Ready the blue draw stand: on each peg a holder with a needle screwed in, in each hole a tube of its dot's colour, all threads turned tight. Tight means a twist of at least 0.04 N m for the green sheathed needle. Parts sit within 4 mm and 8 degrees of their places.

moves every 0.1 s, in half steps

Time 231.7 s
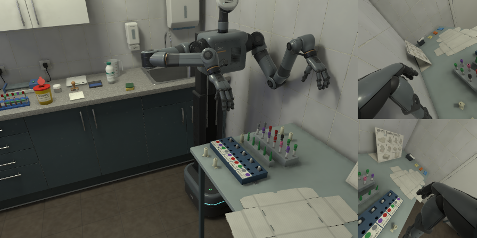C529 R546635534499600500541500409096t517487622i529606624m506607625r482607621e458600602 L671635583500600500460500592096t517513622i529394623m506393625r482393621e650658656

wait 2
Rr501490501
Rr504458495
Rr505436468
Rr504446448
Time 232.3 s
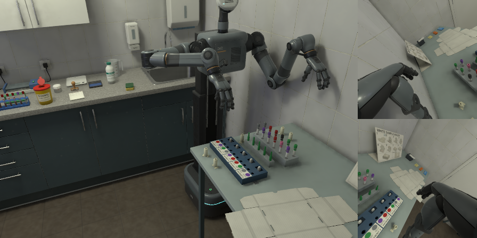C529 R546635534499600500541500409096t517487622i529606624m506607625r484581621e458600602 L671635583500600500460500592096t517513622i529394623m506393625r482393621e650658656

Rr501474452
Rr500495474
Rr500500492
Rr500500497
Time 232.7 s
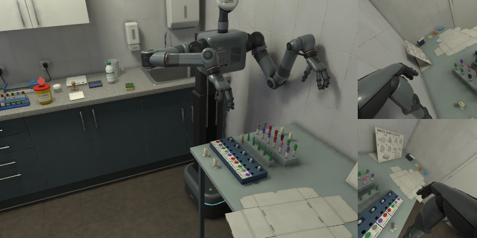C529 R546635534499600500541500409096t517487622i529606624m506607625r487540569e458600602 L671635583500600500460500592096t517513622i529394623m506393625r482393621e650658656

R500506500t500506502i499494501m500494500
R498516498t500511502i499489501m500488500
R496532496500502500500t500512502i499489501m500488500
R494546492500504498500t500512500i499488500m500488500
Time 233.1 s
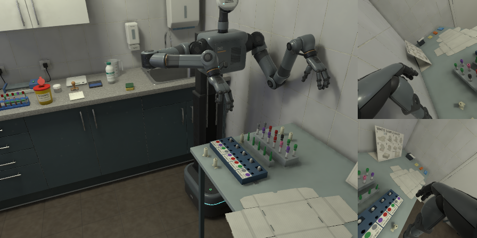C529 R546638533499600500540500409083t517497624i528596625m506597625r487540567e458601603 L671635583500600500460500592096t517513622i529394623m506393625r482393621e650658656

R492566490500504498500t500510500i499488500m500488500
R488584488498506498500t500509500i499489500m500488500
R486596488498508498500t500511500i499489500m500488500
R487602486498508498500t500511500i499488500m500488500
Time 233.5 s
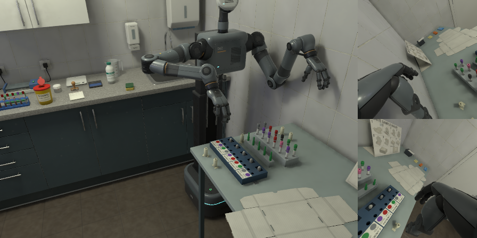C529 R543655531500600499536499407058t517508624i527582625m506583625r487540567e458609604 L671635583500600500460500592096t517513622i529394623m506393625r482393621e650658656

R487604486498508498500t500509500i499488500m500488500
R487606486498510496500t500509500i500495500m500495500
R489604486498510496500t500508500i500496500m500495500
R489602486498508498500t500502499i500497499m500498499
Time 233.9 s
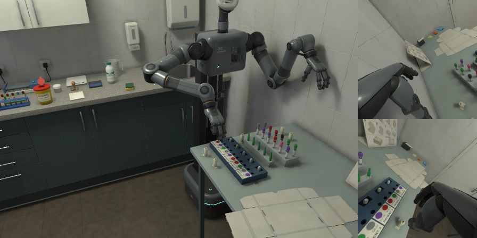C529 R540678528503600499530498405037t517519624i526573625m506573625r487540567e459622606 L671635583500600500460500592096t517513622i529394623m506393625r482393621e650658656

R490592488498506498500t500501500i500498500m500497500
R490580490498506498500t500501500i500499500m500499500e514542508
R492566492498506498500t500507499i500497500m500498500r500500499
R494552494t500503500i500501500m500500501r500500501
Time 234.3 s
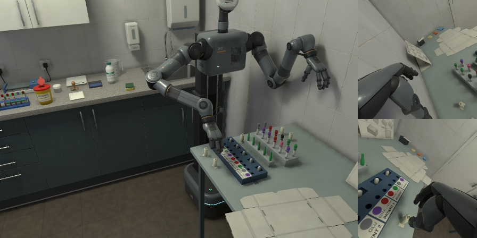C529 R538696525504600498525497403032t517522624i526570625m506570624r487540567e462632608 L671635583500600500460500592096t517513622i529394623m506393625r482393621e650658656

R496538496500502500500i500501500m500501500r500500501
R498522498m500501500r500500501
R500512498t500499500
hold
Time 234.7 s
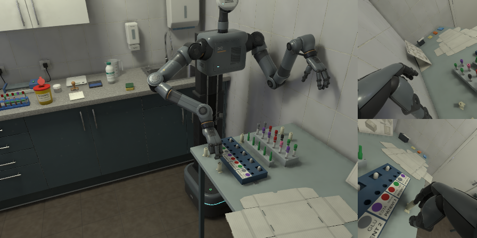C529 R538702525504600498525497403031t517523624i526571625m506571625r487540567e464635608 L671635583500600500460500592096t517513622i529394623m506393625r482393621e650658656

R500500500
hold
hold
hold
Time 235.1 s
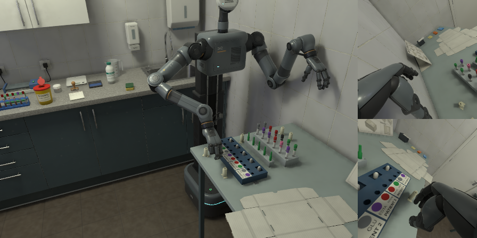C529 R538702524504600498525497403031t517523624i526571625m506571625r487540567e464635608 L671635583500600500460500592096t517513622i529394623m506393625r482393621e650658656

R502494496
R504488490
R509488476
R515492465
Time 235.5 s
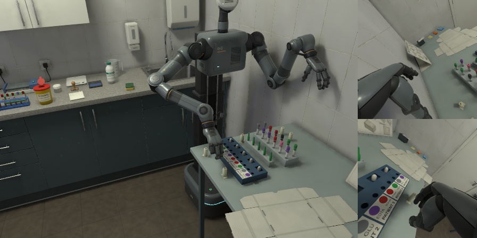C529 R538701523504600497525497403031t517523624i526571625m506571625r487540567e465635607 L671635583500600500460500592096t517513622i529394623m506393625r482393621e650658656

R522498455
R522504453498502500500
R517512461
R513514470
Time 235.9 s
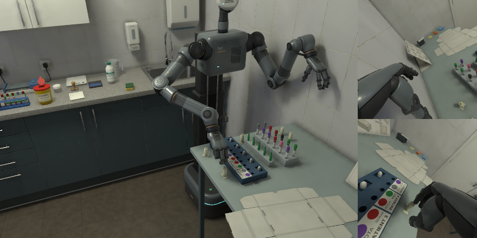C529 R543701513504600497524496403031t517523624i526571625m506571625r487540567e472639601 L671635582500600500460500592096t517513622i529394623m506393625r482393621e650658656

R507512482
R504510492
hold
hold
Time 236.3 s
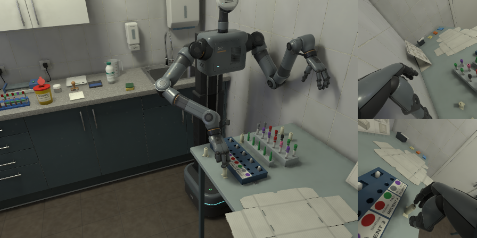C529 R544704510504600497524496403031t517523624i526571625m506571625r487540567e475640600 L671635583500600500460500592096t517513622i529394623m506393625r482393621e650658656

hold
R500494498
R500488496
R504486488
R509490482500498500500
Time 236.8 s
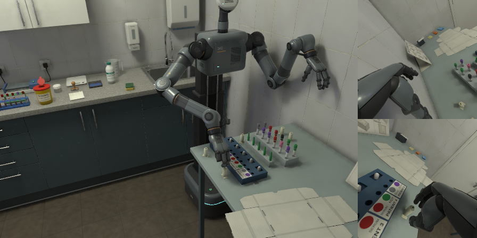C529 R544702509504600497524496403031t517523624i526571625m506571625r487540567e475639599 L671635583500600500460500592096t517513622i529394623m506393625r482393621e650658656

R511500480
R511510480
R506512488
R502510494
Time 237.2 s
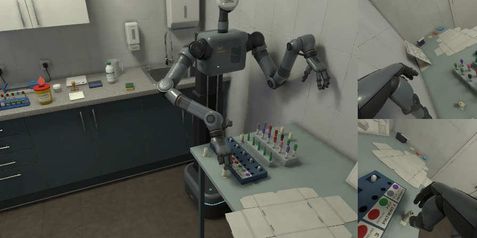C529 R546703505504600497525496403031t517523624i526571625m506571625r487540567e479640597 L671635583500600500460500592096t517513622i529394623m506393625r482393621e650658656

hold
hold
hold
hold
R498504502502500500500
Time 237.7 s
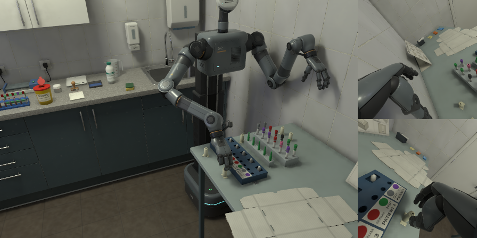C529 R546704505504600497524496403031t517523624i526571625m506571625r487540567e479641596 L671635583500600500460500592096t517513622i529394623m506393625r482393621e650658656

R498510504
R498518504
R500524502e504504500
R500526500
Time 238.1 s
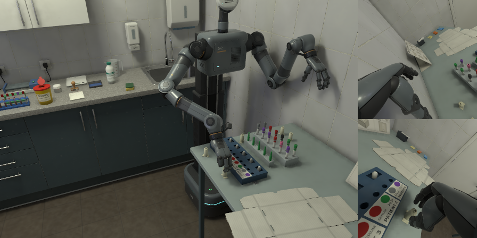C529 R546707506504600498525497403031t517523624i526571625m506571625r487540567e480641597 L671635583500600500460500592096t517513622i529394623m506393625r482393621e650658656

R500524500
R502520502
R500512502
R500506500
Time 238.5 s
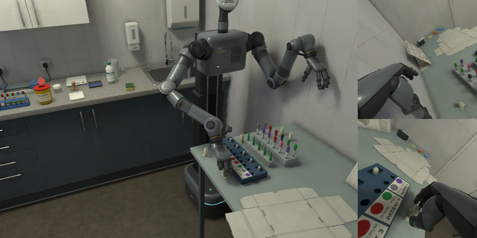C529 R546711506504600498525497403031t517523624i526571625m506571625r487540567e481643597 L671635583500600500460500592096t517513622i529394623m506393625r482393621e650658656

hold
hold
R500500500
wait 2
Rt500505500i500495500m500495500
R500500500498500500500
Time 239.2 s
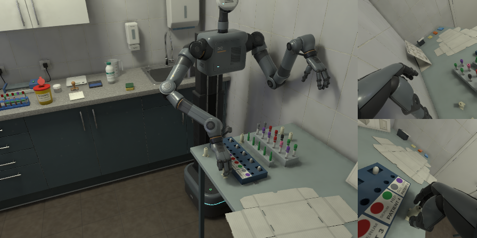C529 R546712506504600498524497403030t517524624i526570625m506570625r487540567e481643597 L671635583500600500460500592096t517513622i529394623m506393625r482393621e650658656

Rt500505500i500495500m500495500
Rt500504500i500495500m500495500
Rt500504500i500495500m500495500
R500500500500502500500t500504500i500495500m500495500
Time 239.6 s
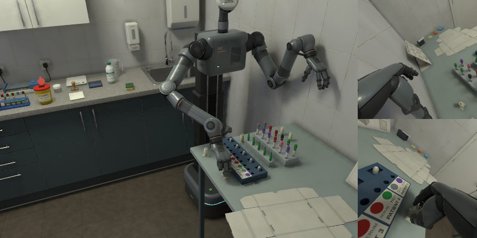C529 R546712506504600497524496403017t517529624i525564625m506563625r487540567e481644597 L671635583500600500460500592096t517513622i529394623m506393625r482393621e650658656

Rt500504500i499494500m500495500
R500500500500500500500t500499500i500499500m500495500
Rt500504499i500498499m500499499r500500499
R500498500t501510497i500496498m500498498r500500497
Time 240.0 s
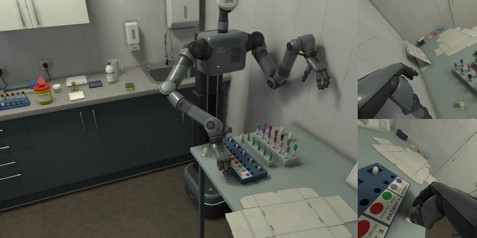C529 R546712505504600497524496403015t517529624i525561625m506560625r487540567e481644597 L671635583500600500460500592096t517513622i529394623m506393625r482393621e650658656

R500490500t501514496i500495498m500497498
R502478500t501510497r500500497
R506464502500498500500r500500497
R514450503m500495498r500500497
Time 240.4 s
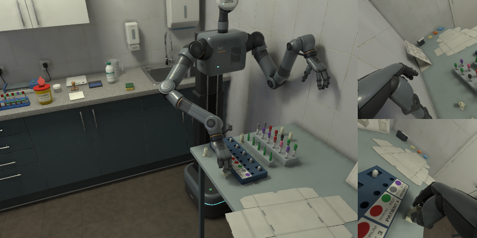C529 R547709506504600497524496403013t516532623i525561625m506561625r487540564e480642597 L671635582500600500460500592096t517513622i529394623m506393625r482393621e650658656

R536444501500498500500t502509498r500500497
R558444502500496500500t502510498r500500497
R582454505i500494499
R596464505500494502500r500501497e553502468
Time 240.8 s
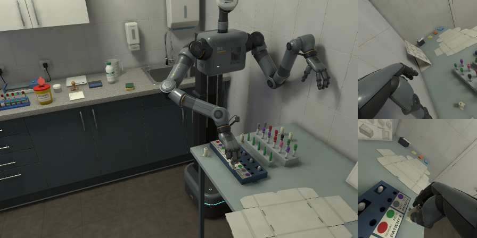C529 R558696506504600497526496404013t517532624i525561625m506560624r487540560e484641593 L671635583500600500460500592096t517513622i529394623m506393625r482393621e650658656

R600478506500494502500t501511497m500495498e561504468
R596488503500496500500i499494498r500501498e565506472
R586500505500496498500t501512497r500501499
R574506503i499493498m500494498r500501499
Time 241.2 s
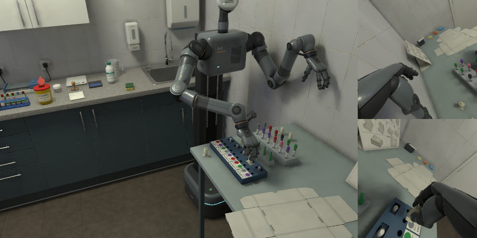C529 R579694507504600497530496405013t517532624i525561625m506560624r487541557e498642587 L671635583500600500460500592096t517513622i529394623m506393625r482393621e650658656

R556514504500498500500r500501499
R540518501t501512496r500501499
R522518501t502513496m500494497
R510510500
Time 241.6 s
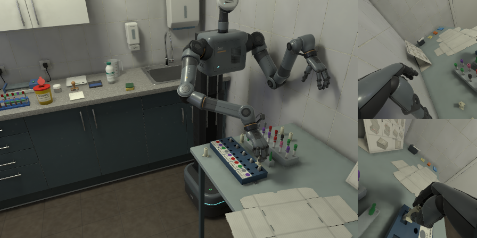C529 R588697507504600498531497405012t517532623i525561625m506560625r486543556e506644586 L671635583500600500460500592096t517513622i529394623m506393625r482393621e650658656

R502506502
R500504502500498500500
hold
R500502500
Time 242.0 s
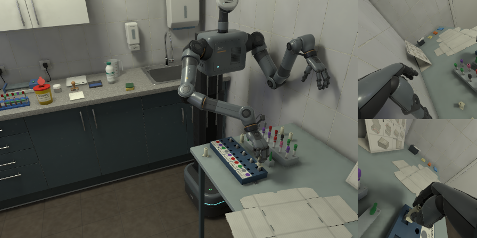C529 R588698507504600498532497405012t517532624i525561625m506560624r486543556e506644586 L671635583500600500460500592096t517513622i529394623m506393625r482393621e650658656

hold
hold
hold
R498500500500504494500
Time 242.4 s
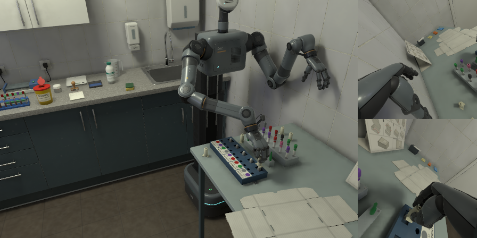C529 R588698507504600498532497405012t517532624i525561625m506560624r486543556e506644586 L671635583500600500460500592096t517513622i529394623m506393625r482393621e650658656

R496502500500508490500
R498508502500506492500
R500512502
R500514500
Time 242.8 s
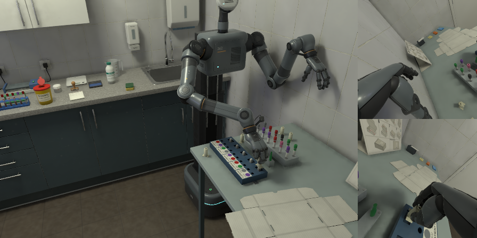C529 R588700508509600498528495404012t517532624i525561625m506560624r486543556e506646588 L671635583500600500460500592096t517513622i529394623m506393625r482393621e650658656

R500514500
R500514500
R500514500
R500516500
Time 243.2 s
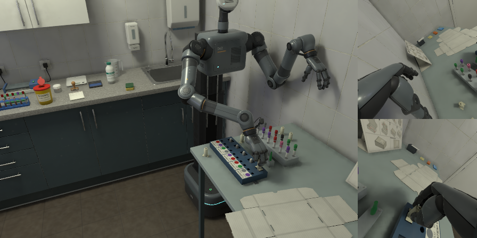C529 R588703508509600498528495404012t517532624i525561625m506560624r486543556e506647588 L671635583500600500460500592096t517513622i529394623m506393625r482393621e650658656

R500518500
R500514500
R502510500
R500506500
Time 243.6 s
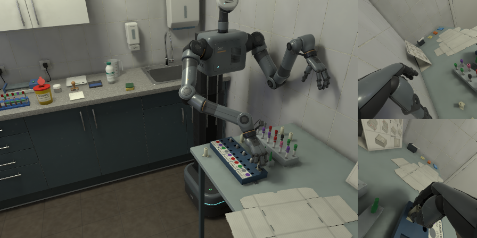C529 R588706508509600498528495404012t517532624i525561625m506560624r486543556e508648589 L671635583500600500460500592096t517513622i529394623m506393625r482393621e650658656

hold
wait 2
Rt500506498i500496498m500497499
Rt499500500i500499500m500499500
Rt500499500i500501500m500501500
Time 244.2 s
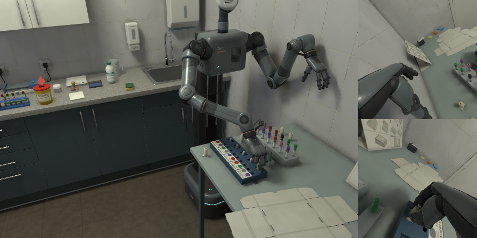C529 R588706508509600498528495404013t517531624i525561625m506560624r486543556e508648589 L671635583500600500460500592096t517513622i529394623m506393625r482393621e650658656

R500500500t500499500i500502500m500502500
R500492500500498500500t501498500i500503500m500503500
R498482502500496500500t500498500i500503500m500503500
R492464504500494500500t500496500i501506500m500505500r500499504
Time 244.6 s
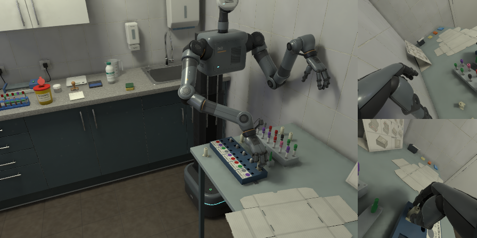C529 R588704508508600498530495405019t517528624i525565625m506564624r486543556e507647589 L671635582500600500460500592096t517513622i529394623m506393625r482393621e650658656

R486452509500490500500t500499500i500503500m500502500r500499505e462478493
R469448521500486500500t500495500i501506500m500506500r500499505
R453450532500482502500i500503500r500499505
R434462544500478502500r500499505
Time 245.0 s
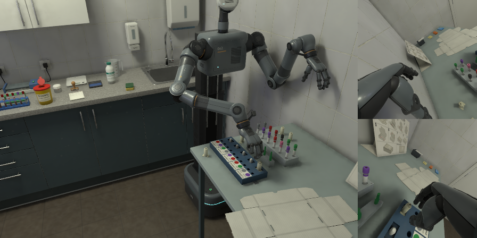C529 R580693513508600498540495409029t517524624i526570625m506570624r487541563e495642588 L671635583500600500460500592096t517513622i529394623m506393625r482393621e650658656

R422474551500474502500
R416490557502470502500r500499503
R414498557502470502500
R414508557502470502500e410438541
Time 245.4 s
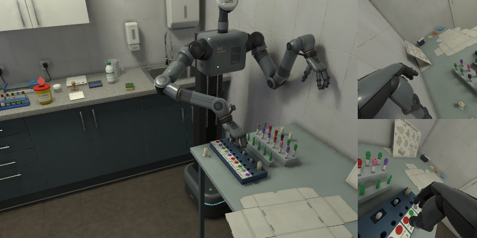C529 R563691524507600499559495419031t517523624i526570625m506570624r487540567e474634596 L671635583500600500460500592096t517513622i529394623m506393625r482393621e650658656

R414516557500470502500e418428541
R414522557500470500500e430426542
R414526557502472500500
R418528555502474502500
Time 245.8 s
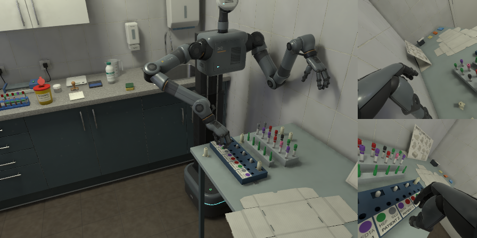C529 R544695537506600500575496434031t517523624i526570625m506570624r487540567e459619604 L671635583500600500460500592096t517513622i529394623m506393625r482393621e650658656

R422528551500476502500
R434528544500480500500
R445526536500484500500
R457524526500488502500
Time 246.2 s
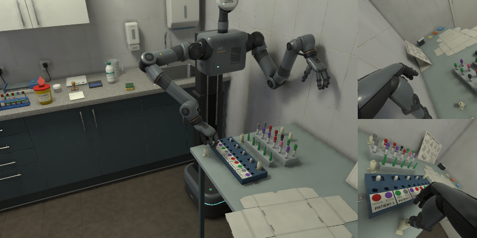C529 R531701545505600500583496445031t517523624i526570625m506570624r487540567e454606609 L671635583500600500460500592096t517513622i529394623m506393625r482393621e650658656

R467520521502490502500
R477516515
R488510508500498500500
R496508504500498500500
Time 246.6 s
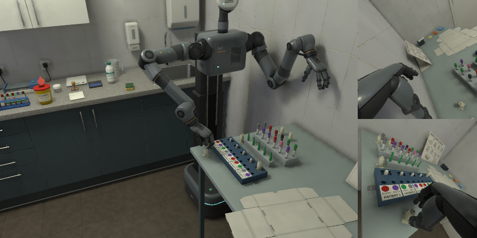C529 R527704548505600500586496448031t517523624i526570625m506570624r487540567e454602609 L671635583500600500460500592096t517513622i529394623m506393625r482393621e650658656

R498502502
hold
hold
hold
R504504498
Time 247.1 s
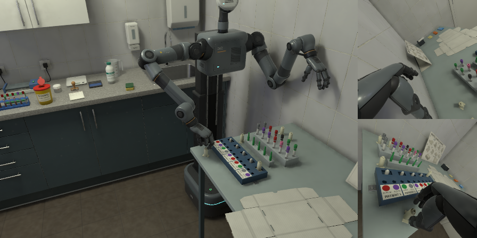C529 R527704548505600501586496449031t517523624i526570625m506570624r487540567e454602609 L671635583500600500460500592096t517513622i529394623m506393625r482393621e650658656

R506508498500500502500
R506516498
R504522500
R500524502
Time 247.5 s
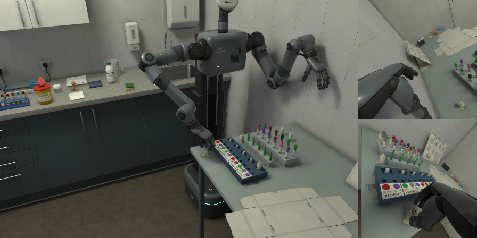C529 R528706548504600501586497449031t517523624i526570625m506570624r487540567e454606609 L671635583500600500460500592096t517513622i529394623m506393625r482393621e650658656

R500522500
R500516500
R500510500
R500506500
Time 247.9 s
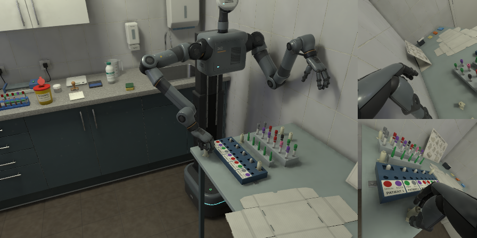C529 R528711548504600501586497449031t517523624i526570625m506570624r487540567e455609609 L671635583500600500460500592096t517513622i529394623m506393625r482393621e650658656

R500504500
hold
hold
hold
Rt500506500i499493500m500495500
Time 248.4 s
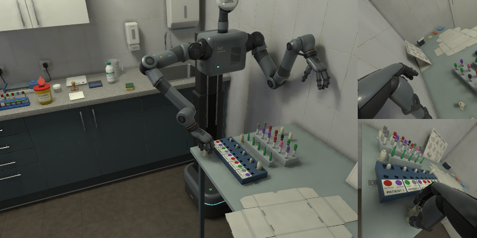C529 R528711548504600501586497449031t517523624i526570625m506570624r487540567e455610609 L671635583500600500460500592096t517513622i529394623m506393625r482393621e650658656

R500500500500500498500
Ri499493500m500495500
Rt500505500i499493499m500495500
Rt500504500i499493499m500495500
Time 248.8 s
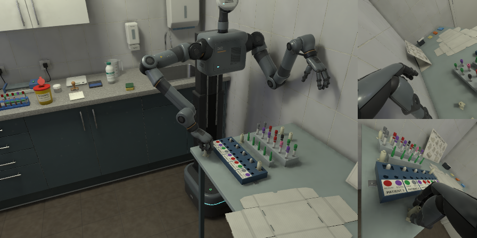C529 R528711548505600501586496449017t517529624i525561625m506564625r487540567e455610608 L671635583500600500460500592096t517513622i529394623m506393625r482393621e650658656

R500500502500502500500t500505500i499494500m500495500
Rt500500499i500499500m500495500
Rm500495500
R500500500500498500500t501506499i500495499m500499500
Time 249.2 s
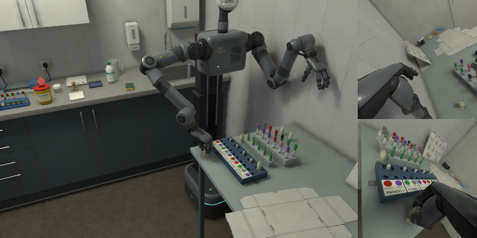C529 R528711548505600501585496448015t516528624i525560625m506559625r487540567e455610609 L671635583500600500460500592096t517513622i529394623m506393625r482393621e650658656

R500498498t501512497i499493498m500499498r500500498
R502490498500502500500t501514497i499493498m500498498r500500497
R502480500500506500500
R506462498500510500500r500500497
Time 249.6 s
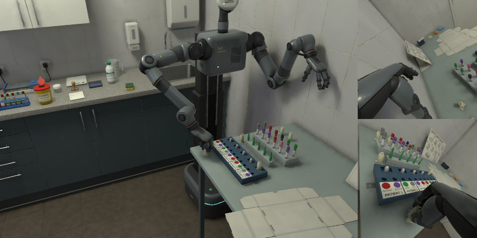C529 R528708548505600501584496446013t516531624i525560625m506560624r487540564e454609609 L671635582500600500460500592096t517513622i529394623m506393625r482393621e650658656

R512448494500516500500i499492497m500496498r500500497
R530442489500522500500
R549440482500528500500r500500497
R565448470500532500500t502512497r500500497
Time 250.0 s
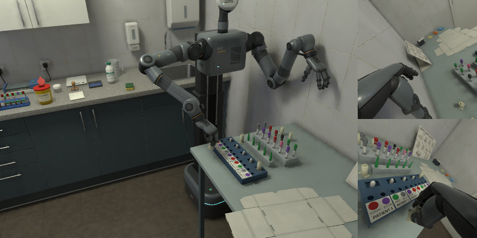C529 R536696545505600500573496432012t516531624i525559625m506560624r487540560e453610612 L671635583500600500460500592096t517513622i529394623m506393625r482393621e650658656

R575460463500536500500t503513497m500495499
R583474461500536500500t503514496i499492497m500495498r500501498
R585486463498536500500t503515496i499491497r500501498
R585496463498536500500
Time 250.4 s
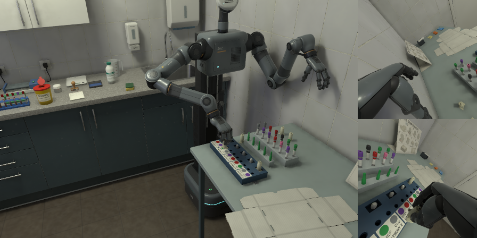C529 R553692536505600499552496415012t516531624i525559625m506560624r487541558e461630608 L671635582500600500460500592096t517513622i529394623m506393625r482393621e650658656

R585502463500536500500r500501499
R585508465500536500500
R583512465498534500500
R575516469498528500500r500501499e591540465
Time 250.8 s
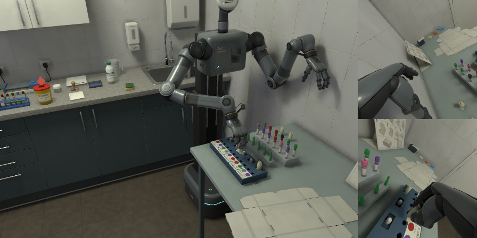C529 R571693529505600498529496404012t516531624i525559625m506560624r487542557e481646600 L671635583500600500460500592096t517513622i529394623m506393625r482393621e650658656

R567518472498524500500
R551518478498518500500
R539516483500512500500
R524512489500508500500
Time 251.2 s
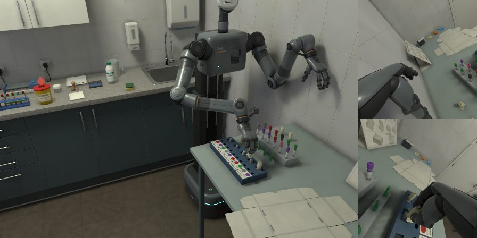C529 R581697524504600497517496402012t516531624i525559625m506560624r486543556e496651595 L671635583500600500460500592096t517513622i529394623m506393625r482393621e650658656

R514508495500506500500
R506504498
R500502498
R498502500
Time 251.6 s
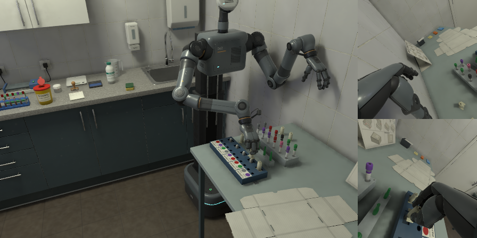C529 R583698523504600497515497401012t516531624i525559625m506560624r486543556e499652595 L671635583500600500460500592096t517513622i529394623m506393625r482393621e650658656

hold
hold
R500500500
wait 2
R500500500500504496500
R498502498500508492500
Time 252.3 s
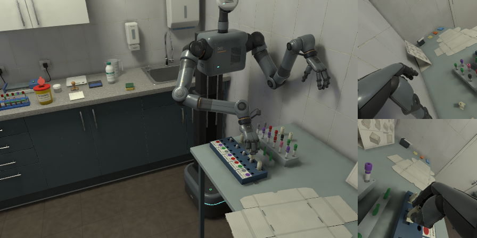C529 R583699523506600497513496401012t516531624i525559625m506560624r486543556e498652595 L671635583500600500460500592096t517513622i529394623m506393625r482393621e650658656

R498508498
R500512500
R502514502500500498500
R502514500
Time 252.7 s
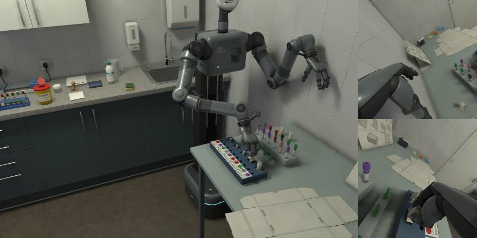C529 R583701523508600497511496401012t516531624i525559625m506560624r486543556e498653596 L671635583500600500460500592096t517513622i529394623m506393625r482393621e650658656

R500514500
R498514500
R500516500
R500518500
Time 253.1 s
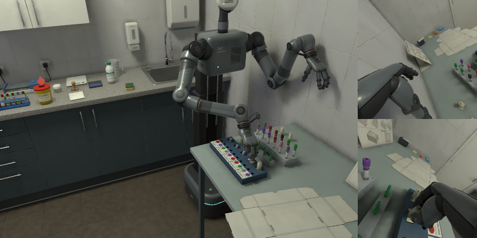C529 R583704523508600497511496401012t516531624i525559625m506560624r486543556e499654597 L671635583500600500460500592096t517513622i529394623m506393625r482393621e650658656

R500514500
R500510500
hold
hold
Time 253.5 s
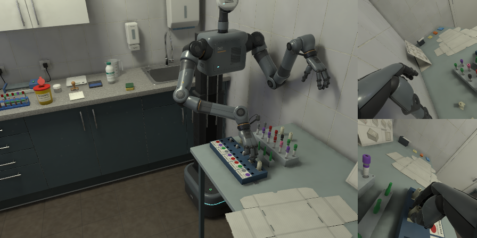C529 R583706523508600497511496401012t516531624i525560625m506560624r486543556e499655598 L671635583500600500460500592096t517513622i529394623m506393625r482393621e650658656

hold
Rt501507498i500495499m500498499
Rt500499500i500499500m500499500
Ri500501500m500501500
Rt500499500i500502500m500502500
R500492500t500499500i500503500m500503500
R502478502500498500500t500498500i500503500m500503500
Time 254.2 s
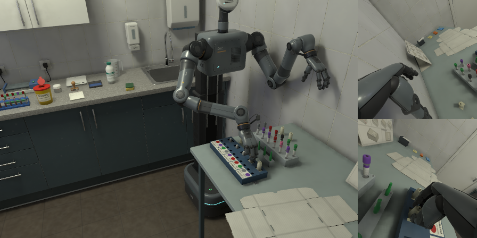C529 R583706523508600497511496401017t516529624i525562625m506562624r486543556e499654598 L671635583500600500460500592096t517513622i529394623m506393625r482393621e650658656

R508460506500494502500t500496500i501506499m500505500r500499504e492486488
R517448515500492502500t501499500i500503499m500502500r500499505e497484484
R535442529500490500500t501495499i501507499m500506500r500499505e506488486
R552442544502488500500t501497500r500499506e518492487
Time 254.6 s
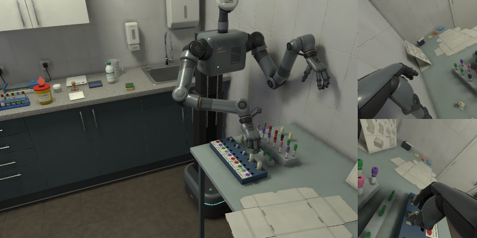C529 R587696526508600497516496401024t517526624i525567624m506566624r487541561e499652595 L671635582500600500460500592096t517513622i529394623m506393625r482393621e650658656

R570452557502484502500t500497500r500499505
R580464563500482502500m500502500r500499505
R584476567500482502500
R586484567500482502500
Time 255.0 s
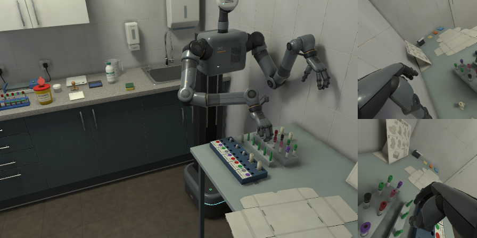C529 R601688538507600498527497404031t517523624i526571624m506570624r487540566e507652593 L671635583500600500460500592096t517513622i529394623m506393625r482393621e650658656

R586494569500480502500e554502494
R586500569500480502500e554500496
R584506569500480500500e558502500
R586512567500480500500e560504506
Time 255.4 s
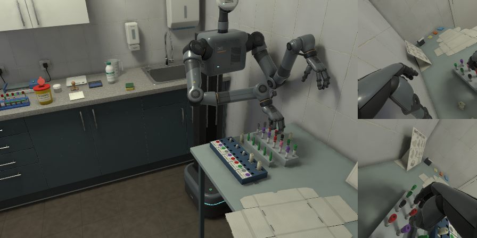C529 R622687554506600499542497409031t517523624i526571624m506570624r487540567e520653592 L671635583500600500460500592096t517513622i529394623m506393625r482393621e650658656

R584518567500482500500e562502510
R584520567498482500500e564500512
R580528565498482500500
R574532561500484500500
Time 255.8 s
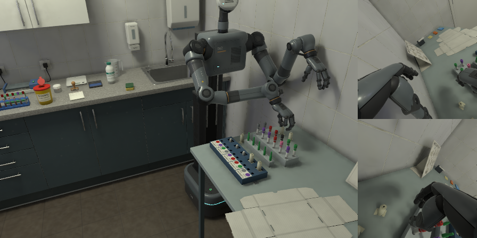C529 R640692568505600499554497416031t517523624i526571624m506570624r487540567e534653595 L671635583500600500460500592096t517513622i529394623m506393625r482393621e650658656

R564536552500486500500
R553538542500488500500
R537538531500492500500
R523534521500494500500
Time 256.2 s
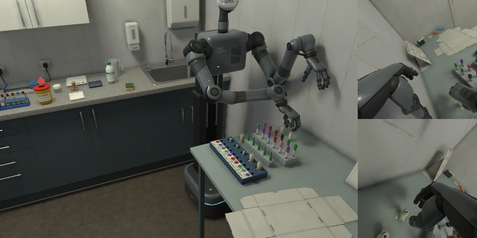C529 R651700578504600500561497421031t517523624i526571624m506570624r487540567e543653600 L671635583500600500460500592096t517513622i529394623m506393625r482393621e650658656

R512526510
R504520504500498500500
R502510500
hold
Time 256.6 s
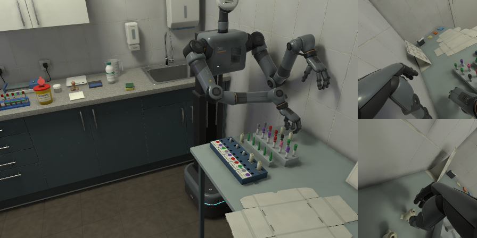C529 R653704579504600500563497422031t517523624i526571624m506570624r487540567e545654602 L671635583500600500460500592096t517513622i529394623m506393625r482393621e650658656

hold
R498500500
hold
hold
R502502500500498498500
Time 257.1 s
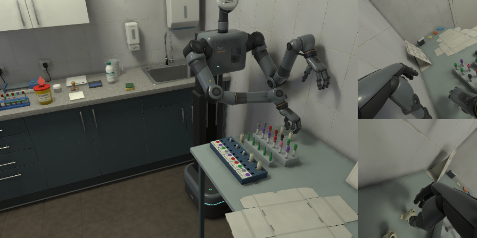C529 R653705579504600500563497422031t517523624i526571624m506570624r487540567e545654601 L671635583500600500460500592096t517513622i529394623m506393625r482393621e650658656

R502508498
R502518498498500500500e500498498
R500524498
R500524500
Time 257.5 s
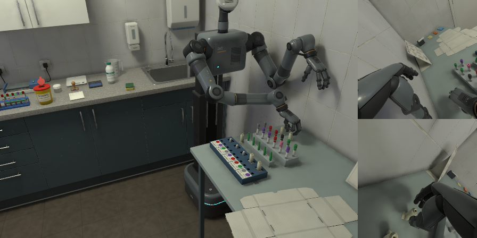C529 R653707579504600499563496423031t517523624i526571624m506570624r487540567e545654601 L671635583500600500460500592096t517513622i529394623m506393625r482393621e650658656

R500522500
R500516500500500498500
R500512500
R500508500
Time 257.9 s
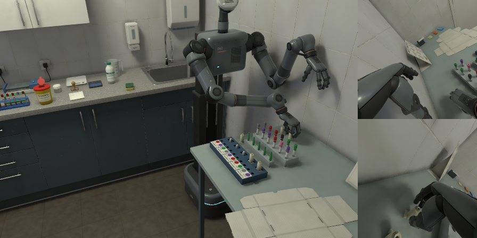C529 R653712579505600499563496423031t517523624i526571624m506570624r487540567e545655603 L671635583500600500460500592096t517513622i529394623m506393625r482393621e650658656

hold
hold
R500500502
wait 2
R500500500
hold
Rt500504500i500499500m500498500
Rt500506500i500496500m500496500
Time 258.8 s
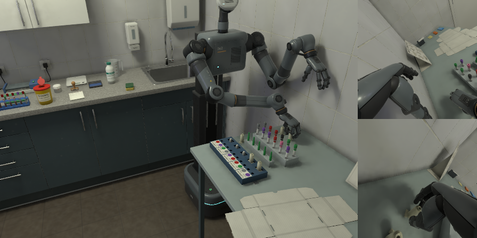C529 R654712579505600499563496423031t517523624i526571624m506570624r487540567e545655603 L671635583500600500460500592096t517513622i529394623m506393625r482393621e650658656

R500500500500500502500t500506500m500496500
Rt500505500i500496500m500496500
Rt500504500i500496500m500496500
Rt500504500m500496500
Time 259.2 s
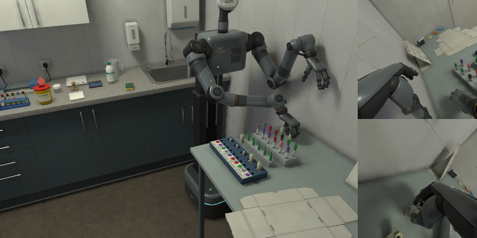C529 R654712579504600499563496423020t517530624i525567624m506566624r487540567e546655603 L671635583500600500460500592096t517513622i529394623m506393625r482393621e650658656

Rt500504500i500496500m500496500
Rt500505500i500496500m500495500
Rt500500499m500501500
R500498500t500504499i500500499m500499500
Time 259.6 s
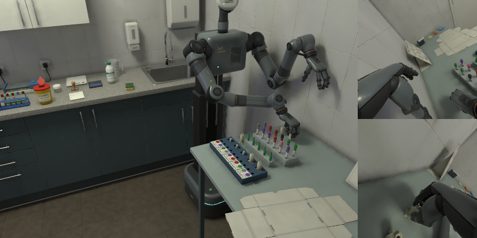C529 R654712579504600499563496423014t517532624i525563625m506562625r487540567e546655603 L671635583500600500460500592096t517513622i529394623m506393625r482393621e650658656

Rt501509497i500498499m500497498r500500498
R500490500t501514496i500496499m500494498r500500497
R500478500t501513496i500495499m500493497
R498458500500498500500i500494498r500500497
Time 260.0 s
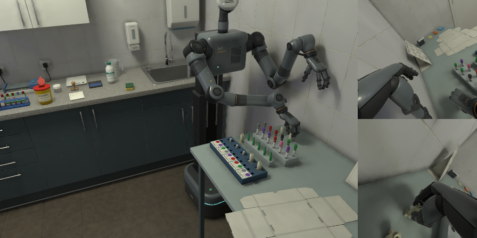C529 R654710579504600499563496423012t517534623i525564625m506563625r487540564e546654602 L671635583500600500460500592096t517513622i529394623m506393625r482393621e650658656

R494442498500494500500r500500497
R480426489500486500500e471482465
R465418483502480500500r500500497e456478454
R445418470502474500500
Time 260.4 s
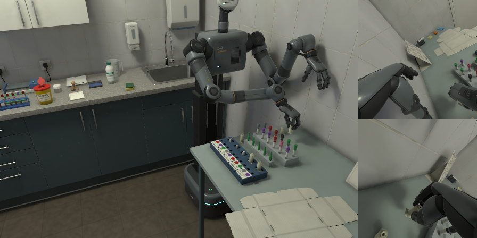C529 R650695577505600500570496429012t517534623i525563624m506562624r487540561e539651596 L671635583500600500460500592096t517513622i529394623m506393625r482393621e650658656

R427428463500472502500
R415440457500470502500r500501497
R412452455500468502500
R408462451502466500500
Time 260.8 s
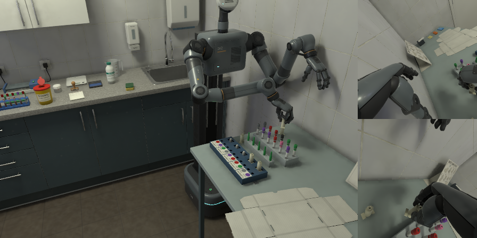C529 R633682568504600500584496446012t517534623i525563624m506562624r487541558e521646587 L671635583500600500460500592096t517513622i529394623m506393625r482393621e650658656

R404468451502464500500
R402478448502464502500r500501499
R400486446500464502500
R400494446500466500500
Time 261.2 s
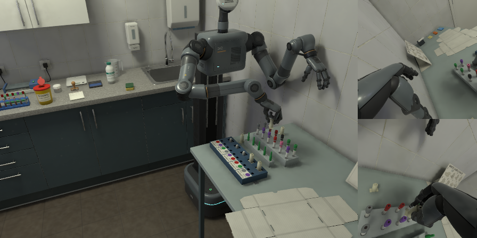C529 R613676557504600501595497470012t517534623i525563624m506562624r487542557e500637583 L671635583500600500460500592096t517513622i529394623m506393625r482393621e650658656

R400502446502466500500
R402512448502466502500
R404522449502468502500
R410538451500470500500
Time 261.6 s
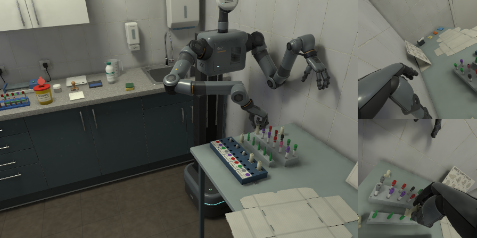C529 R591678547503600503600497494012t517534623i525563624m506562624r487542556e486629584 L671635583500600500460500592096t517513622i529394623m506393625r482393621e650658656

R419550457500472500500
R439560468500476500500
R461564479500482502500
R480558489500486502500
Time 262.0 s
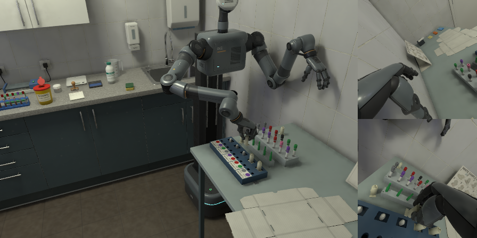C529 R578690539503600503599496512012t517534623i525563624m506562624r487542556e484630586 L671635583500600500460500592096t517513622i529394623m506393625r482393621e650658656

R492548496500490502500
R498532500
R500518500e504500498
R500510500
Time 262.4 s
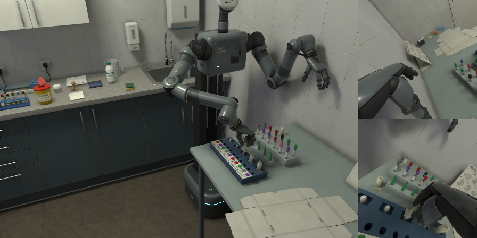C529 R577698539502600504599497516012t517534623i525563624m506562624r487542556e487633586 L671635583500600500460500592096t517513622i529394623m506393625r482393621e650658656

R498504500
hold
hold
hold
R498502502498500496500
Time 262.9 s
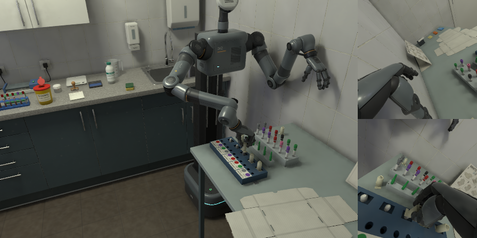C529 R577699539502600504599497516012t517534623i525563624m506562624r487542556e487633586 L671635583500600500460500592096t517513622i529394623m506393625r482393621e650658656

R496502504494498494500
R496504502496498494500
R498506500
R500510500
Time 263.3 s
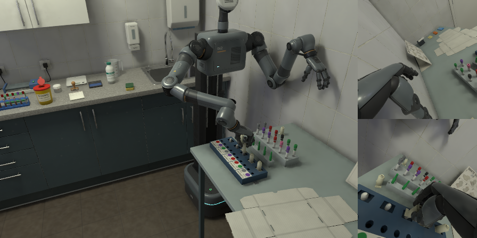C529 R576700539506600501598494517012t517534623i525563624m506562624r487542556e485633588 L671635583500600500460500592096t517513622i529394623m506393625r482393621e650658656

R502514500
R502514500
R500514502
R498516502
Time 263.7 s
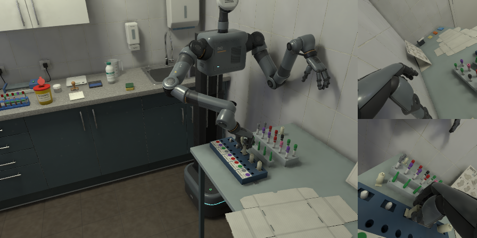C529 R576703539506600502598494517012t517534623i525563624m506562624r487542556e486635588 L671635583500600500460500592096t517513622i529394623m506393625r482393621e650658656

R500518500
R500516500t502511497m500493497r500501500
R500510500
R500506500
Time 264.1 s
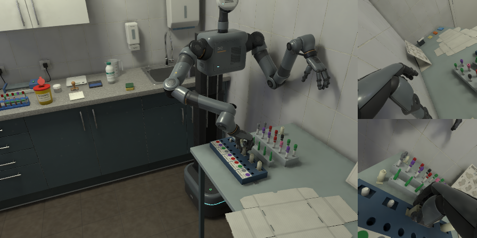C529 R576706539506600502598494517012t517534623i525563624m506562624r486543556e487636588 L671635583500600500460500592096t517513622i529394623m506393625r482393621e650658656

hold
hold
hold
Rt501509497i500496499m500495498
R500500500500502500500t500503499i500499499m500498499
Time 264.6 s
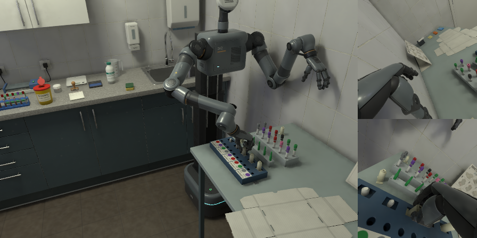C529 R576706539506600501598494517012t517534623i525563624m506562624r486543556e487636588 L671635583500600500460500592096t517513622i529394623m506393625r482393621e650658656

Rt500499500i500501500m500501500
R500500502500500500500t500499500i500501500
R500492502500498500500t500498500i500502500m500502500
R502480502t500498500i500503500m500502500
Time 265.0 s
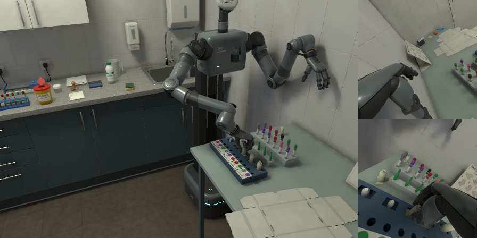C529 R576705539506600501598494517017t517531623i525565624m506564624r486543556e487636588 L671635583500600500460500592096t517513622i529394623m506393625r482393621e650658656

R508464504500496500500t500497500m500503500
R514452510500494500500t500496500i500503500r500499502
R529444523500494500500t500493500i500505501m500505500r500499505
R545442538500492502500i500504501r500499505
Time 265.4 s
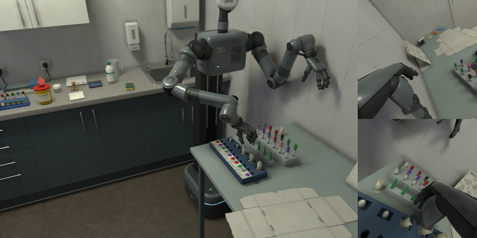C529 R580696542506600502598494520024t517527624i526569624m506567624r487542558e486633587 L671635583500600500460500592096t517513622i529394623m506393625r482393621e650658656

R562448550500490502500i500502500r500499505
R572458557502488502500t500498500r500499505e531494481
R578470561502486500500r500499504e541498479
R580478563500486500500r500499503
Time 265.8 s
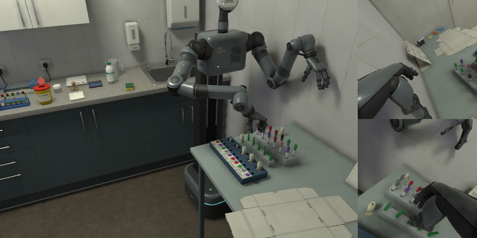C529 R594687553504600503596495529030t517524623i526570624m506570624r487541565e492632583 L671635583500600500460500592096t517513622i529394623m506393625r482393621e650658656

R580488565500488500500
R582492565500486500500r500500501
R582498565500486502500i500500501r500500501
R582504565500486502500
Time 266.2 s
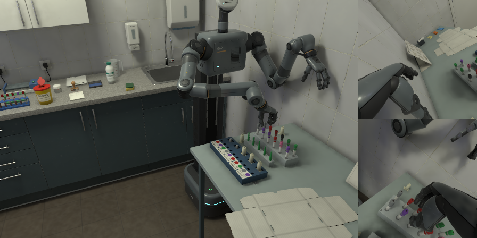C529 R614685569503600503592496539031t517523624i526571625m506570624r487540566e505634580 L671635583500600500460500592096t517513622i529394623m506393625r482393621e650658656

R582510565500486500500
R580512565500488500500
R578518563500488500500
R578522563500488500500
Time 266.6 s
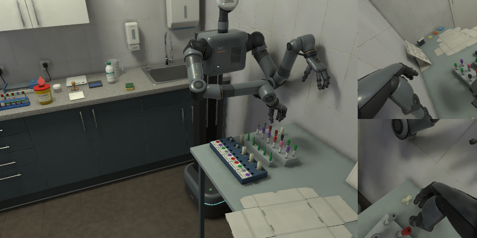C529 R631689583501600504588497548030t517523624i526571625m506570624r487540567e521637581 L671635583500600500460500592096t517513622i529394623m506393625r482393621e650658656

R574530559500488500500
R568534552500490500500
R554538544500492500500
R541542533500494498500
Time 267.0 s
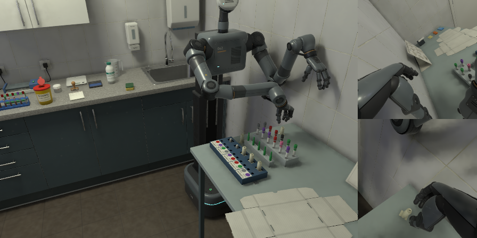C529 R645696593500600504584497554030t517523624i526571625m506570624r487540567e537640585 L671635583500600500460500592096t517513622i529394623m506393625r482393621e650658656

R523542519500496498500e529506515
R510538510
R504528502500498500500
R500520500
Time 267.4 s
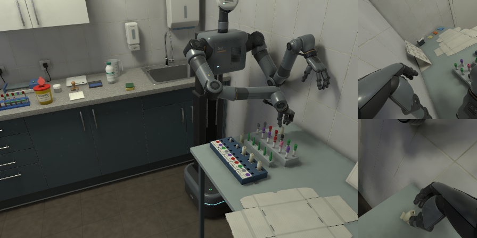C529 R647704595501600505583497556030t517523624i526571625m506570624r487540567e542641588 L671635583500600500460500592096t517513622i529394623m506393625r482393621e650658656

R500508500
hold
hold
hold
R500504500
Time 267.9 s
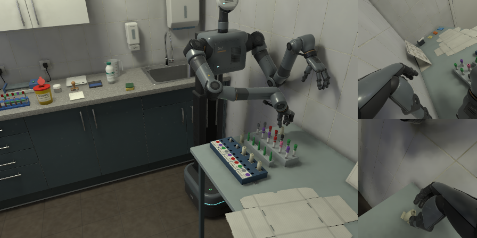C529 R647705595501600504583497556030t517523624i526571625m506570624r487540567e542642588 L671635583500600500460500592096t517513622i529394623m506393625r482393621e650658656

R502508500500500498500
R502516500
R500520500
R500522500
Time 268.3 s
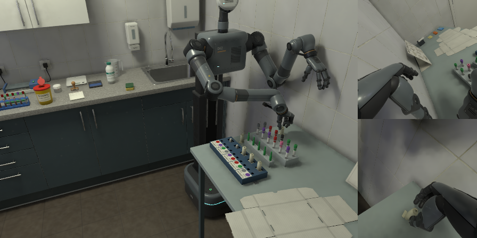C529 R647708595501600504583496556030t517523624i526571625m506570624r487540567e543643589 L671635583500600500460500592096t517513622i529394623m506393625r482393621e650658656

R502520502
R500518500
R500512500
R500506500
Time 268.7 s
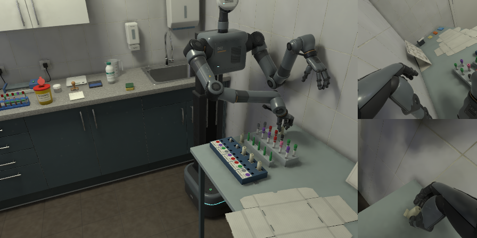C529 R648712595501600504583496556030t517523624i526571625m506570624r487540567e543644591 L671635583500600500460500592096t517513622i529394623m506393625r482393621e650658656

R500502500
R500502500
hold
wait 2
R498500502t500505500i499494500m500496500
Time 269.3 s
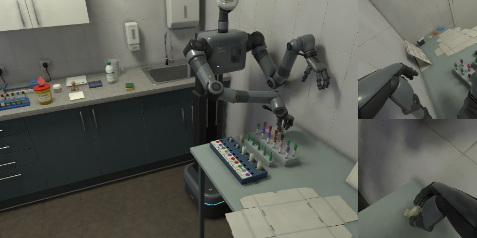C529 R648712595501600504583496556030t517523624i526571625m506570624r487540567e544644591 L671635583500600500460500592096t517513622i529394623m506393625r482393621e650658656

hold
Ri499493499m500496500
Rt500504500i499493499m500495500
Rt500503500
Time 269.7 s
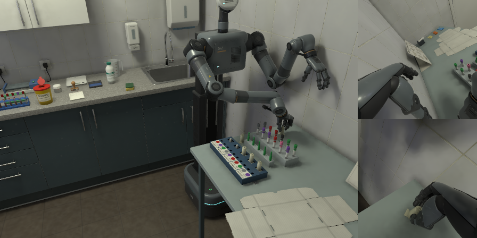C529 R648712596502600504583496556021t517528623i525564625m506566624r487540567e543644591 L671635583500600500460500592096t517513622i529394623m506393625r482393621e650658656

Rt500504500i500496500m500495500
Rt500499500i500501500m500495500
Rm500495500
Rt500504499i500498499m500499499
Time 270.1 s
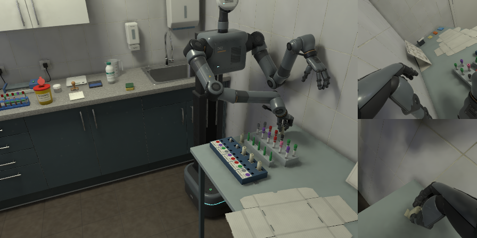C529 R648712596501600504583496556016t517528624i525561624m506561625r487540567e543644591 L671635583500600500460500592096t517513622i529394623m506393625r482393621e650658656

R500498500t501511497i500496499m500499498r500500498
R500490500m500500499r500500497
R500478500t500507499m500498499
R498462500t500506499i500496499m500496499r500500497
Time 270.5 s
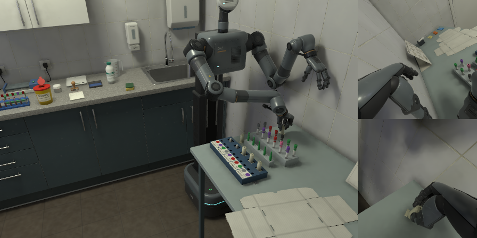C529 R648710596501600504583496556013t517532623i525561624m506563624r487540564e543644590 L671635583500600500460500592096t517513622i529394623m506393625r482393621e650658656

R494444498t500507498i500495499m500495498r500500497
R482428491500502500500t501508498
R467420485500504500500t501509498m500495498r500500497
R449422474500506500500t501510497
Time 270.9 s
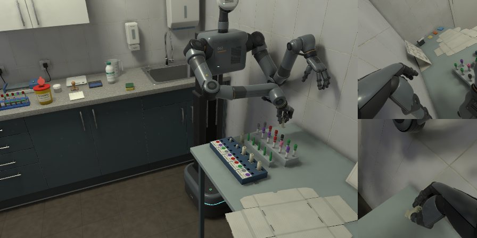C529 R644695594502600504584496555013t517531623i525560624m506562624r487540561e537640585 L671635583500600500460500592096t517513622i529394623m506393625r482393621e650658656

R431430466502506502500t501511497i500494498m500494498r500500497
R419442457502506502500t502512497r500501497e419474471
R414454455502506500500
R410464453500506500500
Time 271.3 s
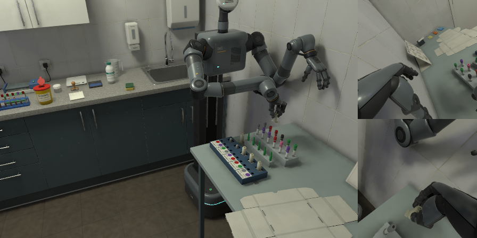C529 R630683586502600504586496551012t517532623i525559624m506562624r487541558e519635580 L671635583500600500460500592096t517513622i529394623m506393625r482393621e650658656

R406472451500506502500r500501499
R404480451502506502500
R404490451502506502500
R404498449502506500500
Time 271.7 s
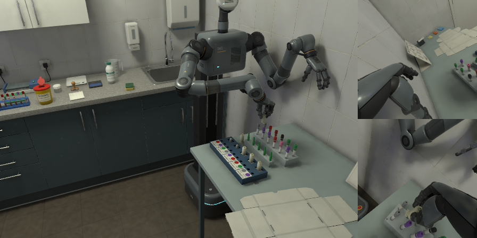C529 R607678575502600504589496546012t517532623i525560624m506562624r487542557e500632580 L671635583500600500460500592096t517513622i529394623m506393625r482393621e650658656

R404504449502506500500
R404514449500506502500
R408522451500506502500
R414534453500506502500
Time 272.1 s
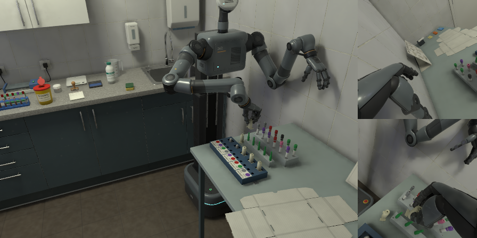C529 R589679565502600504590496543012t517532623i525560624m506562624r487542557e485628585 L671635583500600500460500592096t517513622i529394623m506393625r482393621e650658656

R421544457500506500500
R439554466e473498517
R455556476500504502500
R473552485500504502500
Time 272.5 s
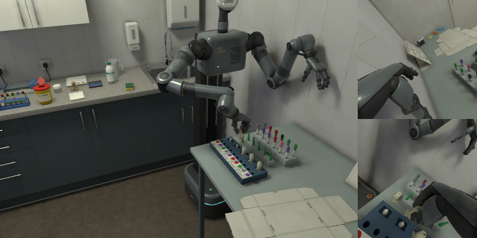C529 R574689557503600504592496539012t517532623i525560624m506562624r487542557e478628589 L671635583500600500460500592096t517513622i529394623m506393625r482393621e650658656

R486542492
R496530498
R498518500
R500510502
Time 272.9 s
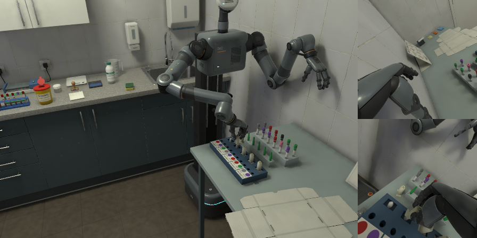C529 R571698555502600504592497538012t517532623i525560624m506562624r487542557e478631590 L671635583500600500460500592096t517513622i529394623m506393625r482393621e650658656

hold
R500502500
hold
hold
hold
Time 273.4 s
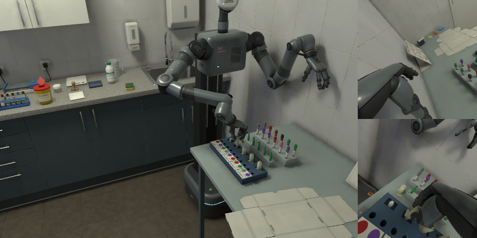C529 R571698555502600504592497538012t517532623i525560624m506562624r487542557e479631590 L671635583500600500460500592096t517513622i529394623m506393625r482393621e650658656

R500500500504504500500
R502502498506506500500
R502504498
R500508500
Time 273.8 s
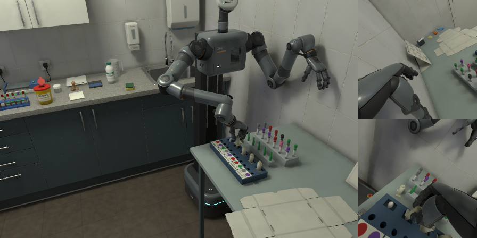C529 R571699555502600506593496535012t517532623i525560624m506562624r487542557e479632590 L671635583500600500460500592096t517513622i529394623m506393625r482393621e650658656

R498510500
R500512500
R500514500
R500516500
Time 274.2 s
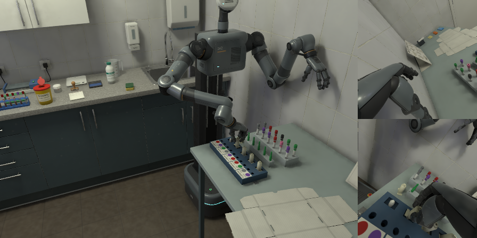C529 R571702555502600506593496536012t517532623i525560624m506562624r487542557e480633591 L671635583500600500460500592096t517513622i529394623m506393625r482393621e650658656

R500516500
R500518502
R500516502
R500510500t500511497i500493498r500501500
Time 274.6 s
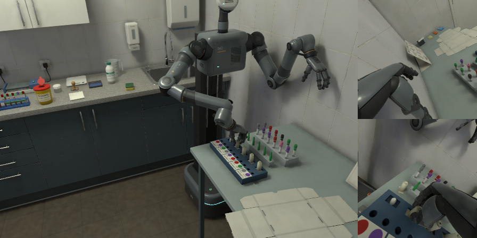C529 R571705555502600506593496536012t517532623i525559624m506562624r487542557e481634591 L671635583500600500460500592096t517513622i529394623m506393625r482393621e650658656

hold
R500502500
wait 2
Rt501509497i500496498m500495498
Rt500503499i500499499m500498499
Rt500499500i500501500m500501500
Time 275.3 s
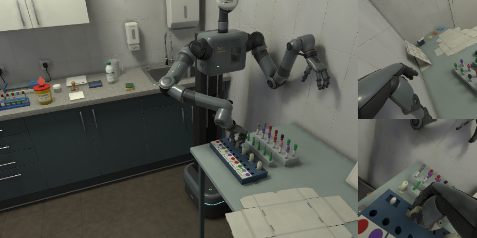C529 R571706555502600506593496536013t516531623i525560624m506562624r486543557e481635591 L671635583500600500460500592096t517513622i529394623m506393625r482393621e650658656

R498498500t500499500i500501500
R498492500t500498500i500502500m500502500
R500484500t500498500i500502500m500503500
R500470500t500496500i500504500m500505500
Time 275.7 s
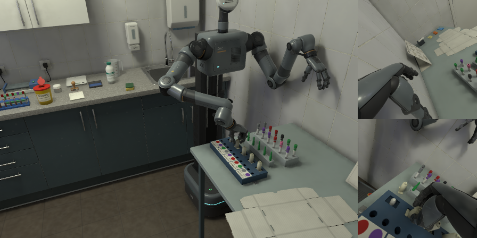C529 R571703555502600506593496536018t516529624i525562624m506565624r486543557e480634591 L671635583500600500460500592096t517513622i529394623m506393625r482393621e650658656

R500456500t500497500i500505500m500503500r500499501
R500442500r500499505
R500434500t501500500
R500434500r500499505
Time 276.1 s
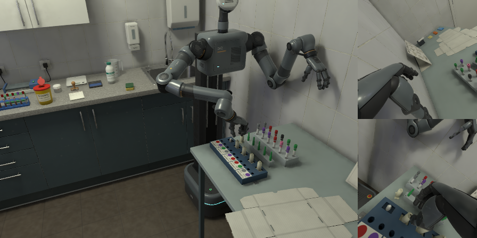C529 R571691555502600506593496536024t516526624i525566624m506567625r487542561e478629590 L671635583500600500460500592096t517513622i529394623m506393625r482393621e650658656

R500440500r500499505e490470494
R500452500e492474494
R500464500r500499504
R500474500
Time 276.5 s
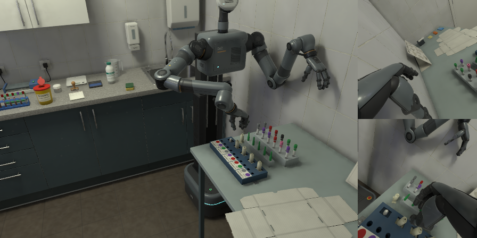C529 R571681555502600506593496536024t517526624i525566624m506567625r487541566e476624589 L671635583500600500460500592096t517513622i529394623m506393625r482393621e650658656

R500482500
hold
hold
hold
B500500498
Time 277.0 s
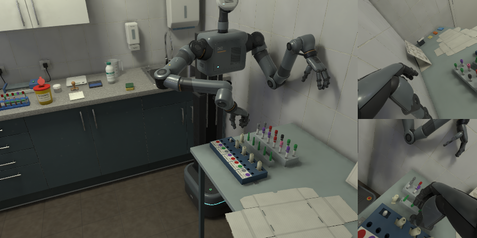C529 R571680555502600506593496536024t517526624i525566624m506567625r487540567e476623589 L671635583500600500460500592096t517513622i529394623m506393625r482393621e650658656

B500500494
B500500486
B500500478
R496500500 B500500470
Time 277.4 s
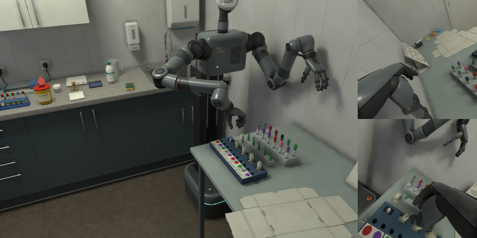C529 R565680555502600506595496531024t517527624i525566624m506567625r487540567e472623592 L667635578500600500464500593096t517513622i529394623m506393625r482393621e649658653

B500500464
L496498498 B500500458
B500500452
B500500446
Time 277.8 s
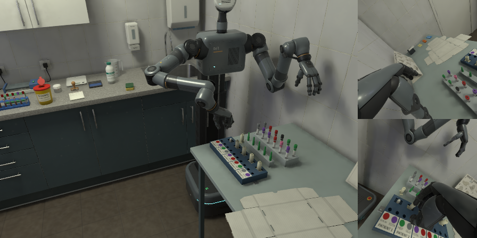C529 R548680555503600506598496519024t517527624i525566624m506567625r487540567e461623603 L651635564500600500476500597096t517513622i529394623m506393625r482393621e645658642

R498500500 B500500440
B500500435
B500500431
L498500500 B500500427
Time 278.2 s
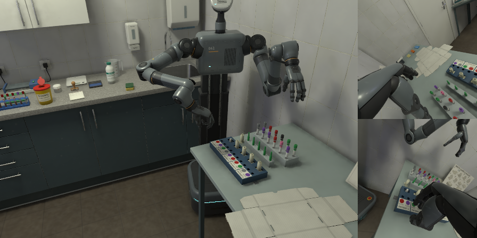C529 R526680559504600505600496502024t517527624i525566624m506567625r487540567e448623623 L629635551500600500493500600096t517513622i529394623m506393625r482393621e635658627

B500500423
R500498502 B500500419
B500500417
R498500502 B500500415
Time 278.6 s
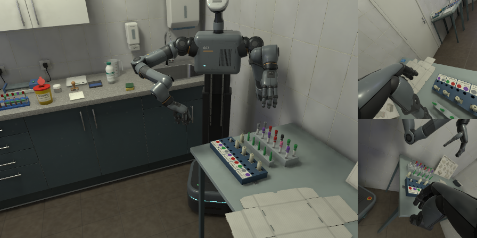C529 R494680573505600504597496476024t517527624i525566624m506567625r487540567e436623651 L591635537500600500520500598096t517513622i529394623m506393625r482393621e619658611

B500500414
B500500413
B500500414
B500500414
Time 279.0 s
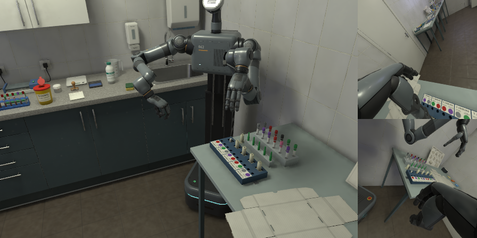C529 R470680590506600503589496455024t517527624i525566624m506567625r487540567e432623684 L557635534500600500541500591096t517513622i529394623m506393625r482393621e598658599

B500500416
B500500417
B500500420
B500500423
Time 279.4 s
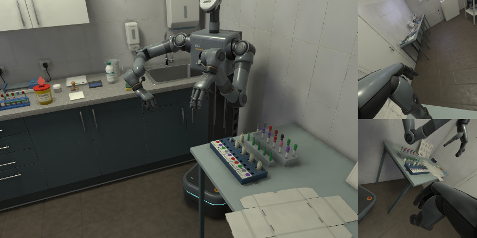C529 R447680618507600501573496432024t517527624i525566624m506567625r487540567e435623715 L516635540500600500564500577096t517513622i529394623m506393625r482393621e576658592

B500500427
B500500432
B500500436
R502498498 L502500500 B500500442
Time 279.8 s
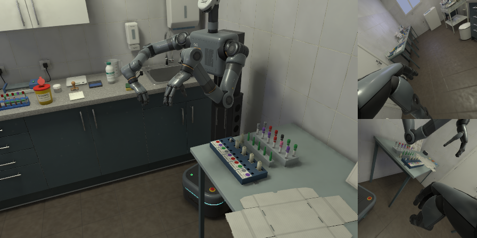C529 R437680639507600500560496420024t517527624i525566624m506567625r487540567e444623740 L491635550500600500577500564096t517513622i529394623m506393625r482393621e556658591

B500500447
B500500454
B500500460
L502500498 B500500467
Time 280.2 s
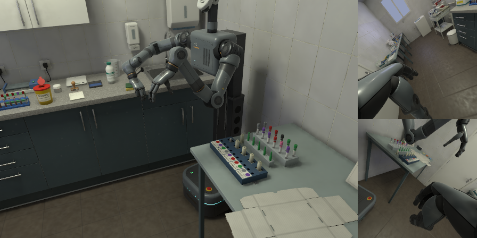C529 R432680659507600499547496412024t517527624i525566624m506567625r487540567e453623756 L471635563500600500586500551096t517513622i529394623m506393625r482393621e543658592

R502500498 B500500473
L502500498 B500500480
B500500487
R500500498 L504500498
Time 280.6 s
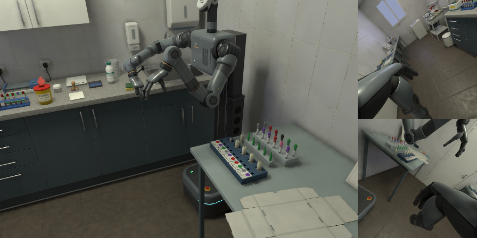C529 R430680666506600498542496409024t517527624i525566624m506567625r487540567e458623763 L465635568500600500588500547096t517513622i529394623m506393625r482393621e537658593

B503500500
B508500503
B514500504
B521500505
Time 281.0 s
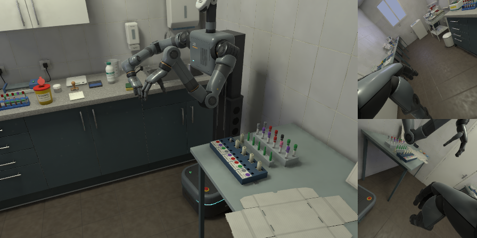C529 R428679664506600498543496410024t517527624i525566624m506567625r487540567e455623761 L464635566500600500588500547096t517513622i529394623m506393625r482393621e535658592

B527500506
B533500508
B539500509
R500500498 B544500510
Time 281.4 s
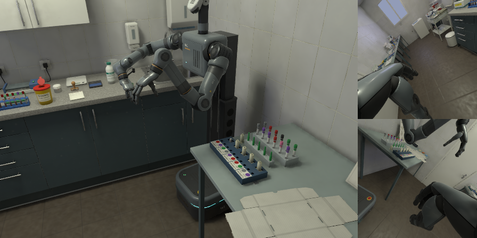C529 R415679653506600498545496411024t517527624i525566624m506567625r487540567e441623752 L452635556500600500587500549096t517513622i529394623m506393625r482393621e525658585

B549501511
B553501512
B558501511
B561500510
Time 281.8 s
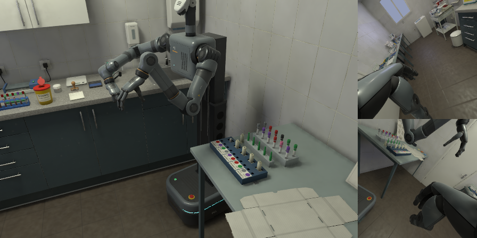C529 R395679636506600499548496412024t517527624i525566624m506567625r487540567e419623737 L436635541500600500585500552096t517513622i529394623m506393625r482393621e508658573

B564501512
B566501515
B569501515
B571501513
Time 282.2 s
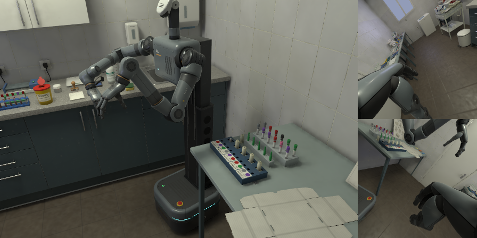C529 R372680615506600499551496414024t517527624i525566624m506567625r487540567e392623718 L417635521500600500583500555096t517513622i529394623m506393625r482393621e488658557

B572501514
B572501515
B572501514
B571501515
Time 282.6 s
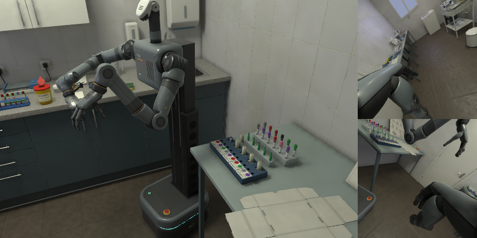C529 R348680592507600499555496417024t517527624i525566624m506567625r487540567e364623695 L397635500500600500581500559096t517513622i529394623m506393625r482393621e467658538

B570501515
B568501514
B565501513
B562501512
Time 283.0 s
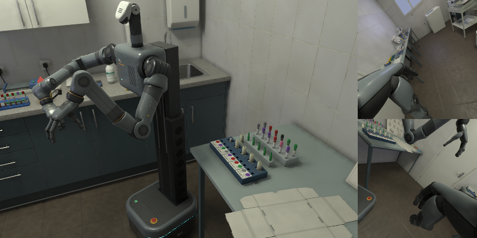C529 R330680571507600500558496419024t517527624i525566624m506567625r487540567e338623672 L382635481500600500578500562096t517513622i529394623m506393625r482393621e448658520

L502498502 B559501511
B555501510
B551501510
B546501509
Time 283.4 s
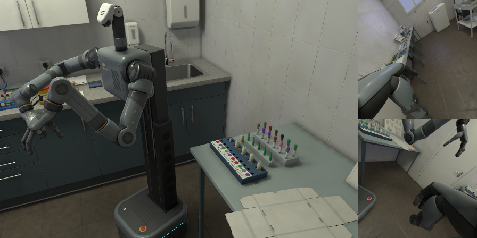C529 R313680551507600500561496421024t517527624i525566624m506567625r487540567e318623653 L368635463500600500576500565096t517513622i529394623m506393625r482393621e432658505

B541500507
B535500506
B530500506
B523500506
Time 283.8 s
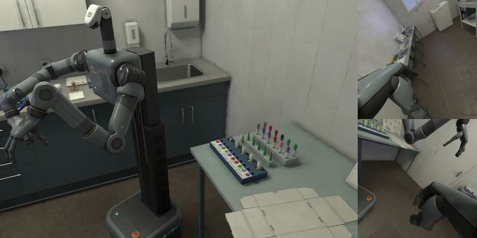C529 R301680537507600500563496422024t517527624i525566624m506567625r487540567e305623640 L358635451500600500575500566096t517513622i529394623m506393625r482393621e423658494

B517500504
B511500503
hold
B501500503
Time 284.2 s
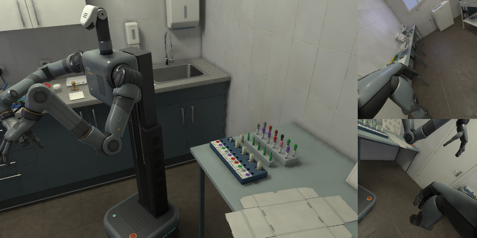C529 R298680534507600500563496423024t517527624i525566624m506567625r487540567e301623636 L356636448500600500574500567096t517513622i529394623m506393625r482393621e419658491

B501500506
B502500511
B502500516
B503500520
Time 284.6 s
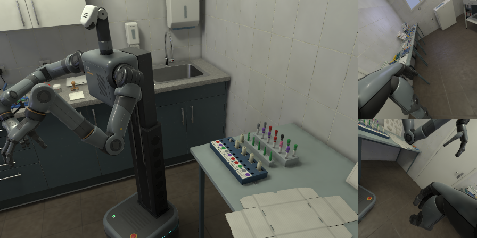C529 R300680531507600500565496424024t517527624i525566624m506567625r487540567e299623632 L359635446500600500573500569096t517513622i529394623m506393625r482393621e422658490

L502500498 B504500524
B504500528
B505500532
R502500498 L502500500 B506500537
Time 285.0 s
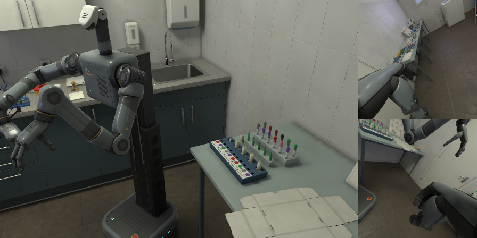C529 R304680518507600501572496431024t517527624i525566624m506567625r487540567e294623621 L372635440500600500566500575096t517513622i529394623m506393625r482393621e428658490

B506501541
B506501544
B507501547
B508501551
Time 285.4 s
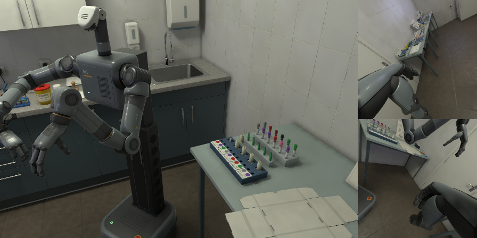C529 R311680503506600502580496440024t517527624i525566624m506567625r487540567e289623602 L387635433500600500556500583096t517513622i529394623m506393625r482393621e439658490

B509501555
B509501558
L502500498 B510501561
B510501565
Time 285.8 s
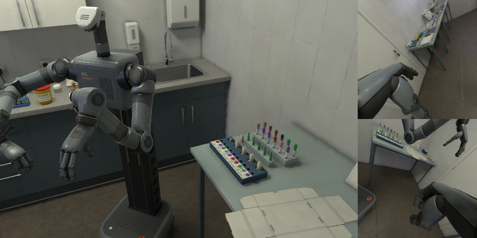C529 R326680480506600503590496457024t517527624i525566624m506567625r487540567e285623576 L415635426500600500539500592096t517513622i529394623m506393625r482393621e452658492

R502498500 B511501568
L502500500 B511501571
B511501572
B511501575
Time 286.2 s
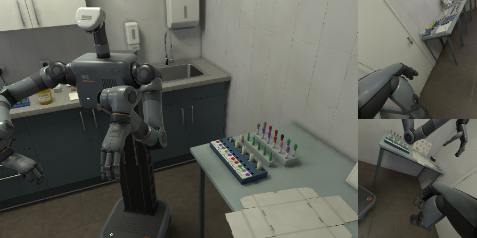C529 R348680459505600504597496477024t517527624i525566624m506567625r487540567e287623545 L446635425500600500518500598096t517513622i529394623m506393625r482393621e468658497

R502500500 B512501577
B512501580
B513501582
B513502583
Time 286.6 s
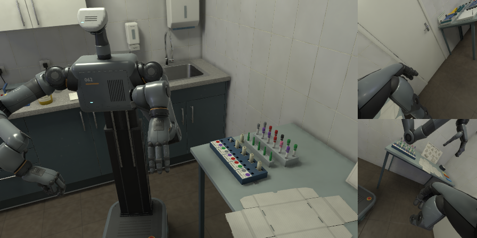C529 R373680443504600505600496498024t517527624i525566624m506567625r487540567e297623511 L476635431500600500497500600096t517513622i529394623m506393625r482393621e484658507

B513502585
B513502585
B513502586
B513502586
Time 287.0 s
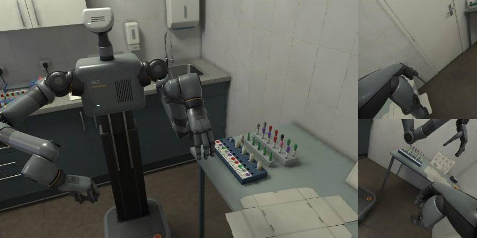C529 R412680431503600506596496527024t517527624i525566624m506567625r487540567e317623477 L514635449500600500469500595096t517513622i529394623m506393625r482393621e499658522

B513502587
B514502587
B514502587
B513502587
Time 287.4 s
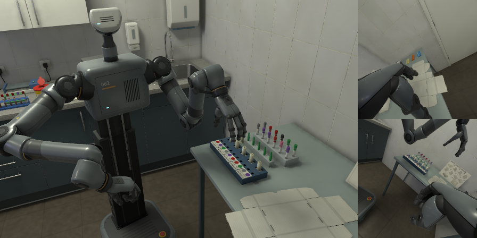C529 R449680430501600507586496551024t517527624i525566624m506567625r487540567e345623450 L543635474500600500445500583096t517513622i529394623m506393625r482393621e509658540

B513502587
B513502587
B513502585
L500500502 B512502584
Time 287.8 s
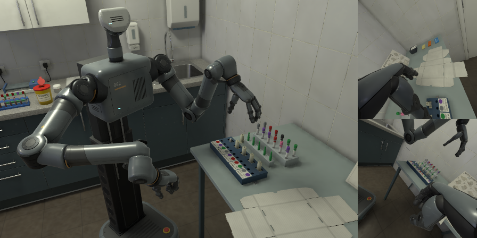C529 R484680438499600507570496571024t517527624i525566624m506567625r487540567e379623431 L564635505500600500425500566096t517513622i529394623m506393625r482393621e514658561

B512502583
B512502582
B512502580
B512502578
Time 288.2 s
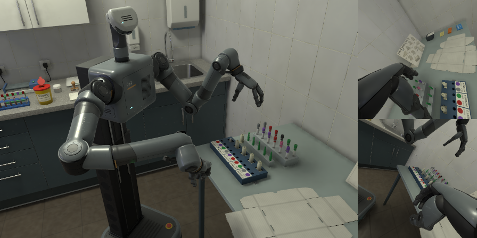C529 R515680455498600506550496586024t517527624i525566624m506567625r487540567e415623421 L575635539500600500411500546096t517513622i529394623m506393625r482393621e513658581

B511502576
B511502573
B510502571
B510502568
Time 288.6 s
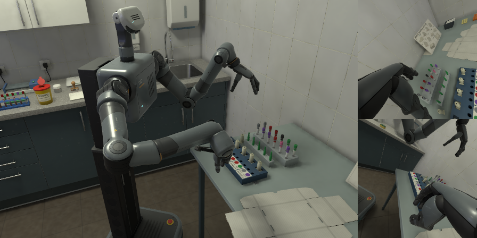C529 R538680475496600506530496595024t517527624i525566624m506567625r487540567e449623421 L579635570500600500403500526096t517513622i529394623m506393625r482393621e509658598

B509502565
B509502563
B509502560
B508502557
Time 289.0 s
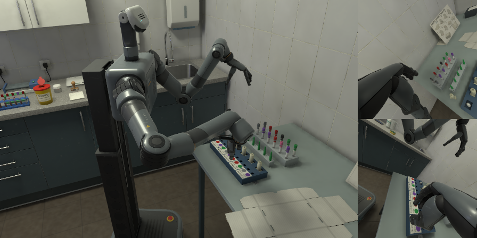C529 R554680496495600505512496599024t517527624i525566624m506567625r487540567e477623426 L576635597500600500400500507096t517513622i529394623m506393625r482393621e502658611

B507502552
R498500498 L500500498 B507502549
B506502546
B505502542
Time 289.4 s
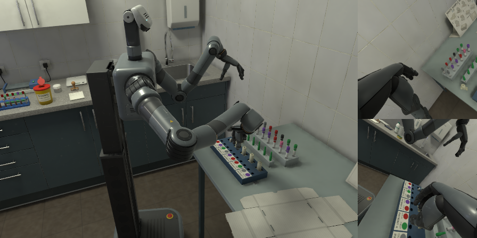C529 R562680512495600504499496600024t517527624i525566624m506567625r487540567e497623434 L571635615500600500400500494096t517513622i529394623m506393625r482393621e495658621

B505502538
B505502535
B503502530
B502502526
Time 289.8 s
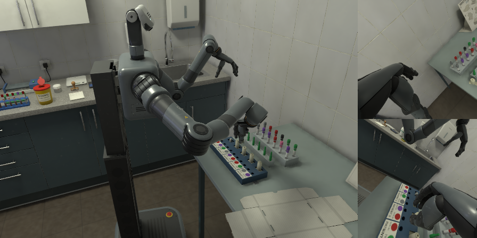C529 R568680526494600503488496599024t517527624i525566624m506567625r487540567e511623441 L566636630500600500401500483096t517513622i529394623m506393625r482393621e489658627

R498498498 L498498498 B502503523
B502503519
R500500498 L500500498 B501502513
L502500498 B501502508
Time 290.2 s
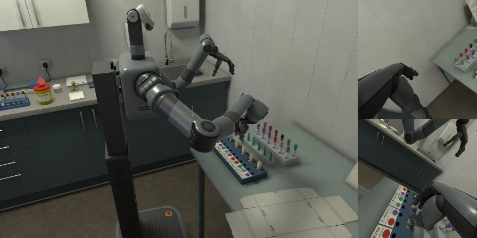C529 R570680532494600503483496599024t517527624i525566624m506567625r487540567e517623445 L562635636500600500402500479096t517513622i529394623m506393625r482393621e486658629

hold
hold
hold
hold
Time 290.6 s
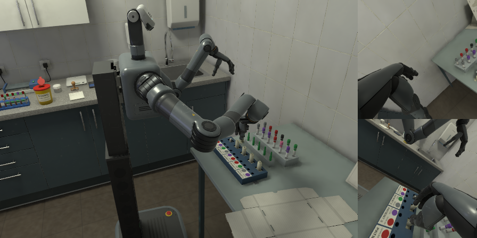C529 R570680532494600503483496598024t517527624i525566624m506567625r487540567e518623445 L562635636500600500402500478096t517513622i529394623m506393625r482393621e486658630

hold
hold
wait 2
Rt500496500i500504501m500503500 L494502508 B500500500
R500500502 L487508518500498500500
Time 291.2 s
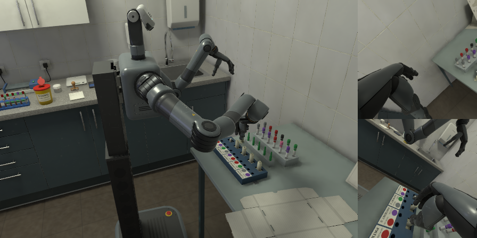C529 R570680532494600503483496598024t517526624i525566624m506567625r487540567e518623445 L562635636500600500402500478096t517513622i529394623m506393625r482393621e485658630

R502502508500502500500t500497500m500503500 L481514531500496500500
R505508518 L472518543500494500500
R511514534500506500500 L462526559500490500500
R516520549500510498500 L455532570500488500500
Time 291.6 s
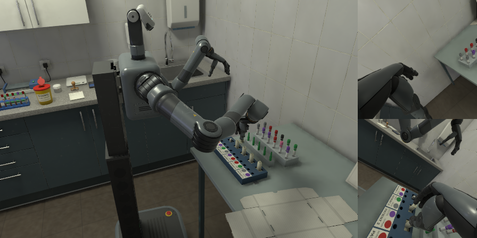C529 R571682536494600503485496599031t517523624i526570625m506570625r487540567e520625448 L556639645500600500404500474096t517513622i529394623m506393625r482393621e479661632

R520528565500514498500 L451536580500486500500
R523534577500516498500 L447536584500484500500
R527538587500520498500 L447538584500482500500
R529542591500522498500 L447538584502482500500
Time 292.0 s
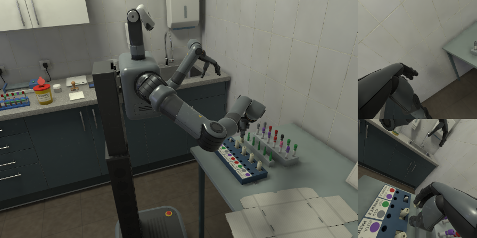C529 R576689552495600504497496600031t517523624i526570625m506570625r487540567e526632459 L545647663501600499407500462096t517513622i529394623m506393625r482393621e468666634

R527542589500522496500 L449536582502484502500
R525540585500520496500 L449534578500486502500
R523538575500518498500 L456530568500488500500
R522532563500516498500 L462526559502490500500
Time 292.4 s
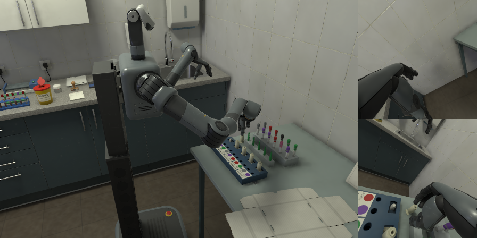C529 R581697568496600504510497599031t517523624i526570625m506570625r487540567e530639474 L535654678500600499411500454096t517513622i529394623m506393625r482393621e459667635

R516528549500512498500 L470520547502492500500
R513524536502508498500 L477516535500494500500
R507520522 L483510523
R504514512500504498500 L490506514
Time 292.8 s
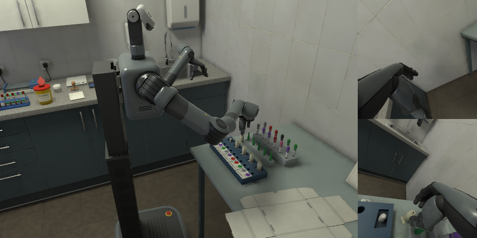C529 R584703578497600504518497598031t517523624i526570625m506570625r487540567e531642482 L529658688500600499414500449096t517513622i529394623m506393625r482393621e455668636

R502506506500502498500 L496502506
hold
L500500500
hold
hold
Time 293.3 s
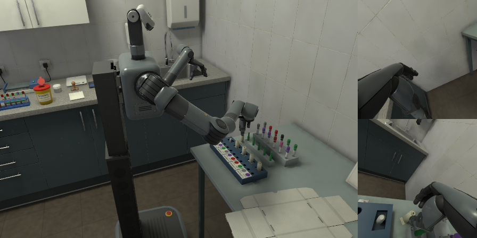C529 R585704579498600504519496598031t517523624i526570625m506570625r487540567e531642483 L529659689500600500414500449096t517513622i529394623m506393625r482393621e455668636

R500504496
R502508496
R502516496
R500524498
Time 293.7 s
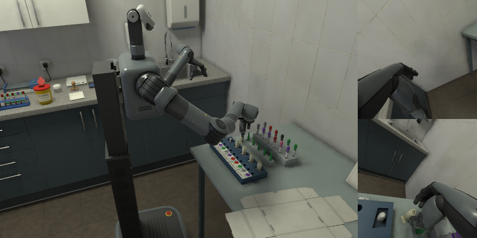C529 R585706578498600504519496598031t517523624i526570625m506570625r487540567e531642483 L529659689500600500414500449096t517513622i529394623m506393625r482393621e455668636

R500526498
R500522500
R500516502
R500512500
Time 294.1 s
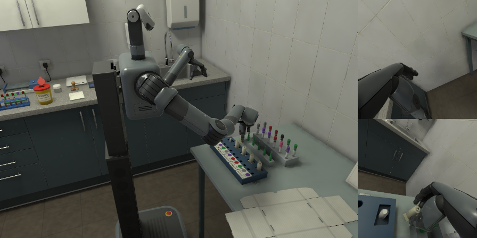C529 R585711578498600504519496598031t517523624i526570625m506570625r487540567e530644484 L529659689500600500414500449096t517513622i529394623m506393625r482393621e455668636

R500508500
hold
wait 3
R500500500t500506500i499493500m500495500
R500502502
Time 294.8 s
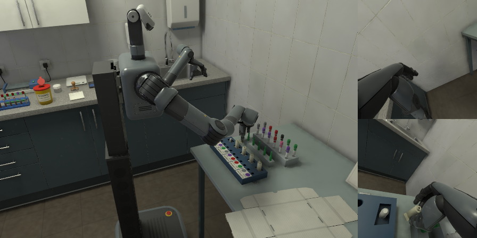C529 R585712578498600504519496598029t517524624i526569625m506570625r487540567e530644485 L529659689500600500414500449096t517513622i529394623m506393625r482393621e455668636

Rt500506500i499493499m500495500
Rt500504500i499493499m500495500
R500500500498502500500t500504500i499494500m500495500
Rt500501500i500497500m500495500
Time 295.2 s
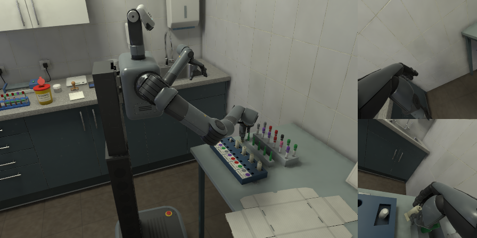C529 R585712578498600504519497598016t517529624i525561625m506563625r487540567e530644485 L529659689500600500414500449096t517513622i529394623m506393625r482393621e455668636

Rt500499500i500501500m500495500
Rm500497500
Rt501507498i500495499m500499499r500500499
R500498500500498500500t501513497i499492498m500498498r500500497
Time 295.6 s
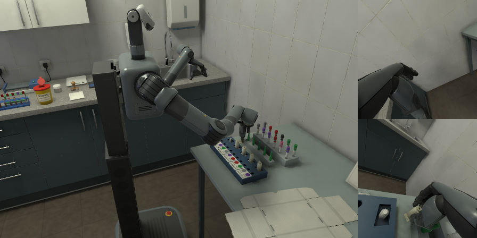C529 R585712578498600503520497598016t517528624i525561625m506560625r487540567e530644485 L529659689500600500414500449096t517513622i529394623m506393625r482393621e455668636

R500492500500494500500t501509498i499494499m500499499e506490496
R500484500500492498500t501509498m500497499r500500497e510486496
R498478498500486500500t501509498i500494498r500500497
R498472498500482500500t501510498m500496498r500500497
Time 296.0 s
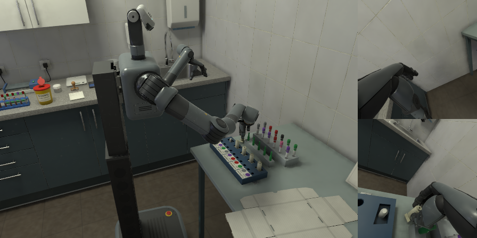C529 R585709578498600503513497599013t517530623i525560625m506561625r487540563e531642485 L529659689500600500414500449096t517513622i529394623m506393625r482393621e455668636

R498464498500474500500r500500497
R494460498500468500500r500500497
R492456498500466502500
R490456496500464502500t502511497i499493498m500496498r500501497
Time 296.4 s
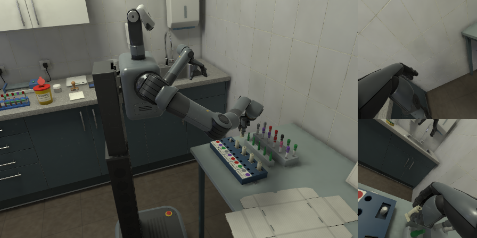C529 R584701578497600503491497600013t516530624i525560625m506561624r487540559e534638486 L529659689500600500414500449096t517513622i529394623m506393625r482393621e455668636

R488458496500462500500t502513496m500495498
R482462493498462500500t502514496i499492498
R478466491498462500500r500501499
R472472487498462502500m500494498
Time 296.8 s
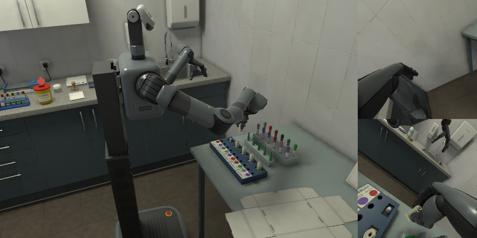C529 R581693577497600502467497594012t517531624i525560625m506561624r487541557e537634488 L529659689500600500414500449096t517513622i529394623m506393625r482393621e455668636

R467482485500462502500i499492497r500501499
R463492485500464502500
R463504485500464500500
R465516485498466500500
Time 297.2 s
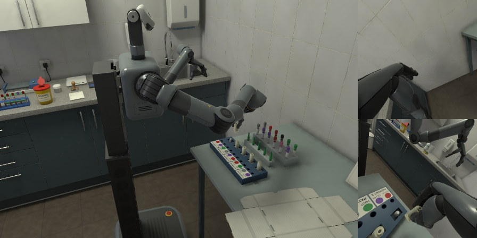C529 R573690574496600501440497580012t516531624i525559625m506560624r486542556e537633488 L529659689500600500414500449096t517513622i529394623m506393625r482393621e455668636

R470524487498468502500
R476526491498472502500
R484524495500478500500
R490522496500484500500
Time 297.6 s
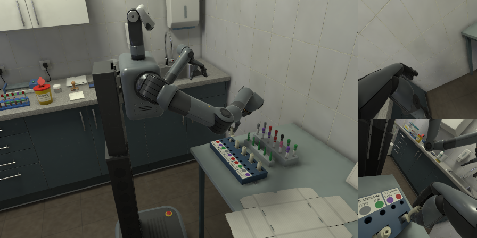C529 R567696572496600500424497565012t516531624i525559625m506560624r486542556e537634490 L529659689500600500414500449096t517513622i529394623m506393625r482393621e455668636

R496516496500490500500
R498510498500494500500
hold
R500504500
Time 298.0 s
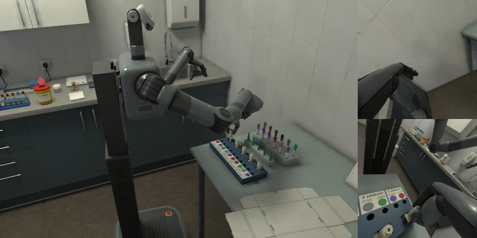C529 R567698571496600500421497561012t516531624i525559625m506560624r486542556e537635492 L529659689500600500414500449096t517513622i529394623m506393625r482393621e455668636

hold
hold
hold
R502500498498504504500
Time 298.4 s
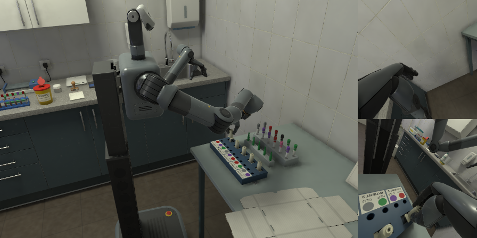C529 R567699571496600500421497561012t516531624i525559625m506560624r486542556e537635492 L529659689500600500414500449096t517513622i529394623m506393625r482393621e455668636

R502502498496508506500
R502506498
R500510498
R500512500e500498502
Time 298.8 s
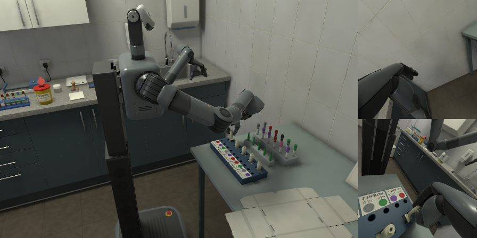C529 R567700570493600498423496564012t516531624i525559625m506560624r486542556e537635493 L529659689500600500414500449096t517513622i529394623m506393625r482393621e455668636

R500512500e500498502
R500512500e500500504
R500514500
R500516500
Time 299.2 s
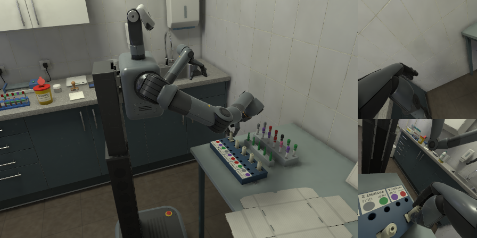C529 R567703571493600498423496564012t516531624i525559625m506560624r486542556e537635494 L529659689500600500414500449096t517513622i529394623m506393625r482393621e454668636

R500518500
R500516500
R500512500
hold
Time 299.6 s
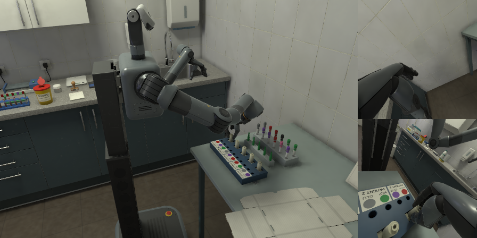C529 R567706571493600498423496564012t517531624i525559625m506560624r486542556e536636495 L529659689500600500414500449096t517513622i529394623m506393625r482393621e454668636

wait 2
Rt501510497i500494498m500496498
Rt500503499i500498499m500499499
Rt500499500i500501500m500501500
R500500498t500499500i500501500m500501500
R500490498t500498500i500502500m500502500
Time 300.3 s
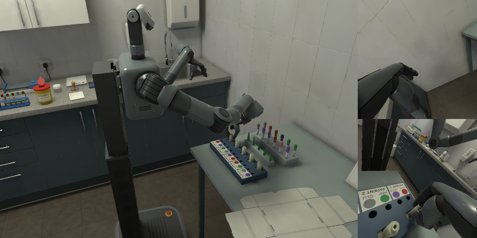C529 R567706570493600498423496564016t516529624i525561625m506562624r486542556e536637495 L529659689500600500414500449096t517513622i529394623m506393625r482393621e454668636

R500478500t500498500i500502500m500502500
R500460500t500495500i501506500m500505500r500499502
R500444500t501497500r500499505
R500426500t501499500r500500506
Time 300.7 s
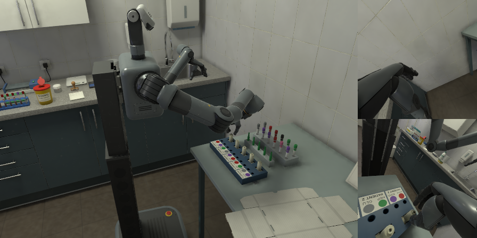C529 R567698571493600498423496564024t516526624i525566625m506566624r487542558e537634492 L529659689500600500414500449096t517513622i529394623m506393625r482393621e454668636

R498414500r500499505
R498416498r500499505e513466478
R500424498r500499504
R500438500
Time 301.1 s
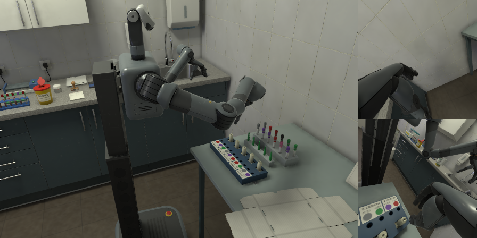C529 R567679570494600498423496564024t517526624i525567625m506567624r487541565e540628488 L529659689500600500414500449096t517513622i529394623m506393625r482393621e455668636

R500452500r500500502
R500466500
R500480500
R500490500
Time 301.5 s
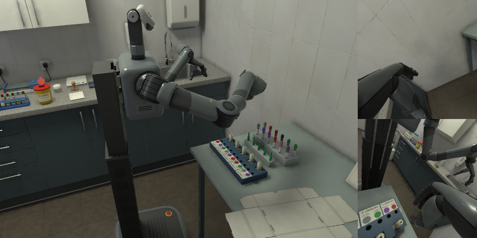C529 R567673571493600498423496564024t517526624i525567625m506567624r487540567e541625487 L529659689500600500414500449096t517513622i529394623m506393625r482393621e455668636

hold
hold
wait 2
R502504500498504498500
R508508502496508496500
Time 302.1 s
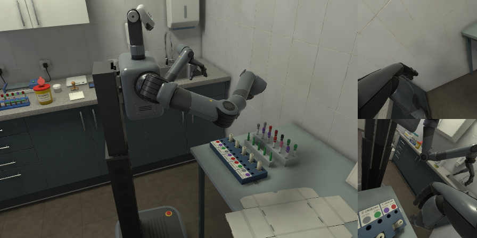C529 R567672571494600498424497565024t517526624i525567625m506567624r487540567e541625487 L529659689500600500414500449096t517513622i529394623m506393625r482393621e455668636

R514514503492514492500
R520518505489520486500
R528520507487524482500
R534522509489530480500e500506504
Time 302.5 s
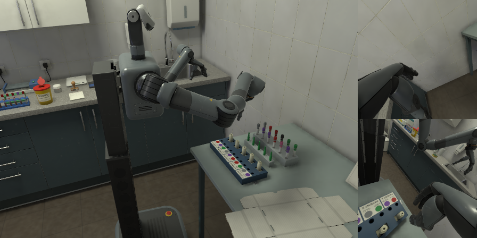C529 R571676571500600491432507573024t517526624i525567625m506567624r487540567e541625487 L529659689500600500414500449096t517513622i529394623m506393625r482393621e455668636

R538522513489534476500e496510502
R541520516491538472500e498508502
R547516522495540466500e498506502
R549510528501540464500
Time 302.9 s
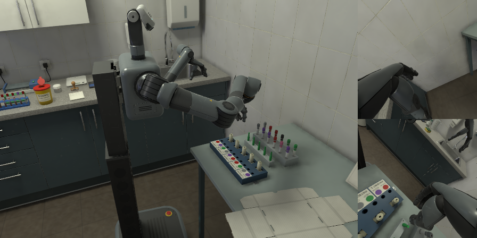C529 R582680574517596480460525588024t517526624i525567625m506567624r487540567e540626488 L529659689500600500414500449096t517513622i529394623m506393625r482393621e455668636

R547502534507540462500
R543492542515540461500e498508500
R536482553523536459500e498506500
R528470563531530461500e498504502
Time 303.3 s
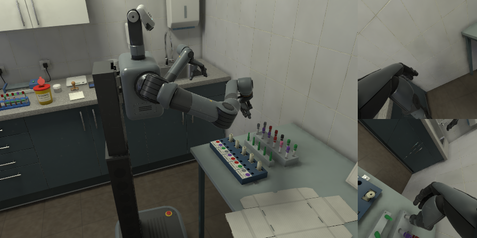C529 R592679583538590481495523597024t517526624i525567625m506567624r487540567e540628489 L529659689500600500414500449096t517513622i529394623m506393625r482393621e455668636

R517460573539522463500e500502502
R505452578547514468500e502496500
R493446580551506474500e504490498
R485448576551496482500e508478498
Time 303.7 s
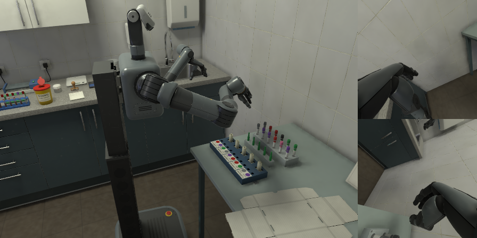C529 R595669600557582502509491599024t517526624i525567625m506567624r487540567e541626490 L529659689500600500414500449096t517513622i529394623m506393625r482393621e455668636

R478460563546486492500e510468494
R476472545540478501500e512458492
R479486525528474509500e512454492
R482498503515472519500e512446490
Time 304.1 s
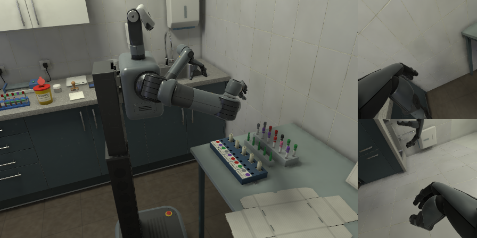C529 R591662611557577530498465594024t517526624i525567625m506567624r487540567e543618489 L529659689500600500414500449096t517513622i529394623m506393625r482393621e454668636

R487508484505474524500e512438492
R495516462495478528500
R500524444485482531500e504442488
R506522432479488533500e504446492
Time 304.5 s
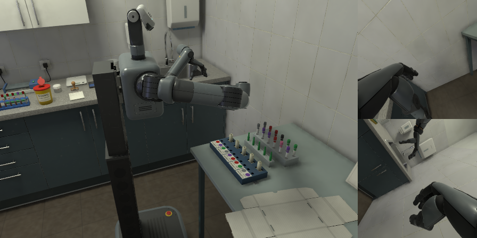C529 R588664607537584539488462592024t517526624i525567625m506567624r487540567e545606487 L529659689500600500414500449096t517513622i529394623m506393625r482393621e455668636

R511522422473494531500e504448494
R513520416469500531500e500450494
R513514416469504527500e498452494
R513512418471506523500e498462496
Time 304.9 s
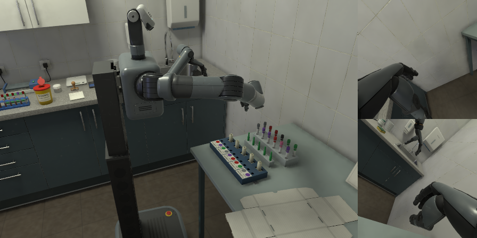C529 R589670588514597520493481598024t517526624i525567625m506567624r487540567e545596485 L529659689500600500414500449096t517513622i529394623m506393625r482393621e455668636

R515506426473508519500e496470492
R512502438477508517500e496476494
R510500450482508513500e498478500
R507500466486506507500e498484500
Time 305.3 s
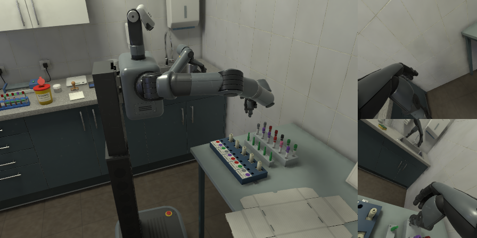C529 R591671574502600503500497600024t517526624i525567625m506567624r487540567e544590484 L529659689500600500414500449096t517513622i529394623m506393625r482393621e455668636

R503500482492504504500
hold
R500498500
hold
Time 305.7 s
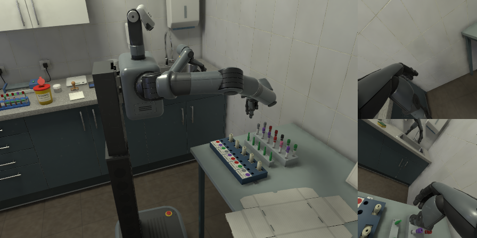C529 R591671571500600500502500600024t517526624i525567625m506567624r487540567e544589484 L529659689500600500414500449096t517513622i529394623m506393625r482393621e455668636

hold
R500508500t500503500i500497500m500497500
R500520500502500500500t500504499i500497499m500499499
R498534498t500502500i500497500m500498500
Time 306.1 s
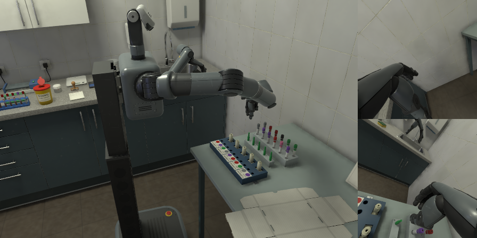C529 R591674572500600501502499600020t517529623i525565625m506566624r487540567e544591484 L529659689500600500414500449096t517513622i529394623m506393625r482393621e455668636

R500546498504500500500t500503500i500497500
R500564496506500500500t500507498i500496499m500497499r500500498
R500578496506500500500t500501500i500499500m500499500r500499500
R500584498508500500500t500498500i500501500
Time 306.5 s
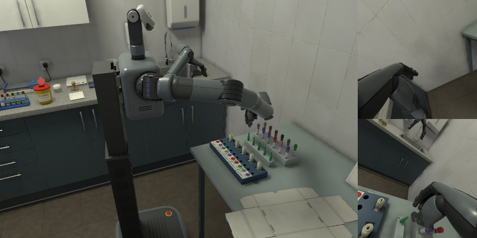C529 R591688571500600504501496600014t517533623i525562624m506564624r487540566e545601484 L529659689500600500414500449096t517513622i529394623m506393625r482393621e455668636

R500582498508500500500t500496501r500500501
R500574498506500498500
R500564498504500498500i500501500
R500552498
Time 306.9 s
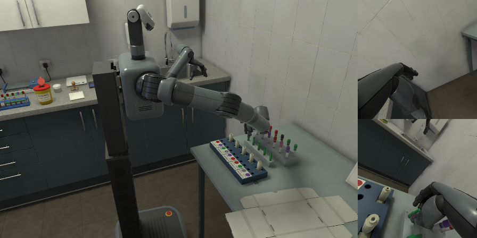C529 R591704570500600508501492600018t517530623i525564625m506564624r487540567e543615485 L529659689500600500414500449096t517513622i529394623m506393625r482393621e455668636

R500538500502500500500
R500524500
R498516500
R500506500
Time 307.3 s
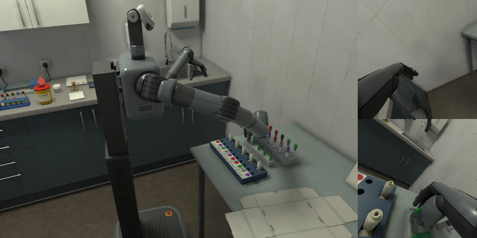C529 R591709570499600509501491600018t517529623i525564625m506564624r487540567e542620487 L529659689500600500414500449096t517513622i529394623m506393625r482393621e455668636

R500504500
hold
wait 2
R502498500t500504500i500495500m500496500
R502496498502500498500
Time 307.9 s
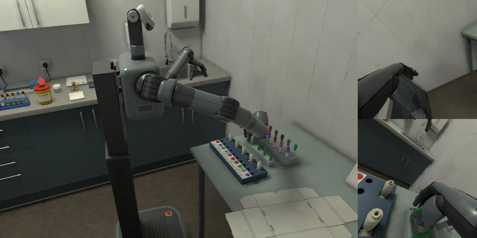C529 R592709571500600509501491600017t517530623i525564625m506564624r487540567e542620487 L529659689500600500414500449096t517513622i529394623m506393625r482393621e455668636

R502498500t500504500i499495500m500496500
Rt500504500i499494500m500496500
Rt500504500i499495500m500496500
Ri499494500m500496500
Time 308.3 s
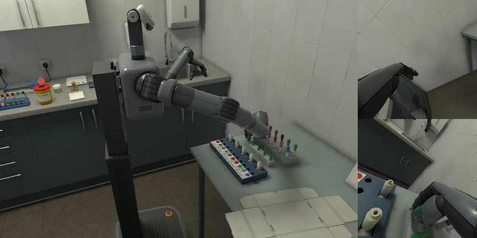C529 R592709571500600510501490600007t517535624i524557625m506558624r487540567e542620487 L529659689500600500414500449096t517513622i529394623m506393625r482393621e455668636

Rt500499500i500497499m500495500
Rt500501500m500499500
Rt501507498i500497499m500499499r500500499
R500498500t501513496i500495498m500498498r500500497
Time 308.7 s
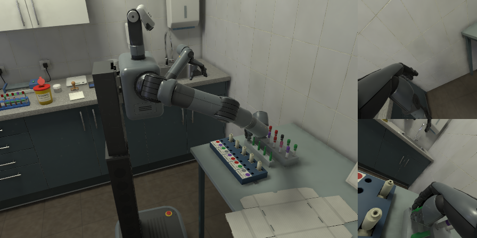C529 R592709571500600510501490600006t517533624i524555625m506556625r487540567e542620487 L529659689500600500414500449096t517513622i529394623m506393625r482393621e455668636

R500490500t501513496m500496498
R500480498i499493498m500495498r500500497
R500466498r500500497
R498452500t502511497r500500497
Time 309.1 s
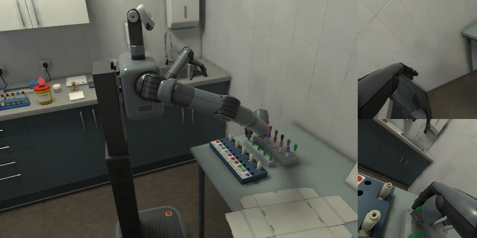C529 R592706570500600510501490600003t517536623i524554625m506557624r487540563e543617485 L529659689500600500414500449096t517513622i529394623m506393625r482393621e455668636

R494438500500492500500r500500497
R486432499500484500500t502512496m500494497r500500497
R474438499498478500500
R458450500498474502500t502512496r500501497
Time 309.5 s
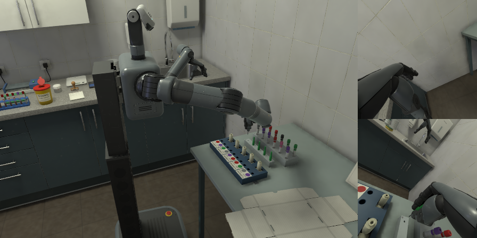C529 R589691570500600509491491599002t517537623i524554625m506556624r487540559e544608482 L529659689500600500414500449096t517513622i529394623m506393625r482393621e455668636

R442466500500470502500
R436478500500470500500
R436492500500472500500
R444502502500476502500i499494497r500502499
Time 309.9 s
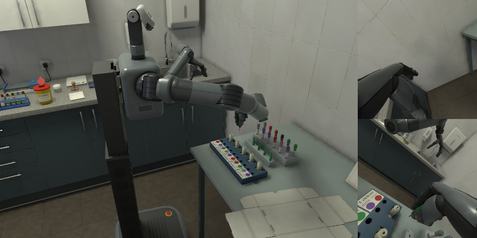C529 R576686571499600509470491595002t517537623i524554625m506556624r487541557e544603479 L529659689500600500414500449096t517513622i529394623m506393625r482393621e455668636

R452510502500482502500
R462512501500486500500
R476512499500490502500
R488508500500494502500
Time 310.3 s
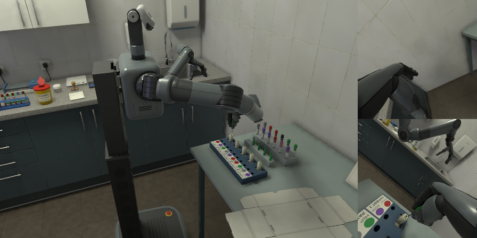C529 R568688571497600509461491592002t517537623i524554624m506556624r486543556e543604479 L529659689500600500414500449096t517513622i529394623m506393625r482393621e455668636

R494506500
R498504500
hold
hold
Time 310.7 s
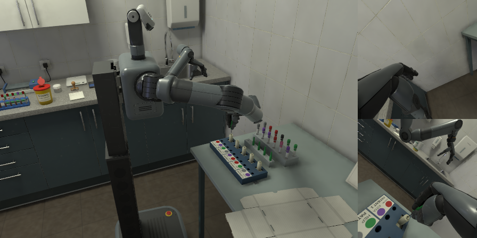C529 R567689571496600509459491591002t517537623i524554624m506556624r486543556e543605479 L529659689500600500414500449096t517513622i529394623m506393625r482393621e455668636

hold
R500502500
R502504502502500498500
R502504502
R500506500
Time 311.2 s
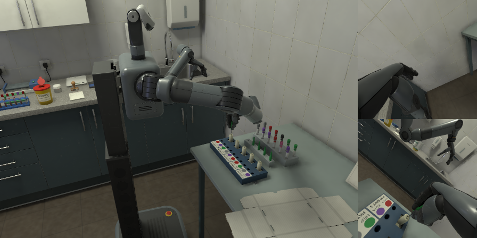C529 R567690571497600509459490591002t517537623i524554624m506556624r486543556e543605479 L529659689500600500414500449096t517513622i529394623m506393625r482393621e455668636

R500510500
R500512500
R500512500
R500514500
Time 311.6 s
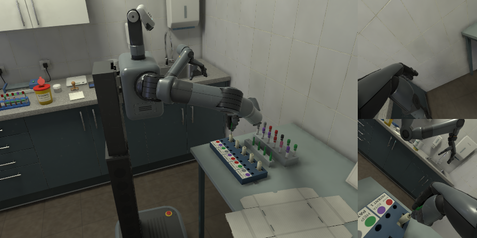C529 R567692571497600509459490591002t517537623i524554624m506556624r486543556e543607479 L529659689500600500414500449096t517513622i529394623m506393625r482393621e455668636

R500516500
R500518500
R500516500
R500510500
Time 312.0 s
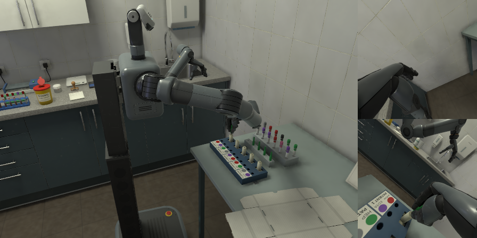C529 R567696571497600509459490591002t517537623i524554624m506556624r486543556e543609480 L529659689500600500414500449096t517513622i529394623m506393625r482393621e455668636

R500504500
hold
hold
R498502500500542500500
R498502498500584500500
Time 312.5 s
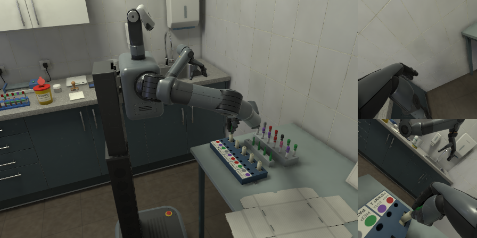C529 R568696571498600509462490592002t517537623i524554624m506556624r486543556e543609478 L529659689500600500414500449096t517513622i529394623m506393625r482393621e455668636

R496502496500600500500
R496502500500602500500
R498502502500604500500e516400561
R504500502502604498500
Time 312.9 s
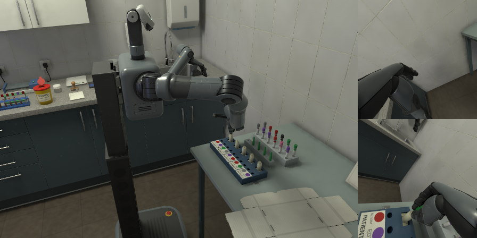C529 R567696571504599509533490594002t517537623i524553624m506556624r486543556e544593480 L528659689500600500414500449096t517513622i529394623m506393625r482393621e455668636

R504502496498604498500e510476556
R500502494498602498500e511522536
R496506490496602500500
R498504494498602500500e510540566 Le498498498
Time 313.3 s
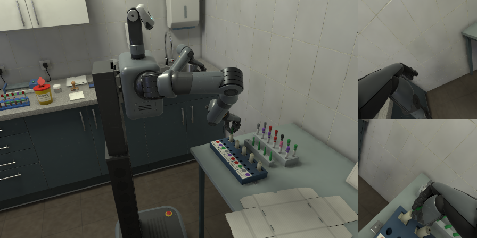C529 R568696571509600504592490537002t517537623i524553624m506556624r486543556e546593490 L528659689500600500414500449096t517513622i529394623m506393625r482393621e454667636

R498506500498602500500
R500506504496602500500e501552580 L502502502500498500500
R500506504496602500500
R498504502498596500500t501509497i500496499m500495498e490552568
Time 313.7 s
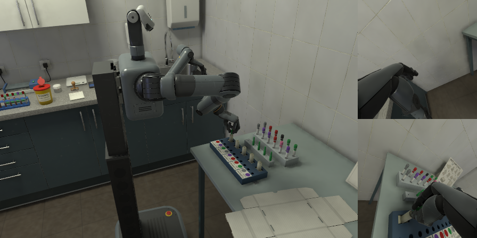C529 R567696571509600496593490464002t517537623i524553624m506556624r486543556e546603505 L528659689500600500415500448096t517513622i529394623m506393625r482393621e455669636

R496504500500562500500t500503499i500499499m500498499
Rt500499500i500501500m500501500 L500500498
R498504498t500499500i500501500
R500504498500492500500t500498500i500502500m500502500
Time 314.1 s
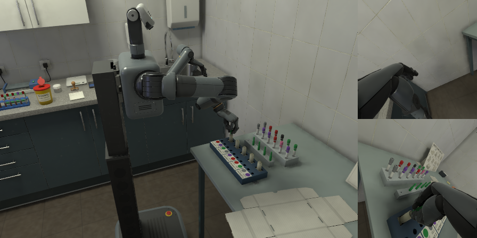C529 R567696571507600493580490440004t517535623i524555624m506558624r486543556e545607510 L528659689500600500415500448096t517513622i529394623m506393625r482393621e454667635

R502504498500454502500t500498500i500503500m500503500
R500504498500414502500t500495500i501508500m500506500r500499502e510452448
R500500498500394500500t500494500i501509500r500499505
R498498498502388502500t500497500i501506500r500499505e501448422
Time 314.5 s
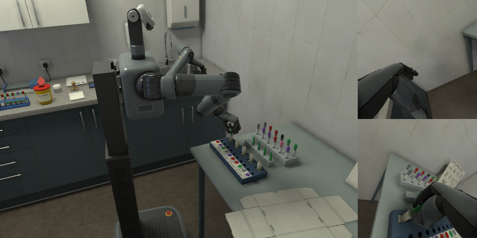C529 R567697571510599497599490487015t517531623i525561624m506563624r487542558e546600501 L529659689500600500414500448096t517513622i529394623m506393625r482393621e454668636

R498496500502388502500r500499505
R496498502502388502500r500499505e491460420
R498498502502388502500r500499504
R498498502502388502500r500499504
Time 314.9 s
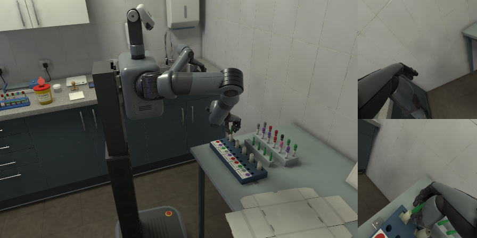C529 R568697571508599506577490563017t517530623i525564624m506564624r487541564e545592485 L529659689500600500414500448096t517513622i529394623m506393625r482393621e454667636

R498500500500386502500
R500500496500386502500
R502498494500388502500
R502498496500388502500
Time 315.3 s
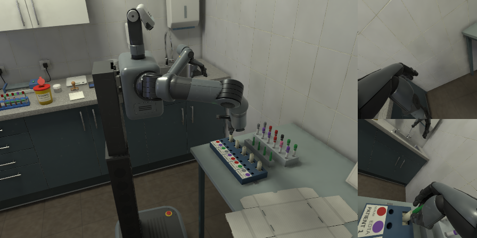C529 R567697571502600509507491599017t517530623i525564624m506564624r487540567e543600476 L529659689500600500414500448096t517513622i529394623m506393625r482393621e454668636

R502498500500388502500
R502498502500388502500
R502498502500388502500
R502496502500388502500
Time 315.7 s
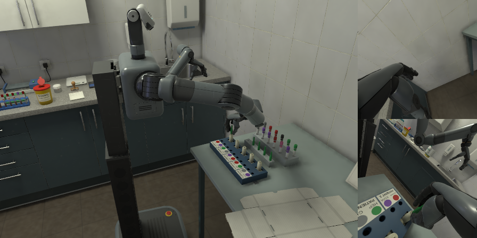C529 R567697571494600507433491574017t517530623i525564624m506564624r487540567e545608492 L529659689500600500415500448096t517513622i529394623m506393625r482393621e454668636

R500496502500388500500
R500496502498390500500
R500496502498390500500
R500494504498396502500
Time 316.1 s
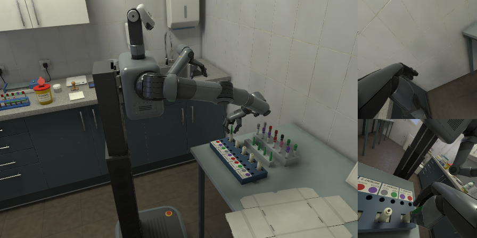C529 R567697571492600502401492513017t517530623i525564624m506564624r487540567e541616519 L529659689500600500415500448096t517513622i529394623m506393625r482393621e454668636

R498494504498432502500
hold
hold
Rt500502500i500499500m500498500
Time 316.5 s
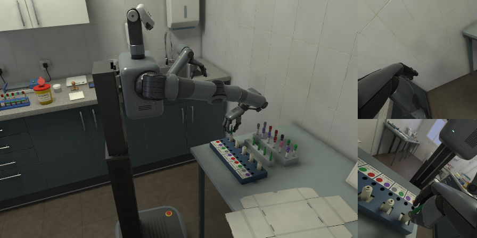C529 R567696572491600498404491473017t517530623i525564624m506564624r487540567e537619528 L528659689500600500415500448096t517513622i529394623m506393625r482393621e454667636

Rt500504500i500496500m500496500
Rt500504500
Rt500504500i500496500m500496500
Rt500504500i500496500m500496500
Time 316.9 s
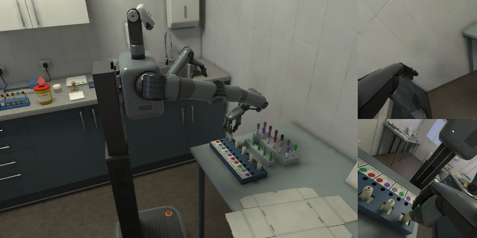C529 R567696571491600497404491473010t517534623i525560624m506560624r487540567e537619529 L529659689500600500414500448096t517513622i529394623m506393625r482393621e454667636

Rt500504500i500496500m500496500
Rt500504500i500496500m500496500
Rt500499500i500501500m500496500
Rt500503499i500499500m500499500
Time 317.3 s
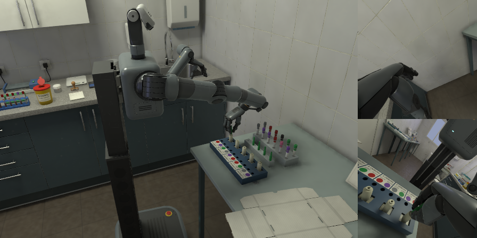C529 R567696571491600498404491473005t517535624i524558625m506556625r487540567e537619529 L529659689500600500414500448096t517513622i529394623m506393625r482393621e454667636

Rt501508498i500497499m500498499r500500499
Rt501512496i500495498m500498498r500500497
Rt501509497
Rm500496498r500500497
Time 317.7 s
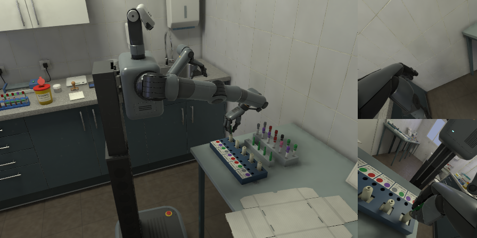C529 R567696571491600498404491473003t517537623i524558624m506556624r487540564e537619529 L529659689500600500415500448096t517513622i529394623m506393625r482393621e454668636

Rr500500497
Rr500500497
Rr500500497
hold
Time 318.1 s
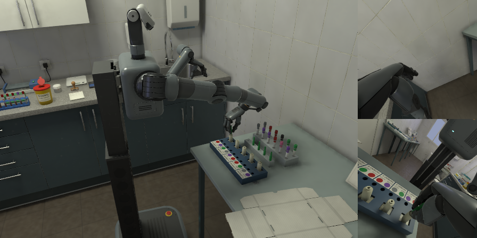C529 R567696571491600498404491473003t516537623i524558624m506556624r487540561e537619529 L529659689500600500415500448096t517513622i529394623m506393625r482393621e454667636

R500500500500506500500r500500497
R500500498500542500500
R500502498500582498500
R500502498502602498500t501509498i500495499r500501498e546458380
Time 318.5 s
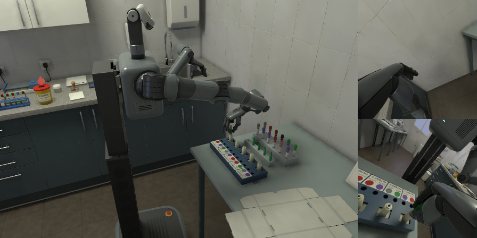C529 R567697572491600499401491494003t516537623i524558624m506556624r487540558e541616519 L528659689500600500415500448096t517513622i529394623m506393625r482393621e454667636

R498500498502606500500t502510497m500496498
R498500498502608502500t502511497i500494499
R496500502502608500500t502512496i499493498m500495498r500502499
R498500502502608500500
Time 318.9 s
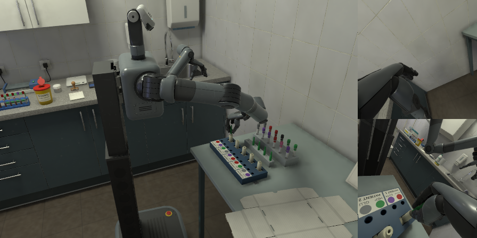C529 R568696571493600505424492565002t516537623i524557625m506555624r487541557e545609493 L529659689500600500414500448096t517513622i529394623m506393625r482393621e455668636

R498502500502608500500
R498502500502608500500
R498502500502608498500
R500502502502606498500
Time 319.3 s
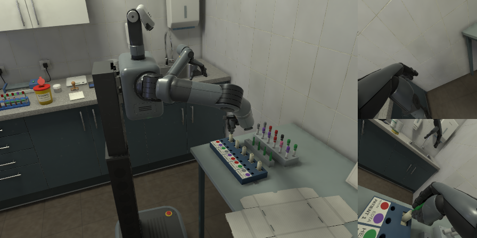C529 R568696572500600508503492600002t516538623i524557625m506555624r486543556e543601476 L529659689500600500414500448096t517513622i529394623m506393625r482393621e455668636

R500502502502606500500e507432528
R502502502502606500500
R502502498500608498500e512474556
R502504496498606498500
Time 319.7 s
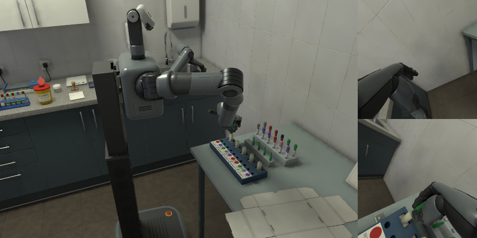C529 R568696572505599509565490575002t516538623i524557625m506555624r486543556e545591485 L528659689500600500415500448096t517513622i529394623m506393625r482393621e454668636

R500504494496606500500
R500504496496606500500
R498504498496598498500t502509497i500495498m500496498e505538574
R498504500498562498500t501503499i500498499m500499499
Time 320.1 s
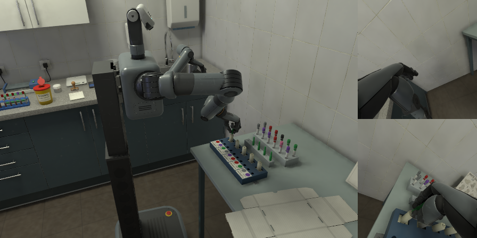C529 R568696571509600501600491500002t516538623i524557625m506555624r486543556e546597498 L528659689500600500415500448096t517513622i529394623m506393625r482393621e454668636

R498504500498524500500t500499500i500501500m500501500
Rt500499500i500501500m500502500
R500504498500492500500t500498500i500502500m500502500
R502502500500454500500t500498500i500503500m500503500
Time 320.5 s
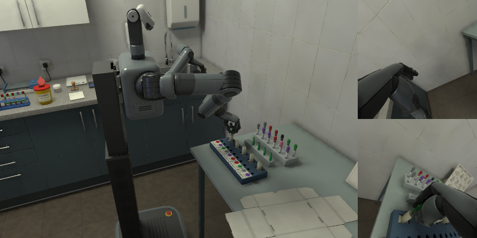C529 R568697571509600499599491490005t516536623i525559625m506557624r486543556e546598500 L528659689500600500415500448096t517513622i529394623m506393625r482393621e454668636

R502500500500414500500t500495500i501506500m500507500r500499502e496468440
R500498500500392500500t500494500m500506500r500499505e493458430
R498498500500388502500t500496500i500503500r500499505
R498498500502386502500r500499505
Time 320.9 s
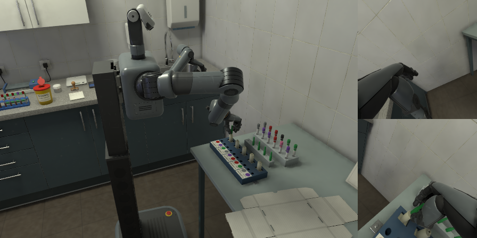C529 R568696572508600505581491557017t516530623i525564625m506563624r487542560e545592487 L529659689500600500414500448096t517513622i529394623m506393625r482393621e454668636

R498500500502386502500i500499500r500499505
R498500498500386500500r500499505
R500500496500386500500r500499504
R502500496500388502500
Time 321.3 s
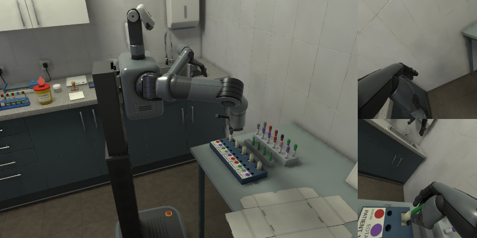C529 R568696572503600509523491597017t516530623i525564625m506564624r487541565e543599476 L529659689500600500414500448096t517513622i529394623m506393625r482393621e454668636

R502500498500388502500
R502498500500388502500
R500498502500386502500
R500496504500386500500
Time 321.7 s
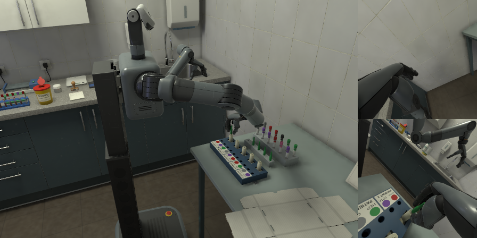C529 R568697571495600507437491577017t516530623i525563625m506564624r487540567e545608490 L529659689500600500415500448096t517513622i529394623m506393625r482393621e454668636

R500496504500388500500
R500498502498388500500
R500498502498388500500
R498496502498388500500
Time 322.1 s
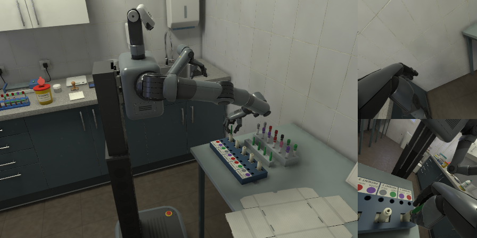C529 R568697571492600502401492506017t516530623i525563625m506564624r487540567e542616518 L529659689500600500415500448096t517513622i529394623m506393625r482393621e454668636

R498496504496388502500
R498494504496388500500
R494494504498394500500
R498496498498432500500
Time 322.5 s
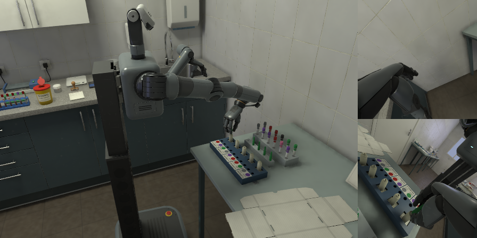C529 R567696572494600495427492433017t516530623i525563625m506564624r487540567e533617536 L528659689500600500415500448096t517513622i529394623m506393625r482393621e454668636

hold
hold
R500500500500500500500t500502500i500497500m500498500
Rt500504500i500495500m500496500
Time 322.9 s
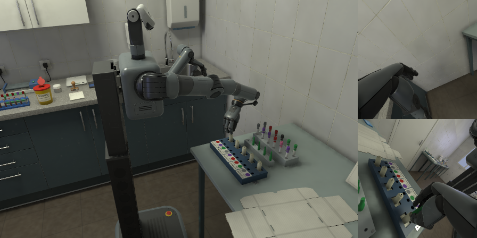C529 R567696571494600493434491425017t516530623i525563625m506563624r487540567e533616536 L529659689500600500415500448096t517513622i529394623m506393625r482393621e454668636

Rt500504500i499495500
Rt500504500i499494500m500496500
Rt500504500i499494500m500496500
Rt500504500i499494499m500496500
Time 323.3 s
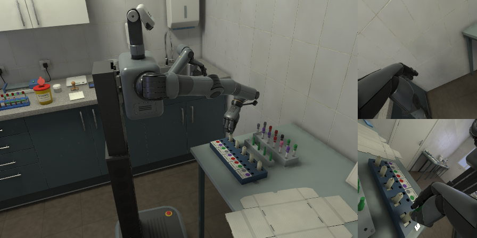C529 R567696572494600493434491425007t516534623i524556625m506559624r487540567e533616536 L529659689500600500414500448096t517513622i529394623m506393625r482393621e454668636

Rt501500500i500495499m500498500
R500500500t501504499i500498499m500499499
Rt501510497i500497499m500497498r500500497
Rt501512496i500497498m500496498
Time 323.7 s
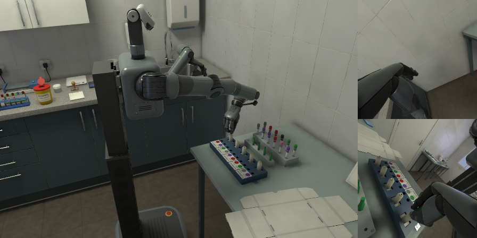C529 R567696572494600493434491425004t517535623i524554625m506558624r487540566e533616537 L529659689500600500414500448096t517513622i529394623m506393625r482393621e454668636

Rt501508497m500497498r500500497
Rt501508498i500496499m500495499r500500497
Rm500495498r500500497
hold
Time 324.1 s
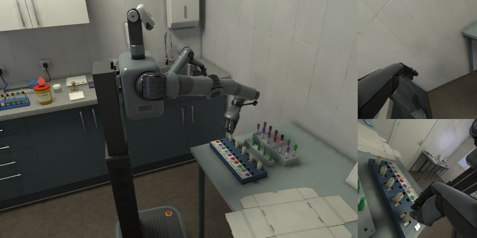C529 R567696572494600493434491425002t517536623i524553625m506557624r487540562e533616537 L529659689500600500415500448096t517513622i529394623m506393625r482393621e454668636

Rr500500497
R500500500500508500500
R500500500500546500500
R498502500500586500500r500501498
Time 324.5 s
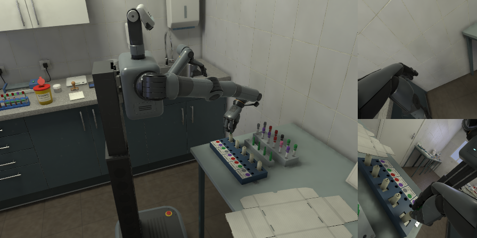C529 R567696572494600494425491435002t517536623i524553625m506557624r487540559e533618536 L528659689500600500415500448096t517513622i529394623m506393625r482393621e454668636

R500502498500606500500t500509497
R500504496502610500500t500510496i500496498m500495497r500501498
R498502498502610500500t501512496i500495498m500494498r500501499
R498500500502610500500m500493497r500501499
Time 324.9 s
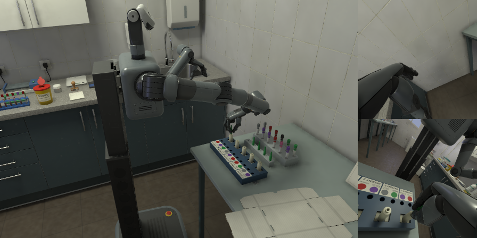C529 R567696572491600501402491519002t516537623i524552624m506558624r487542557e542616518 L529659689500600500414500448096t517513622i529394623m506393625r482393621e454668636

R498500502502610500500r500501499
R496502502502612498500
R496502502502612498500e501470372
R498502500502610500500
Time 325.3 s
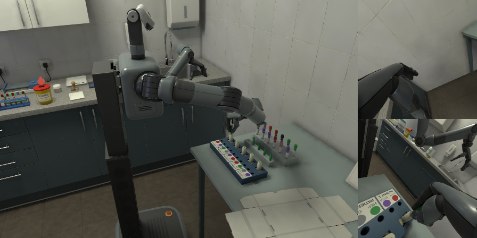C529 R568696572495600507447492584001t516537623i524552624m506558624r486543556e545610489 L529659689500600500414500448096t517513622i529394623m506393625r482393621e454668636

R498502500502610500500
R498502502502612498500
R496502504500612498500
R496502504502610500500
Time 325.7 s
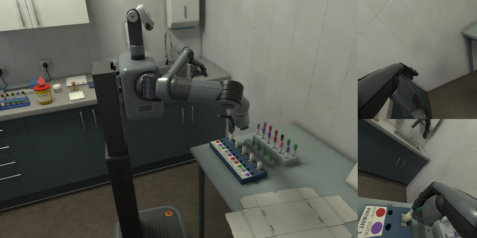C529 R568696572502600508526492596001t516537623i524552624m506558624r486543556e543599477 L529659689500600500414500448096t517513622i529394623m506393625r482393621e454668636

R500502502502610500500e513408577
R504502500500612498500e511450572
R504504496496612498500e510508546
R500504494496610500500
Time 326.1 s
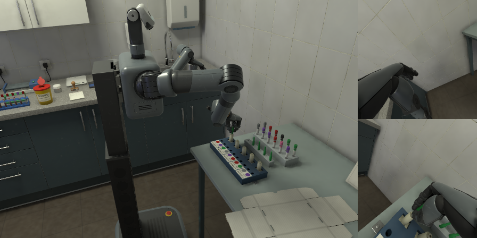C529 R568696572507600506588491546001t516537623i524552624m506558624r486543556e545590489 L528659689500600500415500448096t517513622i529394623m506393625r482393621e454667636

R498504494496610500500
R498504498496602498500t502509497i500497499m500494498e505542572
R496504500496564498500t501503499i500499499m500498499
R498504502498524500500t500499500i500501500m500501500
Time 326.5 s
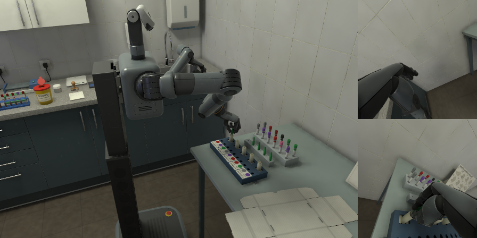C529 R568696572509600500599491489003t516536623i524553624m506558624r486543556e546597500 L528659690500600500415500448096t517513622i529394623m506393625r482393621e454668636

R500504500t500499500i500502500
R500504498500492500500t500498500i500502500m500502500
R500502498500454500500t500498500i500503500m500503500e499478476
R502500502500412500500t500495500i501508500m500506500r500499502
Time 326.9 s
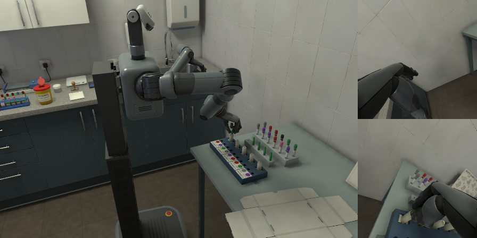C529 R568697571509600501600491501007t516534623i524555624m506560624r486543556e546596499 L529659689500600500415500448096t517513622i529394623m506393625r482393621e455668636

R500500502500392500500t500495500i501509500m500504500r500499505
R498500500500386500500t501496500i501507501m500502500r500498507e487496407
R498500498502386502500t501499500r500498506
R498498498502386502500r500499505
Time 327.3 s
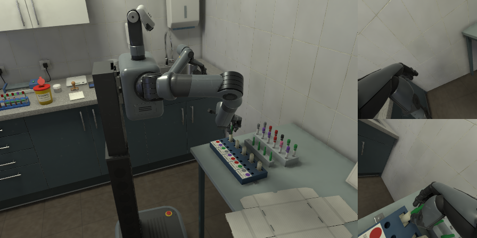C529 R568697572505600507561491579017t517530623i525563625m506564624r487540563e544593482 L529659689500600500414500448096t517513622i529394623m506393625r482393621e455668636

R498498500502386500500r500500504
R500500500500386500500
R502500498500386500500e504552512
R502498500500386502500
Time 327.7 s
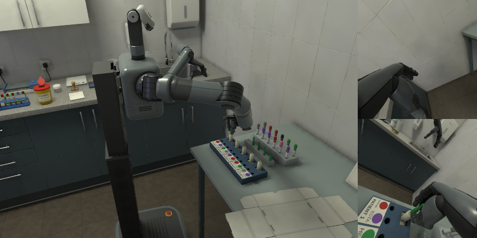C529 R568697572499600509483491598017t517530623i525563625m506564624r487540567e543601478 L529659689500600500415500448096t517513622i529394623m506393625r482393621e455668636

R500500498500388502500
R500498502500388502500
R500498502500386502500
R500498504500386502500
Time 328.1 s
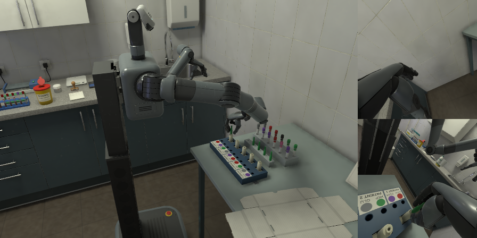C529 R568697572492600505417491554017t517530623i525563625m506564624r487540567e546609498 L529659689500600500415500448096t517513622i529394623m506393625r482393621e455668636

R500498504500388500500
R500498502500388500500
R498496502498386500500
R496494504498386500500
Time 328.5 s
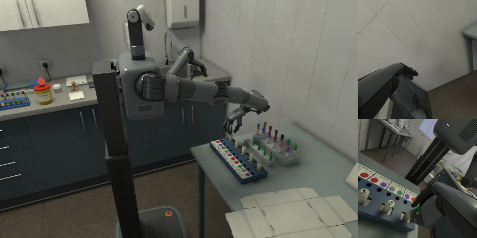C529 R568697572491600499403491476017t517530623i525563625m506564624r487540567e539619525 L529659689500600500415500448096t517513622i529394623m506393625r482393621e455668636

R496494506498388500500
R496496504498396500500
R498496500498432500500
R500496498498474500500
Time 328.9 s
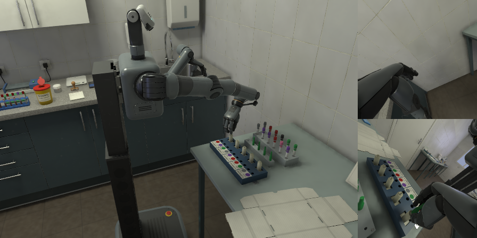C529 R567697572494600494434492426017t517530623i525563625m506564624r487540567e533617537 L528659689500600500415500448096t517513622i529394623m506393625r482393621e455668636

hold
Rt500502500i500496500m500498500
Rt500504500i499494500m500495500
hold
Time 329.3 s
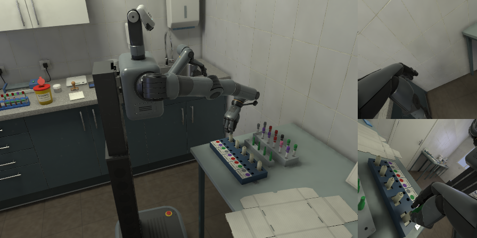C529 R567697572494600493434491425011t517532623i525559625m506561625r487540567e533617537 L529659689500600500414500448096t517513622i529394623m506393625r482393621e455668636

Rt500504500i499494499m500495500
Rt500503500i499494499m500495500
Rt500503500i499494500m500495500
Rt500498500i500501500m500495500
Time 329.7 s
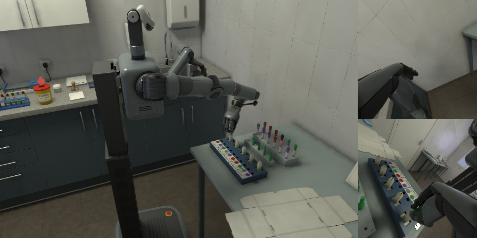C529 R567696572494600493434491425005t517534624i524555625m506556625r487540567e533617537 L529659689500600500414500448096t517513622i529394623m506393625r482393621e455668636

Rt500501500i500499500m500499500
Rt501507498i500497498m500498498r500500499
Rt501512497i500494498m500497498r500500497
Rt501510497
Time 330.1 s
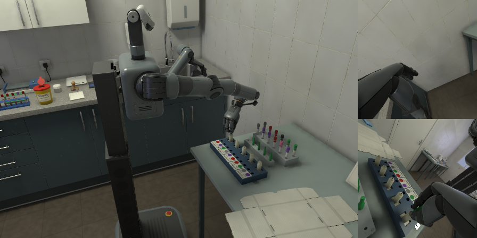C529 R567697572494600493434491425003t517535623i524554625m506555624r487541565e533617537 L529659689500600500414500448096t517513622i529394623m506393625r482393621e455668636

Rr500500497
Rm500496498r500500497
Rr500500497
Rr500500497
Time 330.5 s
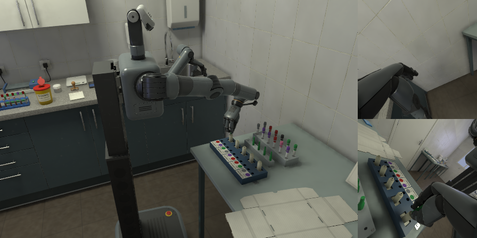C529 R567697572494600493434491425003t517535623i524554625m506555624r487541561e533617537 L529659689500600500415500448096t517513622i529394623m506393625r482393621e455668636

R500500500500506500500t501510497i500494498m500495498r500500497
R500500500500542500500t501512497i499493498
R500500500500580500500t501512496m500494497r500501497
R502502496500598500500t502513496i499493497
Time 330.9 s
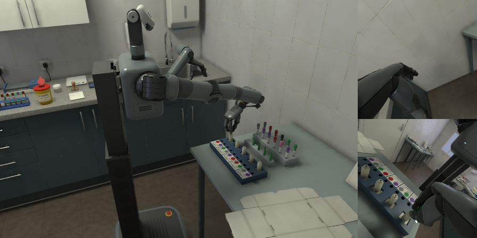C529 R567696572492600496410491456002t516536623i524554625m506555624r487541558e532622535 L528659689500600500415500448096t517513622i529394623m506393625r482393621e455668636

R502504494500602500500t502515495i499492496m500492496
R500504496502604500500t502516494i499491496r500501499
R500502500502604498500t502517494m500492496
R498500500502602498500r500501499
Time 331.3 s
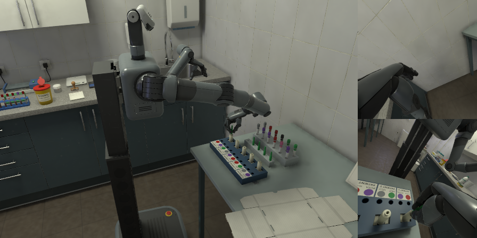C529 R568697572492600502405492531001t516537623i524554624m506555624r487542557e543616514 L529659689500600500414500448096t517513622i529394623m506393625r482393621e455668636

R496502500502602500500
R498502500502604500500
R498502500502604500500
R496502498502604498500
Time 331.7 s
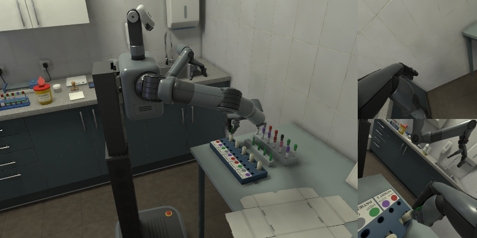C529 R568697572495600507453492588001t516536623i524554624m506555624r486543556e545611487 L529659689500600500414500448096t517513622i529394623m506393625r482393621e455668636

R496502498502604498500
R496502500500602500500
R496502502500602500500
R496502502502602498500
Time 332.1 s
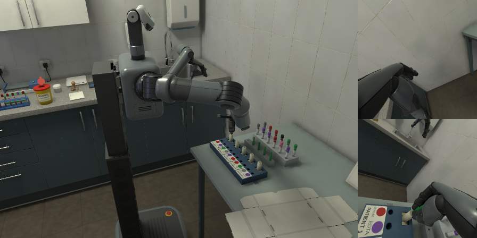C529 R568697572500600508517492598001t515537623i524553624m506555624r486543556e543600476 L528659689500600500415500448096t517513622i529394623m506393625r482393621e455668636

R498502502502604498500e513398577
R502502500500604498500t505516494m500491496e511440578
R502504496496602498500e508502546
R498504494496590500500t507517495i500494498m500489495e507536530
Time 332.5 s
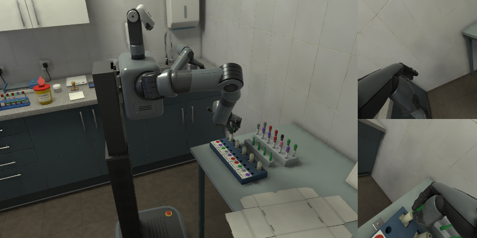C529 R568696572506600507580491560001t513537623i524551624m506557625r486543556e545588489 L528659689500600500415500448096t517513622i529394623m506393625r482393621e454668636

R496504494496578500500
R498504498498572500500t509517494m500488494
R498504500498566500500e504526550
R498504500498542500500
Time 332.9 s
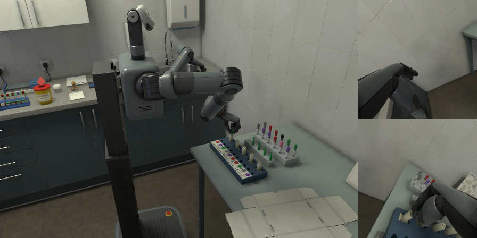C529 R567697571508600501599492506000t514537623i524549623m506557625r486543556e546594497 L528659689500600500415500448096t517513622i529394623m506393625r482393621e455668636

Ri500498499
hold
hold
R500504502500500500500t504509498i500499500m500493497
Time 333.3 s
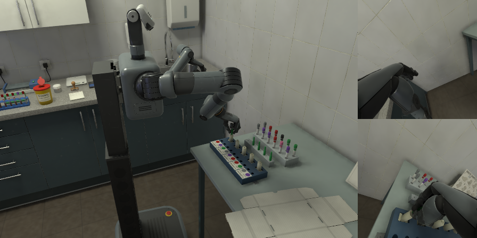C529 R567697571508600501600492503000t514537623i524549623m506557625r486543556e546595498 L528659689500600500415500448096t517513622i529394623m506393625r482393621e454668636

R500504502t500499500i500499500m500499500
Ri500501500m500501500
Rt500499500i500503500m500501500
Rt501499499i500504500m500502499
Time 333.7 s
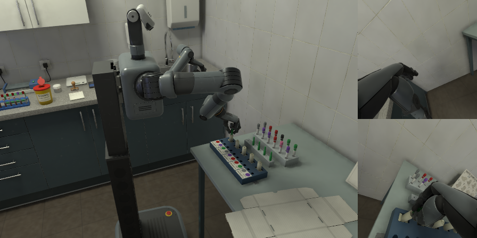C529 R567697571509600501600491502003t514535623i524549622m506559626r486543556e546595499 L529659689500600500414500448096t517513622i529394623m506393625r482393621e454668636

Rt501498500i500505501m500503500
Rt502491500i501515502m500508499r500499504
Rt502493500i502519502m500508499r500499505
Rt501496500i502518501m500505499r500500506
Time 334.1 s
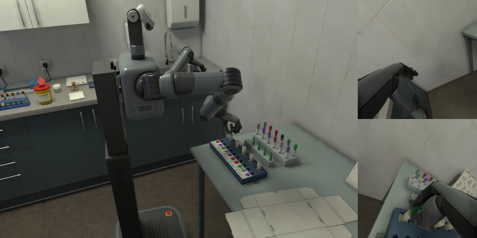C529 R567697571508600501600492503018t516529623i525561624m506565624r487542559e546595499 L529659689500600500414500448096t517513622i529394623m506393625r482393621e454668636

Rt501499500i501506500m500501500r500499506
Ri500499501m500498501r500499505
Rr500499504
R500500502m500499500r500499502
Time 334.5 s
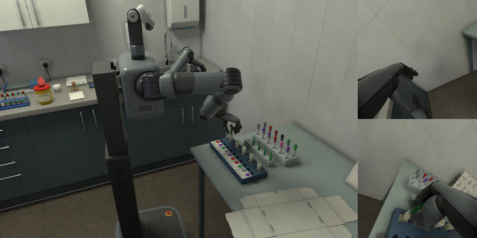C529 R567697571508600501600492503022t516528623i525567625m506566625r487541565e546595499 L529659689500600500414500448096t517513622i529394623m506393625r482393621e454668636

Ri500499500
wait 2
R498490500
R498478500
R500464500500496500500
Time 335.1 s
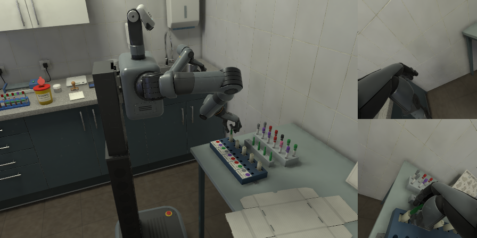C529 R567695571508600501600492503021t517528623i525566625m506566625r487540566e546594498 L529659689500600500415500448096t517513622i529394623m506393625r482393621e454668636

R500454500500492500500t500501501i500499500m500498500e497462484
R502444496498484500500t500502500i500497499e493452478
R506440496498476500500t501506499i500495499m500496499r500500498e491448462
R514440493500468500500t500501500i500499500m500499500r500500501e486450451
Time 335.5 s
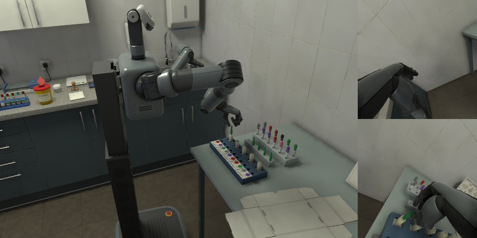C529 R568685571509600501599491512019t517529623i525564624m506564625r487540566e545585493 L529659689500600500415500448096t517513622i529394623m506393625r482393621e454668636

R522446489500464502500m500501500r500500501e482452447
R535458485500464502500e480462447
R543470484502466500500i500501500m500501500
R547490482502466500500
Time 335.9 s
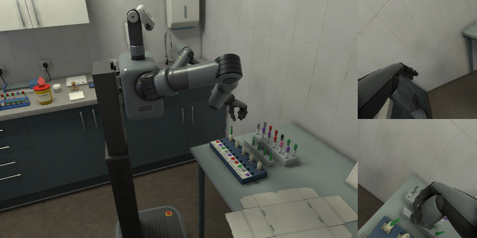C529 R575674568508600503591492540018t517530624i525563625m506564624r487540567e541577482 L529659689500600500414500448096t517513622i529394623m506393625r482393621e455668636

R547504480500464500500
R545518480500464500500
R543528482500464500500
R537536483500464500500
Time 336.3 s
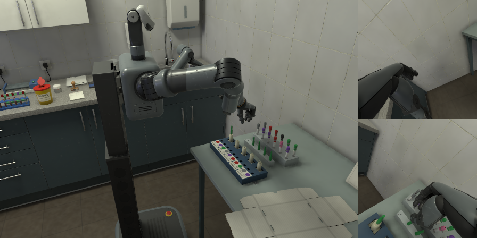C529 R584677564507600505577492563018t517529624i525564625m506564624r487540567e540580476 L529659689500600500414500448096t517513622i529394623m506393625r482393621e455668636

R534538487502466500500
R530542487502466502500
R526544489500464500500
R522548491500464500500
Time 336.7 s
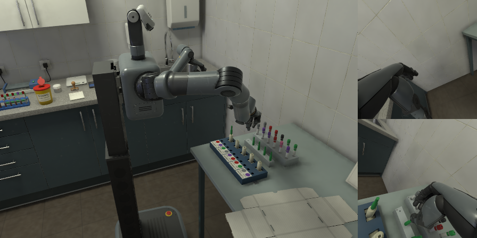C529 R591686561505600506558492581018t517529624i525564625m506564624r487540567e541588475 L529659689500600500414500448096t517513622i529394623m506393625r482393621e455668636

R520552493502464500500
R516552493502466500500
R512552492500468500500
R510548494500472500500
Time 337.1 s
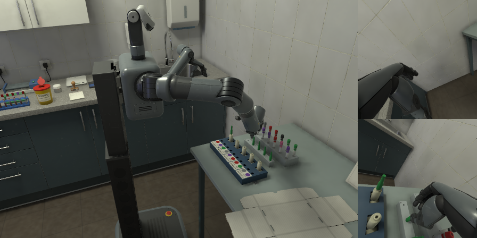C529 R594696560503600508538492592018t517529624i525564625m506564624r487540567e543598477 L529659689500600500415500448096t517513622i529394623m506393625r482393621e455668636

R506544498502478500500
R504536500502482500500
R502530500500486500500
R502520498500490500500
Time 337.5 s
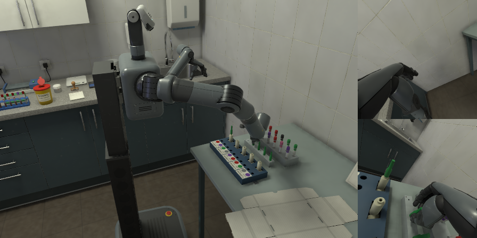C529 R596706559502600509522491597018t517529624i525564625m506564624r487540567e544606481 L529659689500600500415500448096t517513622i529394623m506393625r482393621e455668636

R500514498500494500500
R502506500
R498504502
R500502500
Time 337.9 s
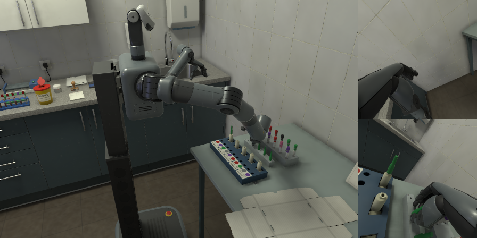C529 R596708559501600509519491598018t517529624i525564625m506564624r487540567e544608482 L529659689500600500415500448096t517513622i529394623m506393625r482393621e455668636

hold
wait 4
R500500498
hold
hold
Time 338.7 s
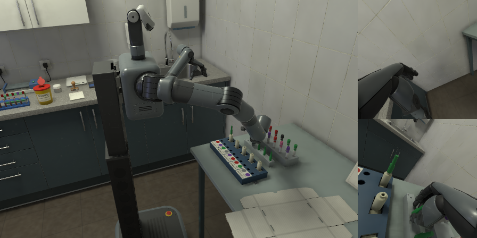C529 R596708559501600509519491598018t517529624i525564625m506564624r487540567e544609482 L529659689500600500415500448096t517513622i529394623m506393625r482393621e455668636

hold
R500500498t500505500i500495500m500495500
R500500496
R500500498500498498500t500505500
Rt500505500i500495500m500495500
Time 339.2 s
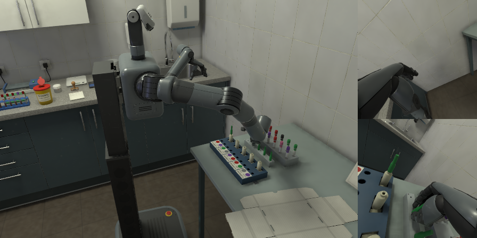C529 R596708559502600509519491598009t517534624i525559625m506560624r487540567e544609482 L529659689500600500415500448096t517513622i529394623m506393625r482393621e455668636

R500500500500500500500t500504500i500495500m500495500
Rt500505500i500495500m500495500
Rt500502499i500499499m500500499
Rt501507498i500498499m500498499r500500499
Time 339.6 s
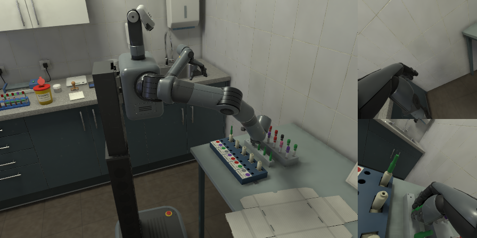C529 R596708559502600509519491598005t516535624i524556625m506557625r487540567e544609482 L529659689500600500415500448096t517513622i529394623m506393625r482393621e455668636

Rt501512496i500496498m500496498r500500497
R500498500t502514495i499494498m500494497
R500490500i499493498r500500497
R500480500m500493497r500500497
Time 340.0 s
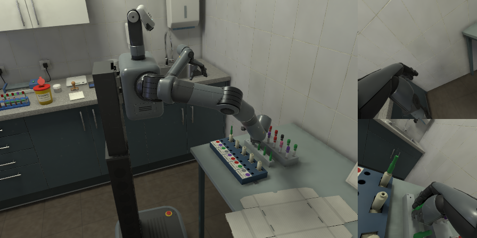C529 R596707559502600509519491598002t517538623i524556625m506557624r487540564e544608482 L529659689500600500415500448096t517513622i529394623m506393625r482393621e455668636

R500466500t501512496i499492497r500500497
R498452500r500500497
R496438498500492500500
R488432498500484500500i500494498r500500497
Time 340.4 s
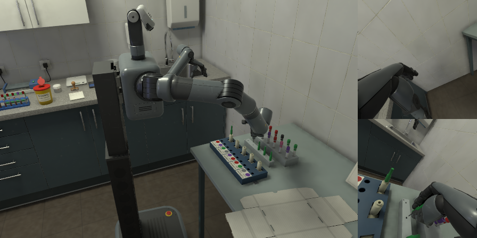C529 R596698559502600509516491598002t517537623i524555624m506556624r487540561e544600480 L529659689500600500415500448096t517513622i529394623m506393625r482393621e455668636

R476438495500478500500
R460448493500474502500
R446464492500470502500r500501498
R440478492500470502500
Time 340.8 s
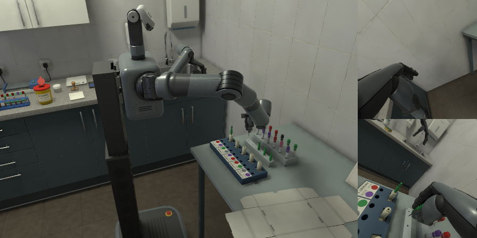C529 R586686557500600509495491599002t517537623i524556625m506556624r487541558e543591477 L529659689500600500415500448096t517513622i529394623m506393625r482393621e455668636

R440494490500472502500
R446502492500476500500r500502499
R454508492500480500500
R464512495500486502500
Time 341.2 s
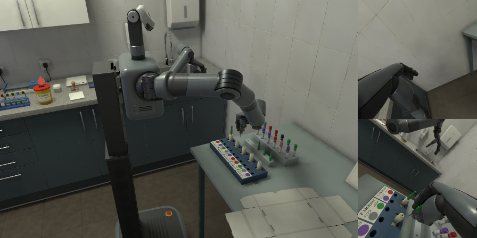C529 R575687556499600509478491597002t517537623i524556625m506556624r486543556e541589474 L529659689500600500414500448096t517513622i529394623m506393625r482393621e455668636

R476512497500490502500
R488508500
R496506500500498500500
hold
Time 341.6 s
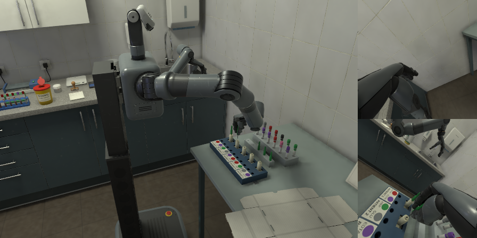C529 R573688555498600509475491596002t517537623i524556625m506556624r486543556e541590473 L529659689500600500415500448096t517513622i529394623m506393625r482393621e455668636

hold
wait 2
R500502498502500502500
R500504496504500502500
R500506496504500502500
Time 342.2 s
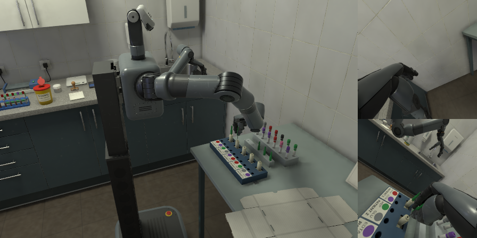C529 R573689555497599510475489596002t517537623i524556625m506556624r486543556e541591473 L529659689500600500415500448096t517513622i529394623m506393625r482393621e455668636

R502508498
R502510500
R500512500
R500514500
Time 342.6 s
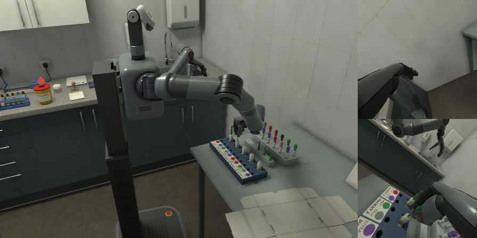C529 R573691555496599511475488596002t517537623i524556625m506556624r486543556e541593473 L529659689500600500415500448096t517513622i529394623m506393625r482393621e455668636

R500514500
R498516500
R498518500
R500516500
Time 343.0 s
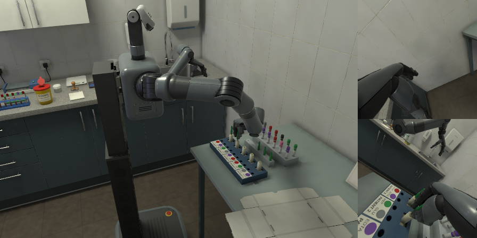C529 R573695555496599511475488596002t517537623i524556625m506556624r486543556e542595473 L529659689500600500415500448096t517513622i529394623m506393625r482393621e455668636

R502510500
hold
R498502500
hold
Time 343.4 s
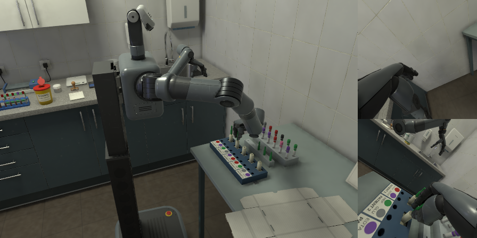C529 R573696555497599511475488596002t517537623i524556625m506556624r486543556e542596474 L529659689500600500414500448096t517513622i529394623m506393625r482393621e455668636

hold
hold
R498502500500538500500
R498502502500576500500
R496500500500594498500
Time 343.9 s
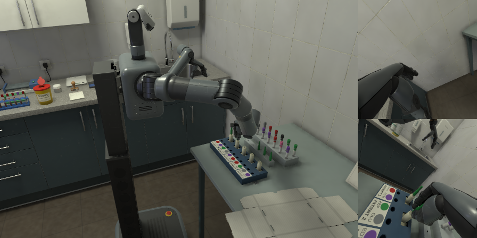C529 R573696555499599511502489599002t516537623i524556625m506556624r486543556e539596468 L529659689500600500414500448096t517513622i529394623m506393625r482393621e455668636

R496502502500594498500
R496500502500594500500e474548457
R498500502500596500500
R500500504500596498500e498552504
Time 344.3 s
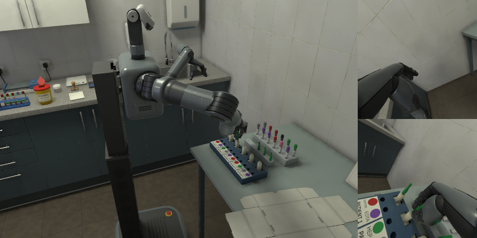C529 R573696555507599509565489575002t516537623i524556625m506556624r486543556e534604458 L529659689500600500414500448096t517513622i529394623m506393625r482393621e454668636

R498500504500594498500
R498500504500594498500e520548547
R500500504500596498500
R502500504498596498500e523554575
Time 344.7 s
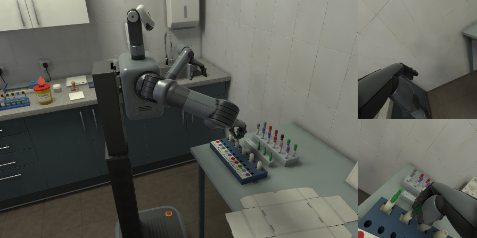C529 R573696555511599503598488516002t516537623i524556625m506556624r486543556e537615467 L529659689500600500415500448096t517513622i529394623m506393625r482393621e455668636

R500500504498588500500t502509497i500495498m500495497
R500500504498556500500t501503499i500498499m500498499
R500500502498522498500t500499500i500501500m500501500
R500500498t500499500i500502500
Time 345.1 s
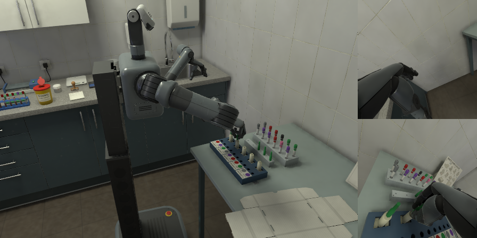C529 R573696556511599497596488475004t516536623i524556624m506557624r486543556e539622477 L529659689500600500415500448096t517513622i529394623m506393625r482393621e454668636

R498500498500494500500t500499500i500502500m500502500
R500500498500454502500t500498500i500503500m500503500e497466464
R502500498500414502500t500494500i501506500m500506500r500499502
R500500496500392502500i501506500m500506500r500499505e477436415
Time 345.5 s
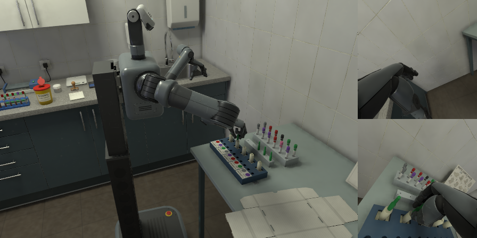C529 R573696556511599500599489506010t516534624i525560624m506560624r486543557e538617470 L529659689500600500415500448096t517513622i529394623m506393625r482393621e454668636

R500498496502388502500t500497500m500504500r500497507
R500498496502388502500m500501500r500498507e480440449
R502498496500388502500r500499505
R502500498500388502500r500500503
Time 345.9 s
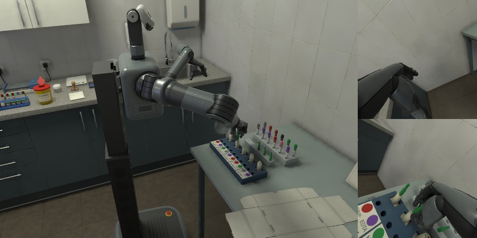C529 R573697555507599507571490570017t516530624i525564624m506564624r487540564e535604459 L529659689500600500414500448096t517513622i529394623m506393625r482393621e455668636

R504498498502388502500r500500502
R504496498502388502500i500499500e537448573
R506496496500388500500
R502500496498388500500
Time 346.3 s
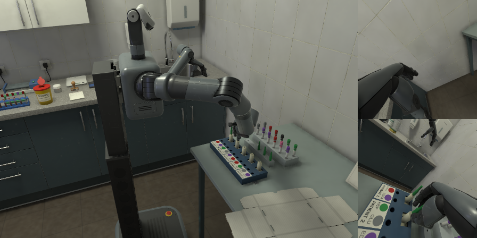C529 R573696555499599510487490599017t516530624i525564624m506564624r487540566e541594472 L529659689500600500415500448096t517513622i529394623m506393625r482393621e454668636

R502498498498388502500e530528599
R502498500498386502500e522548601 Le500502500
R502498500496388500500
R500498502498388500500e504554610
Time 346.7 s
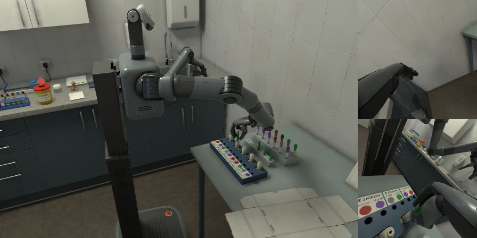C529 R573696555493600506419491558016t516530624i525563624m506564624r487540566e546602493 L529659689500600500415500448096t517513622i529394623m506393625r482393621e454668636

R500498504498388500500
R498500502498388502500
R500498504498388502500e476534601
R498498504498388500500
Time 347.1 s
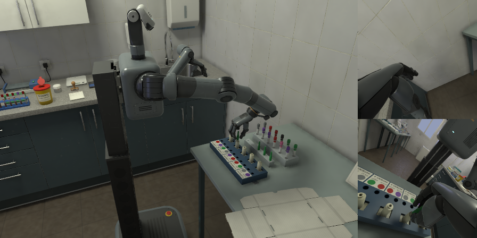C529 R573696555491600499402491480016t516530624i525563624m506564624r487540566e544611515 L529659689500600500415500448096t517513622i529394623m506393625r482393621e454668636

R498498502498396500500
R500498500498434500500
R500498500498474500500
hold
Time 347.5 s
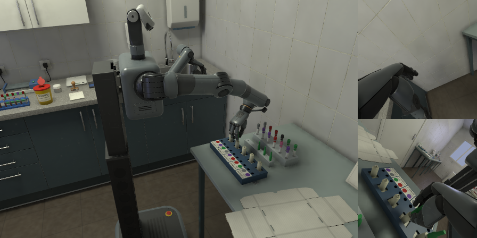C529 R573696556493600494424491436016t516530624i525563624m506564624r487540566e541608524 L528659689500600500415500448096t517513622i529394623m506393625r482393621e454668636

Rt500503500i500498500m500497500
Rt500505500i500496500m500495500
Ri500496500
Rt500505500i500495500m500495500
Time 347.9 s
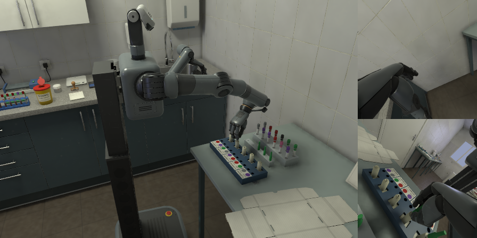C529 R573696556493600494424491435009t516534624i525560625m506560625r487540566e541608524 L529659689500600500414500448096t517513622i529394623m506393625r482393621e455668636

Rt500504500i500495500m500495500
Rt500501500i500495500m500499500
Rt500499500i500495500
Rt500502499i500498500m500498499
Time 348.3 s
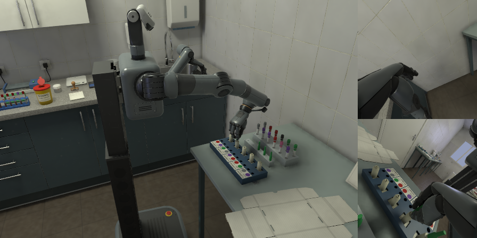C529 R573696556493600494424491436005t516535624i524555625m506558625r487540566e541608524 L529659689500600500414500448096t517513622i529394623m506393625r482393621e455668636

Rt501508498i500498499m500495498r500500499
Rt502513497i500498499m500494498r500500497
Rt501512497i500497498
Rt501510497r500500497
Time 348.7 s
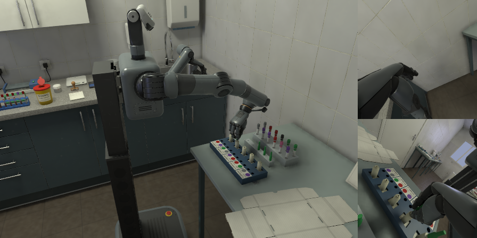C529 R573696556493600494424491436003t517537624i524555625m506557625r487540564e541608524 L529659689500600500415500448096t517513622i529394623m506393625r482393621e455668636

Ri500496498r500500497
Rm500494497r500500497
hold
R498500500500508500500r500500497
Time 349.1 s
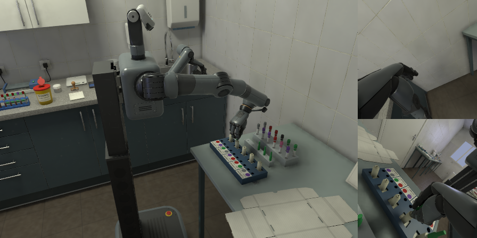C529 R573696556493600494424491436002t517537624i524555624m506557625r487540561e541608524 L529659689500600500415500448096t517513622i529394623m506393625r482393621e455668636

R498500500500546500500
R500500500500586500500
R502502498500606500500r500501498
R500502498500610500500t500511496i500495498m500493497
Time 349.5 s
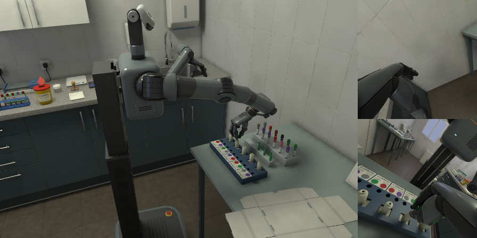C529 R573696556491600498401491493002t517537624i524555624m506557625r487541558e543612515 L529659689500600500415500448096t517513622i529394623m506393625r482393621e454668636

R498502498502610498500t501512496
R498502500502612498500t501513495i500494498r500501499
R498500502502612500500m500493497r500502499
R498500502502612500500
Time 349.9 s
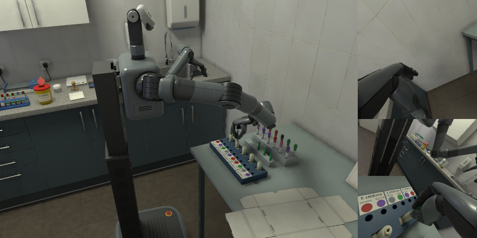C529 R573696556493600504420492560002t517538623i524555624m506557624r487542557e545607490 L529659689500600500414500448096t517513622i529394623m506393625r482393621e455668636

R498500502502610500500e478470387
R498500502502610498500
R498502502500612498500
R500500502502612498500
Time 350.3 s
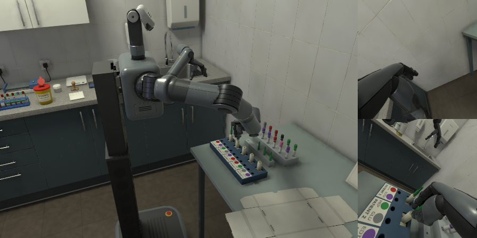C529 R573696556499600508500492600002t517537623i524554624m506557624r486543556e540600469 L529659689500600500414500448096t517513622i529394623m506393625r482393621e455668636

R500500502502610498500
R500500504500610500500
R500500504500610500500
R500500502500610498500
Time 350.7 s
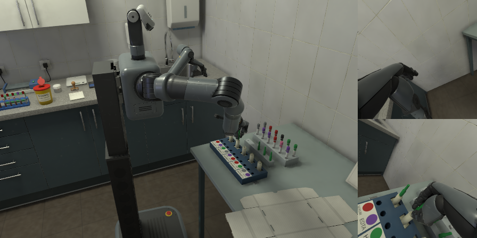C529 R574696556505600507573491568002t517538623i524555624m506557625r486543556e539593468 L529659689500600500415500448096t517513622i529394623m506393625r482393621e455668636

R500502498498610498500
R500500498496610498500
R498502498496610498500e529536579
R498502500496604498500t500509498i500496499m500494498
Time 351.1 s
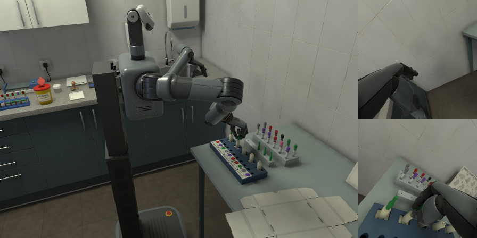C529 R574696556508600502600492504002t517538623i524555624m506557625r486543556e544598479 L528659689500600500415500448096t517513622i529394623m506393625r482393621e455668636

R498500502496566498500t500503499i500499499m500498499
R498500502498524500500t500499500i500501500m500501500
Ri500502500
R500500498500492500500t500499500i500502500m500502500e502492504
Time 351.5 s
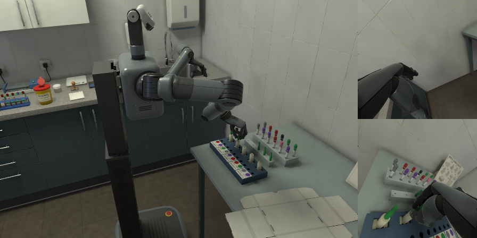C529 R574696556508600498597492475005t517536623i524556624m506559625r486543556e545602486 L529659689500600500415500448096t517513622i529394623m506393625r482393621e454668636

R500500500500454500500t500498500i500503500m500502500e497474474
R500500500500412500500t500495500i501506500m500505500r500499502
R500500498500392500500t500494500i501506501m500505500r500499505e477464421
R498500496500388500500t500496500m500503500r500497507
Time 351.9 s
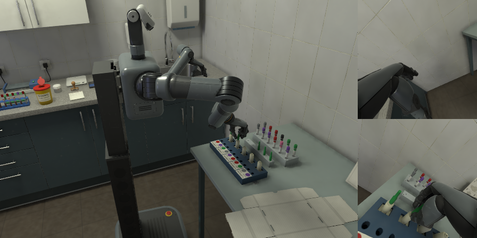C529 R574696556509600502596491526014t517532623i525561624m506563625r487542558e543596476 L529659689500600500414500448096t517513622i529394623m506393625r482393621e454668636

R498498498502388500500i500502500r500498507e474480439
R498498500502386502500r500499505
R498500498500386502500r500500503
R500502496500386500500r500500502
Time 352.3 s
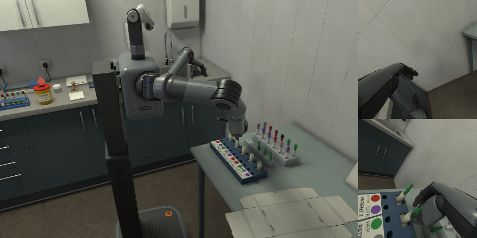C529 R574696556504600508537492593017t516530623i525563624m506564625r487540566e538595466 L529659689500600500414500448096t517513622i529394623m506393625r482393621e454668636

R502502496500388500500
R502500496500388502500
R500498500500388502500
R500498502500388502500
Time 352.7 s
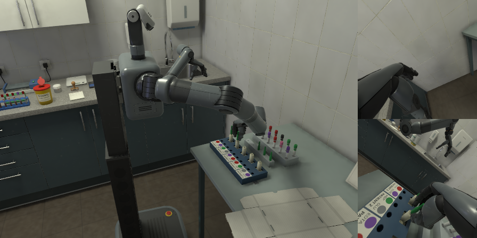C529 R574696555497600508458492590017t516530623i525563624m506564625r487540566e541603473 L529659689500600500414500448096t517513622i529394623m506393625r482393621e454668636

R500500502500386502500
R502498502500386502500
R500498502500388502500
R500498502498388502500
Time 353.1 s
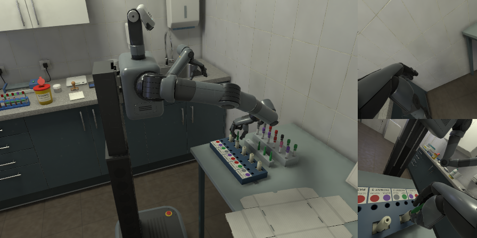C529 R573697555492600503405491530017t516530623i525563624m506564625r487540566e546610497 L529659689500600500415500448096t517513622i529394623m506393625r482393621e454668636

R500498504498388500500
R498498504498388500500
R498498504498388500500
R498498502498396502500
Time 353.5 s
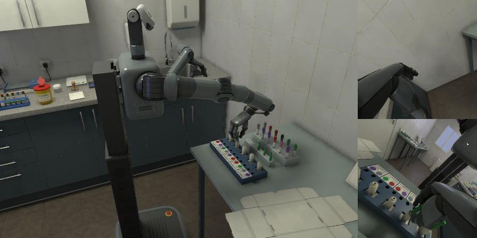C529 R573696556492600496413491452017t516530623i525563624m506564625r487540566e542613519 L529659689500600500415500448096t517513622i529394623m506393625r482393621e454668636

R500496500498432502500
hold
hold
Rt500503500i500498500m500497500
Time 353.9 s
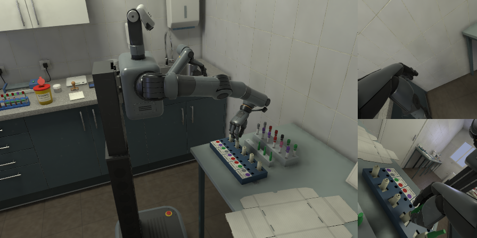C529 R573696556493600494424491435017t516530623i525563624m506564625r487540566e541611523 L528659689500600500415500448096t517513622i529394623m506393625r482393621e454668636

Rt500505500i500496500m500494500
R498500502
Rt500504500i500496500m500494499
Rt500504500i500496500m500494499
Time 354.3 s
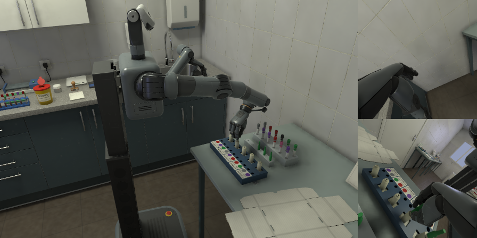C529 R573696556493600494424490436007t517535624i525559624m506557625r487540566e541611523 L529659689500600500414500448096t517513622i529394623m506393625r482393621e454668636

Rt500504500i500496500m500495500
Rt500499500i500495500m500500501
Rt501505498i500499499m500499499
Rt501510496i500497498m500497497r500500498
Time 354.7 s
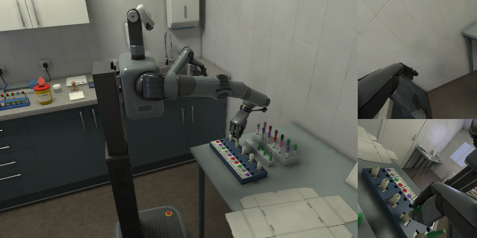C529 R573696556493600494424491436005t517535624i524557625m506555625r487540566e541611523 L529659689500600500414500448096t517513622i529394623m506393625r482393621e454668636

Rt502513496i500497498m500496497r500500497
Rt501509498
Rm500497499r500500497
Rt501507498r500500497
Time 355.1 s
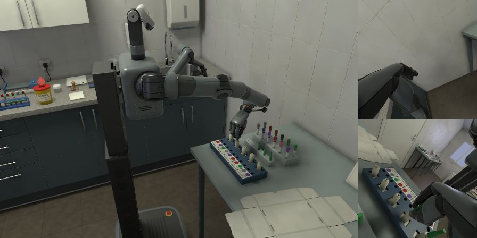C529 R573696556493600494424491436003t517537623i524558624m506555624r487540563e541611523 L529659689500600500415500448096t517513622i529394623m506393625r482393621e454668636

hold
Rr500500497
R500500500500506500500
R500500500500544498500
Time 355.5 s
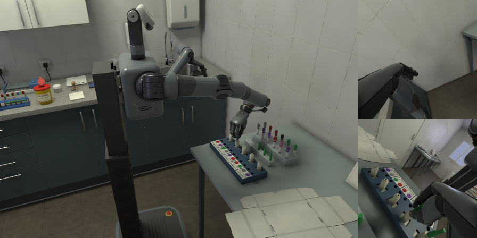C529 R573696556493600494423491437003t517537623i524558624m506555624r487540560e541611523 L529659689500600500415500448096t517513622i529394623m506393625r482393621e454668636

R500500498502586498500r500501498
R502502496502608500500
R502502494502612500500t501509497i500494498m500495498r500501498
R500502496502612500500t501510496r500501499e518480387
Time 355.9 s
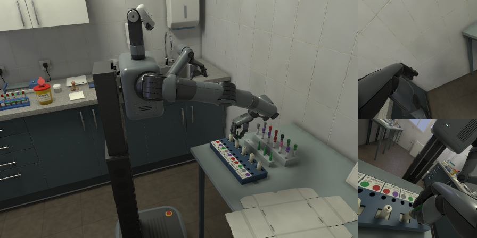C529 R573696556492600501401492512003t517537623i524558624m506555624r487541558e544614509 L529659689500600500414500448096t517513622i529394623m506393625r482393621e454668636

R498500498502610500500t501511496m500495497r500501499
R496500500502612500500r500501499
R498500500502612500500r500501499
R498500498502612500500m500496498
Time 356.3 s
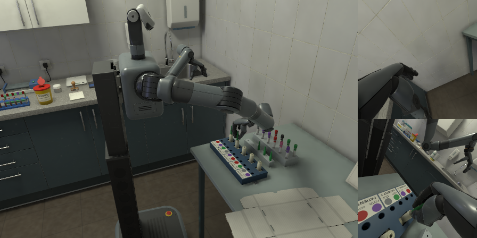C529 R574696556494600506433492574002t517537623i524558624m506554624r486542557e544608483 L529659689500600500414500448096t517513622i529394623m506393625r482393621e454668636

R498500500502612500500e468468395
R498500500502612500500
R498500502502612498500
R496500502502612498500
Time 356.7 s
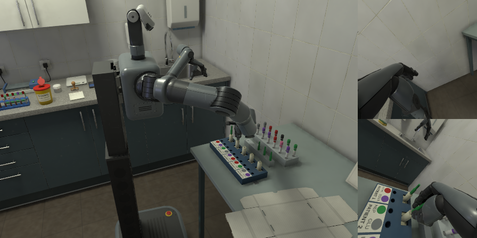C529 R574696555502600509520491598002t517537623i524557624m506555624r486543556e538601465 L529659689500600500414500448096t517513622i529394623m506393625r482393621e455668636

R496498504502610498500
R500500504502610498500
R502500502500612498500e519490541
R498502498498612500500
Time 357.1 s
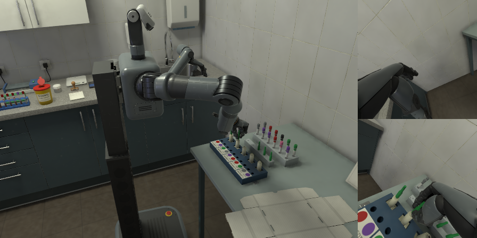C529 R574696556507599507579490561002t517537623i524558624m506555624r486543556e540593470 L529659689500600500415500448096t517513622i529394623m506393625r482393621e454668636

R496502496498610500500e524530563
R496502498498610498500
R498500502496602498500t501508498m500496499e521542579
R498500504496566500500t500503499i500498499m500499499
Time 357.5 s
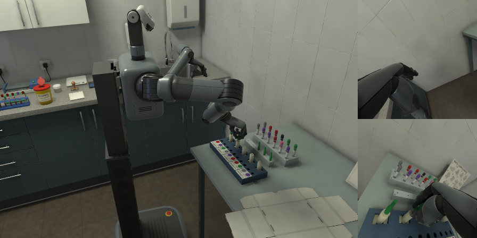C529 R573696556509600499598491480003t516537623i524558624m506555624r486543556e545600483 L529659689500600500415500448096t517513622i529394623m506393625r482393621e455668636

Rt500499500i500501500m500501500
Rt500499500i500502500
R498500496500492500500t500498500i500502500m500502500
R500500498500454500500t500498500i500502500m500503500e495476470
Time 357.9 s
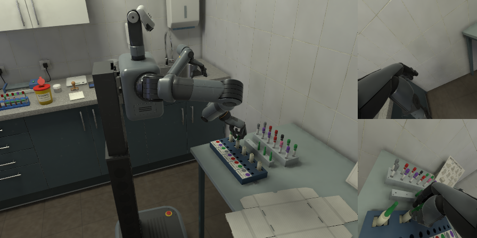C529 R573696555509600499598491481007t516535623i525560624m506557624r486543556e545602486 L529659689500600500415500448096t517513622i529394623m506393625r482393621e455668636

R502500500500414500500t500496500i500504500m500504500
R500498500500394500500i500503500e477462423
R498500498502388500500m500504500r500498504e473470425
R500498498502386500500t500498500r500499505
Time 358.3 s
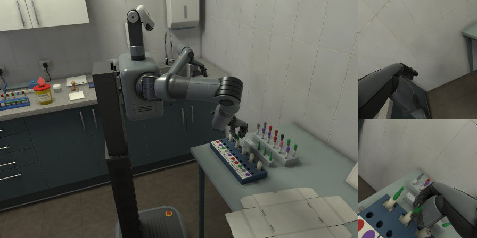C529 R574696556509599505583490554014t516532623i525563624m506561624r487541558e541595472 L529659689500600500414500448096t517513622i529394623m506393625r482393621e455668636

R498500498500386502500m500503500r500499505
R498502498500386502500r500499506
R500502496500388502500r500499505
R502502494500388500500r500499504
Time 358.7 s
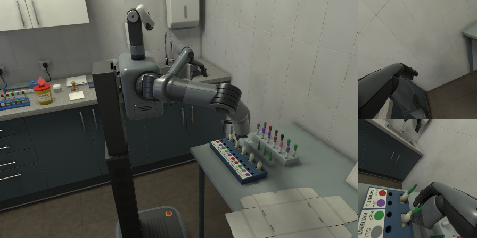C529 R573696556503600508527491596016t516531623i525563624m506563624r487540564e538598464 L529659689500600500414500448096t517513622i529394623m506393625r482393621e454668636

R502500498500388500500r500500502
R502498500500388502500
R502498502500388502500r500500501
R502498502500388502500
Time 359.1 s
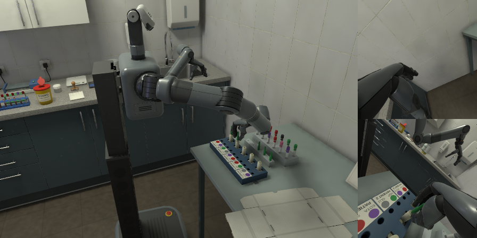C529 R574697555496600508448491585016t516531623i525563624m506563624r487540566e543606477 L529659689500600500414500448096t517513622i529394623m506393625r482393621e454668636

R502498504498388502500
R500498502498388500500
R498498502498388500500
R500496504498388500500
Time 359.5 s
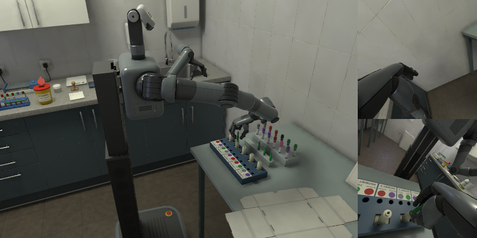C529 R573697555492600502401492510016t516531623i525563624m506563624r487540567e545612503 L529659689500600500415500448096t517513622i529394623m506393625r482393621e454668636

R498498504498386500500
R498498504498388500500
R498498502498396500500
R500496500498432500500
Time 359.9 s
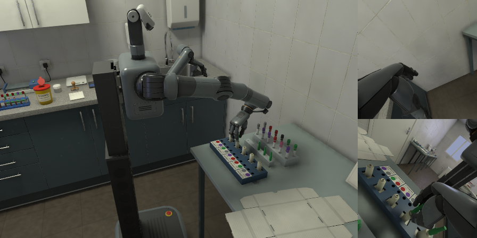C529 R573697556493600496418492444016t516531623i525563624m506563624r487540567e542612521 L529659689500600500415500448096t517513622i529394623m506393625r482393621e454668636

hold
R500500498498496500500
Rt501501500i500498500m500498500
Rt501503500i500496500m500496500
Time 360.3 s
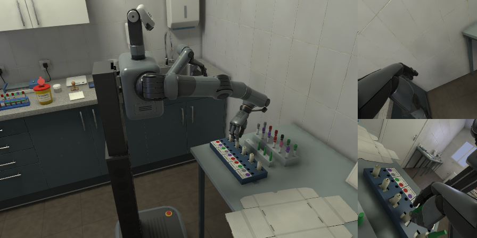C529 R573697556494600494425492435015t517531623i525562624m506563624r487540567e541611523 L529659689500600500415500448096t517513622i529394623m506393625r482393621e454668636

hold
Rt500503500i500496500m500496500
Rt500503500i500496500m500496500
Ri500496500m500496500
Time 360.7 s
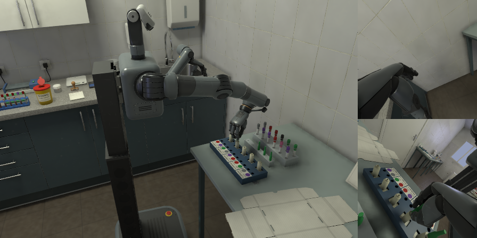C529 R573697556494600494425491435007t517534623i524558625m506558624r487540567e541611523 L529659689500600500414500448096t517513622i529394623m506393625r482393621e455668636

Rt500503500i500495500m500496500
Rt500498500i500497500m500496500
Rt500501500i500499500m500499500
Rt501507498i500498499m500498499r500500499
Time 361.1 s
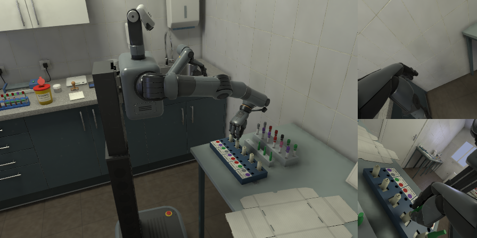C529 R573696556494600494425491435005t517533624i524555625m506555625r487540567e541611523 L529659689500600500414500448096t517513622i529394623m506393625r482393621e454668636

Rt501513496i500496498m500497498r500500497
Rt501514496i500495498m500496498
Ri499493497m500494497r500500497
Rr500500497
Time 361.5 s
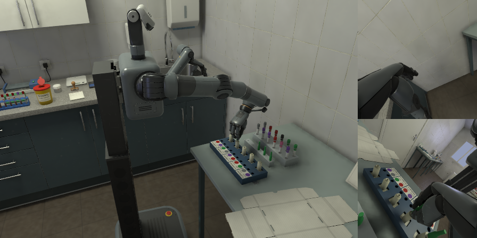C529 R573697556494600494425491435002t517537623i524555625m506556624r487540564e541611523 L529659689500600500415500448096t517513622i529394623m506393625r482393621e454668636

Rr500500497
Rr500500497
hold
R500500500500506500500t502514496i499493498m500493497r500500497
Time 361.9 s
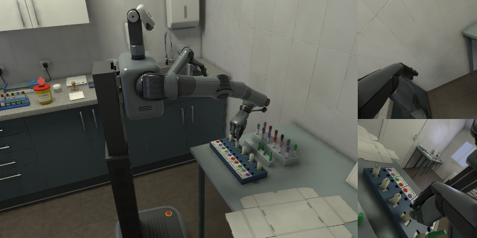C529 R573697556494600494424492435002t517536623i524555624m506555624r487540560e541611523 L529659689500600500415500448096t517513622i529394623m506393625r482393621e454668636

R500500500500542500500t502516494i499492497m500492496
R498500500500580500500i499491497r500501498
R500502498500600500500t502517494i499490496m500491496e514510442
R500502496502602500500t502516494r500501499
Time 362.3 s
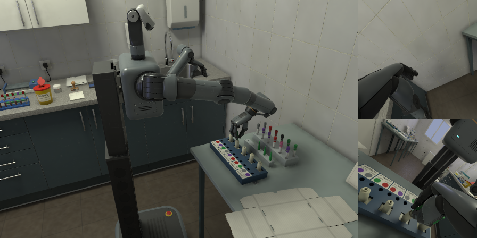C529 R573696556492600497403491478001t517537623i524555625m506555624r487541558e543614516 L529659689500600500415500448096t517513622i529394623m506393625r482393621e454668636

R500502496502602500500
R498502498502604500500
R498502500500604500500r500501499
R498502500500602500500
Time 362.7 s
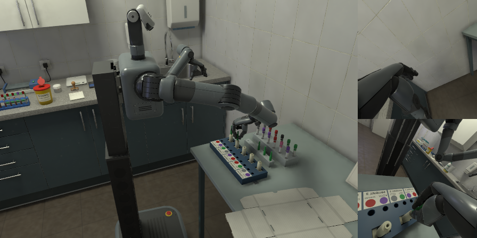C529 R573696556492600503415492551001t517537623i524555624m506555624r487541557e545610493 L529659689500600500414500448096t517513622i529394623m506393625r482393621e455668636

R498502502502602498500
R498502502502604498500
R498502502502604500500
R498502502502602500500
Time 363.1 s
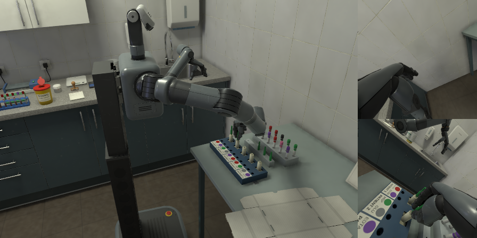C529 R574696556497600508483492598001t517537623i524555624m506555624r486542557e541605471 L529659689500600500414500448096t517513622i529394623m506393625r482393621e455668636

R496502502500602498500
R498502502500602498500
R498502504500602498500e507440518
R500500504500604500500
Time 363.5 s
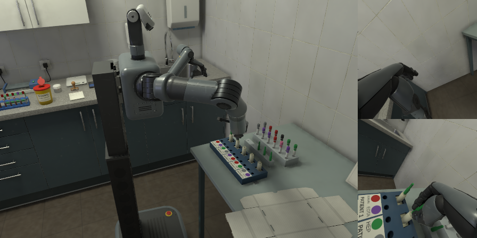C529 R574696556504600508555491583001t515536623i524553624m506555625r487542557e539595466 L529659689500600500415500448096t517513622i529394623m506393625r482393621e455668636

R500500502500604498500e517480539
R500502500498600498500
R498502498496588500500t506518494i500494498m500490495r500501500
R498502500496578500500e520516551
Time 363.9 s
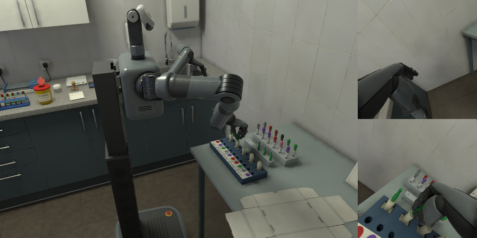C529 R574696556507600504593492535000t512537622i524551623m506557625r486542557e542594475 L528659689500600500415500448096t517513622i529394623m506393625r482393621e454668636

R498502502498572498500
R498502502498566498500e516524551
R498502502498540500500t511517494i500498499m500488494
R500502502498514500500
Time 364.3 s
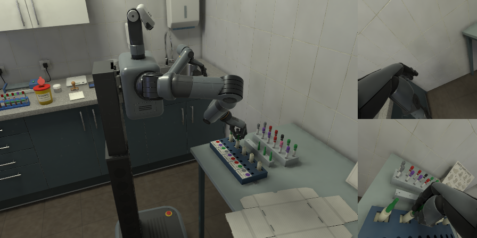C529 R573697556508600500599492491000t512537622i524549623m506557625r486543557e545598484 L528659689500600500415500448096t517513622i529394623m506393625r482393621e454667636

hold
R500500500
Rt507513496i500499500m500490495
R500500500500502500500t502504499i500499500m500496499
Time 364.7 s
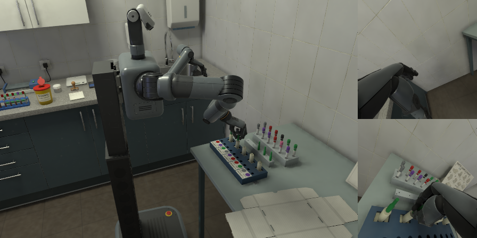C529 R573696556508600499599492491000t514537623i524549623m506558625r486543557e545598485 L529659689500600500415500448096t517513622i529394623m506393625r482393621e454668636

Rt499499500i500501500m500501500
R500502500t499499500i500502500
Rt500498500i500503500m500501500
Ri500504500m500502499
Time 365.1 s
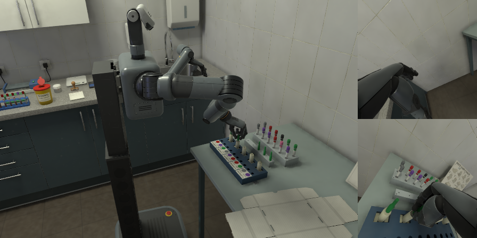C529 R573697556508600499599492490003t513535623i524550622m506560626r486543557e545598485 L529659689500600500414500448096t517513622i529394623m506393625r482393621e454668636

Rt501494500i501510501m500506499r500499502
Rt502493501i501514502m500508499r500499505
Rt503494501i502517502m500507499r500499505
Ri501511501m500503499r500499505
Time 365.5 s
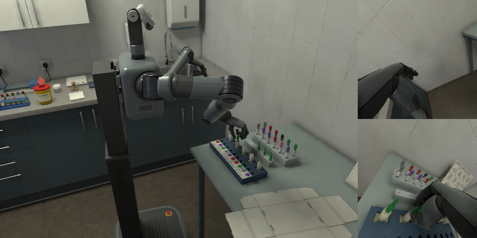C529 R573697556508600499599492490019t515529623i525563624m506567625r487542561e545598485 L529659689500600500414500448096t517513622i529394623m506393625r482393621e454668636

Ri500503501m500499500r500499505
R500496500r500499504
R500488500r500499503
R500476500500498500500m500499500r500499502
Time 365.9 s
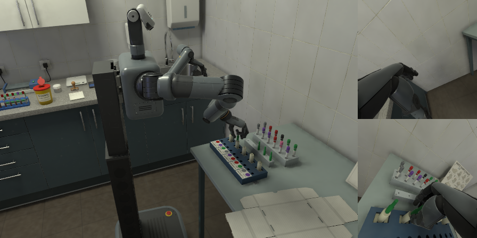C529 R573695556508600499599492490022t516528624i525566625m506566625r487541566e545597484 L529659689500600500415500448096t517513622i529394623m506393625r482393621e454668636

R500462500500496500500
R502450500500490500500t501502500i500499500e493462480
R504442498500480500500t501506499i500497499m500498499r500500499e489450474
R506440496500472500500t501501500i500499500m500498500r500501500
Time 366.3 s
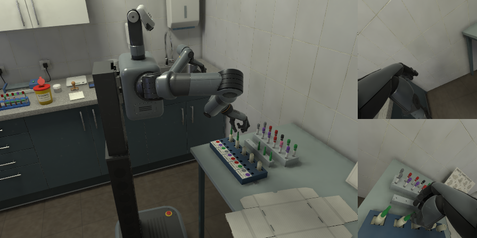C529 R574684556509600500600491501017t517531623i525564624m506565624r487540566e543590480 L529659689500600500415500448096t517513622i529394623m506393625r482393621e455668636

R514442495500466500500i500499500
R522450491500464500500t500498500r500500501
R534460489500464500500
R542476488500464500500
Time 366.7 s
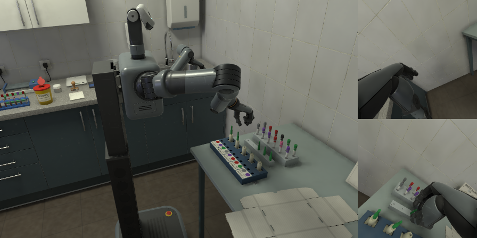C529 R580674554509600502596491527018t517529623i525564625m506564625r487540567e539582470 L528659689500600500414500448096t517513622i529394623m506393625r482393621e454667636

R547494486502464500500
R547510486502464500500
R543524486500464502500e494504488
R538530487500462500500e500514496
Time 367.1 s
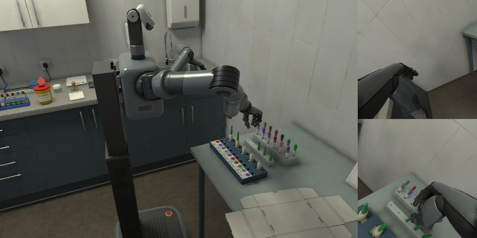C529 R588676551507600504587492549018t517529623i525564625m506564625r487540567e536582466 L529659689500600500414500448096t517513622i529394623m506393625r482393621e454668636

R534534489502464500500e504520500
R530540489502464500500
R526544493500464500500
R522546493500464500500
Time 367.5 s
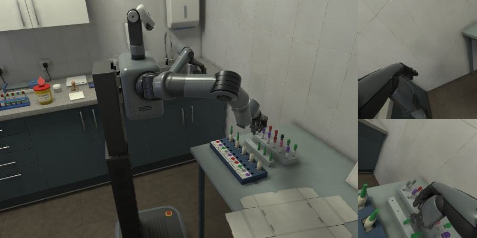C529 R596686549506600506568492573018t517529623i525564625m506564625r487540567e538587466 L529659689500600500415500448096t517513622i529394623m506393625r482393621e455668636

R520548493502464500500
R518550493502464500500
R516552497500466500500
R512552496500468500500
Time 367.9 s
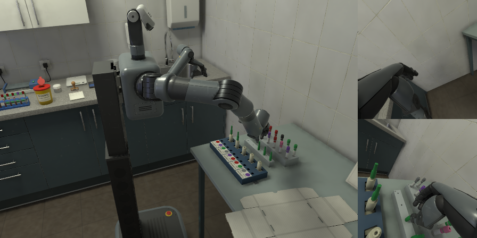C529 R599696548504600507549491587018t517529623i525564625m506564625r487540567e540596470 L529659689500600500415500448096t517513622i529394623m506393625r482393621e455668636

R508548498502472500500
R506542498502476500500
R504534498500482500500
R500526500500486498500
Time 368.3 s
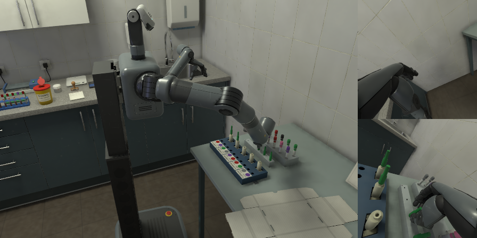C529 R601705548502600509531491595018t517529623i525564625m506564625r487540567e542605474 L529659689500600500415500448096t517513622i529394623m506393625r482393621e454668636

R500518500500490500500
R502512500500494500500
R500506500
R498504500
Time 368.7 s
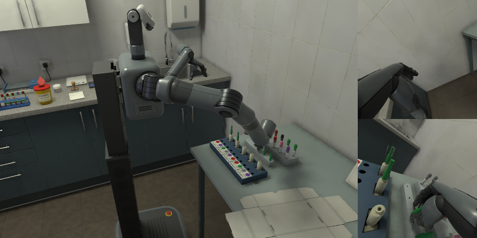C529 R601708548502600509527491596018t517529623i525564625m506564625r487540567e542608476 L529659689500600500415500448096t517513622i529394623m506393625r482393621e454668636

hold
hold
R500500500
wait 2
R498500498
R498500496t500502500i500497500m500497500
R498500494t500504500i500495500m500495500
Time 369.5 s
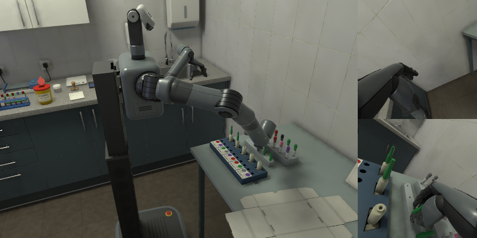C529 R600708547502600509527491596016t517530623i525563625m506563625r487540567e542608475 L529659689500600500415500448096t517513622i529394623m506393625r482393621e455668636

Rt500504500i500495500m500495500
Rt500504500i499495500m500495500
Rt500504500i499495500m500495500
Rt500504500i499494500m500495500
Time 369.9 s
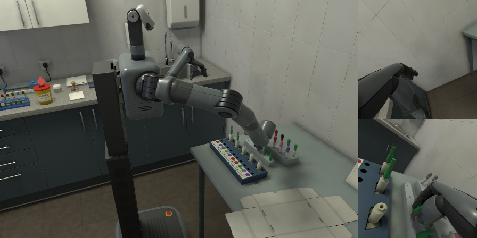C529 R600708547502600509527491596007t517534623i524558625m506557625r487540567e542608475 L529659689500600500415500448096t517513622i529394623m506393625r482393621e455668636

Rt500504500i499494500m500494500
Rt500502499i500498499m500499499
Rt500508497i500497498m500497498r500500498
Rt501513495i500495497m500496496r500500497
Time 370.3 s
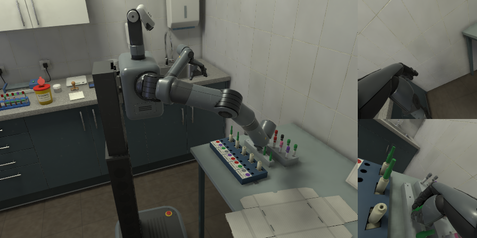C529 R600708547502600509527491596004t517535624i524555625m506555625r487540567e542608475 L529659689500600500415500448096t517513622i529394623m506393625r482393621e454668636

Rt501514496m500495497
R500500500i499494498m500494497r500500497
Rr500500497
Rt501511496
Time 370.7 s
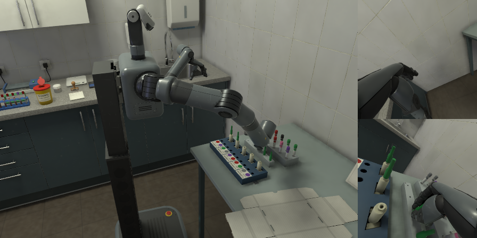C529 R600708547502600509527491596002t517537623i524555625m506556624r487540562e542608475 L529659689500600500415500448096t517513622i529394623m506393625r482393621e455668636

Ri499493497r500500497
hold
hold
Rr500501497
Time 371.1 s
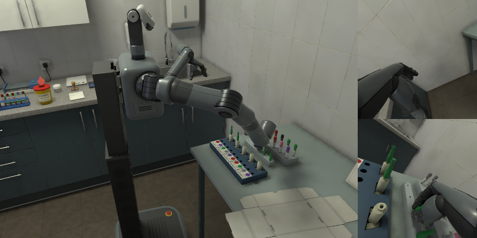C529 R600708547502600509527491596002t517536623i524555624m506555624r487540560e542608475 L529659689500600500415500448096t517513622i529394623m506393625r482393621e455668636

R500498500
R500490500
R500480500
R500466500r500501499
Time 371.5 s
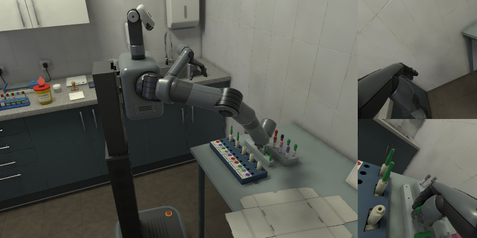C529 R600705547502600509527491596002t517536623i524555624m506555624r487541558e542606475 L529659689500600500415500448096t517513622i529394623m506393625r482393621e455668636

R498454498500498500500
R496440498500492500500
R490432496500484500500
R478436491500478500500
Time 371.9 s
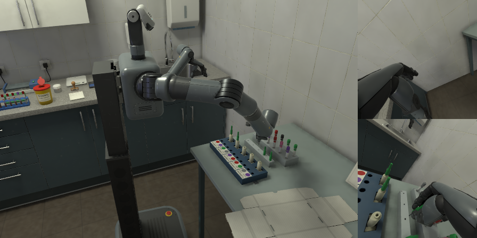C529 R599692546502600509519491598002t517536623i524555624m506555624r487542557e541597472 L529659689500600500415500448096t517513622i529394623m506393625r482393621e454668636

R464448487500474500500
R451464482500470502500
R445478480500470502500
R445492480500474502500
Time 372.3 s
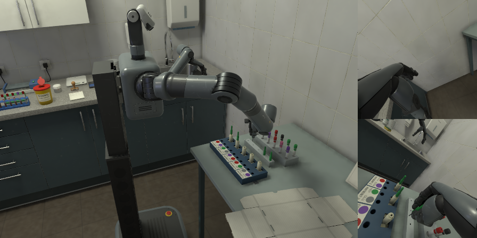C529 R588686543500600509498491600002t517536623i524555624m506555624r487542557e539589468 L529659689500600500415500448096t517513622i529394623m506393625r482393621e455668636

R451500482500476502500
R459508484500480500500
R466512487500486500500
R476512491500490502500
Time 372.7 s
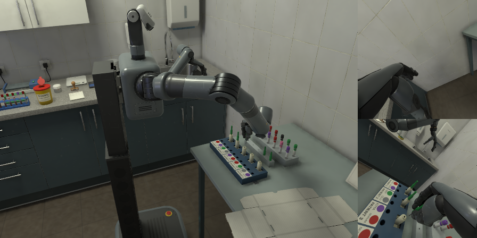C529 R580687539499600509486491599002t517536623i524555624m506555624r486542557e537589464 L529659689500600500414500448096t517513622i529394623m506393625r482393621e455668636

R488508496
R496506500
hold
R500502500
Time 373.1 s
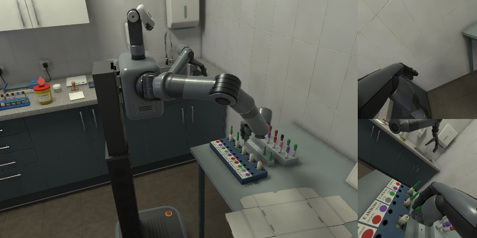C529 R579688539498600509484491598002t517536623i524555624m506555624r486542557e537589464 L529659689500600500415500448096t517513622i529394623m506393625r482393621e455668636

hold
hold
R500500500
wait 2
R500502500500498498500
hold
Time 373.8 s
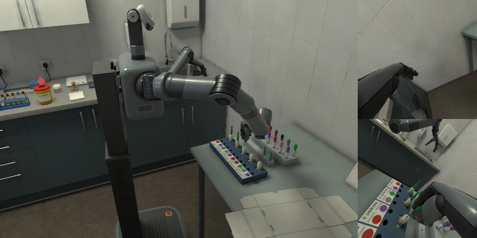C529 R579689539499600509484491598002t517536623i524555624m506555624r486542557e537589464 L529659689500600500415500448096t517513622i529394623m506393625r482393621e454668636

R500506500500500498500
R500508500
R500512500
R500512500
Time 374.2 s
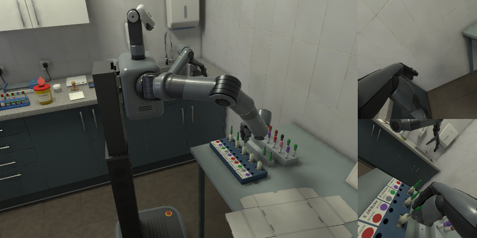C529 R579690539500600509484491598002t517536623i524555624m506555624r487542557e537591464 L529659689500600500415500448096t517513622i529394623m506393625r482393621e455668636

R500514500
R500514500
R500516500
R500516500
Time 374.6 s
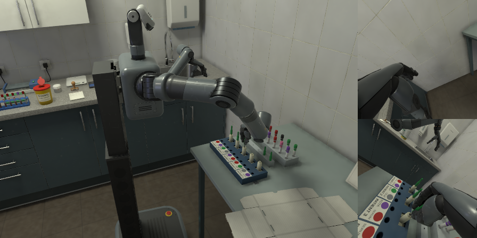C529 R579694539500600509484491598002t517536623i524555624m506555624r487542557e538593465 L529659689500600500415500448096t517513622i529394623m506393625r482393621e455668636

R500516500
R500512500
hold
hold
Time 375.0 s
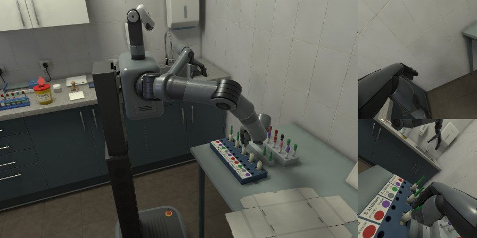C529 R579696539500600509484491598002t517536623i524555624m506555624r486542557e538595465 L529659689500600500414500448096t517513622i529394623m506393625r482393621e455668636

hold
R500502500500540500500
R498502502500580500500
R496500500502596500500
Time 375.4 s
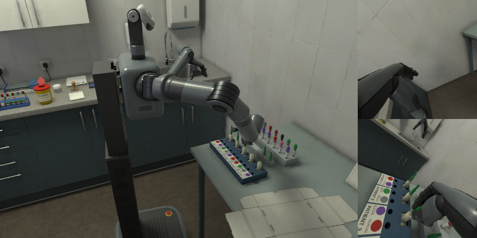C529 R579696539503600509520491598002t517536623i524554624m506555624r486542557e535594460 L529659689500600500414500448096t517513622i529394623m506393625r482393621e455668636

R496500500502596498500t502512496i500495498
R498502502500596500500
R498502502500598500500
R500500502500598500500e496546498
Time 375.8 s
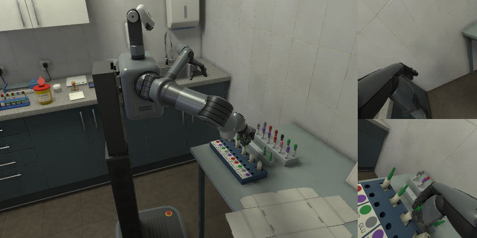C529 R579696539507600505579491561002t517537623i524555624m506555624r487542557e528603450 L529659689500600500414500448096t517513622i529394623m506393625r482393621e455668636

R500500502500598498500
R500500502500598498500e528544543
R498502502498598500500
R498500502498596500500e536548569
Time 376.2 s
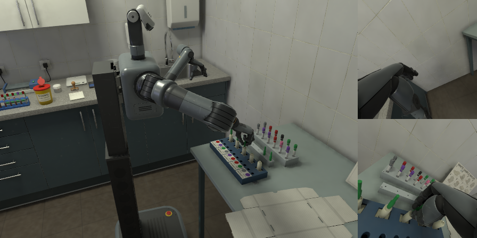C529 R579696539509600500600491503002t517537623i524555624m506555624r487542557e532612458 L529659689500600500415500448096t517513622i529394623m506393625r482393621e455668636

R498500502498590500500t502509497i500495499m500495498
R498500502498558500500t501503499i500498499m500498499
R498502502498524500500t500499500i500501500m500501500
R500500500t500499500
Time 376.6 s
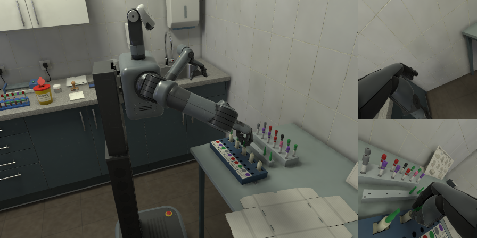C529 R578696540508600495591491460005t517535623i524556624m506556625r487542557e536619467 L529659689500600500415500448096t517513622i529394623m506393625r482393621e454668636

R500500498500492500500t500498500i500502500m500502500
R500500498500452500500t500498500i500503500m500503500e489470464
R500500498500412500500t500495500i501506500m500507500r500499502
R500498498502394500500i501506500r500499505e465440425
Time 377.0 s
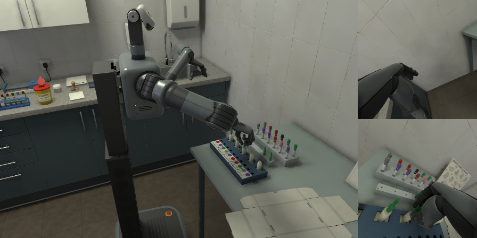C529 R579697539509600499600491502012t517532623i525560624m506561624r487542558e534614460 L529659689500600500414500448096t517513622i529394623m506393625r482393621e454668636

R498498496502388500500t500498500m500504500r500498506
R498498498502388500500t500499500r500499506
R500500498502388500500r500499505
R502500498502388500500
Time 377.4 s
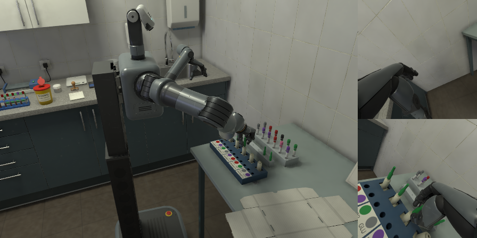C529 R579697539507600506567491574017t517530623i525563624m506564624r487540565e528604450 L529659689500600500414500448096t517513622i529394623m506393625r482393621e455668636

R502500498502388500500r500500502
R504496498502388500500r500500501e551442572
R504496498500388502500
R502498496498388502500e547504582
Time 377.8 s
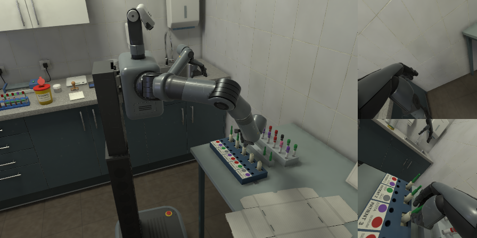C529 R579696540501600510491491599017t517530623i525563624m506564624r487540566e536593462 L529659689500600500415500448096t517513622i529394623m506393625r482393621e454667636

R502498498498388502500
R500500498498388502500e539548589
R502498500498388502500
R500500500498388502500
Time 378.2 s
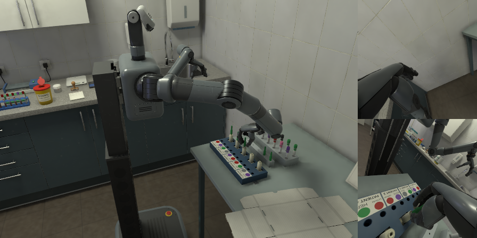C529 R579696539495600507428491569017t517530623i525563624m506564624r487540566e544601481 L529659689500600500415500448096t517513622i529394623m506393625r482393621e455668636

R500498504498388502500e514550613
R498500504498388500500
R498500502498388500500
R498498502496388500500
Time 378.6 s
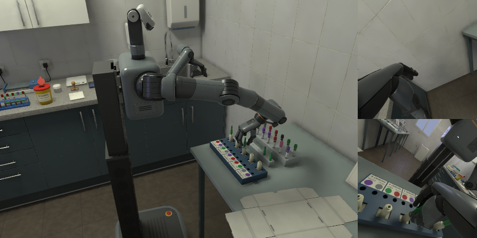C529 R578696540492600500402492485017t517530623i525563624m506564624r487540566e546609502 L529659689500600500415500448096t517513622i529394623m506393625r482393621e454668636

R500496504496396500500
R500498502498432500500
hold
hold
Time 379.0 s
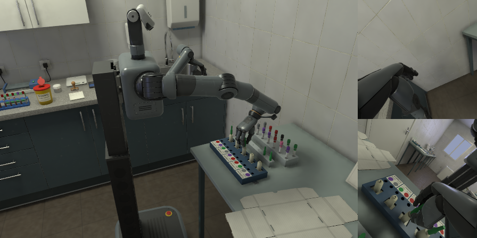C529 R578696540493600496415492447017t517530623i525563624m506564624r487540566e545606511 L528659689500600500415500448096t517513622i529394623m506393625r482393621e454668636

Rt500501500i500498500m500497500
Rt500503500i500496500m500495500
hold
Rt500503500i500496500m500495500
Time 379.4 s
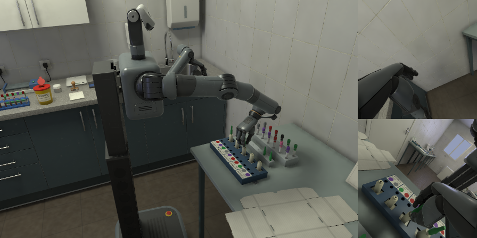C529 R578696540493600496415492448011t517532623i525560624m506560625r487540566e545606511 L529659689500600500414500448096t517513622i529394623m506393625r482393621e454668636

Rt500503500i500496500m500495500
Ri500496500m500495500
Rt500503500i500496500m500495500
Rt500498500m500496500
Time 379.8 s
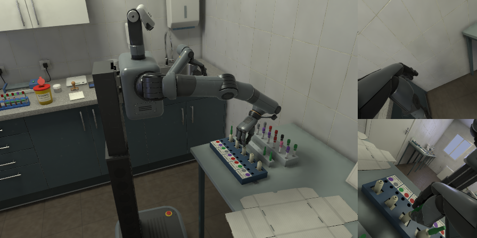C529 R578696540493600496415492448005t517534623i524557625m506555625r487540566e545606512 L529659689500600500414500448096t517513622i529394623m506393625r482393621e454668636

Rt500504499i500499499m500498499
Rt501510497i500497498m500497497r500500498
Rt501515496i500496498m500497497r500500497
Rt501511497i500496499
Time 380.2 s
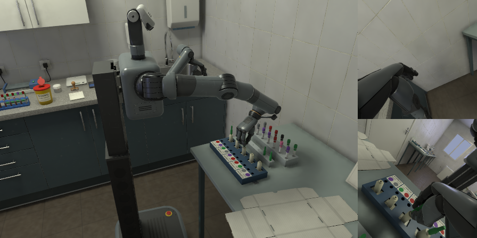C529 R578696540493600496415492448003t517536623i524556624m506554624r487540564e545606512 L529659689500600500415500448096t517513622i529394623m506393625r482393621e454668636

Ri500495498m500496498r500500497
Ri500494498m500495498r500500497
hold
R500500500500506500500t501509497r500500497
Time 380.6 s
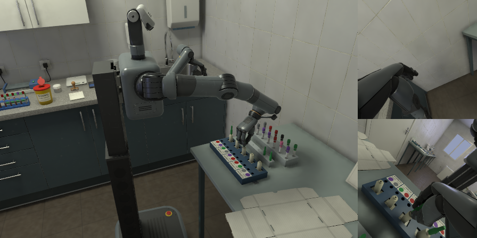C529 R578696540493600496415492448002t517536623i524556624m506554624r487540561e545606512 L529659689500600500415500448096t517513622i529394623m506393625r482393621e454668636

R500500500500544500500
R500500500500586500500t501510497r500501497
R500500500500606500500i499494498
R500500498502610500500r500501498
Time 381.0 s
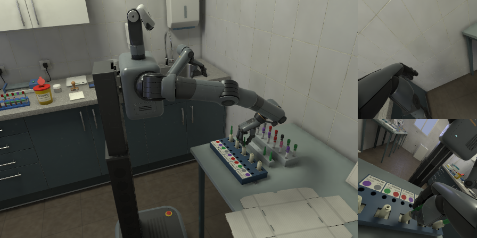C529 R579696540492600499400492497002t517536623i524556624m506554624r487541558e546609503 L529659689500600500415500448096t517513622i529394623m506393625r482393621e454668636

R500500498502612500500
R498500500500612500500
R498500502500612498500r500501499
R498500502502612498500
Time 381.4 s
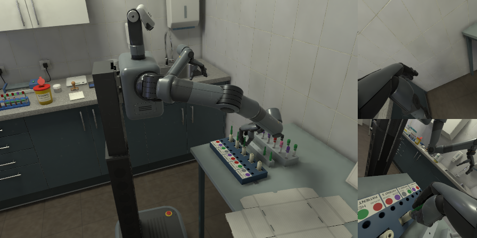C529 R579696540495600505437493578002t517536623i524556624m506554624r487542557e543605479 L529659689500600500414500448096t517513622i529394623m506393625r482393621e454668636

R500500502502612498500
R500500500502612500500
R500500502502610500500
R498500502502610498500
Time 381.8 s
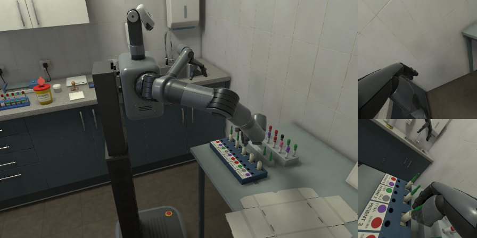C529 R580696540500600508514492599002t517536623i524556624m506554624r487542556e535600459 L529659689500600500414500448096t517513622i529394623m506393625r482393621e455668636

R498500502500612498500
R500500504500612498500
R500500504500612498500e509482514
R498500502500612498500
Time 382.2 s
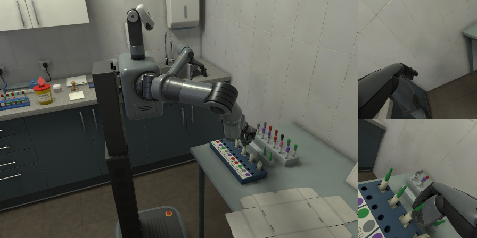C529 R580696540506600506575492565002t517536623i524556624m506554624r487542556e533594457 L528659689500600500415500448096t517513622i529394623m506393625r482393621e454668636

R498500498498610500500e528514543
R498500498498610500500
R498500500496610498500e541534576
R496502502496604498500t501508497i500495498m500496498r500501500
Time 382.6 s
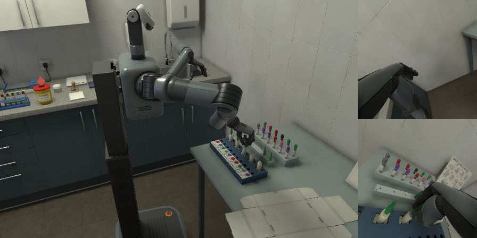C529 R580696539508600499598492480002t517536623i524556624m506554624r487542556e539599468 L528659689500600500415500448096t517513622i529394623m506393625r482393621e454668636

R496500502496566500500t500503499i500498499m500499499r500501500
R498500502498526500500t500499500i500501500m500501500r500499500
Rt500499500i500502500m500502500r500499500
R500498498498492500500t500498500i500502500m500502500
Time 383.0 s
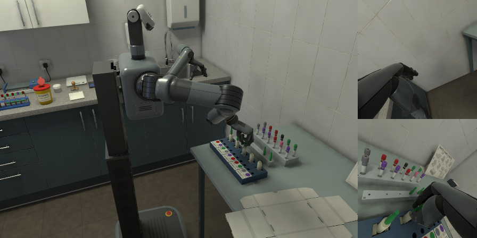C529 R579696540507600497592492461005t517534623i524557624m506555624r487542556e542603474 L529659689500600500415500448096t517513622i529394623m506393625r482393621e454668636

R500500498500454500500t500498500i500503500m500502500e489478470
R500500500500412500500t500495500i500505500m500506500r500500502
R498498500500392500500m500507500r500499505e465462429
R498498498502388500500t500497500r500499507
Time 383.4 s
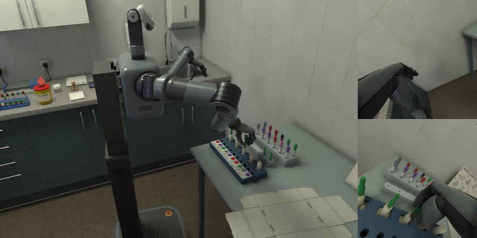C529 R580696540508600500599492512014t517530623i525562624m506560624r487542558e538597464 L529659689500600500414500448096t517513622i529394623m506393625r482393621e455668636

R498498498504388500500t500500501r500498506e464476445
R498500498502388500500r500499505
R498500498500386500500i500501500
R500502496500386502500r500500502
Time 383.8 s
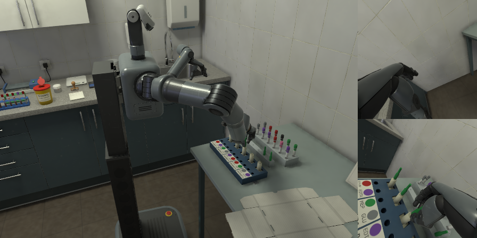C529 R580696540505600507549492586017t517530624i525563624m506563624r487540565e532595455 L529659689500600500414500448096t517513622i529394623m506393625r482393621e455668636

R500502496500388502500
R500500498502388502500r500500501
R500498498502388502500
R502498500502388502500
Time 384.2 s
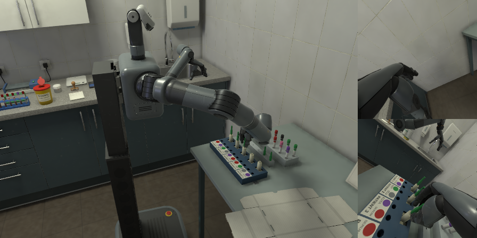C529 R579696539499600508481492598017t517530624i525564624m506563624r487540566e536602462 L529659689500600500414500448096t517513622i529394623m506393625r482393621e455668636

R502498502500388502500
R500498504500388502500
R500498504500388500500
R500500502498388500500
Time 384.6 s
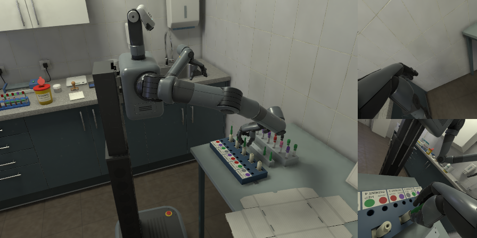C529 R579696540492600505410491544017t517530624i525564624m506563624r487540566e544609484 L529659689500600500415500448096t517513622i529394623m506393625r482393621e455668636

R500498504498388500500e511518626
R498498504498388502500
R498496504498388500500
R498498502498394500500
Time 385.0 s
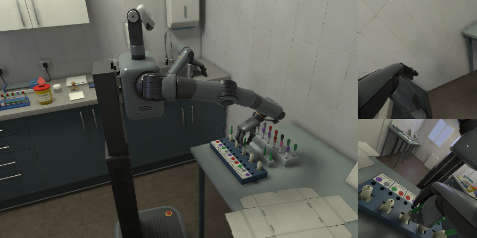C529 R579696540492600498407492465017t517530624i525564624m506563624r487540566e545611506 L529659689500600500415500448096t517513622i529394623m506393625r482393621e454668636

R500498500498432502500
hold
hold
Rt500505499i500498500m500498500
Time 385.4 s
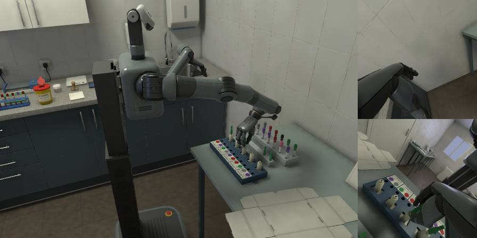C529 R579696540492600495416490447017t517530624i525564624m506563624r487540566e545609511 L528659689500600500415500448096t517513622i529394623m506393625r482393621e454668636

Rt500507499i500496500m500495500
hold
Rt500504500i500496500m500495500
Rt500503500i500496500m500495500
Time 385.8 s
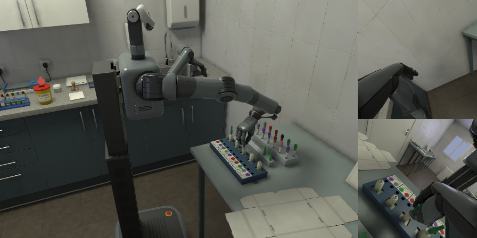C529 R579696540492600495416490447006t517536624i525560624m506558625r487540566e545609511 L529659689500600500414500448096t517513622i529394623m506393625r482393621e455668636

Rt500498500i500496500m500495500
Rt500501500i500500499m500499500
Rt501507498i500499499m500499499r500500499
Rt502513496i500498499m500498498r500500497
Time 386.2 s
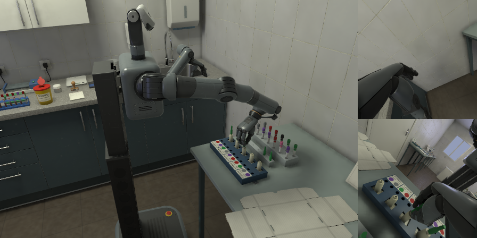C529 R579696540492600495416490447004t517537624i525559624m506557625r487540566e545609511 L529659689500600500414500448096t517513622i529394623m506393625r482393621e455668636

Rt502514495i500495499m500495497
Rt501512496i499494498r500500497
Ri499493498r500500497
Rr500500497
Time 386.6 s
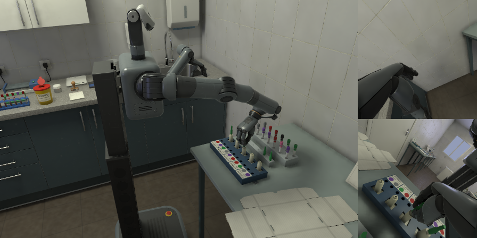C529 R579696540492600495416490447002t517539623i525559624m506556624r487540562e545609511 L529659689500600500415500448096t517513622i529394623m506393625r482393621e454668636

Rr500500497
Rr500500497
R500500500500506500500
R500500500500544498500
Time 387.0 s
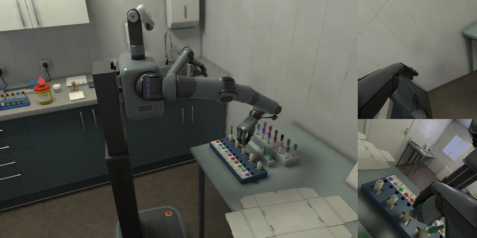C529 R579696540492600495413490452002t517539623i525559624m506556624r487540559e545609511 L529659689500600500415500448096t517513622i529394623m506393625r482393621e454668636

R500500498500586498500r500501498
R500500496502608500500
R500502496502612500500e503494406
R500502498502612500500r500502499
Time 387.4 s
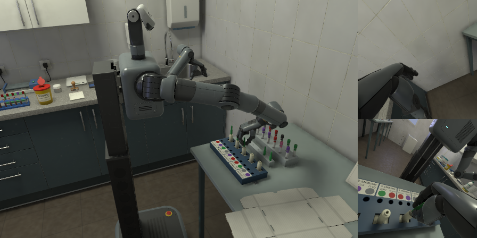C529 R579696540491600502404491527002t517539623i525559624m506556624r487541557e545611497 L529659689500600500414500448096t517513622i529394623m506393625r482393621e454668636

R498500500502612500500
R498500500502612500500
R498500500502612498500
R498500500502612498500e458470388
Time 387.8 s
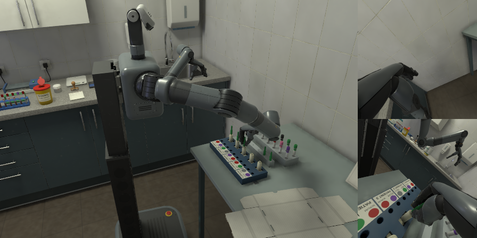C529 R579696540495600507445491583002t517539623i525558624m506556624r486543556e541606472 L529659689500600500414500448096t517513622i529394623m506393625r482393621e454668636

R496500502502610498500
R496500502502612500500
R498500502502612498500
R498500502502612498500
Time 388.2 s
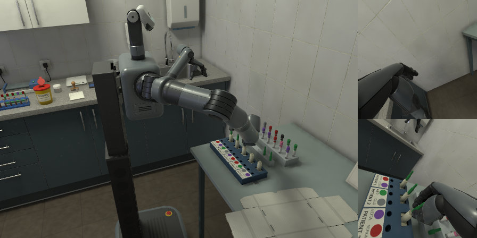C529 R580696539503600508534491594002t516539623i525558624m506556624r486543556e532600455 L529659689500600500414500448096t517513622i529394623m506393625r482393621e455668636

R498500504502612498500
R498500504502612498500e510482512
R498500502500610500500
R496502500498610500500e530520547
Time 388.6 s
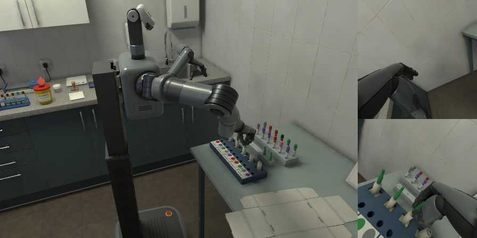C529 R579696540508600505591490539002t516539623i525559624m506556624r486543557e533596457 L528659689500600500415500448096t517513622i529394623m506393625r482393621e454668636

R498502500498610500500
R498500502498610500500e543536580
R498500504496604500500t501508497i500495498m500496498
R498500504496566498500t500503499i500498499m500499499
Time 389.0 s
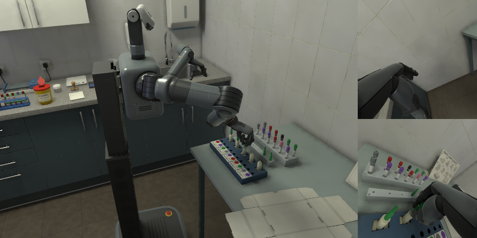C529 R579696540509600499595491471002t516539623i525558624m506556624r486543557e541603471 L529659689500600500415500448096t517513622i529394623m506393625r482393621e454668636

R496502502498526498500t500499500i500501500m500501500
R498500500498504500500t500499500i500502500m500501500
R500500498498492500500t500498500i500502500m500502500
R502500500500454500500t500498500i500503500m500502500e489478470
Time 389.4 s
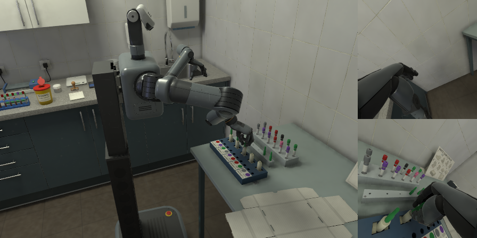C529 R579696540509600496592490463006t516536623i525560624m506558624r486543557e542605473 L528659689500600500415500448096t517513622i529394623m506393625r482393621e454668636

R502500500500412500500t500495500i500505500m500505500r500499502
R498498498500392500500t501495500m500505500r500499505e463458425
R496500496502388500500i500501500r500499505
R498498498502388502500t501497500r500499505
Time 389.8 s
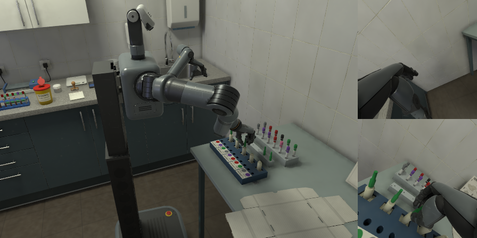C529 R579696540509599504591490541016t517531623i525564624m506564624r487541561e535597460 L529659689500600500414500448096t517513622i529394623m506393625r482393621e454668636

R500500498500386502500r500499505
R500500500500386500500r500499505
R500500498500388500500
R502500494500388502500
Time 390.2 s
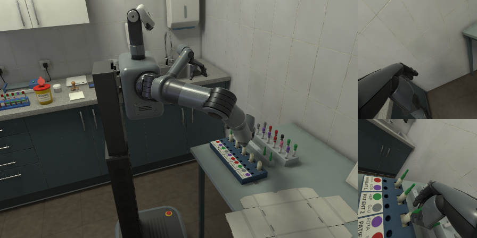C529 R579696540505600508541491591017t517530623i525563624m506564624r487540566e531598454 L529659689500600500414500448096t517513622i529394623m506393625r482393621e454668636

R502500496500388502500e527538539
R502500498500388502500
R500502500500388502500
R502498502500388500500
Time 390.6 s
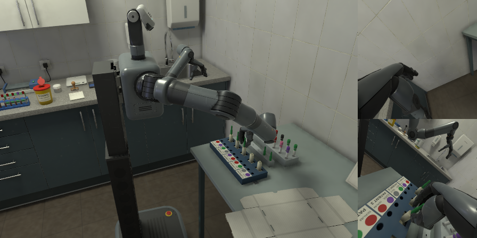C529 R579697539497600509461491592017t517530623i525563624m506564624r487540567e538605466 L529659689500600500415500448096t517513622i529394623m506393625r482393621e454668636

R502498502498388500500
R500498502498388500500
R500498504498386502500
R500498504498388502500
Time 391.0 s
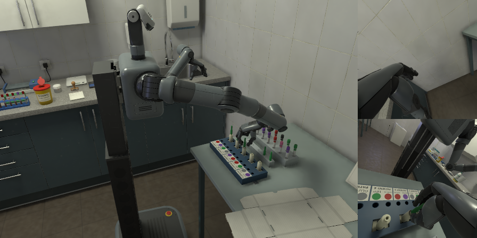C529 R579697540492600504406491534017t517530623i525563624m506564624r487540567e545611490 L529659689500600500415500448096t517513622i529394623m506393625r482393621e454668636

R500498504498388500500
R498498502498388500500e499488594
R498498502498394500500
R500496500498434500500
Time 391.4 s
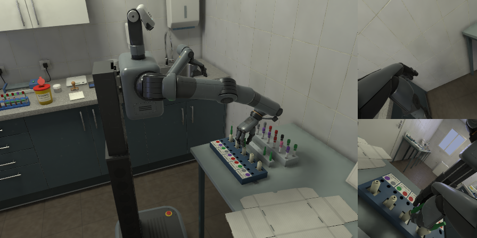C529 R579697540493600497413492451017t517530623i525563624m506564624r487540567e545610509 L529659689500600500415500448096t517513622i529394623m506393625r482393621e454668636

R500498500498474500500
hold
Rt500501500i500498500m500498500
Rt500503500i500496500m500496500
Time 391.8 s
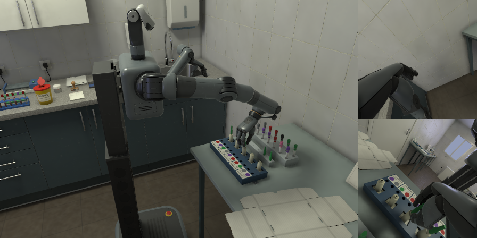C529 R579697540493600496416492447016t517530623i525562624m506563624r487540567e545609511 L529659689500600500415500448096t517513622i529394623m506393625r482393621e454668636

Rm500496500
Rt500503500i500496500m500495500
Rt500503500i500496500m500495500
Ri500496500m500495500
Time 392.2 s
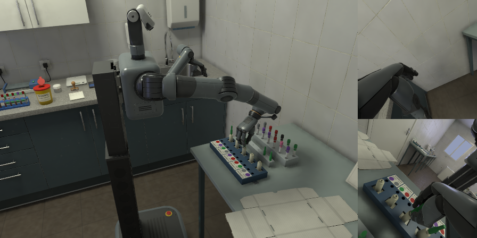C529 R579697540493600496416492447007t517534623i524558625m506557624r487540567e545609511 L529659689500600500414500448096t517513622i529394623m506393625r482393621e454668636

Rt500503500i500496500m500495500
Rt500498500i500501500m500495500
Rt500501500i500499500m500500499
Rt501507498i500497498m500499498r500500499
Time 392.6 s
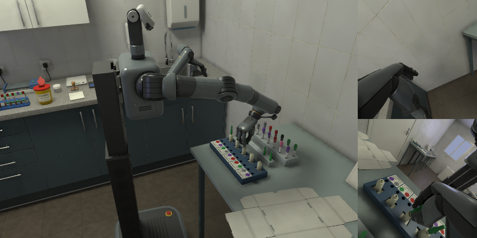C529 R579696540493600496416492447006t517533623i524557625m506554624r487540567e545609511 L529659689500600500414500448096t517513622i529394623m506393625r482393621e454668636

Rt501510497i500495498m500498498r500500497
Rt500507498
Rt501507498m500497499r500500497
Rr500500497
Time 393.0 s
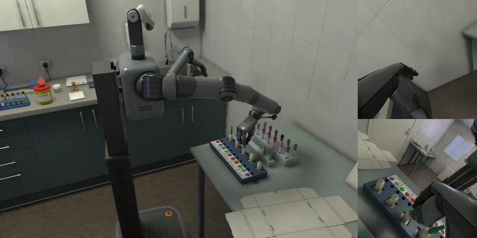C529 R579697540493600496416492447003t517536623i524557624m506554624r487540563e545609511 L529659689500600500415500448096t517513622i529394623m506393625r482393621e454668636

Ri500495499r500500497
Rr500500497
hold
Rm500497499r500501497
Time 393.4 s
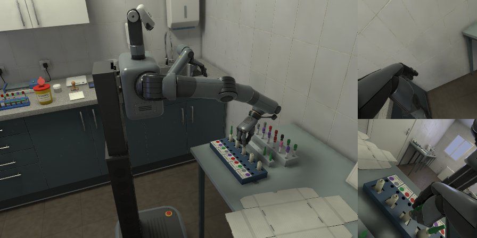C529 R579697540493600496416492447003t517535623i524556625m506554624r487540560e545609511 L529659689500600500415500448096t517513622i529394623m506393625r482393621e454668636

R500500500500516500500t501510497i499493498m500496498
R500500500500554500500m500495498r500501498
R500500498500586500500t501511497r500501498
R502502496500598500500t502513496i499492497m500494498
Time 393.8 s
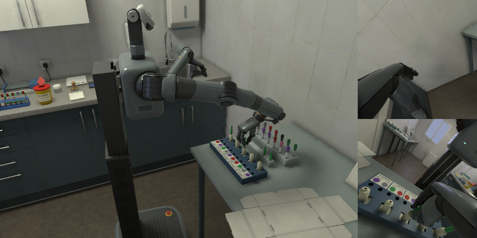C529 R579696540492600498401491488002t516536623i524556625m506553624r487542557e545612506 L529659689500600500415500448096t517513622i529394623m506393625r482393621e454668636

R502502496502600500500t502515495m500494497r500501499
R500500496502602498500t503516494i499491496m500493496
R498500498500602498500
R498500500500602500500m500494497e482470391
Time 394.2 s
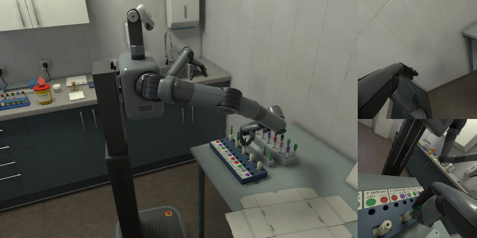C529 R579697540493600504419492559001t517536623i524556624m506552623r486543557e544610485 L529659689500600500414500448096t517513622i529394623m506393625r482393621e454668636

R498500500502602500500
R498500498502600498500
R496500498502600498500
R496500500502602498500
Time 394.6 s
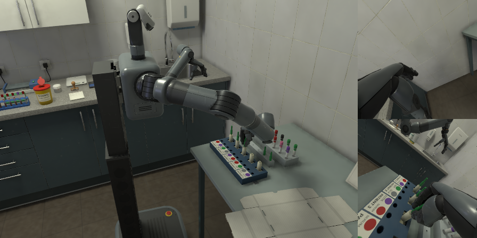C529 R580697539498600507481492598001t517536623i524556624m506553624r486543557e538604464 L529659689500600500414500448096t517513622i529394623m506393625r482393621e455668636

R496500500502602498500
R498500502500600498500
R496500502500600498500
R496500504500602498500
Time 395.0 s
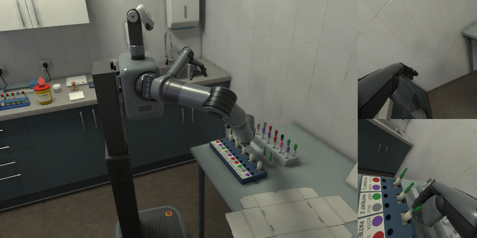C529 R580697539504600507553492585001t516536623i524556624m506553624r486543557e532597455 L529659689500600500415500448096t517513622i529394623m506393625r482393621e455668636

R498500502500602498500e515464525
R498500502500600498500
R496502498498596500500e521518531
R494500500498584500500
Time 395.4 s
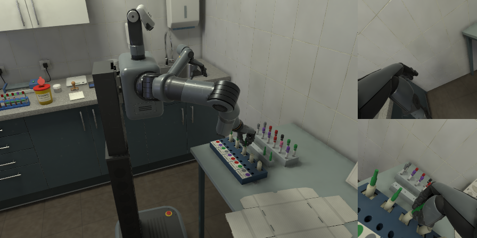C529 R579697539507600503595492529001t513537622i524554624m506554624r486543557e535594460 L529659689500600500415500448096t517513622i529394623m506393625r482393621e455668636

R494500500496574500500t507515495m500491495
R498500502496570498500e528522551
R498502504498560498500t510515495i500495498m500490495
R498500504498534500500
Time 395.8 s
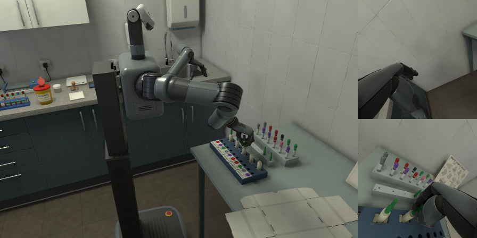C529 R579697539508600499598492483001t512537622i524552623m506555624r486543557e540599469 L529659689500600500415500448096t517513622i529394623m506393625r482393621e454668636

Rt512516495
Rt509514496i500498500
Rt509516494i500497499m500489494
R500500500500508500500m500488494
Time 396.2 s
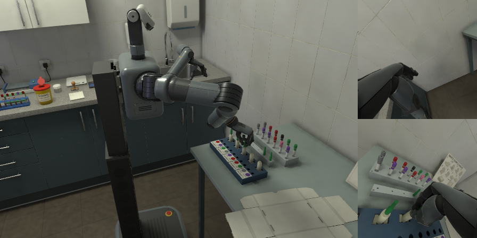C529 R579697539508600498598492481000t519537623i524551623m506555625r486543557e541599470 L529659689500600500415500448096t517513622i529394623m506393625r482393621e454668636

R500500502500528498500t503515495
R500500504500544498500e513516534
R498500504500550500500
R498500504500544500500t499511496i500500501
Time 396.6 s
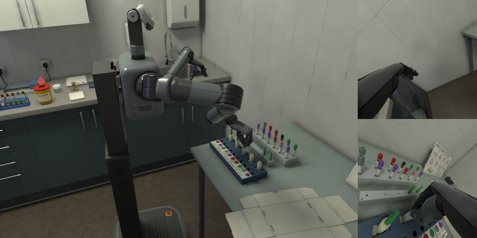C529 R579697539508600496589492456000t521538623i524550622m506556625r486543557e543602476 L529659689500600500414500448096t517513622i529394623m506393625r482393621e454668636

R498500502500524500500t500513495i500499500m500487493
R500500500500508500500t500512495i500501500
R500500498t500514495i500500499
hold
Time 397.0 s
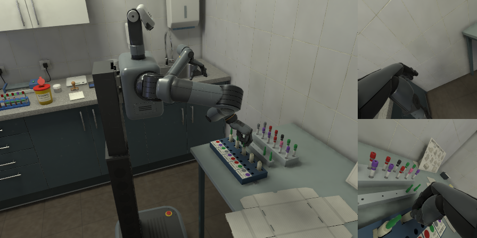C529 R578697540507600496584492446000t519538623i524550622m506556625r486543557e543604478 L529659689500600500415500448096t517513622i529394623m506393625r482393621e454668636

R500500500500504500500
R500500502500518500500t500514495e505500518
R500498502500532500500
R500498502500536500500
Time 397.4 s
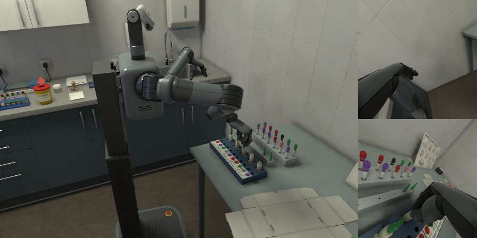C529 R578696540506600495574492434000t518537623i524550622m506556625r486543557e544605481 L529659689500600500415500448096t517513622i529394623m506393625r482393621e454668636

R502500502500530500500i500501501m500485492
R500500500500516500500
R498500500t501513495i500497499m500486492
hold
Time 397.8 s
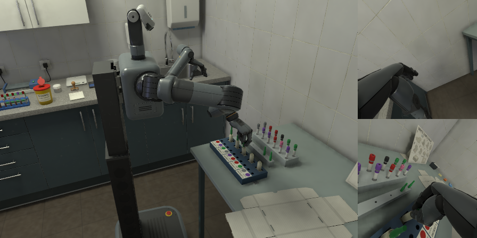C529 R578697540506600494567492426000t518537623i524550623m506556625r486543557e544607484 L529659689500600500415500448096t517513622i529394623m506393625r482393621e455668636

hold
hold
R500498500500502500500t501508498i500499500m500493497
Rt500501500i500501500m500500501
Rt500499500m500501500
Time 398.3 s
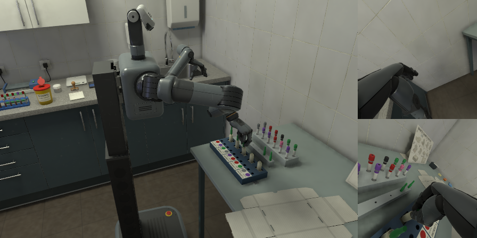C529 R578696540506600494567492426001t517535623i524549622m506557625r486543557e544607484 L529659689500600500415500448096t517513622i529394623m506393625r482393621e455668636

Rt500499500i500502500m500501500
Rt500498499i500503500m500502499
Rt500498499i500504500m500502499
Rt500493500i501511501m500508499r500499504
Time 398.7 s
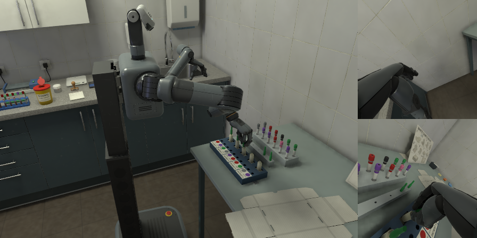C529 R578696540506600494567492426007t517533623i524553622m506560625r486543557e544607484 L529659689500600500415500448096t517513622i529394623m506393625r482393621e455668636

Ri501511502m500507500r500498506
Rt500496501i501510502m500505500r500497507
Rr500499505
R500500500500492500500t500502500i500501501m500498500r500500505
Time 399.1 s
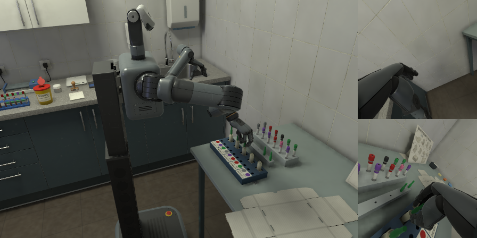C529 R578696540506600494567492426020t517528624i525564624m506566625r487540564e544607484 L529659689500600500415500448096t517513622i529394623m506393625r482393621e455668636

R500502498500456500500t500505499m500498499r500500503
R500502496500418500500t500502500m500498500r500500502e488466446
R498500496500400500500t500504499
R498498496500396500500t500499501e473458423
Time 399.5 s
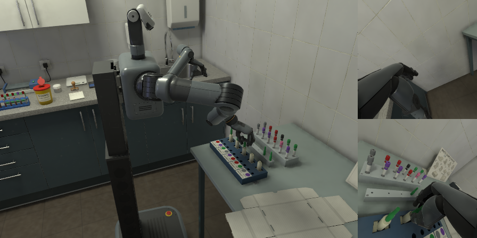C529 R579696540508600498597491476015t517532623i525563625m506564624r487540567e542601474 L529659689500600500415500448096t517513622i529394623m506393625r482393621e454668636

R498502496500394500500
R500500498500394500500e463468429
R500500500502394502500
R500500500502394502500e470484455
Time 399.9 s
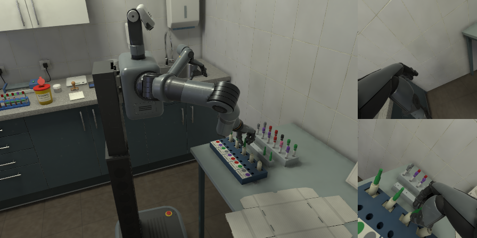C529 R579696540508600504586491550017t517530624i525563625m506564624r487540567e535595460 L529659689500600500414500448096t517513622i529394623m506393625r482393621e454668636

R498502496502396500500
R500500496502394500500
R500502494500394502500
R502500494500394502500
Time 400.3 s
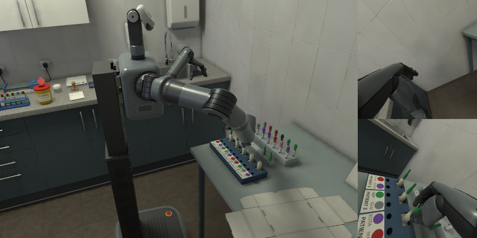C529 R579697539503600508526492596017t517530624i525563625m506564624r487540567e532598455 L529659689500600500414500448096t517513622i529394623m506393625r482393621e455668636

R502500498500396502500
R502500500500402502500
R502498502500438502500
hold
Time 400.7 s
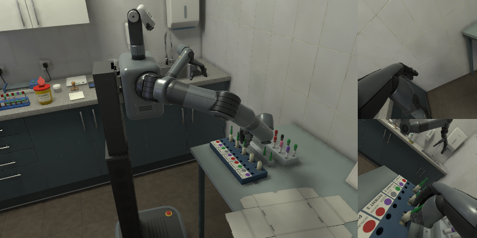C529 R579697540498600508471492595017t517530624i525563625m506564624r487540567e537604463 L529659689500600500415500448096t517513622i529394623m506393625r482393621e454668636

R498498498500496500500
Rt500504500i500497500m500497500
Rt500506500i499495500m500495500
R502500502t500506500i499494500m500495500
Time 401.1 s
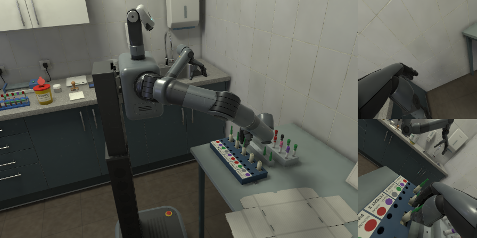C529 R579697539498600508471492595010t517534624i525560625m506560625r487540567e537604464 L528659689500600500415500448096t517513622i529394623m506393625r482393621e454668636

Rt500506500i499494500m500495500
Rt500506500i499494500m500495500
Rt500501499i500499499m500495500
Rm500497500
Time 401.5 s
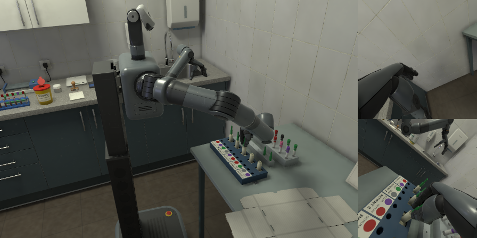C529 R579696540498600508471492595005t517535625i524557625m506556625r487540567e537604464 L529659689500600500414500448096t517513622i529394623m506393625r482393621e455668636

Rt501509497i500495498m500498498
Rt501514496i499493498m500497498r500500497
hold
Rm500496498r500500497
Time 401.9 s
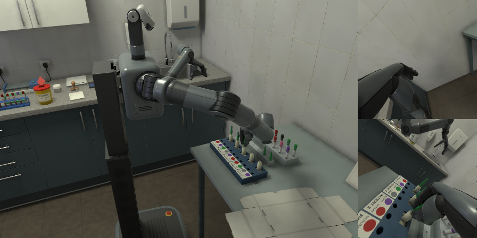C529 R579697540498600508471492595003t517537624i524556625m506556625r487540564e537604464 L529659689500600500414500448096t517513622i529394623m506393625r482393621e455668636

Rr500500497
Ri499493498r500500497
Rr500500497
hold
R500500500500504500500t502513496i499492497m500495497r500500497
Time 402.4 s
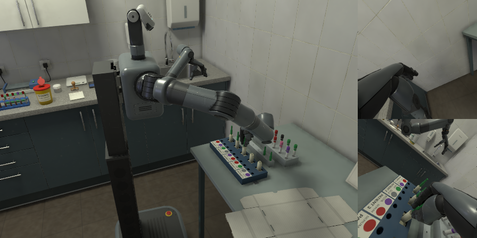C529 R579697540498600508471492595003t516537624i524556625m506556625r487540560e537604464 L529659689500600500415500448096t517513622i529394623m506393625r482393621e455668636

R500500500500528500500t502515495i499491497m500494497
R500500500500556500500t502516495m500493497r500501498
R498500498500568500500t502517495r500501498
R498500498500570500500t503518494m500492496
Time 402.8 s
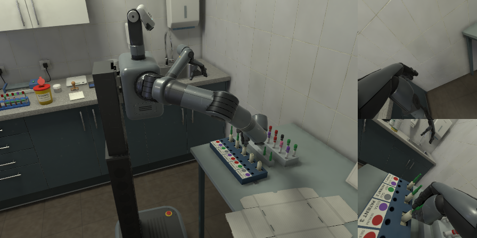C529 R579697539500600508504492600002t515537624i524555625m506557625r487541558e534602457 L529659689500600500415500448096t517513622i529394623m506393625r482393621e455668636

R498500500500570500500t505519494i499492497r500501499
R500500500500572498500t506519493m500491495r500502499
R500500500500572498500t507519493m500490495
R500500500500566500500t508519493m500489494
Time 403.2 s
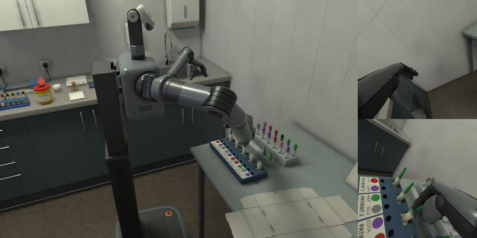C529 R579697539504600507554492584001t513538624i524553624m506558625r486543556e532595455 L529659689500600500415500448096t517513622i529394623m506393625r482393621e455668636

R500500498500540500500t509520493m500487494
R502500498500516498500t510519493
hold
hold
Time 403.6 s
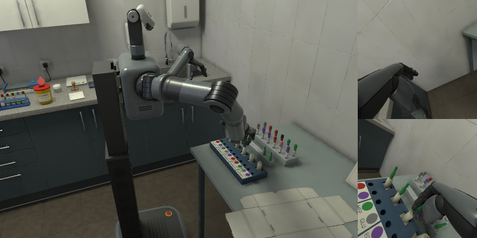C529 R579697539506600507568491572000t513539623i524551624m506558625r486543556e533593457 L529659689500600500415500448096t517513622i529394623m506393625r482393621e454668636

R500500500t508515495i500497499m500490495
Rt502505499i500499500m500496499
Rt500499500i500501500m500501500
Rt500499500m500501500
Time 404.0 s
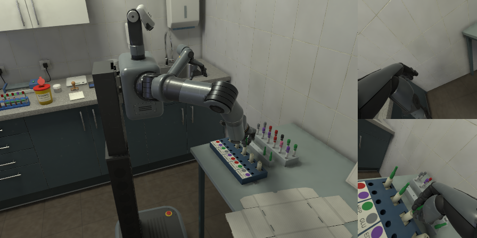C529 R579697539506600506568491573002t512538624i524552624m506560626r486543556e533593457 L529659689500600500415500448096t517513622i529394623m506393625r482393621e454668636

Rt500498500i500503500m500502500
Rt500498500i500503500
Rt501494499i501508500m500505499r500499502
Rt503491500i501513501m500508499r500499505
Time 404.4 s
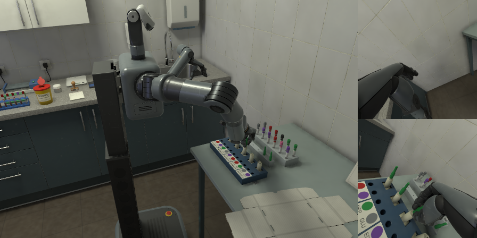C529 R579697539506600506568491573007t512535624i524555624m506562626r486543556e533593457 L529659689500600500415500448096t517513622i529394623m506393625r482393621e455668636

Rt503493500m500506499r500499505
Rt503496501m500502500r500499505
Rt502499500i500502500m500498500r500499505
Rr500499505
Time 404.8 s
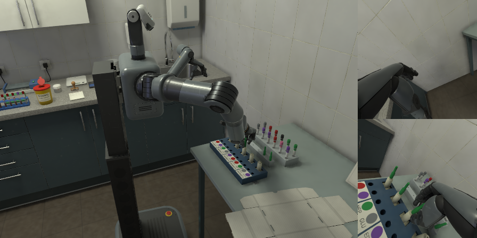C529 R579697539506600506568491573022t516528624i525566625m506567625r487541563e533593457 L529659689500600500414500448096t517513622i529394623m506393625r482393621e455668636

Rr500499504
hold
hold
hold
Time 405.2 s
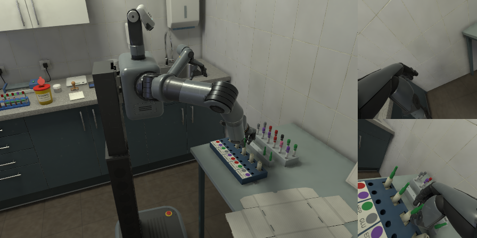C529 R579697539506600506568491573021t516528624i525566624m506566625r487540567e533593457 L529659689500600500415500448096t517513622i529394623m506393625r482393621e455668636

hold
hold
hold
R500498500
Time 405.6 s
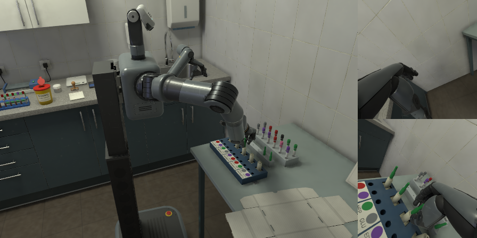C529 R579697539506600506568491573021t516528624i525566624m506566625r487540567e533593457 L529659689500600500415500448096t517513622i529394623m506393625r482393621e455668636

R500490500
R500480500
R500464500
R500452500t500502500i500498500m500498500
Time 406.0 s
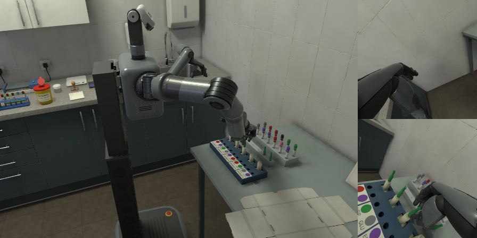C529 R579691539506600507568491573021t516528624i525566624m506566625r487540567e532589456 L529659689500600500415500448096t517513622i529394623m506393625r482393621e454668636

R504452498500496500500t501504499i500499500m500498499
R512460496498494500500t500501500m500498500
R530472495498490500500i500499500
R550486494500484500500
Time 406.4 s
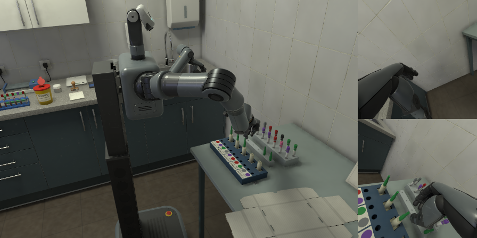C529 R584683538506600506564491577018t517529623i525564624m506564625r487540567e531582457 L528659689500600500415500448096t517513622i529394623m506393625r482393621e454668636

R570510489500476502500
R581530487500472502500
R579550487500470500500
R566564490502470498500
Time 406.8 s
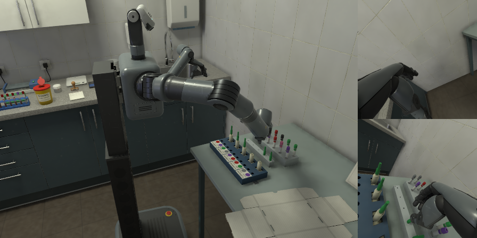C529 R600691536503600507546492588018t517529624i525564624m506564625r487540567e535593460 L529659689500600500415500448096t517513622i529394623m506393625r482393621e454668636

R544570494502474498500
R524568495500480498500
R510556498
R502544500500498500500
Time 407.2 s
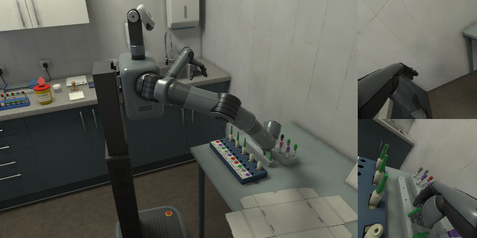C529 R605704535503600508535492593018t517529624i525564624m506564625r487540567e538608466 L529659689500600500415500448096t517513622i529394623m506393625r482393621e454668636

R500530500
R500518498
R500508500500500498500
hold
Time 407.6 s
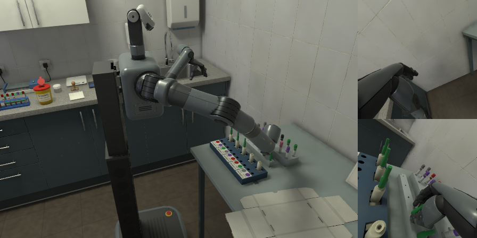C529 R605708535503600508535491593018t517529624i525564624m506564625r487540567e538612468 L529659689500600500415500448096t517513622i529394623m506393625r482393621e454668636

R498502500
hold
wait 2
Rt500505500i500496500m500494500
R500500498
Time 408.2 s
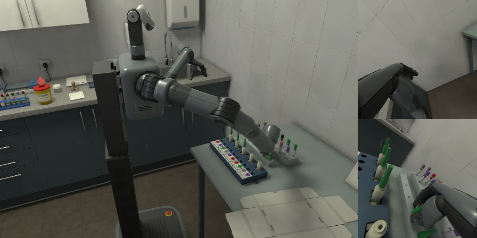C529 R605708535503600508535491593018t517529624i525564624m506564625r487540567e538612467 L529659689500600500415500448096t517513622i529394623m506393625r482393621e455668636

Rt500505500i500496500m500494500
Rt500505500i500496500m500494500
R498500500t500504500i500496500m500494500
Rt500505500i500496500m500494499
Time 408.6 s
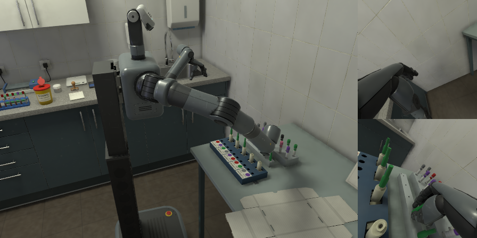C529 R605708535503600508535491593005t517535624i525558625m506556626r487540567e538612467 L529659689500600500415500448096t517513622i529394623m506393625r482393621e455668636

Rt500499500i500495500m500500499
Rt500504499i500499500m500497499
Rt501509497i500497499m500495498r500500498
R500500500t501512496i500497498m500493497r500500497
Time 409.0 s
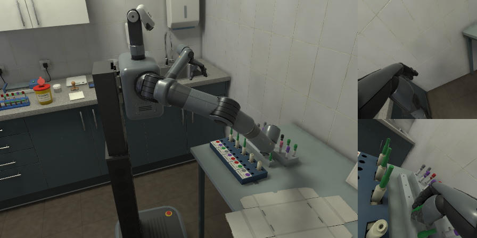C529 R604708535503600508535491593004t517535624i524557625m506555625r487540566e538612467 L529659689500600500415500448096t517513622i529394623m506393625r482393621e454668636

R500492500
R500482500i500496498m500493497r500500497
R500466500i500495498r500500497
R498452500
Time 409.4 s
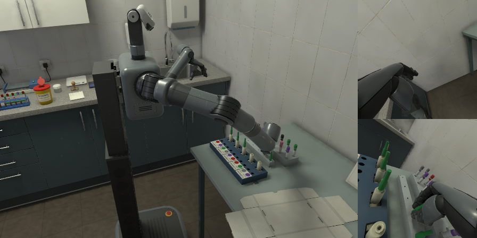C529 R604705535503600508535491593002t517537623i524557624m506554625r487540563e538609466 L529659689500600500415500448096t517513622i529394623m506393625r482393621e455668636

R496438496500492500500r500500497
R492432494500484502500
R480436487500478502500
R467448479502474500500t501512497r500501497
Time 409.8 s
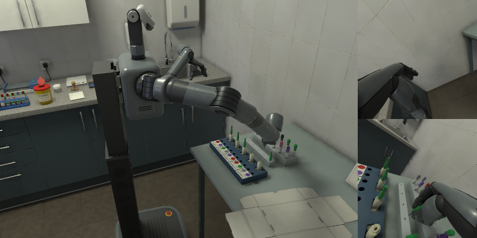C529 R602691534502600508526491596002t517536623i524557624m506554625r487540560e537599463 L529659689500600500415500448096t517513622i529394623m506393625r482393621e454668636

R455464472502470500500t501513496i500494498m500493496
R449476468500470502500t501514495
R449490470500474502500m500492496r500501499
R455500472500476502500i499493498
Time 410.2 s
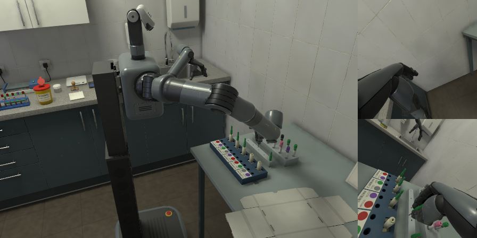C529 R592685527501600509505491599001t517537623i524557624m506554625r487541557e533595456 L529659689500600500414500448096t517513622i529394623m506393625r482393621e455668636

R461508477500480502500t501511496i500494498m500493497r500501499
R469512481500486500500t501512496i499493498
R480512487500492500500t500509497i500495498m500494497
R488508496500494502500r500501500
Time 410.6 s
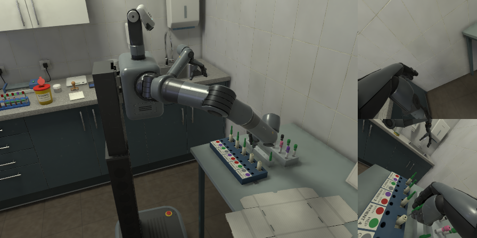C529 R586687523500600509495491599002t517537623i524556624m506554625r486542556e530595453 L529659689500600500414500448096t517513622i529394623m506393625r482393621e455668636

R496506498
Rm500495498
hold
hold
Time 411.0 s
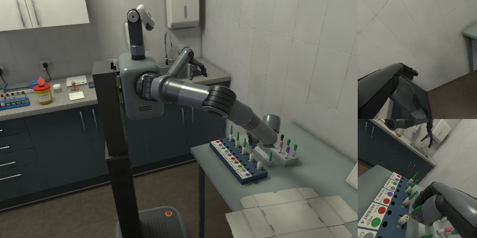C529 R585688523499600509493491599002t517536623i524556624m506554625r486543556e531595454 L529659689500600500415500448096t517513622i529394623m506393625r482393621e455668636

R500500500
hold
hold
R500502500504500494500
R500504498506500490500
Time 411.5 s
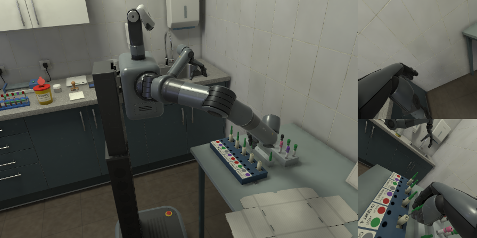C529 R585688523499600509493491599002t516536623i524556624m506554625r486543556e530596453 L529659689500600500415500448096t517513622i529394623m506393625r482393621e454668636

R500506498504500492500
R500510498502500496500
R500512500
R500514500
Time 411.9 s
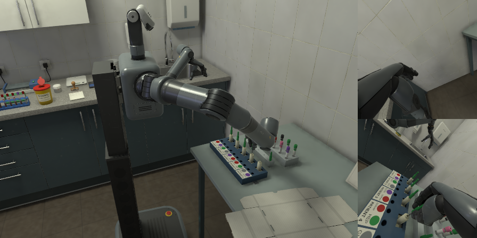C529 R585690523504599512492488599002t516536623i524556624m506554625r486543556e529597452 L528659689500600500415500448096t517513622i529394623m506393625r482393621e455668636

R500514500
R500514500
R500516500
R498518500
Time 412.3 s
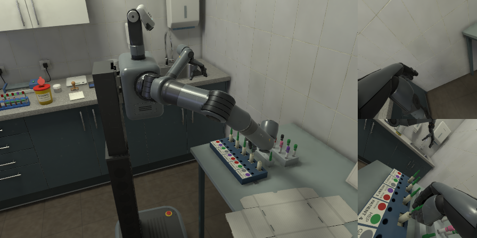C529 R585693523504599512492488599002t516536623i524556624m506554625r486543556e530600452 L529659689500600500415500448096t517513622i529394623m506393625r482393621e455668636

R498516500
R500510500
R502504500
R500502500t501510497m500494497
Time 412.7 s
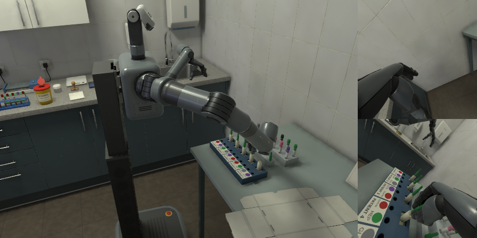C529 R585696523504599512492488599002t516537623i524556624m506554625r486543556e530601453 L529659689500600500414500448096t517513622i529394623m506393625r482393621e455668636

Rt501512497m500493497
Rt501513496i500494498m500492496
Rt501514496
hold
R500502502500506500500
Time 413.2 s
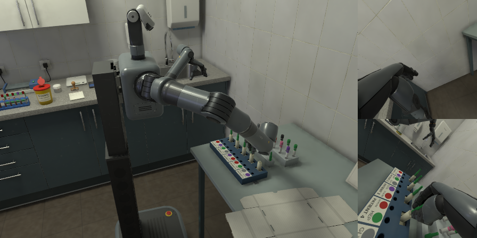C529 R585696523504599512493488599001t516537624i524556624m506553625r486543556e530601453 L529659689500600500414500448096t517513622i529394623m506393625r482393621e455668636

R500502502500540500500
R500502502500578500500
R496502502500596500500
R496502502500600500500
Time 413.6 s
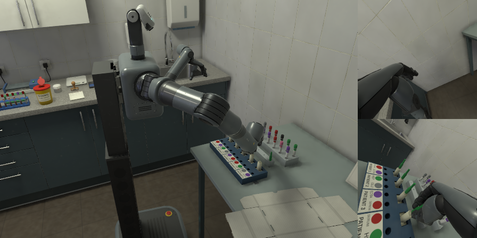C529 R585696523509599508546489588001t516537624i524556624m506554625r486543556e524599446 L528659689500600500414500448096t517513622i529394623m506393625r482393621e455668636

R498504502500602500500
R500502502500602498500e490532492
R498502502500600498500
R498502502500600500500
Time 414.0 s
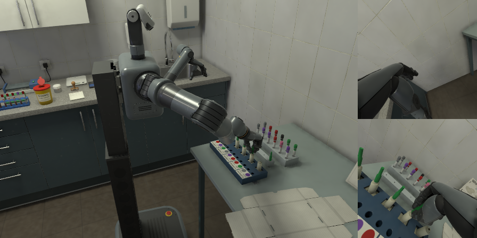C529 R585696523512599500593488535001t516537624i524556624m506554625r486543556e522604444 L528659689500600500415500448096t517513622i529394623m506393625r482393621e454668636

R500502502500600500500
R500502502498600500500e548546560
R500502502498600500500
R500502504496594500500t501510497i500495498m500494497
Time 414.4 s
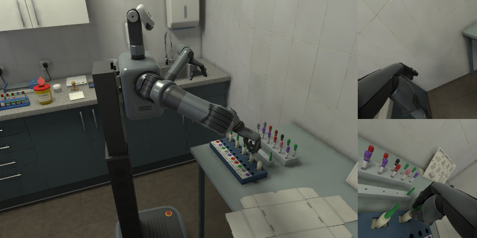C529 R584696523510599493595489472001t516537624i524556624m506554625r486543556e530613455 L528659689500600500415500448096t517513622i529394623m506393625r482393621e454668636

R500502502496560500500t500503499i500498499m500498499
R498502500498524500500t500499500i500501500m500501500
R498502498t500499500i500501500m500501500
R498502498500492500500t500498500i500502500m500502500e502490498
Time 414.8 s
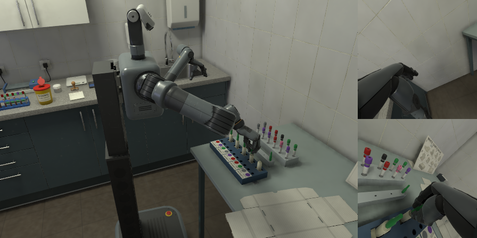C529 R584696523507599490584488448004t516535624i524558624m506555626r486543556e533618461 L529659689500600500415500448096t517513622i529394623m506393625r482393621e454668636

R500502498500454500500t500498500i500503500m500502500e485470465
R502500498502414500500t500494500i501506500m500507500r500499502
R498500498504394500500i501508500m500510499r500499505
R496498496504388502500t501497500i500505500m500507499r500499505e448442432
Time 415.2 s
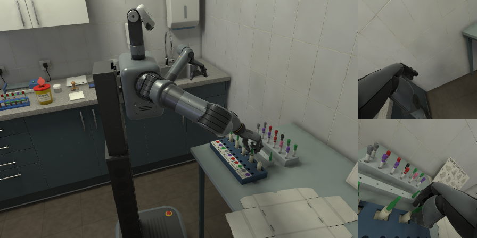C529 R585697523511599495599489496015t516531624i525563624m506561625r487542558e527610450 L529659689500600500414500448096t517513622i529394623m506393625r482393621e455668636

R498498496504386502500i500501501r500499505
R502498498504386502500i500498500m500499500r500499505
R502500498502388502500i500498500m500499500r500499504
R502498500502388502500r500499503
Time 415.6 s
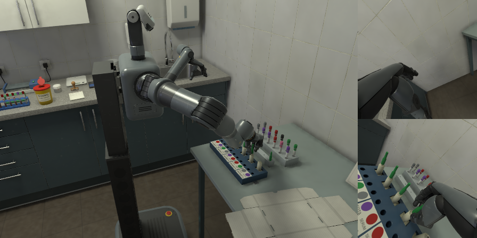C529 R585697523508600506563491577017t517530624i525564624m506564625r487541565e521601444 L529659689500600500414500448096t517513622i529394623m506393625r482393621e455668636

R504496498502388502500r500499502e546460546
R506494496502388502500
R500500494500388504500
R502498498498388504500
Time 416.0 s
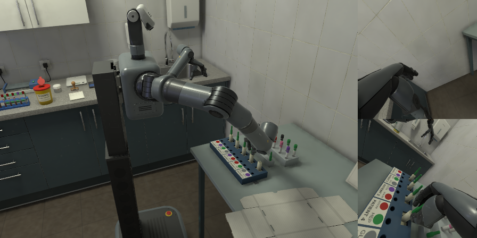C529 R585697523500599510486490599017t517530624i525564624m506564625r487540567e532597455 L529659689500600500415500448096t517513622i529394623m506393625r482393621e454668636

R504498500498388504500
R502498502498388502500
R502498506498388502500
R502498504498388500500
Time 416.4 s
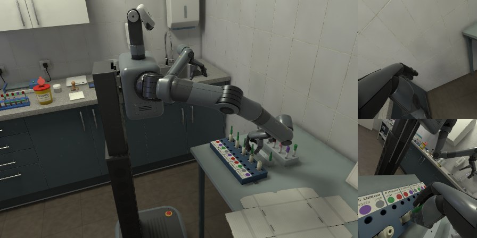C529 R585697523494600507425491565017t517530624i525564624m506564625r487540567e543605477 L529659689500600500415500448096t517513622i529394623m506393625r482393621e454668636

R500498504498388500500
R500496504498388500500
R498498504498388502500e503514584
R498498502498394502500
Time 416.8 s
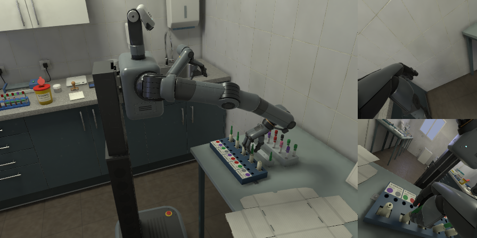C529 R584697524491600499402491480017t517530624i525564624m506564625r487540567e545610497 L529659689500600500415500448096t517513622i529394623m506393625r482393621e454668636

R500498502498432500500
hold
hold
Rt500504500i500498500m500497500
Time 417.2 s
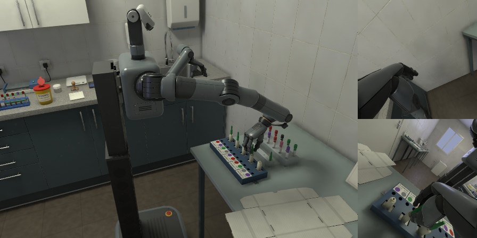C529 R584696524492600497408491461017t517530624i525564624m506564625r487540567e546608502 L528659689500600500415500448096t517513622i529394623m506393625r482393621e454668636

Rt500506500i500496500m500495500
Ri500496500m500495500
Rt500505500i500495500m500495500
Rt500505500i500495500m500495500
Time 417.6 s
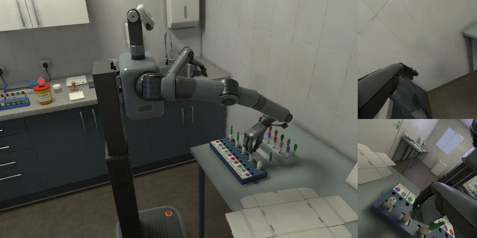C529 R584696524492600496408491461006t517536624i525559625m506558625r487540567e546608502 L529659689500600500414500448096t517513622i529394623m506393625r482393621e454668636

Rt500502500i500495500m500495500
Rt500503499i500499500m500499499
Rt501509497i500498499m500498498r500500499
Rt501514495i500496498m500496497r500500497
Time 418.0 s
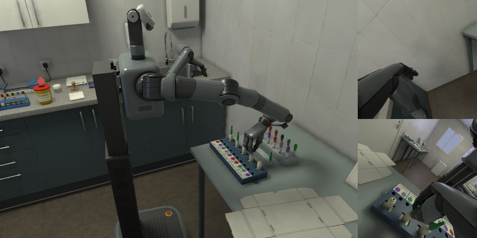C529 R584696524492600496408491461004t517537624i524558625m506557625r487540566e546608502 L529659689500600500414500448096t517513622i529394623m506393625r482393621e454668636

Rt501515495i500494497m500494497
Ri499493497m500493497r500500497
Rr500500497
Rt502512496r500500497
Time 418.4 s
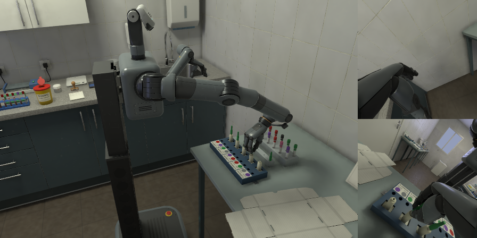C529 R584696524492600496408491461002t517538623i524557624m506557624r487540562e546608502 L529659689500600500415500448096t517513622i529394623m506393625r482393621e454668636

Rr500500497
hold
R500500500500506500500t501513495r500501497
R500500500500544500500
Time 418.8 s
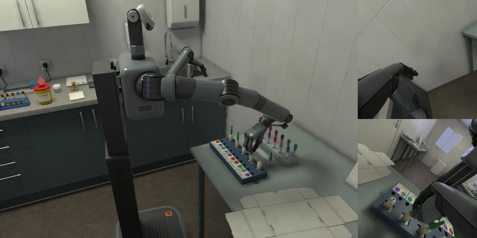C529 R584696524492600497406491466002t517538623i524557624m506557624r487541559e546609501 L529659689500600500415500448096t517513622i529394623m506393625r482393621e454668636

R500500500500586500500
R500500498500608500500r500501498
R500500496500612500500
R498500498502612500500
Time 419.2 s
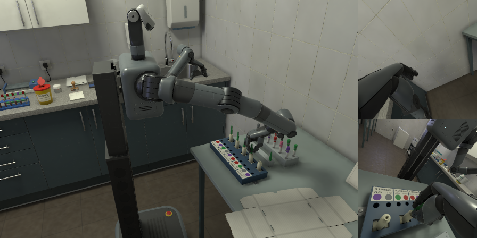C529 R585696524492600503409491541002t517538623i524557624m506557624r487542557e545611488 L529659689500600500414500448096t517513622i529394623m506393625r482393621e454668636

R498500500502612500500e474468385
R498500502500612500500
R498500502500612500500
R498500502502612498500
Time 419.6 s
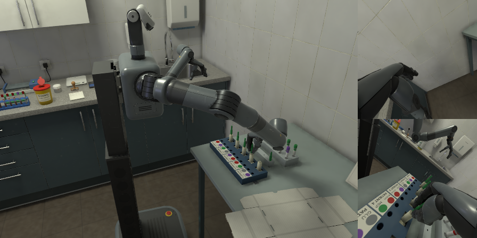C529 R585696523496600507468492595002t517538623i524557624m506556624r487542557e537604464 L529659689500600500414500448096t517513622i529394623m506393625r482393621e455668636

R498500502502610498500
R498500502500610498500
R500500502500612500500
R500500504500612500500
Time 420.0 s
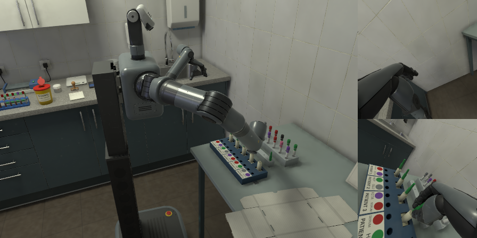C529 R585696523502600508538492592002t517538623i524557624m506556624r487542557e526598449 L529659689500600500414500448096t517513622i529394623m506393625r482393621e455668636

R500500504500612498500e485486485
R500500504500612498500
R498500500498612500500e517510517
R498500500498610500500
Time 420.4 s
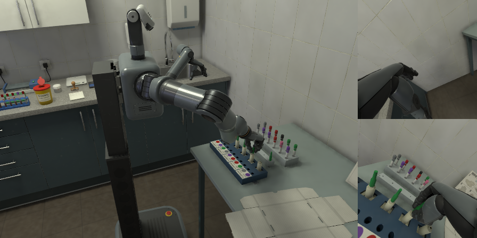C529 R585696523507600504593492535002t517538623i524557624m506556624r487542557e526597448 L528659689500600500415500448096t517513622i529394623m506393625r482393621e455668636

R498500502498610498500e546526554
R498502502496612500500
R500500502496604500500t502513496r500501500
R496500502496566500500t501508497i500497499m500497498r500500502e530526551
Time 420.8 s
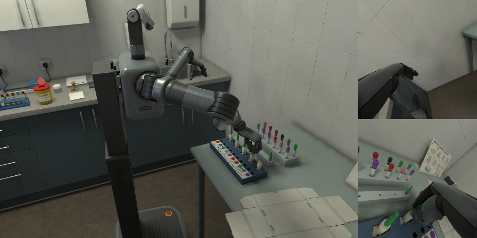C529 R585697523507600497587492452002t517538623i524557624m506556624r486542556e535604460 L529659689500600500415500448096t517513622i529394623m506393625r482393621e454668636

Rt501499500i500502500m500503500r500499505
Rt500493500i501506500m500507500r500500507
R500500498500494500500t500492500i501506500m500507500r500500507
R500500500500456500500t500492500i500505500m500506500r500499505
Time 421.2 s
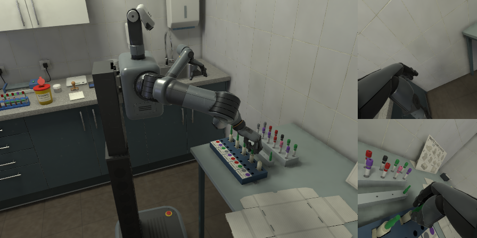C529 R585697523507600496588492453014t517532623i525563624m506563624r487542564e537605463 L528659689500600500415500448096t517513622i529394623m506393625r482393621e454668636

R500500500500414500500t500496500m500502500r500498504e466468443
R498498498502392500500i500500501
R498498498502388500500i500499500
R498498498502388500500i500499500e458472452
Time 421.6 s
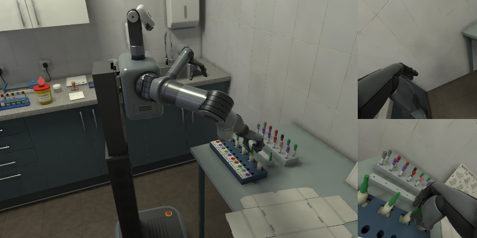C529 R585696523508600502596492527018t517529623i525564625m506564624r487540567e528598450 L529659689500600500414500448096t517513622i529394623m506393625r482393621e455668636

R500500498502386500500
R500498498502386500500t500501500
R498500498502388500500
R500500496502388502500
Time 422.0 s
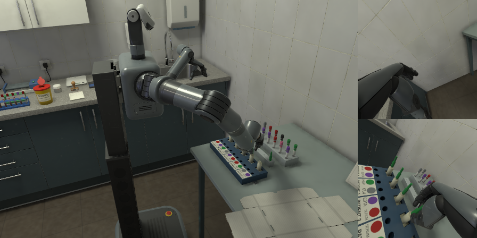C529 R585696523504600507545492589017t517530623i525563624m506564624r487540567e525597447 L529659689500600500414500448096t517513622i529394623m506393625r482393621e454668636

R500500496502386502500
R502496498502388500500
R502498502502388500500
R502498502500388502500
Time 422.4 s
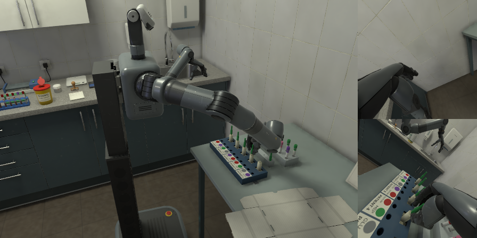C529 R585696523498600509475491596017t517530623i525563624m506564624r487540567e534602459 L529659689500600500414500448096t517513622i529394623m506393625r482393621e454668636

R502498502500388502500
R502496504500388500500
R500498504498388500500
R500498504498388502500
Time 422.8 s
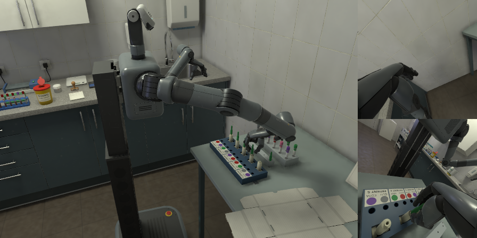C529 R585696523492600505413491548017t517530623i525563624m506564624r487540567e543610482 L529659689500600500415500448096t517513622i529394623m506393625r482393621e454668636

R500498504498388502500
R498498504498388500500
R498498502498394500500
R498498500498432502500
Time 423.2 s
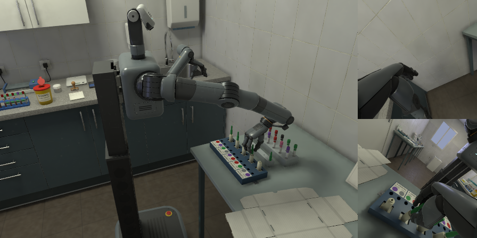C529 R584696524491600497407491464017t517530623i525563624m506564624r487540567e545611500 L529659689500600500415500448096t517513622i529394623m506393625r482393621e454668636

hold
R500500498500496500500
Rt500501500i500498500m500498500
Rt500503500i500496500m500496500
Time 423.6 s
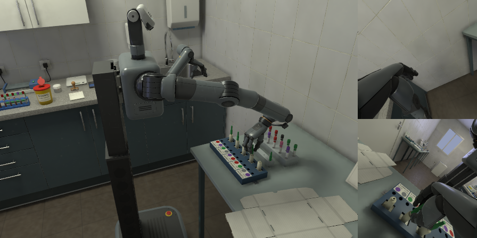C529 R585696524491600497409491460016t517531623i525563625m506563624r487540567e545610501 L529659689500600500415500448096t517513622i529394623m506393625r482393621e454668636

Ri500496500
Rt500503500i500495500m500496500
Rt500503500i500495500m500496500
Rt500503500i500495500m500496500
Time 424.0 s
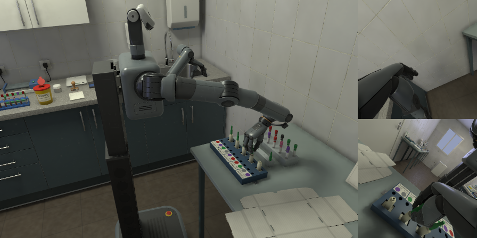C529 R584696524491600496409491460008t517534623i524558625m506558624r487540567e545610501 L529659689500600500414500448096t517513622i529394623m506393625r482393621e454668636

Rt500499500m500496500
Ri500500499m500496500
Rm500496500
Rt500501500i500499500m500501500
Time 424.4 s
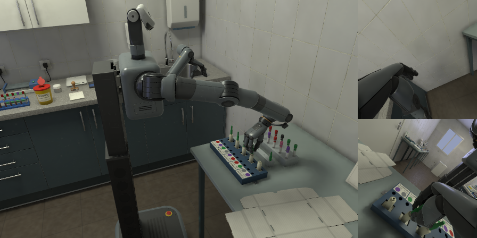C529 R584696524491600496409491460007t517532623i524557624m506554624r487540567e545610501 L529659689500600500414500448096t517513622i529394623m506393625r482393621e454668636

Rt500505499i500496499m500500499r500500499
Rt501507499i500495499m500499499r500500497
hold
Rr500500497
Rt501506498i500495499r500500497
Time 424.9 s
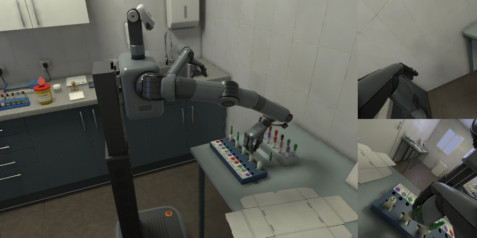C529 R584696524491600497409491460004t517534623i524556625m506554624r487540564e545610501 L529659689500600500415500448096t517513622i529394623m506393625r482393621e454668636

Rt501507498m500498499r500500497
Rt501508497i500494498m500497498r500500497
R500500500500508500500i499493498m500496499r500500497
R500500500500546500500t501508498
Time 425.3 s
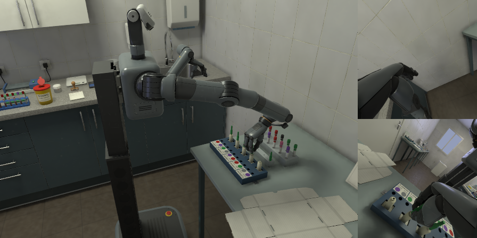C529 R584696524491600497408491462003t517535623i524555625m506554624r487540560e545610501 L529659689500600500415500448096t517513622i529394623m506393625r482393621e454668636

R500500500500586500500m500497499r500501497
R502502498500606500500t501509498e494504432
R502502496502610498500t502511497m500497498
R500502498502612498500t502512496i499493497m500496498r500501499
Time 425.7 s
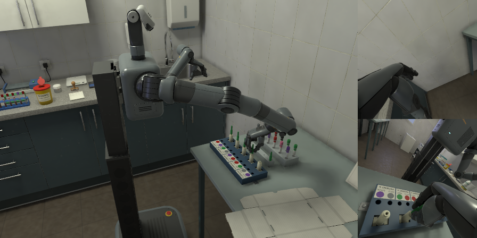C529 R585696524491600503405491531003t516535623i524555625m506553624r487541558e545611488 L529659689500600500414500448096t517513622i529394623m506393625r482393621e455668636

R498502500502612500500t502513496
R498500500502612500500r500501499
R498500500502610500500r500501499
R498502500502610498500t503512496
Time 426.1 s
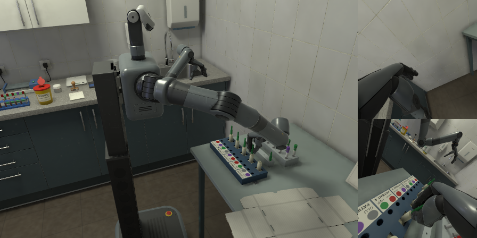C529 R585696523496600508458491590002t516535623i524555625m506553624r487542557e537605463 L529659689500600500414500448096t517513622i529394623m506393625r482393621e455668636

R498500500502612498500
R498500502500612498500
R498500502500612500500
R498500502502612498500
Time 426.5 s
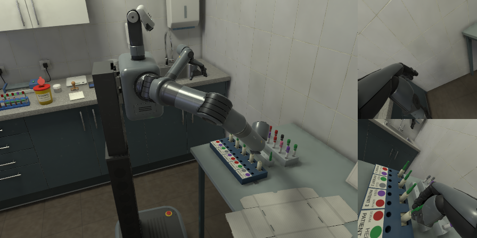C529 R586696523502600508528491596002t516535623i524555625m506553624r486542556e526599448 L528659689500600500414500448096t517513622i529394623m506393625r482393621e455668636

R498500502500612498500
R498500502500610498500e504494504
R498500502498610498500
R496502502498612500500
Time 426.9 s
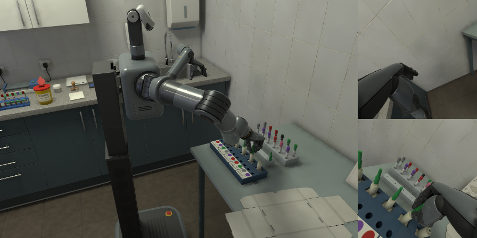C529 R586696523509600504593491535002t516535623i524555625m506554624r486542556e526597448 L528659689500600500415500448096t517513622i529394623m506393625r482393621e455668636

R496502502498612500500e550530558
R496500502498610500500
R498500504496602500500t502509497i500494498m500496498
R496500504496566500500t501503499i500498499m500499499e532526553
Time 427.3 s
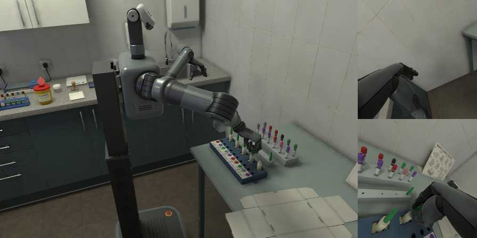C529 R585696523508600497590492457002t516535623i524555625m506553624r486542556e535605460 L529659689500600500415500448096t517513622i529394623m506393625r482393621e454667636

Rt500499500i500501500m500501500
Rt500499500i500502500m500502500
R500500498498492500500t500498500i500502500m500502500
R500500498500454500500t500498500i500502500m500503500
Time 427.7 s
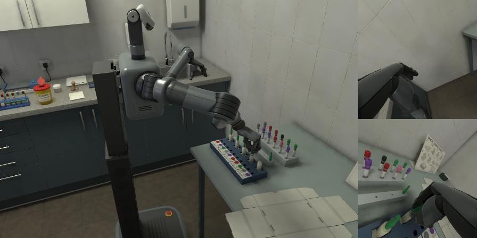C529 R585696523508600495586491449006t516533623i524557625m506555624r486542556e537605463 L529659689500600500415500448096t517513622i529394623m506393625r482393621e454668636

R500500500500414500500t500495500i501507500m500507500r500499502
R498500498500392500500m500507500r500499505e452460430
R498500498502388500500t501498501r500499505
R500498498502388500500t501501500m500503501r500499505
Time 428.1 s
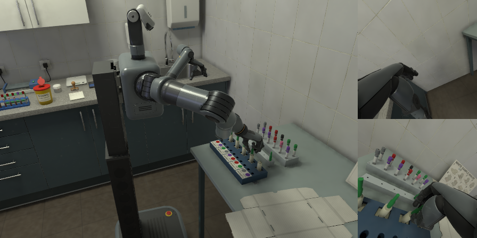C529 R585696523509600501598491517017t516529623i525563625m506562624r487541560e528599450 L529659689500600500414500448096t517513622i529394623m506393625r482393621e454668636

R500500498502388500500t501501500r500499505
R500500498502386500500r500499505
R498500498500386502500
R500500496500388502500r500500502
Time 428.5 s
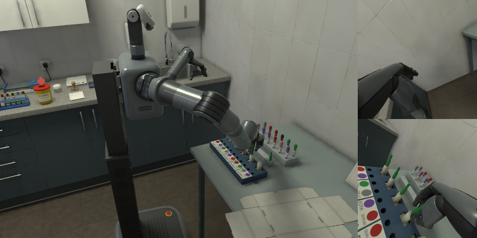C529 R585697523505600507554491584017t517530623i525564625m506564625r487540566e525597447 L529659689500600500414500448096t517513622i529394623m506393625r482393621e454668636

R502500498502388500500e539530539
R502500500502388500500
R500500500500388502500
R502498502498388502500
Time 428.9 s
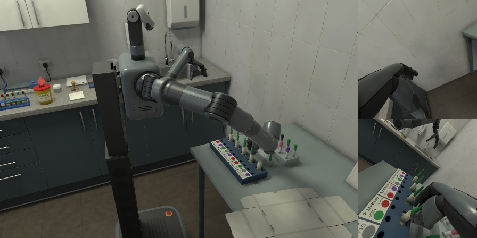C529 R585697523498600509476491597017t517530623i525564625m506564625r487540566e534604458 L529659689500600500415500448096t517513622i529394623m506393625r482393621e454668636

R502498502498388502500
R502498502500388500500
R500498504500388500500
R498498504498388500500
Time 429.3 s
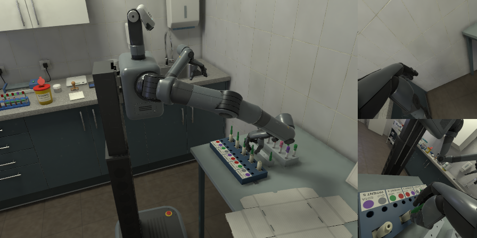C529 R585697523493600506413491548017t517530623i525564625m506564625r487540566e543611481 L529659689500600500415500448096t517513622i529394623m506393625r482393621e454668636

R498498504498388502500
R500498504498388502500
R500498502498394500500
R500498500498432500500e505474540
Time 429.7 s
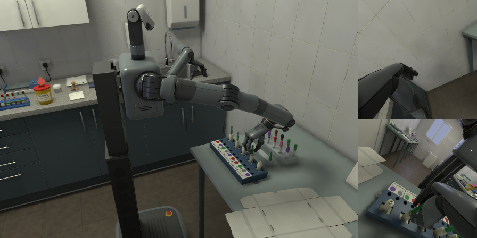C529 R585697524491600499402491480017t517530623i525564625m506564625r487540566e545611499 L529659689500600500415500448096t517513622i529394623m506393625r482393621e454668636

hold
R498500500498496500500
Rt500502500i500497500m500497500
Rt500504500i499494500m500495500
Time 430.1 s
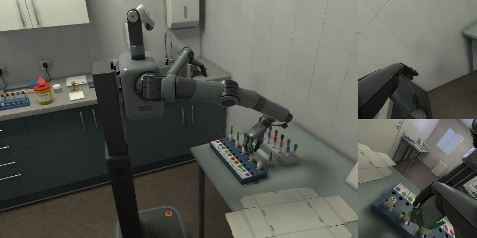C529 R584697524492600496409491460017t517530623i525564625m506564625r487540566e546609502 L529659689500600500415500448096t517513622i529394623m506393625r482393621e454668636

Rm500494500
Rt500504501i499494500m500494500
Rt500504501i499494500m500494500
Rt500504500i499494500m500494500
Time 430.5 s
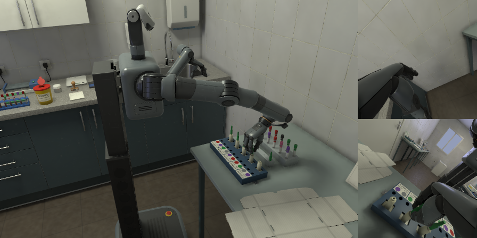C529 R584697524492600496409491461006t517534624i524557625m506556625r487540566e546609502 L529659689500600500414500448096t517513622i529394623m506393625r482393621e455668636

Rt500503499i500497499m500499499
Rt501507497i500496498m500499498r500500499
Rt501512496i500495497m500497497r500500497
Rt502514496i499493497m500496498
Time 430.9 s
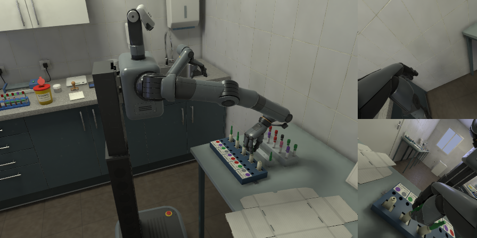C529 R584697524492600496409491461003t517535624i524556625m506554624r487540565e546609502 L529659689500600500414500448096t517513622i529394623m506393625r482393621e454668636

Rr500500497
Rt502509497i499493498m500497499r500500497
hold
Rr500500497
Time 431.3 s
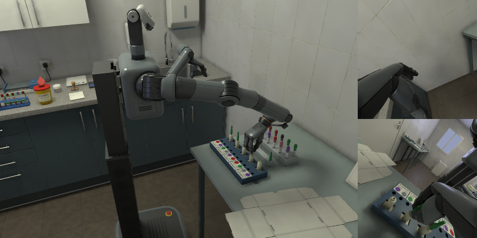C529 R584697524492600496409491461003t517536623i524557625m506554624r487540562e546609502 L529659689500600500415500448096t517513622i529394623m506393625r482393621e454668636

Rr500500497
R500500500500506500500t502510497
R500500500500540500500t502512497i499492497m500497499r500501497
R500500498500578500500t502513496
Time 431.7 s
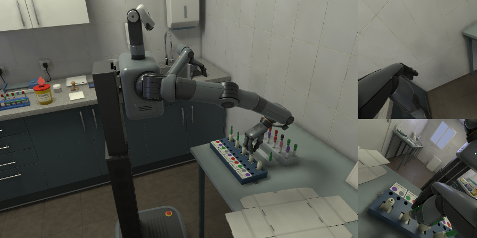C529 R584697524491600498403491479002t517536624i524556625m506554624r487541558e545611501 L528659689500600500415500448096t517513622i529394623m506393625r482393621e454668636

R502500496502596500500t502514495i499491496m500495498
R502500496502598500500t502515494i499490496r500501499
R500500496500600500500t503517494i499489496m500494497
R500500500500600498500t503518494m500494497r500501499
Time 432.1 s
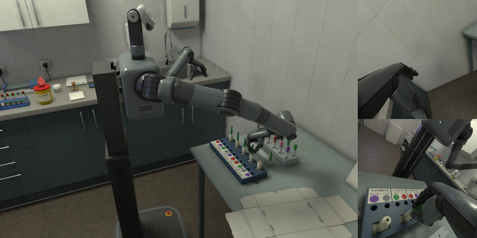C529 R585697523492600504414491549002t516537623i524556625m506553624r487542557e544612485 L529659689500600500414500448096t517513622i529394623m506393625r482393621e454668636

R498500500502600498500i499488496e470468389
R498500500502600500500r500501500
R498500500502600500500
R498500500502600498500
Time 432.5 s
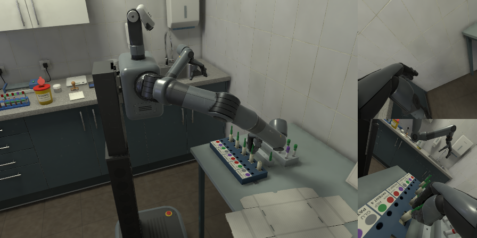C529 R585696523496600508460491591001t516537623i524556625m506553624r486543556e537606463 L529659689500600500414500448096t517513622i529394623m506393625r482393621e455668636

R498502500502600498500
R498500502502600500500
R498500502500600500500
R498502502500600498500
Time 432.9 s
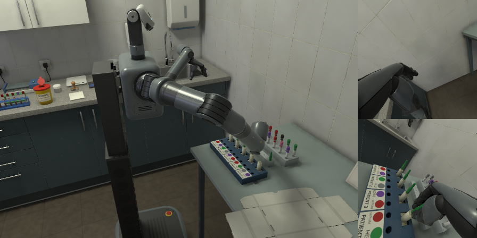C529 R586696523502600508532491594001t516537623i524556625m506553624r486543557e526600448 L528659689500600500414500448096t517513622i529394623m506393625r482393621e455668636

R498500502500600498500
R498500502500598498500e498482500
R498500502500598498500t506518494
R498500500498598500500
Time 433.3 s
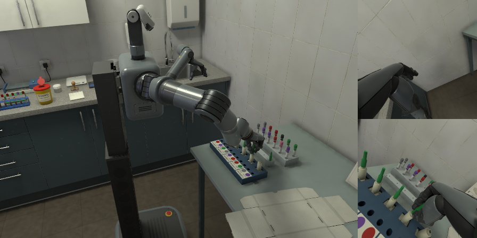C529 R585696523508600505587491549001t513537623i524554625m506555624r486543557e525596447 L528659689500600500415500448096t517513622i529394623m506393625r482393621e455668636

R498502500498588500500t505518493i499491496m500492495e529516529
R498502502498578500500
R498500502498572500500e535522541
R498500502498566500500t509518494i500495498m500490496
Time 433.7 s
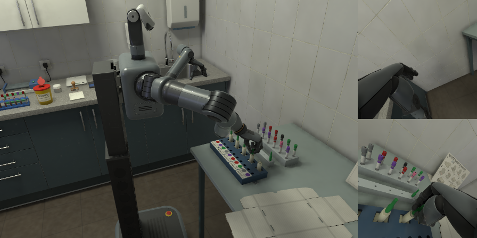C529 R585697523509600500599491485000t509537622i524551623m506556624r486543557e531600454 L529659689500600500415500448096t517513622i529394623m506393625r482393621e454668636

R498500502498542500500
hold
Rt512517494m500489495
hold
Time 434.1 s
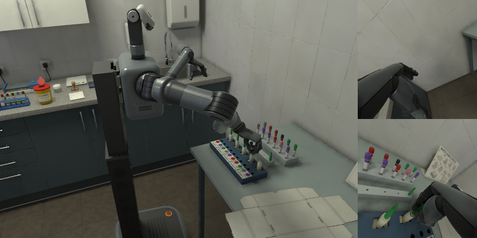C529 R585697523508600498596491473000t509538622i524551624m506556625r486543557e533602457 L529659689500600500415500448096t517513622i529394623m506393625r482393621e454668636

Rt509513496i500497499m500492496
Rt503505499i500499500m500497499
R500500500500502500500t499500500i500501500m500501500
Rt500499500m500501500
R500500500500500500500t500498500i500503500m500502500
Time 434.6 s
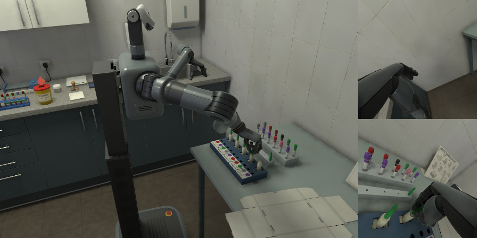C529 R585697523509600498596491473002t508536623i524552624m506558625r486543557e533602457 L529659689500600500414500448096t517513622i529394623m506393625r482393621e454668636

Rt501498500i500503500m500502500
Rt502494500i501509500m500506499r500499502
Rt505492501i501513501m500508499r500499505
Rt506494501r500499505
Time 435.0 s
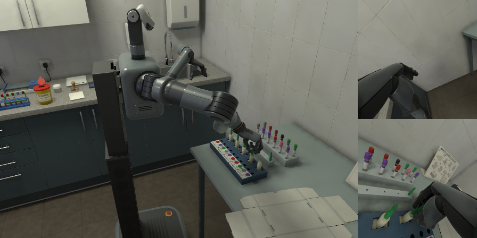C529 R585697523509600498596491473014t510531623i525560624m506563625r487542558e533602457 L529659689500600500414500448096t517513622i529394623m506393625r482393621e454668636

Rt505497501i501506501m500503500r500499505
Rt503499500r500499505
Rt502500500m500499500r500499504
Rr500499503
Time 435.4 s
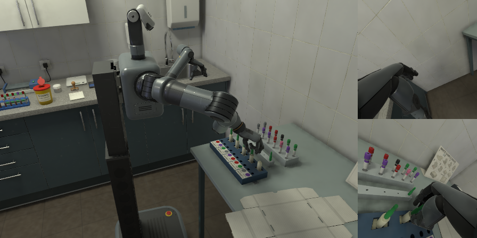C529 R585697523509600498596491473022t516528624i525566625m506566624r487541565e533602457 L529659689500600500414500448096t517513622i529394623m506393625r482393621e454668636

hold
R500490500e502490502
R500480500500498500500r500500501e498484496
R500466500500492500500e493474486
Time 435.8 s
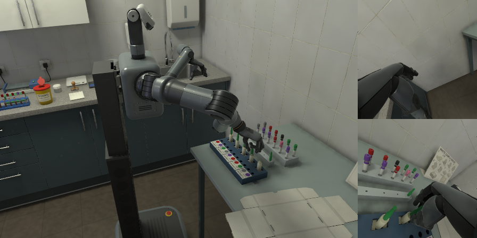C529 R585695523509600498596491473021t516528624i525566625m506566624r487540566e533601457 L529659689500600500415500448096t517513622i529394623m506393625r482393621e454668636

R500458500500484500500t501502500i500498500m500498500
R504448500500476500500t501504499r500500499
R508444500500468500500t500501500r500499500
R516442499500464500500r500499500
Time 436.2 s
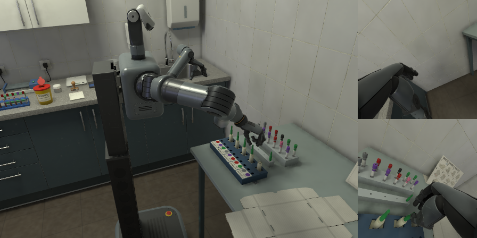C529 R586684523509600499599491490017t517530623i525564625m506564624r487540566e529594452 L529659689500600500415500448096t517513622i529394623m506393625r482393621e454668636

R522446499500464500500r500500501
R532458499500464500500
R542474502500462500500r500501500
R548494500500462500500e498488500
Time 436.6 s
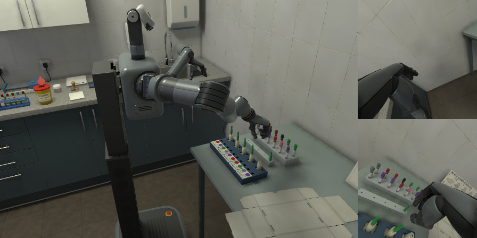C529 R592675523509600501598491518018t517529624i525564625m506564624r487540567e524588447 L528659689500600500414500448096t517513622i529394623m506393625r482393621e454668636

R548512500502464500500e508496508
R544526502502464500500e514506512
R536536499500462500500e517512517
R530542499500462498500
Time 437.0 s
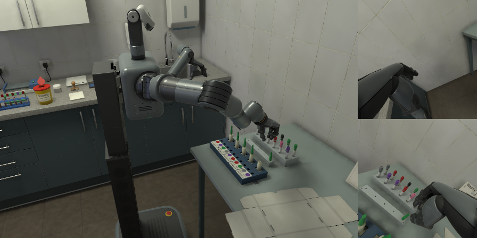C529 R602680523508600504589491544018t517529624i525564625m506564624r487540567e527589450 L529659689500600500414500448096t517513622i529394623m506393625r482393621e455668636

R526544499500464498500
R522550499500464500500
R520552501502462500500
R516554501502464500500
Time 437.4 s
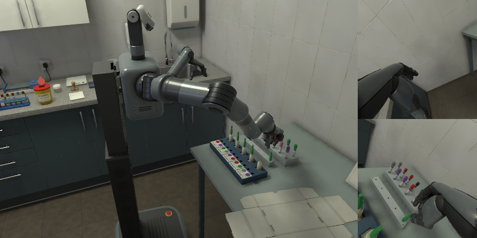C529 R607690523507600506573491567018t517529624i525564625m506564624r487540567e532593456 L529659689500600500415500448096t517513622i529394623m506393625r482393621e455668636

R510556500500466500500
R506552500500470500500
R504548498500474500500
R504542498500480500500
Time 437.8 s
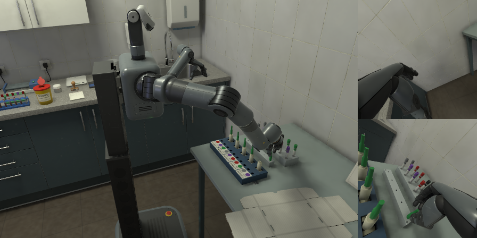C529 R609701524505600507558491581018t517529624i525564625m506564624r487540567e537600462 L529659689500600500415500448096t517513622i529394623m506393625r482393621e455668636

R502536500500486500500
R500526500
R500516500
R500508500
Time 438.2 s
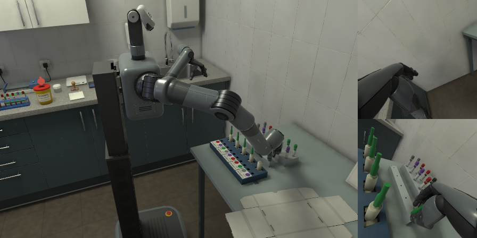C529 R609708523505600508551491586018t517529624i525564625m506564624r487540567e538605465 L529659689500600500415500448096t517513622i529394623m506393625r482393621e455668636

R500504500
hold
hold
hold
Rt500503500i500497500m500497500
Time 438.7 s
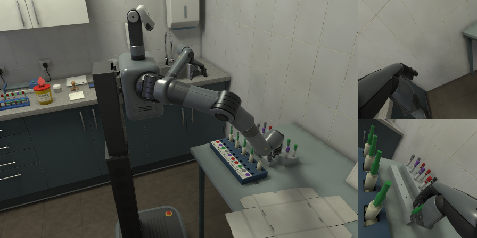C529 R609708523505600508551491585018t517529624i525564625m506564624r487540567e538606465 L529659689500600500415500448096t517513622i529394623m506393625r482393621e455668636

R498500500t500505500i500495500m500495500
hold
Rt500505500i500495500m500495500
Rt500505500i500495500m500495500
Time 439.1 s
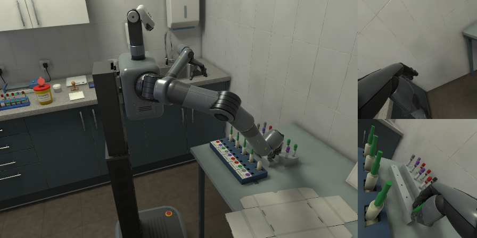C529 R609708523505600508551491585007t517535624i525558625m506558625r487540567e538606465 L529659689500600500415500448096t517513622i529394623m506393625r482393621e455668636

Ri500495500m500495500
Rt500499500m500497500
Rt501506498i500498499m500498499r500500499
Rt501511496i500496498m500497498r500500497
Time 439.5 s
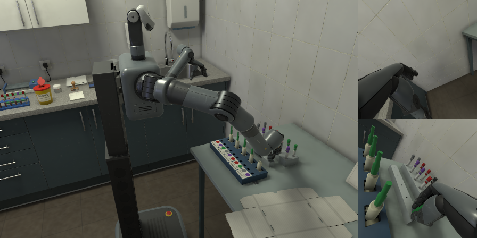C529 R609708523505600508551491585005t517535624i524556625m506556625r487541566e538606465 L529659689500600500415500448096t517513622i529394623m506393625r482393621e455668636

R500498500t502516495i500495498m500496497
R500490500m500495497r500500497
R500480500i499493498r500500497
R500466500t501512496m500494497r500500497
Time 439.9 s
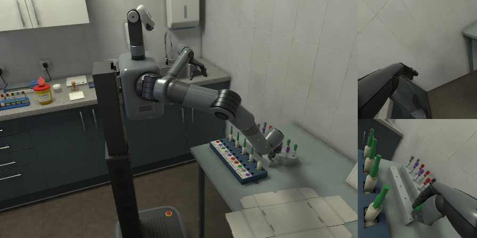C529 R609706523505600508551491585002t517538623i524557625m506556624r487541563e538604465 L529659689500600500414500448096t517513622i529394623m506393625r482393621e455668636

R498452500500498500500i499492497r500500497
R496438496500492500500r500500497
R490432492500486500500
R481436481500478502500r500501497
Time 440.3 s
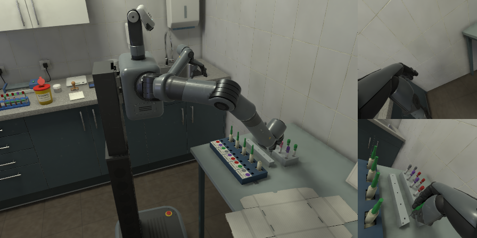C529 R608694523505600508546491588002t517537623i524556625m506556624r487541559e537594463 L529659689500600500415500448096t517513622i529394623m506393625r482393621e455668636

R469448471500474502500e481464475
R457464462500470502500e471482461
R452480454500470502500e470498457
R452492454502472500500r500501499e471504461
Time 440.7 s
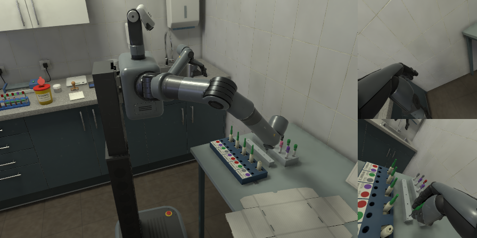C529 R600686516503600508527491596002t517537623i524556625m506556624r487542557e531589456 L529659689500600500415500448096t517513622i529394623m506393625r482393621e454668636

R457502460502476500500e475504469
R463510469500480502500e485504481
R471512475500484502500e489508486
R483512483500490502500e492512490
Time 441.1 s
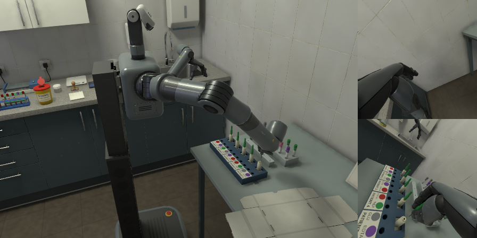C529 R591687508501600509511491599002t517537623i524556625m506556624r486542556e527590450 L529659689500600500414500448096t517513622i529394623m506393625r482393621e455668636

R492508490500496500500e496510494
R496506498500498500500e500508498
R498504500
hold
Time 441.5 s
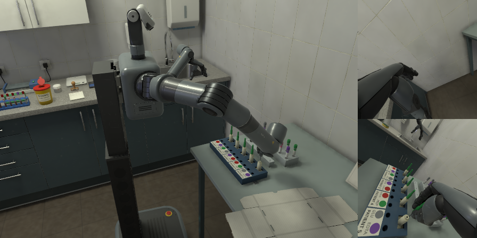C529 R590688507501600509510491599002t517537623i524556625m506556624r486542556e527591449 L529659689500600500415500448096t517513622i529394623m506393625r482393621e454668636

hold
R500500500
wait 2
R500502496508500502500
R500502494516500503500
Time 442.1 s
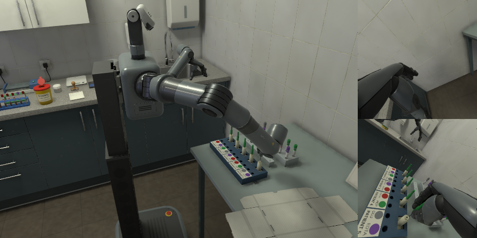C529 R590689507500599513510487599002t517537623i524556625m506556624r486542556e527592449 L529659689500600500415500448096t517513622i529394623m506393625r482393621e454668636

R500508494512500502500
R500510498
R500512500
R500514500
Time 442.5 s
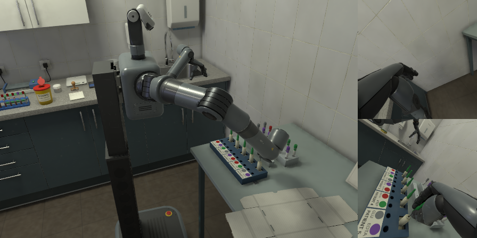C529 R591691506499599517510484598002t517537623i524556625m506556624r486542556e527595449 L529659689500600500415500448096t517513622i529394623m506393625r482393621e454668636

R500514500
R500514500
R500516500
R500518500
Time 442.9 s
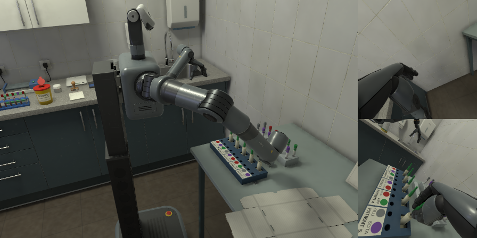C529 R591694506499599517510484598002t517537623i524556625m506556624r486542556e527597450 L529659689500600500415500448096t517513622i529394623m506393625r482393621e454668636

R500514500
R500510500
hold
R498502500
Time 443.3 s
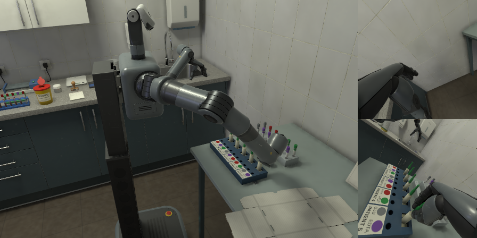C529 R591696506500599517510484598002t517537623i524556625m506556624r486542556e528599450 L529659689500600500415500448096t517513622i529394623m506393625r482393621e454668636

hold
hold
hold
R498502502500542500500
R498502504502582500500
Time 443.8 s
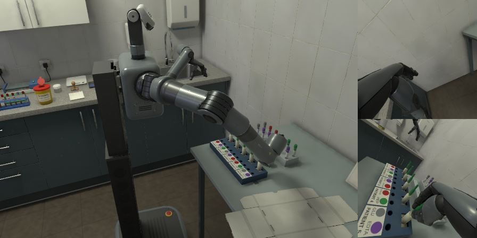C529 R591696507501599516521484596002t517537623i524556625m506556624r486542556e526598448 L529659689500600500415500448096t517513622i529394623m506393625r482393621e454668636

R494500502500580500500
R496500502500560500500
R500502504500550498500
R500502504500548500500
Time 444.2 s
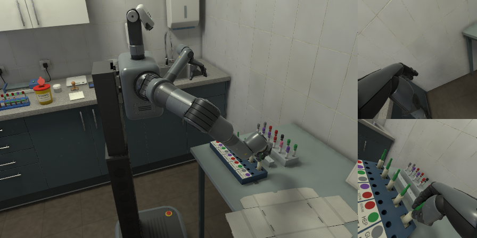C529 R590696507508599515561483577002t516537623i524556625m506556624r486542556e514601438 L528659689500600500414500448096t517513622i529394623m506393625r482393621e454668636

R496502502498556500500e447568472
R498502502498572500500
R500500502500586498500
R502500506502596498500
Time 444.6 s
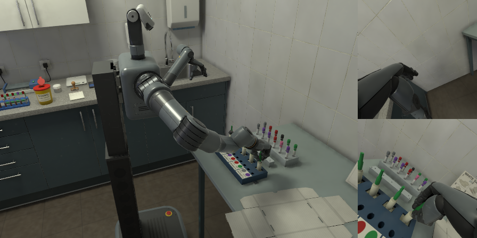C529 R590696506513599508590485542002t516537623i524556625m506556624r486542556e505616434 L528659689500600500415500448096t517513622i529394623m506393625r482393621e454668636

R502500506500602498500e515586535
R504500506500606498500
R504498508500606500500
R504498508498604500500e549586594
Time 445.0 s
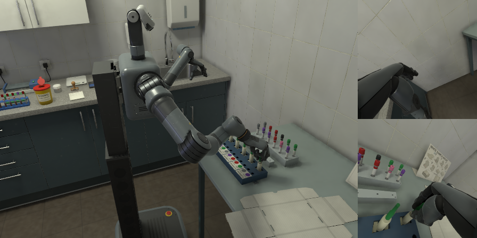C529 R590697507516599498594484469002t516537623i524556625m506556624r486542556e510635445 L529659689500600500415500448096t517513622i529394623m506393625r482393621e455668636

R504500506498604500500e556566604
R506498506498604500500
R504498508498592500500t501508498i500496499m500496499e540544606
R502498506498554500500t500502500i500499500m500499500
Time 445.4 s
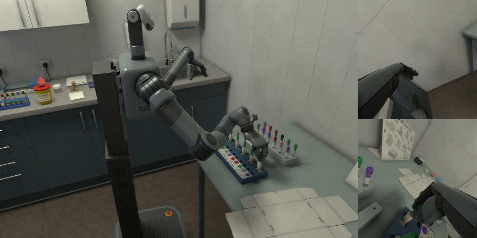C529 R590697507509599488547485413002t516537623i524556625m506556624r486542556e519647466 L529659689500600500415500448096t517513622i529394623m506393625r482393621e454668636

Rt500499500i500501500m500501500
Rt500499500i500501500m500501500
R498500498500488500500t500498499i500502499m500502499
R500500498500450500500t500498500i500503500m500503500
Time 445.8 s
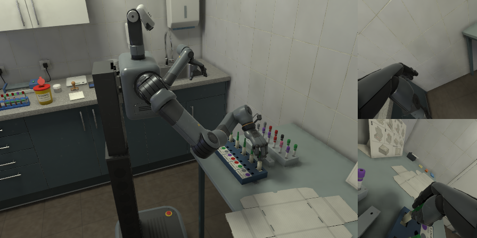C529 R590696508508599486536484408006t516535624i524557625m506557624r486542556e520648468 L528659689500600500415500448096t517513622i529394623m506393625r482393621e454668636

R500500498502416502500t500495500i501507500m500506500r500499502
R498500496502400502500m500506500r500499505e464436393
R496500496502396502500t501497500m500504500r500500506
R496500496502396502500i500501500r500499505
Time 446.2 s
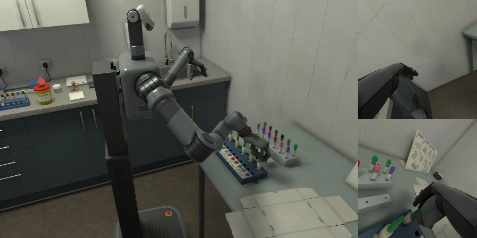C529 R590697507513599494586486451017t516530624i525564625m506563624r487542561e513636448 L529659689500600500414500448096t517513622i529394623m506393625r482393621e455668636

R498498498502398504500r500499505e461412427
R500498500500398504500r500499504
R500498500500398502500
R500500498502404502500r500500502
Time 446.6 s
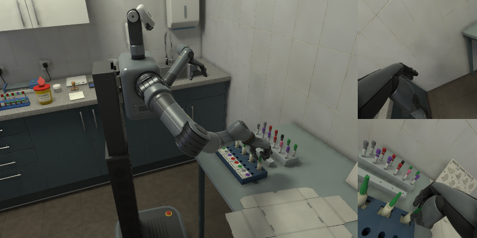C529 R590697507512599501598488513017t517530623i525564625m506564624r487541565e507619436 L529659689500600500414500448096t517513622i529394623m506393625r482393621e455668636

R500498496502412502500
R504496496502436500500
R506494498500462500500
R502498500500476500500
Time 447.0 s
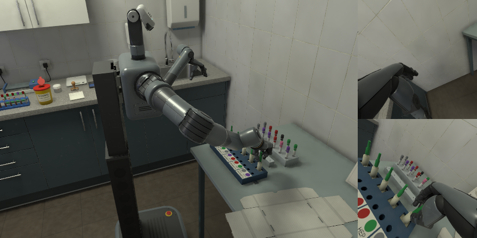C529 R590696507508599507575489565017t517530623i525564625m506564624r487541567e511607436 L529659689500600500415500448096t517513622i529394623m506393625r482393621e454668636

R500498500500480500500
R498500498500482500500e520470511
R500498498500480500500e525462517 Le500500500
R502500496498482500500e529456523
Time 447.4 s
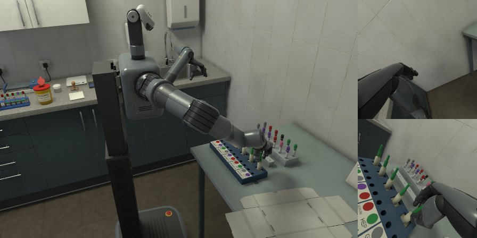C529 R590696507507599509565489575017t517530623i525564625m506564624r487541567e516600439 L528659689500600500415500448096t517513622i529394623m506393625r482393621e454668636

R508498494496484500500e516480513
R502500498498482502500e504512502
R492502504500478502500
R498498502500466500500
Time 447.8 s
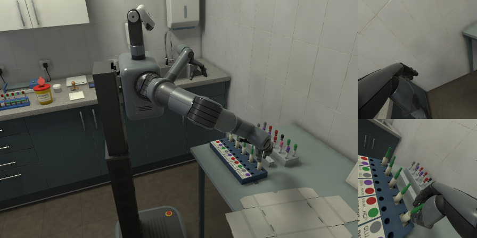C529 R591696507506599508554490583017t517530623i525564625m506564624r487541567e517599440 L529659689500600500415500448096t517513622i529394623m506393625r482393621e455668636

R500500500498452502500e504548504 Le498500500
R500498502498442502500
R500500502498432500500
R504498502500416500500
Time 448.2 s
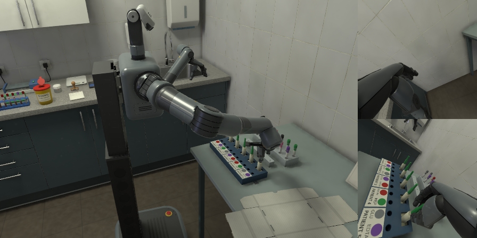C529 R591696507502600509523491597017t517530623i525564625m506564624r487541567e520609443 L529659689500600500414500448096t517513622i529394623m506393625r482393621e454668636

R502500500500402500500
R502500500500398500500e565536584
R502500500498398500500
R504498502496398500500
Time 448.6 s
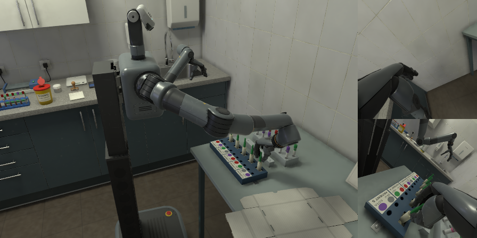C529 R591696507495599509447490584017t517530623i525564625m506564624r487541567e532617459 L529659689500600500415500448096t517513622i529394623m506393625r482393621e454668636

R502500502496414500500e551504598
R500498500496452500500
hold
R500500496
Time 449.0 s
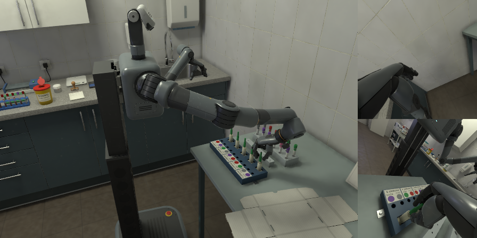C529 R590696508492600506418490557017t517530623i525564625m506564624r487541567e539618472 L529659689500600500415500448096t517513622i529394623m506393625r482393621e454668636

Rt500504500i500495500m500496500
hold
Rt500504500i499494500m500496500
Rt500504500i499494500m500496500
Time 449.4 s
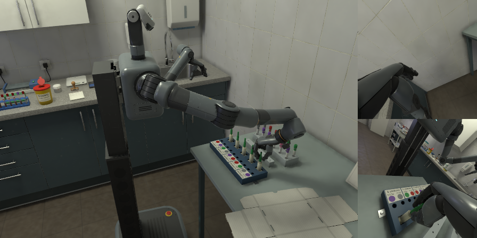C529 R591696508492600505418491557009t517534623i525559625m506560624r487541567e539618472 L529659689500600500414500448096t517513622i529394623m506393625r482393621e454668636

R500500500500498500500t500504500i499494500m500496500
Rt500499500i500499499m500496500
Ri500500499m500495500
Rm500495500
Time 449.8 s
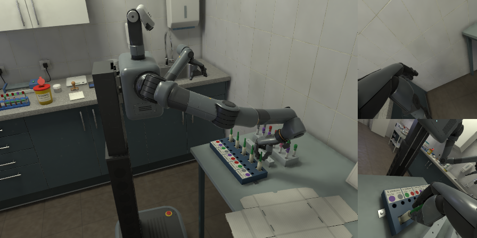C529 R590696507492600505418491556007t517533624i524557625m506556624r487541567e539618473 L529659689500600500414500448096t517513622i529394623m506393625r482393621e454668636

Rt500502500i500499500m500498500
Rt500506499i500496499m500500499r500500499
Rt501508498r500500497
Rm500500499
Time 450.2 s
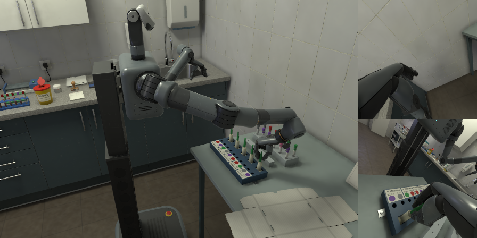C529 R591696508492600505418491556004t517535624i524558625m506553624r487541566e539618473 L529659689500600500415500448096t517513622i529394623m506393625r482393621e454668636

Rt501507498i500495498m500499499r500500497
Ri499494498r500500497
Ri499493498m500498499r500500497
Rt501508498r500500497
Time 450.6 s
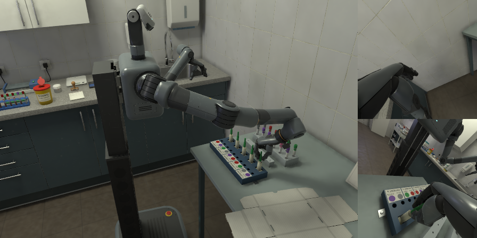C529 R591696508492600505418491556003t517536623i524557625m506553623r487541561e539618473 L529659689500600500415500448096t517513622i529394623m506393625r482393621e454668636

Rt501509498i499493498m500498500r500500497
R500500498500518500500t501510497
R500500498500558500500i499492497m500498499r500501497
R498502496500594498500t502510497m500497499e452482398
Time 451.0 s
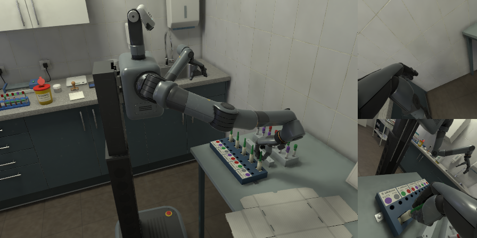C529 R591696508493600506430491571002t516537623i524557625m506552623r487541559e537618467 L529659689500600500415500448096t517513622i529394623m506393625r482393621e454668636

R498502494502608498500t503511497i499491497
R496502494504610500500t503512496m500497499r500501499
R498500496502610500500i499491497e433452416
R498500500502598500500r500501499
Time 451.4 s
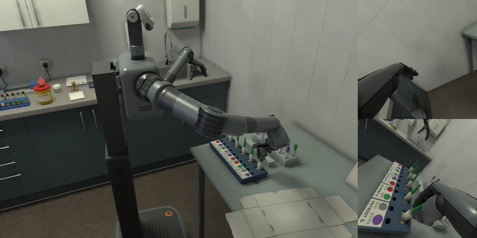C529 R591696506501600508511492599001t516537623i524558625m506551623r486542557e523610446 L528659689500600500414500448096t517513622i529394623m506393625r482393621e454668636

R498502500502568498500i499490496
R498502500502540498500
R500500498502528500500
R500500498500528500500
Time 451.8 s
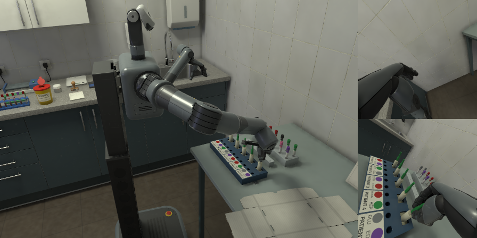C529 R591696506503600508541491591001t516537623i524557625m506551623r486543556e518604441 L529659689500600500415500448096t517513622i529394623m506393625r482393621e454668636

R500502498500528500500
R500502498500528498500e500470500 Le498500500
R500502498500528498500
R500502498500526500500e492494494
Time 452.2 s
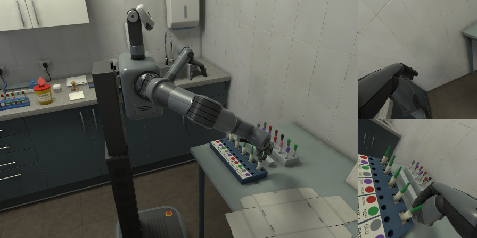C529 R591696506506600507557491582001t516537623i524557625m506551623r486543556e517598440 L528659689500600500415500448096t517513622i529394623m506393625r482393621e454668636

R498502502502524502500
R498502502502524500500
R498500500500526500500
R500500500500526500500
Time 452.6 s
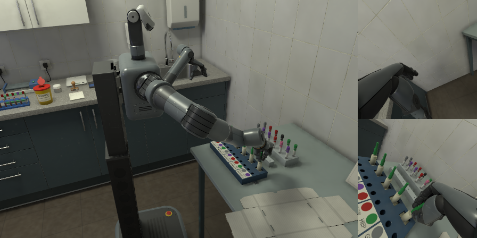C529 R590696506506600506572491569001t516537623i524557625m506551623r486543556e512604437 L529659689500600500414500448096t517513622i529394623m506393625r482393621e454668636

R502500500500526498500
R500500500500524498500
R500500500500524500500t504511497
R500500498500526500500
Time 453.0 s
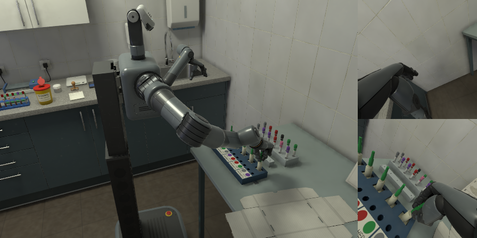C529 R591696506508600505583491554001t516537623i524557625m506551623r486543556e508611435 L529659689500600500414500448096t517513622i529394623m506393625r482393621e454668636

R500502500500546500500e486538499
R498502502500580500500
R498500500500602500500
R498500500500610498500e519584541
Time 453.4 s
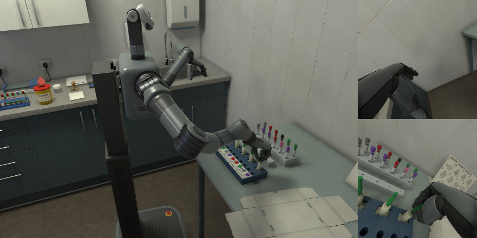C529 R590696505509600500600491498001t517537623i524557625m506551623r486543556e506623437 L528659689500600500415500448096t517513622i529394623m506393625r482393621e454668636

R500500502500610498500
R500500504498610500500m500499499
R498500504498582502500t502505499i500495499
R498500504498538502500t500499500i500501500m500501500
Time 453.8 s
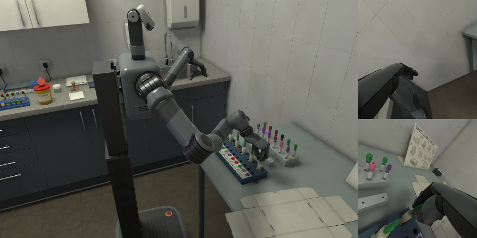C529 R590696506508600495577491437002t517536624i524558625m506551623r486543556e513640450 L529659689500600500415500448096t517513622i529394623m506393625r482393621e454668636

hold
Rt500498500i500501500m500502501
R498500500500472500500t500498500i500502500m500503500e493474474
R500502500500428500500t500496500i500503500m500504500
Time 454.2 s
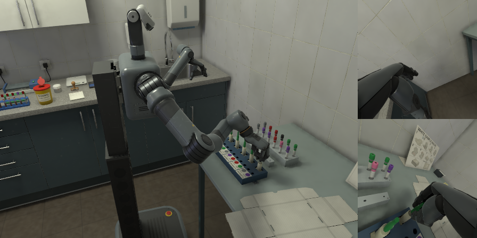C529 R590696506508600495581491441005t517534624i525560625m506552623r486543556e513639450 L529659689500600500415500448096t517513622i529394623m506393625r482393621e454668636

R498502498498398500500t500495500i501506499m500511501r500499504
R496500498500388500500m500512501r500497506e462410431
R496500498500386500500t500498500i500502500m500508501r500498508
R498500500502386502500m500502501r500499506
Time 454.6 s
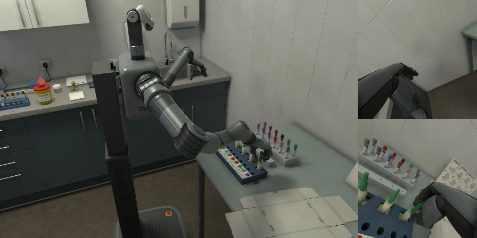C529 R590697505509600500598491515018t517530624i525565625m506564624r487540562e506622436 L528659689500600500414500448096t517513622i529394623m506393625r482393621e454668636

R502498500502410500500r500500504
R504494500502446498500i500499500
R500498500502470500500r500500502
R500498498502478500500r500500501
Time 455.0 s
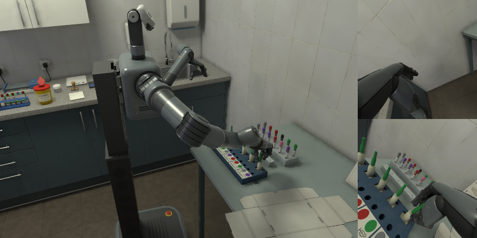C529 R590696506507600505580491560017t516530624i525564625m506563625r487540566e508611435 L529659689500600500415500448096t517513622i529394623m506393625r482393621e454668636

R500498498500478500500
R500500500500478500500
R500500500500478500500
R500500500500478500500
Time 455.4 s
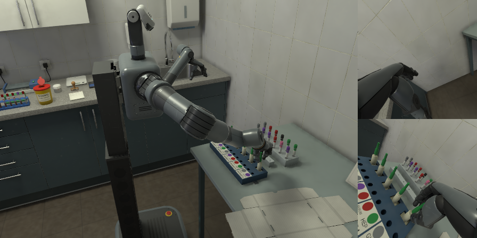C529 R590696506507600507569490572017t516530624i525564625m506563625r487540567e512605436 L529659689500600500415500448096t517513622i529394623m506393625r482393621e454668636

R502500498500480500500
R502500498500480502500
R502500494498480500500
R500498498498478500500e519478517
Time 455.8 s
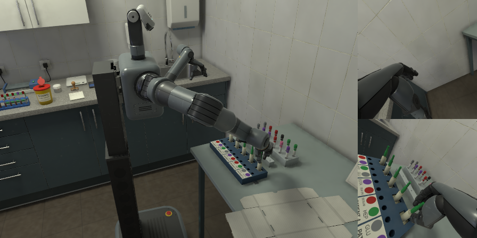C529 R590697505506600507557491581017t516530624i525564625m506563625r487540567e518596441 L529659689500600500415500448096t517513622i529394623m506393625r482393621e454668636

R496500502498476502500
R498498504500474500500
R498502500500474500500
R500500500500476500500
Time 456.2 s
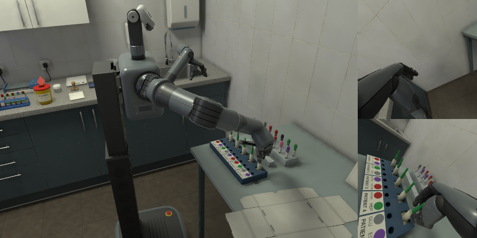C529 R590696506505600508541491591017t516530624i525564625m506563625r487540567e519599441 L529659689500600500415500448096t517513622i529394623m506393625r482393621e454668636

R502498500500476502500
R500498502500476502500
R500500502500476500500
R500502500500462500500e517518517
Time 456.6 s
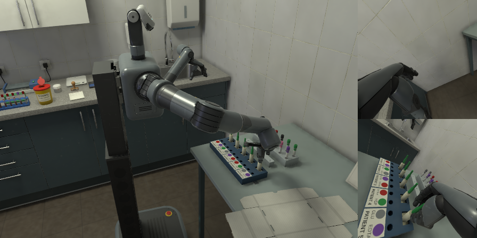C529 R590696506502600509523491597017t516530624i525564625m506563625r487540567e520603442 L529659689500600500414500448096t517513622i529394623m506393625r482393621e454668636

R502500500498430500500
R504498502498402500500
R504502502500390500500e565548584
R504500504500388500500
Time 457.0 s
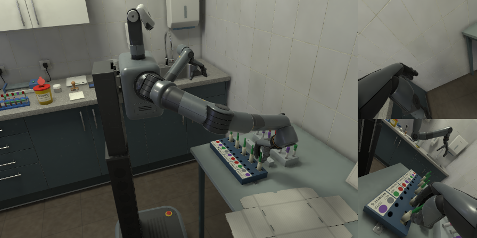C529 R590696506497600509455490589017t516530624i525564625m506563625r487540567e530612454 L529659689500600500414500448096t517513622i529394623m506393625r482393621e454668636

R504498504498388500500
R500498502496390500500e556512618
R500498500496390500500
R502498500496388498500
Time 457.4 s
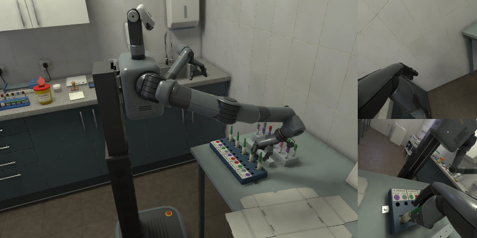C529 R590696507491600504404491528017t516530624i525564625m506563625r487540567e541616478 L529659689500600500415500448096t517513622i529394623m506393625r482393621e454668636

R500500502496388500500e516500569
R502498500496404500500
R502498500496446498500
hold
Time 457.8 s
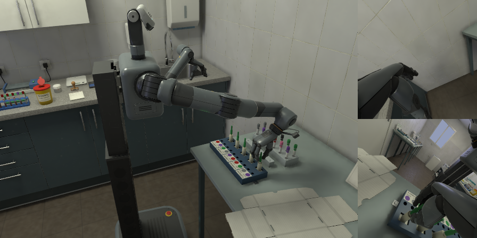C529 R590696507491600499404491475017t516530624i525564625m506563625r487540567e543616487 L529659689500600500415500448096t517513622i529394623m506393625r482393621e454668636

hold
Rt500505500i499494500m500495500
Rm500494500
Rt500505500i499493500
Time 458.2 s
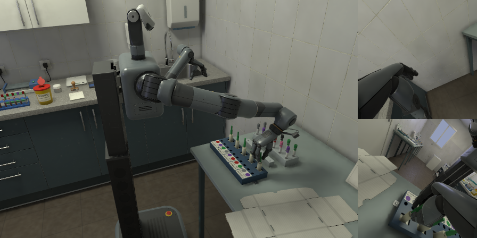C529 R590696507492600498404491475010t516533624i525560625m506560625r487540567e543616486 L529659689500600500414500448096t517513622i529394623m506393625r482393621e454668636

Rt500505500i499493500m500494500
Rt500505500i499493500m500494500
Rt501500500i500498499m500494500
Rt501506498i500496498m500499498
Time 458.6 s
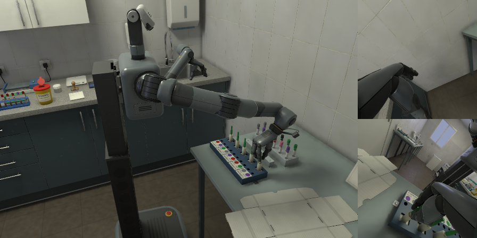C529 R590696507492600498404492475005t516533625i524555626m506554626r487540567e543616486 L529659689500600500414500448096t517513622i529394623m506393625r482393621e454668636

Rt502512496i500495497m500498497r500500497
Rt501513496
Ri499494498m500496498r500500497
Rt501510497i499493498r500500497
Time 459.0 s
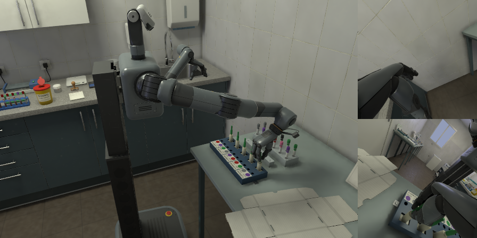C529 R590696507492600498404492475003t516536623i524556625m506555624r487540564e543616486 L529659689500600500415500448096t517513622i529394623m506393625r482393621e454668636

Rr500500497
hold
Rr500500497
hold
R500500500500516500500
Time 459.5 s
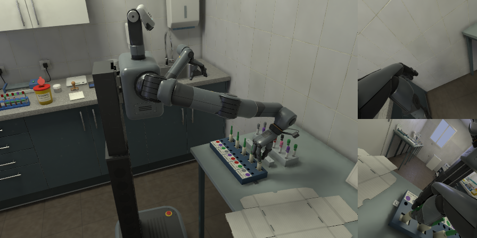C529 R590696507492600498404492475003t516536624i524555625m506555624r487540560e543616486 L529659689500600500415500448096t517513622i529394623m506393625r482393621e454668636

R500500500500558500500r500501498
R500500498500594500500e493500468
R500502496500610500500t502511496
R498500498502612500500t502513496i499492497m500495498r500501499
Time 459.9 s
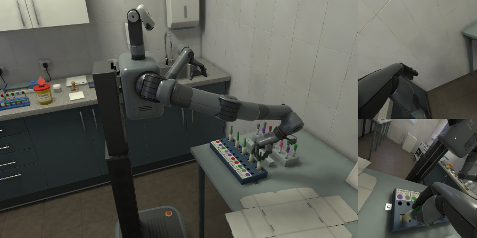C529 R590696507492600501403492522003t516536624i524555625m506555624r487541558e542616480 L529659689500600500415500448096t517513622i529394623m506393625r482393621e454668636

R498500498502612500500t502514496m500494498e462480393
R498500498502612500500r500501499
R498500500502612500500m500494497r500501499
R498502500502612498500t503514495e436464400
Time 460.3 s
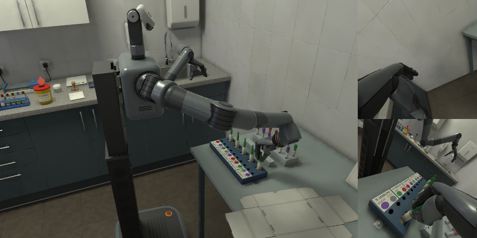C529 R590696507496600507459492591002t516536624i524555625m506555625r486542557e532612457 L529659689500600500414500448096t517513622i529394623m506393625r482393621e454668636

R498502500502612498500
R496502500502600500500
R496502500502568500500
R500502502502540498500e487470486
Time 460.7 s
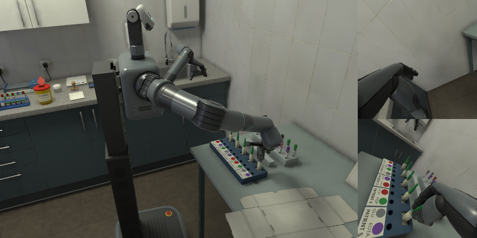C529 R590696507501600508526492596002t516536623i524555625m506555624r486543556e521603444 L528659689500600500414500448096t517513622i529394623m506393625r482393621e454668636

R502502502500528498500t503512496m500495498
R500502500500526500500t503511497i499493498m500496498
R498502500500526500500 L500500500
R498502498500526500500t503513496i499492497m500495498
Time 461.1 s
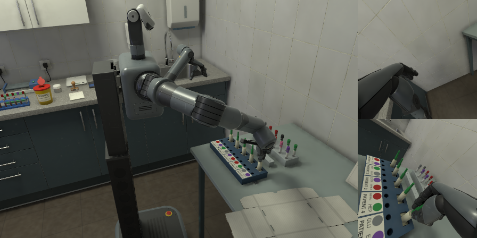C529 R591696507503600507542492590002t516536624i524555625m506555624r486543556e520598443 L529659689500600500415500448096t517513622i529394623m506393625r482393621e454668636

R502504496498528500500
R500502500500526500500e508472508
R498504504502520500500t503514495e490502492
R498502504502518500500
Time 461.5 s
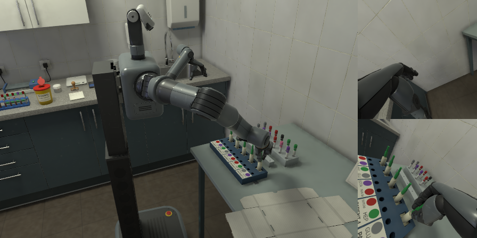C529 R591696507504600507560492580002t516536624i524555625m506555625r486543556e520593443 L528659689500600500415500448096t517513622i529394623m506393625r482393621e454668636

R498502500500518500500
R500502498500518500500
R500502498500520498500
R502502500500520498500
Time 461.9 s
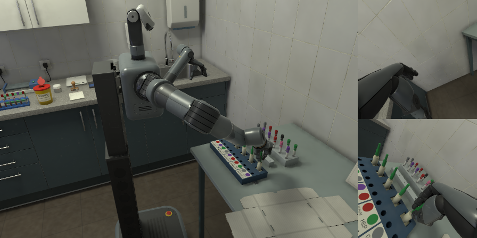C529 R590696507505600506570492571002t516536623i524555625m506555625r486543556e514602438 L529659689500600500414500448096t517513622i529394623m506393625r482393621e454668636

R502502500500518500500t503512496
R502502498500518500500t503513496
R500502498500518500500m500495497
R500500500500518500500t503512496
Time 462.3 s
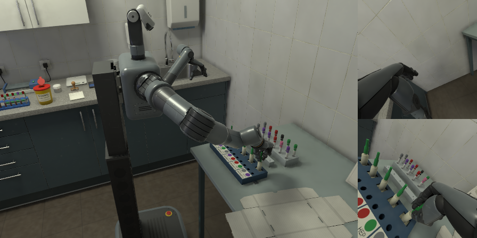C529 R590696507506600505579492561002t516536623i524555625m506555624r486543556e511607436 L529659689500600500414500448096t517513622i529394623m506393625r482393621e454668636

R502500500500518500500t503514495
R502500500500522500500t502510497i500494498m500497499
R500502502498552500500
R500502502498588500500e496562510
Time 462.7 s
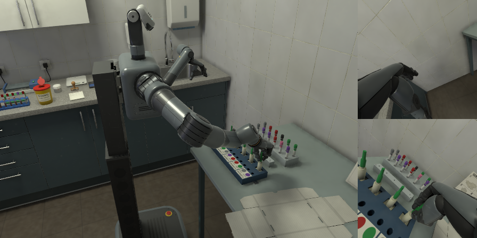C529 R591696507507600503591493541002t516536623i524555625m506555625r486543556e509613436 L529659689500600500415500448096t517513622i529394623m506393625r482393621e454668636

R500500500500608498500t503512497i499493498m500495498
R504500502500612498500t503513496i499492497
R502500502498610500500m500494497e540582563
R500500502498606500500t502511497i499493498m500495498
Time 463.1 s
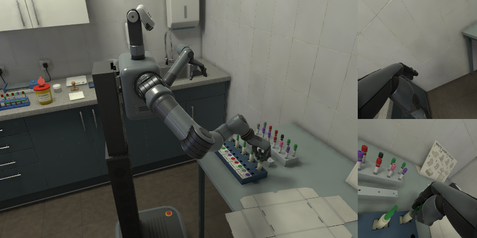C529 R591697507508600499596492472002t516536624i524555625m506555625r486543556e513630444 L528659689500600500415500448096t517513622i529394623m506393625r482393621e454668636

R500500502498570500500t501504499i500498499m500498499
R500500502498528502500t500499500i500501500m500501500
R500500498498506502500t500499500m500502500
R498500498498496500500t500498500i500502500m500502500
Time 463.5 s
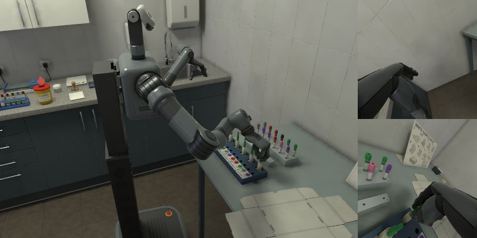C529 R591697507506600495576492436005t516535624i524556625m506556625r486543556e517636452 L529659689500600500415500448096t517513622i529394623m506393625r482393621e454668636

R498500500500458500500t500498500i500503500m500503500e485466465
R500502500500416500500t500495500i501507500m500506500r500500501
R498502496500394500500t501494500i501508500m500507500r500499505
R496500496500388500500t501496500i501505500m500505500
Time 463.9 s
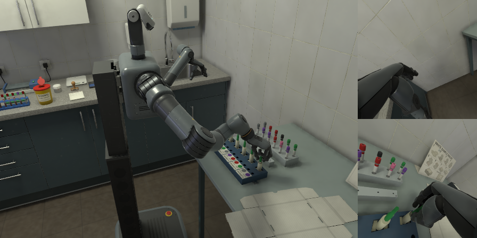C529 R591697507508600497595492471012t516532624i525561625m506560625r486543557e511626441 L529659689500600500415500448096t517513622i529394623m506393625r482393621e454668636

R496500498502386500500r500499505e478414457
R496502498502390502500t500501500r500499505
R500498498502422500500i500499499r500499505
R502494498502458498500r500499504
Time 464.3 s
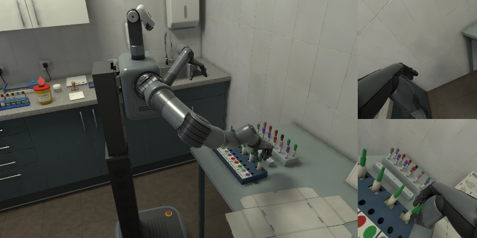C529 R590697506507600503586492551018t517529624i525564625m506564625r487541564e509611436 L529659689500600500414500448096t517513622i529394623m506393625r482393621e454668636

R502498498502476500500
R500498500502480500500
R500498500500482500500
R500500498500482500500
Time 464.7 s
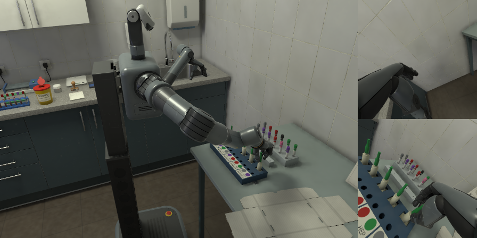C529 R591697507507600505577492563017t517530624i525563624m506564625r487540566e512606437 L529659689500600500415500448096t517513622i529394623m506393625r482393621e454668636

R500500500500480500500
R500500500500480500500
R500500500500482500500
R500500498500482502500e525462519 Le500500500
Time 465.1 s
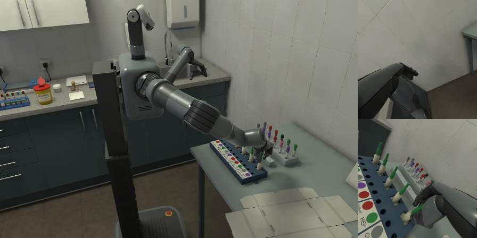C529 R591697506506600506568492573017t517530624i525563624m506564625r487540566e516600439 L529659689500600500415500448096t517513622i529394623m506393625r482393621e454668636

R500500498500480502500
R502500496498480500500e525464523
R502500498498478500500e515486515
R498500500500476500500
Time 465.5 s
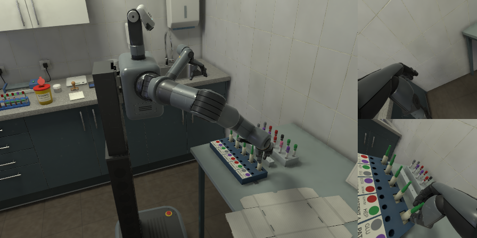C529 R591697506505600506555492583017t517530624i525563624m506564625r487540566e521594443 L529659689500600500415500448096t517513622i529394623m506393625r482393621e454668636

R496498504502474500500
R498500500500474502500
R500498500500474502500
R500500502500474500500
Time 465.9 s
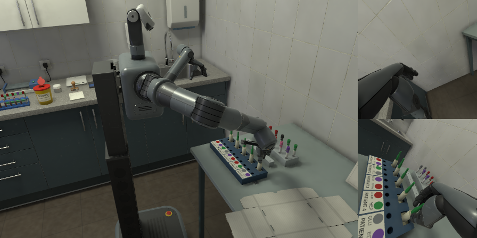C529 R591696506503600508538492592017t517530624i525563624m506564625r487540566e520600443 L529659689500600500415500448096t517513622i529394623m506393625r482393621e454668636

R500500502500474500500
R500500500500474500500e510512508
R502500498500450500500
R502500500500416500500
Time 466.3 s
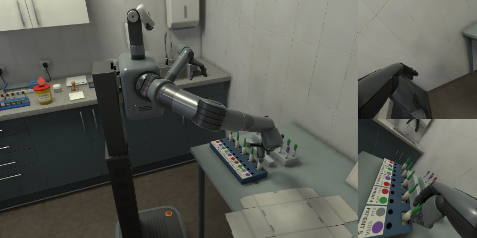C529 R591696506501600508513491599017t517530624i525563624m506564625r487540566e523604445 L528659689500600500414500448096t517513622i529394623m506393625r482393621e454668636

R502500502500396500500e559548572
R504500502500390500500
R504498504498388502500
R500500502496388502500e558526620
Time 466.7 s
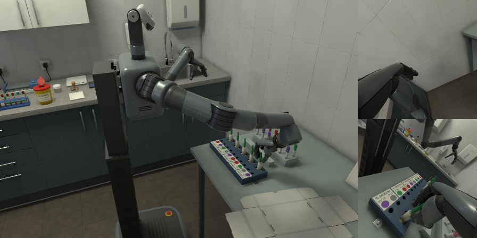C529 R591697507495600508439490579017t517530624i525563624m506564625r487540566e535614463 L529659689500600500414500448096t517513622i529394623m506393625r482393621e454668636

R498500502498388500500e550510622
R500498502498388500500
R502498502496388500500
R500498500496390500500e512498554
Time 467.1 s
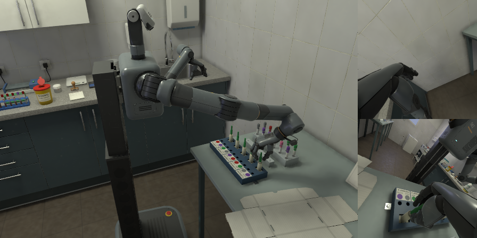C529 R590697507491599503402490519017t517530624i525563624m506564625r487540566e543617485 L529659689500600500415500448096t517513622i529394623m506393625r482393621e454668636

R500498500496420498500
R500500498498464498500
R502500498498492500500
Rt500502500m500498500
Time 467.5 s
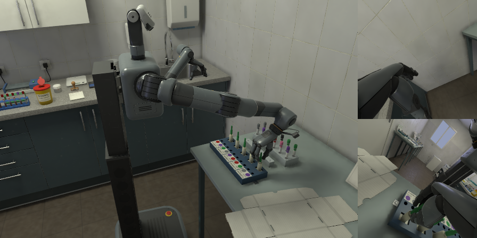C529 R590697507491600498404491474017t517530624i525563624m506564625r487540566e544616488 L528659689500600500415500448096t517513622i529394623m506393625r482393621e454668636

R500500500t500506500i500496500m500495500
Rm500495500
Rt500506500i500496500m500494500
Rt500506500i500495500m500494500
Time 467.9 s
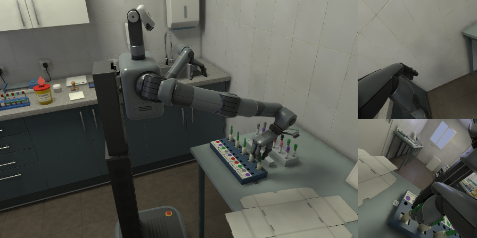C529 R590697507491600497404490474009t517535624i525560624m506559625r487540566e544616488 L529659689500600500414500448096t517513622i529394623m506393625r482393621e454668636

Rt500506500m500494500
Rt500500499i500501500m500494500
Rt501506498i500498499m500498499
Rt502511496i500495498m500497497r500500498
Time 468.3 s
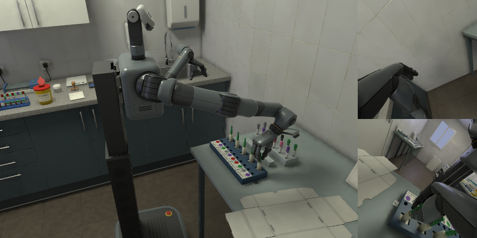C529 R590696507491600497404490474004t517536624i525560625m506554626r487540566e544616488 L529659689500600500414500448096t517513622i529394623m506393625r482393621e454668636

Rr500500497
Rt501510497m500496498
R500500500i499494498r500500497
Rm500497499r500500497
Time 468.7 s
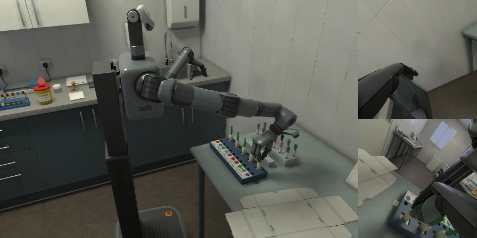C529 R590697507491600497404490474002t517538624i525559625m506553624r487540563e544616488 L529659689500600500415500448096t517513622i529394623m506393625r482393621e454668636

hold
Rr500500497
Rt501510497
Rt501513496i499492498m500496498r500501497
Re494516494
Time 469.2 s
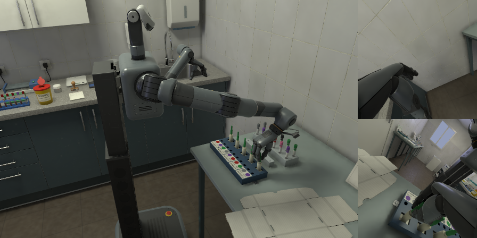C529 R590697507491600497404490474001t516539624i525559625m506553624r487541559e544616489 L529659689500600500415500448096t517513622i529394623m506393625r482393621e454668636

Rr500501498e492526492
R500500500t502512496i499491497r500501498e488528492
R502500500500510498500e492524494
R500500500500548498500
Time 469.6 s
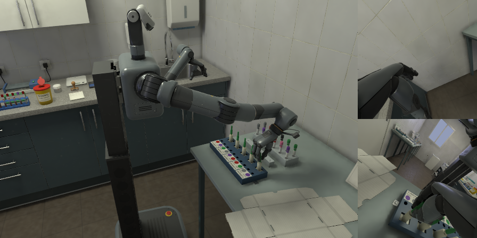C529 R590697507491600498402491481001t516539624i525559625m506553624r487542556e542621487 L529659689500600500415500448096t517513622i529394623m506393625r482393621e454668636

R500500500502586500500
R502500498502604500500t502513496r500501500
R500502496502608500500t503515494i499490496m500495497
R498502496502610500500t503517494i499489496
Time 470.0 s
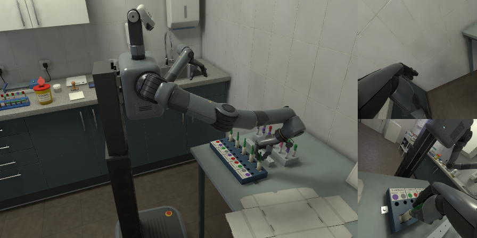C529 R590697507492600504411491544000t516539624i525559625m506553624r486543556e539623476 L529659689500600500415500448096t517513622i529394623m506393625r482393621e454668636

R498500498502608500500t503518493
R498500500502608500500e434492386
R498500500504608500500t504517493i499489496
R498500500504608500500
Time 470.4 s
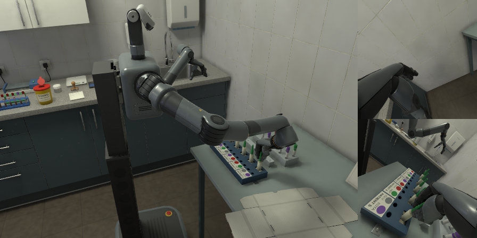C529 R591697506498600509479491597000t516539623i525559625m506553624r486543556e526622453 L529659689500600500414500448096t517513622i529394623m506393625r482393621e454668636

R496502500502604498500e427462415
R496502502502588498500
R496502502502570500500
R498502502502562500500
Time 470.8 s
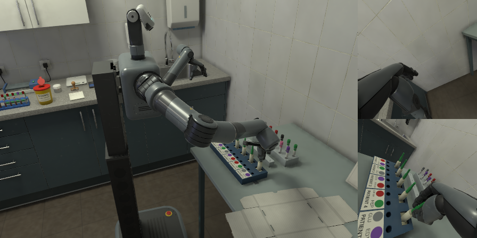C529 R591697506503600508539491592000t516539623i525559625m506553623r486543556e514614439 L528659689500600500415500448096t517513622i529394623m506393625r482393621e454668636

R498502500502556498500
R498502500502548498500
R496502504502542500500
R496502506502542500500e466540487
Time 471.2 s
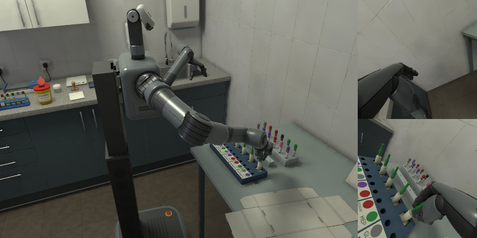C529 R591697506506600507565491575000t516539623i525559625m506553623r486543556e510610436 L528659689500600500415500448096t517513622i529394623m506393625r482393621e454668636

R500500506502544500500e456566488
R500502502500554500500i499488496m500496499
R502502500498574500500
R502502500500592500500
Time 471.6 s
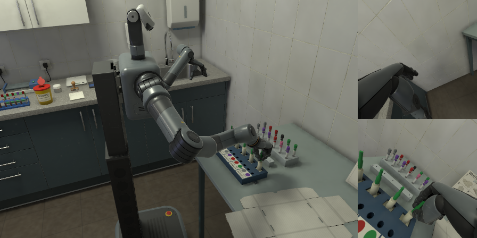C529 R590697507508600504590491543000t515540623i525559625m506553624r486543556e501626435 L529659689500600500414500448096t517513622i529394623m506393625r482393621e454668636

R502500498500604498500
R502500498500604498500
R502500500500592500500t506517494i499488495
R502500500498580500500
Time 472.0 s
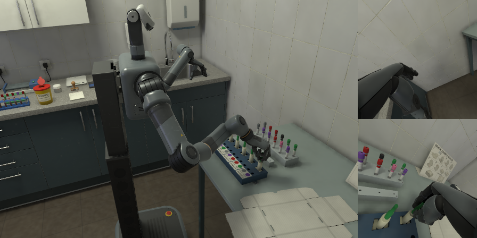C529 R590697506510600498594490467000t513539623i524557624m506554625r486543556e499647447 L529659689500600500415500448096t517513622i529394623m506393625r482393621e454668636

R502500500498574502500e531548573
R500500502500564502500t509518494i499490496m500494497
R500500502498536502500
R500500500498512502500t512518494i499492497m500492496
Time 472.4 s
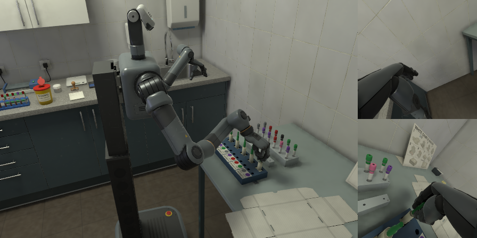C529 R590697507508600494577490437000t511539623i524555624m506555625r486543556e504655460 L529659689500600500415500448096t517513622i529394623m506393625r482393621e454668636

hold
R498500500500502500500t507518494i500494498m500491495
hold
hold
R500500500t508516494m500491496
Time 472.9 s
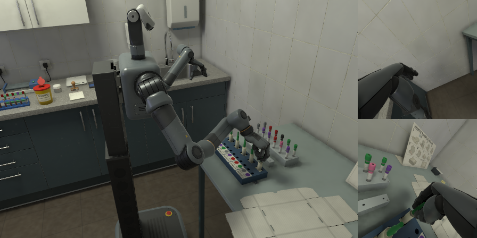C529 R590697507508600494576490436000t510540623i524556624m506556625r486543556e504655460 L529659689500600500415500448096t517513622i529394623m506393625r482393621e454668636

Rt507508497i500499499m500497497r500499503
Rt505496500i501506500m500505499r500497506
Rt507489501i501510501m500509500r500499506
Rt507487501i501510501m500509500r500498507
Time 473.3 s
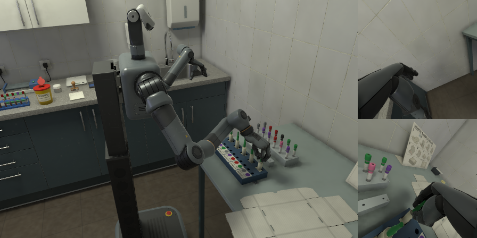C529 R590697507508600494576490436011t515534623i525562624m506562625r487541562e504655460 L529659689500600500415500448096t517513622i529394623m506393625r482393621e454668636

R500500500i501508501m500507500r500499505
Rt501496500r500499504
Ri500499500m500501500
Ri500498500m500499500
Rt499500500m500498500
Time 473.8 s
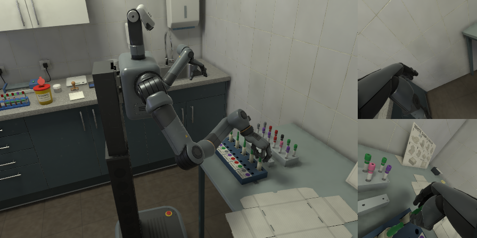C529 R590697507508600494576490436022t517528623i525566625m506567624r487540567e504655460 L529659689500600500415500448096t517513622i529394623m506393625r482393621e454668636

hold
hold
R500492498
R500482500
R506472502500498500500
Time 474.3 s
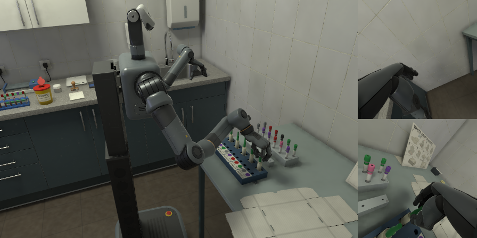C529 R590695506508600494576490436021t517528623i525566625m506565624r487540567e505655460 L529659689500600500415500448096t517513622i529394623m506393625r482393621e454668636

R516464507500496500500m500501500
R534462513500494500500
R551464522502492500500e543482520
R569468530502488502500e553478528
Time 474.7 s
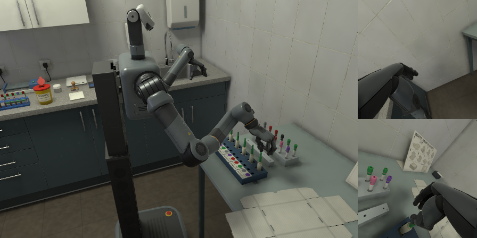C529 R597688509508600495579491439022t517527623i525566625m506566624r487540567e510653462 L528659689500600500415500448096t517513622i529394623m506393625r482393621e454668636

R581472537502486500500e557476538
R587482541502484500500e556476546
R589492539502484500500e552474548
R581504537502486500500
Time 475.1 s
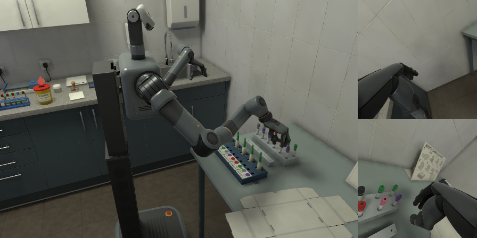C529 R615684518507600497585493448022t517527623i525566625m506566624r487540567e523647472 L529659689500600500415500448096t517513622i529394623m506393625r482393621e454668636

R571516533502486500500
R555530524500488498500
R537540515500492498500
R520544509
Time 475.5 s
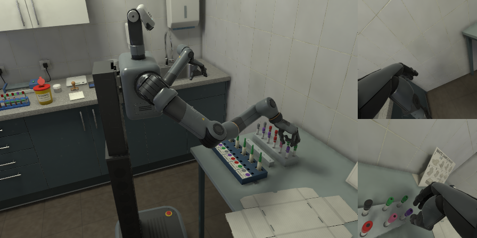C529 R627689523507600498589493455022t517527623i525566625m506566624r487540567e528645481 L529659689500600500415500448096t517513622i529394623m506393625r482393621e454668636

R508538504502496498500
R500528502
R500516498
R500508498
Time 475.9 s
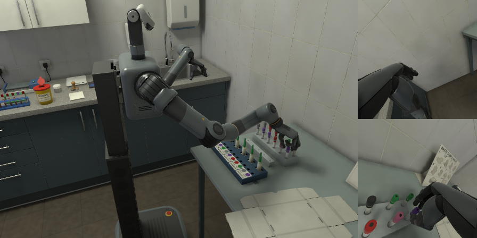C529 R628695524507600499590493457022t517527623i525566625m506566624r487540567e528646483 L529659689500600500415500448096t517513622i529394623m506393625r482393621e454668636

R500504500
hold
R500500500
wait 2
Rt500504500i499494500m500495500
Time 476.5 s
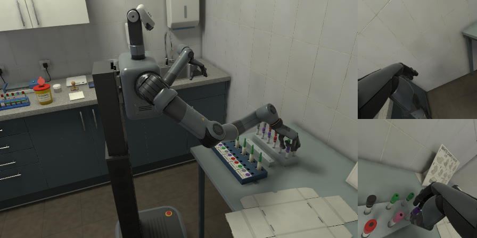C529 R628696524507600499590493457022t517528623i525566625m506566624r487540567e528646483 L529659689500600500415500448096t517513622i529394623m506393625r482393621e454668636

hold
R500500500498502502500t500504500i499494500
Rt500504500i499494499m500495500
R500500500500500500500i499494499m500495500
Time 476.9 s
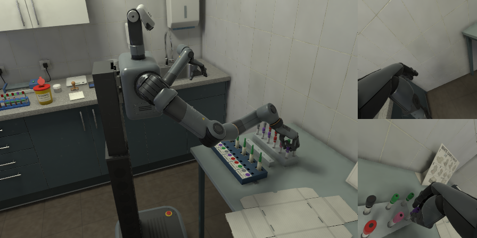C529 R628696524507600498590493456011t517532623i525558625m506560625r487540567e528646484 L529659689500600500415500448096t517513622i529394623m506393625r482393621e454668636

Rt500501500i500496500m500495500
Rt500499500i500500499m500495500
R500498500t501503499i500499499m500499499
R500490500t501510498i500497499m500498499r500500498
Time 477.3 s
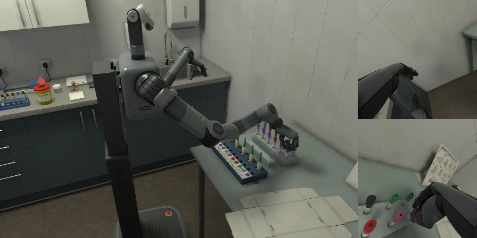C529 R628696523507600499590493456010t517530624i524557624m506557625r487540567e528646483 L529659689500600500415500448096t517513622i529394623m506393625r482393621e454668636

R500478500t501512497i500495499m500498498r500500497
R500460500
R498442500i499493498m500495498r500500497e509484484
R492424496500496500500r500500497e509478474
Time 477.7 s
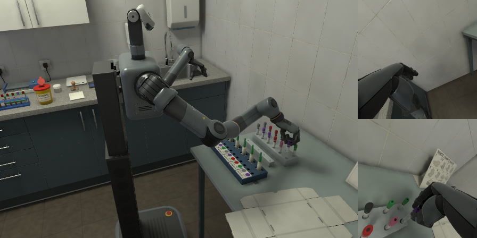C529 R628686524507600499590493456007t517533623i524557625m506558624r487540563e529644481 L529659689500600500415500448096t517513622i529394623m506393625r482393621e454668636

R484412491500494500500
R469406483500492502500t501510497r500500497
R451410474500490502500t501511497r500500497
R435420466500490500500t501513496i499493497m500494497
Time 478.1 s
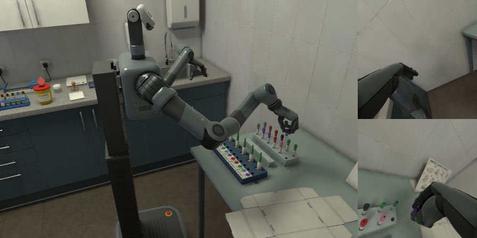C529 R621666520507600499592493462007t517533623i524557625m506557625r487540559e528641472 L529659689500600500415500448096t517513622i529394623m506393625r482393621e454668636

R423434459500490500500r500501498
R414452455500490502500r500501498e455498426
R408468451500488502500e443498422
R404486449500488502500e431502425
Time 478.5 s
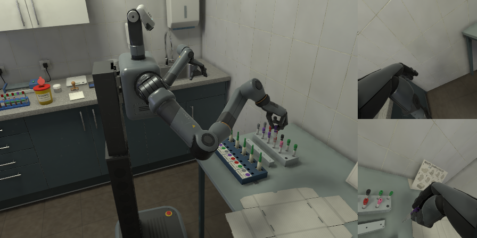C529 R602657510508600500595492470007t516533623i524556624m506557624r487541557e518641457 L529659689500600500414500448096t517513622i529394623m506393625r482393621e454668636

R404504451500490502500r500501499e418504429
R412526455500490502500
R423546459500490502500
R441566470500492502500
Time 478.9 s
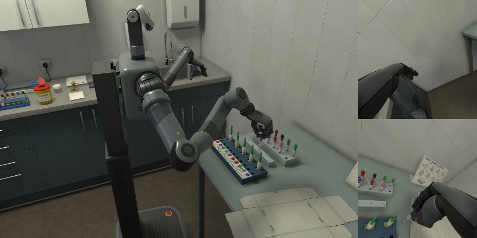C529 R584663501508600500597493477007t516533623i524556624m506557624r487542557e499642443 L529659689500600500414500448096t517513622i529394623m506393625r482393621e454668636

R459578479500494502500
R476582489500494502500
R490576496
R498564500
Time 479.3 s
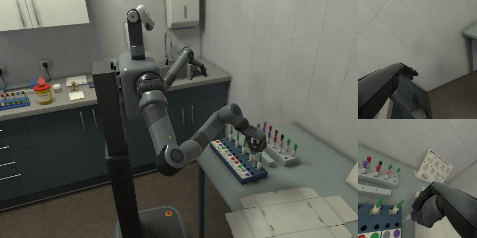C529 R580680498507600500598493481007t516533623i524556624m506557624r487542557e488645440 L529659689500600500414500448096t517513622i529394623m506393625r482393621e454668636

R500550500
R498532500e494502500
R498518500
R500508500
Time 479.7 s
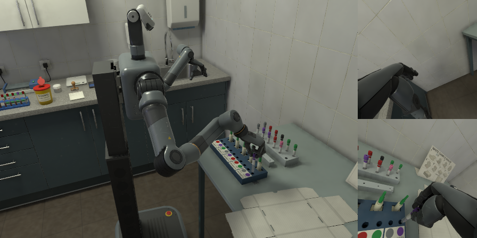C529 R580686498507600500598493481007t516533623i524556624m506557624r487542557e486646441 L529659689500600500415500448096t517513622i529394623m506393625r482393621e454668636

R500504500
hold
R500502500
hold
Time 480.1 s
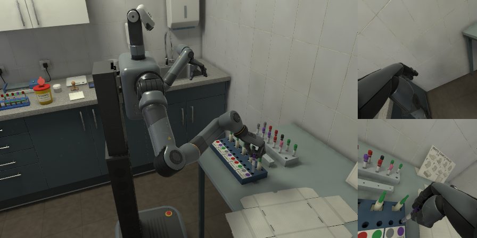C529 R580687498507600500598493481007t516533623i524556624m506557624r487542557e486646441 L529659689500600500415500448096t517513622i529394623m506393625r482393621e454668636

hold
hold
R500500498504500500500
R502500498506500500500
R500504498
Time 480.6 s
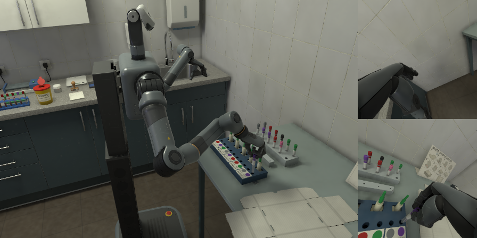C529 R580687498507600502598494481007t516533623i524556624m506557624r487542557e486646440 L529659689500600500415500448096t517513622i529394623m506393625r482393621e454668636

R500510498
R500512500
R500514500
R498518500
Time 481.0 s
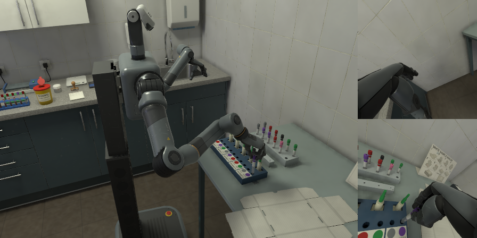C529 R580689498507600503598494480007t516533623i524556624m506557624r487542557e485647441 L529659689500600500415500448096t517513622i529394623m506393625r482393621e454668636

R498522500
R500524500
R500524500
R500520500
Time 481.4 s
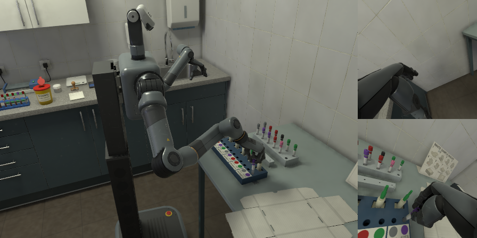C529 R580694498507600503598494480007t516533623i524556624m506557624r487542557e484648442 L529659689500600500415500448096t517513622i529394623m506393625r482393621e454668636

R500514500
R500508500
hold
R500500500
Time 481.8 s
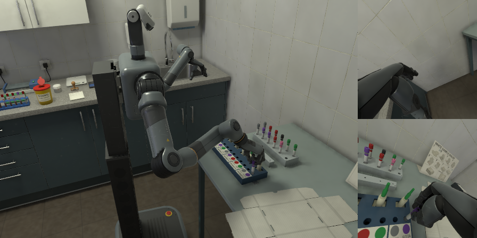C529 R580696498507600503598494480007t517533623i524556624m506557624r487542557e484649442 L529659689500600500415500448096t517513622i529394623m506393625r482393621e454668636

hold
hold
Rt500507498i500496499m500497499
Rt500499500i500499500m500499500
Ri500501500m500501500
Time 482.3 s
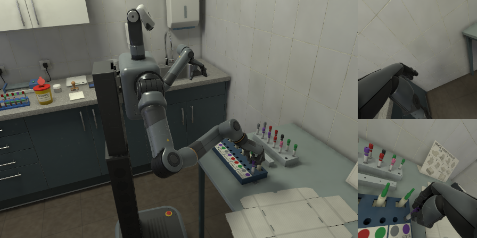C529 R580696498507600503598494480009t516532624i524557625m506557625r487542557e484649442 L529659689500600500415500448096t517513622i529394623m506393625r482393621e454668636

Rt500499500i500502500m500502500
R500492500t500499500i500503500m500503500
R502480500500498500500t500498500i500503500m500503500
R506464502500496500500t500496500i500504500m500504500
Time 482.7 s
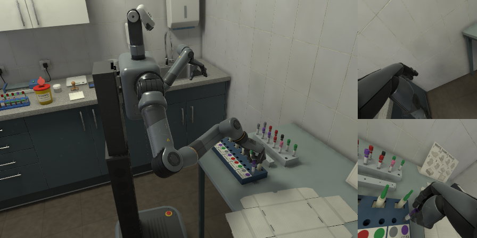C529 R580693498507600503598494481013t516530624i525560625m506560625r487542557e484648442 L529659689500600500415500448096t517513622i529394623m506393625r482393621e454668636

R514452506500496500500t500498500r500499502
R529442515500494500500t500497500i501505500m500505500r500499505e540484499
R547438524500492500500t500499500r500500506e558484508
R565446532498492500500i500503500r500499506e571490523
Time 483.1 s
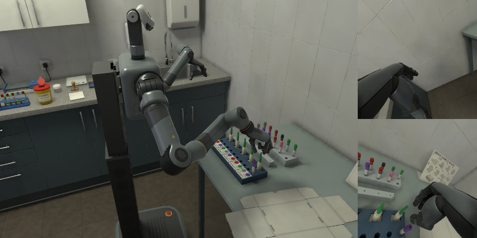C529 R588681502507600503599494486021t516528624i525565625m506565625r487541562e492645442 L528659689500600500414500448096t517513622i529394623m506393625r482393621e454668636

R579458539498492500500r500499505e581494537
R588472545500490500500i500501500r500499504
R592486545500488498500
R594498545498488498500
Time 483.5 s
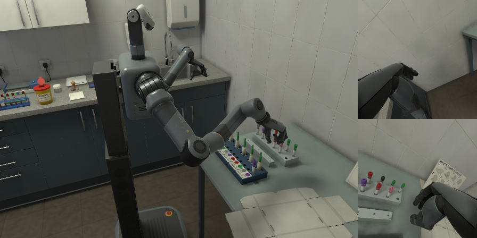C529 R604676510506600503600494493022t516527624i525566625m506566625r487540566e509644452 L529659689500600500415500448096t517513622i529394623m506393625r482393621e454668636

R592508547498488498500
R592516547500490498500
R588526545500490498500
R585536541500490498500
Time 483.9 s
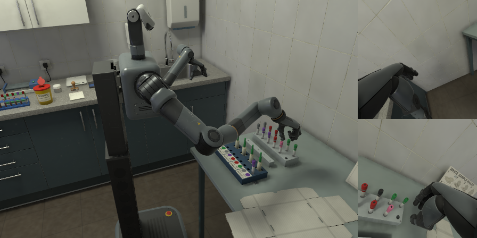C529 R624679520506600503600494501022t516527624i525566625m506566625r487540566e523643466 L529659689500600500415500448096t517513622i529394623m506393625r482393621e454668636

R577542537500492498500
R559548530500494498500
R543550522500494496500
R526550511
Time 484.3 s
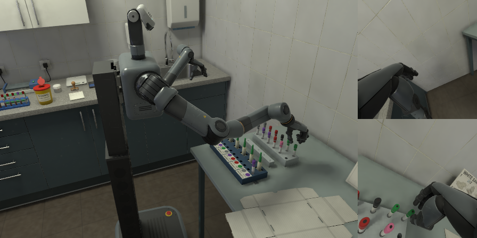C529 R638690527506600503600494507022t516527624i525566625m506566625r487540566e531641480 L529659689500600500415500448096t517513622i529394623m506393625r482393621e454668636

R512544504500498498500
R502532500
R498518500
R498510500
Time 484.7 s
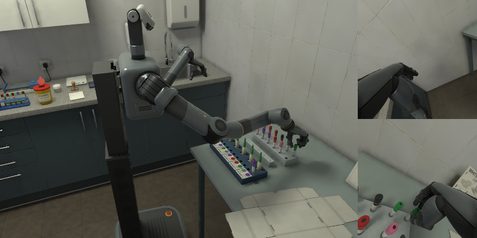C529 R639696528507600503600493507022t516527624i525566625m506566625r487540566e531642484 L529659689500600500415500448096t517513622i529394623m506393625r482393621e454668636

R500506500
hold
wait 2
R498500498498500500500t501505500i500495500m500495500
R498502498
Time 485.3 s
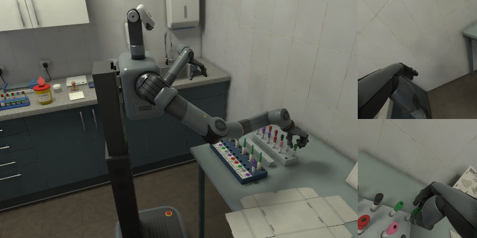C529 R639696528507600503600493507022t516527624i525566625m506566625r487540566e531642484 L529659689500600500415500448096t517513622i529394623m506393625r482393621e454668636

R498502498t500505500i499495500m500495500
Rt500505500i499494500m500495500
Rt500504500i499495500m500495500
Rt500504500i499494500m500495500
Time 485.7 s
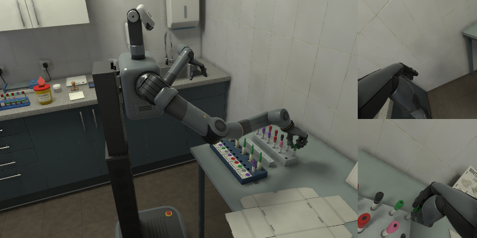C529 R639697527507600502600493507010t517533624i525559625m506559625r487540566e531642484 L529659689500600500415500448096t517513622i529394623m506393625r482393621e454668636

Rt500503499i500498499m500499499
R500498500t501509497i500497498m500498498r500500499
R500490500t502514495i500495497m500496497r500500497
R500478500m500494497e504490488
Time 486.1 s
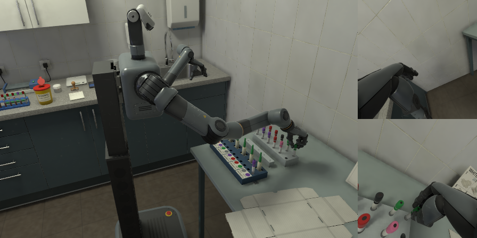C529 R639696527507600502600493507008t517534624i525558625m506559624r487540566e531642484 L529659689500600500415500448096t517513622i529394623m506393625r482393621e454668636

R500462500t501512496i499493498r500500497
R498448500r500500497
R498438500
R496436500r500500497
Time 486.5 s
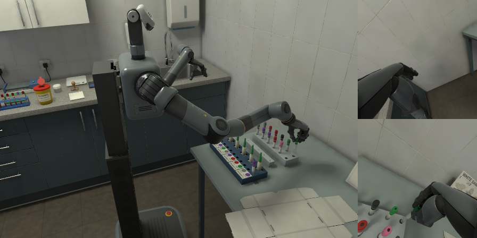C529 R639685527507600502599493507007t517535623i525558625m506559624r487540562e532639480 L529659689500600500415500448096t517513622i529394623m506393625r482393621e454668636

R484440495
R466448493r500500497
R442458488
R423468483
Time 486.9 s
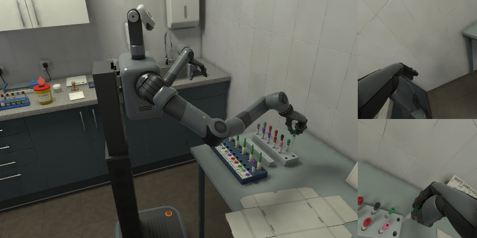C529 R632674526507600502599493507007t517535623i525558625m506559624r487540559e529639473 L529659689500600500415500448096t517513622i529394623m506393625r482393621e454668636

R407480479r500501499e452514430
R397488478e445512428
R393498480e438514434
R395506480r500501499e436514440
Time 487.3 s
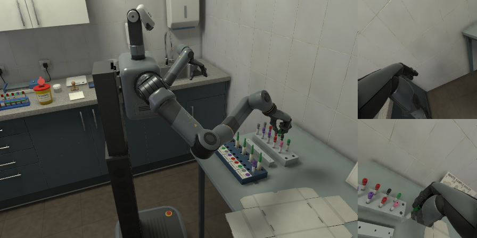C529 R611671521508600502599492507007t517535623i525558625m506559624r487541558e518642458 L529659689500600500414500448096t517513622i529394623m506393625r482393621e454668636

R395514478e432510444
R397520478
R401526480
R409532481
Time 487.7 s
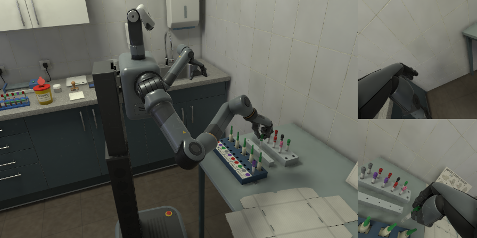C529 R592673518508600502599492507007t517535623i525558625m506559624r487542557e503644447 L529659689500600500414500448096t517513622i529394623m506393625r482393621e454668636

R424538485502500502500
R438542490
R458540492
R474536495
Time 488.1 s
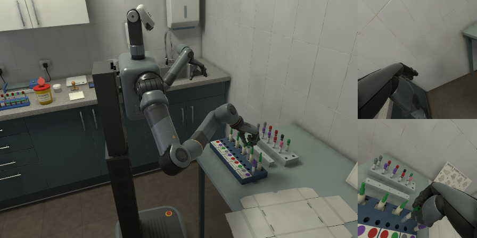C529 R576682514507600503599492507007t517535623i525558625m506559624r487542557e490646442 L529659689500600500414500448096t517513622i529394623m506393625r482393621e454668636

R486528497
R494516498
R498508500
R500504500
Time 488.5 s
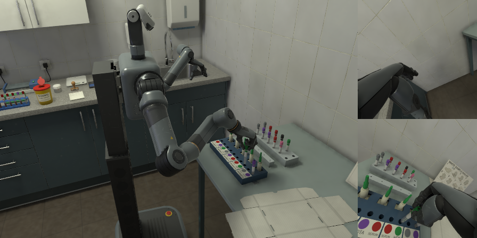C529 R574686514507600503599493507007t517535623i525558625m506559624r487542557e488647442 L529659689500600500415500448096t517513622i529394623m506393625r482393621e454668636

hold
hold
R500500500t500511497r500501500
hold
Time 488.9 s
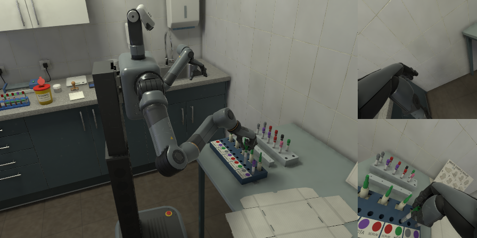C529 R574687514507600503599493507007t517535623i524558625m506559624r486543557e488647442 L529659689500600500415500448096t517513622i529394623m506393625r482393621e454668636

hold
R500502500500500498500
R498502502500500496500
R498506502
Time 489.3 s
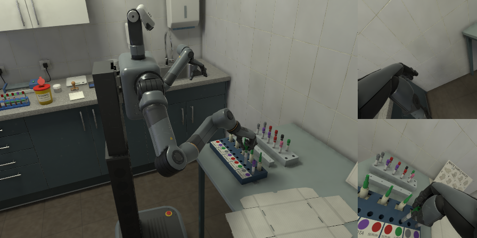C529 R574687514508600502599491507007t516535623i524558625m506559624r486543557e487647442 L529659689500600500415500448096t517513622i529394623m506393625r482393621e454668636

R498510500
R500514500e498500498
R500514500e498500498
R500516500e496502500
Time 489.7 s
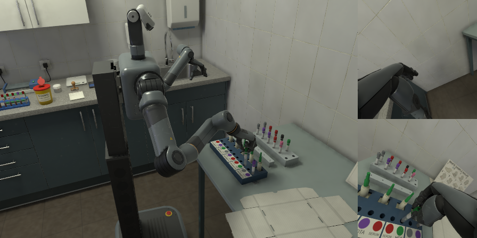C529 R574690514509600503599491507007t516535623i524558625m506559624r486543557e487647442 L529659689500600500415500448096t517513622i529394623m506393625r482393621e454668636

R500520500e494504502
R500524500e494508504
R498526500e494508504
R498522500e494506502
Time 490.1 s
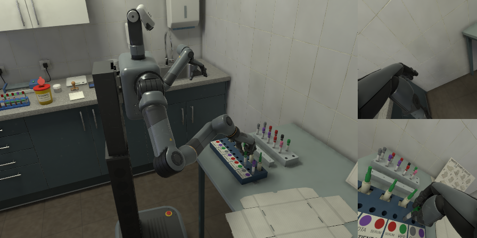C529 R573695514509600502599491507007t516535623i524558625m506559624r486543557e486649443 L529659689500600500415500448096t517513622i529394623m506393625r482393621e454668636

R500514500
R500508500
R500502500
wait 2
Rt500506498i500497499m500497499
Rt500499500i500499500m500499500
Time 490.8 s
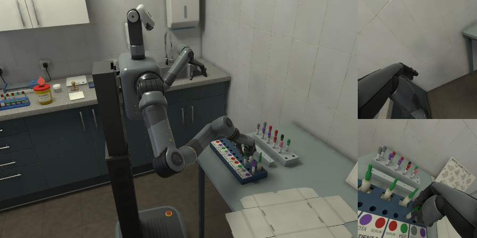C529 R574696514509600503599491507007t516535623i524558625m506559624r486543557e485649443 L529659689500600500415500448096t517513622i529394623m506393625r482393621e454668636

Ri500501500m500501500
R500500500t500499500i500502500m500502500
R500492500500502500500t500499500i500503500m500503500
R502480500500504500500t500497500i500503500m500503500
R506462504500506500500t500496500i500505500m500505500r500499504
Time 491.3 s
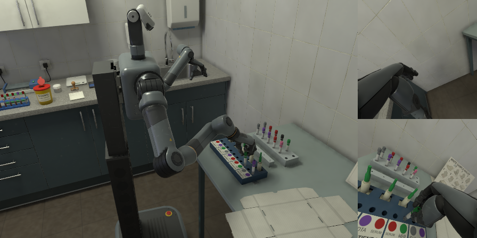C529 R574694514509600502599491506013t516532624i525561625m506562625r486543557e486649443 L529659689500600500415500448096t517513622i529394623m506393625r482393621e454668636

R512446508500508500500t500498500i500502500m500502500r500499505
R527436519500512500500t500497500i500504500m500503500r500499505
R543436530500516500500r500499505
R562446544500520500500r500499505e584512557
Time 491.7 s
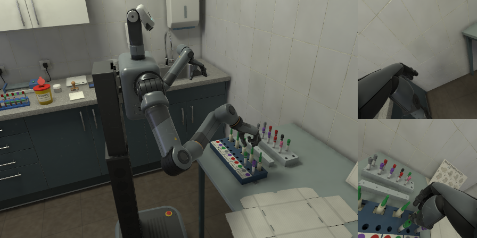C529 R578684517509600502600491499019t516529624i525565625m506565625r487542562e494651448 L528659689500600500414500448096t517513622i529394623m506393625r482393621e454668636

R576460553500522502500r500499504
R584476559500524502500
R586492563500524500500
R586506563500524500500
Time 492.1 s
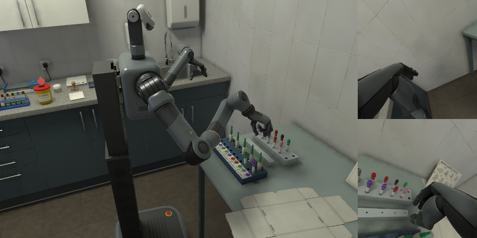C529 R596677530508600501598493480021t516528624i525566625m506566625r487541566e513652466 L529659689500600500415500448096t517513622i529394623m506393625r482393621e454668636

R584520561500524500500
R580534557500522498500e555484588
R574542551500520498500
R561550538500518498500
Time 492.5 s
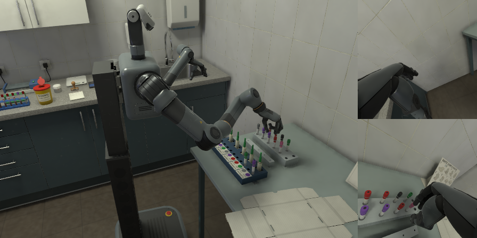C529 R613683543507600499593493464021t516528624i525566625m506566625r487541566e526649486 L529659689500600500415500448096t517513622i529394623m506393625r482393621e454668636

R543554530502514498500
R523552517502508498500
R510546504500504498500
R504534498
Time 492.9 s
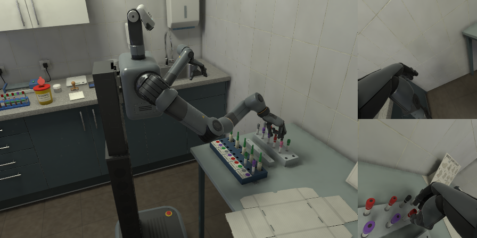C529 R620693547507600499590493457021t516528624i525566625m506566625r487541566e528649496 L529659689500600500415500448096t517513622i529394623m506393625r482393621e454668636

R500520498500502500500
R500510498
hold
R500502500
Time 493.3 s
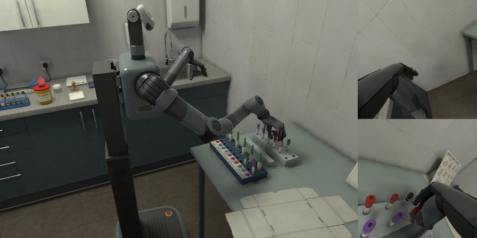C529 R620696547507600499590493456021t516528624i525566625m506566625r487541566e527649497 L529659689500600500415500448096t517513622i529394623m506393625r482393621e454668636

hold
hold
hold
R500502500t500505500i499494500m500495500
R500502502
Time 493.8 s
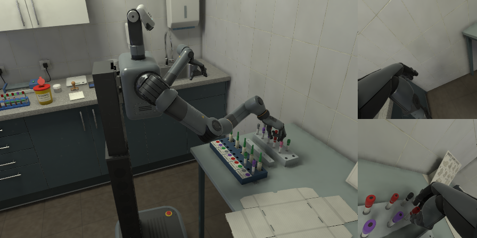C529 R620696547507600499590493456020t516529624i525565625m506565625r487541566e527649497 L529659689500600500414500448096t517513622i529394623m506393625r482393621e454668636

R500502502502500500500t500505500i499494500m500495500
Rt500505500i499494500m500495500
Rt500504500i499494500m500495500
Rt501500500i500498500m500495500
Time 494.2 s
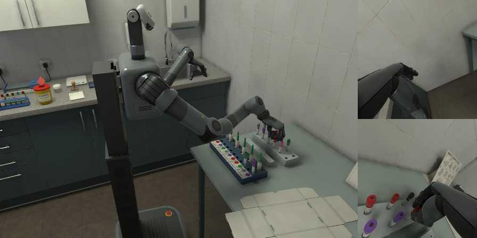C529 R620697547507600500590493456009t516533624i525559626m506559625r487541566e527649497 L529659689500600500415500448096t517513622i529394623m506393625r482393621e454668636

Rt501504499i500497499m500499499
R500498500t501510497i500496498m500498498r500500498
R500490500t501516495i499493497m500497497r500500497
R500478500m500495497
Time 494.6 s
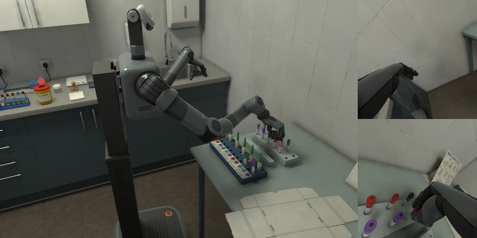C529 R620696547507600499590493456008t517534624i524558625m506559624r487541565e527649497 L529659689500600500415500448096t517513622i529394623m506393625r482393621e454668636

R500460500i499492498m500494498r500500497
R498444498r500500497
R492426496498496500500i499492497e511484478
R484414491498492500500r500500497
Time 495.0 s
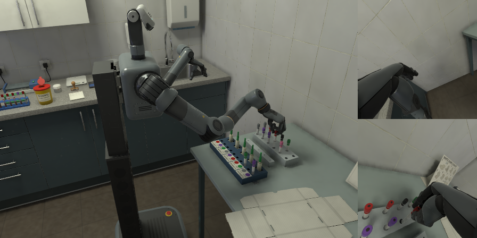C529 R619684547507600499590493457007t516535623i524558625m506558625r487541561e529647494 L529659689500600500415500448096t517513622i529394623m506393625r482393621e454668636

R469416483500488500500
R449426472500486500500
R429442461500486502500r500501498
R416458455500484502500e463518427
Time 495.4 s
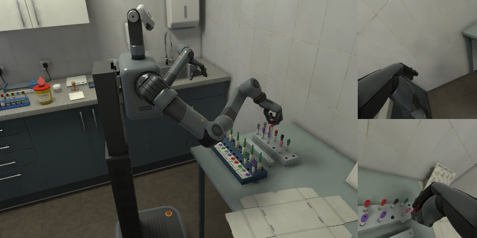C529 R609668542508600500594493466007t516535623i524558625m506558625r487541559e526648483 L529659689500600500415500448096t517513622i529394623m506393625r482393621e454668636

R408478453500484502500e451520420
R404494451500484500500r500501498
R402512448500484502500
R404524451500484502500
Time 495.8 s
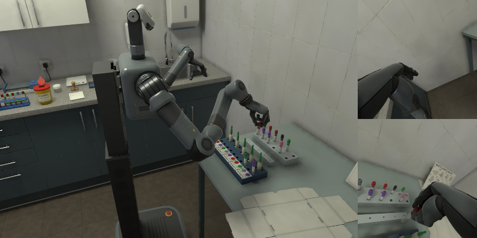C529 R592665533508600501597492476007t516535623i524558625m506558625r487542557e513653466 L529659689500600500414500448096t517513622i529394623m506393625r482393621e454668636

R414538455500484502500
R425550461500486502500
R445560472498490502500e432498448
R465562483500492500500
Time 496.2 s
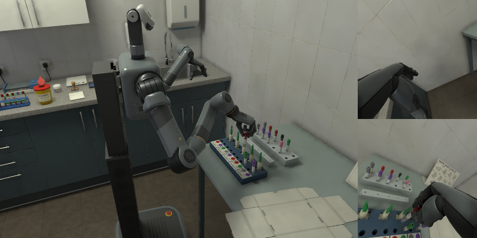C529 R573676523508600502599493488007t516535623i524558625m506558625r486542556e496654453 L528659689500600500414500448096t517513622i529394623m506393625r482393621e454668636

R484558493500494502500
R494548500500498502500
R500532500
R500518500
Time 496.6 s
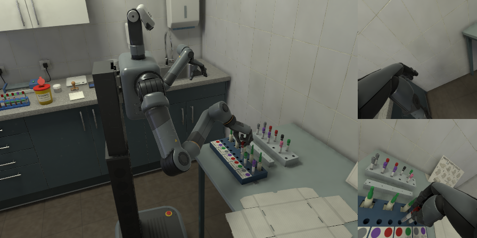C529 R571685522507600502599493490007t516535623i524558625m506558625r486542556e491655451 L529659689500600500415500448096t517513622i529394623m506393625r482393621e454668636

R500510500
hold
R500502500
hold
hold
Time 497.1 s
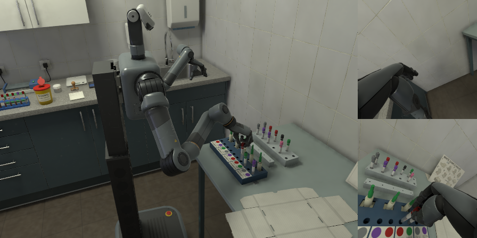C529 R571687522507600502599493490007t516535623i524558625m506558625r486542556e491655451 L529659689500600500415500448096t517513622i529394623m506393625r482393621e454668636

hold
R498500500
R496502502500500498500
R498506502
R500508500
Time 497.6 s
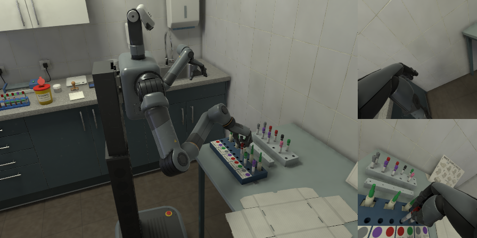C529 R571688522508600502599492490007t516535623i524558625m506558625r486542556e490655451 L529659689500600500415500448096t517513622i529394623m506393625r482393621e454668636

R500510500
R500514500
R500518500
R500520500
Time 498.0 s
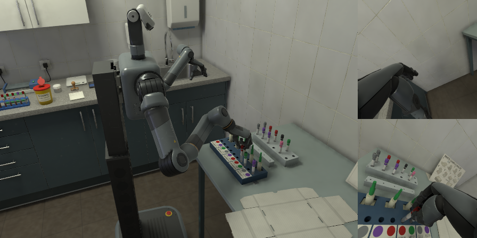C529 R571691522508600502599492490007t516535623i524558625m506558625r486542556e489656451 L529659689500600500415500448096t517513622i529394623m506393625r482393621e454668636

R500524500
R500526500
R500522500
R500514500
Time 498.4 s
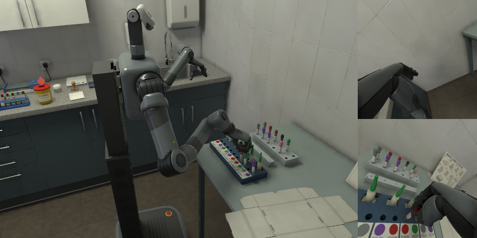C529 R571696522508600502599492490007t516535623i524558625m506558625r486542556e488657452 L529659689500600500415500448096t517513622i529394623m506393625r482393621e454668636

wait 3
Rt501507498i500496499m500497499
Rt500501500i500499500m500499500
Rt500499500i500501500m500501500
Rt500498500i500502500m500502500
R500492500t500498500i500502500m500503500
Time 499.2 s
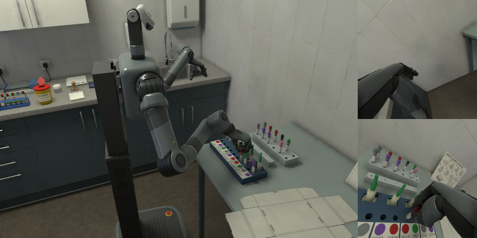C529 R571696522508600502599492490011t516532624i525560625m506560625r486542556e488657452 L529659689500600500415500448096t517513622i529394623m506393625r482393621e454668636

R502480502t500498500i500503500m500503500e510494494
R506462504t500496500i501505500m500504500r500499504
R514450508t501499500i500503500m500501500r500498506
R529440519t501497500i500504500m500504500r500498508
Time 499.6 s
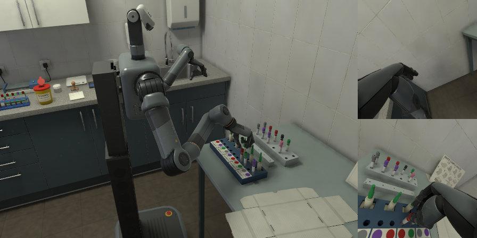C529 R573688524508600502599492490017t516530624i525564625m506563625r487541561e491656452 L529659689500600500414500448096t517513622i529394623m506393625r482393621e454668636

R543438534
R562446546r500500504
R576460555r500500503e584492561
R582474561e582488565
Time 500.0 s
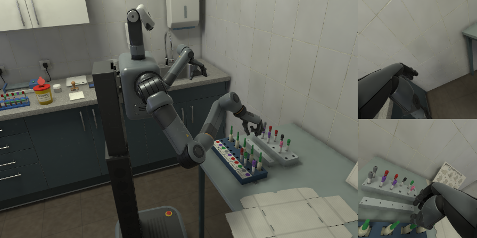C529 R585678532508600502599493490021t517528624i525566625m506566625r487540565e506656462 L529659689500600500415500448096t517513622i529394623m506393625r482393621e454668636

R584486563500500500500e574484569
R584498563
R586506561
R584518561
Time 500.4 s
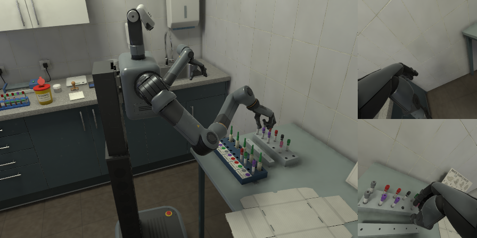C529 R603677546507600502599494490022t517528624i525566625m506566625r487540567e521652478 L529659689500600500415500448096t517513622i529394623m506393625r482393621e454668636

R582526561
R578534559500500498500
R572542553
R559548540500500498500
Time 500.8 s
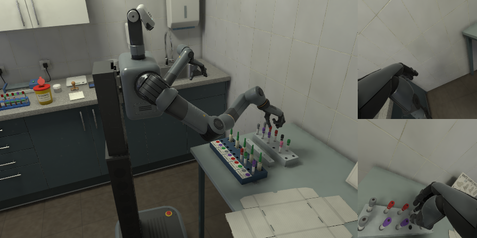C529 R621685559506600501599494490022t517528624i525566625m506566625r487540567e529646495 L529659689500600500415500448096t517513622i529394623m506393625r482393621e454668636

R541550529
R523548517
R512544506
R504534500
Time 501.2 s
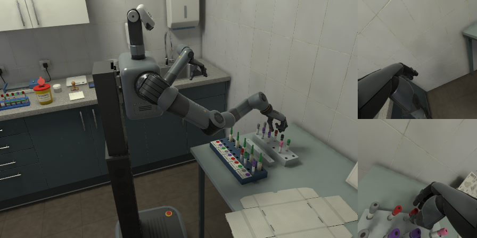C529 R626695563507600501599493490022t517528624i525566625m506566625r487540567e531644504 L529659689500600500415500448096t517513622i529394623m506393625r482393621e454668636

R500520498
R498510500500500500500
R498506500
hold
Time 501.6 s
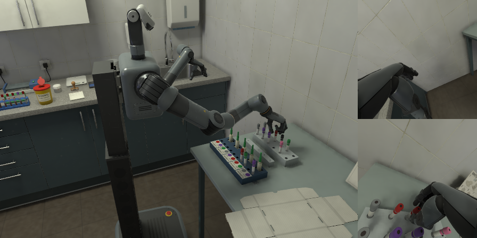C529 R626697563507600501599493490022t517528624i525566625m506566625r487540567e530645505 L529659689500600500414500448096t517513622i529394623m506393625r482393621e454668636

hold
hold
R502500498t500504500i500496500m500497500
Rt500506500i499493500m500494500
hold
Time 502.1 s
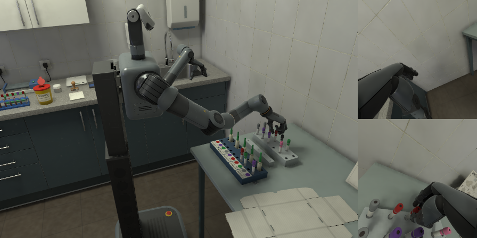C529 R626697562507600501599493490014t517532624i525561625m506563625r487540567e530645505 L529659689500600500414500448096t517513622i529394623m506393625r482393621e454668636

Rt500505500i499493500m500494500
Rt500505500i499493500m500494500
Rt500500499i500498499m500494499
R500500500t500504499i500496499m500498499
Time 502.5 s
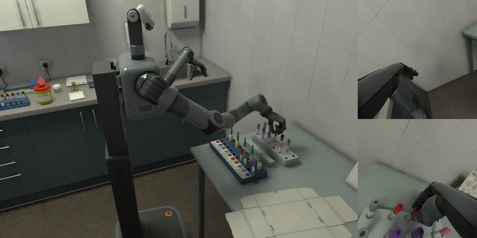C529 R626697563507600501599493490009t517532624i524557626m506558625r487540567e530645505 L529659689500600500415500448096t517513622i529394623m506393625r482393621e454668636

R500498500t501510497i500495498m500498498r500500498e504496494
R500488500t502515496i499493498m500497498r500500497
R500478498t501512497i500494498
R500460498i499493498m500495498r500500497
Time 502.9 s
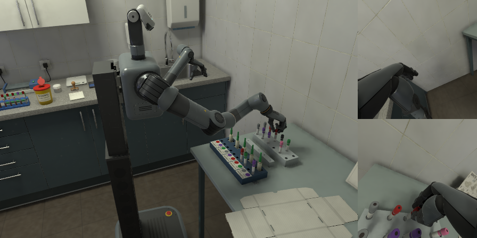C529 R626694562507600501599493490007t516534624i524557625m506558625r487540564e531644503 L529659689500600500415500448096t517513622i529394623m506393625r482393621e454668636

R500442500r500500497
R498422498t502511497
R492408496500498500500r500500497
R478402487500494500500t502513496i499493497
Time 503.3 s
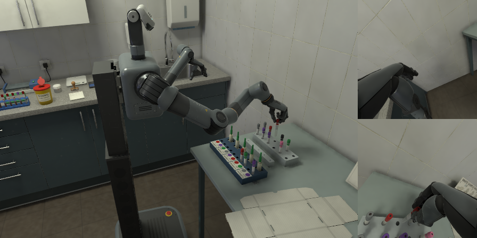C529 R625676562507600502599493491007t516534624i524557626m506558625r487540561e533642501 L529659689500600500415500448096t517513622i529394623m506393625r482393621e454668636

R461408477500492500500t502514496i499492497m500494498r500500497e504494452
R441420466500492500500t503515495m500494497r500501497e494502438
R425432457500490500500
R416450451500490502500
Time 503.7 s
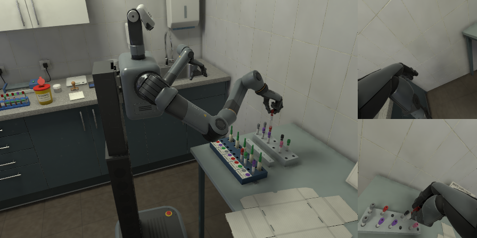C529 R612659555508600503600492498006t517535624i524557625m506558624r487541557e532643488 L529659689500600500414500448096t517513622i529394623m506393625r482393621e454668636

R410464447498490502500r500501499
R406478447498490502500
R404490445500490502500
R402506444500490502500
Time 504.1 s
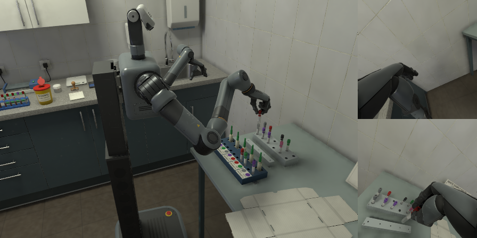C529 R592655543508600503600492505006t517535624i524557625m506558624r487542557e522648473 L529659689500600500414500448096t517513622i529394623m506393625r482393621e454668636

R404520445498490504500e433522426
R410538449500490504500e425518427
R418554455500490502500
R433570464500492502500
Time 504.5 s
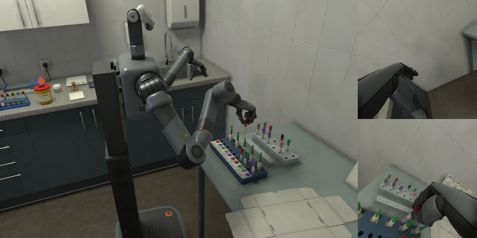C529 R574664533508600503599492512006t517535624i524557625m506558624r487542557e506653458 L529659689500600500414500448096t517513622i529394623m506393625r482393621e454668636

R453580474500494502500
R474582487500494502500
R488576494
R496564498
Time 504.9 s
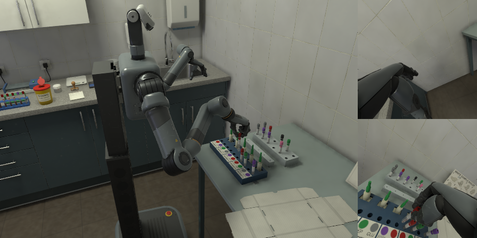C529 R569679530507600503598493516006t517535624i524557625m506558624r487542557e493655452 L529659689500600500414500448096t517513622i529394623m506393625r482393621e454668636

R500550500
R500534500
R500520500
R500508500
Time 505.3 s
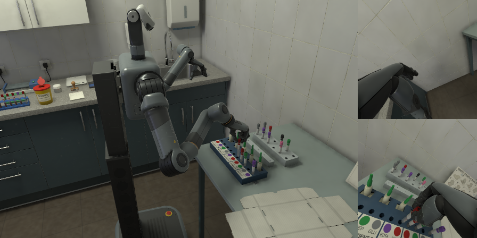C529 R569687530506600503599493516006t517535624i524557625m506558624r487542557e490656452 L529659689500600500415500448096t517513622i529394623m506393625r482393621e454668636

R500504500
hold
hold
hold
R496500502504500498500
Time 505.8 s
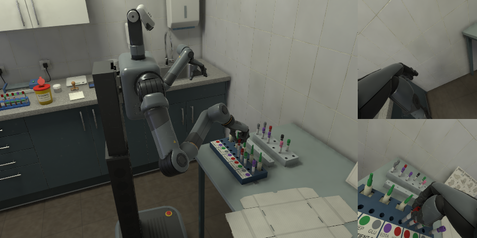C529 R569687530506600503599493516006t517535624i524557625m506558624r487542557e489657452 L529659689500600500415500448096t517513622i529394623m506393625r482393621e454668636

R494502502506500498500
R496504502
R498508500
R500512500
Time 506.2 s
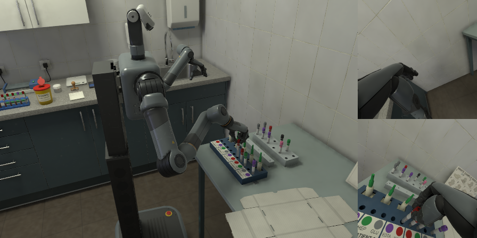C529 R568688530507600506598492515006t517535624i524557625m506558624r487542557e487657451 L528659689500600500415500448096t517513622i529394623m506393625r482393621e454668636

R500514500e498496496
R500518500e498498496
R500520500
R500524500
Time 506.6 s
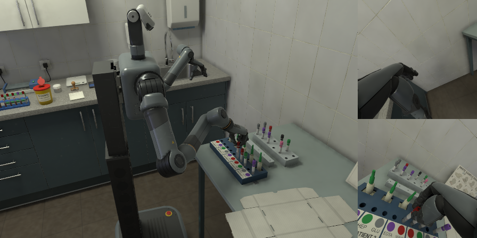C529 R568692530507600506598492516006t517535624i524557625m506558624r487542557e487657451 L529659689500600500414500448096t517513622i529394623m506393625r482393621e454668636

R500524500
R500522500
R500514500
R500508500
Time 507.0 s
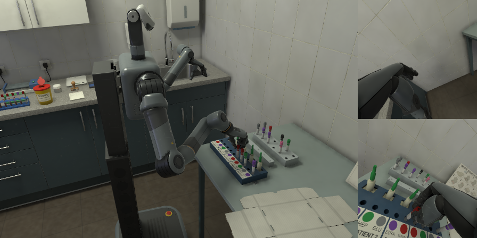C529 R568696530507600506598492516006t517535624i524557625m506558624r487542557e486658452 L529659689500600500415500448096t517513622i529394623m506393625r482393621e454668636

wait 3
Rt501507498i500495498m500497499
Rt500501500i500499500m500499500
Rt500499500i500501500m500501500
R500500498t500499500i500502500m500502500
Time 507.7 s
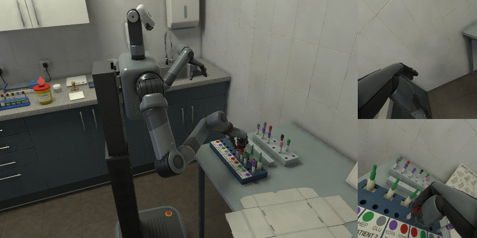C529 R568697530507600506598492515009t516533624i524558626m506559625r487542557e486658452 L529659689500600500415500448096t517513622i529394623m506393625r482393621e454668636

R500492498t500498500i500502500m500503500
R502480500500498500500t500498500i500503500m500503500
R506462504t500495500i501509500m500506500r500499504
R512448508500496500500t501499500i500503500m500502500r500498506
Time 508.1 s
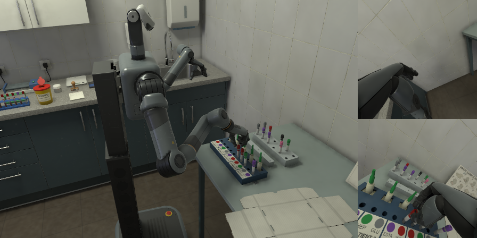C529 R568693530507600506598492516015t516531624i525561626m506563625r487542557e487657452 L529659689500600500415500448096t517513622i529394623m506393625r482393621e454668636

R525438517500496500500t501496500i501505499m500504500r500498506
R541436525498494500500t500498500r500499506
R563444536498492500500m500502500e579488533
R578458545498492500500i500501500r500500503e585486543
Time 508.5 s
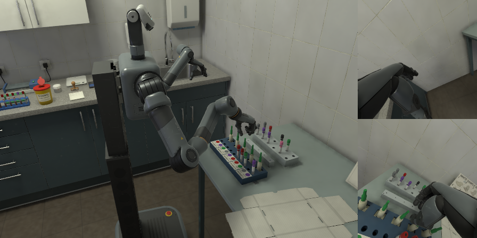C529 R577680536507600505598492521022t517527624i525566625m506566625r487540565e499655456 L528659689500600500414500448096t517513622i529394623m506393625r482393621e454668636

R588476551498492500500e582486555
R590492555500492500500e574486561
R590506555500492498500
R588520553498492498500
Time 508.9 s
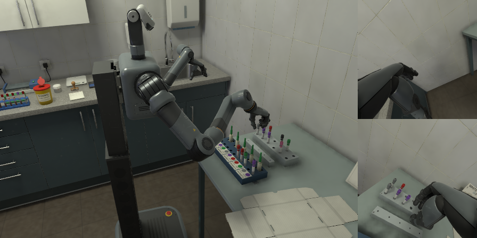C529 R599678549506600505596493527022t517527624i525566625m506566625r487540566e516652469 L529659689500600500415500448096t517513622i529394623m506393625r482393621e454668636

R582534549498492498500r500500501
R576544545500494498500
R561552534500496498500
R543554526500496498500
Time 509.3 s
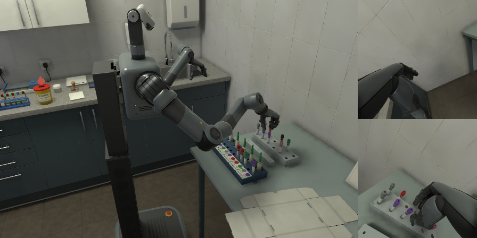C529 R613687557506600504595493531023t517527624i525566625m506566625r487540567e525650482 L529659689500600500415500448096t517513622i529394623m506393625r482393621e454668636

R523552515
R510546504500498498500
R502534500
R498520500
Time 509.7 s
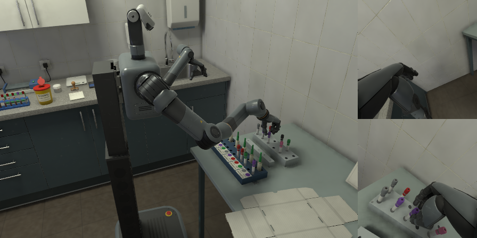C529 R616695559506600504594493533023t517527624i525566625m506566625r487540567e525650486 L529659689500600500415500448096t517513622i529394623m506393625r482393621e454668636

R498510500
hold
R500502500
R500502500
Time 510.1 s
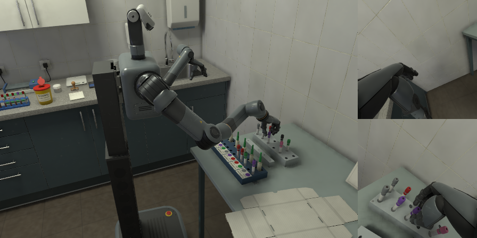C529 R616696559506600504594493533023t517527624i525566625m506566625r487540567e524651486 L529659689500600500415500448096t517513622i529394623m506393625r482393621e454668636

hold
hold
R500500500502500502500t500507500i500495500m500495500
hold
Ri499495500m500495500
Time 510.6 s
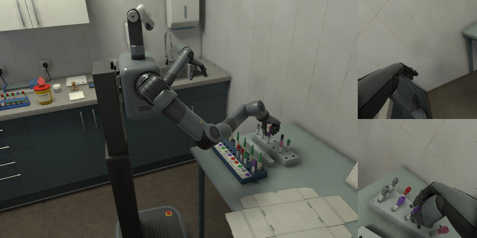C529 R616697559506600505594493533015t516531624i525563625m506563625r487540567e524651486 L529659689500600500414500448096t517513622i529394623m506393625r482393621e454668636

Rt500506500i499494500m500494500
Rt500506500m500495500
Rt500501500i499494500m500499500
Rt501505498i500498499m500498498
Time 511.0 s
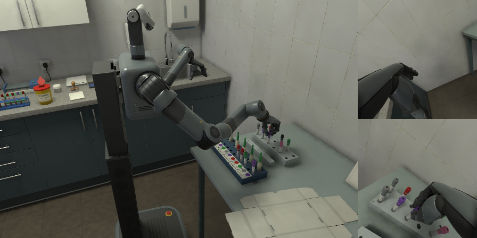C529 R616696559506600505594493533009t516534625i525559625m506560626r487540567e525651486 L529659689500600500415500448096t517513622i529394623m506393625r482393621e454668636

R500498498t501510496i500496498m500495497r500501498
R500492498t502515495i500495498m500494497r500500497
R500480500t501512496i500496498m500495498
R500462500t501510497i500495498r500500497
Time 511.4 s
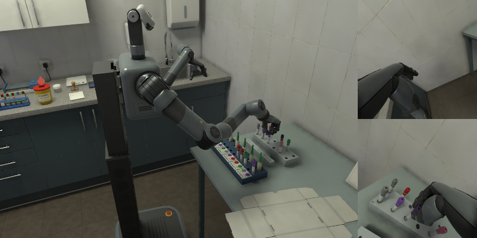C529 R616695559506600505594493533007t517536624i525559625m506560625r487540564e525650486 L529659689500600500415500448096t517513622i529394623m506393625r482393621e454668636

R498446500r500500497e512482486
R494430498500496500500r500500497
R488416494500494500500
R473410485500490500500r500500497
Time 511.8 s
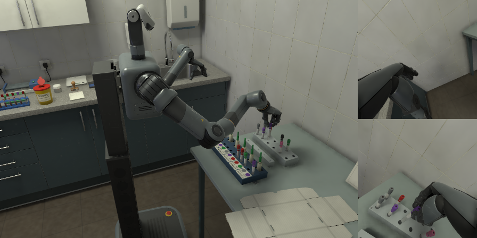C529 R615680558506600505593493535007t516536624i525558624m506559625r487540561e527647482 L529659689500600500415500448096t517513622i529394623m506393625r482393621e454668636

R455412480500488500500
R437424474498488500500t501512496i500494498m500494497r500501497
R425438467500486502500t502513496m500493498
R413454463500486502500t502514495i499493498m500493497
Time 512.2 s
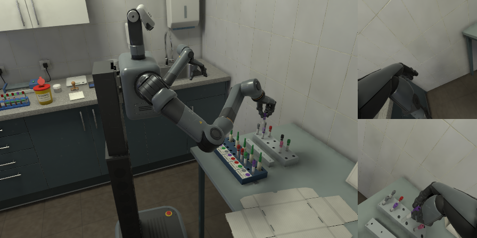C529 R602664553506600506590492543007t516536624i525558624m506559624r487541558e525645472 L529659689500600500415500448096t517513622i529394623m506393625r482393621e454668636

R407470461500486502500r500501499
R403490460500484502500
R403506460500484502500r500501499
R409526463498486502500e434504436
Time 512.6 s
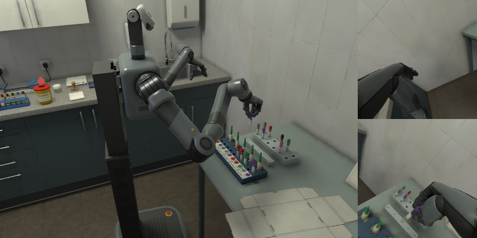C529 R582660545505600506584492553006t517536623i525558625m506559624r487542557e513647458 L529659689500600500414500448096t517513622i529394623m506393625r482393621e454668636

R417544465500488502500
R433562474500488502500
R451572480500488502500
R470574489500490502500
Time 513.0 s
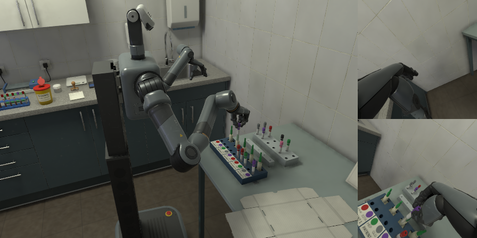C529 R568672539504600506579493560006t517536623i525558625m506559624r487542557e499648448 L528659689500600500414500448096t517513622i529394623m506393625r482393621e454668636

R484570495500494500500
R494558500
R498546500
R500528500
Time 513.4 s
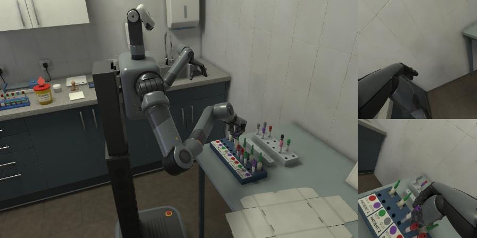C529 R566685538504600506578493563006t517536623i525558625m506559624r487542557e493651447 L529659689500600500415500448096t517513622i529394623m506393625r482393621e454668636

R500516500
R500508500
R500504500
hold
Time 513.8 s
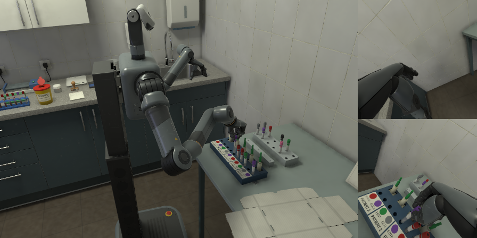C529 R566687538504600506578493563006t517536623i525558625m506559624r487542557e492651448 L529659689500600500415500448096t517513622i529394623m506393625r482393621e454668636

hold
R500500500
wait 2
R498500498502498498500
R494502496504498496500
R494506496504500496500
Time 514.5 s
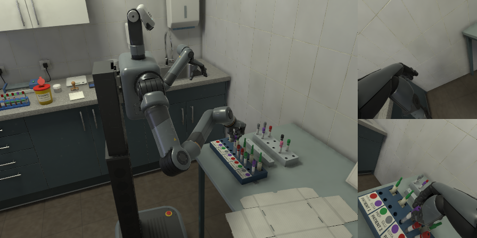C529 R565688538506600508577490563006t517536623i525558625m506559624r487542557e491651447 L529659689500600500415500448096t517513622i529394623m506393625r482393621e454668636

R498508498
R500510500
R500514500
R500518500
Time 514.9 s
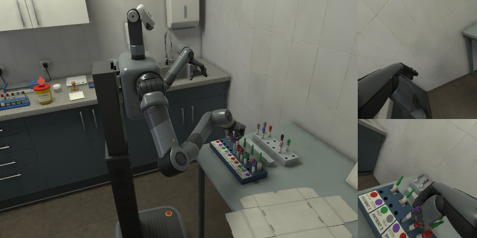C529 R565690538506599509577490563006t517536623i525558625m506559624r487542557e489652447 L529659689500600500415500448096t517513622i529394623m506393625r482393621e454668636

R500520500
R500522500
R500526500
R500522500
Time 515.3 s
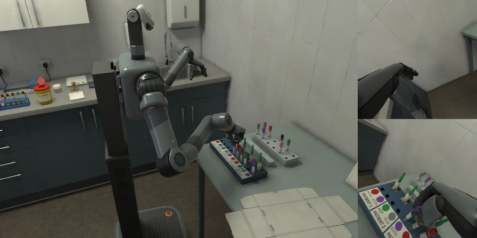C529 R565695538506599509577490563006t517536623i525558625m506559624r487542557e488653448 L529659689500600500415500448096t517513622i529394623m506393625r482393621e454668636

R500514500t501513496r500501500
R500506500
hold
hold
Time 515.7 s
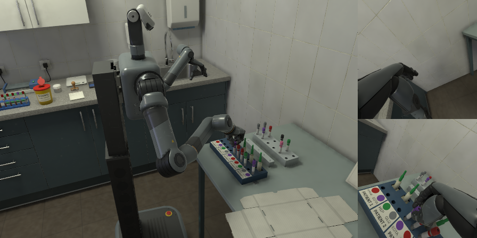C529 R565697538506599509577490563006t516536624i524558625m506559624r486543557e487654448 L529659689500600500415500448096t517513622i529394623m506393625r482393621e454668636

Rt501507498i500497499m500497499
Rt501500500i500501500m500499500
Rt500499500m500501500
R500498500t500499500i500502500m500502500
R500490500t500498500i500502500m500503500
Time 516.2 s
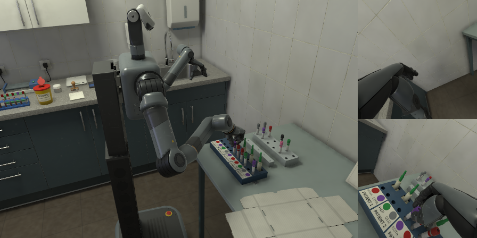C529 R565696538506599509577490563010t516534624i525560625m506561625r486543557e487654448 L529659689500600500415500448096t517513622i529394623m506393625r482393621e454668636

R500480500t500498500i500503500m500503500
R506466504500496500500t500495500i501505500m500505500r500498504
R514454512500492500500t500498500i500502500m500502500r500498506
R529450531500486502500t500496500i500504500m500503500r500498507
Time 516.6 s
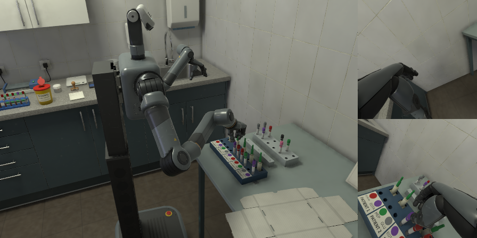C529 R567688540506599509574490566018t516530624i525564625m506565625r487541561e491652448 L528659689500600500414500448096t517513622i529394623m506393625r482393621e454668636

R546454548498482502500m500501500r500499505
R562464564498476500500r500499504
R569474573498472500500
R573484577498472500500r500500502
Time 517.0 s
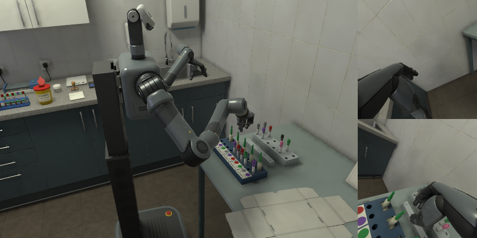C529 R580681554503600508561491578022t516528624i525566625m506566625r487540566e510648457 L529659689500600500415500448096t517513622i529394623m506393625r482393621e454668636

R575490579500472500500
R575500579500470500500
R573510577498470500500
R571520575498472500500
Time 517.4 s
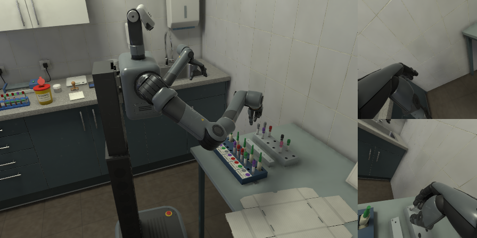C529 R594681568501600508545493589022t516528624i525566625m506566625r487540567e527643474 L529659689500600500415500448096t517513622i529394623m506393625r482393621e454668636

R568528568500476498500
R554538556500480498500
R541546541500484498500
R525548525500490498500
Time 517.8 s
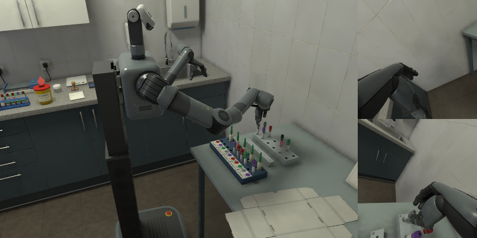C529 R607690582499600508529493595022t516528624i525566625m506566625r487540567e535638494 L529659689500600500415500448096t517513622i529394623m506393625r482393621e454668636

R512544510500494498500
R504532500
R500518500
R500510500500500500500
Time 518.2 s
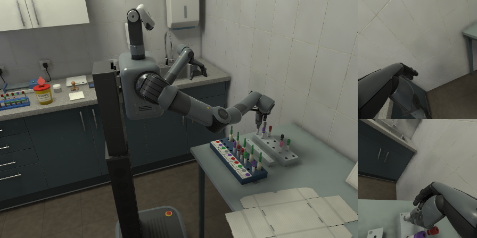C529 R607696582500600508528493596022t516528624i525566625m506566625r487540567e535638499 L529659689500600500415500448096t517513622i529394623m506393625r482393621e454668636

hold
R500502500
hold
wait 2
R498498498t500506500i500495500m500494500
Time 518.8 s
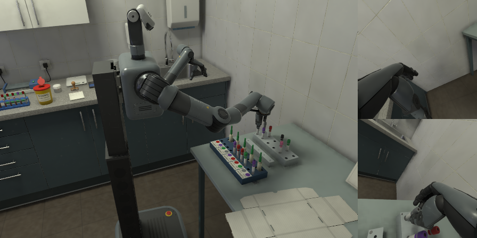C529 R607696582500600508528493596022t516528624i525566625m506566625r487540567e535638500 L529659689500600500414500448096t517513622i529394623m506393625r482393621e454668636

hold
Rt500506500i499495500m500494500
R500500498t500505500i499494500m500494500
Rt500505500i499494500m500494500
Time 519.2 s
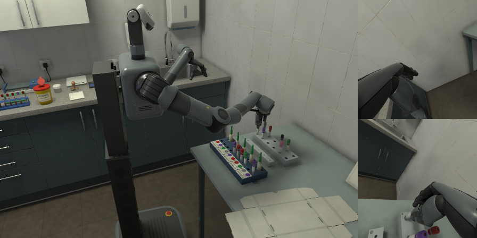C529 R607696582500600508528493596010t516533624i525560625m506560625r487540567e535638499 L529659689500600500415500448096t517513622i529394623m506393625r482393621e454668636

Rt500500499i499494500m500499500
Rt501504499i500498500m500497499
R500498500t501509497i500497498m500496497r500500499
R500490500t502515496i500496498m500493497r500500497
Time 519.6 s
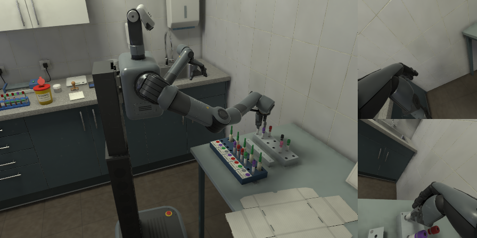C529 R607696582500600508528493596008t516533624i524558625m506558625r487540567e535638499 L529659689500600500415500448096t517513622i529394623m506393625r482393621e454668636

R500478500500500498500t501513496m500494497
R500460500r500500497
R498444498t501511497r500500497
R496426492500504500500i500495498r500500497
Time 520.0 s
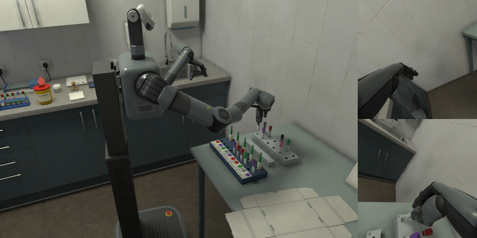C529 R607690582501600508528493596007t517535624i524558625m506558625r487540563e536637496 L529659689500600500415500448096t517513622i529394623m506393625r482393621e454668636

R493416480500510500500
R483414461500514502500t501512496i500494498m500493497r500500497
R474420441500514502500t501514496
R469432425500516502500i499493498m500492497r500501497
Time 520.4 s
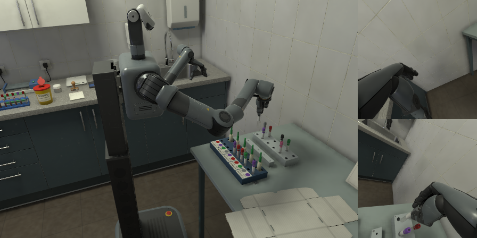C529 R604670574501600507536493593006t517535624i524558625m506558625r487540559e536635484 L529659689500600500415500448096t517513622i529394623m506393625r482393621e454668636

R465442415500518502500
R463454407500520502500t501514495e465492405
R461464405500520500500r500501499
R459474402500520502500
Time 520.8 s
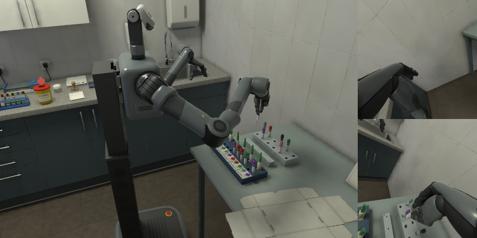C529 R597659555503600507549492587006t517535624i524557625m506558625r487541557e528634464 L529659689500600500414500448096t517513622i529394623m506393625r482393621e454668636

R460482400500520502500
R460492396500520502500
R460500396500520502500
R462508399500520502500
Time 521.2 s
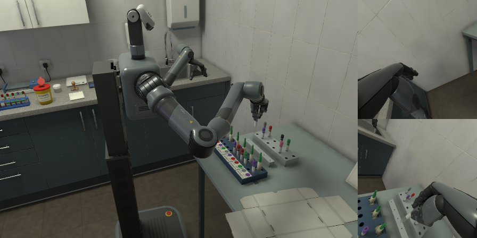C529 R589657536504600507560492580006t517535624i524557625m506558625r487542557e514631446 L529659689500600500414500448096t517513622i529394623m506393625r482393621e454668636

R462518401500520502500
R463534405500518502500
R465548411498518502500
R473562429498516502500
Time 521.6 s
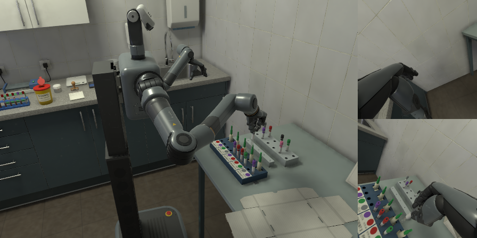C529 R581662516504600507571492570006t517535624i524557625m506558625r487542557e495627433 L529659689500600500414500448096t517513622i529394623m506393625r482393621e454668636

R482570449500512500500
R491574472500510500500
R496574488
R500562498
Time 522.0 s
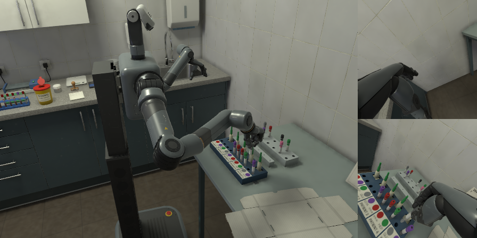C529 R577678506504600506577493563006t517535624i524557625m506558625r487542557e487631432 L529659689500600500414500448096t517513622i529394623m506393625r482393621e454668636

R500548500
R500532500500502500500
R498518500
R498508500
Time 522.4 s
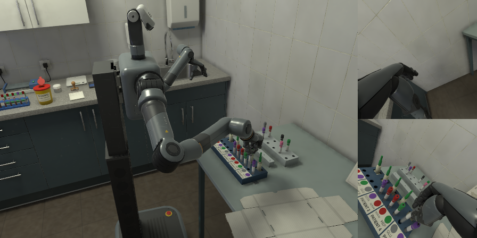C529 R577686506504600506577493563006t517535624i524557625m506558625r487542557e486635433 L529659689500600500415500448096t517513622i529394623m506393625r482393621e454668636

R500504500
hold
hold
hold
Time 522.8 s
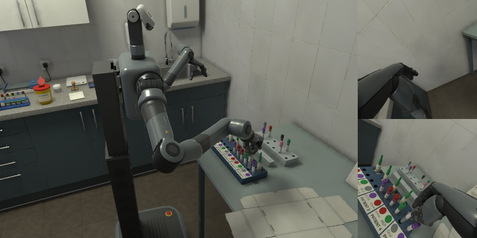C529 R577687506504600506577493563006t517535624i524557625m506558625r487542557e486635434 L529659689500600500415500448096t517513622i529394623m506393625r482393621e454668636

R498500502500500496500
R496502502500500494500
R496504502
R498506502
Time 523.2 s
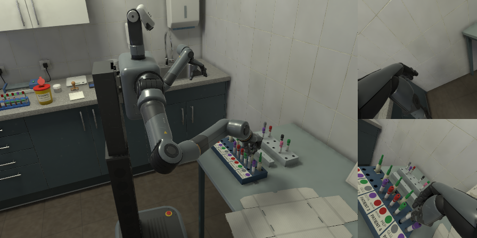C529 R577687506507600506577491563006t517535624i524557625m506558625r487542557e484636434 L529659689500600500415500448096t517513622i529394623m506393625r482393621e454668636

R500510500
R500514500
R500518500
R500520500
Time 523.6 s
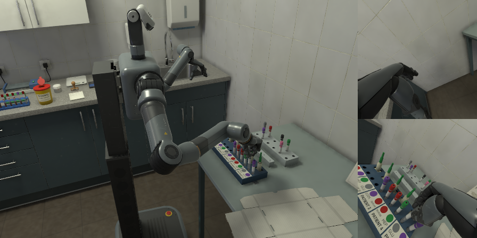C529 R577690506507600506577491563006t517535624i524557625m506558625r487542557e484637434 L529659689500600500415500448096t517513622i529394623m506393625r482393621e454668636

R500522500
R500526500
R500522500
R500514500
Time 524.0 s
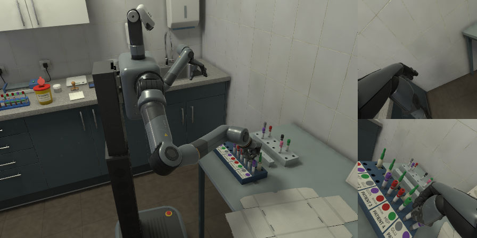C529 R577695506507600506577491563006t517535624i524557625m506558625r487542557e484640435 L529659689500600500415500448096t517513622i529394623m506393625r482393621e454668636

R500506500
hold
hold
Rt500507498i500497499m500496498
Rt500501500i500499500m500499500
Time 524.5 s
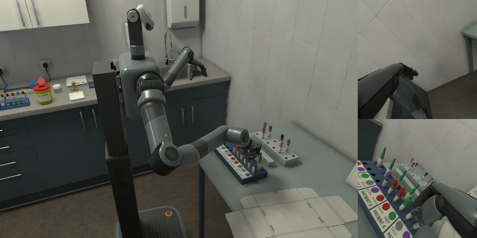C529 R577696506507600506577491563007t516535624i524558625m506558625r487542557e483640436 L529659689500600500415500448096t517513622i529394623m506393625r482393621e454668636

Rt500499500i500501500m500501500
Rt500499500i500502500m500502500
R500492500t500498500i500503500m500503500
R500480500t500498500i500503500m500503500
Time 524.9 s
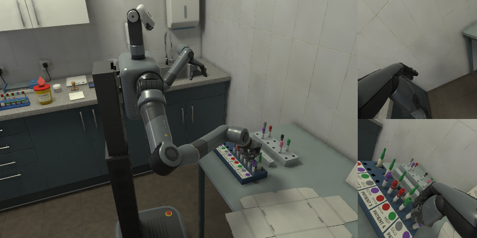C529 R577695506507600506577491563011t516533624i525560625m506560626r487542557e484640436 L529659689500600500415500448096t517513622i529394623m506393625r482393621e454668636

R504464508t500495499i501507499m500506499r500499504
R511456520500502500500t500499499i500502499m500501499r500499505
R522454545500504500500t500496500i500505500m500504499r500499505
R534458567500506500500m500502500r500499506
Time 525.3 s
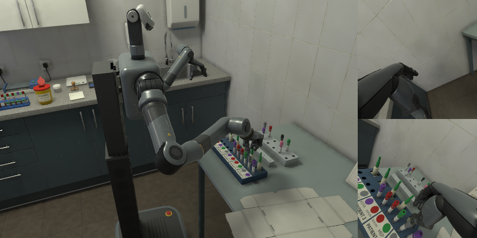C529 R579687511507600506578491562018t516530623i525564624m506564625r487541561e488640437 L528659689500600500414500448096t517513622i529394623m506393625r482393621e454668636

R543466584500508500500i500502500
R547474594500508500500
R549480598500508500500r500500502
R551486598500508500500
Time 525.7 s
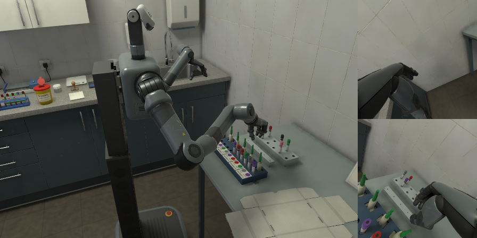C529 R590681533506600505582492556022t516527624i525566624m506566625r487540566e504647450 L529659689500600500415500448096t517513622i529394623m506393625r482393621e454668636

R551492598500510500500
R548496600500510500500
R548500600502510500500
R551504598502510500500
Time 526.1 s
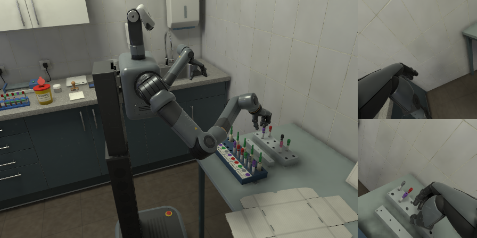C529 R601681554506600505586492550022t516527624i525566624m506566625r487540567e518651470 L529659689500600500415500448096t517513622i529394623m506393625r482393621e454668636

R549510598500510500500
R549514598500508500500
R549520594500508498500
R545526586502508498500
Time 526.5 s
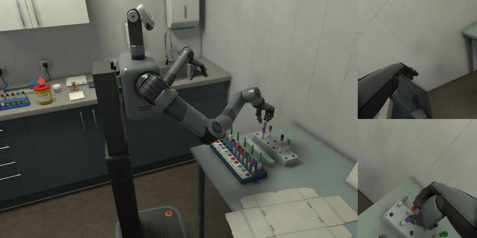C529 R610683572505600504589493545022t516527624i525566624m506566625r487540567e528648492 L529659689500600500415500448096t517513622i529394623m506393625r482393621e454668636

R537534573502506498500
R532540559502506500500
R521544535
R511544516
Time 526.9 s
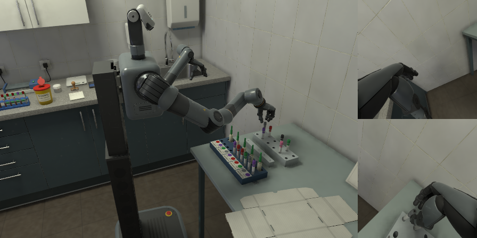C529 R617692586505600505591494542022t516527624i525566624m506566625r487540567e530645508 L529659689500600500415500448096t517513622i529394623m506393625r482393621e454668636

R504534502500502498500
R502518500
R500510498
R500506498
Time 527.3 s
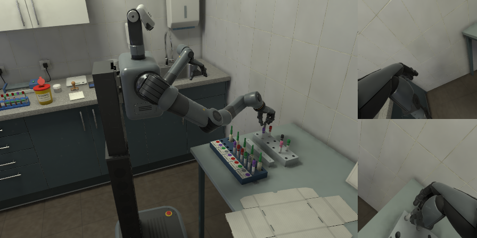C529 R617696586506600504591493541022t516527624i525566624m506566625r487540567e529645510 L529659689500600500415500448096t517513622i529394623m506393625r482393621e454668636

hold
hold
hold
R500502498502500500500t501506500i500496501m500495500
hold
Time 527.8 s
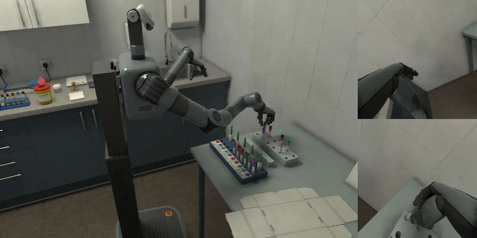C529 R618697586506600505591493541021t516528624i525566625m506565625r487540567e529645510 L529659689500600500414500448096t517513622i529394623m506393625r482393621e454668636

Rt500506500i500495500m500495500
Rt500505500i499493500m500494500
Rt500505500i499493500m500495500
Rt500501500i499494500m500499500
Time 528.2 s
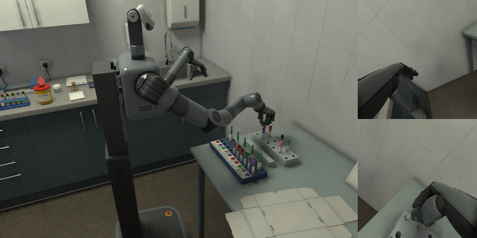C529 R618697586506600505591492541009t517533624i524558626m506559625r487540567e529645510 L529659689500600500414500448096t517513622i529394623m506393625r482393621e454668636

Rt500504499i500497499m500498499
R500498498t501509497i500496498m500496498r500500499
R500492498t501513496i500496498m500494498r500500497
R500480500i500495498
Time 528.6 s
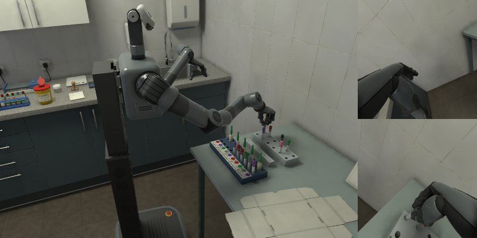C529 R618696586506600505591493541007t516535624i524558625m506559625r487540565e529645509 L529659689500600500415500448096t517513622i529394623m506393625r482393621e454668636

R500464500i500494498r500500497
R500448500m500494497r500500497
R498430500r500500497e516482487
R496416498e519478483
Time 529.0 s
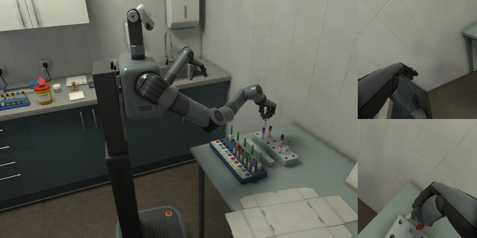C529 R618683586506600505591492541007t516535624i524557625m506559625r487540561e531643507 L529659689500600500415500448096t517513622i529394623m506393625r482393621e454668636

R486410490t502511497r500500497
R473412479
R457418468
R444430456t502513496i499494498m500494497r500501498
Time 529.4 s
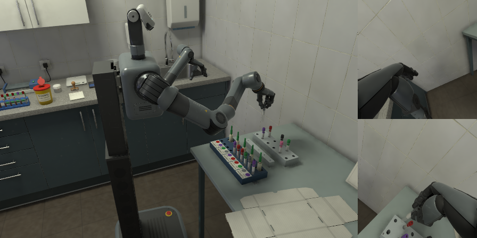C529 R611665581506600506591492541007t516535624i524557625m506559625r487540559e533642500 L529659689500600500415500448096t517513622i529394623m506393625r482393621e454668636

R432444448t502514495i499493497m500493497
R424456443t502515495
R418470441r500501499
R416480439e468524437
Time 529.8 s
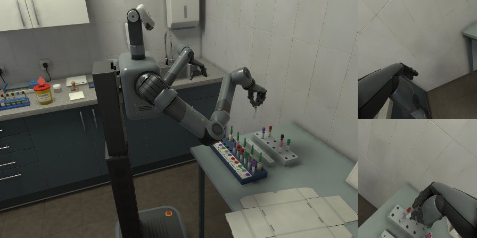C529 R594656569507600506591492541006t517535624i524557624m506559625r487542557e528647488 L529659689500600500414500448096t517513622i529394623m506393625r482393621e454668636

R416492439r500501499e462524435
R416504439
R416518439500500504500
R420530441
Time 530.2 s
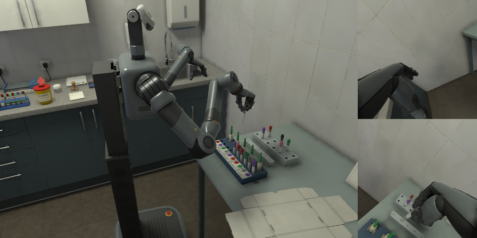C529 R577657556506600506591492541006t517535624i524557624m506559625r486542557e518653474 L529659689500600500414500448096t517513622i529394623m506393625r482393621e454668636

R426544445
R434558454
R451572464
R467578477t502510497i500495499m500494498r500501500
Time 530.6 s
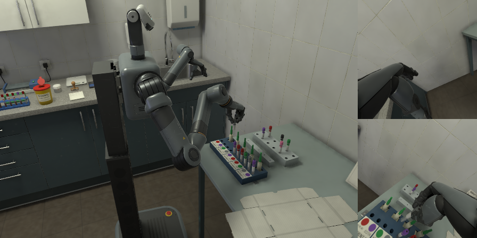C529 R565668548506600505591492541006t517535624i524557624m506559625r486542557e502658462 L528659689500600500414500448096t517513622i529394623m506393625r482393621e454668636

R482576487
R494570498
R500558500
R500544500
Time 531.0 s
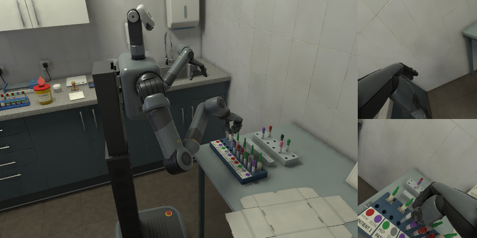C529 R563684546505600505591493541007t517535624i524558625m506559625r486543557e493660459 L529659689500600500414500448096t517513622i529394623m506393625r482393621e454668636

R500528500
R500516500
R500506500
R500504500
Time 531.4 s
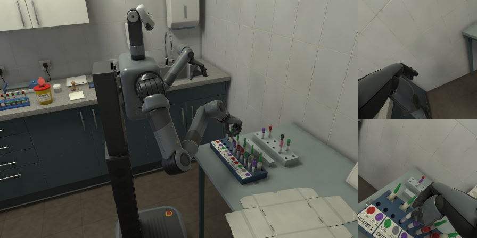C529 R563687546505600505591493541007t517535624i524558625m506559625r486543557e492661459 L529659689500600500415500448096t517513622i529394623m506393625r482393621e454668636

hold
hold
hold
R496500500500500496500
R492502502500500494500
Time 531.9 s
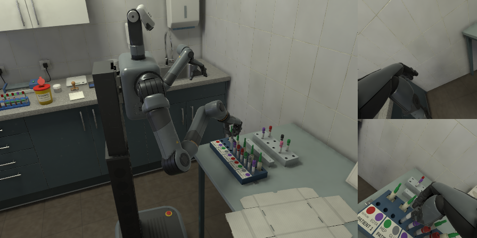C529 R563688546506600505591493541007t517535624i524558625m506559625r486543557e491661458 L529659689500600500415500448096t517513622i529394623m506393625r482393621e454668636

R494506502e496498494
R498506500
R500510500
R500514500
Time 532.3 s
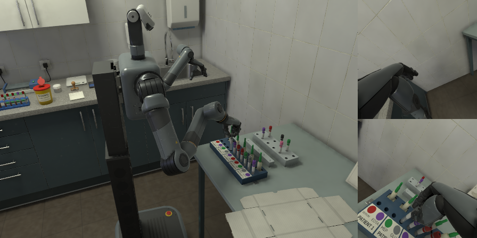C529 R562689546508600505591490541007t517535624i524558625m506559625r486543557e490661458 L529659689500600500415500448096t517513622i529394623m506393625r482393621e454668636

R500516500
R500520500
R500524500
R500526500
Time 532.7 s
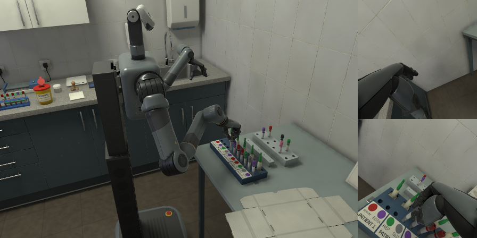C529 R562693546508600505591491541007t517535624i524558625m506559625r486543557e489661458 L529659689500600500415500448096t517513622i529394623m506393625r482393621e454668636

R500522500
R500514500t500510497
hold
R500502500
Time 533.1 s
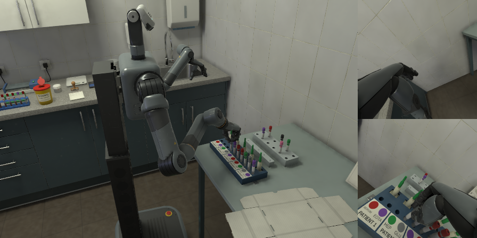C529 R562697546508600505591491541007t516535624i524558625m506559625r486543557e488662458 L529659689500600500415500448096t517513622i529394623m506393625r482393621e454668636

hold
hold
Rt501505499i500497499m500497499
R500502500500502500500t501500500i500500501m500499500
Rt500499500i500501500m500501500
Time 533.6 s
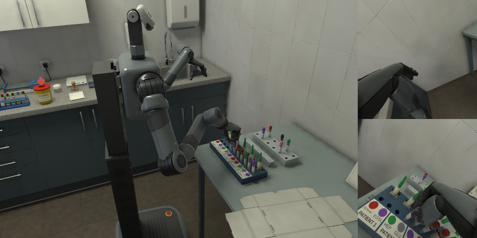C529 R562697546508600505591490541008t516534624i524558625m506559625r486543557e488662458 L529659689500600500415500448096t517513622i529394623m506393625r482393621e454668636

R498500500500500500500t500499500i500502500m500502500
R500492500t500498499i500503499m500503499
R502480498t500497500i500503500m500503500
R508466498500502500500t500495500i501507500m500505500r500498504
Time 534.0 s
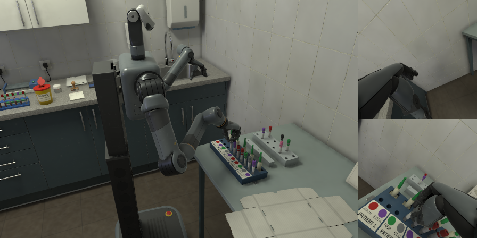C529 R562696546508600505591490541012t516532624i525560625m506561625r486543557e488662458 L529659689500600500415500448096t517513622i529394623m506393625r482393621e454668636

R518456499500506500500t500498500i500503500m500502500r500497506
R544452496500512500500t500497500i500505500m500504500r500497507
R568456494500516500500m500502500r500499506
R588464491500520502500i500502500r500500504e561492532
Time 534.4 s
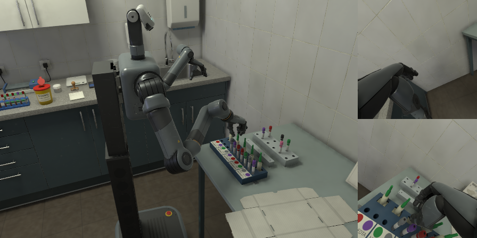C529 R571685545508600505594490533021t516528624i525566625m506566625r487540564e495661462 L528659689500600500415500448096t517513622i529394623m506393625r482393621e454668636

R598472492500522502500e565488536
R604480490500524500500
R606486490500526500500r500500501
R606494490498526500500
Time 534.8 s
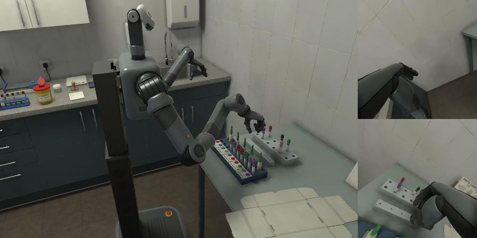C529 R590681543508600504598492519022t516528624i525566625m506566625r487540566e509659471 L529659689500600500415500448096t517513622i529394623m506393625r482393621e454668636

R606500490500526500500
R606506490500526500500
R606512490500526498500
R602520490500524498500e550466550
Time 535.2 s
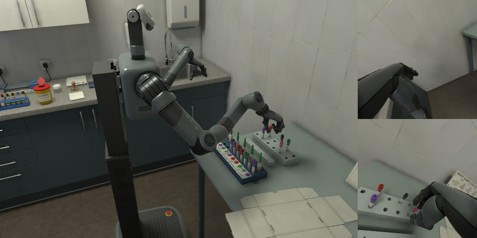C529 R613682541507600502600493499022t516528624i525566625m506566625r487540567e521654483 L529659689500600500415500448096t517513622i529394623m506393625r482393621e454668636

R594528491500522498500
R578534491500518498500
R558542494500514498500
R536544495500510498500
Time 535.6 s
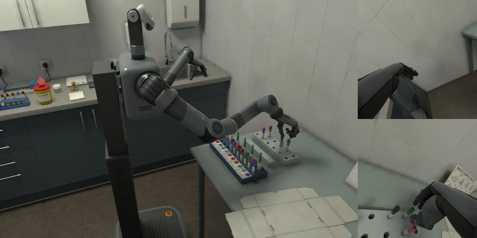C529 R632689539507600501598494483022t516528624i525566625m506566625r487540567e529647493 L529659689500600500415500448096t517513622i529394623m506393625r482393621e454668636

R516540499
R504530498500502498500
R500518498
R500510500
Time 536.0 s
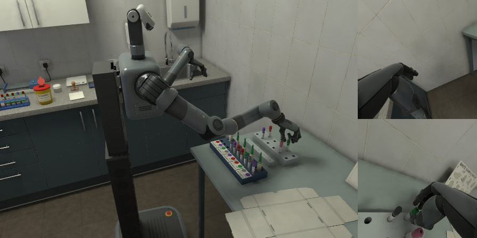C529 R634696539507600501598493481022t516528624i525566625m506566625r487540567e529647497 L529659689500600500415500448096t517513622i529394623m506393625r482393621e454668636

R500506500
hold
hold
R500500500
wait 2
Rt500503500i500495500m500496500
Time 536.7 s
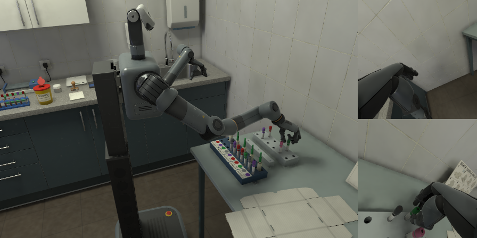C529 R635696539507600501598493481022t516528624i525566625m506566625r487540567e529647497 L529659689500600500415500448096t517513622i529394623m506393625r482393621e454668636

R500500500t500505500i499493500m500494500
Rt500505500
Rt500505500i499493499m500494499
Rt500505500i499493499m500494499
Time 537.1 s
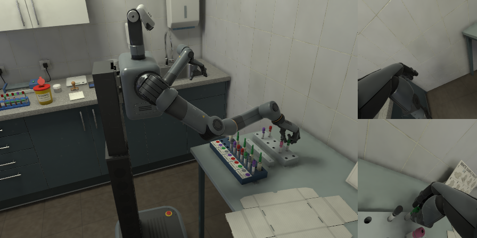C529 R635697539508600501598493481012t516532624i525560625m506561625r487540567e529647497 L529659689500600500415500448096t517513622i529394623m506393625r482393621e454668636

Rt501500500i500496500m500494500
Rt501502499i500498499m500500499
R500498500t501508498i500497499m500499499r500500499
R500492500t501514496i500495498m500498498r500500497
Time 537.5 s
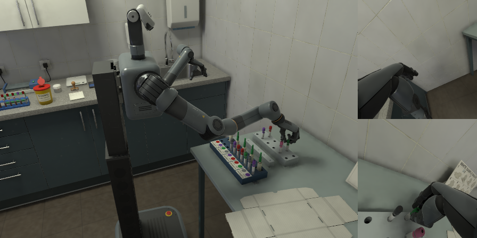C529 R635696539507600501598493481009t517532624i524557625m506558624r487540567e529647497 L529659689500600500415500448096t517513622i529394623m506393625r482393621e454668636

R500478500t501516495i499493497m500495497
R500460500r500500497
R498444500498500500500t502513496i499492497m500493497r500500497
R496426500498498500500r500500497
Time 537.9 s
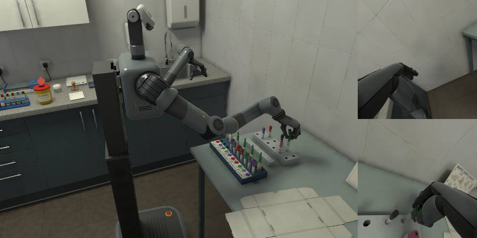C529 R635689539508600500598493481007t516535623i524557625m506558624r487540563e530646496 L529659689500600500415500448096t517513622i529394623m506393625r482393621e454668636

R492412500500494502500r500500497
R478408503500486502500e507488468
R458412506500480500500m500494498r500501497e499496460
R436424512500476500500e488508458
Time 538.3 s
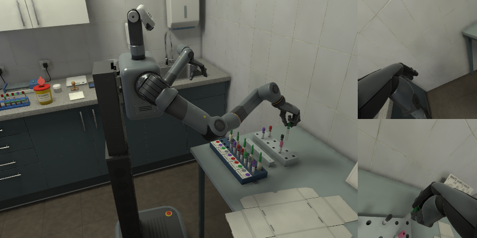C529 R631672540508600501599493488007t516534623i524557625m506558624r487540560e531644490 L529659689500600500415500448096t517513622i529394623m506393625r482393621e454668636

R419434515500474502500e481514459
R405448519500472502500r500501498e475520461
R399460518500470502500e471522463
R397474520500468502500e467522465
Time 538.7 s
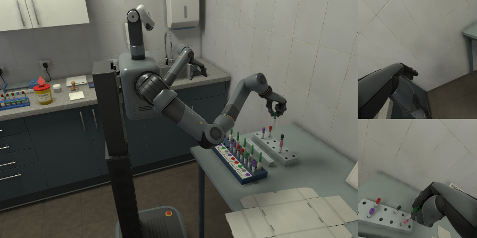C529 R614658543508600503599492508007t516534623i524557625m506558625r487542557e526648481 L529659689500600500414500448096t517513622i529394623m506393625r482393621e454668636

R393484520500468502500e465524467
R391494520500470502500e463524469
R391502522500470502500
R393514522500468502500
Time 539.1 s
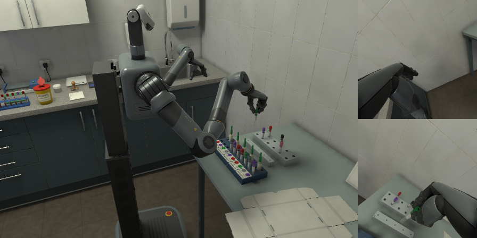C529 R588655548507600504594492533007t516534623i524557625m506558625r487542557e517653474 L529659689500600500414500448096t517513622i529394623m506393625r482393621e454668636

R395526522500468502500
R401540520500470502500
R409554519500472502500
R427568515500476502500
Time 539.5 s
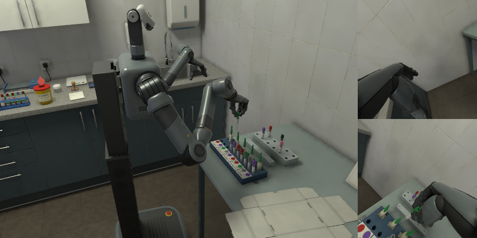C529 R570661552506600505586492551007t516534623i524557625m506558625r487542557e506659467 L529659689500600500414500448096t517513622i529394623m506393625r482393621e454668636

R448576510500480502500
R470578507500484502500
R488574504500490502500
R498562502
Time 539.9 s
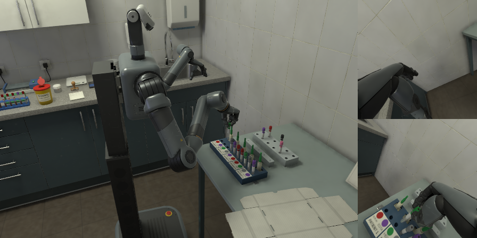C529 R560679554504600505578493562007t516534623i524557625m506558625r487542557e497661463 L529659689500600500414500448096t517513622i529394623m506393625r482393621e454668636

R500550500
R500532500
R498518500
R500508500
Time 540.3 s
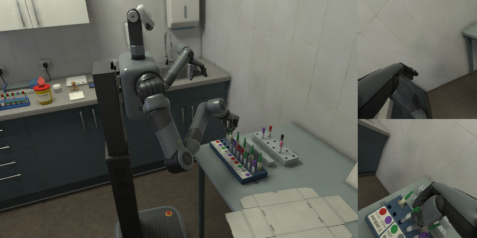C529 R560686554504600505578494563007t516534623i524557625m506558625r487542557e494662462 L529659689500600500415500448096t517513622i529394623m506393625r482393621e454668636

hold
R500502498
hold
R500500500
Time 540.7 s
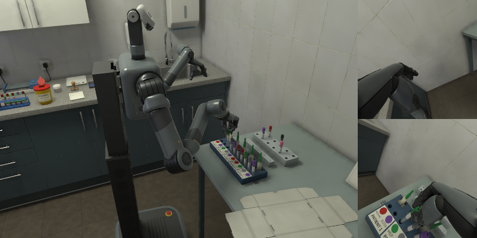C529 R560687554504600505578494563007t516534623i524557625m506558625r487542557e493662462 L529659689500600500415500448096t517513622i529394623m506393625r482393621e454668636

hold
hold
R500500498502500498500
R500502498504500498500
R498504498
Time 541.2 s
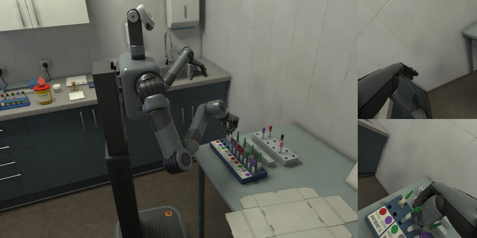C529 R560688554505600507578492563007t516534623i524557625m506558625r487542557e493662461 L529659689500600500415500448096t517513622i529394623m506393625r482393621e454668636

R498506498
R500508500
R502512500
R500518502
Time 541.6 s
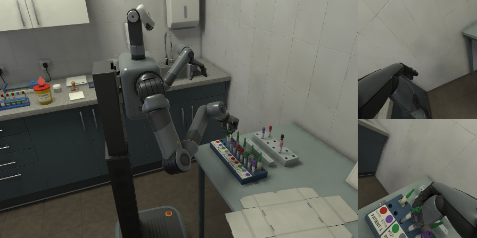C529 R560690554505600507578492563007t516534623i524557625m506558625r487542557e492662461 L529659689500600500415500448096t517513622i529394623m506393625r482393621e454668636

R500522500
R500524500
R498524500
R498522500
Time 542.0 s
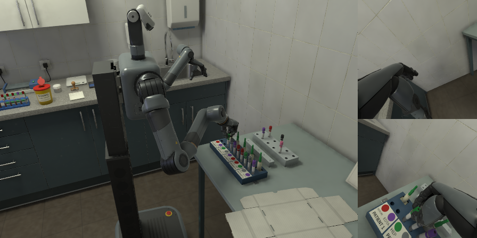C529 R560694554505600507578492563007t516534623i524557625m506558625r487542557e490663462 L529659689500600500415500448096t517513622i529394623m506393625r482393621e454668636

R500516500
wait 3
Rt501506499i500496499m500496499
Rt500501500i500499500m500499500
Rt500499500i500501500m500501500
R500500500t500499500i500502500m500502500
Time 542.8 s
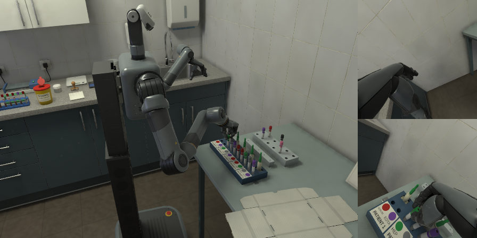C529 R560696554505600507578492563009t516533624i524558625m506558625r487542557e489663462 L529659689500600500415500448096t517513622i529394623m506393625r482393621e454668636

R500492500t500498500i500503500m500503500
R500480500t500498500i500503500m500503500
R506464502500502500500t500496500i501506500m500506500r500499504
R516452505500506500500t501499500i500502500m500502500r500499505
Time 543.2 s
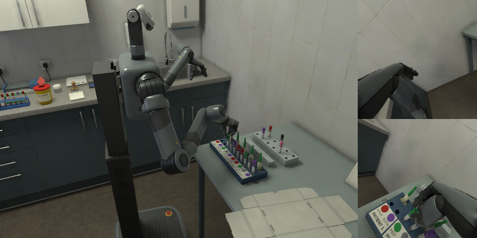C529 R560692554505600507578492562015t516530624i525562625m506562625r487542557e491663462 L529659689500600500415500448096t517513622i529394623m506393625r482393621e454668636

R536444511500510500500t501497500i500504500m500504500r500499505
R557442518500512500500r500499506
R577448525498516500500r500499505
R589458529498518500500
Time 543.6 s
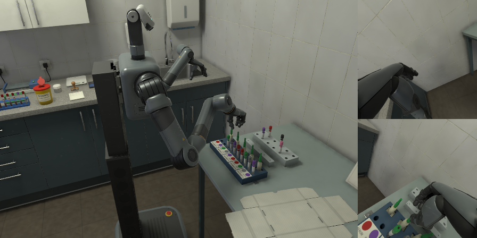C529 R572681558505600506583492555021t517528624i525565625m506566625r487540565e502662470 L529659689500600500415500448096t517513622i529394623m506393625r482393621e454668636

R595472531500520500500r500500502
R597484532500520500500e564478558
R599498532500520498500e558474558
R599512532500520498500
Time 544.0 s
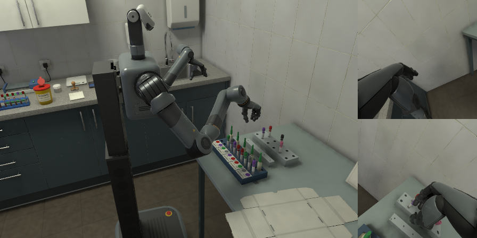C529 R590677564505600505590493544022t517528624i525566625m506566625r487540566e516658483 L529659689500600500415500448096t517513622i529394623m506393625r482393621e454668636

R589532527500518498500
R575548525500516498500
R553558518500514498500
R536560511500512498500
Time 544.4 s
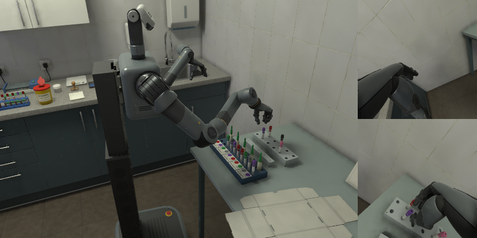C529 R607684570506600504595494532022t517528624i525566625m506566625r487540566e522654495 L529659689500600500415500448096t517513622i529394623m506393625r482393621e454668636

R520554505500510498500
R510544502500506498500
R502532500500504498500
R500520500
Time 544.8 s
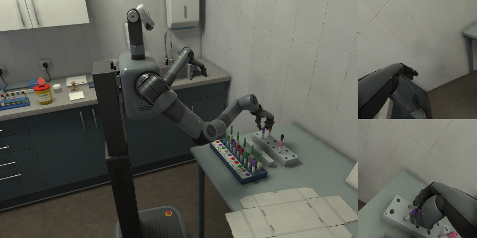C529 R611695571506600503596493525022t517528624i525566625m506566625r487540566e521655499 L529659689500600500415500448096t517513622i529394623m506393625r482393621e454668636

R500510500
hold
R500502498
hold
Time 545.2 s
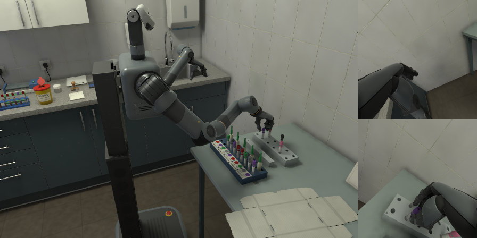C529 R611697571507600503597493525022t517528624i525566625m506566625r487540566e521655499 L529659689500600500415500448096t517513622i529394623m506393625r482393621e454668636

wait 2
Rt500506500i499494500m500494500
R500500498502502502500
Rt500506500i499493500m500494500
Rt500506500i499493500m500494500
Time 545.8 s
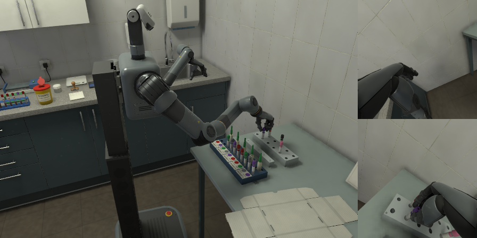C529 R611697570506600504597493524011t517533624i525560625m506560625r487540566e521655499 L529659689500600500415500448096t517513622i529394623m506393625r482393621e454668636

Rt500505500i499493500m500494500
Rt500502499i500497499m500499499
Rt501507497i500496498m500498498r500500499
R500498500t501513495i500495497m500496497r500500497
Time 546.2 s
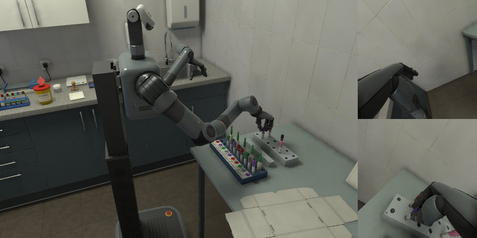C529 R611697570506600504597493524008t517533624i524557625m506558625r487540566e521655499 L529659689500600500415500448096t517513622i529394623m506393625r482393621e454668636

R500490500t502516495i499493497m500494497
R500480498r500500497
R500466498t501513496r500500497
R498452500
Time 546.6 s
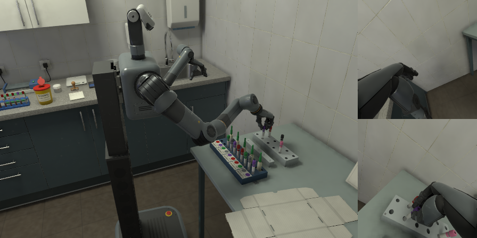C529 R611693570506600504597493524006t517535623i524557625m506558625r487540563e522655498 L529659689500600500415500448096t517513622i529394623m506393625r482393621e454668636

R494444500500498500500r500500497e512488488
R486444497500496500500
R468450493498494500500r500500497
R446458490500492500500
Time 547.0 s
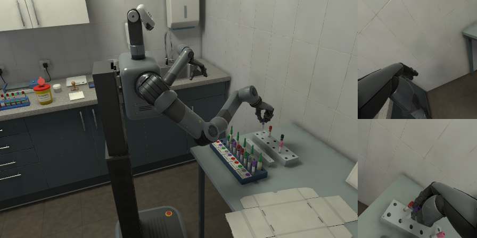C529 R608681570506600504596493527006t517535623i524557625m506558625r487540560e523654495 L529659689500600500415500448096t517513622i529394623m506393625r482393621e454668636

R424468487500490500500
R408478487500488502500t502513496r500501499
R398488486500488502500
R396498486500486502500
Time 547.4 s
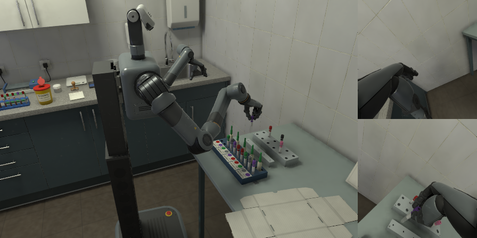C529 R590676567506600505594493534006t517535623i524557625m506558625r487541558e515659487 L529659689500600500414500448096t517513622i529394623m506393625r482393621e454668636

R398506484498486502500r500501499
R400512484500488502500e450520454
R408518487500488500500
R418522489500490500500
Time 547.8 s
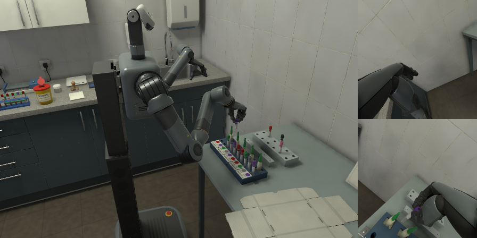C529 R569678564506600505590492543006t517535623i524557625m506558625r487542557e504664477 L529659689500600500414500448096t517513622i529394623m506393625r482393621e454668636

R432526492500492502500
R446528494500494502500
R468530495500496502500
R484530497
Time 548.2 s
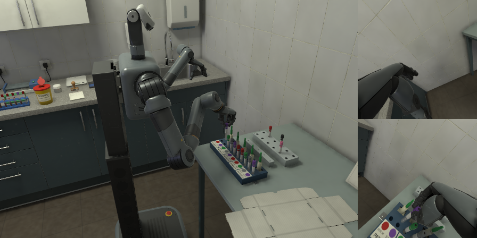C529 R557683563505600506588493547006t517535623i524557625m506558625r487542557e495666472 L529659689500600500414500448096t517513622i529394623m506393625r482393621e454668636

R494524498
R498516500500498500500
R500508500
R500504500
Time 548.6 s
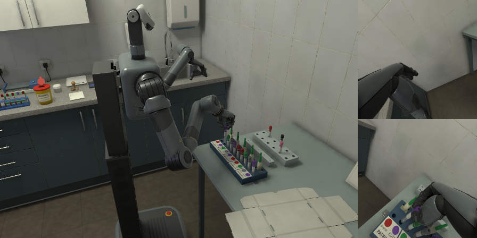C529 R557687562505600506587493548006t517535623i524557625m506558624r487542557e494666471 L529659689500600500415500448096t517513622i529394623m506393625r482393621e454668636

hold
hold
hold
R498502500
R496502498502500498500
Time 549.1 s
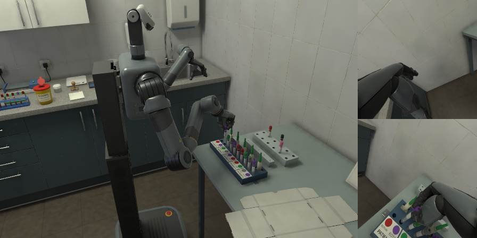C529 R556688562505600506587493548006t517535623i524557625m506558624r487542557e494666471 L529659689500600500415500448096t517513622i529394623m506393625r482393621e454668636

R496506498
R498508498
R500512500
R502514500
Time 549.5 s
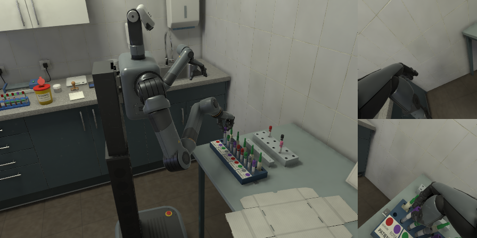C529 R556690562506600506587492548006t517535623i524557625m506558624r487542557e492667470 L529659689500600500415500448096t517513622i529394623m506393625r482393621e454668636

R500518500
R500520500
R500522500
R500524500
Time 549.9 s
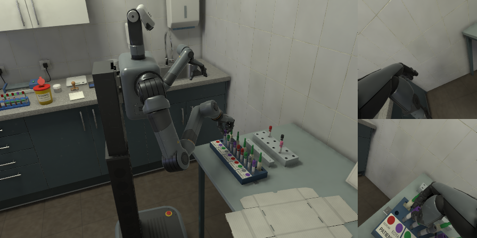C529 R556694562506600506587492548006t517535623i524557625m506558624r487542557e491667470 L529659689500600500415500448096t517513622i529394623m506393625r482393621e454668636

R500522500
R500516500
hold
hold
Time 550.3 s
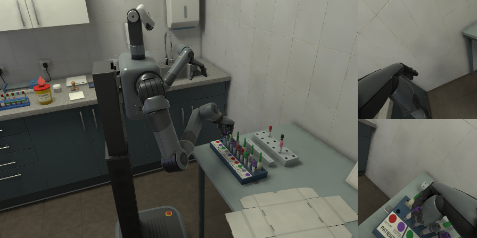C529 R556697562506600506587492548006t517535623i524557625m506558624r487542557e490667470 L529659689500600500415500448096t517513622i529394623m506393625r482393621e454668636

hold
Rt501506498i500496499m500497499
R500500500500502500500t499500500i500499500m500499500
Rt500499500i500501500m500501500
R500500500500500500500t500499500i500502500m500502500
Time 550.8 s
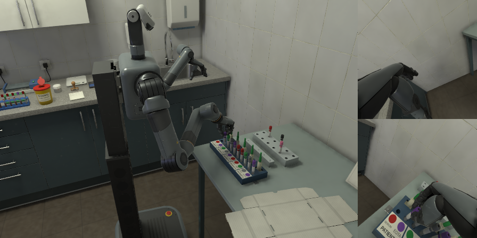C529 R556697562506600506588492548009t517533624i525558625m506559625r487542557e489667470 L529659689500600500415500448096t517513622i529394623m506393625r482393621e454668636

R500492500t500498500i500503500m500503500
R502480500t500498500i500503500m500503500
R506464500t500496500i501506500m500505500r500499504e520494501
R514450503t500499500i500503500m500502500r500499505
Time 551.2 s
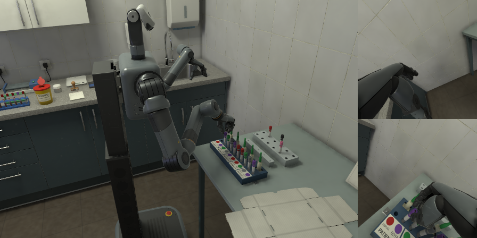C529 R557693562506600507587492548015t517531624i525562625m506562625r487542557e491667470 L529659689500600500415500448096t517513622i529394623m506393625r482393621e454668636

R534440505t500497500i500504500m500504500r500500506
R552438510r500499506
R572446515498500500500r500499505
R587458517
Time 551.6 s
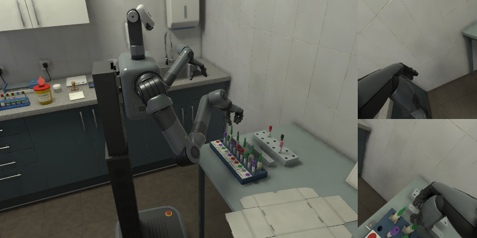C529 R570679565506600506587492548021t517528624i525566625m506566625r487540566e502664475 L529659689500600500415500448096t517513622i529394623m506393625r482393621e454668636

R599472518t500499500
R603484518
R603496520
R603506520500500498500
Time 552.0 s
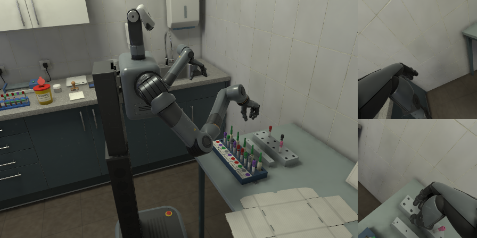C529 R592677569505600506588493548022t517528624i525566625m506566625r487540566e516658484 L529659689500600500415500448096t517513622i529394623m506393625r482393621e454668636

R601518520
R601526518498500498500
R596534515
R586540515
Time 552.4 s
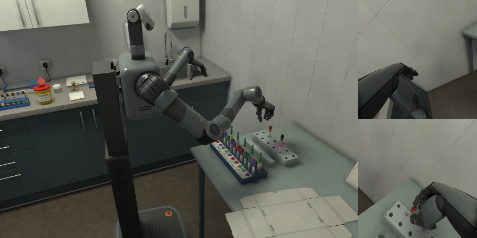C529 R613683572505600505587494548022t517528624i525566625m506566625r487540566e525651494 L529659689500600500415500448096t517513622i529394623m506393625r482393621e454668636

R568548512
R550550508
R528550503
R512544500
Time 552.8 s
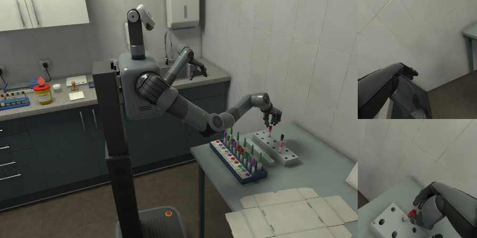C529 R622693574505600505587493548022t517528624i525566625m506566625r487540566e529647502 L529659689500600500415500448096t517513622i529394623m506393625r482393621e454668636

R504532500
R502518500
R500510500
hold
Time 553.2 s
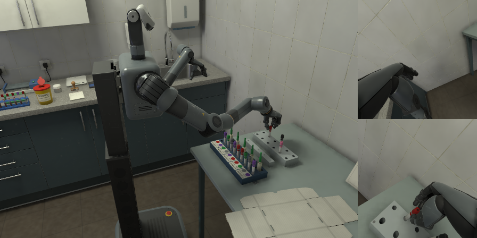C529 R622696574506600505587493548022t517528624i525566625m506566625r487540566e529647504 L529659689500600500415500448096t517513622i529394623m506393625r482393621e454668636

hold
hold
R500500498
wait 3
R500502500t500505500i499493500m500495500
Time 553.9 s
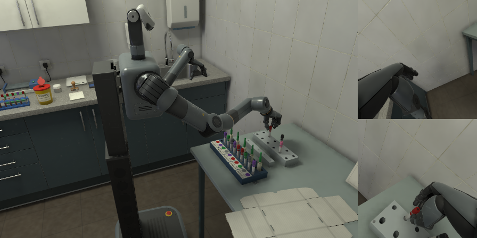C529 R622696574506600505587493548022t517528624i525566625m506566625r487540566e528647504 L529659689500600500415500448096t517513622i529394623m506393625r482393621e454668636

R500504500500500502500
Rt500505500i499493499m500495500
Rt500505500i499492499m500494500
Rt500502500m500495500
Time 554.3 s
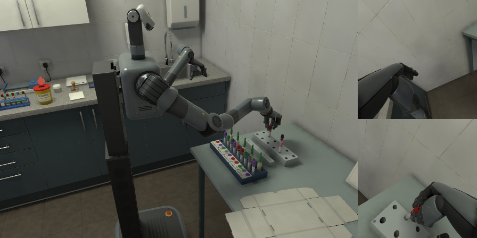C529 R622697574505600505587493548012t516532624i525559625m506561625r487540566e529647504 L529659689500600500415500448096t517513622i529394623m506393625r482393621e454668636

Rt501500500i500499500m500494500
Rm500494499
R500498500t501507498i500496499m500498499
R500490500t501512497i499493498m500498498r500500498
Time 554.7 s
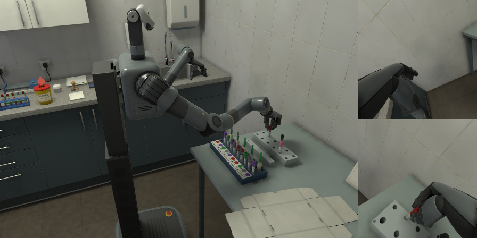C529 R622697574505600505587493548009t517531624i524557625m506556625r487540566e529647504 L529659689500600500415500448096t517513622i529394623m506393625r482393621e454668636

R500480500t500514496r500500497e506494488
R498464498t500512497m500497498e508490486
R498448498t501511497m500496498r500500497e508490488
R498430500r500500497e510486488
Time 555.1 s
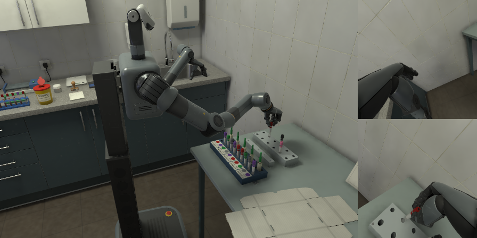C529 R622689574505600505587493548007t516533624i524557625m506557625r487540563e530646502 L529659689500600500415500448096t517513622i529394623m506393625r482393621e454668636

R496418500500498500500
R484410499500496500500i499493498r500500497
R466412497500496500500
R446420496500496502500
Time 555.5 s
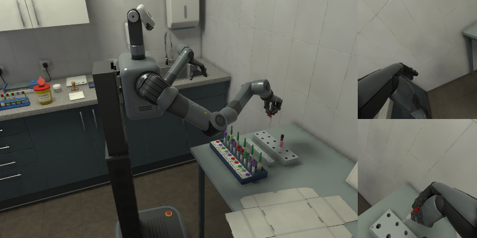C529 R619671574505600505586493550007t516533624i524557625m506557625r487540560e532643498 L529659689500600500415500448096t517513622i529394623m506393625r482393621e454668636

R428428493500494502500t502513497i499492497m500495498r500501498
R414442493500494500500t502514496i499491497
R406456493500494500500m500494497r500501498
R400470494500492502500t503515495r500501499
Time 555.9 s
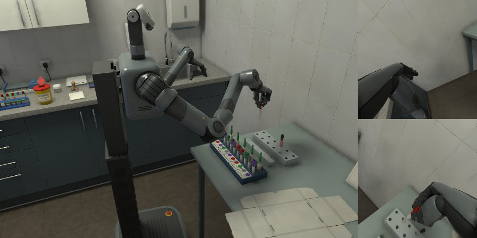C529 R602658573506600506584492553007t516533624i524557625m506557625r487541558e529647491 L529659689500600500414500448096t517513622i529394623m506393625r482393621e454668636

R396482494498492502500r500501499
R394494492498494502500r500501499
R394504492500494502500e467526469
R396516494500492502500
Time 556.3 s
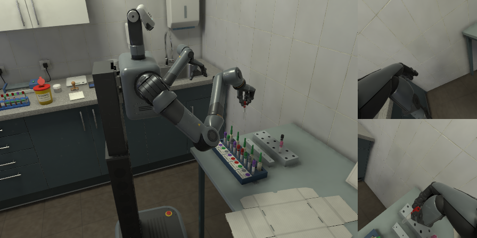C529 R582655572505600506582492557007t516534624i524557626m506557624r487542557e522653484 L529659689500600500414500448096t517513622i529394623m506393625r482393621e454668636

R400528494500492502500
R408544495500494502500
R420558495500494502500
R438570498t502512496m500496498r500501500
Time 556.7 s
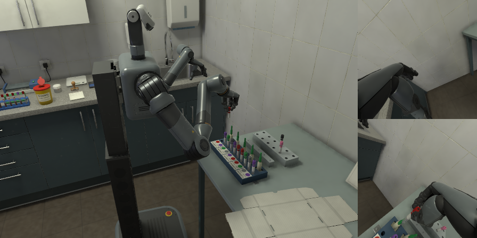C529 R562662570505600506579492561007t516534624i524557626m506557624r486542556e511660477 L529659689500600500414500448096t517513622i529394623m506393625r482393621e454668636

R458578498500496502500t502510497i499492497
R478576499500496502500m500497499
R492570500
R498558500
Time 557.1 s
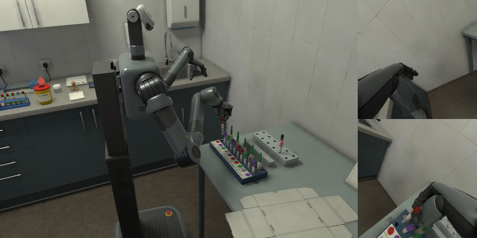C529 R554680570504600506577493563007t516533624i524556625m506557625r486543556e502663473 L529659689500600500414500448096t517513622i529394623m506393625r482393621e454668636

R500544500
R500528500
R500514500
R500508500
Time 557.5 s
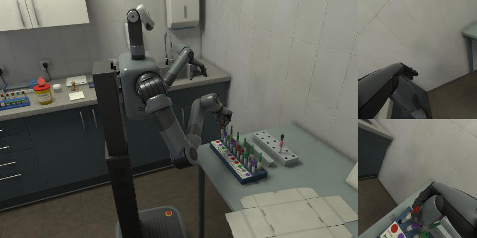C529 R554686570504600506577493563007t516533624i524556625m506557625r486543556e500664472 L529659689500600500415500448096t517513622i529394623m506393625r482393621e454668636

R500506500
hold
hold
hold
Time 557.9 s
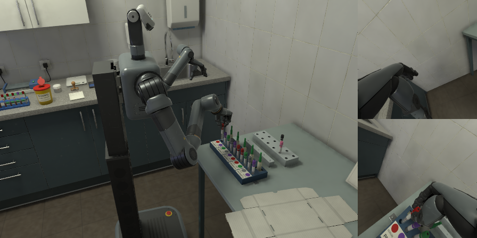C529 R554688570504600506577493563007t516533624i524556625m506557625r486543556e499664472 L529659689500600500415500448096t517513622i529394623m506393625r482393621e454668636

R500500500504500502500
R500500500506500502500
R500504500506500502500
R500508500
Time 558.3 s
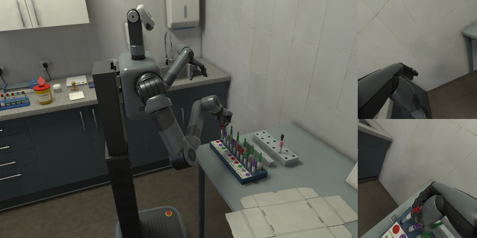C529 R554688570502600510577492563007t516533624i524556625m506557625r486543556e498665471 L529659689500600500415500448096t517513622i529394623m506393625r482393621e454668636

R500510498500500500500
R500512500
R500518500
R500522500
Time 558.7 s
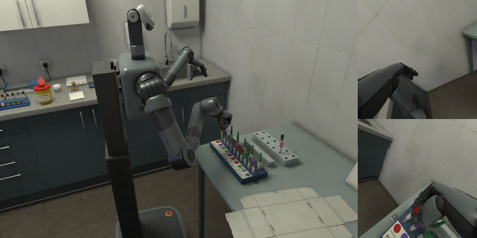C529 R554691570502600509577492563007t516533624i524556625m506557625r486543556e497665471 L529659689500600500415500448096t517513622i529394623m506393625r482393621e454668636

R500524500
R500524500
R500520500
R500514500
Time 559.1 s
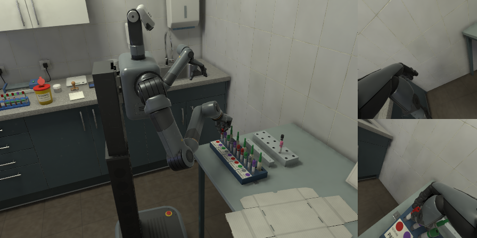C529 R554696570502600509577492563007t516533624i524556625m506557625r486543556e496665470 L529659689500600500415500448096t517513622i529394623m506393625r482393621e454668636

R500508500
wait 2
Rt501508498i500494498m500498499
Rt500503499i500498499m500499499
Rt500499500i500501500m500501500
R500500500t500499500i500501500m500501500
R500492500t500498500i500502500m500502500
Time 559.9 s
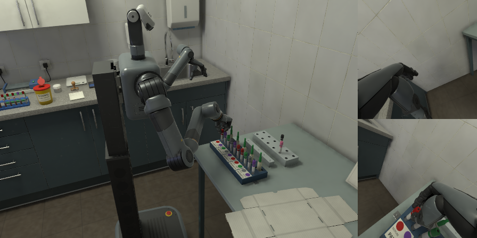C529 R554697570502600509577492563010t516532624i524558625m506558625r486543556e495666470 L529659689500600500415500448096t517513622i529394623m506393625r482393621e454668636

R500482500t500498500i500502500m500503500
R500468500t501494500i501507500m500507500r500499502
R500456500t501498500i500505500m500503500r500498504
R500442500t501494500i501508499m500507500r500497506
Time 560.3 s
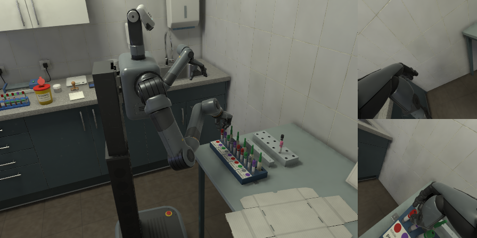C529 R554692570502600509577492563018t516528624i525562625m506563625r486543557e497665471 L529659689500600500415500448096t517513622i529394623m506393625r482393621e454668636

R500434498t500491500i501511499m500510500r500498506e528488503
R500434500t500487500i501513500m500514500r500499505
R500440500t500491500i501510500r500500504
R500450500t500496500r500500503
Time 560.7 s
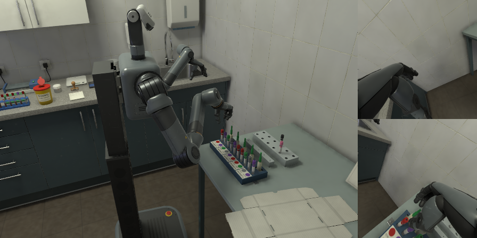C529 R554677570503600510577492563043t517517624i526576625m506576625r487540565e503663472 L529659689500600500415500448096t517513622i529394623m506393625r482393621e454668636

R500462500
R500474500
R500484500
hold
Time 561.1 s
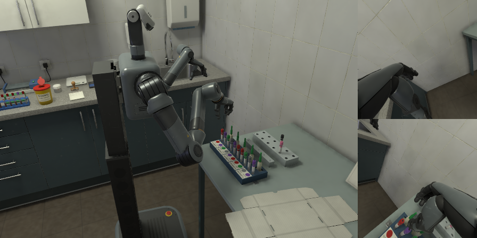C529 R554671570502600509577492563045t517516624i526577625m506578625r487540567e505662473 L529659689500600500415500448096t517513622i529394623m506393625r482393621e454668636

hold
hold
hold
hold
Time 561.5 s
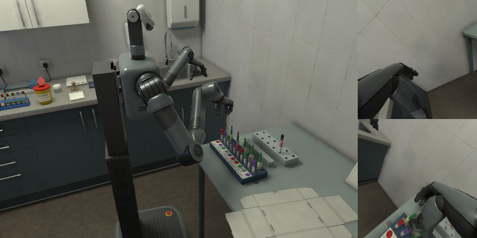C529 R554671570502600509577492563045t517516624i526577625m506578625r487540567e505662474 L529659689500600500415500448096t517513622i529394623m506393625r482393621e454668636

hold
hold
hold
hold
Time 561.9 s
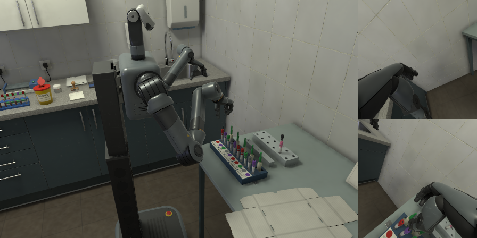C529 R554671570502600509577492563045t517516624i526577625m506578625r487540567e505662474 L529659689500600500415500448096t517513622i529394623m506393625r482393621e454668636

hold
hold
hold
hold
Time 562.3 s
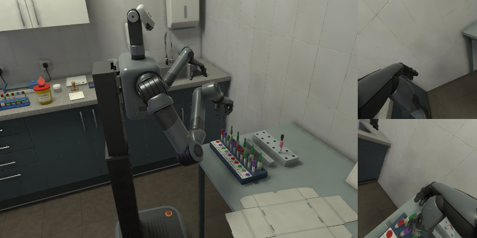C529 R554671570502600509577492563045t517516624i526577625m506578625r487540567e505662474 L529659689500600500415500448096t517513622i529394623m506393625r482393621e454668636

hold
hold
hold
hold
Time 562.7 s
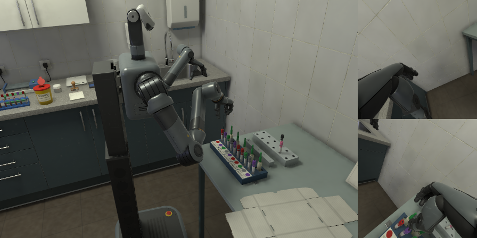C529 R554671570502600509577492563045t517516624i526577625m506578625r487540567e505662474 L529659689500600500415500448096t517513622i529394623m506393625r482393621e454668636

done
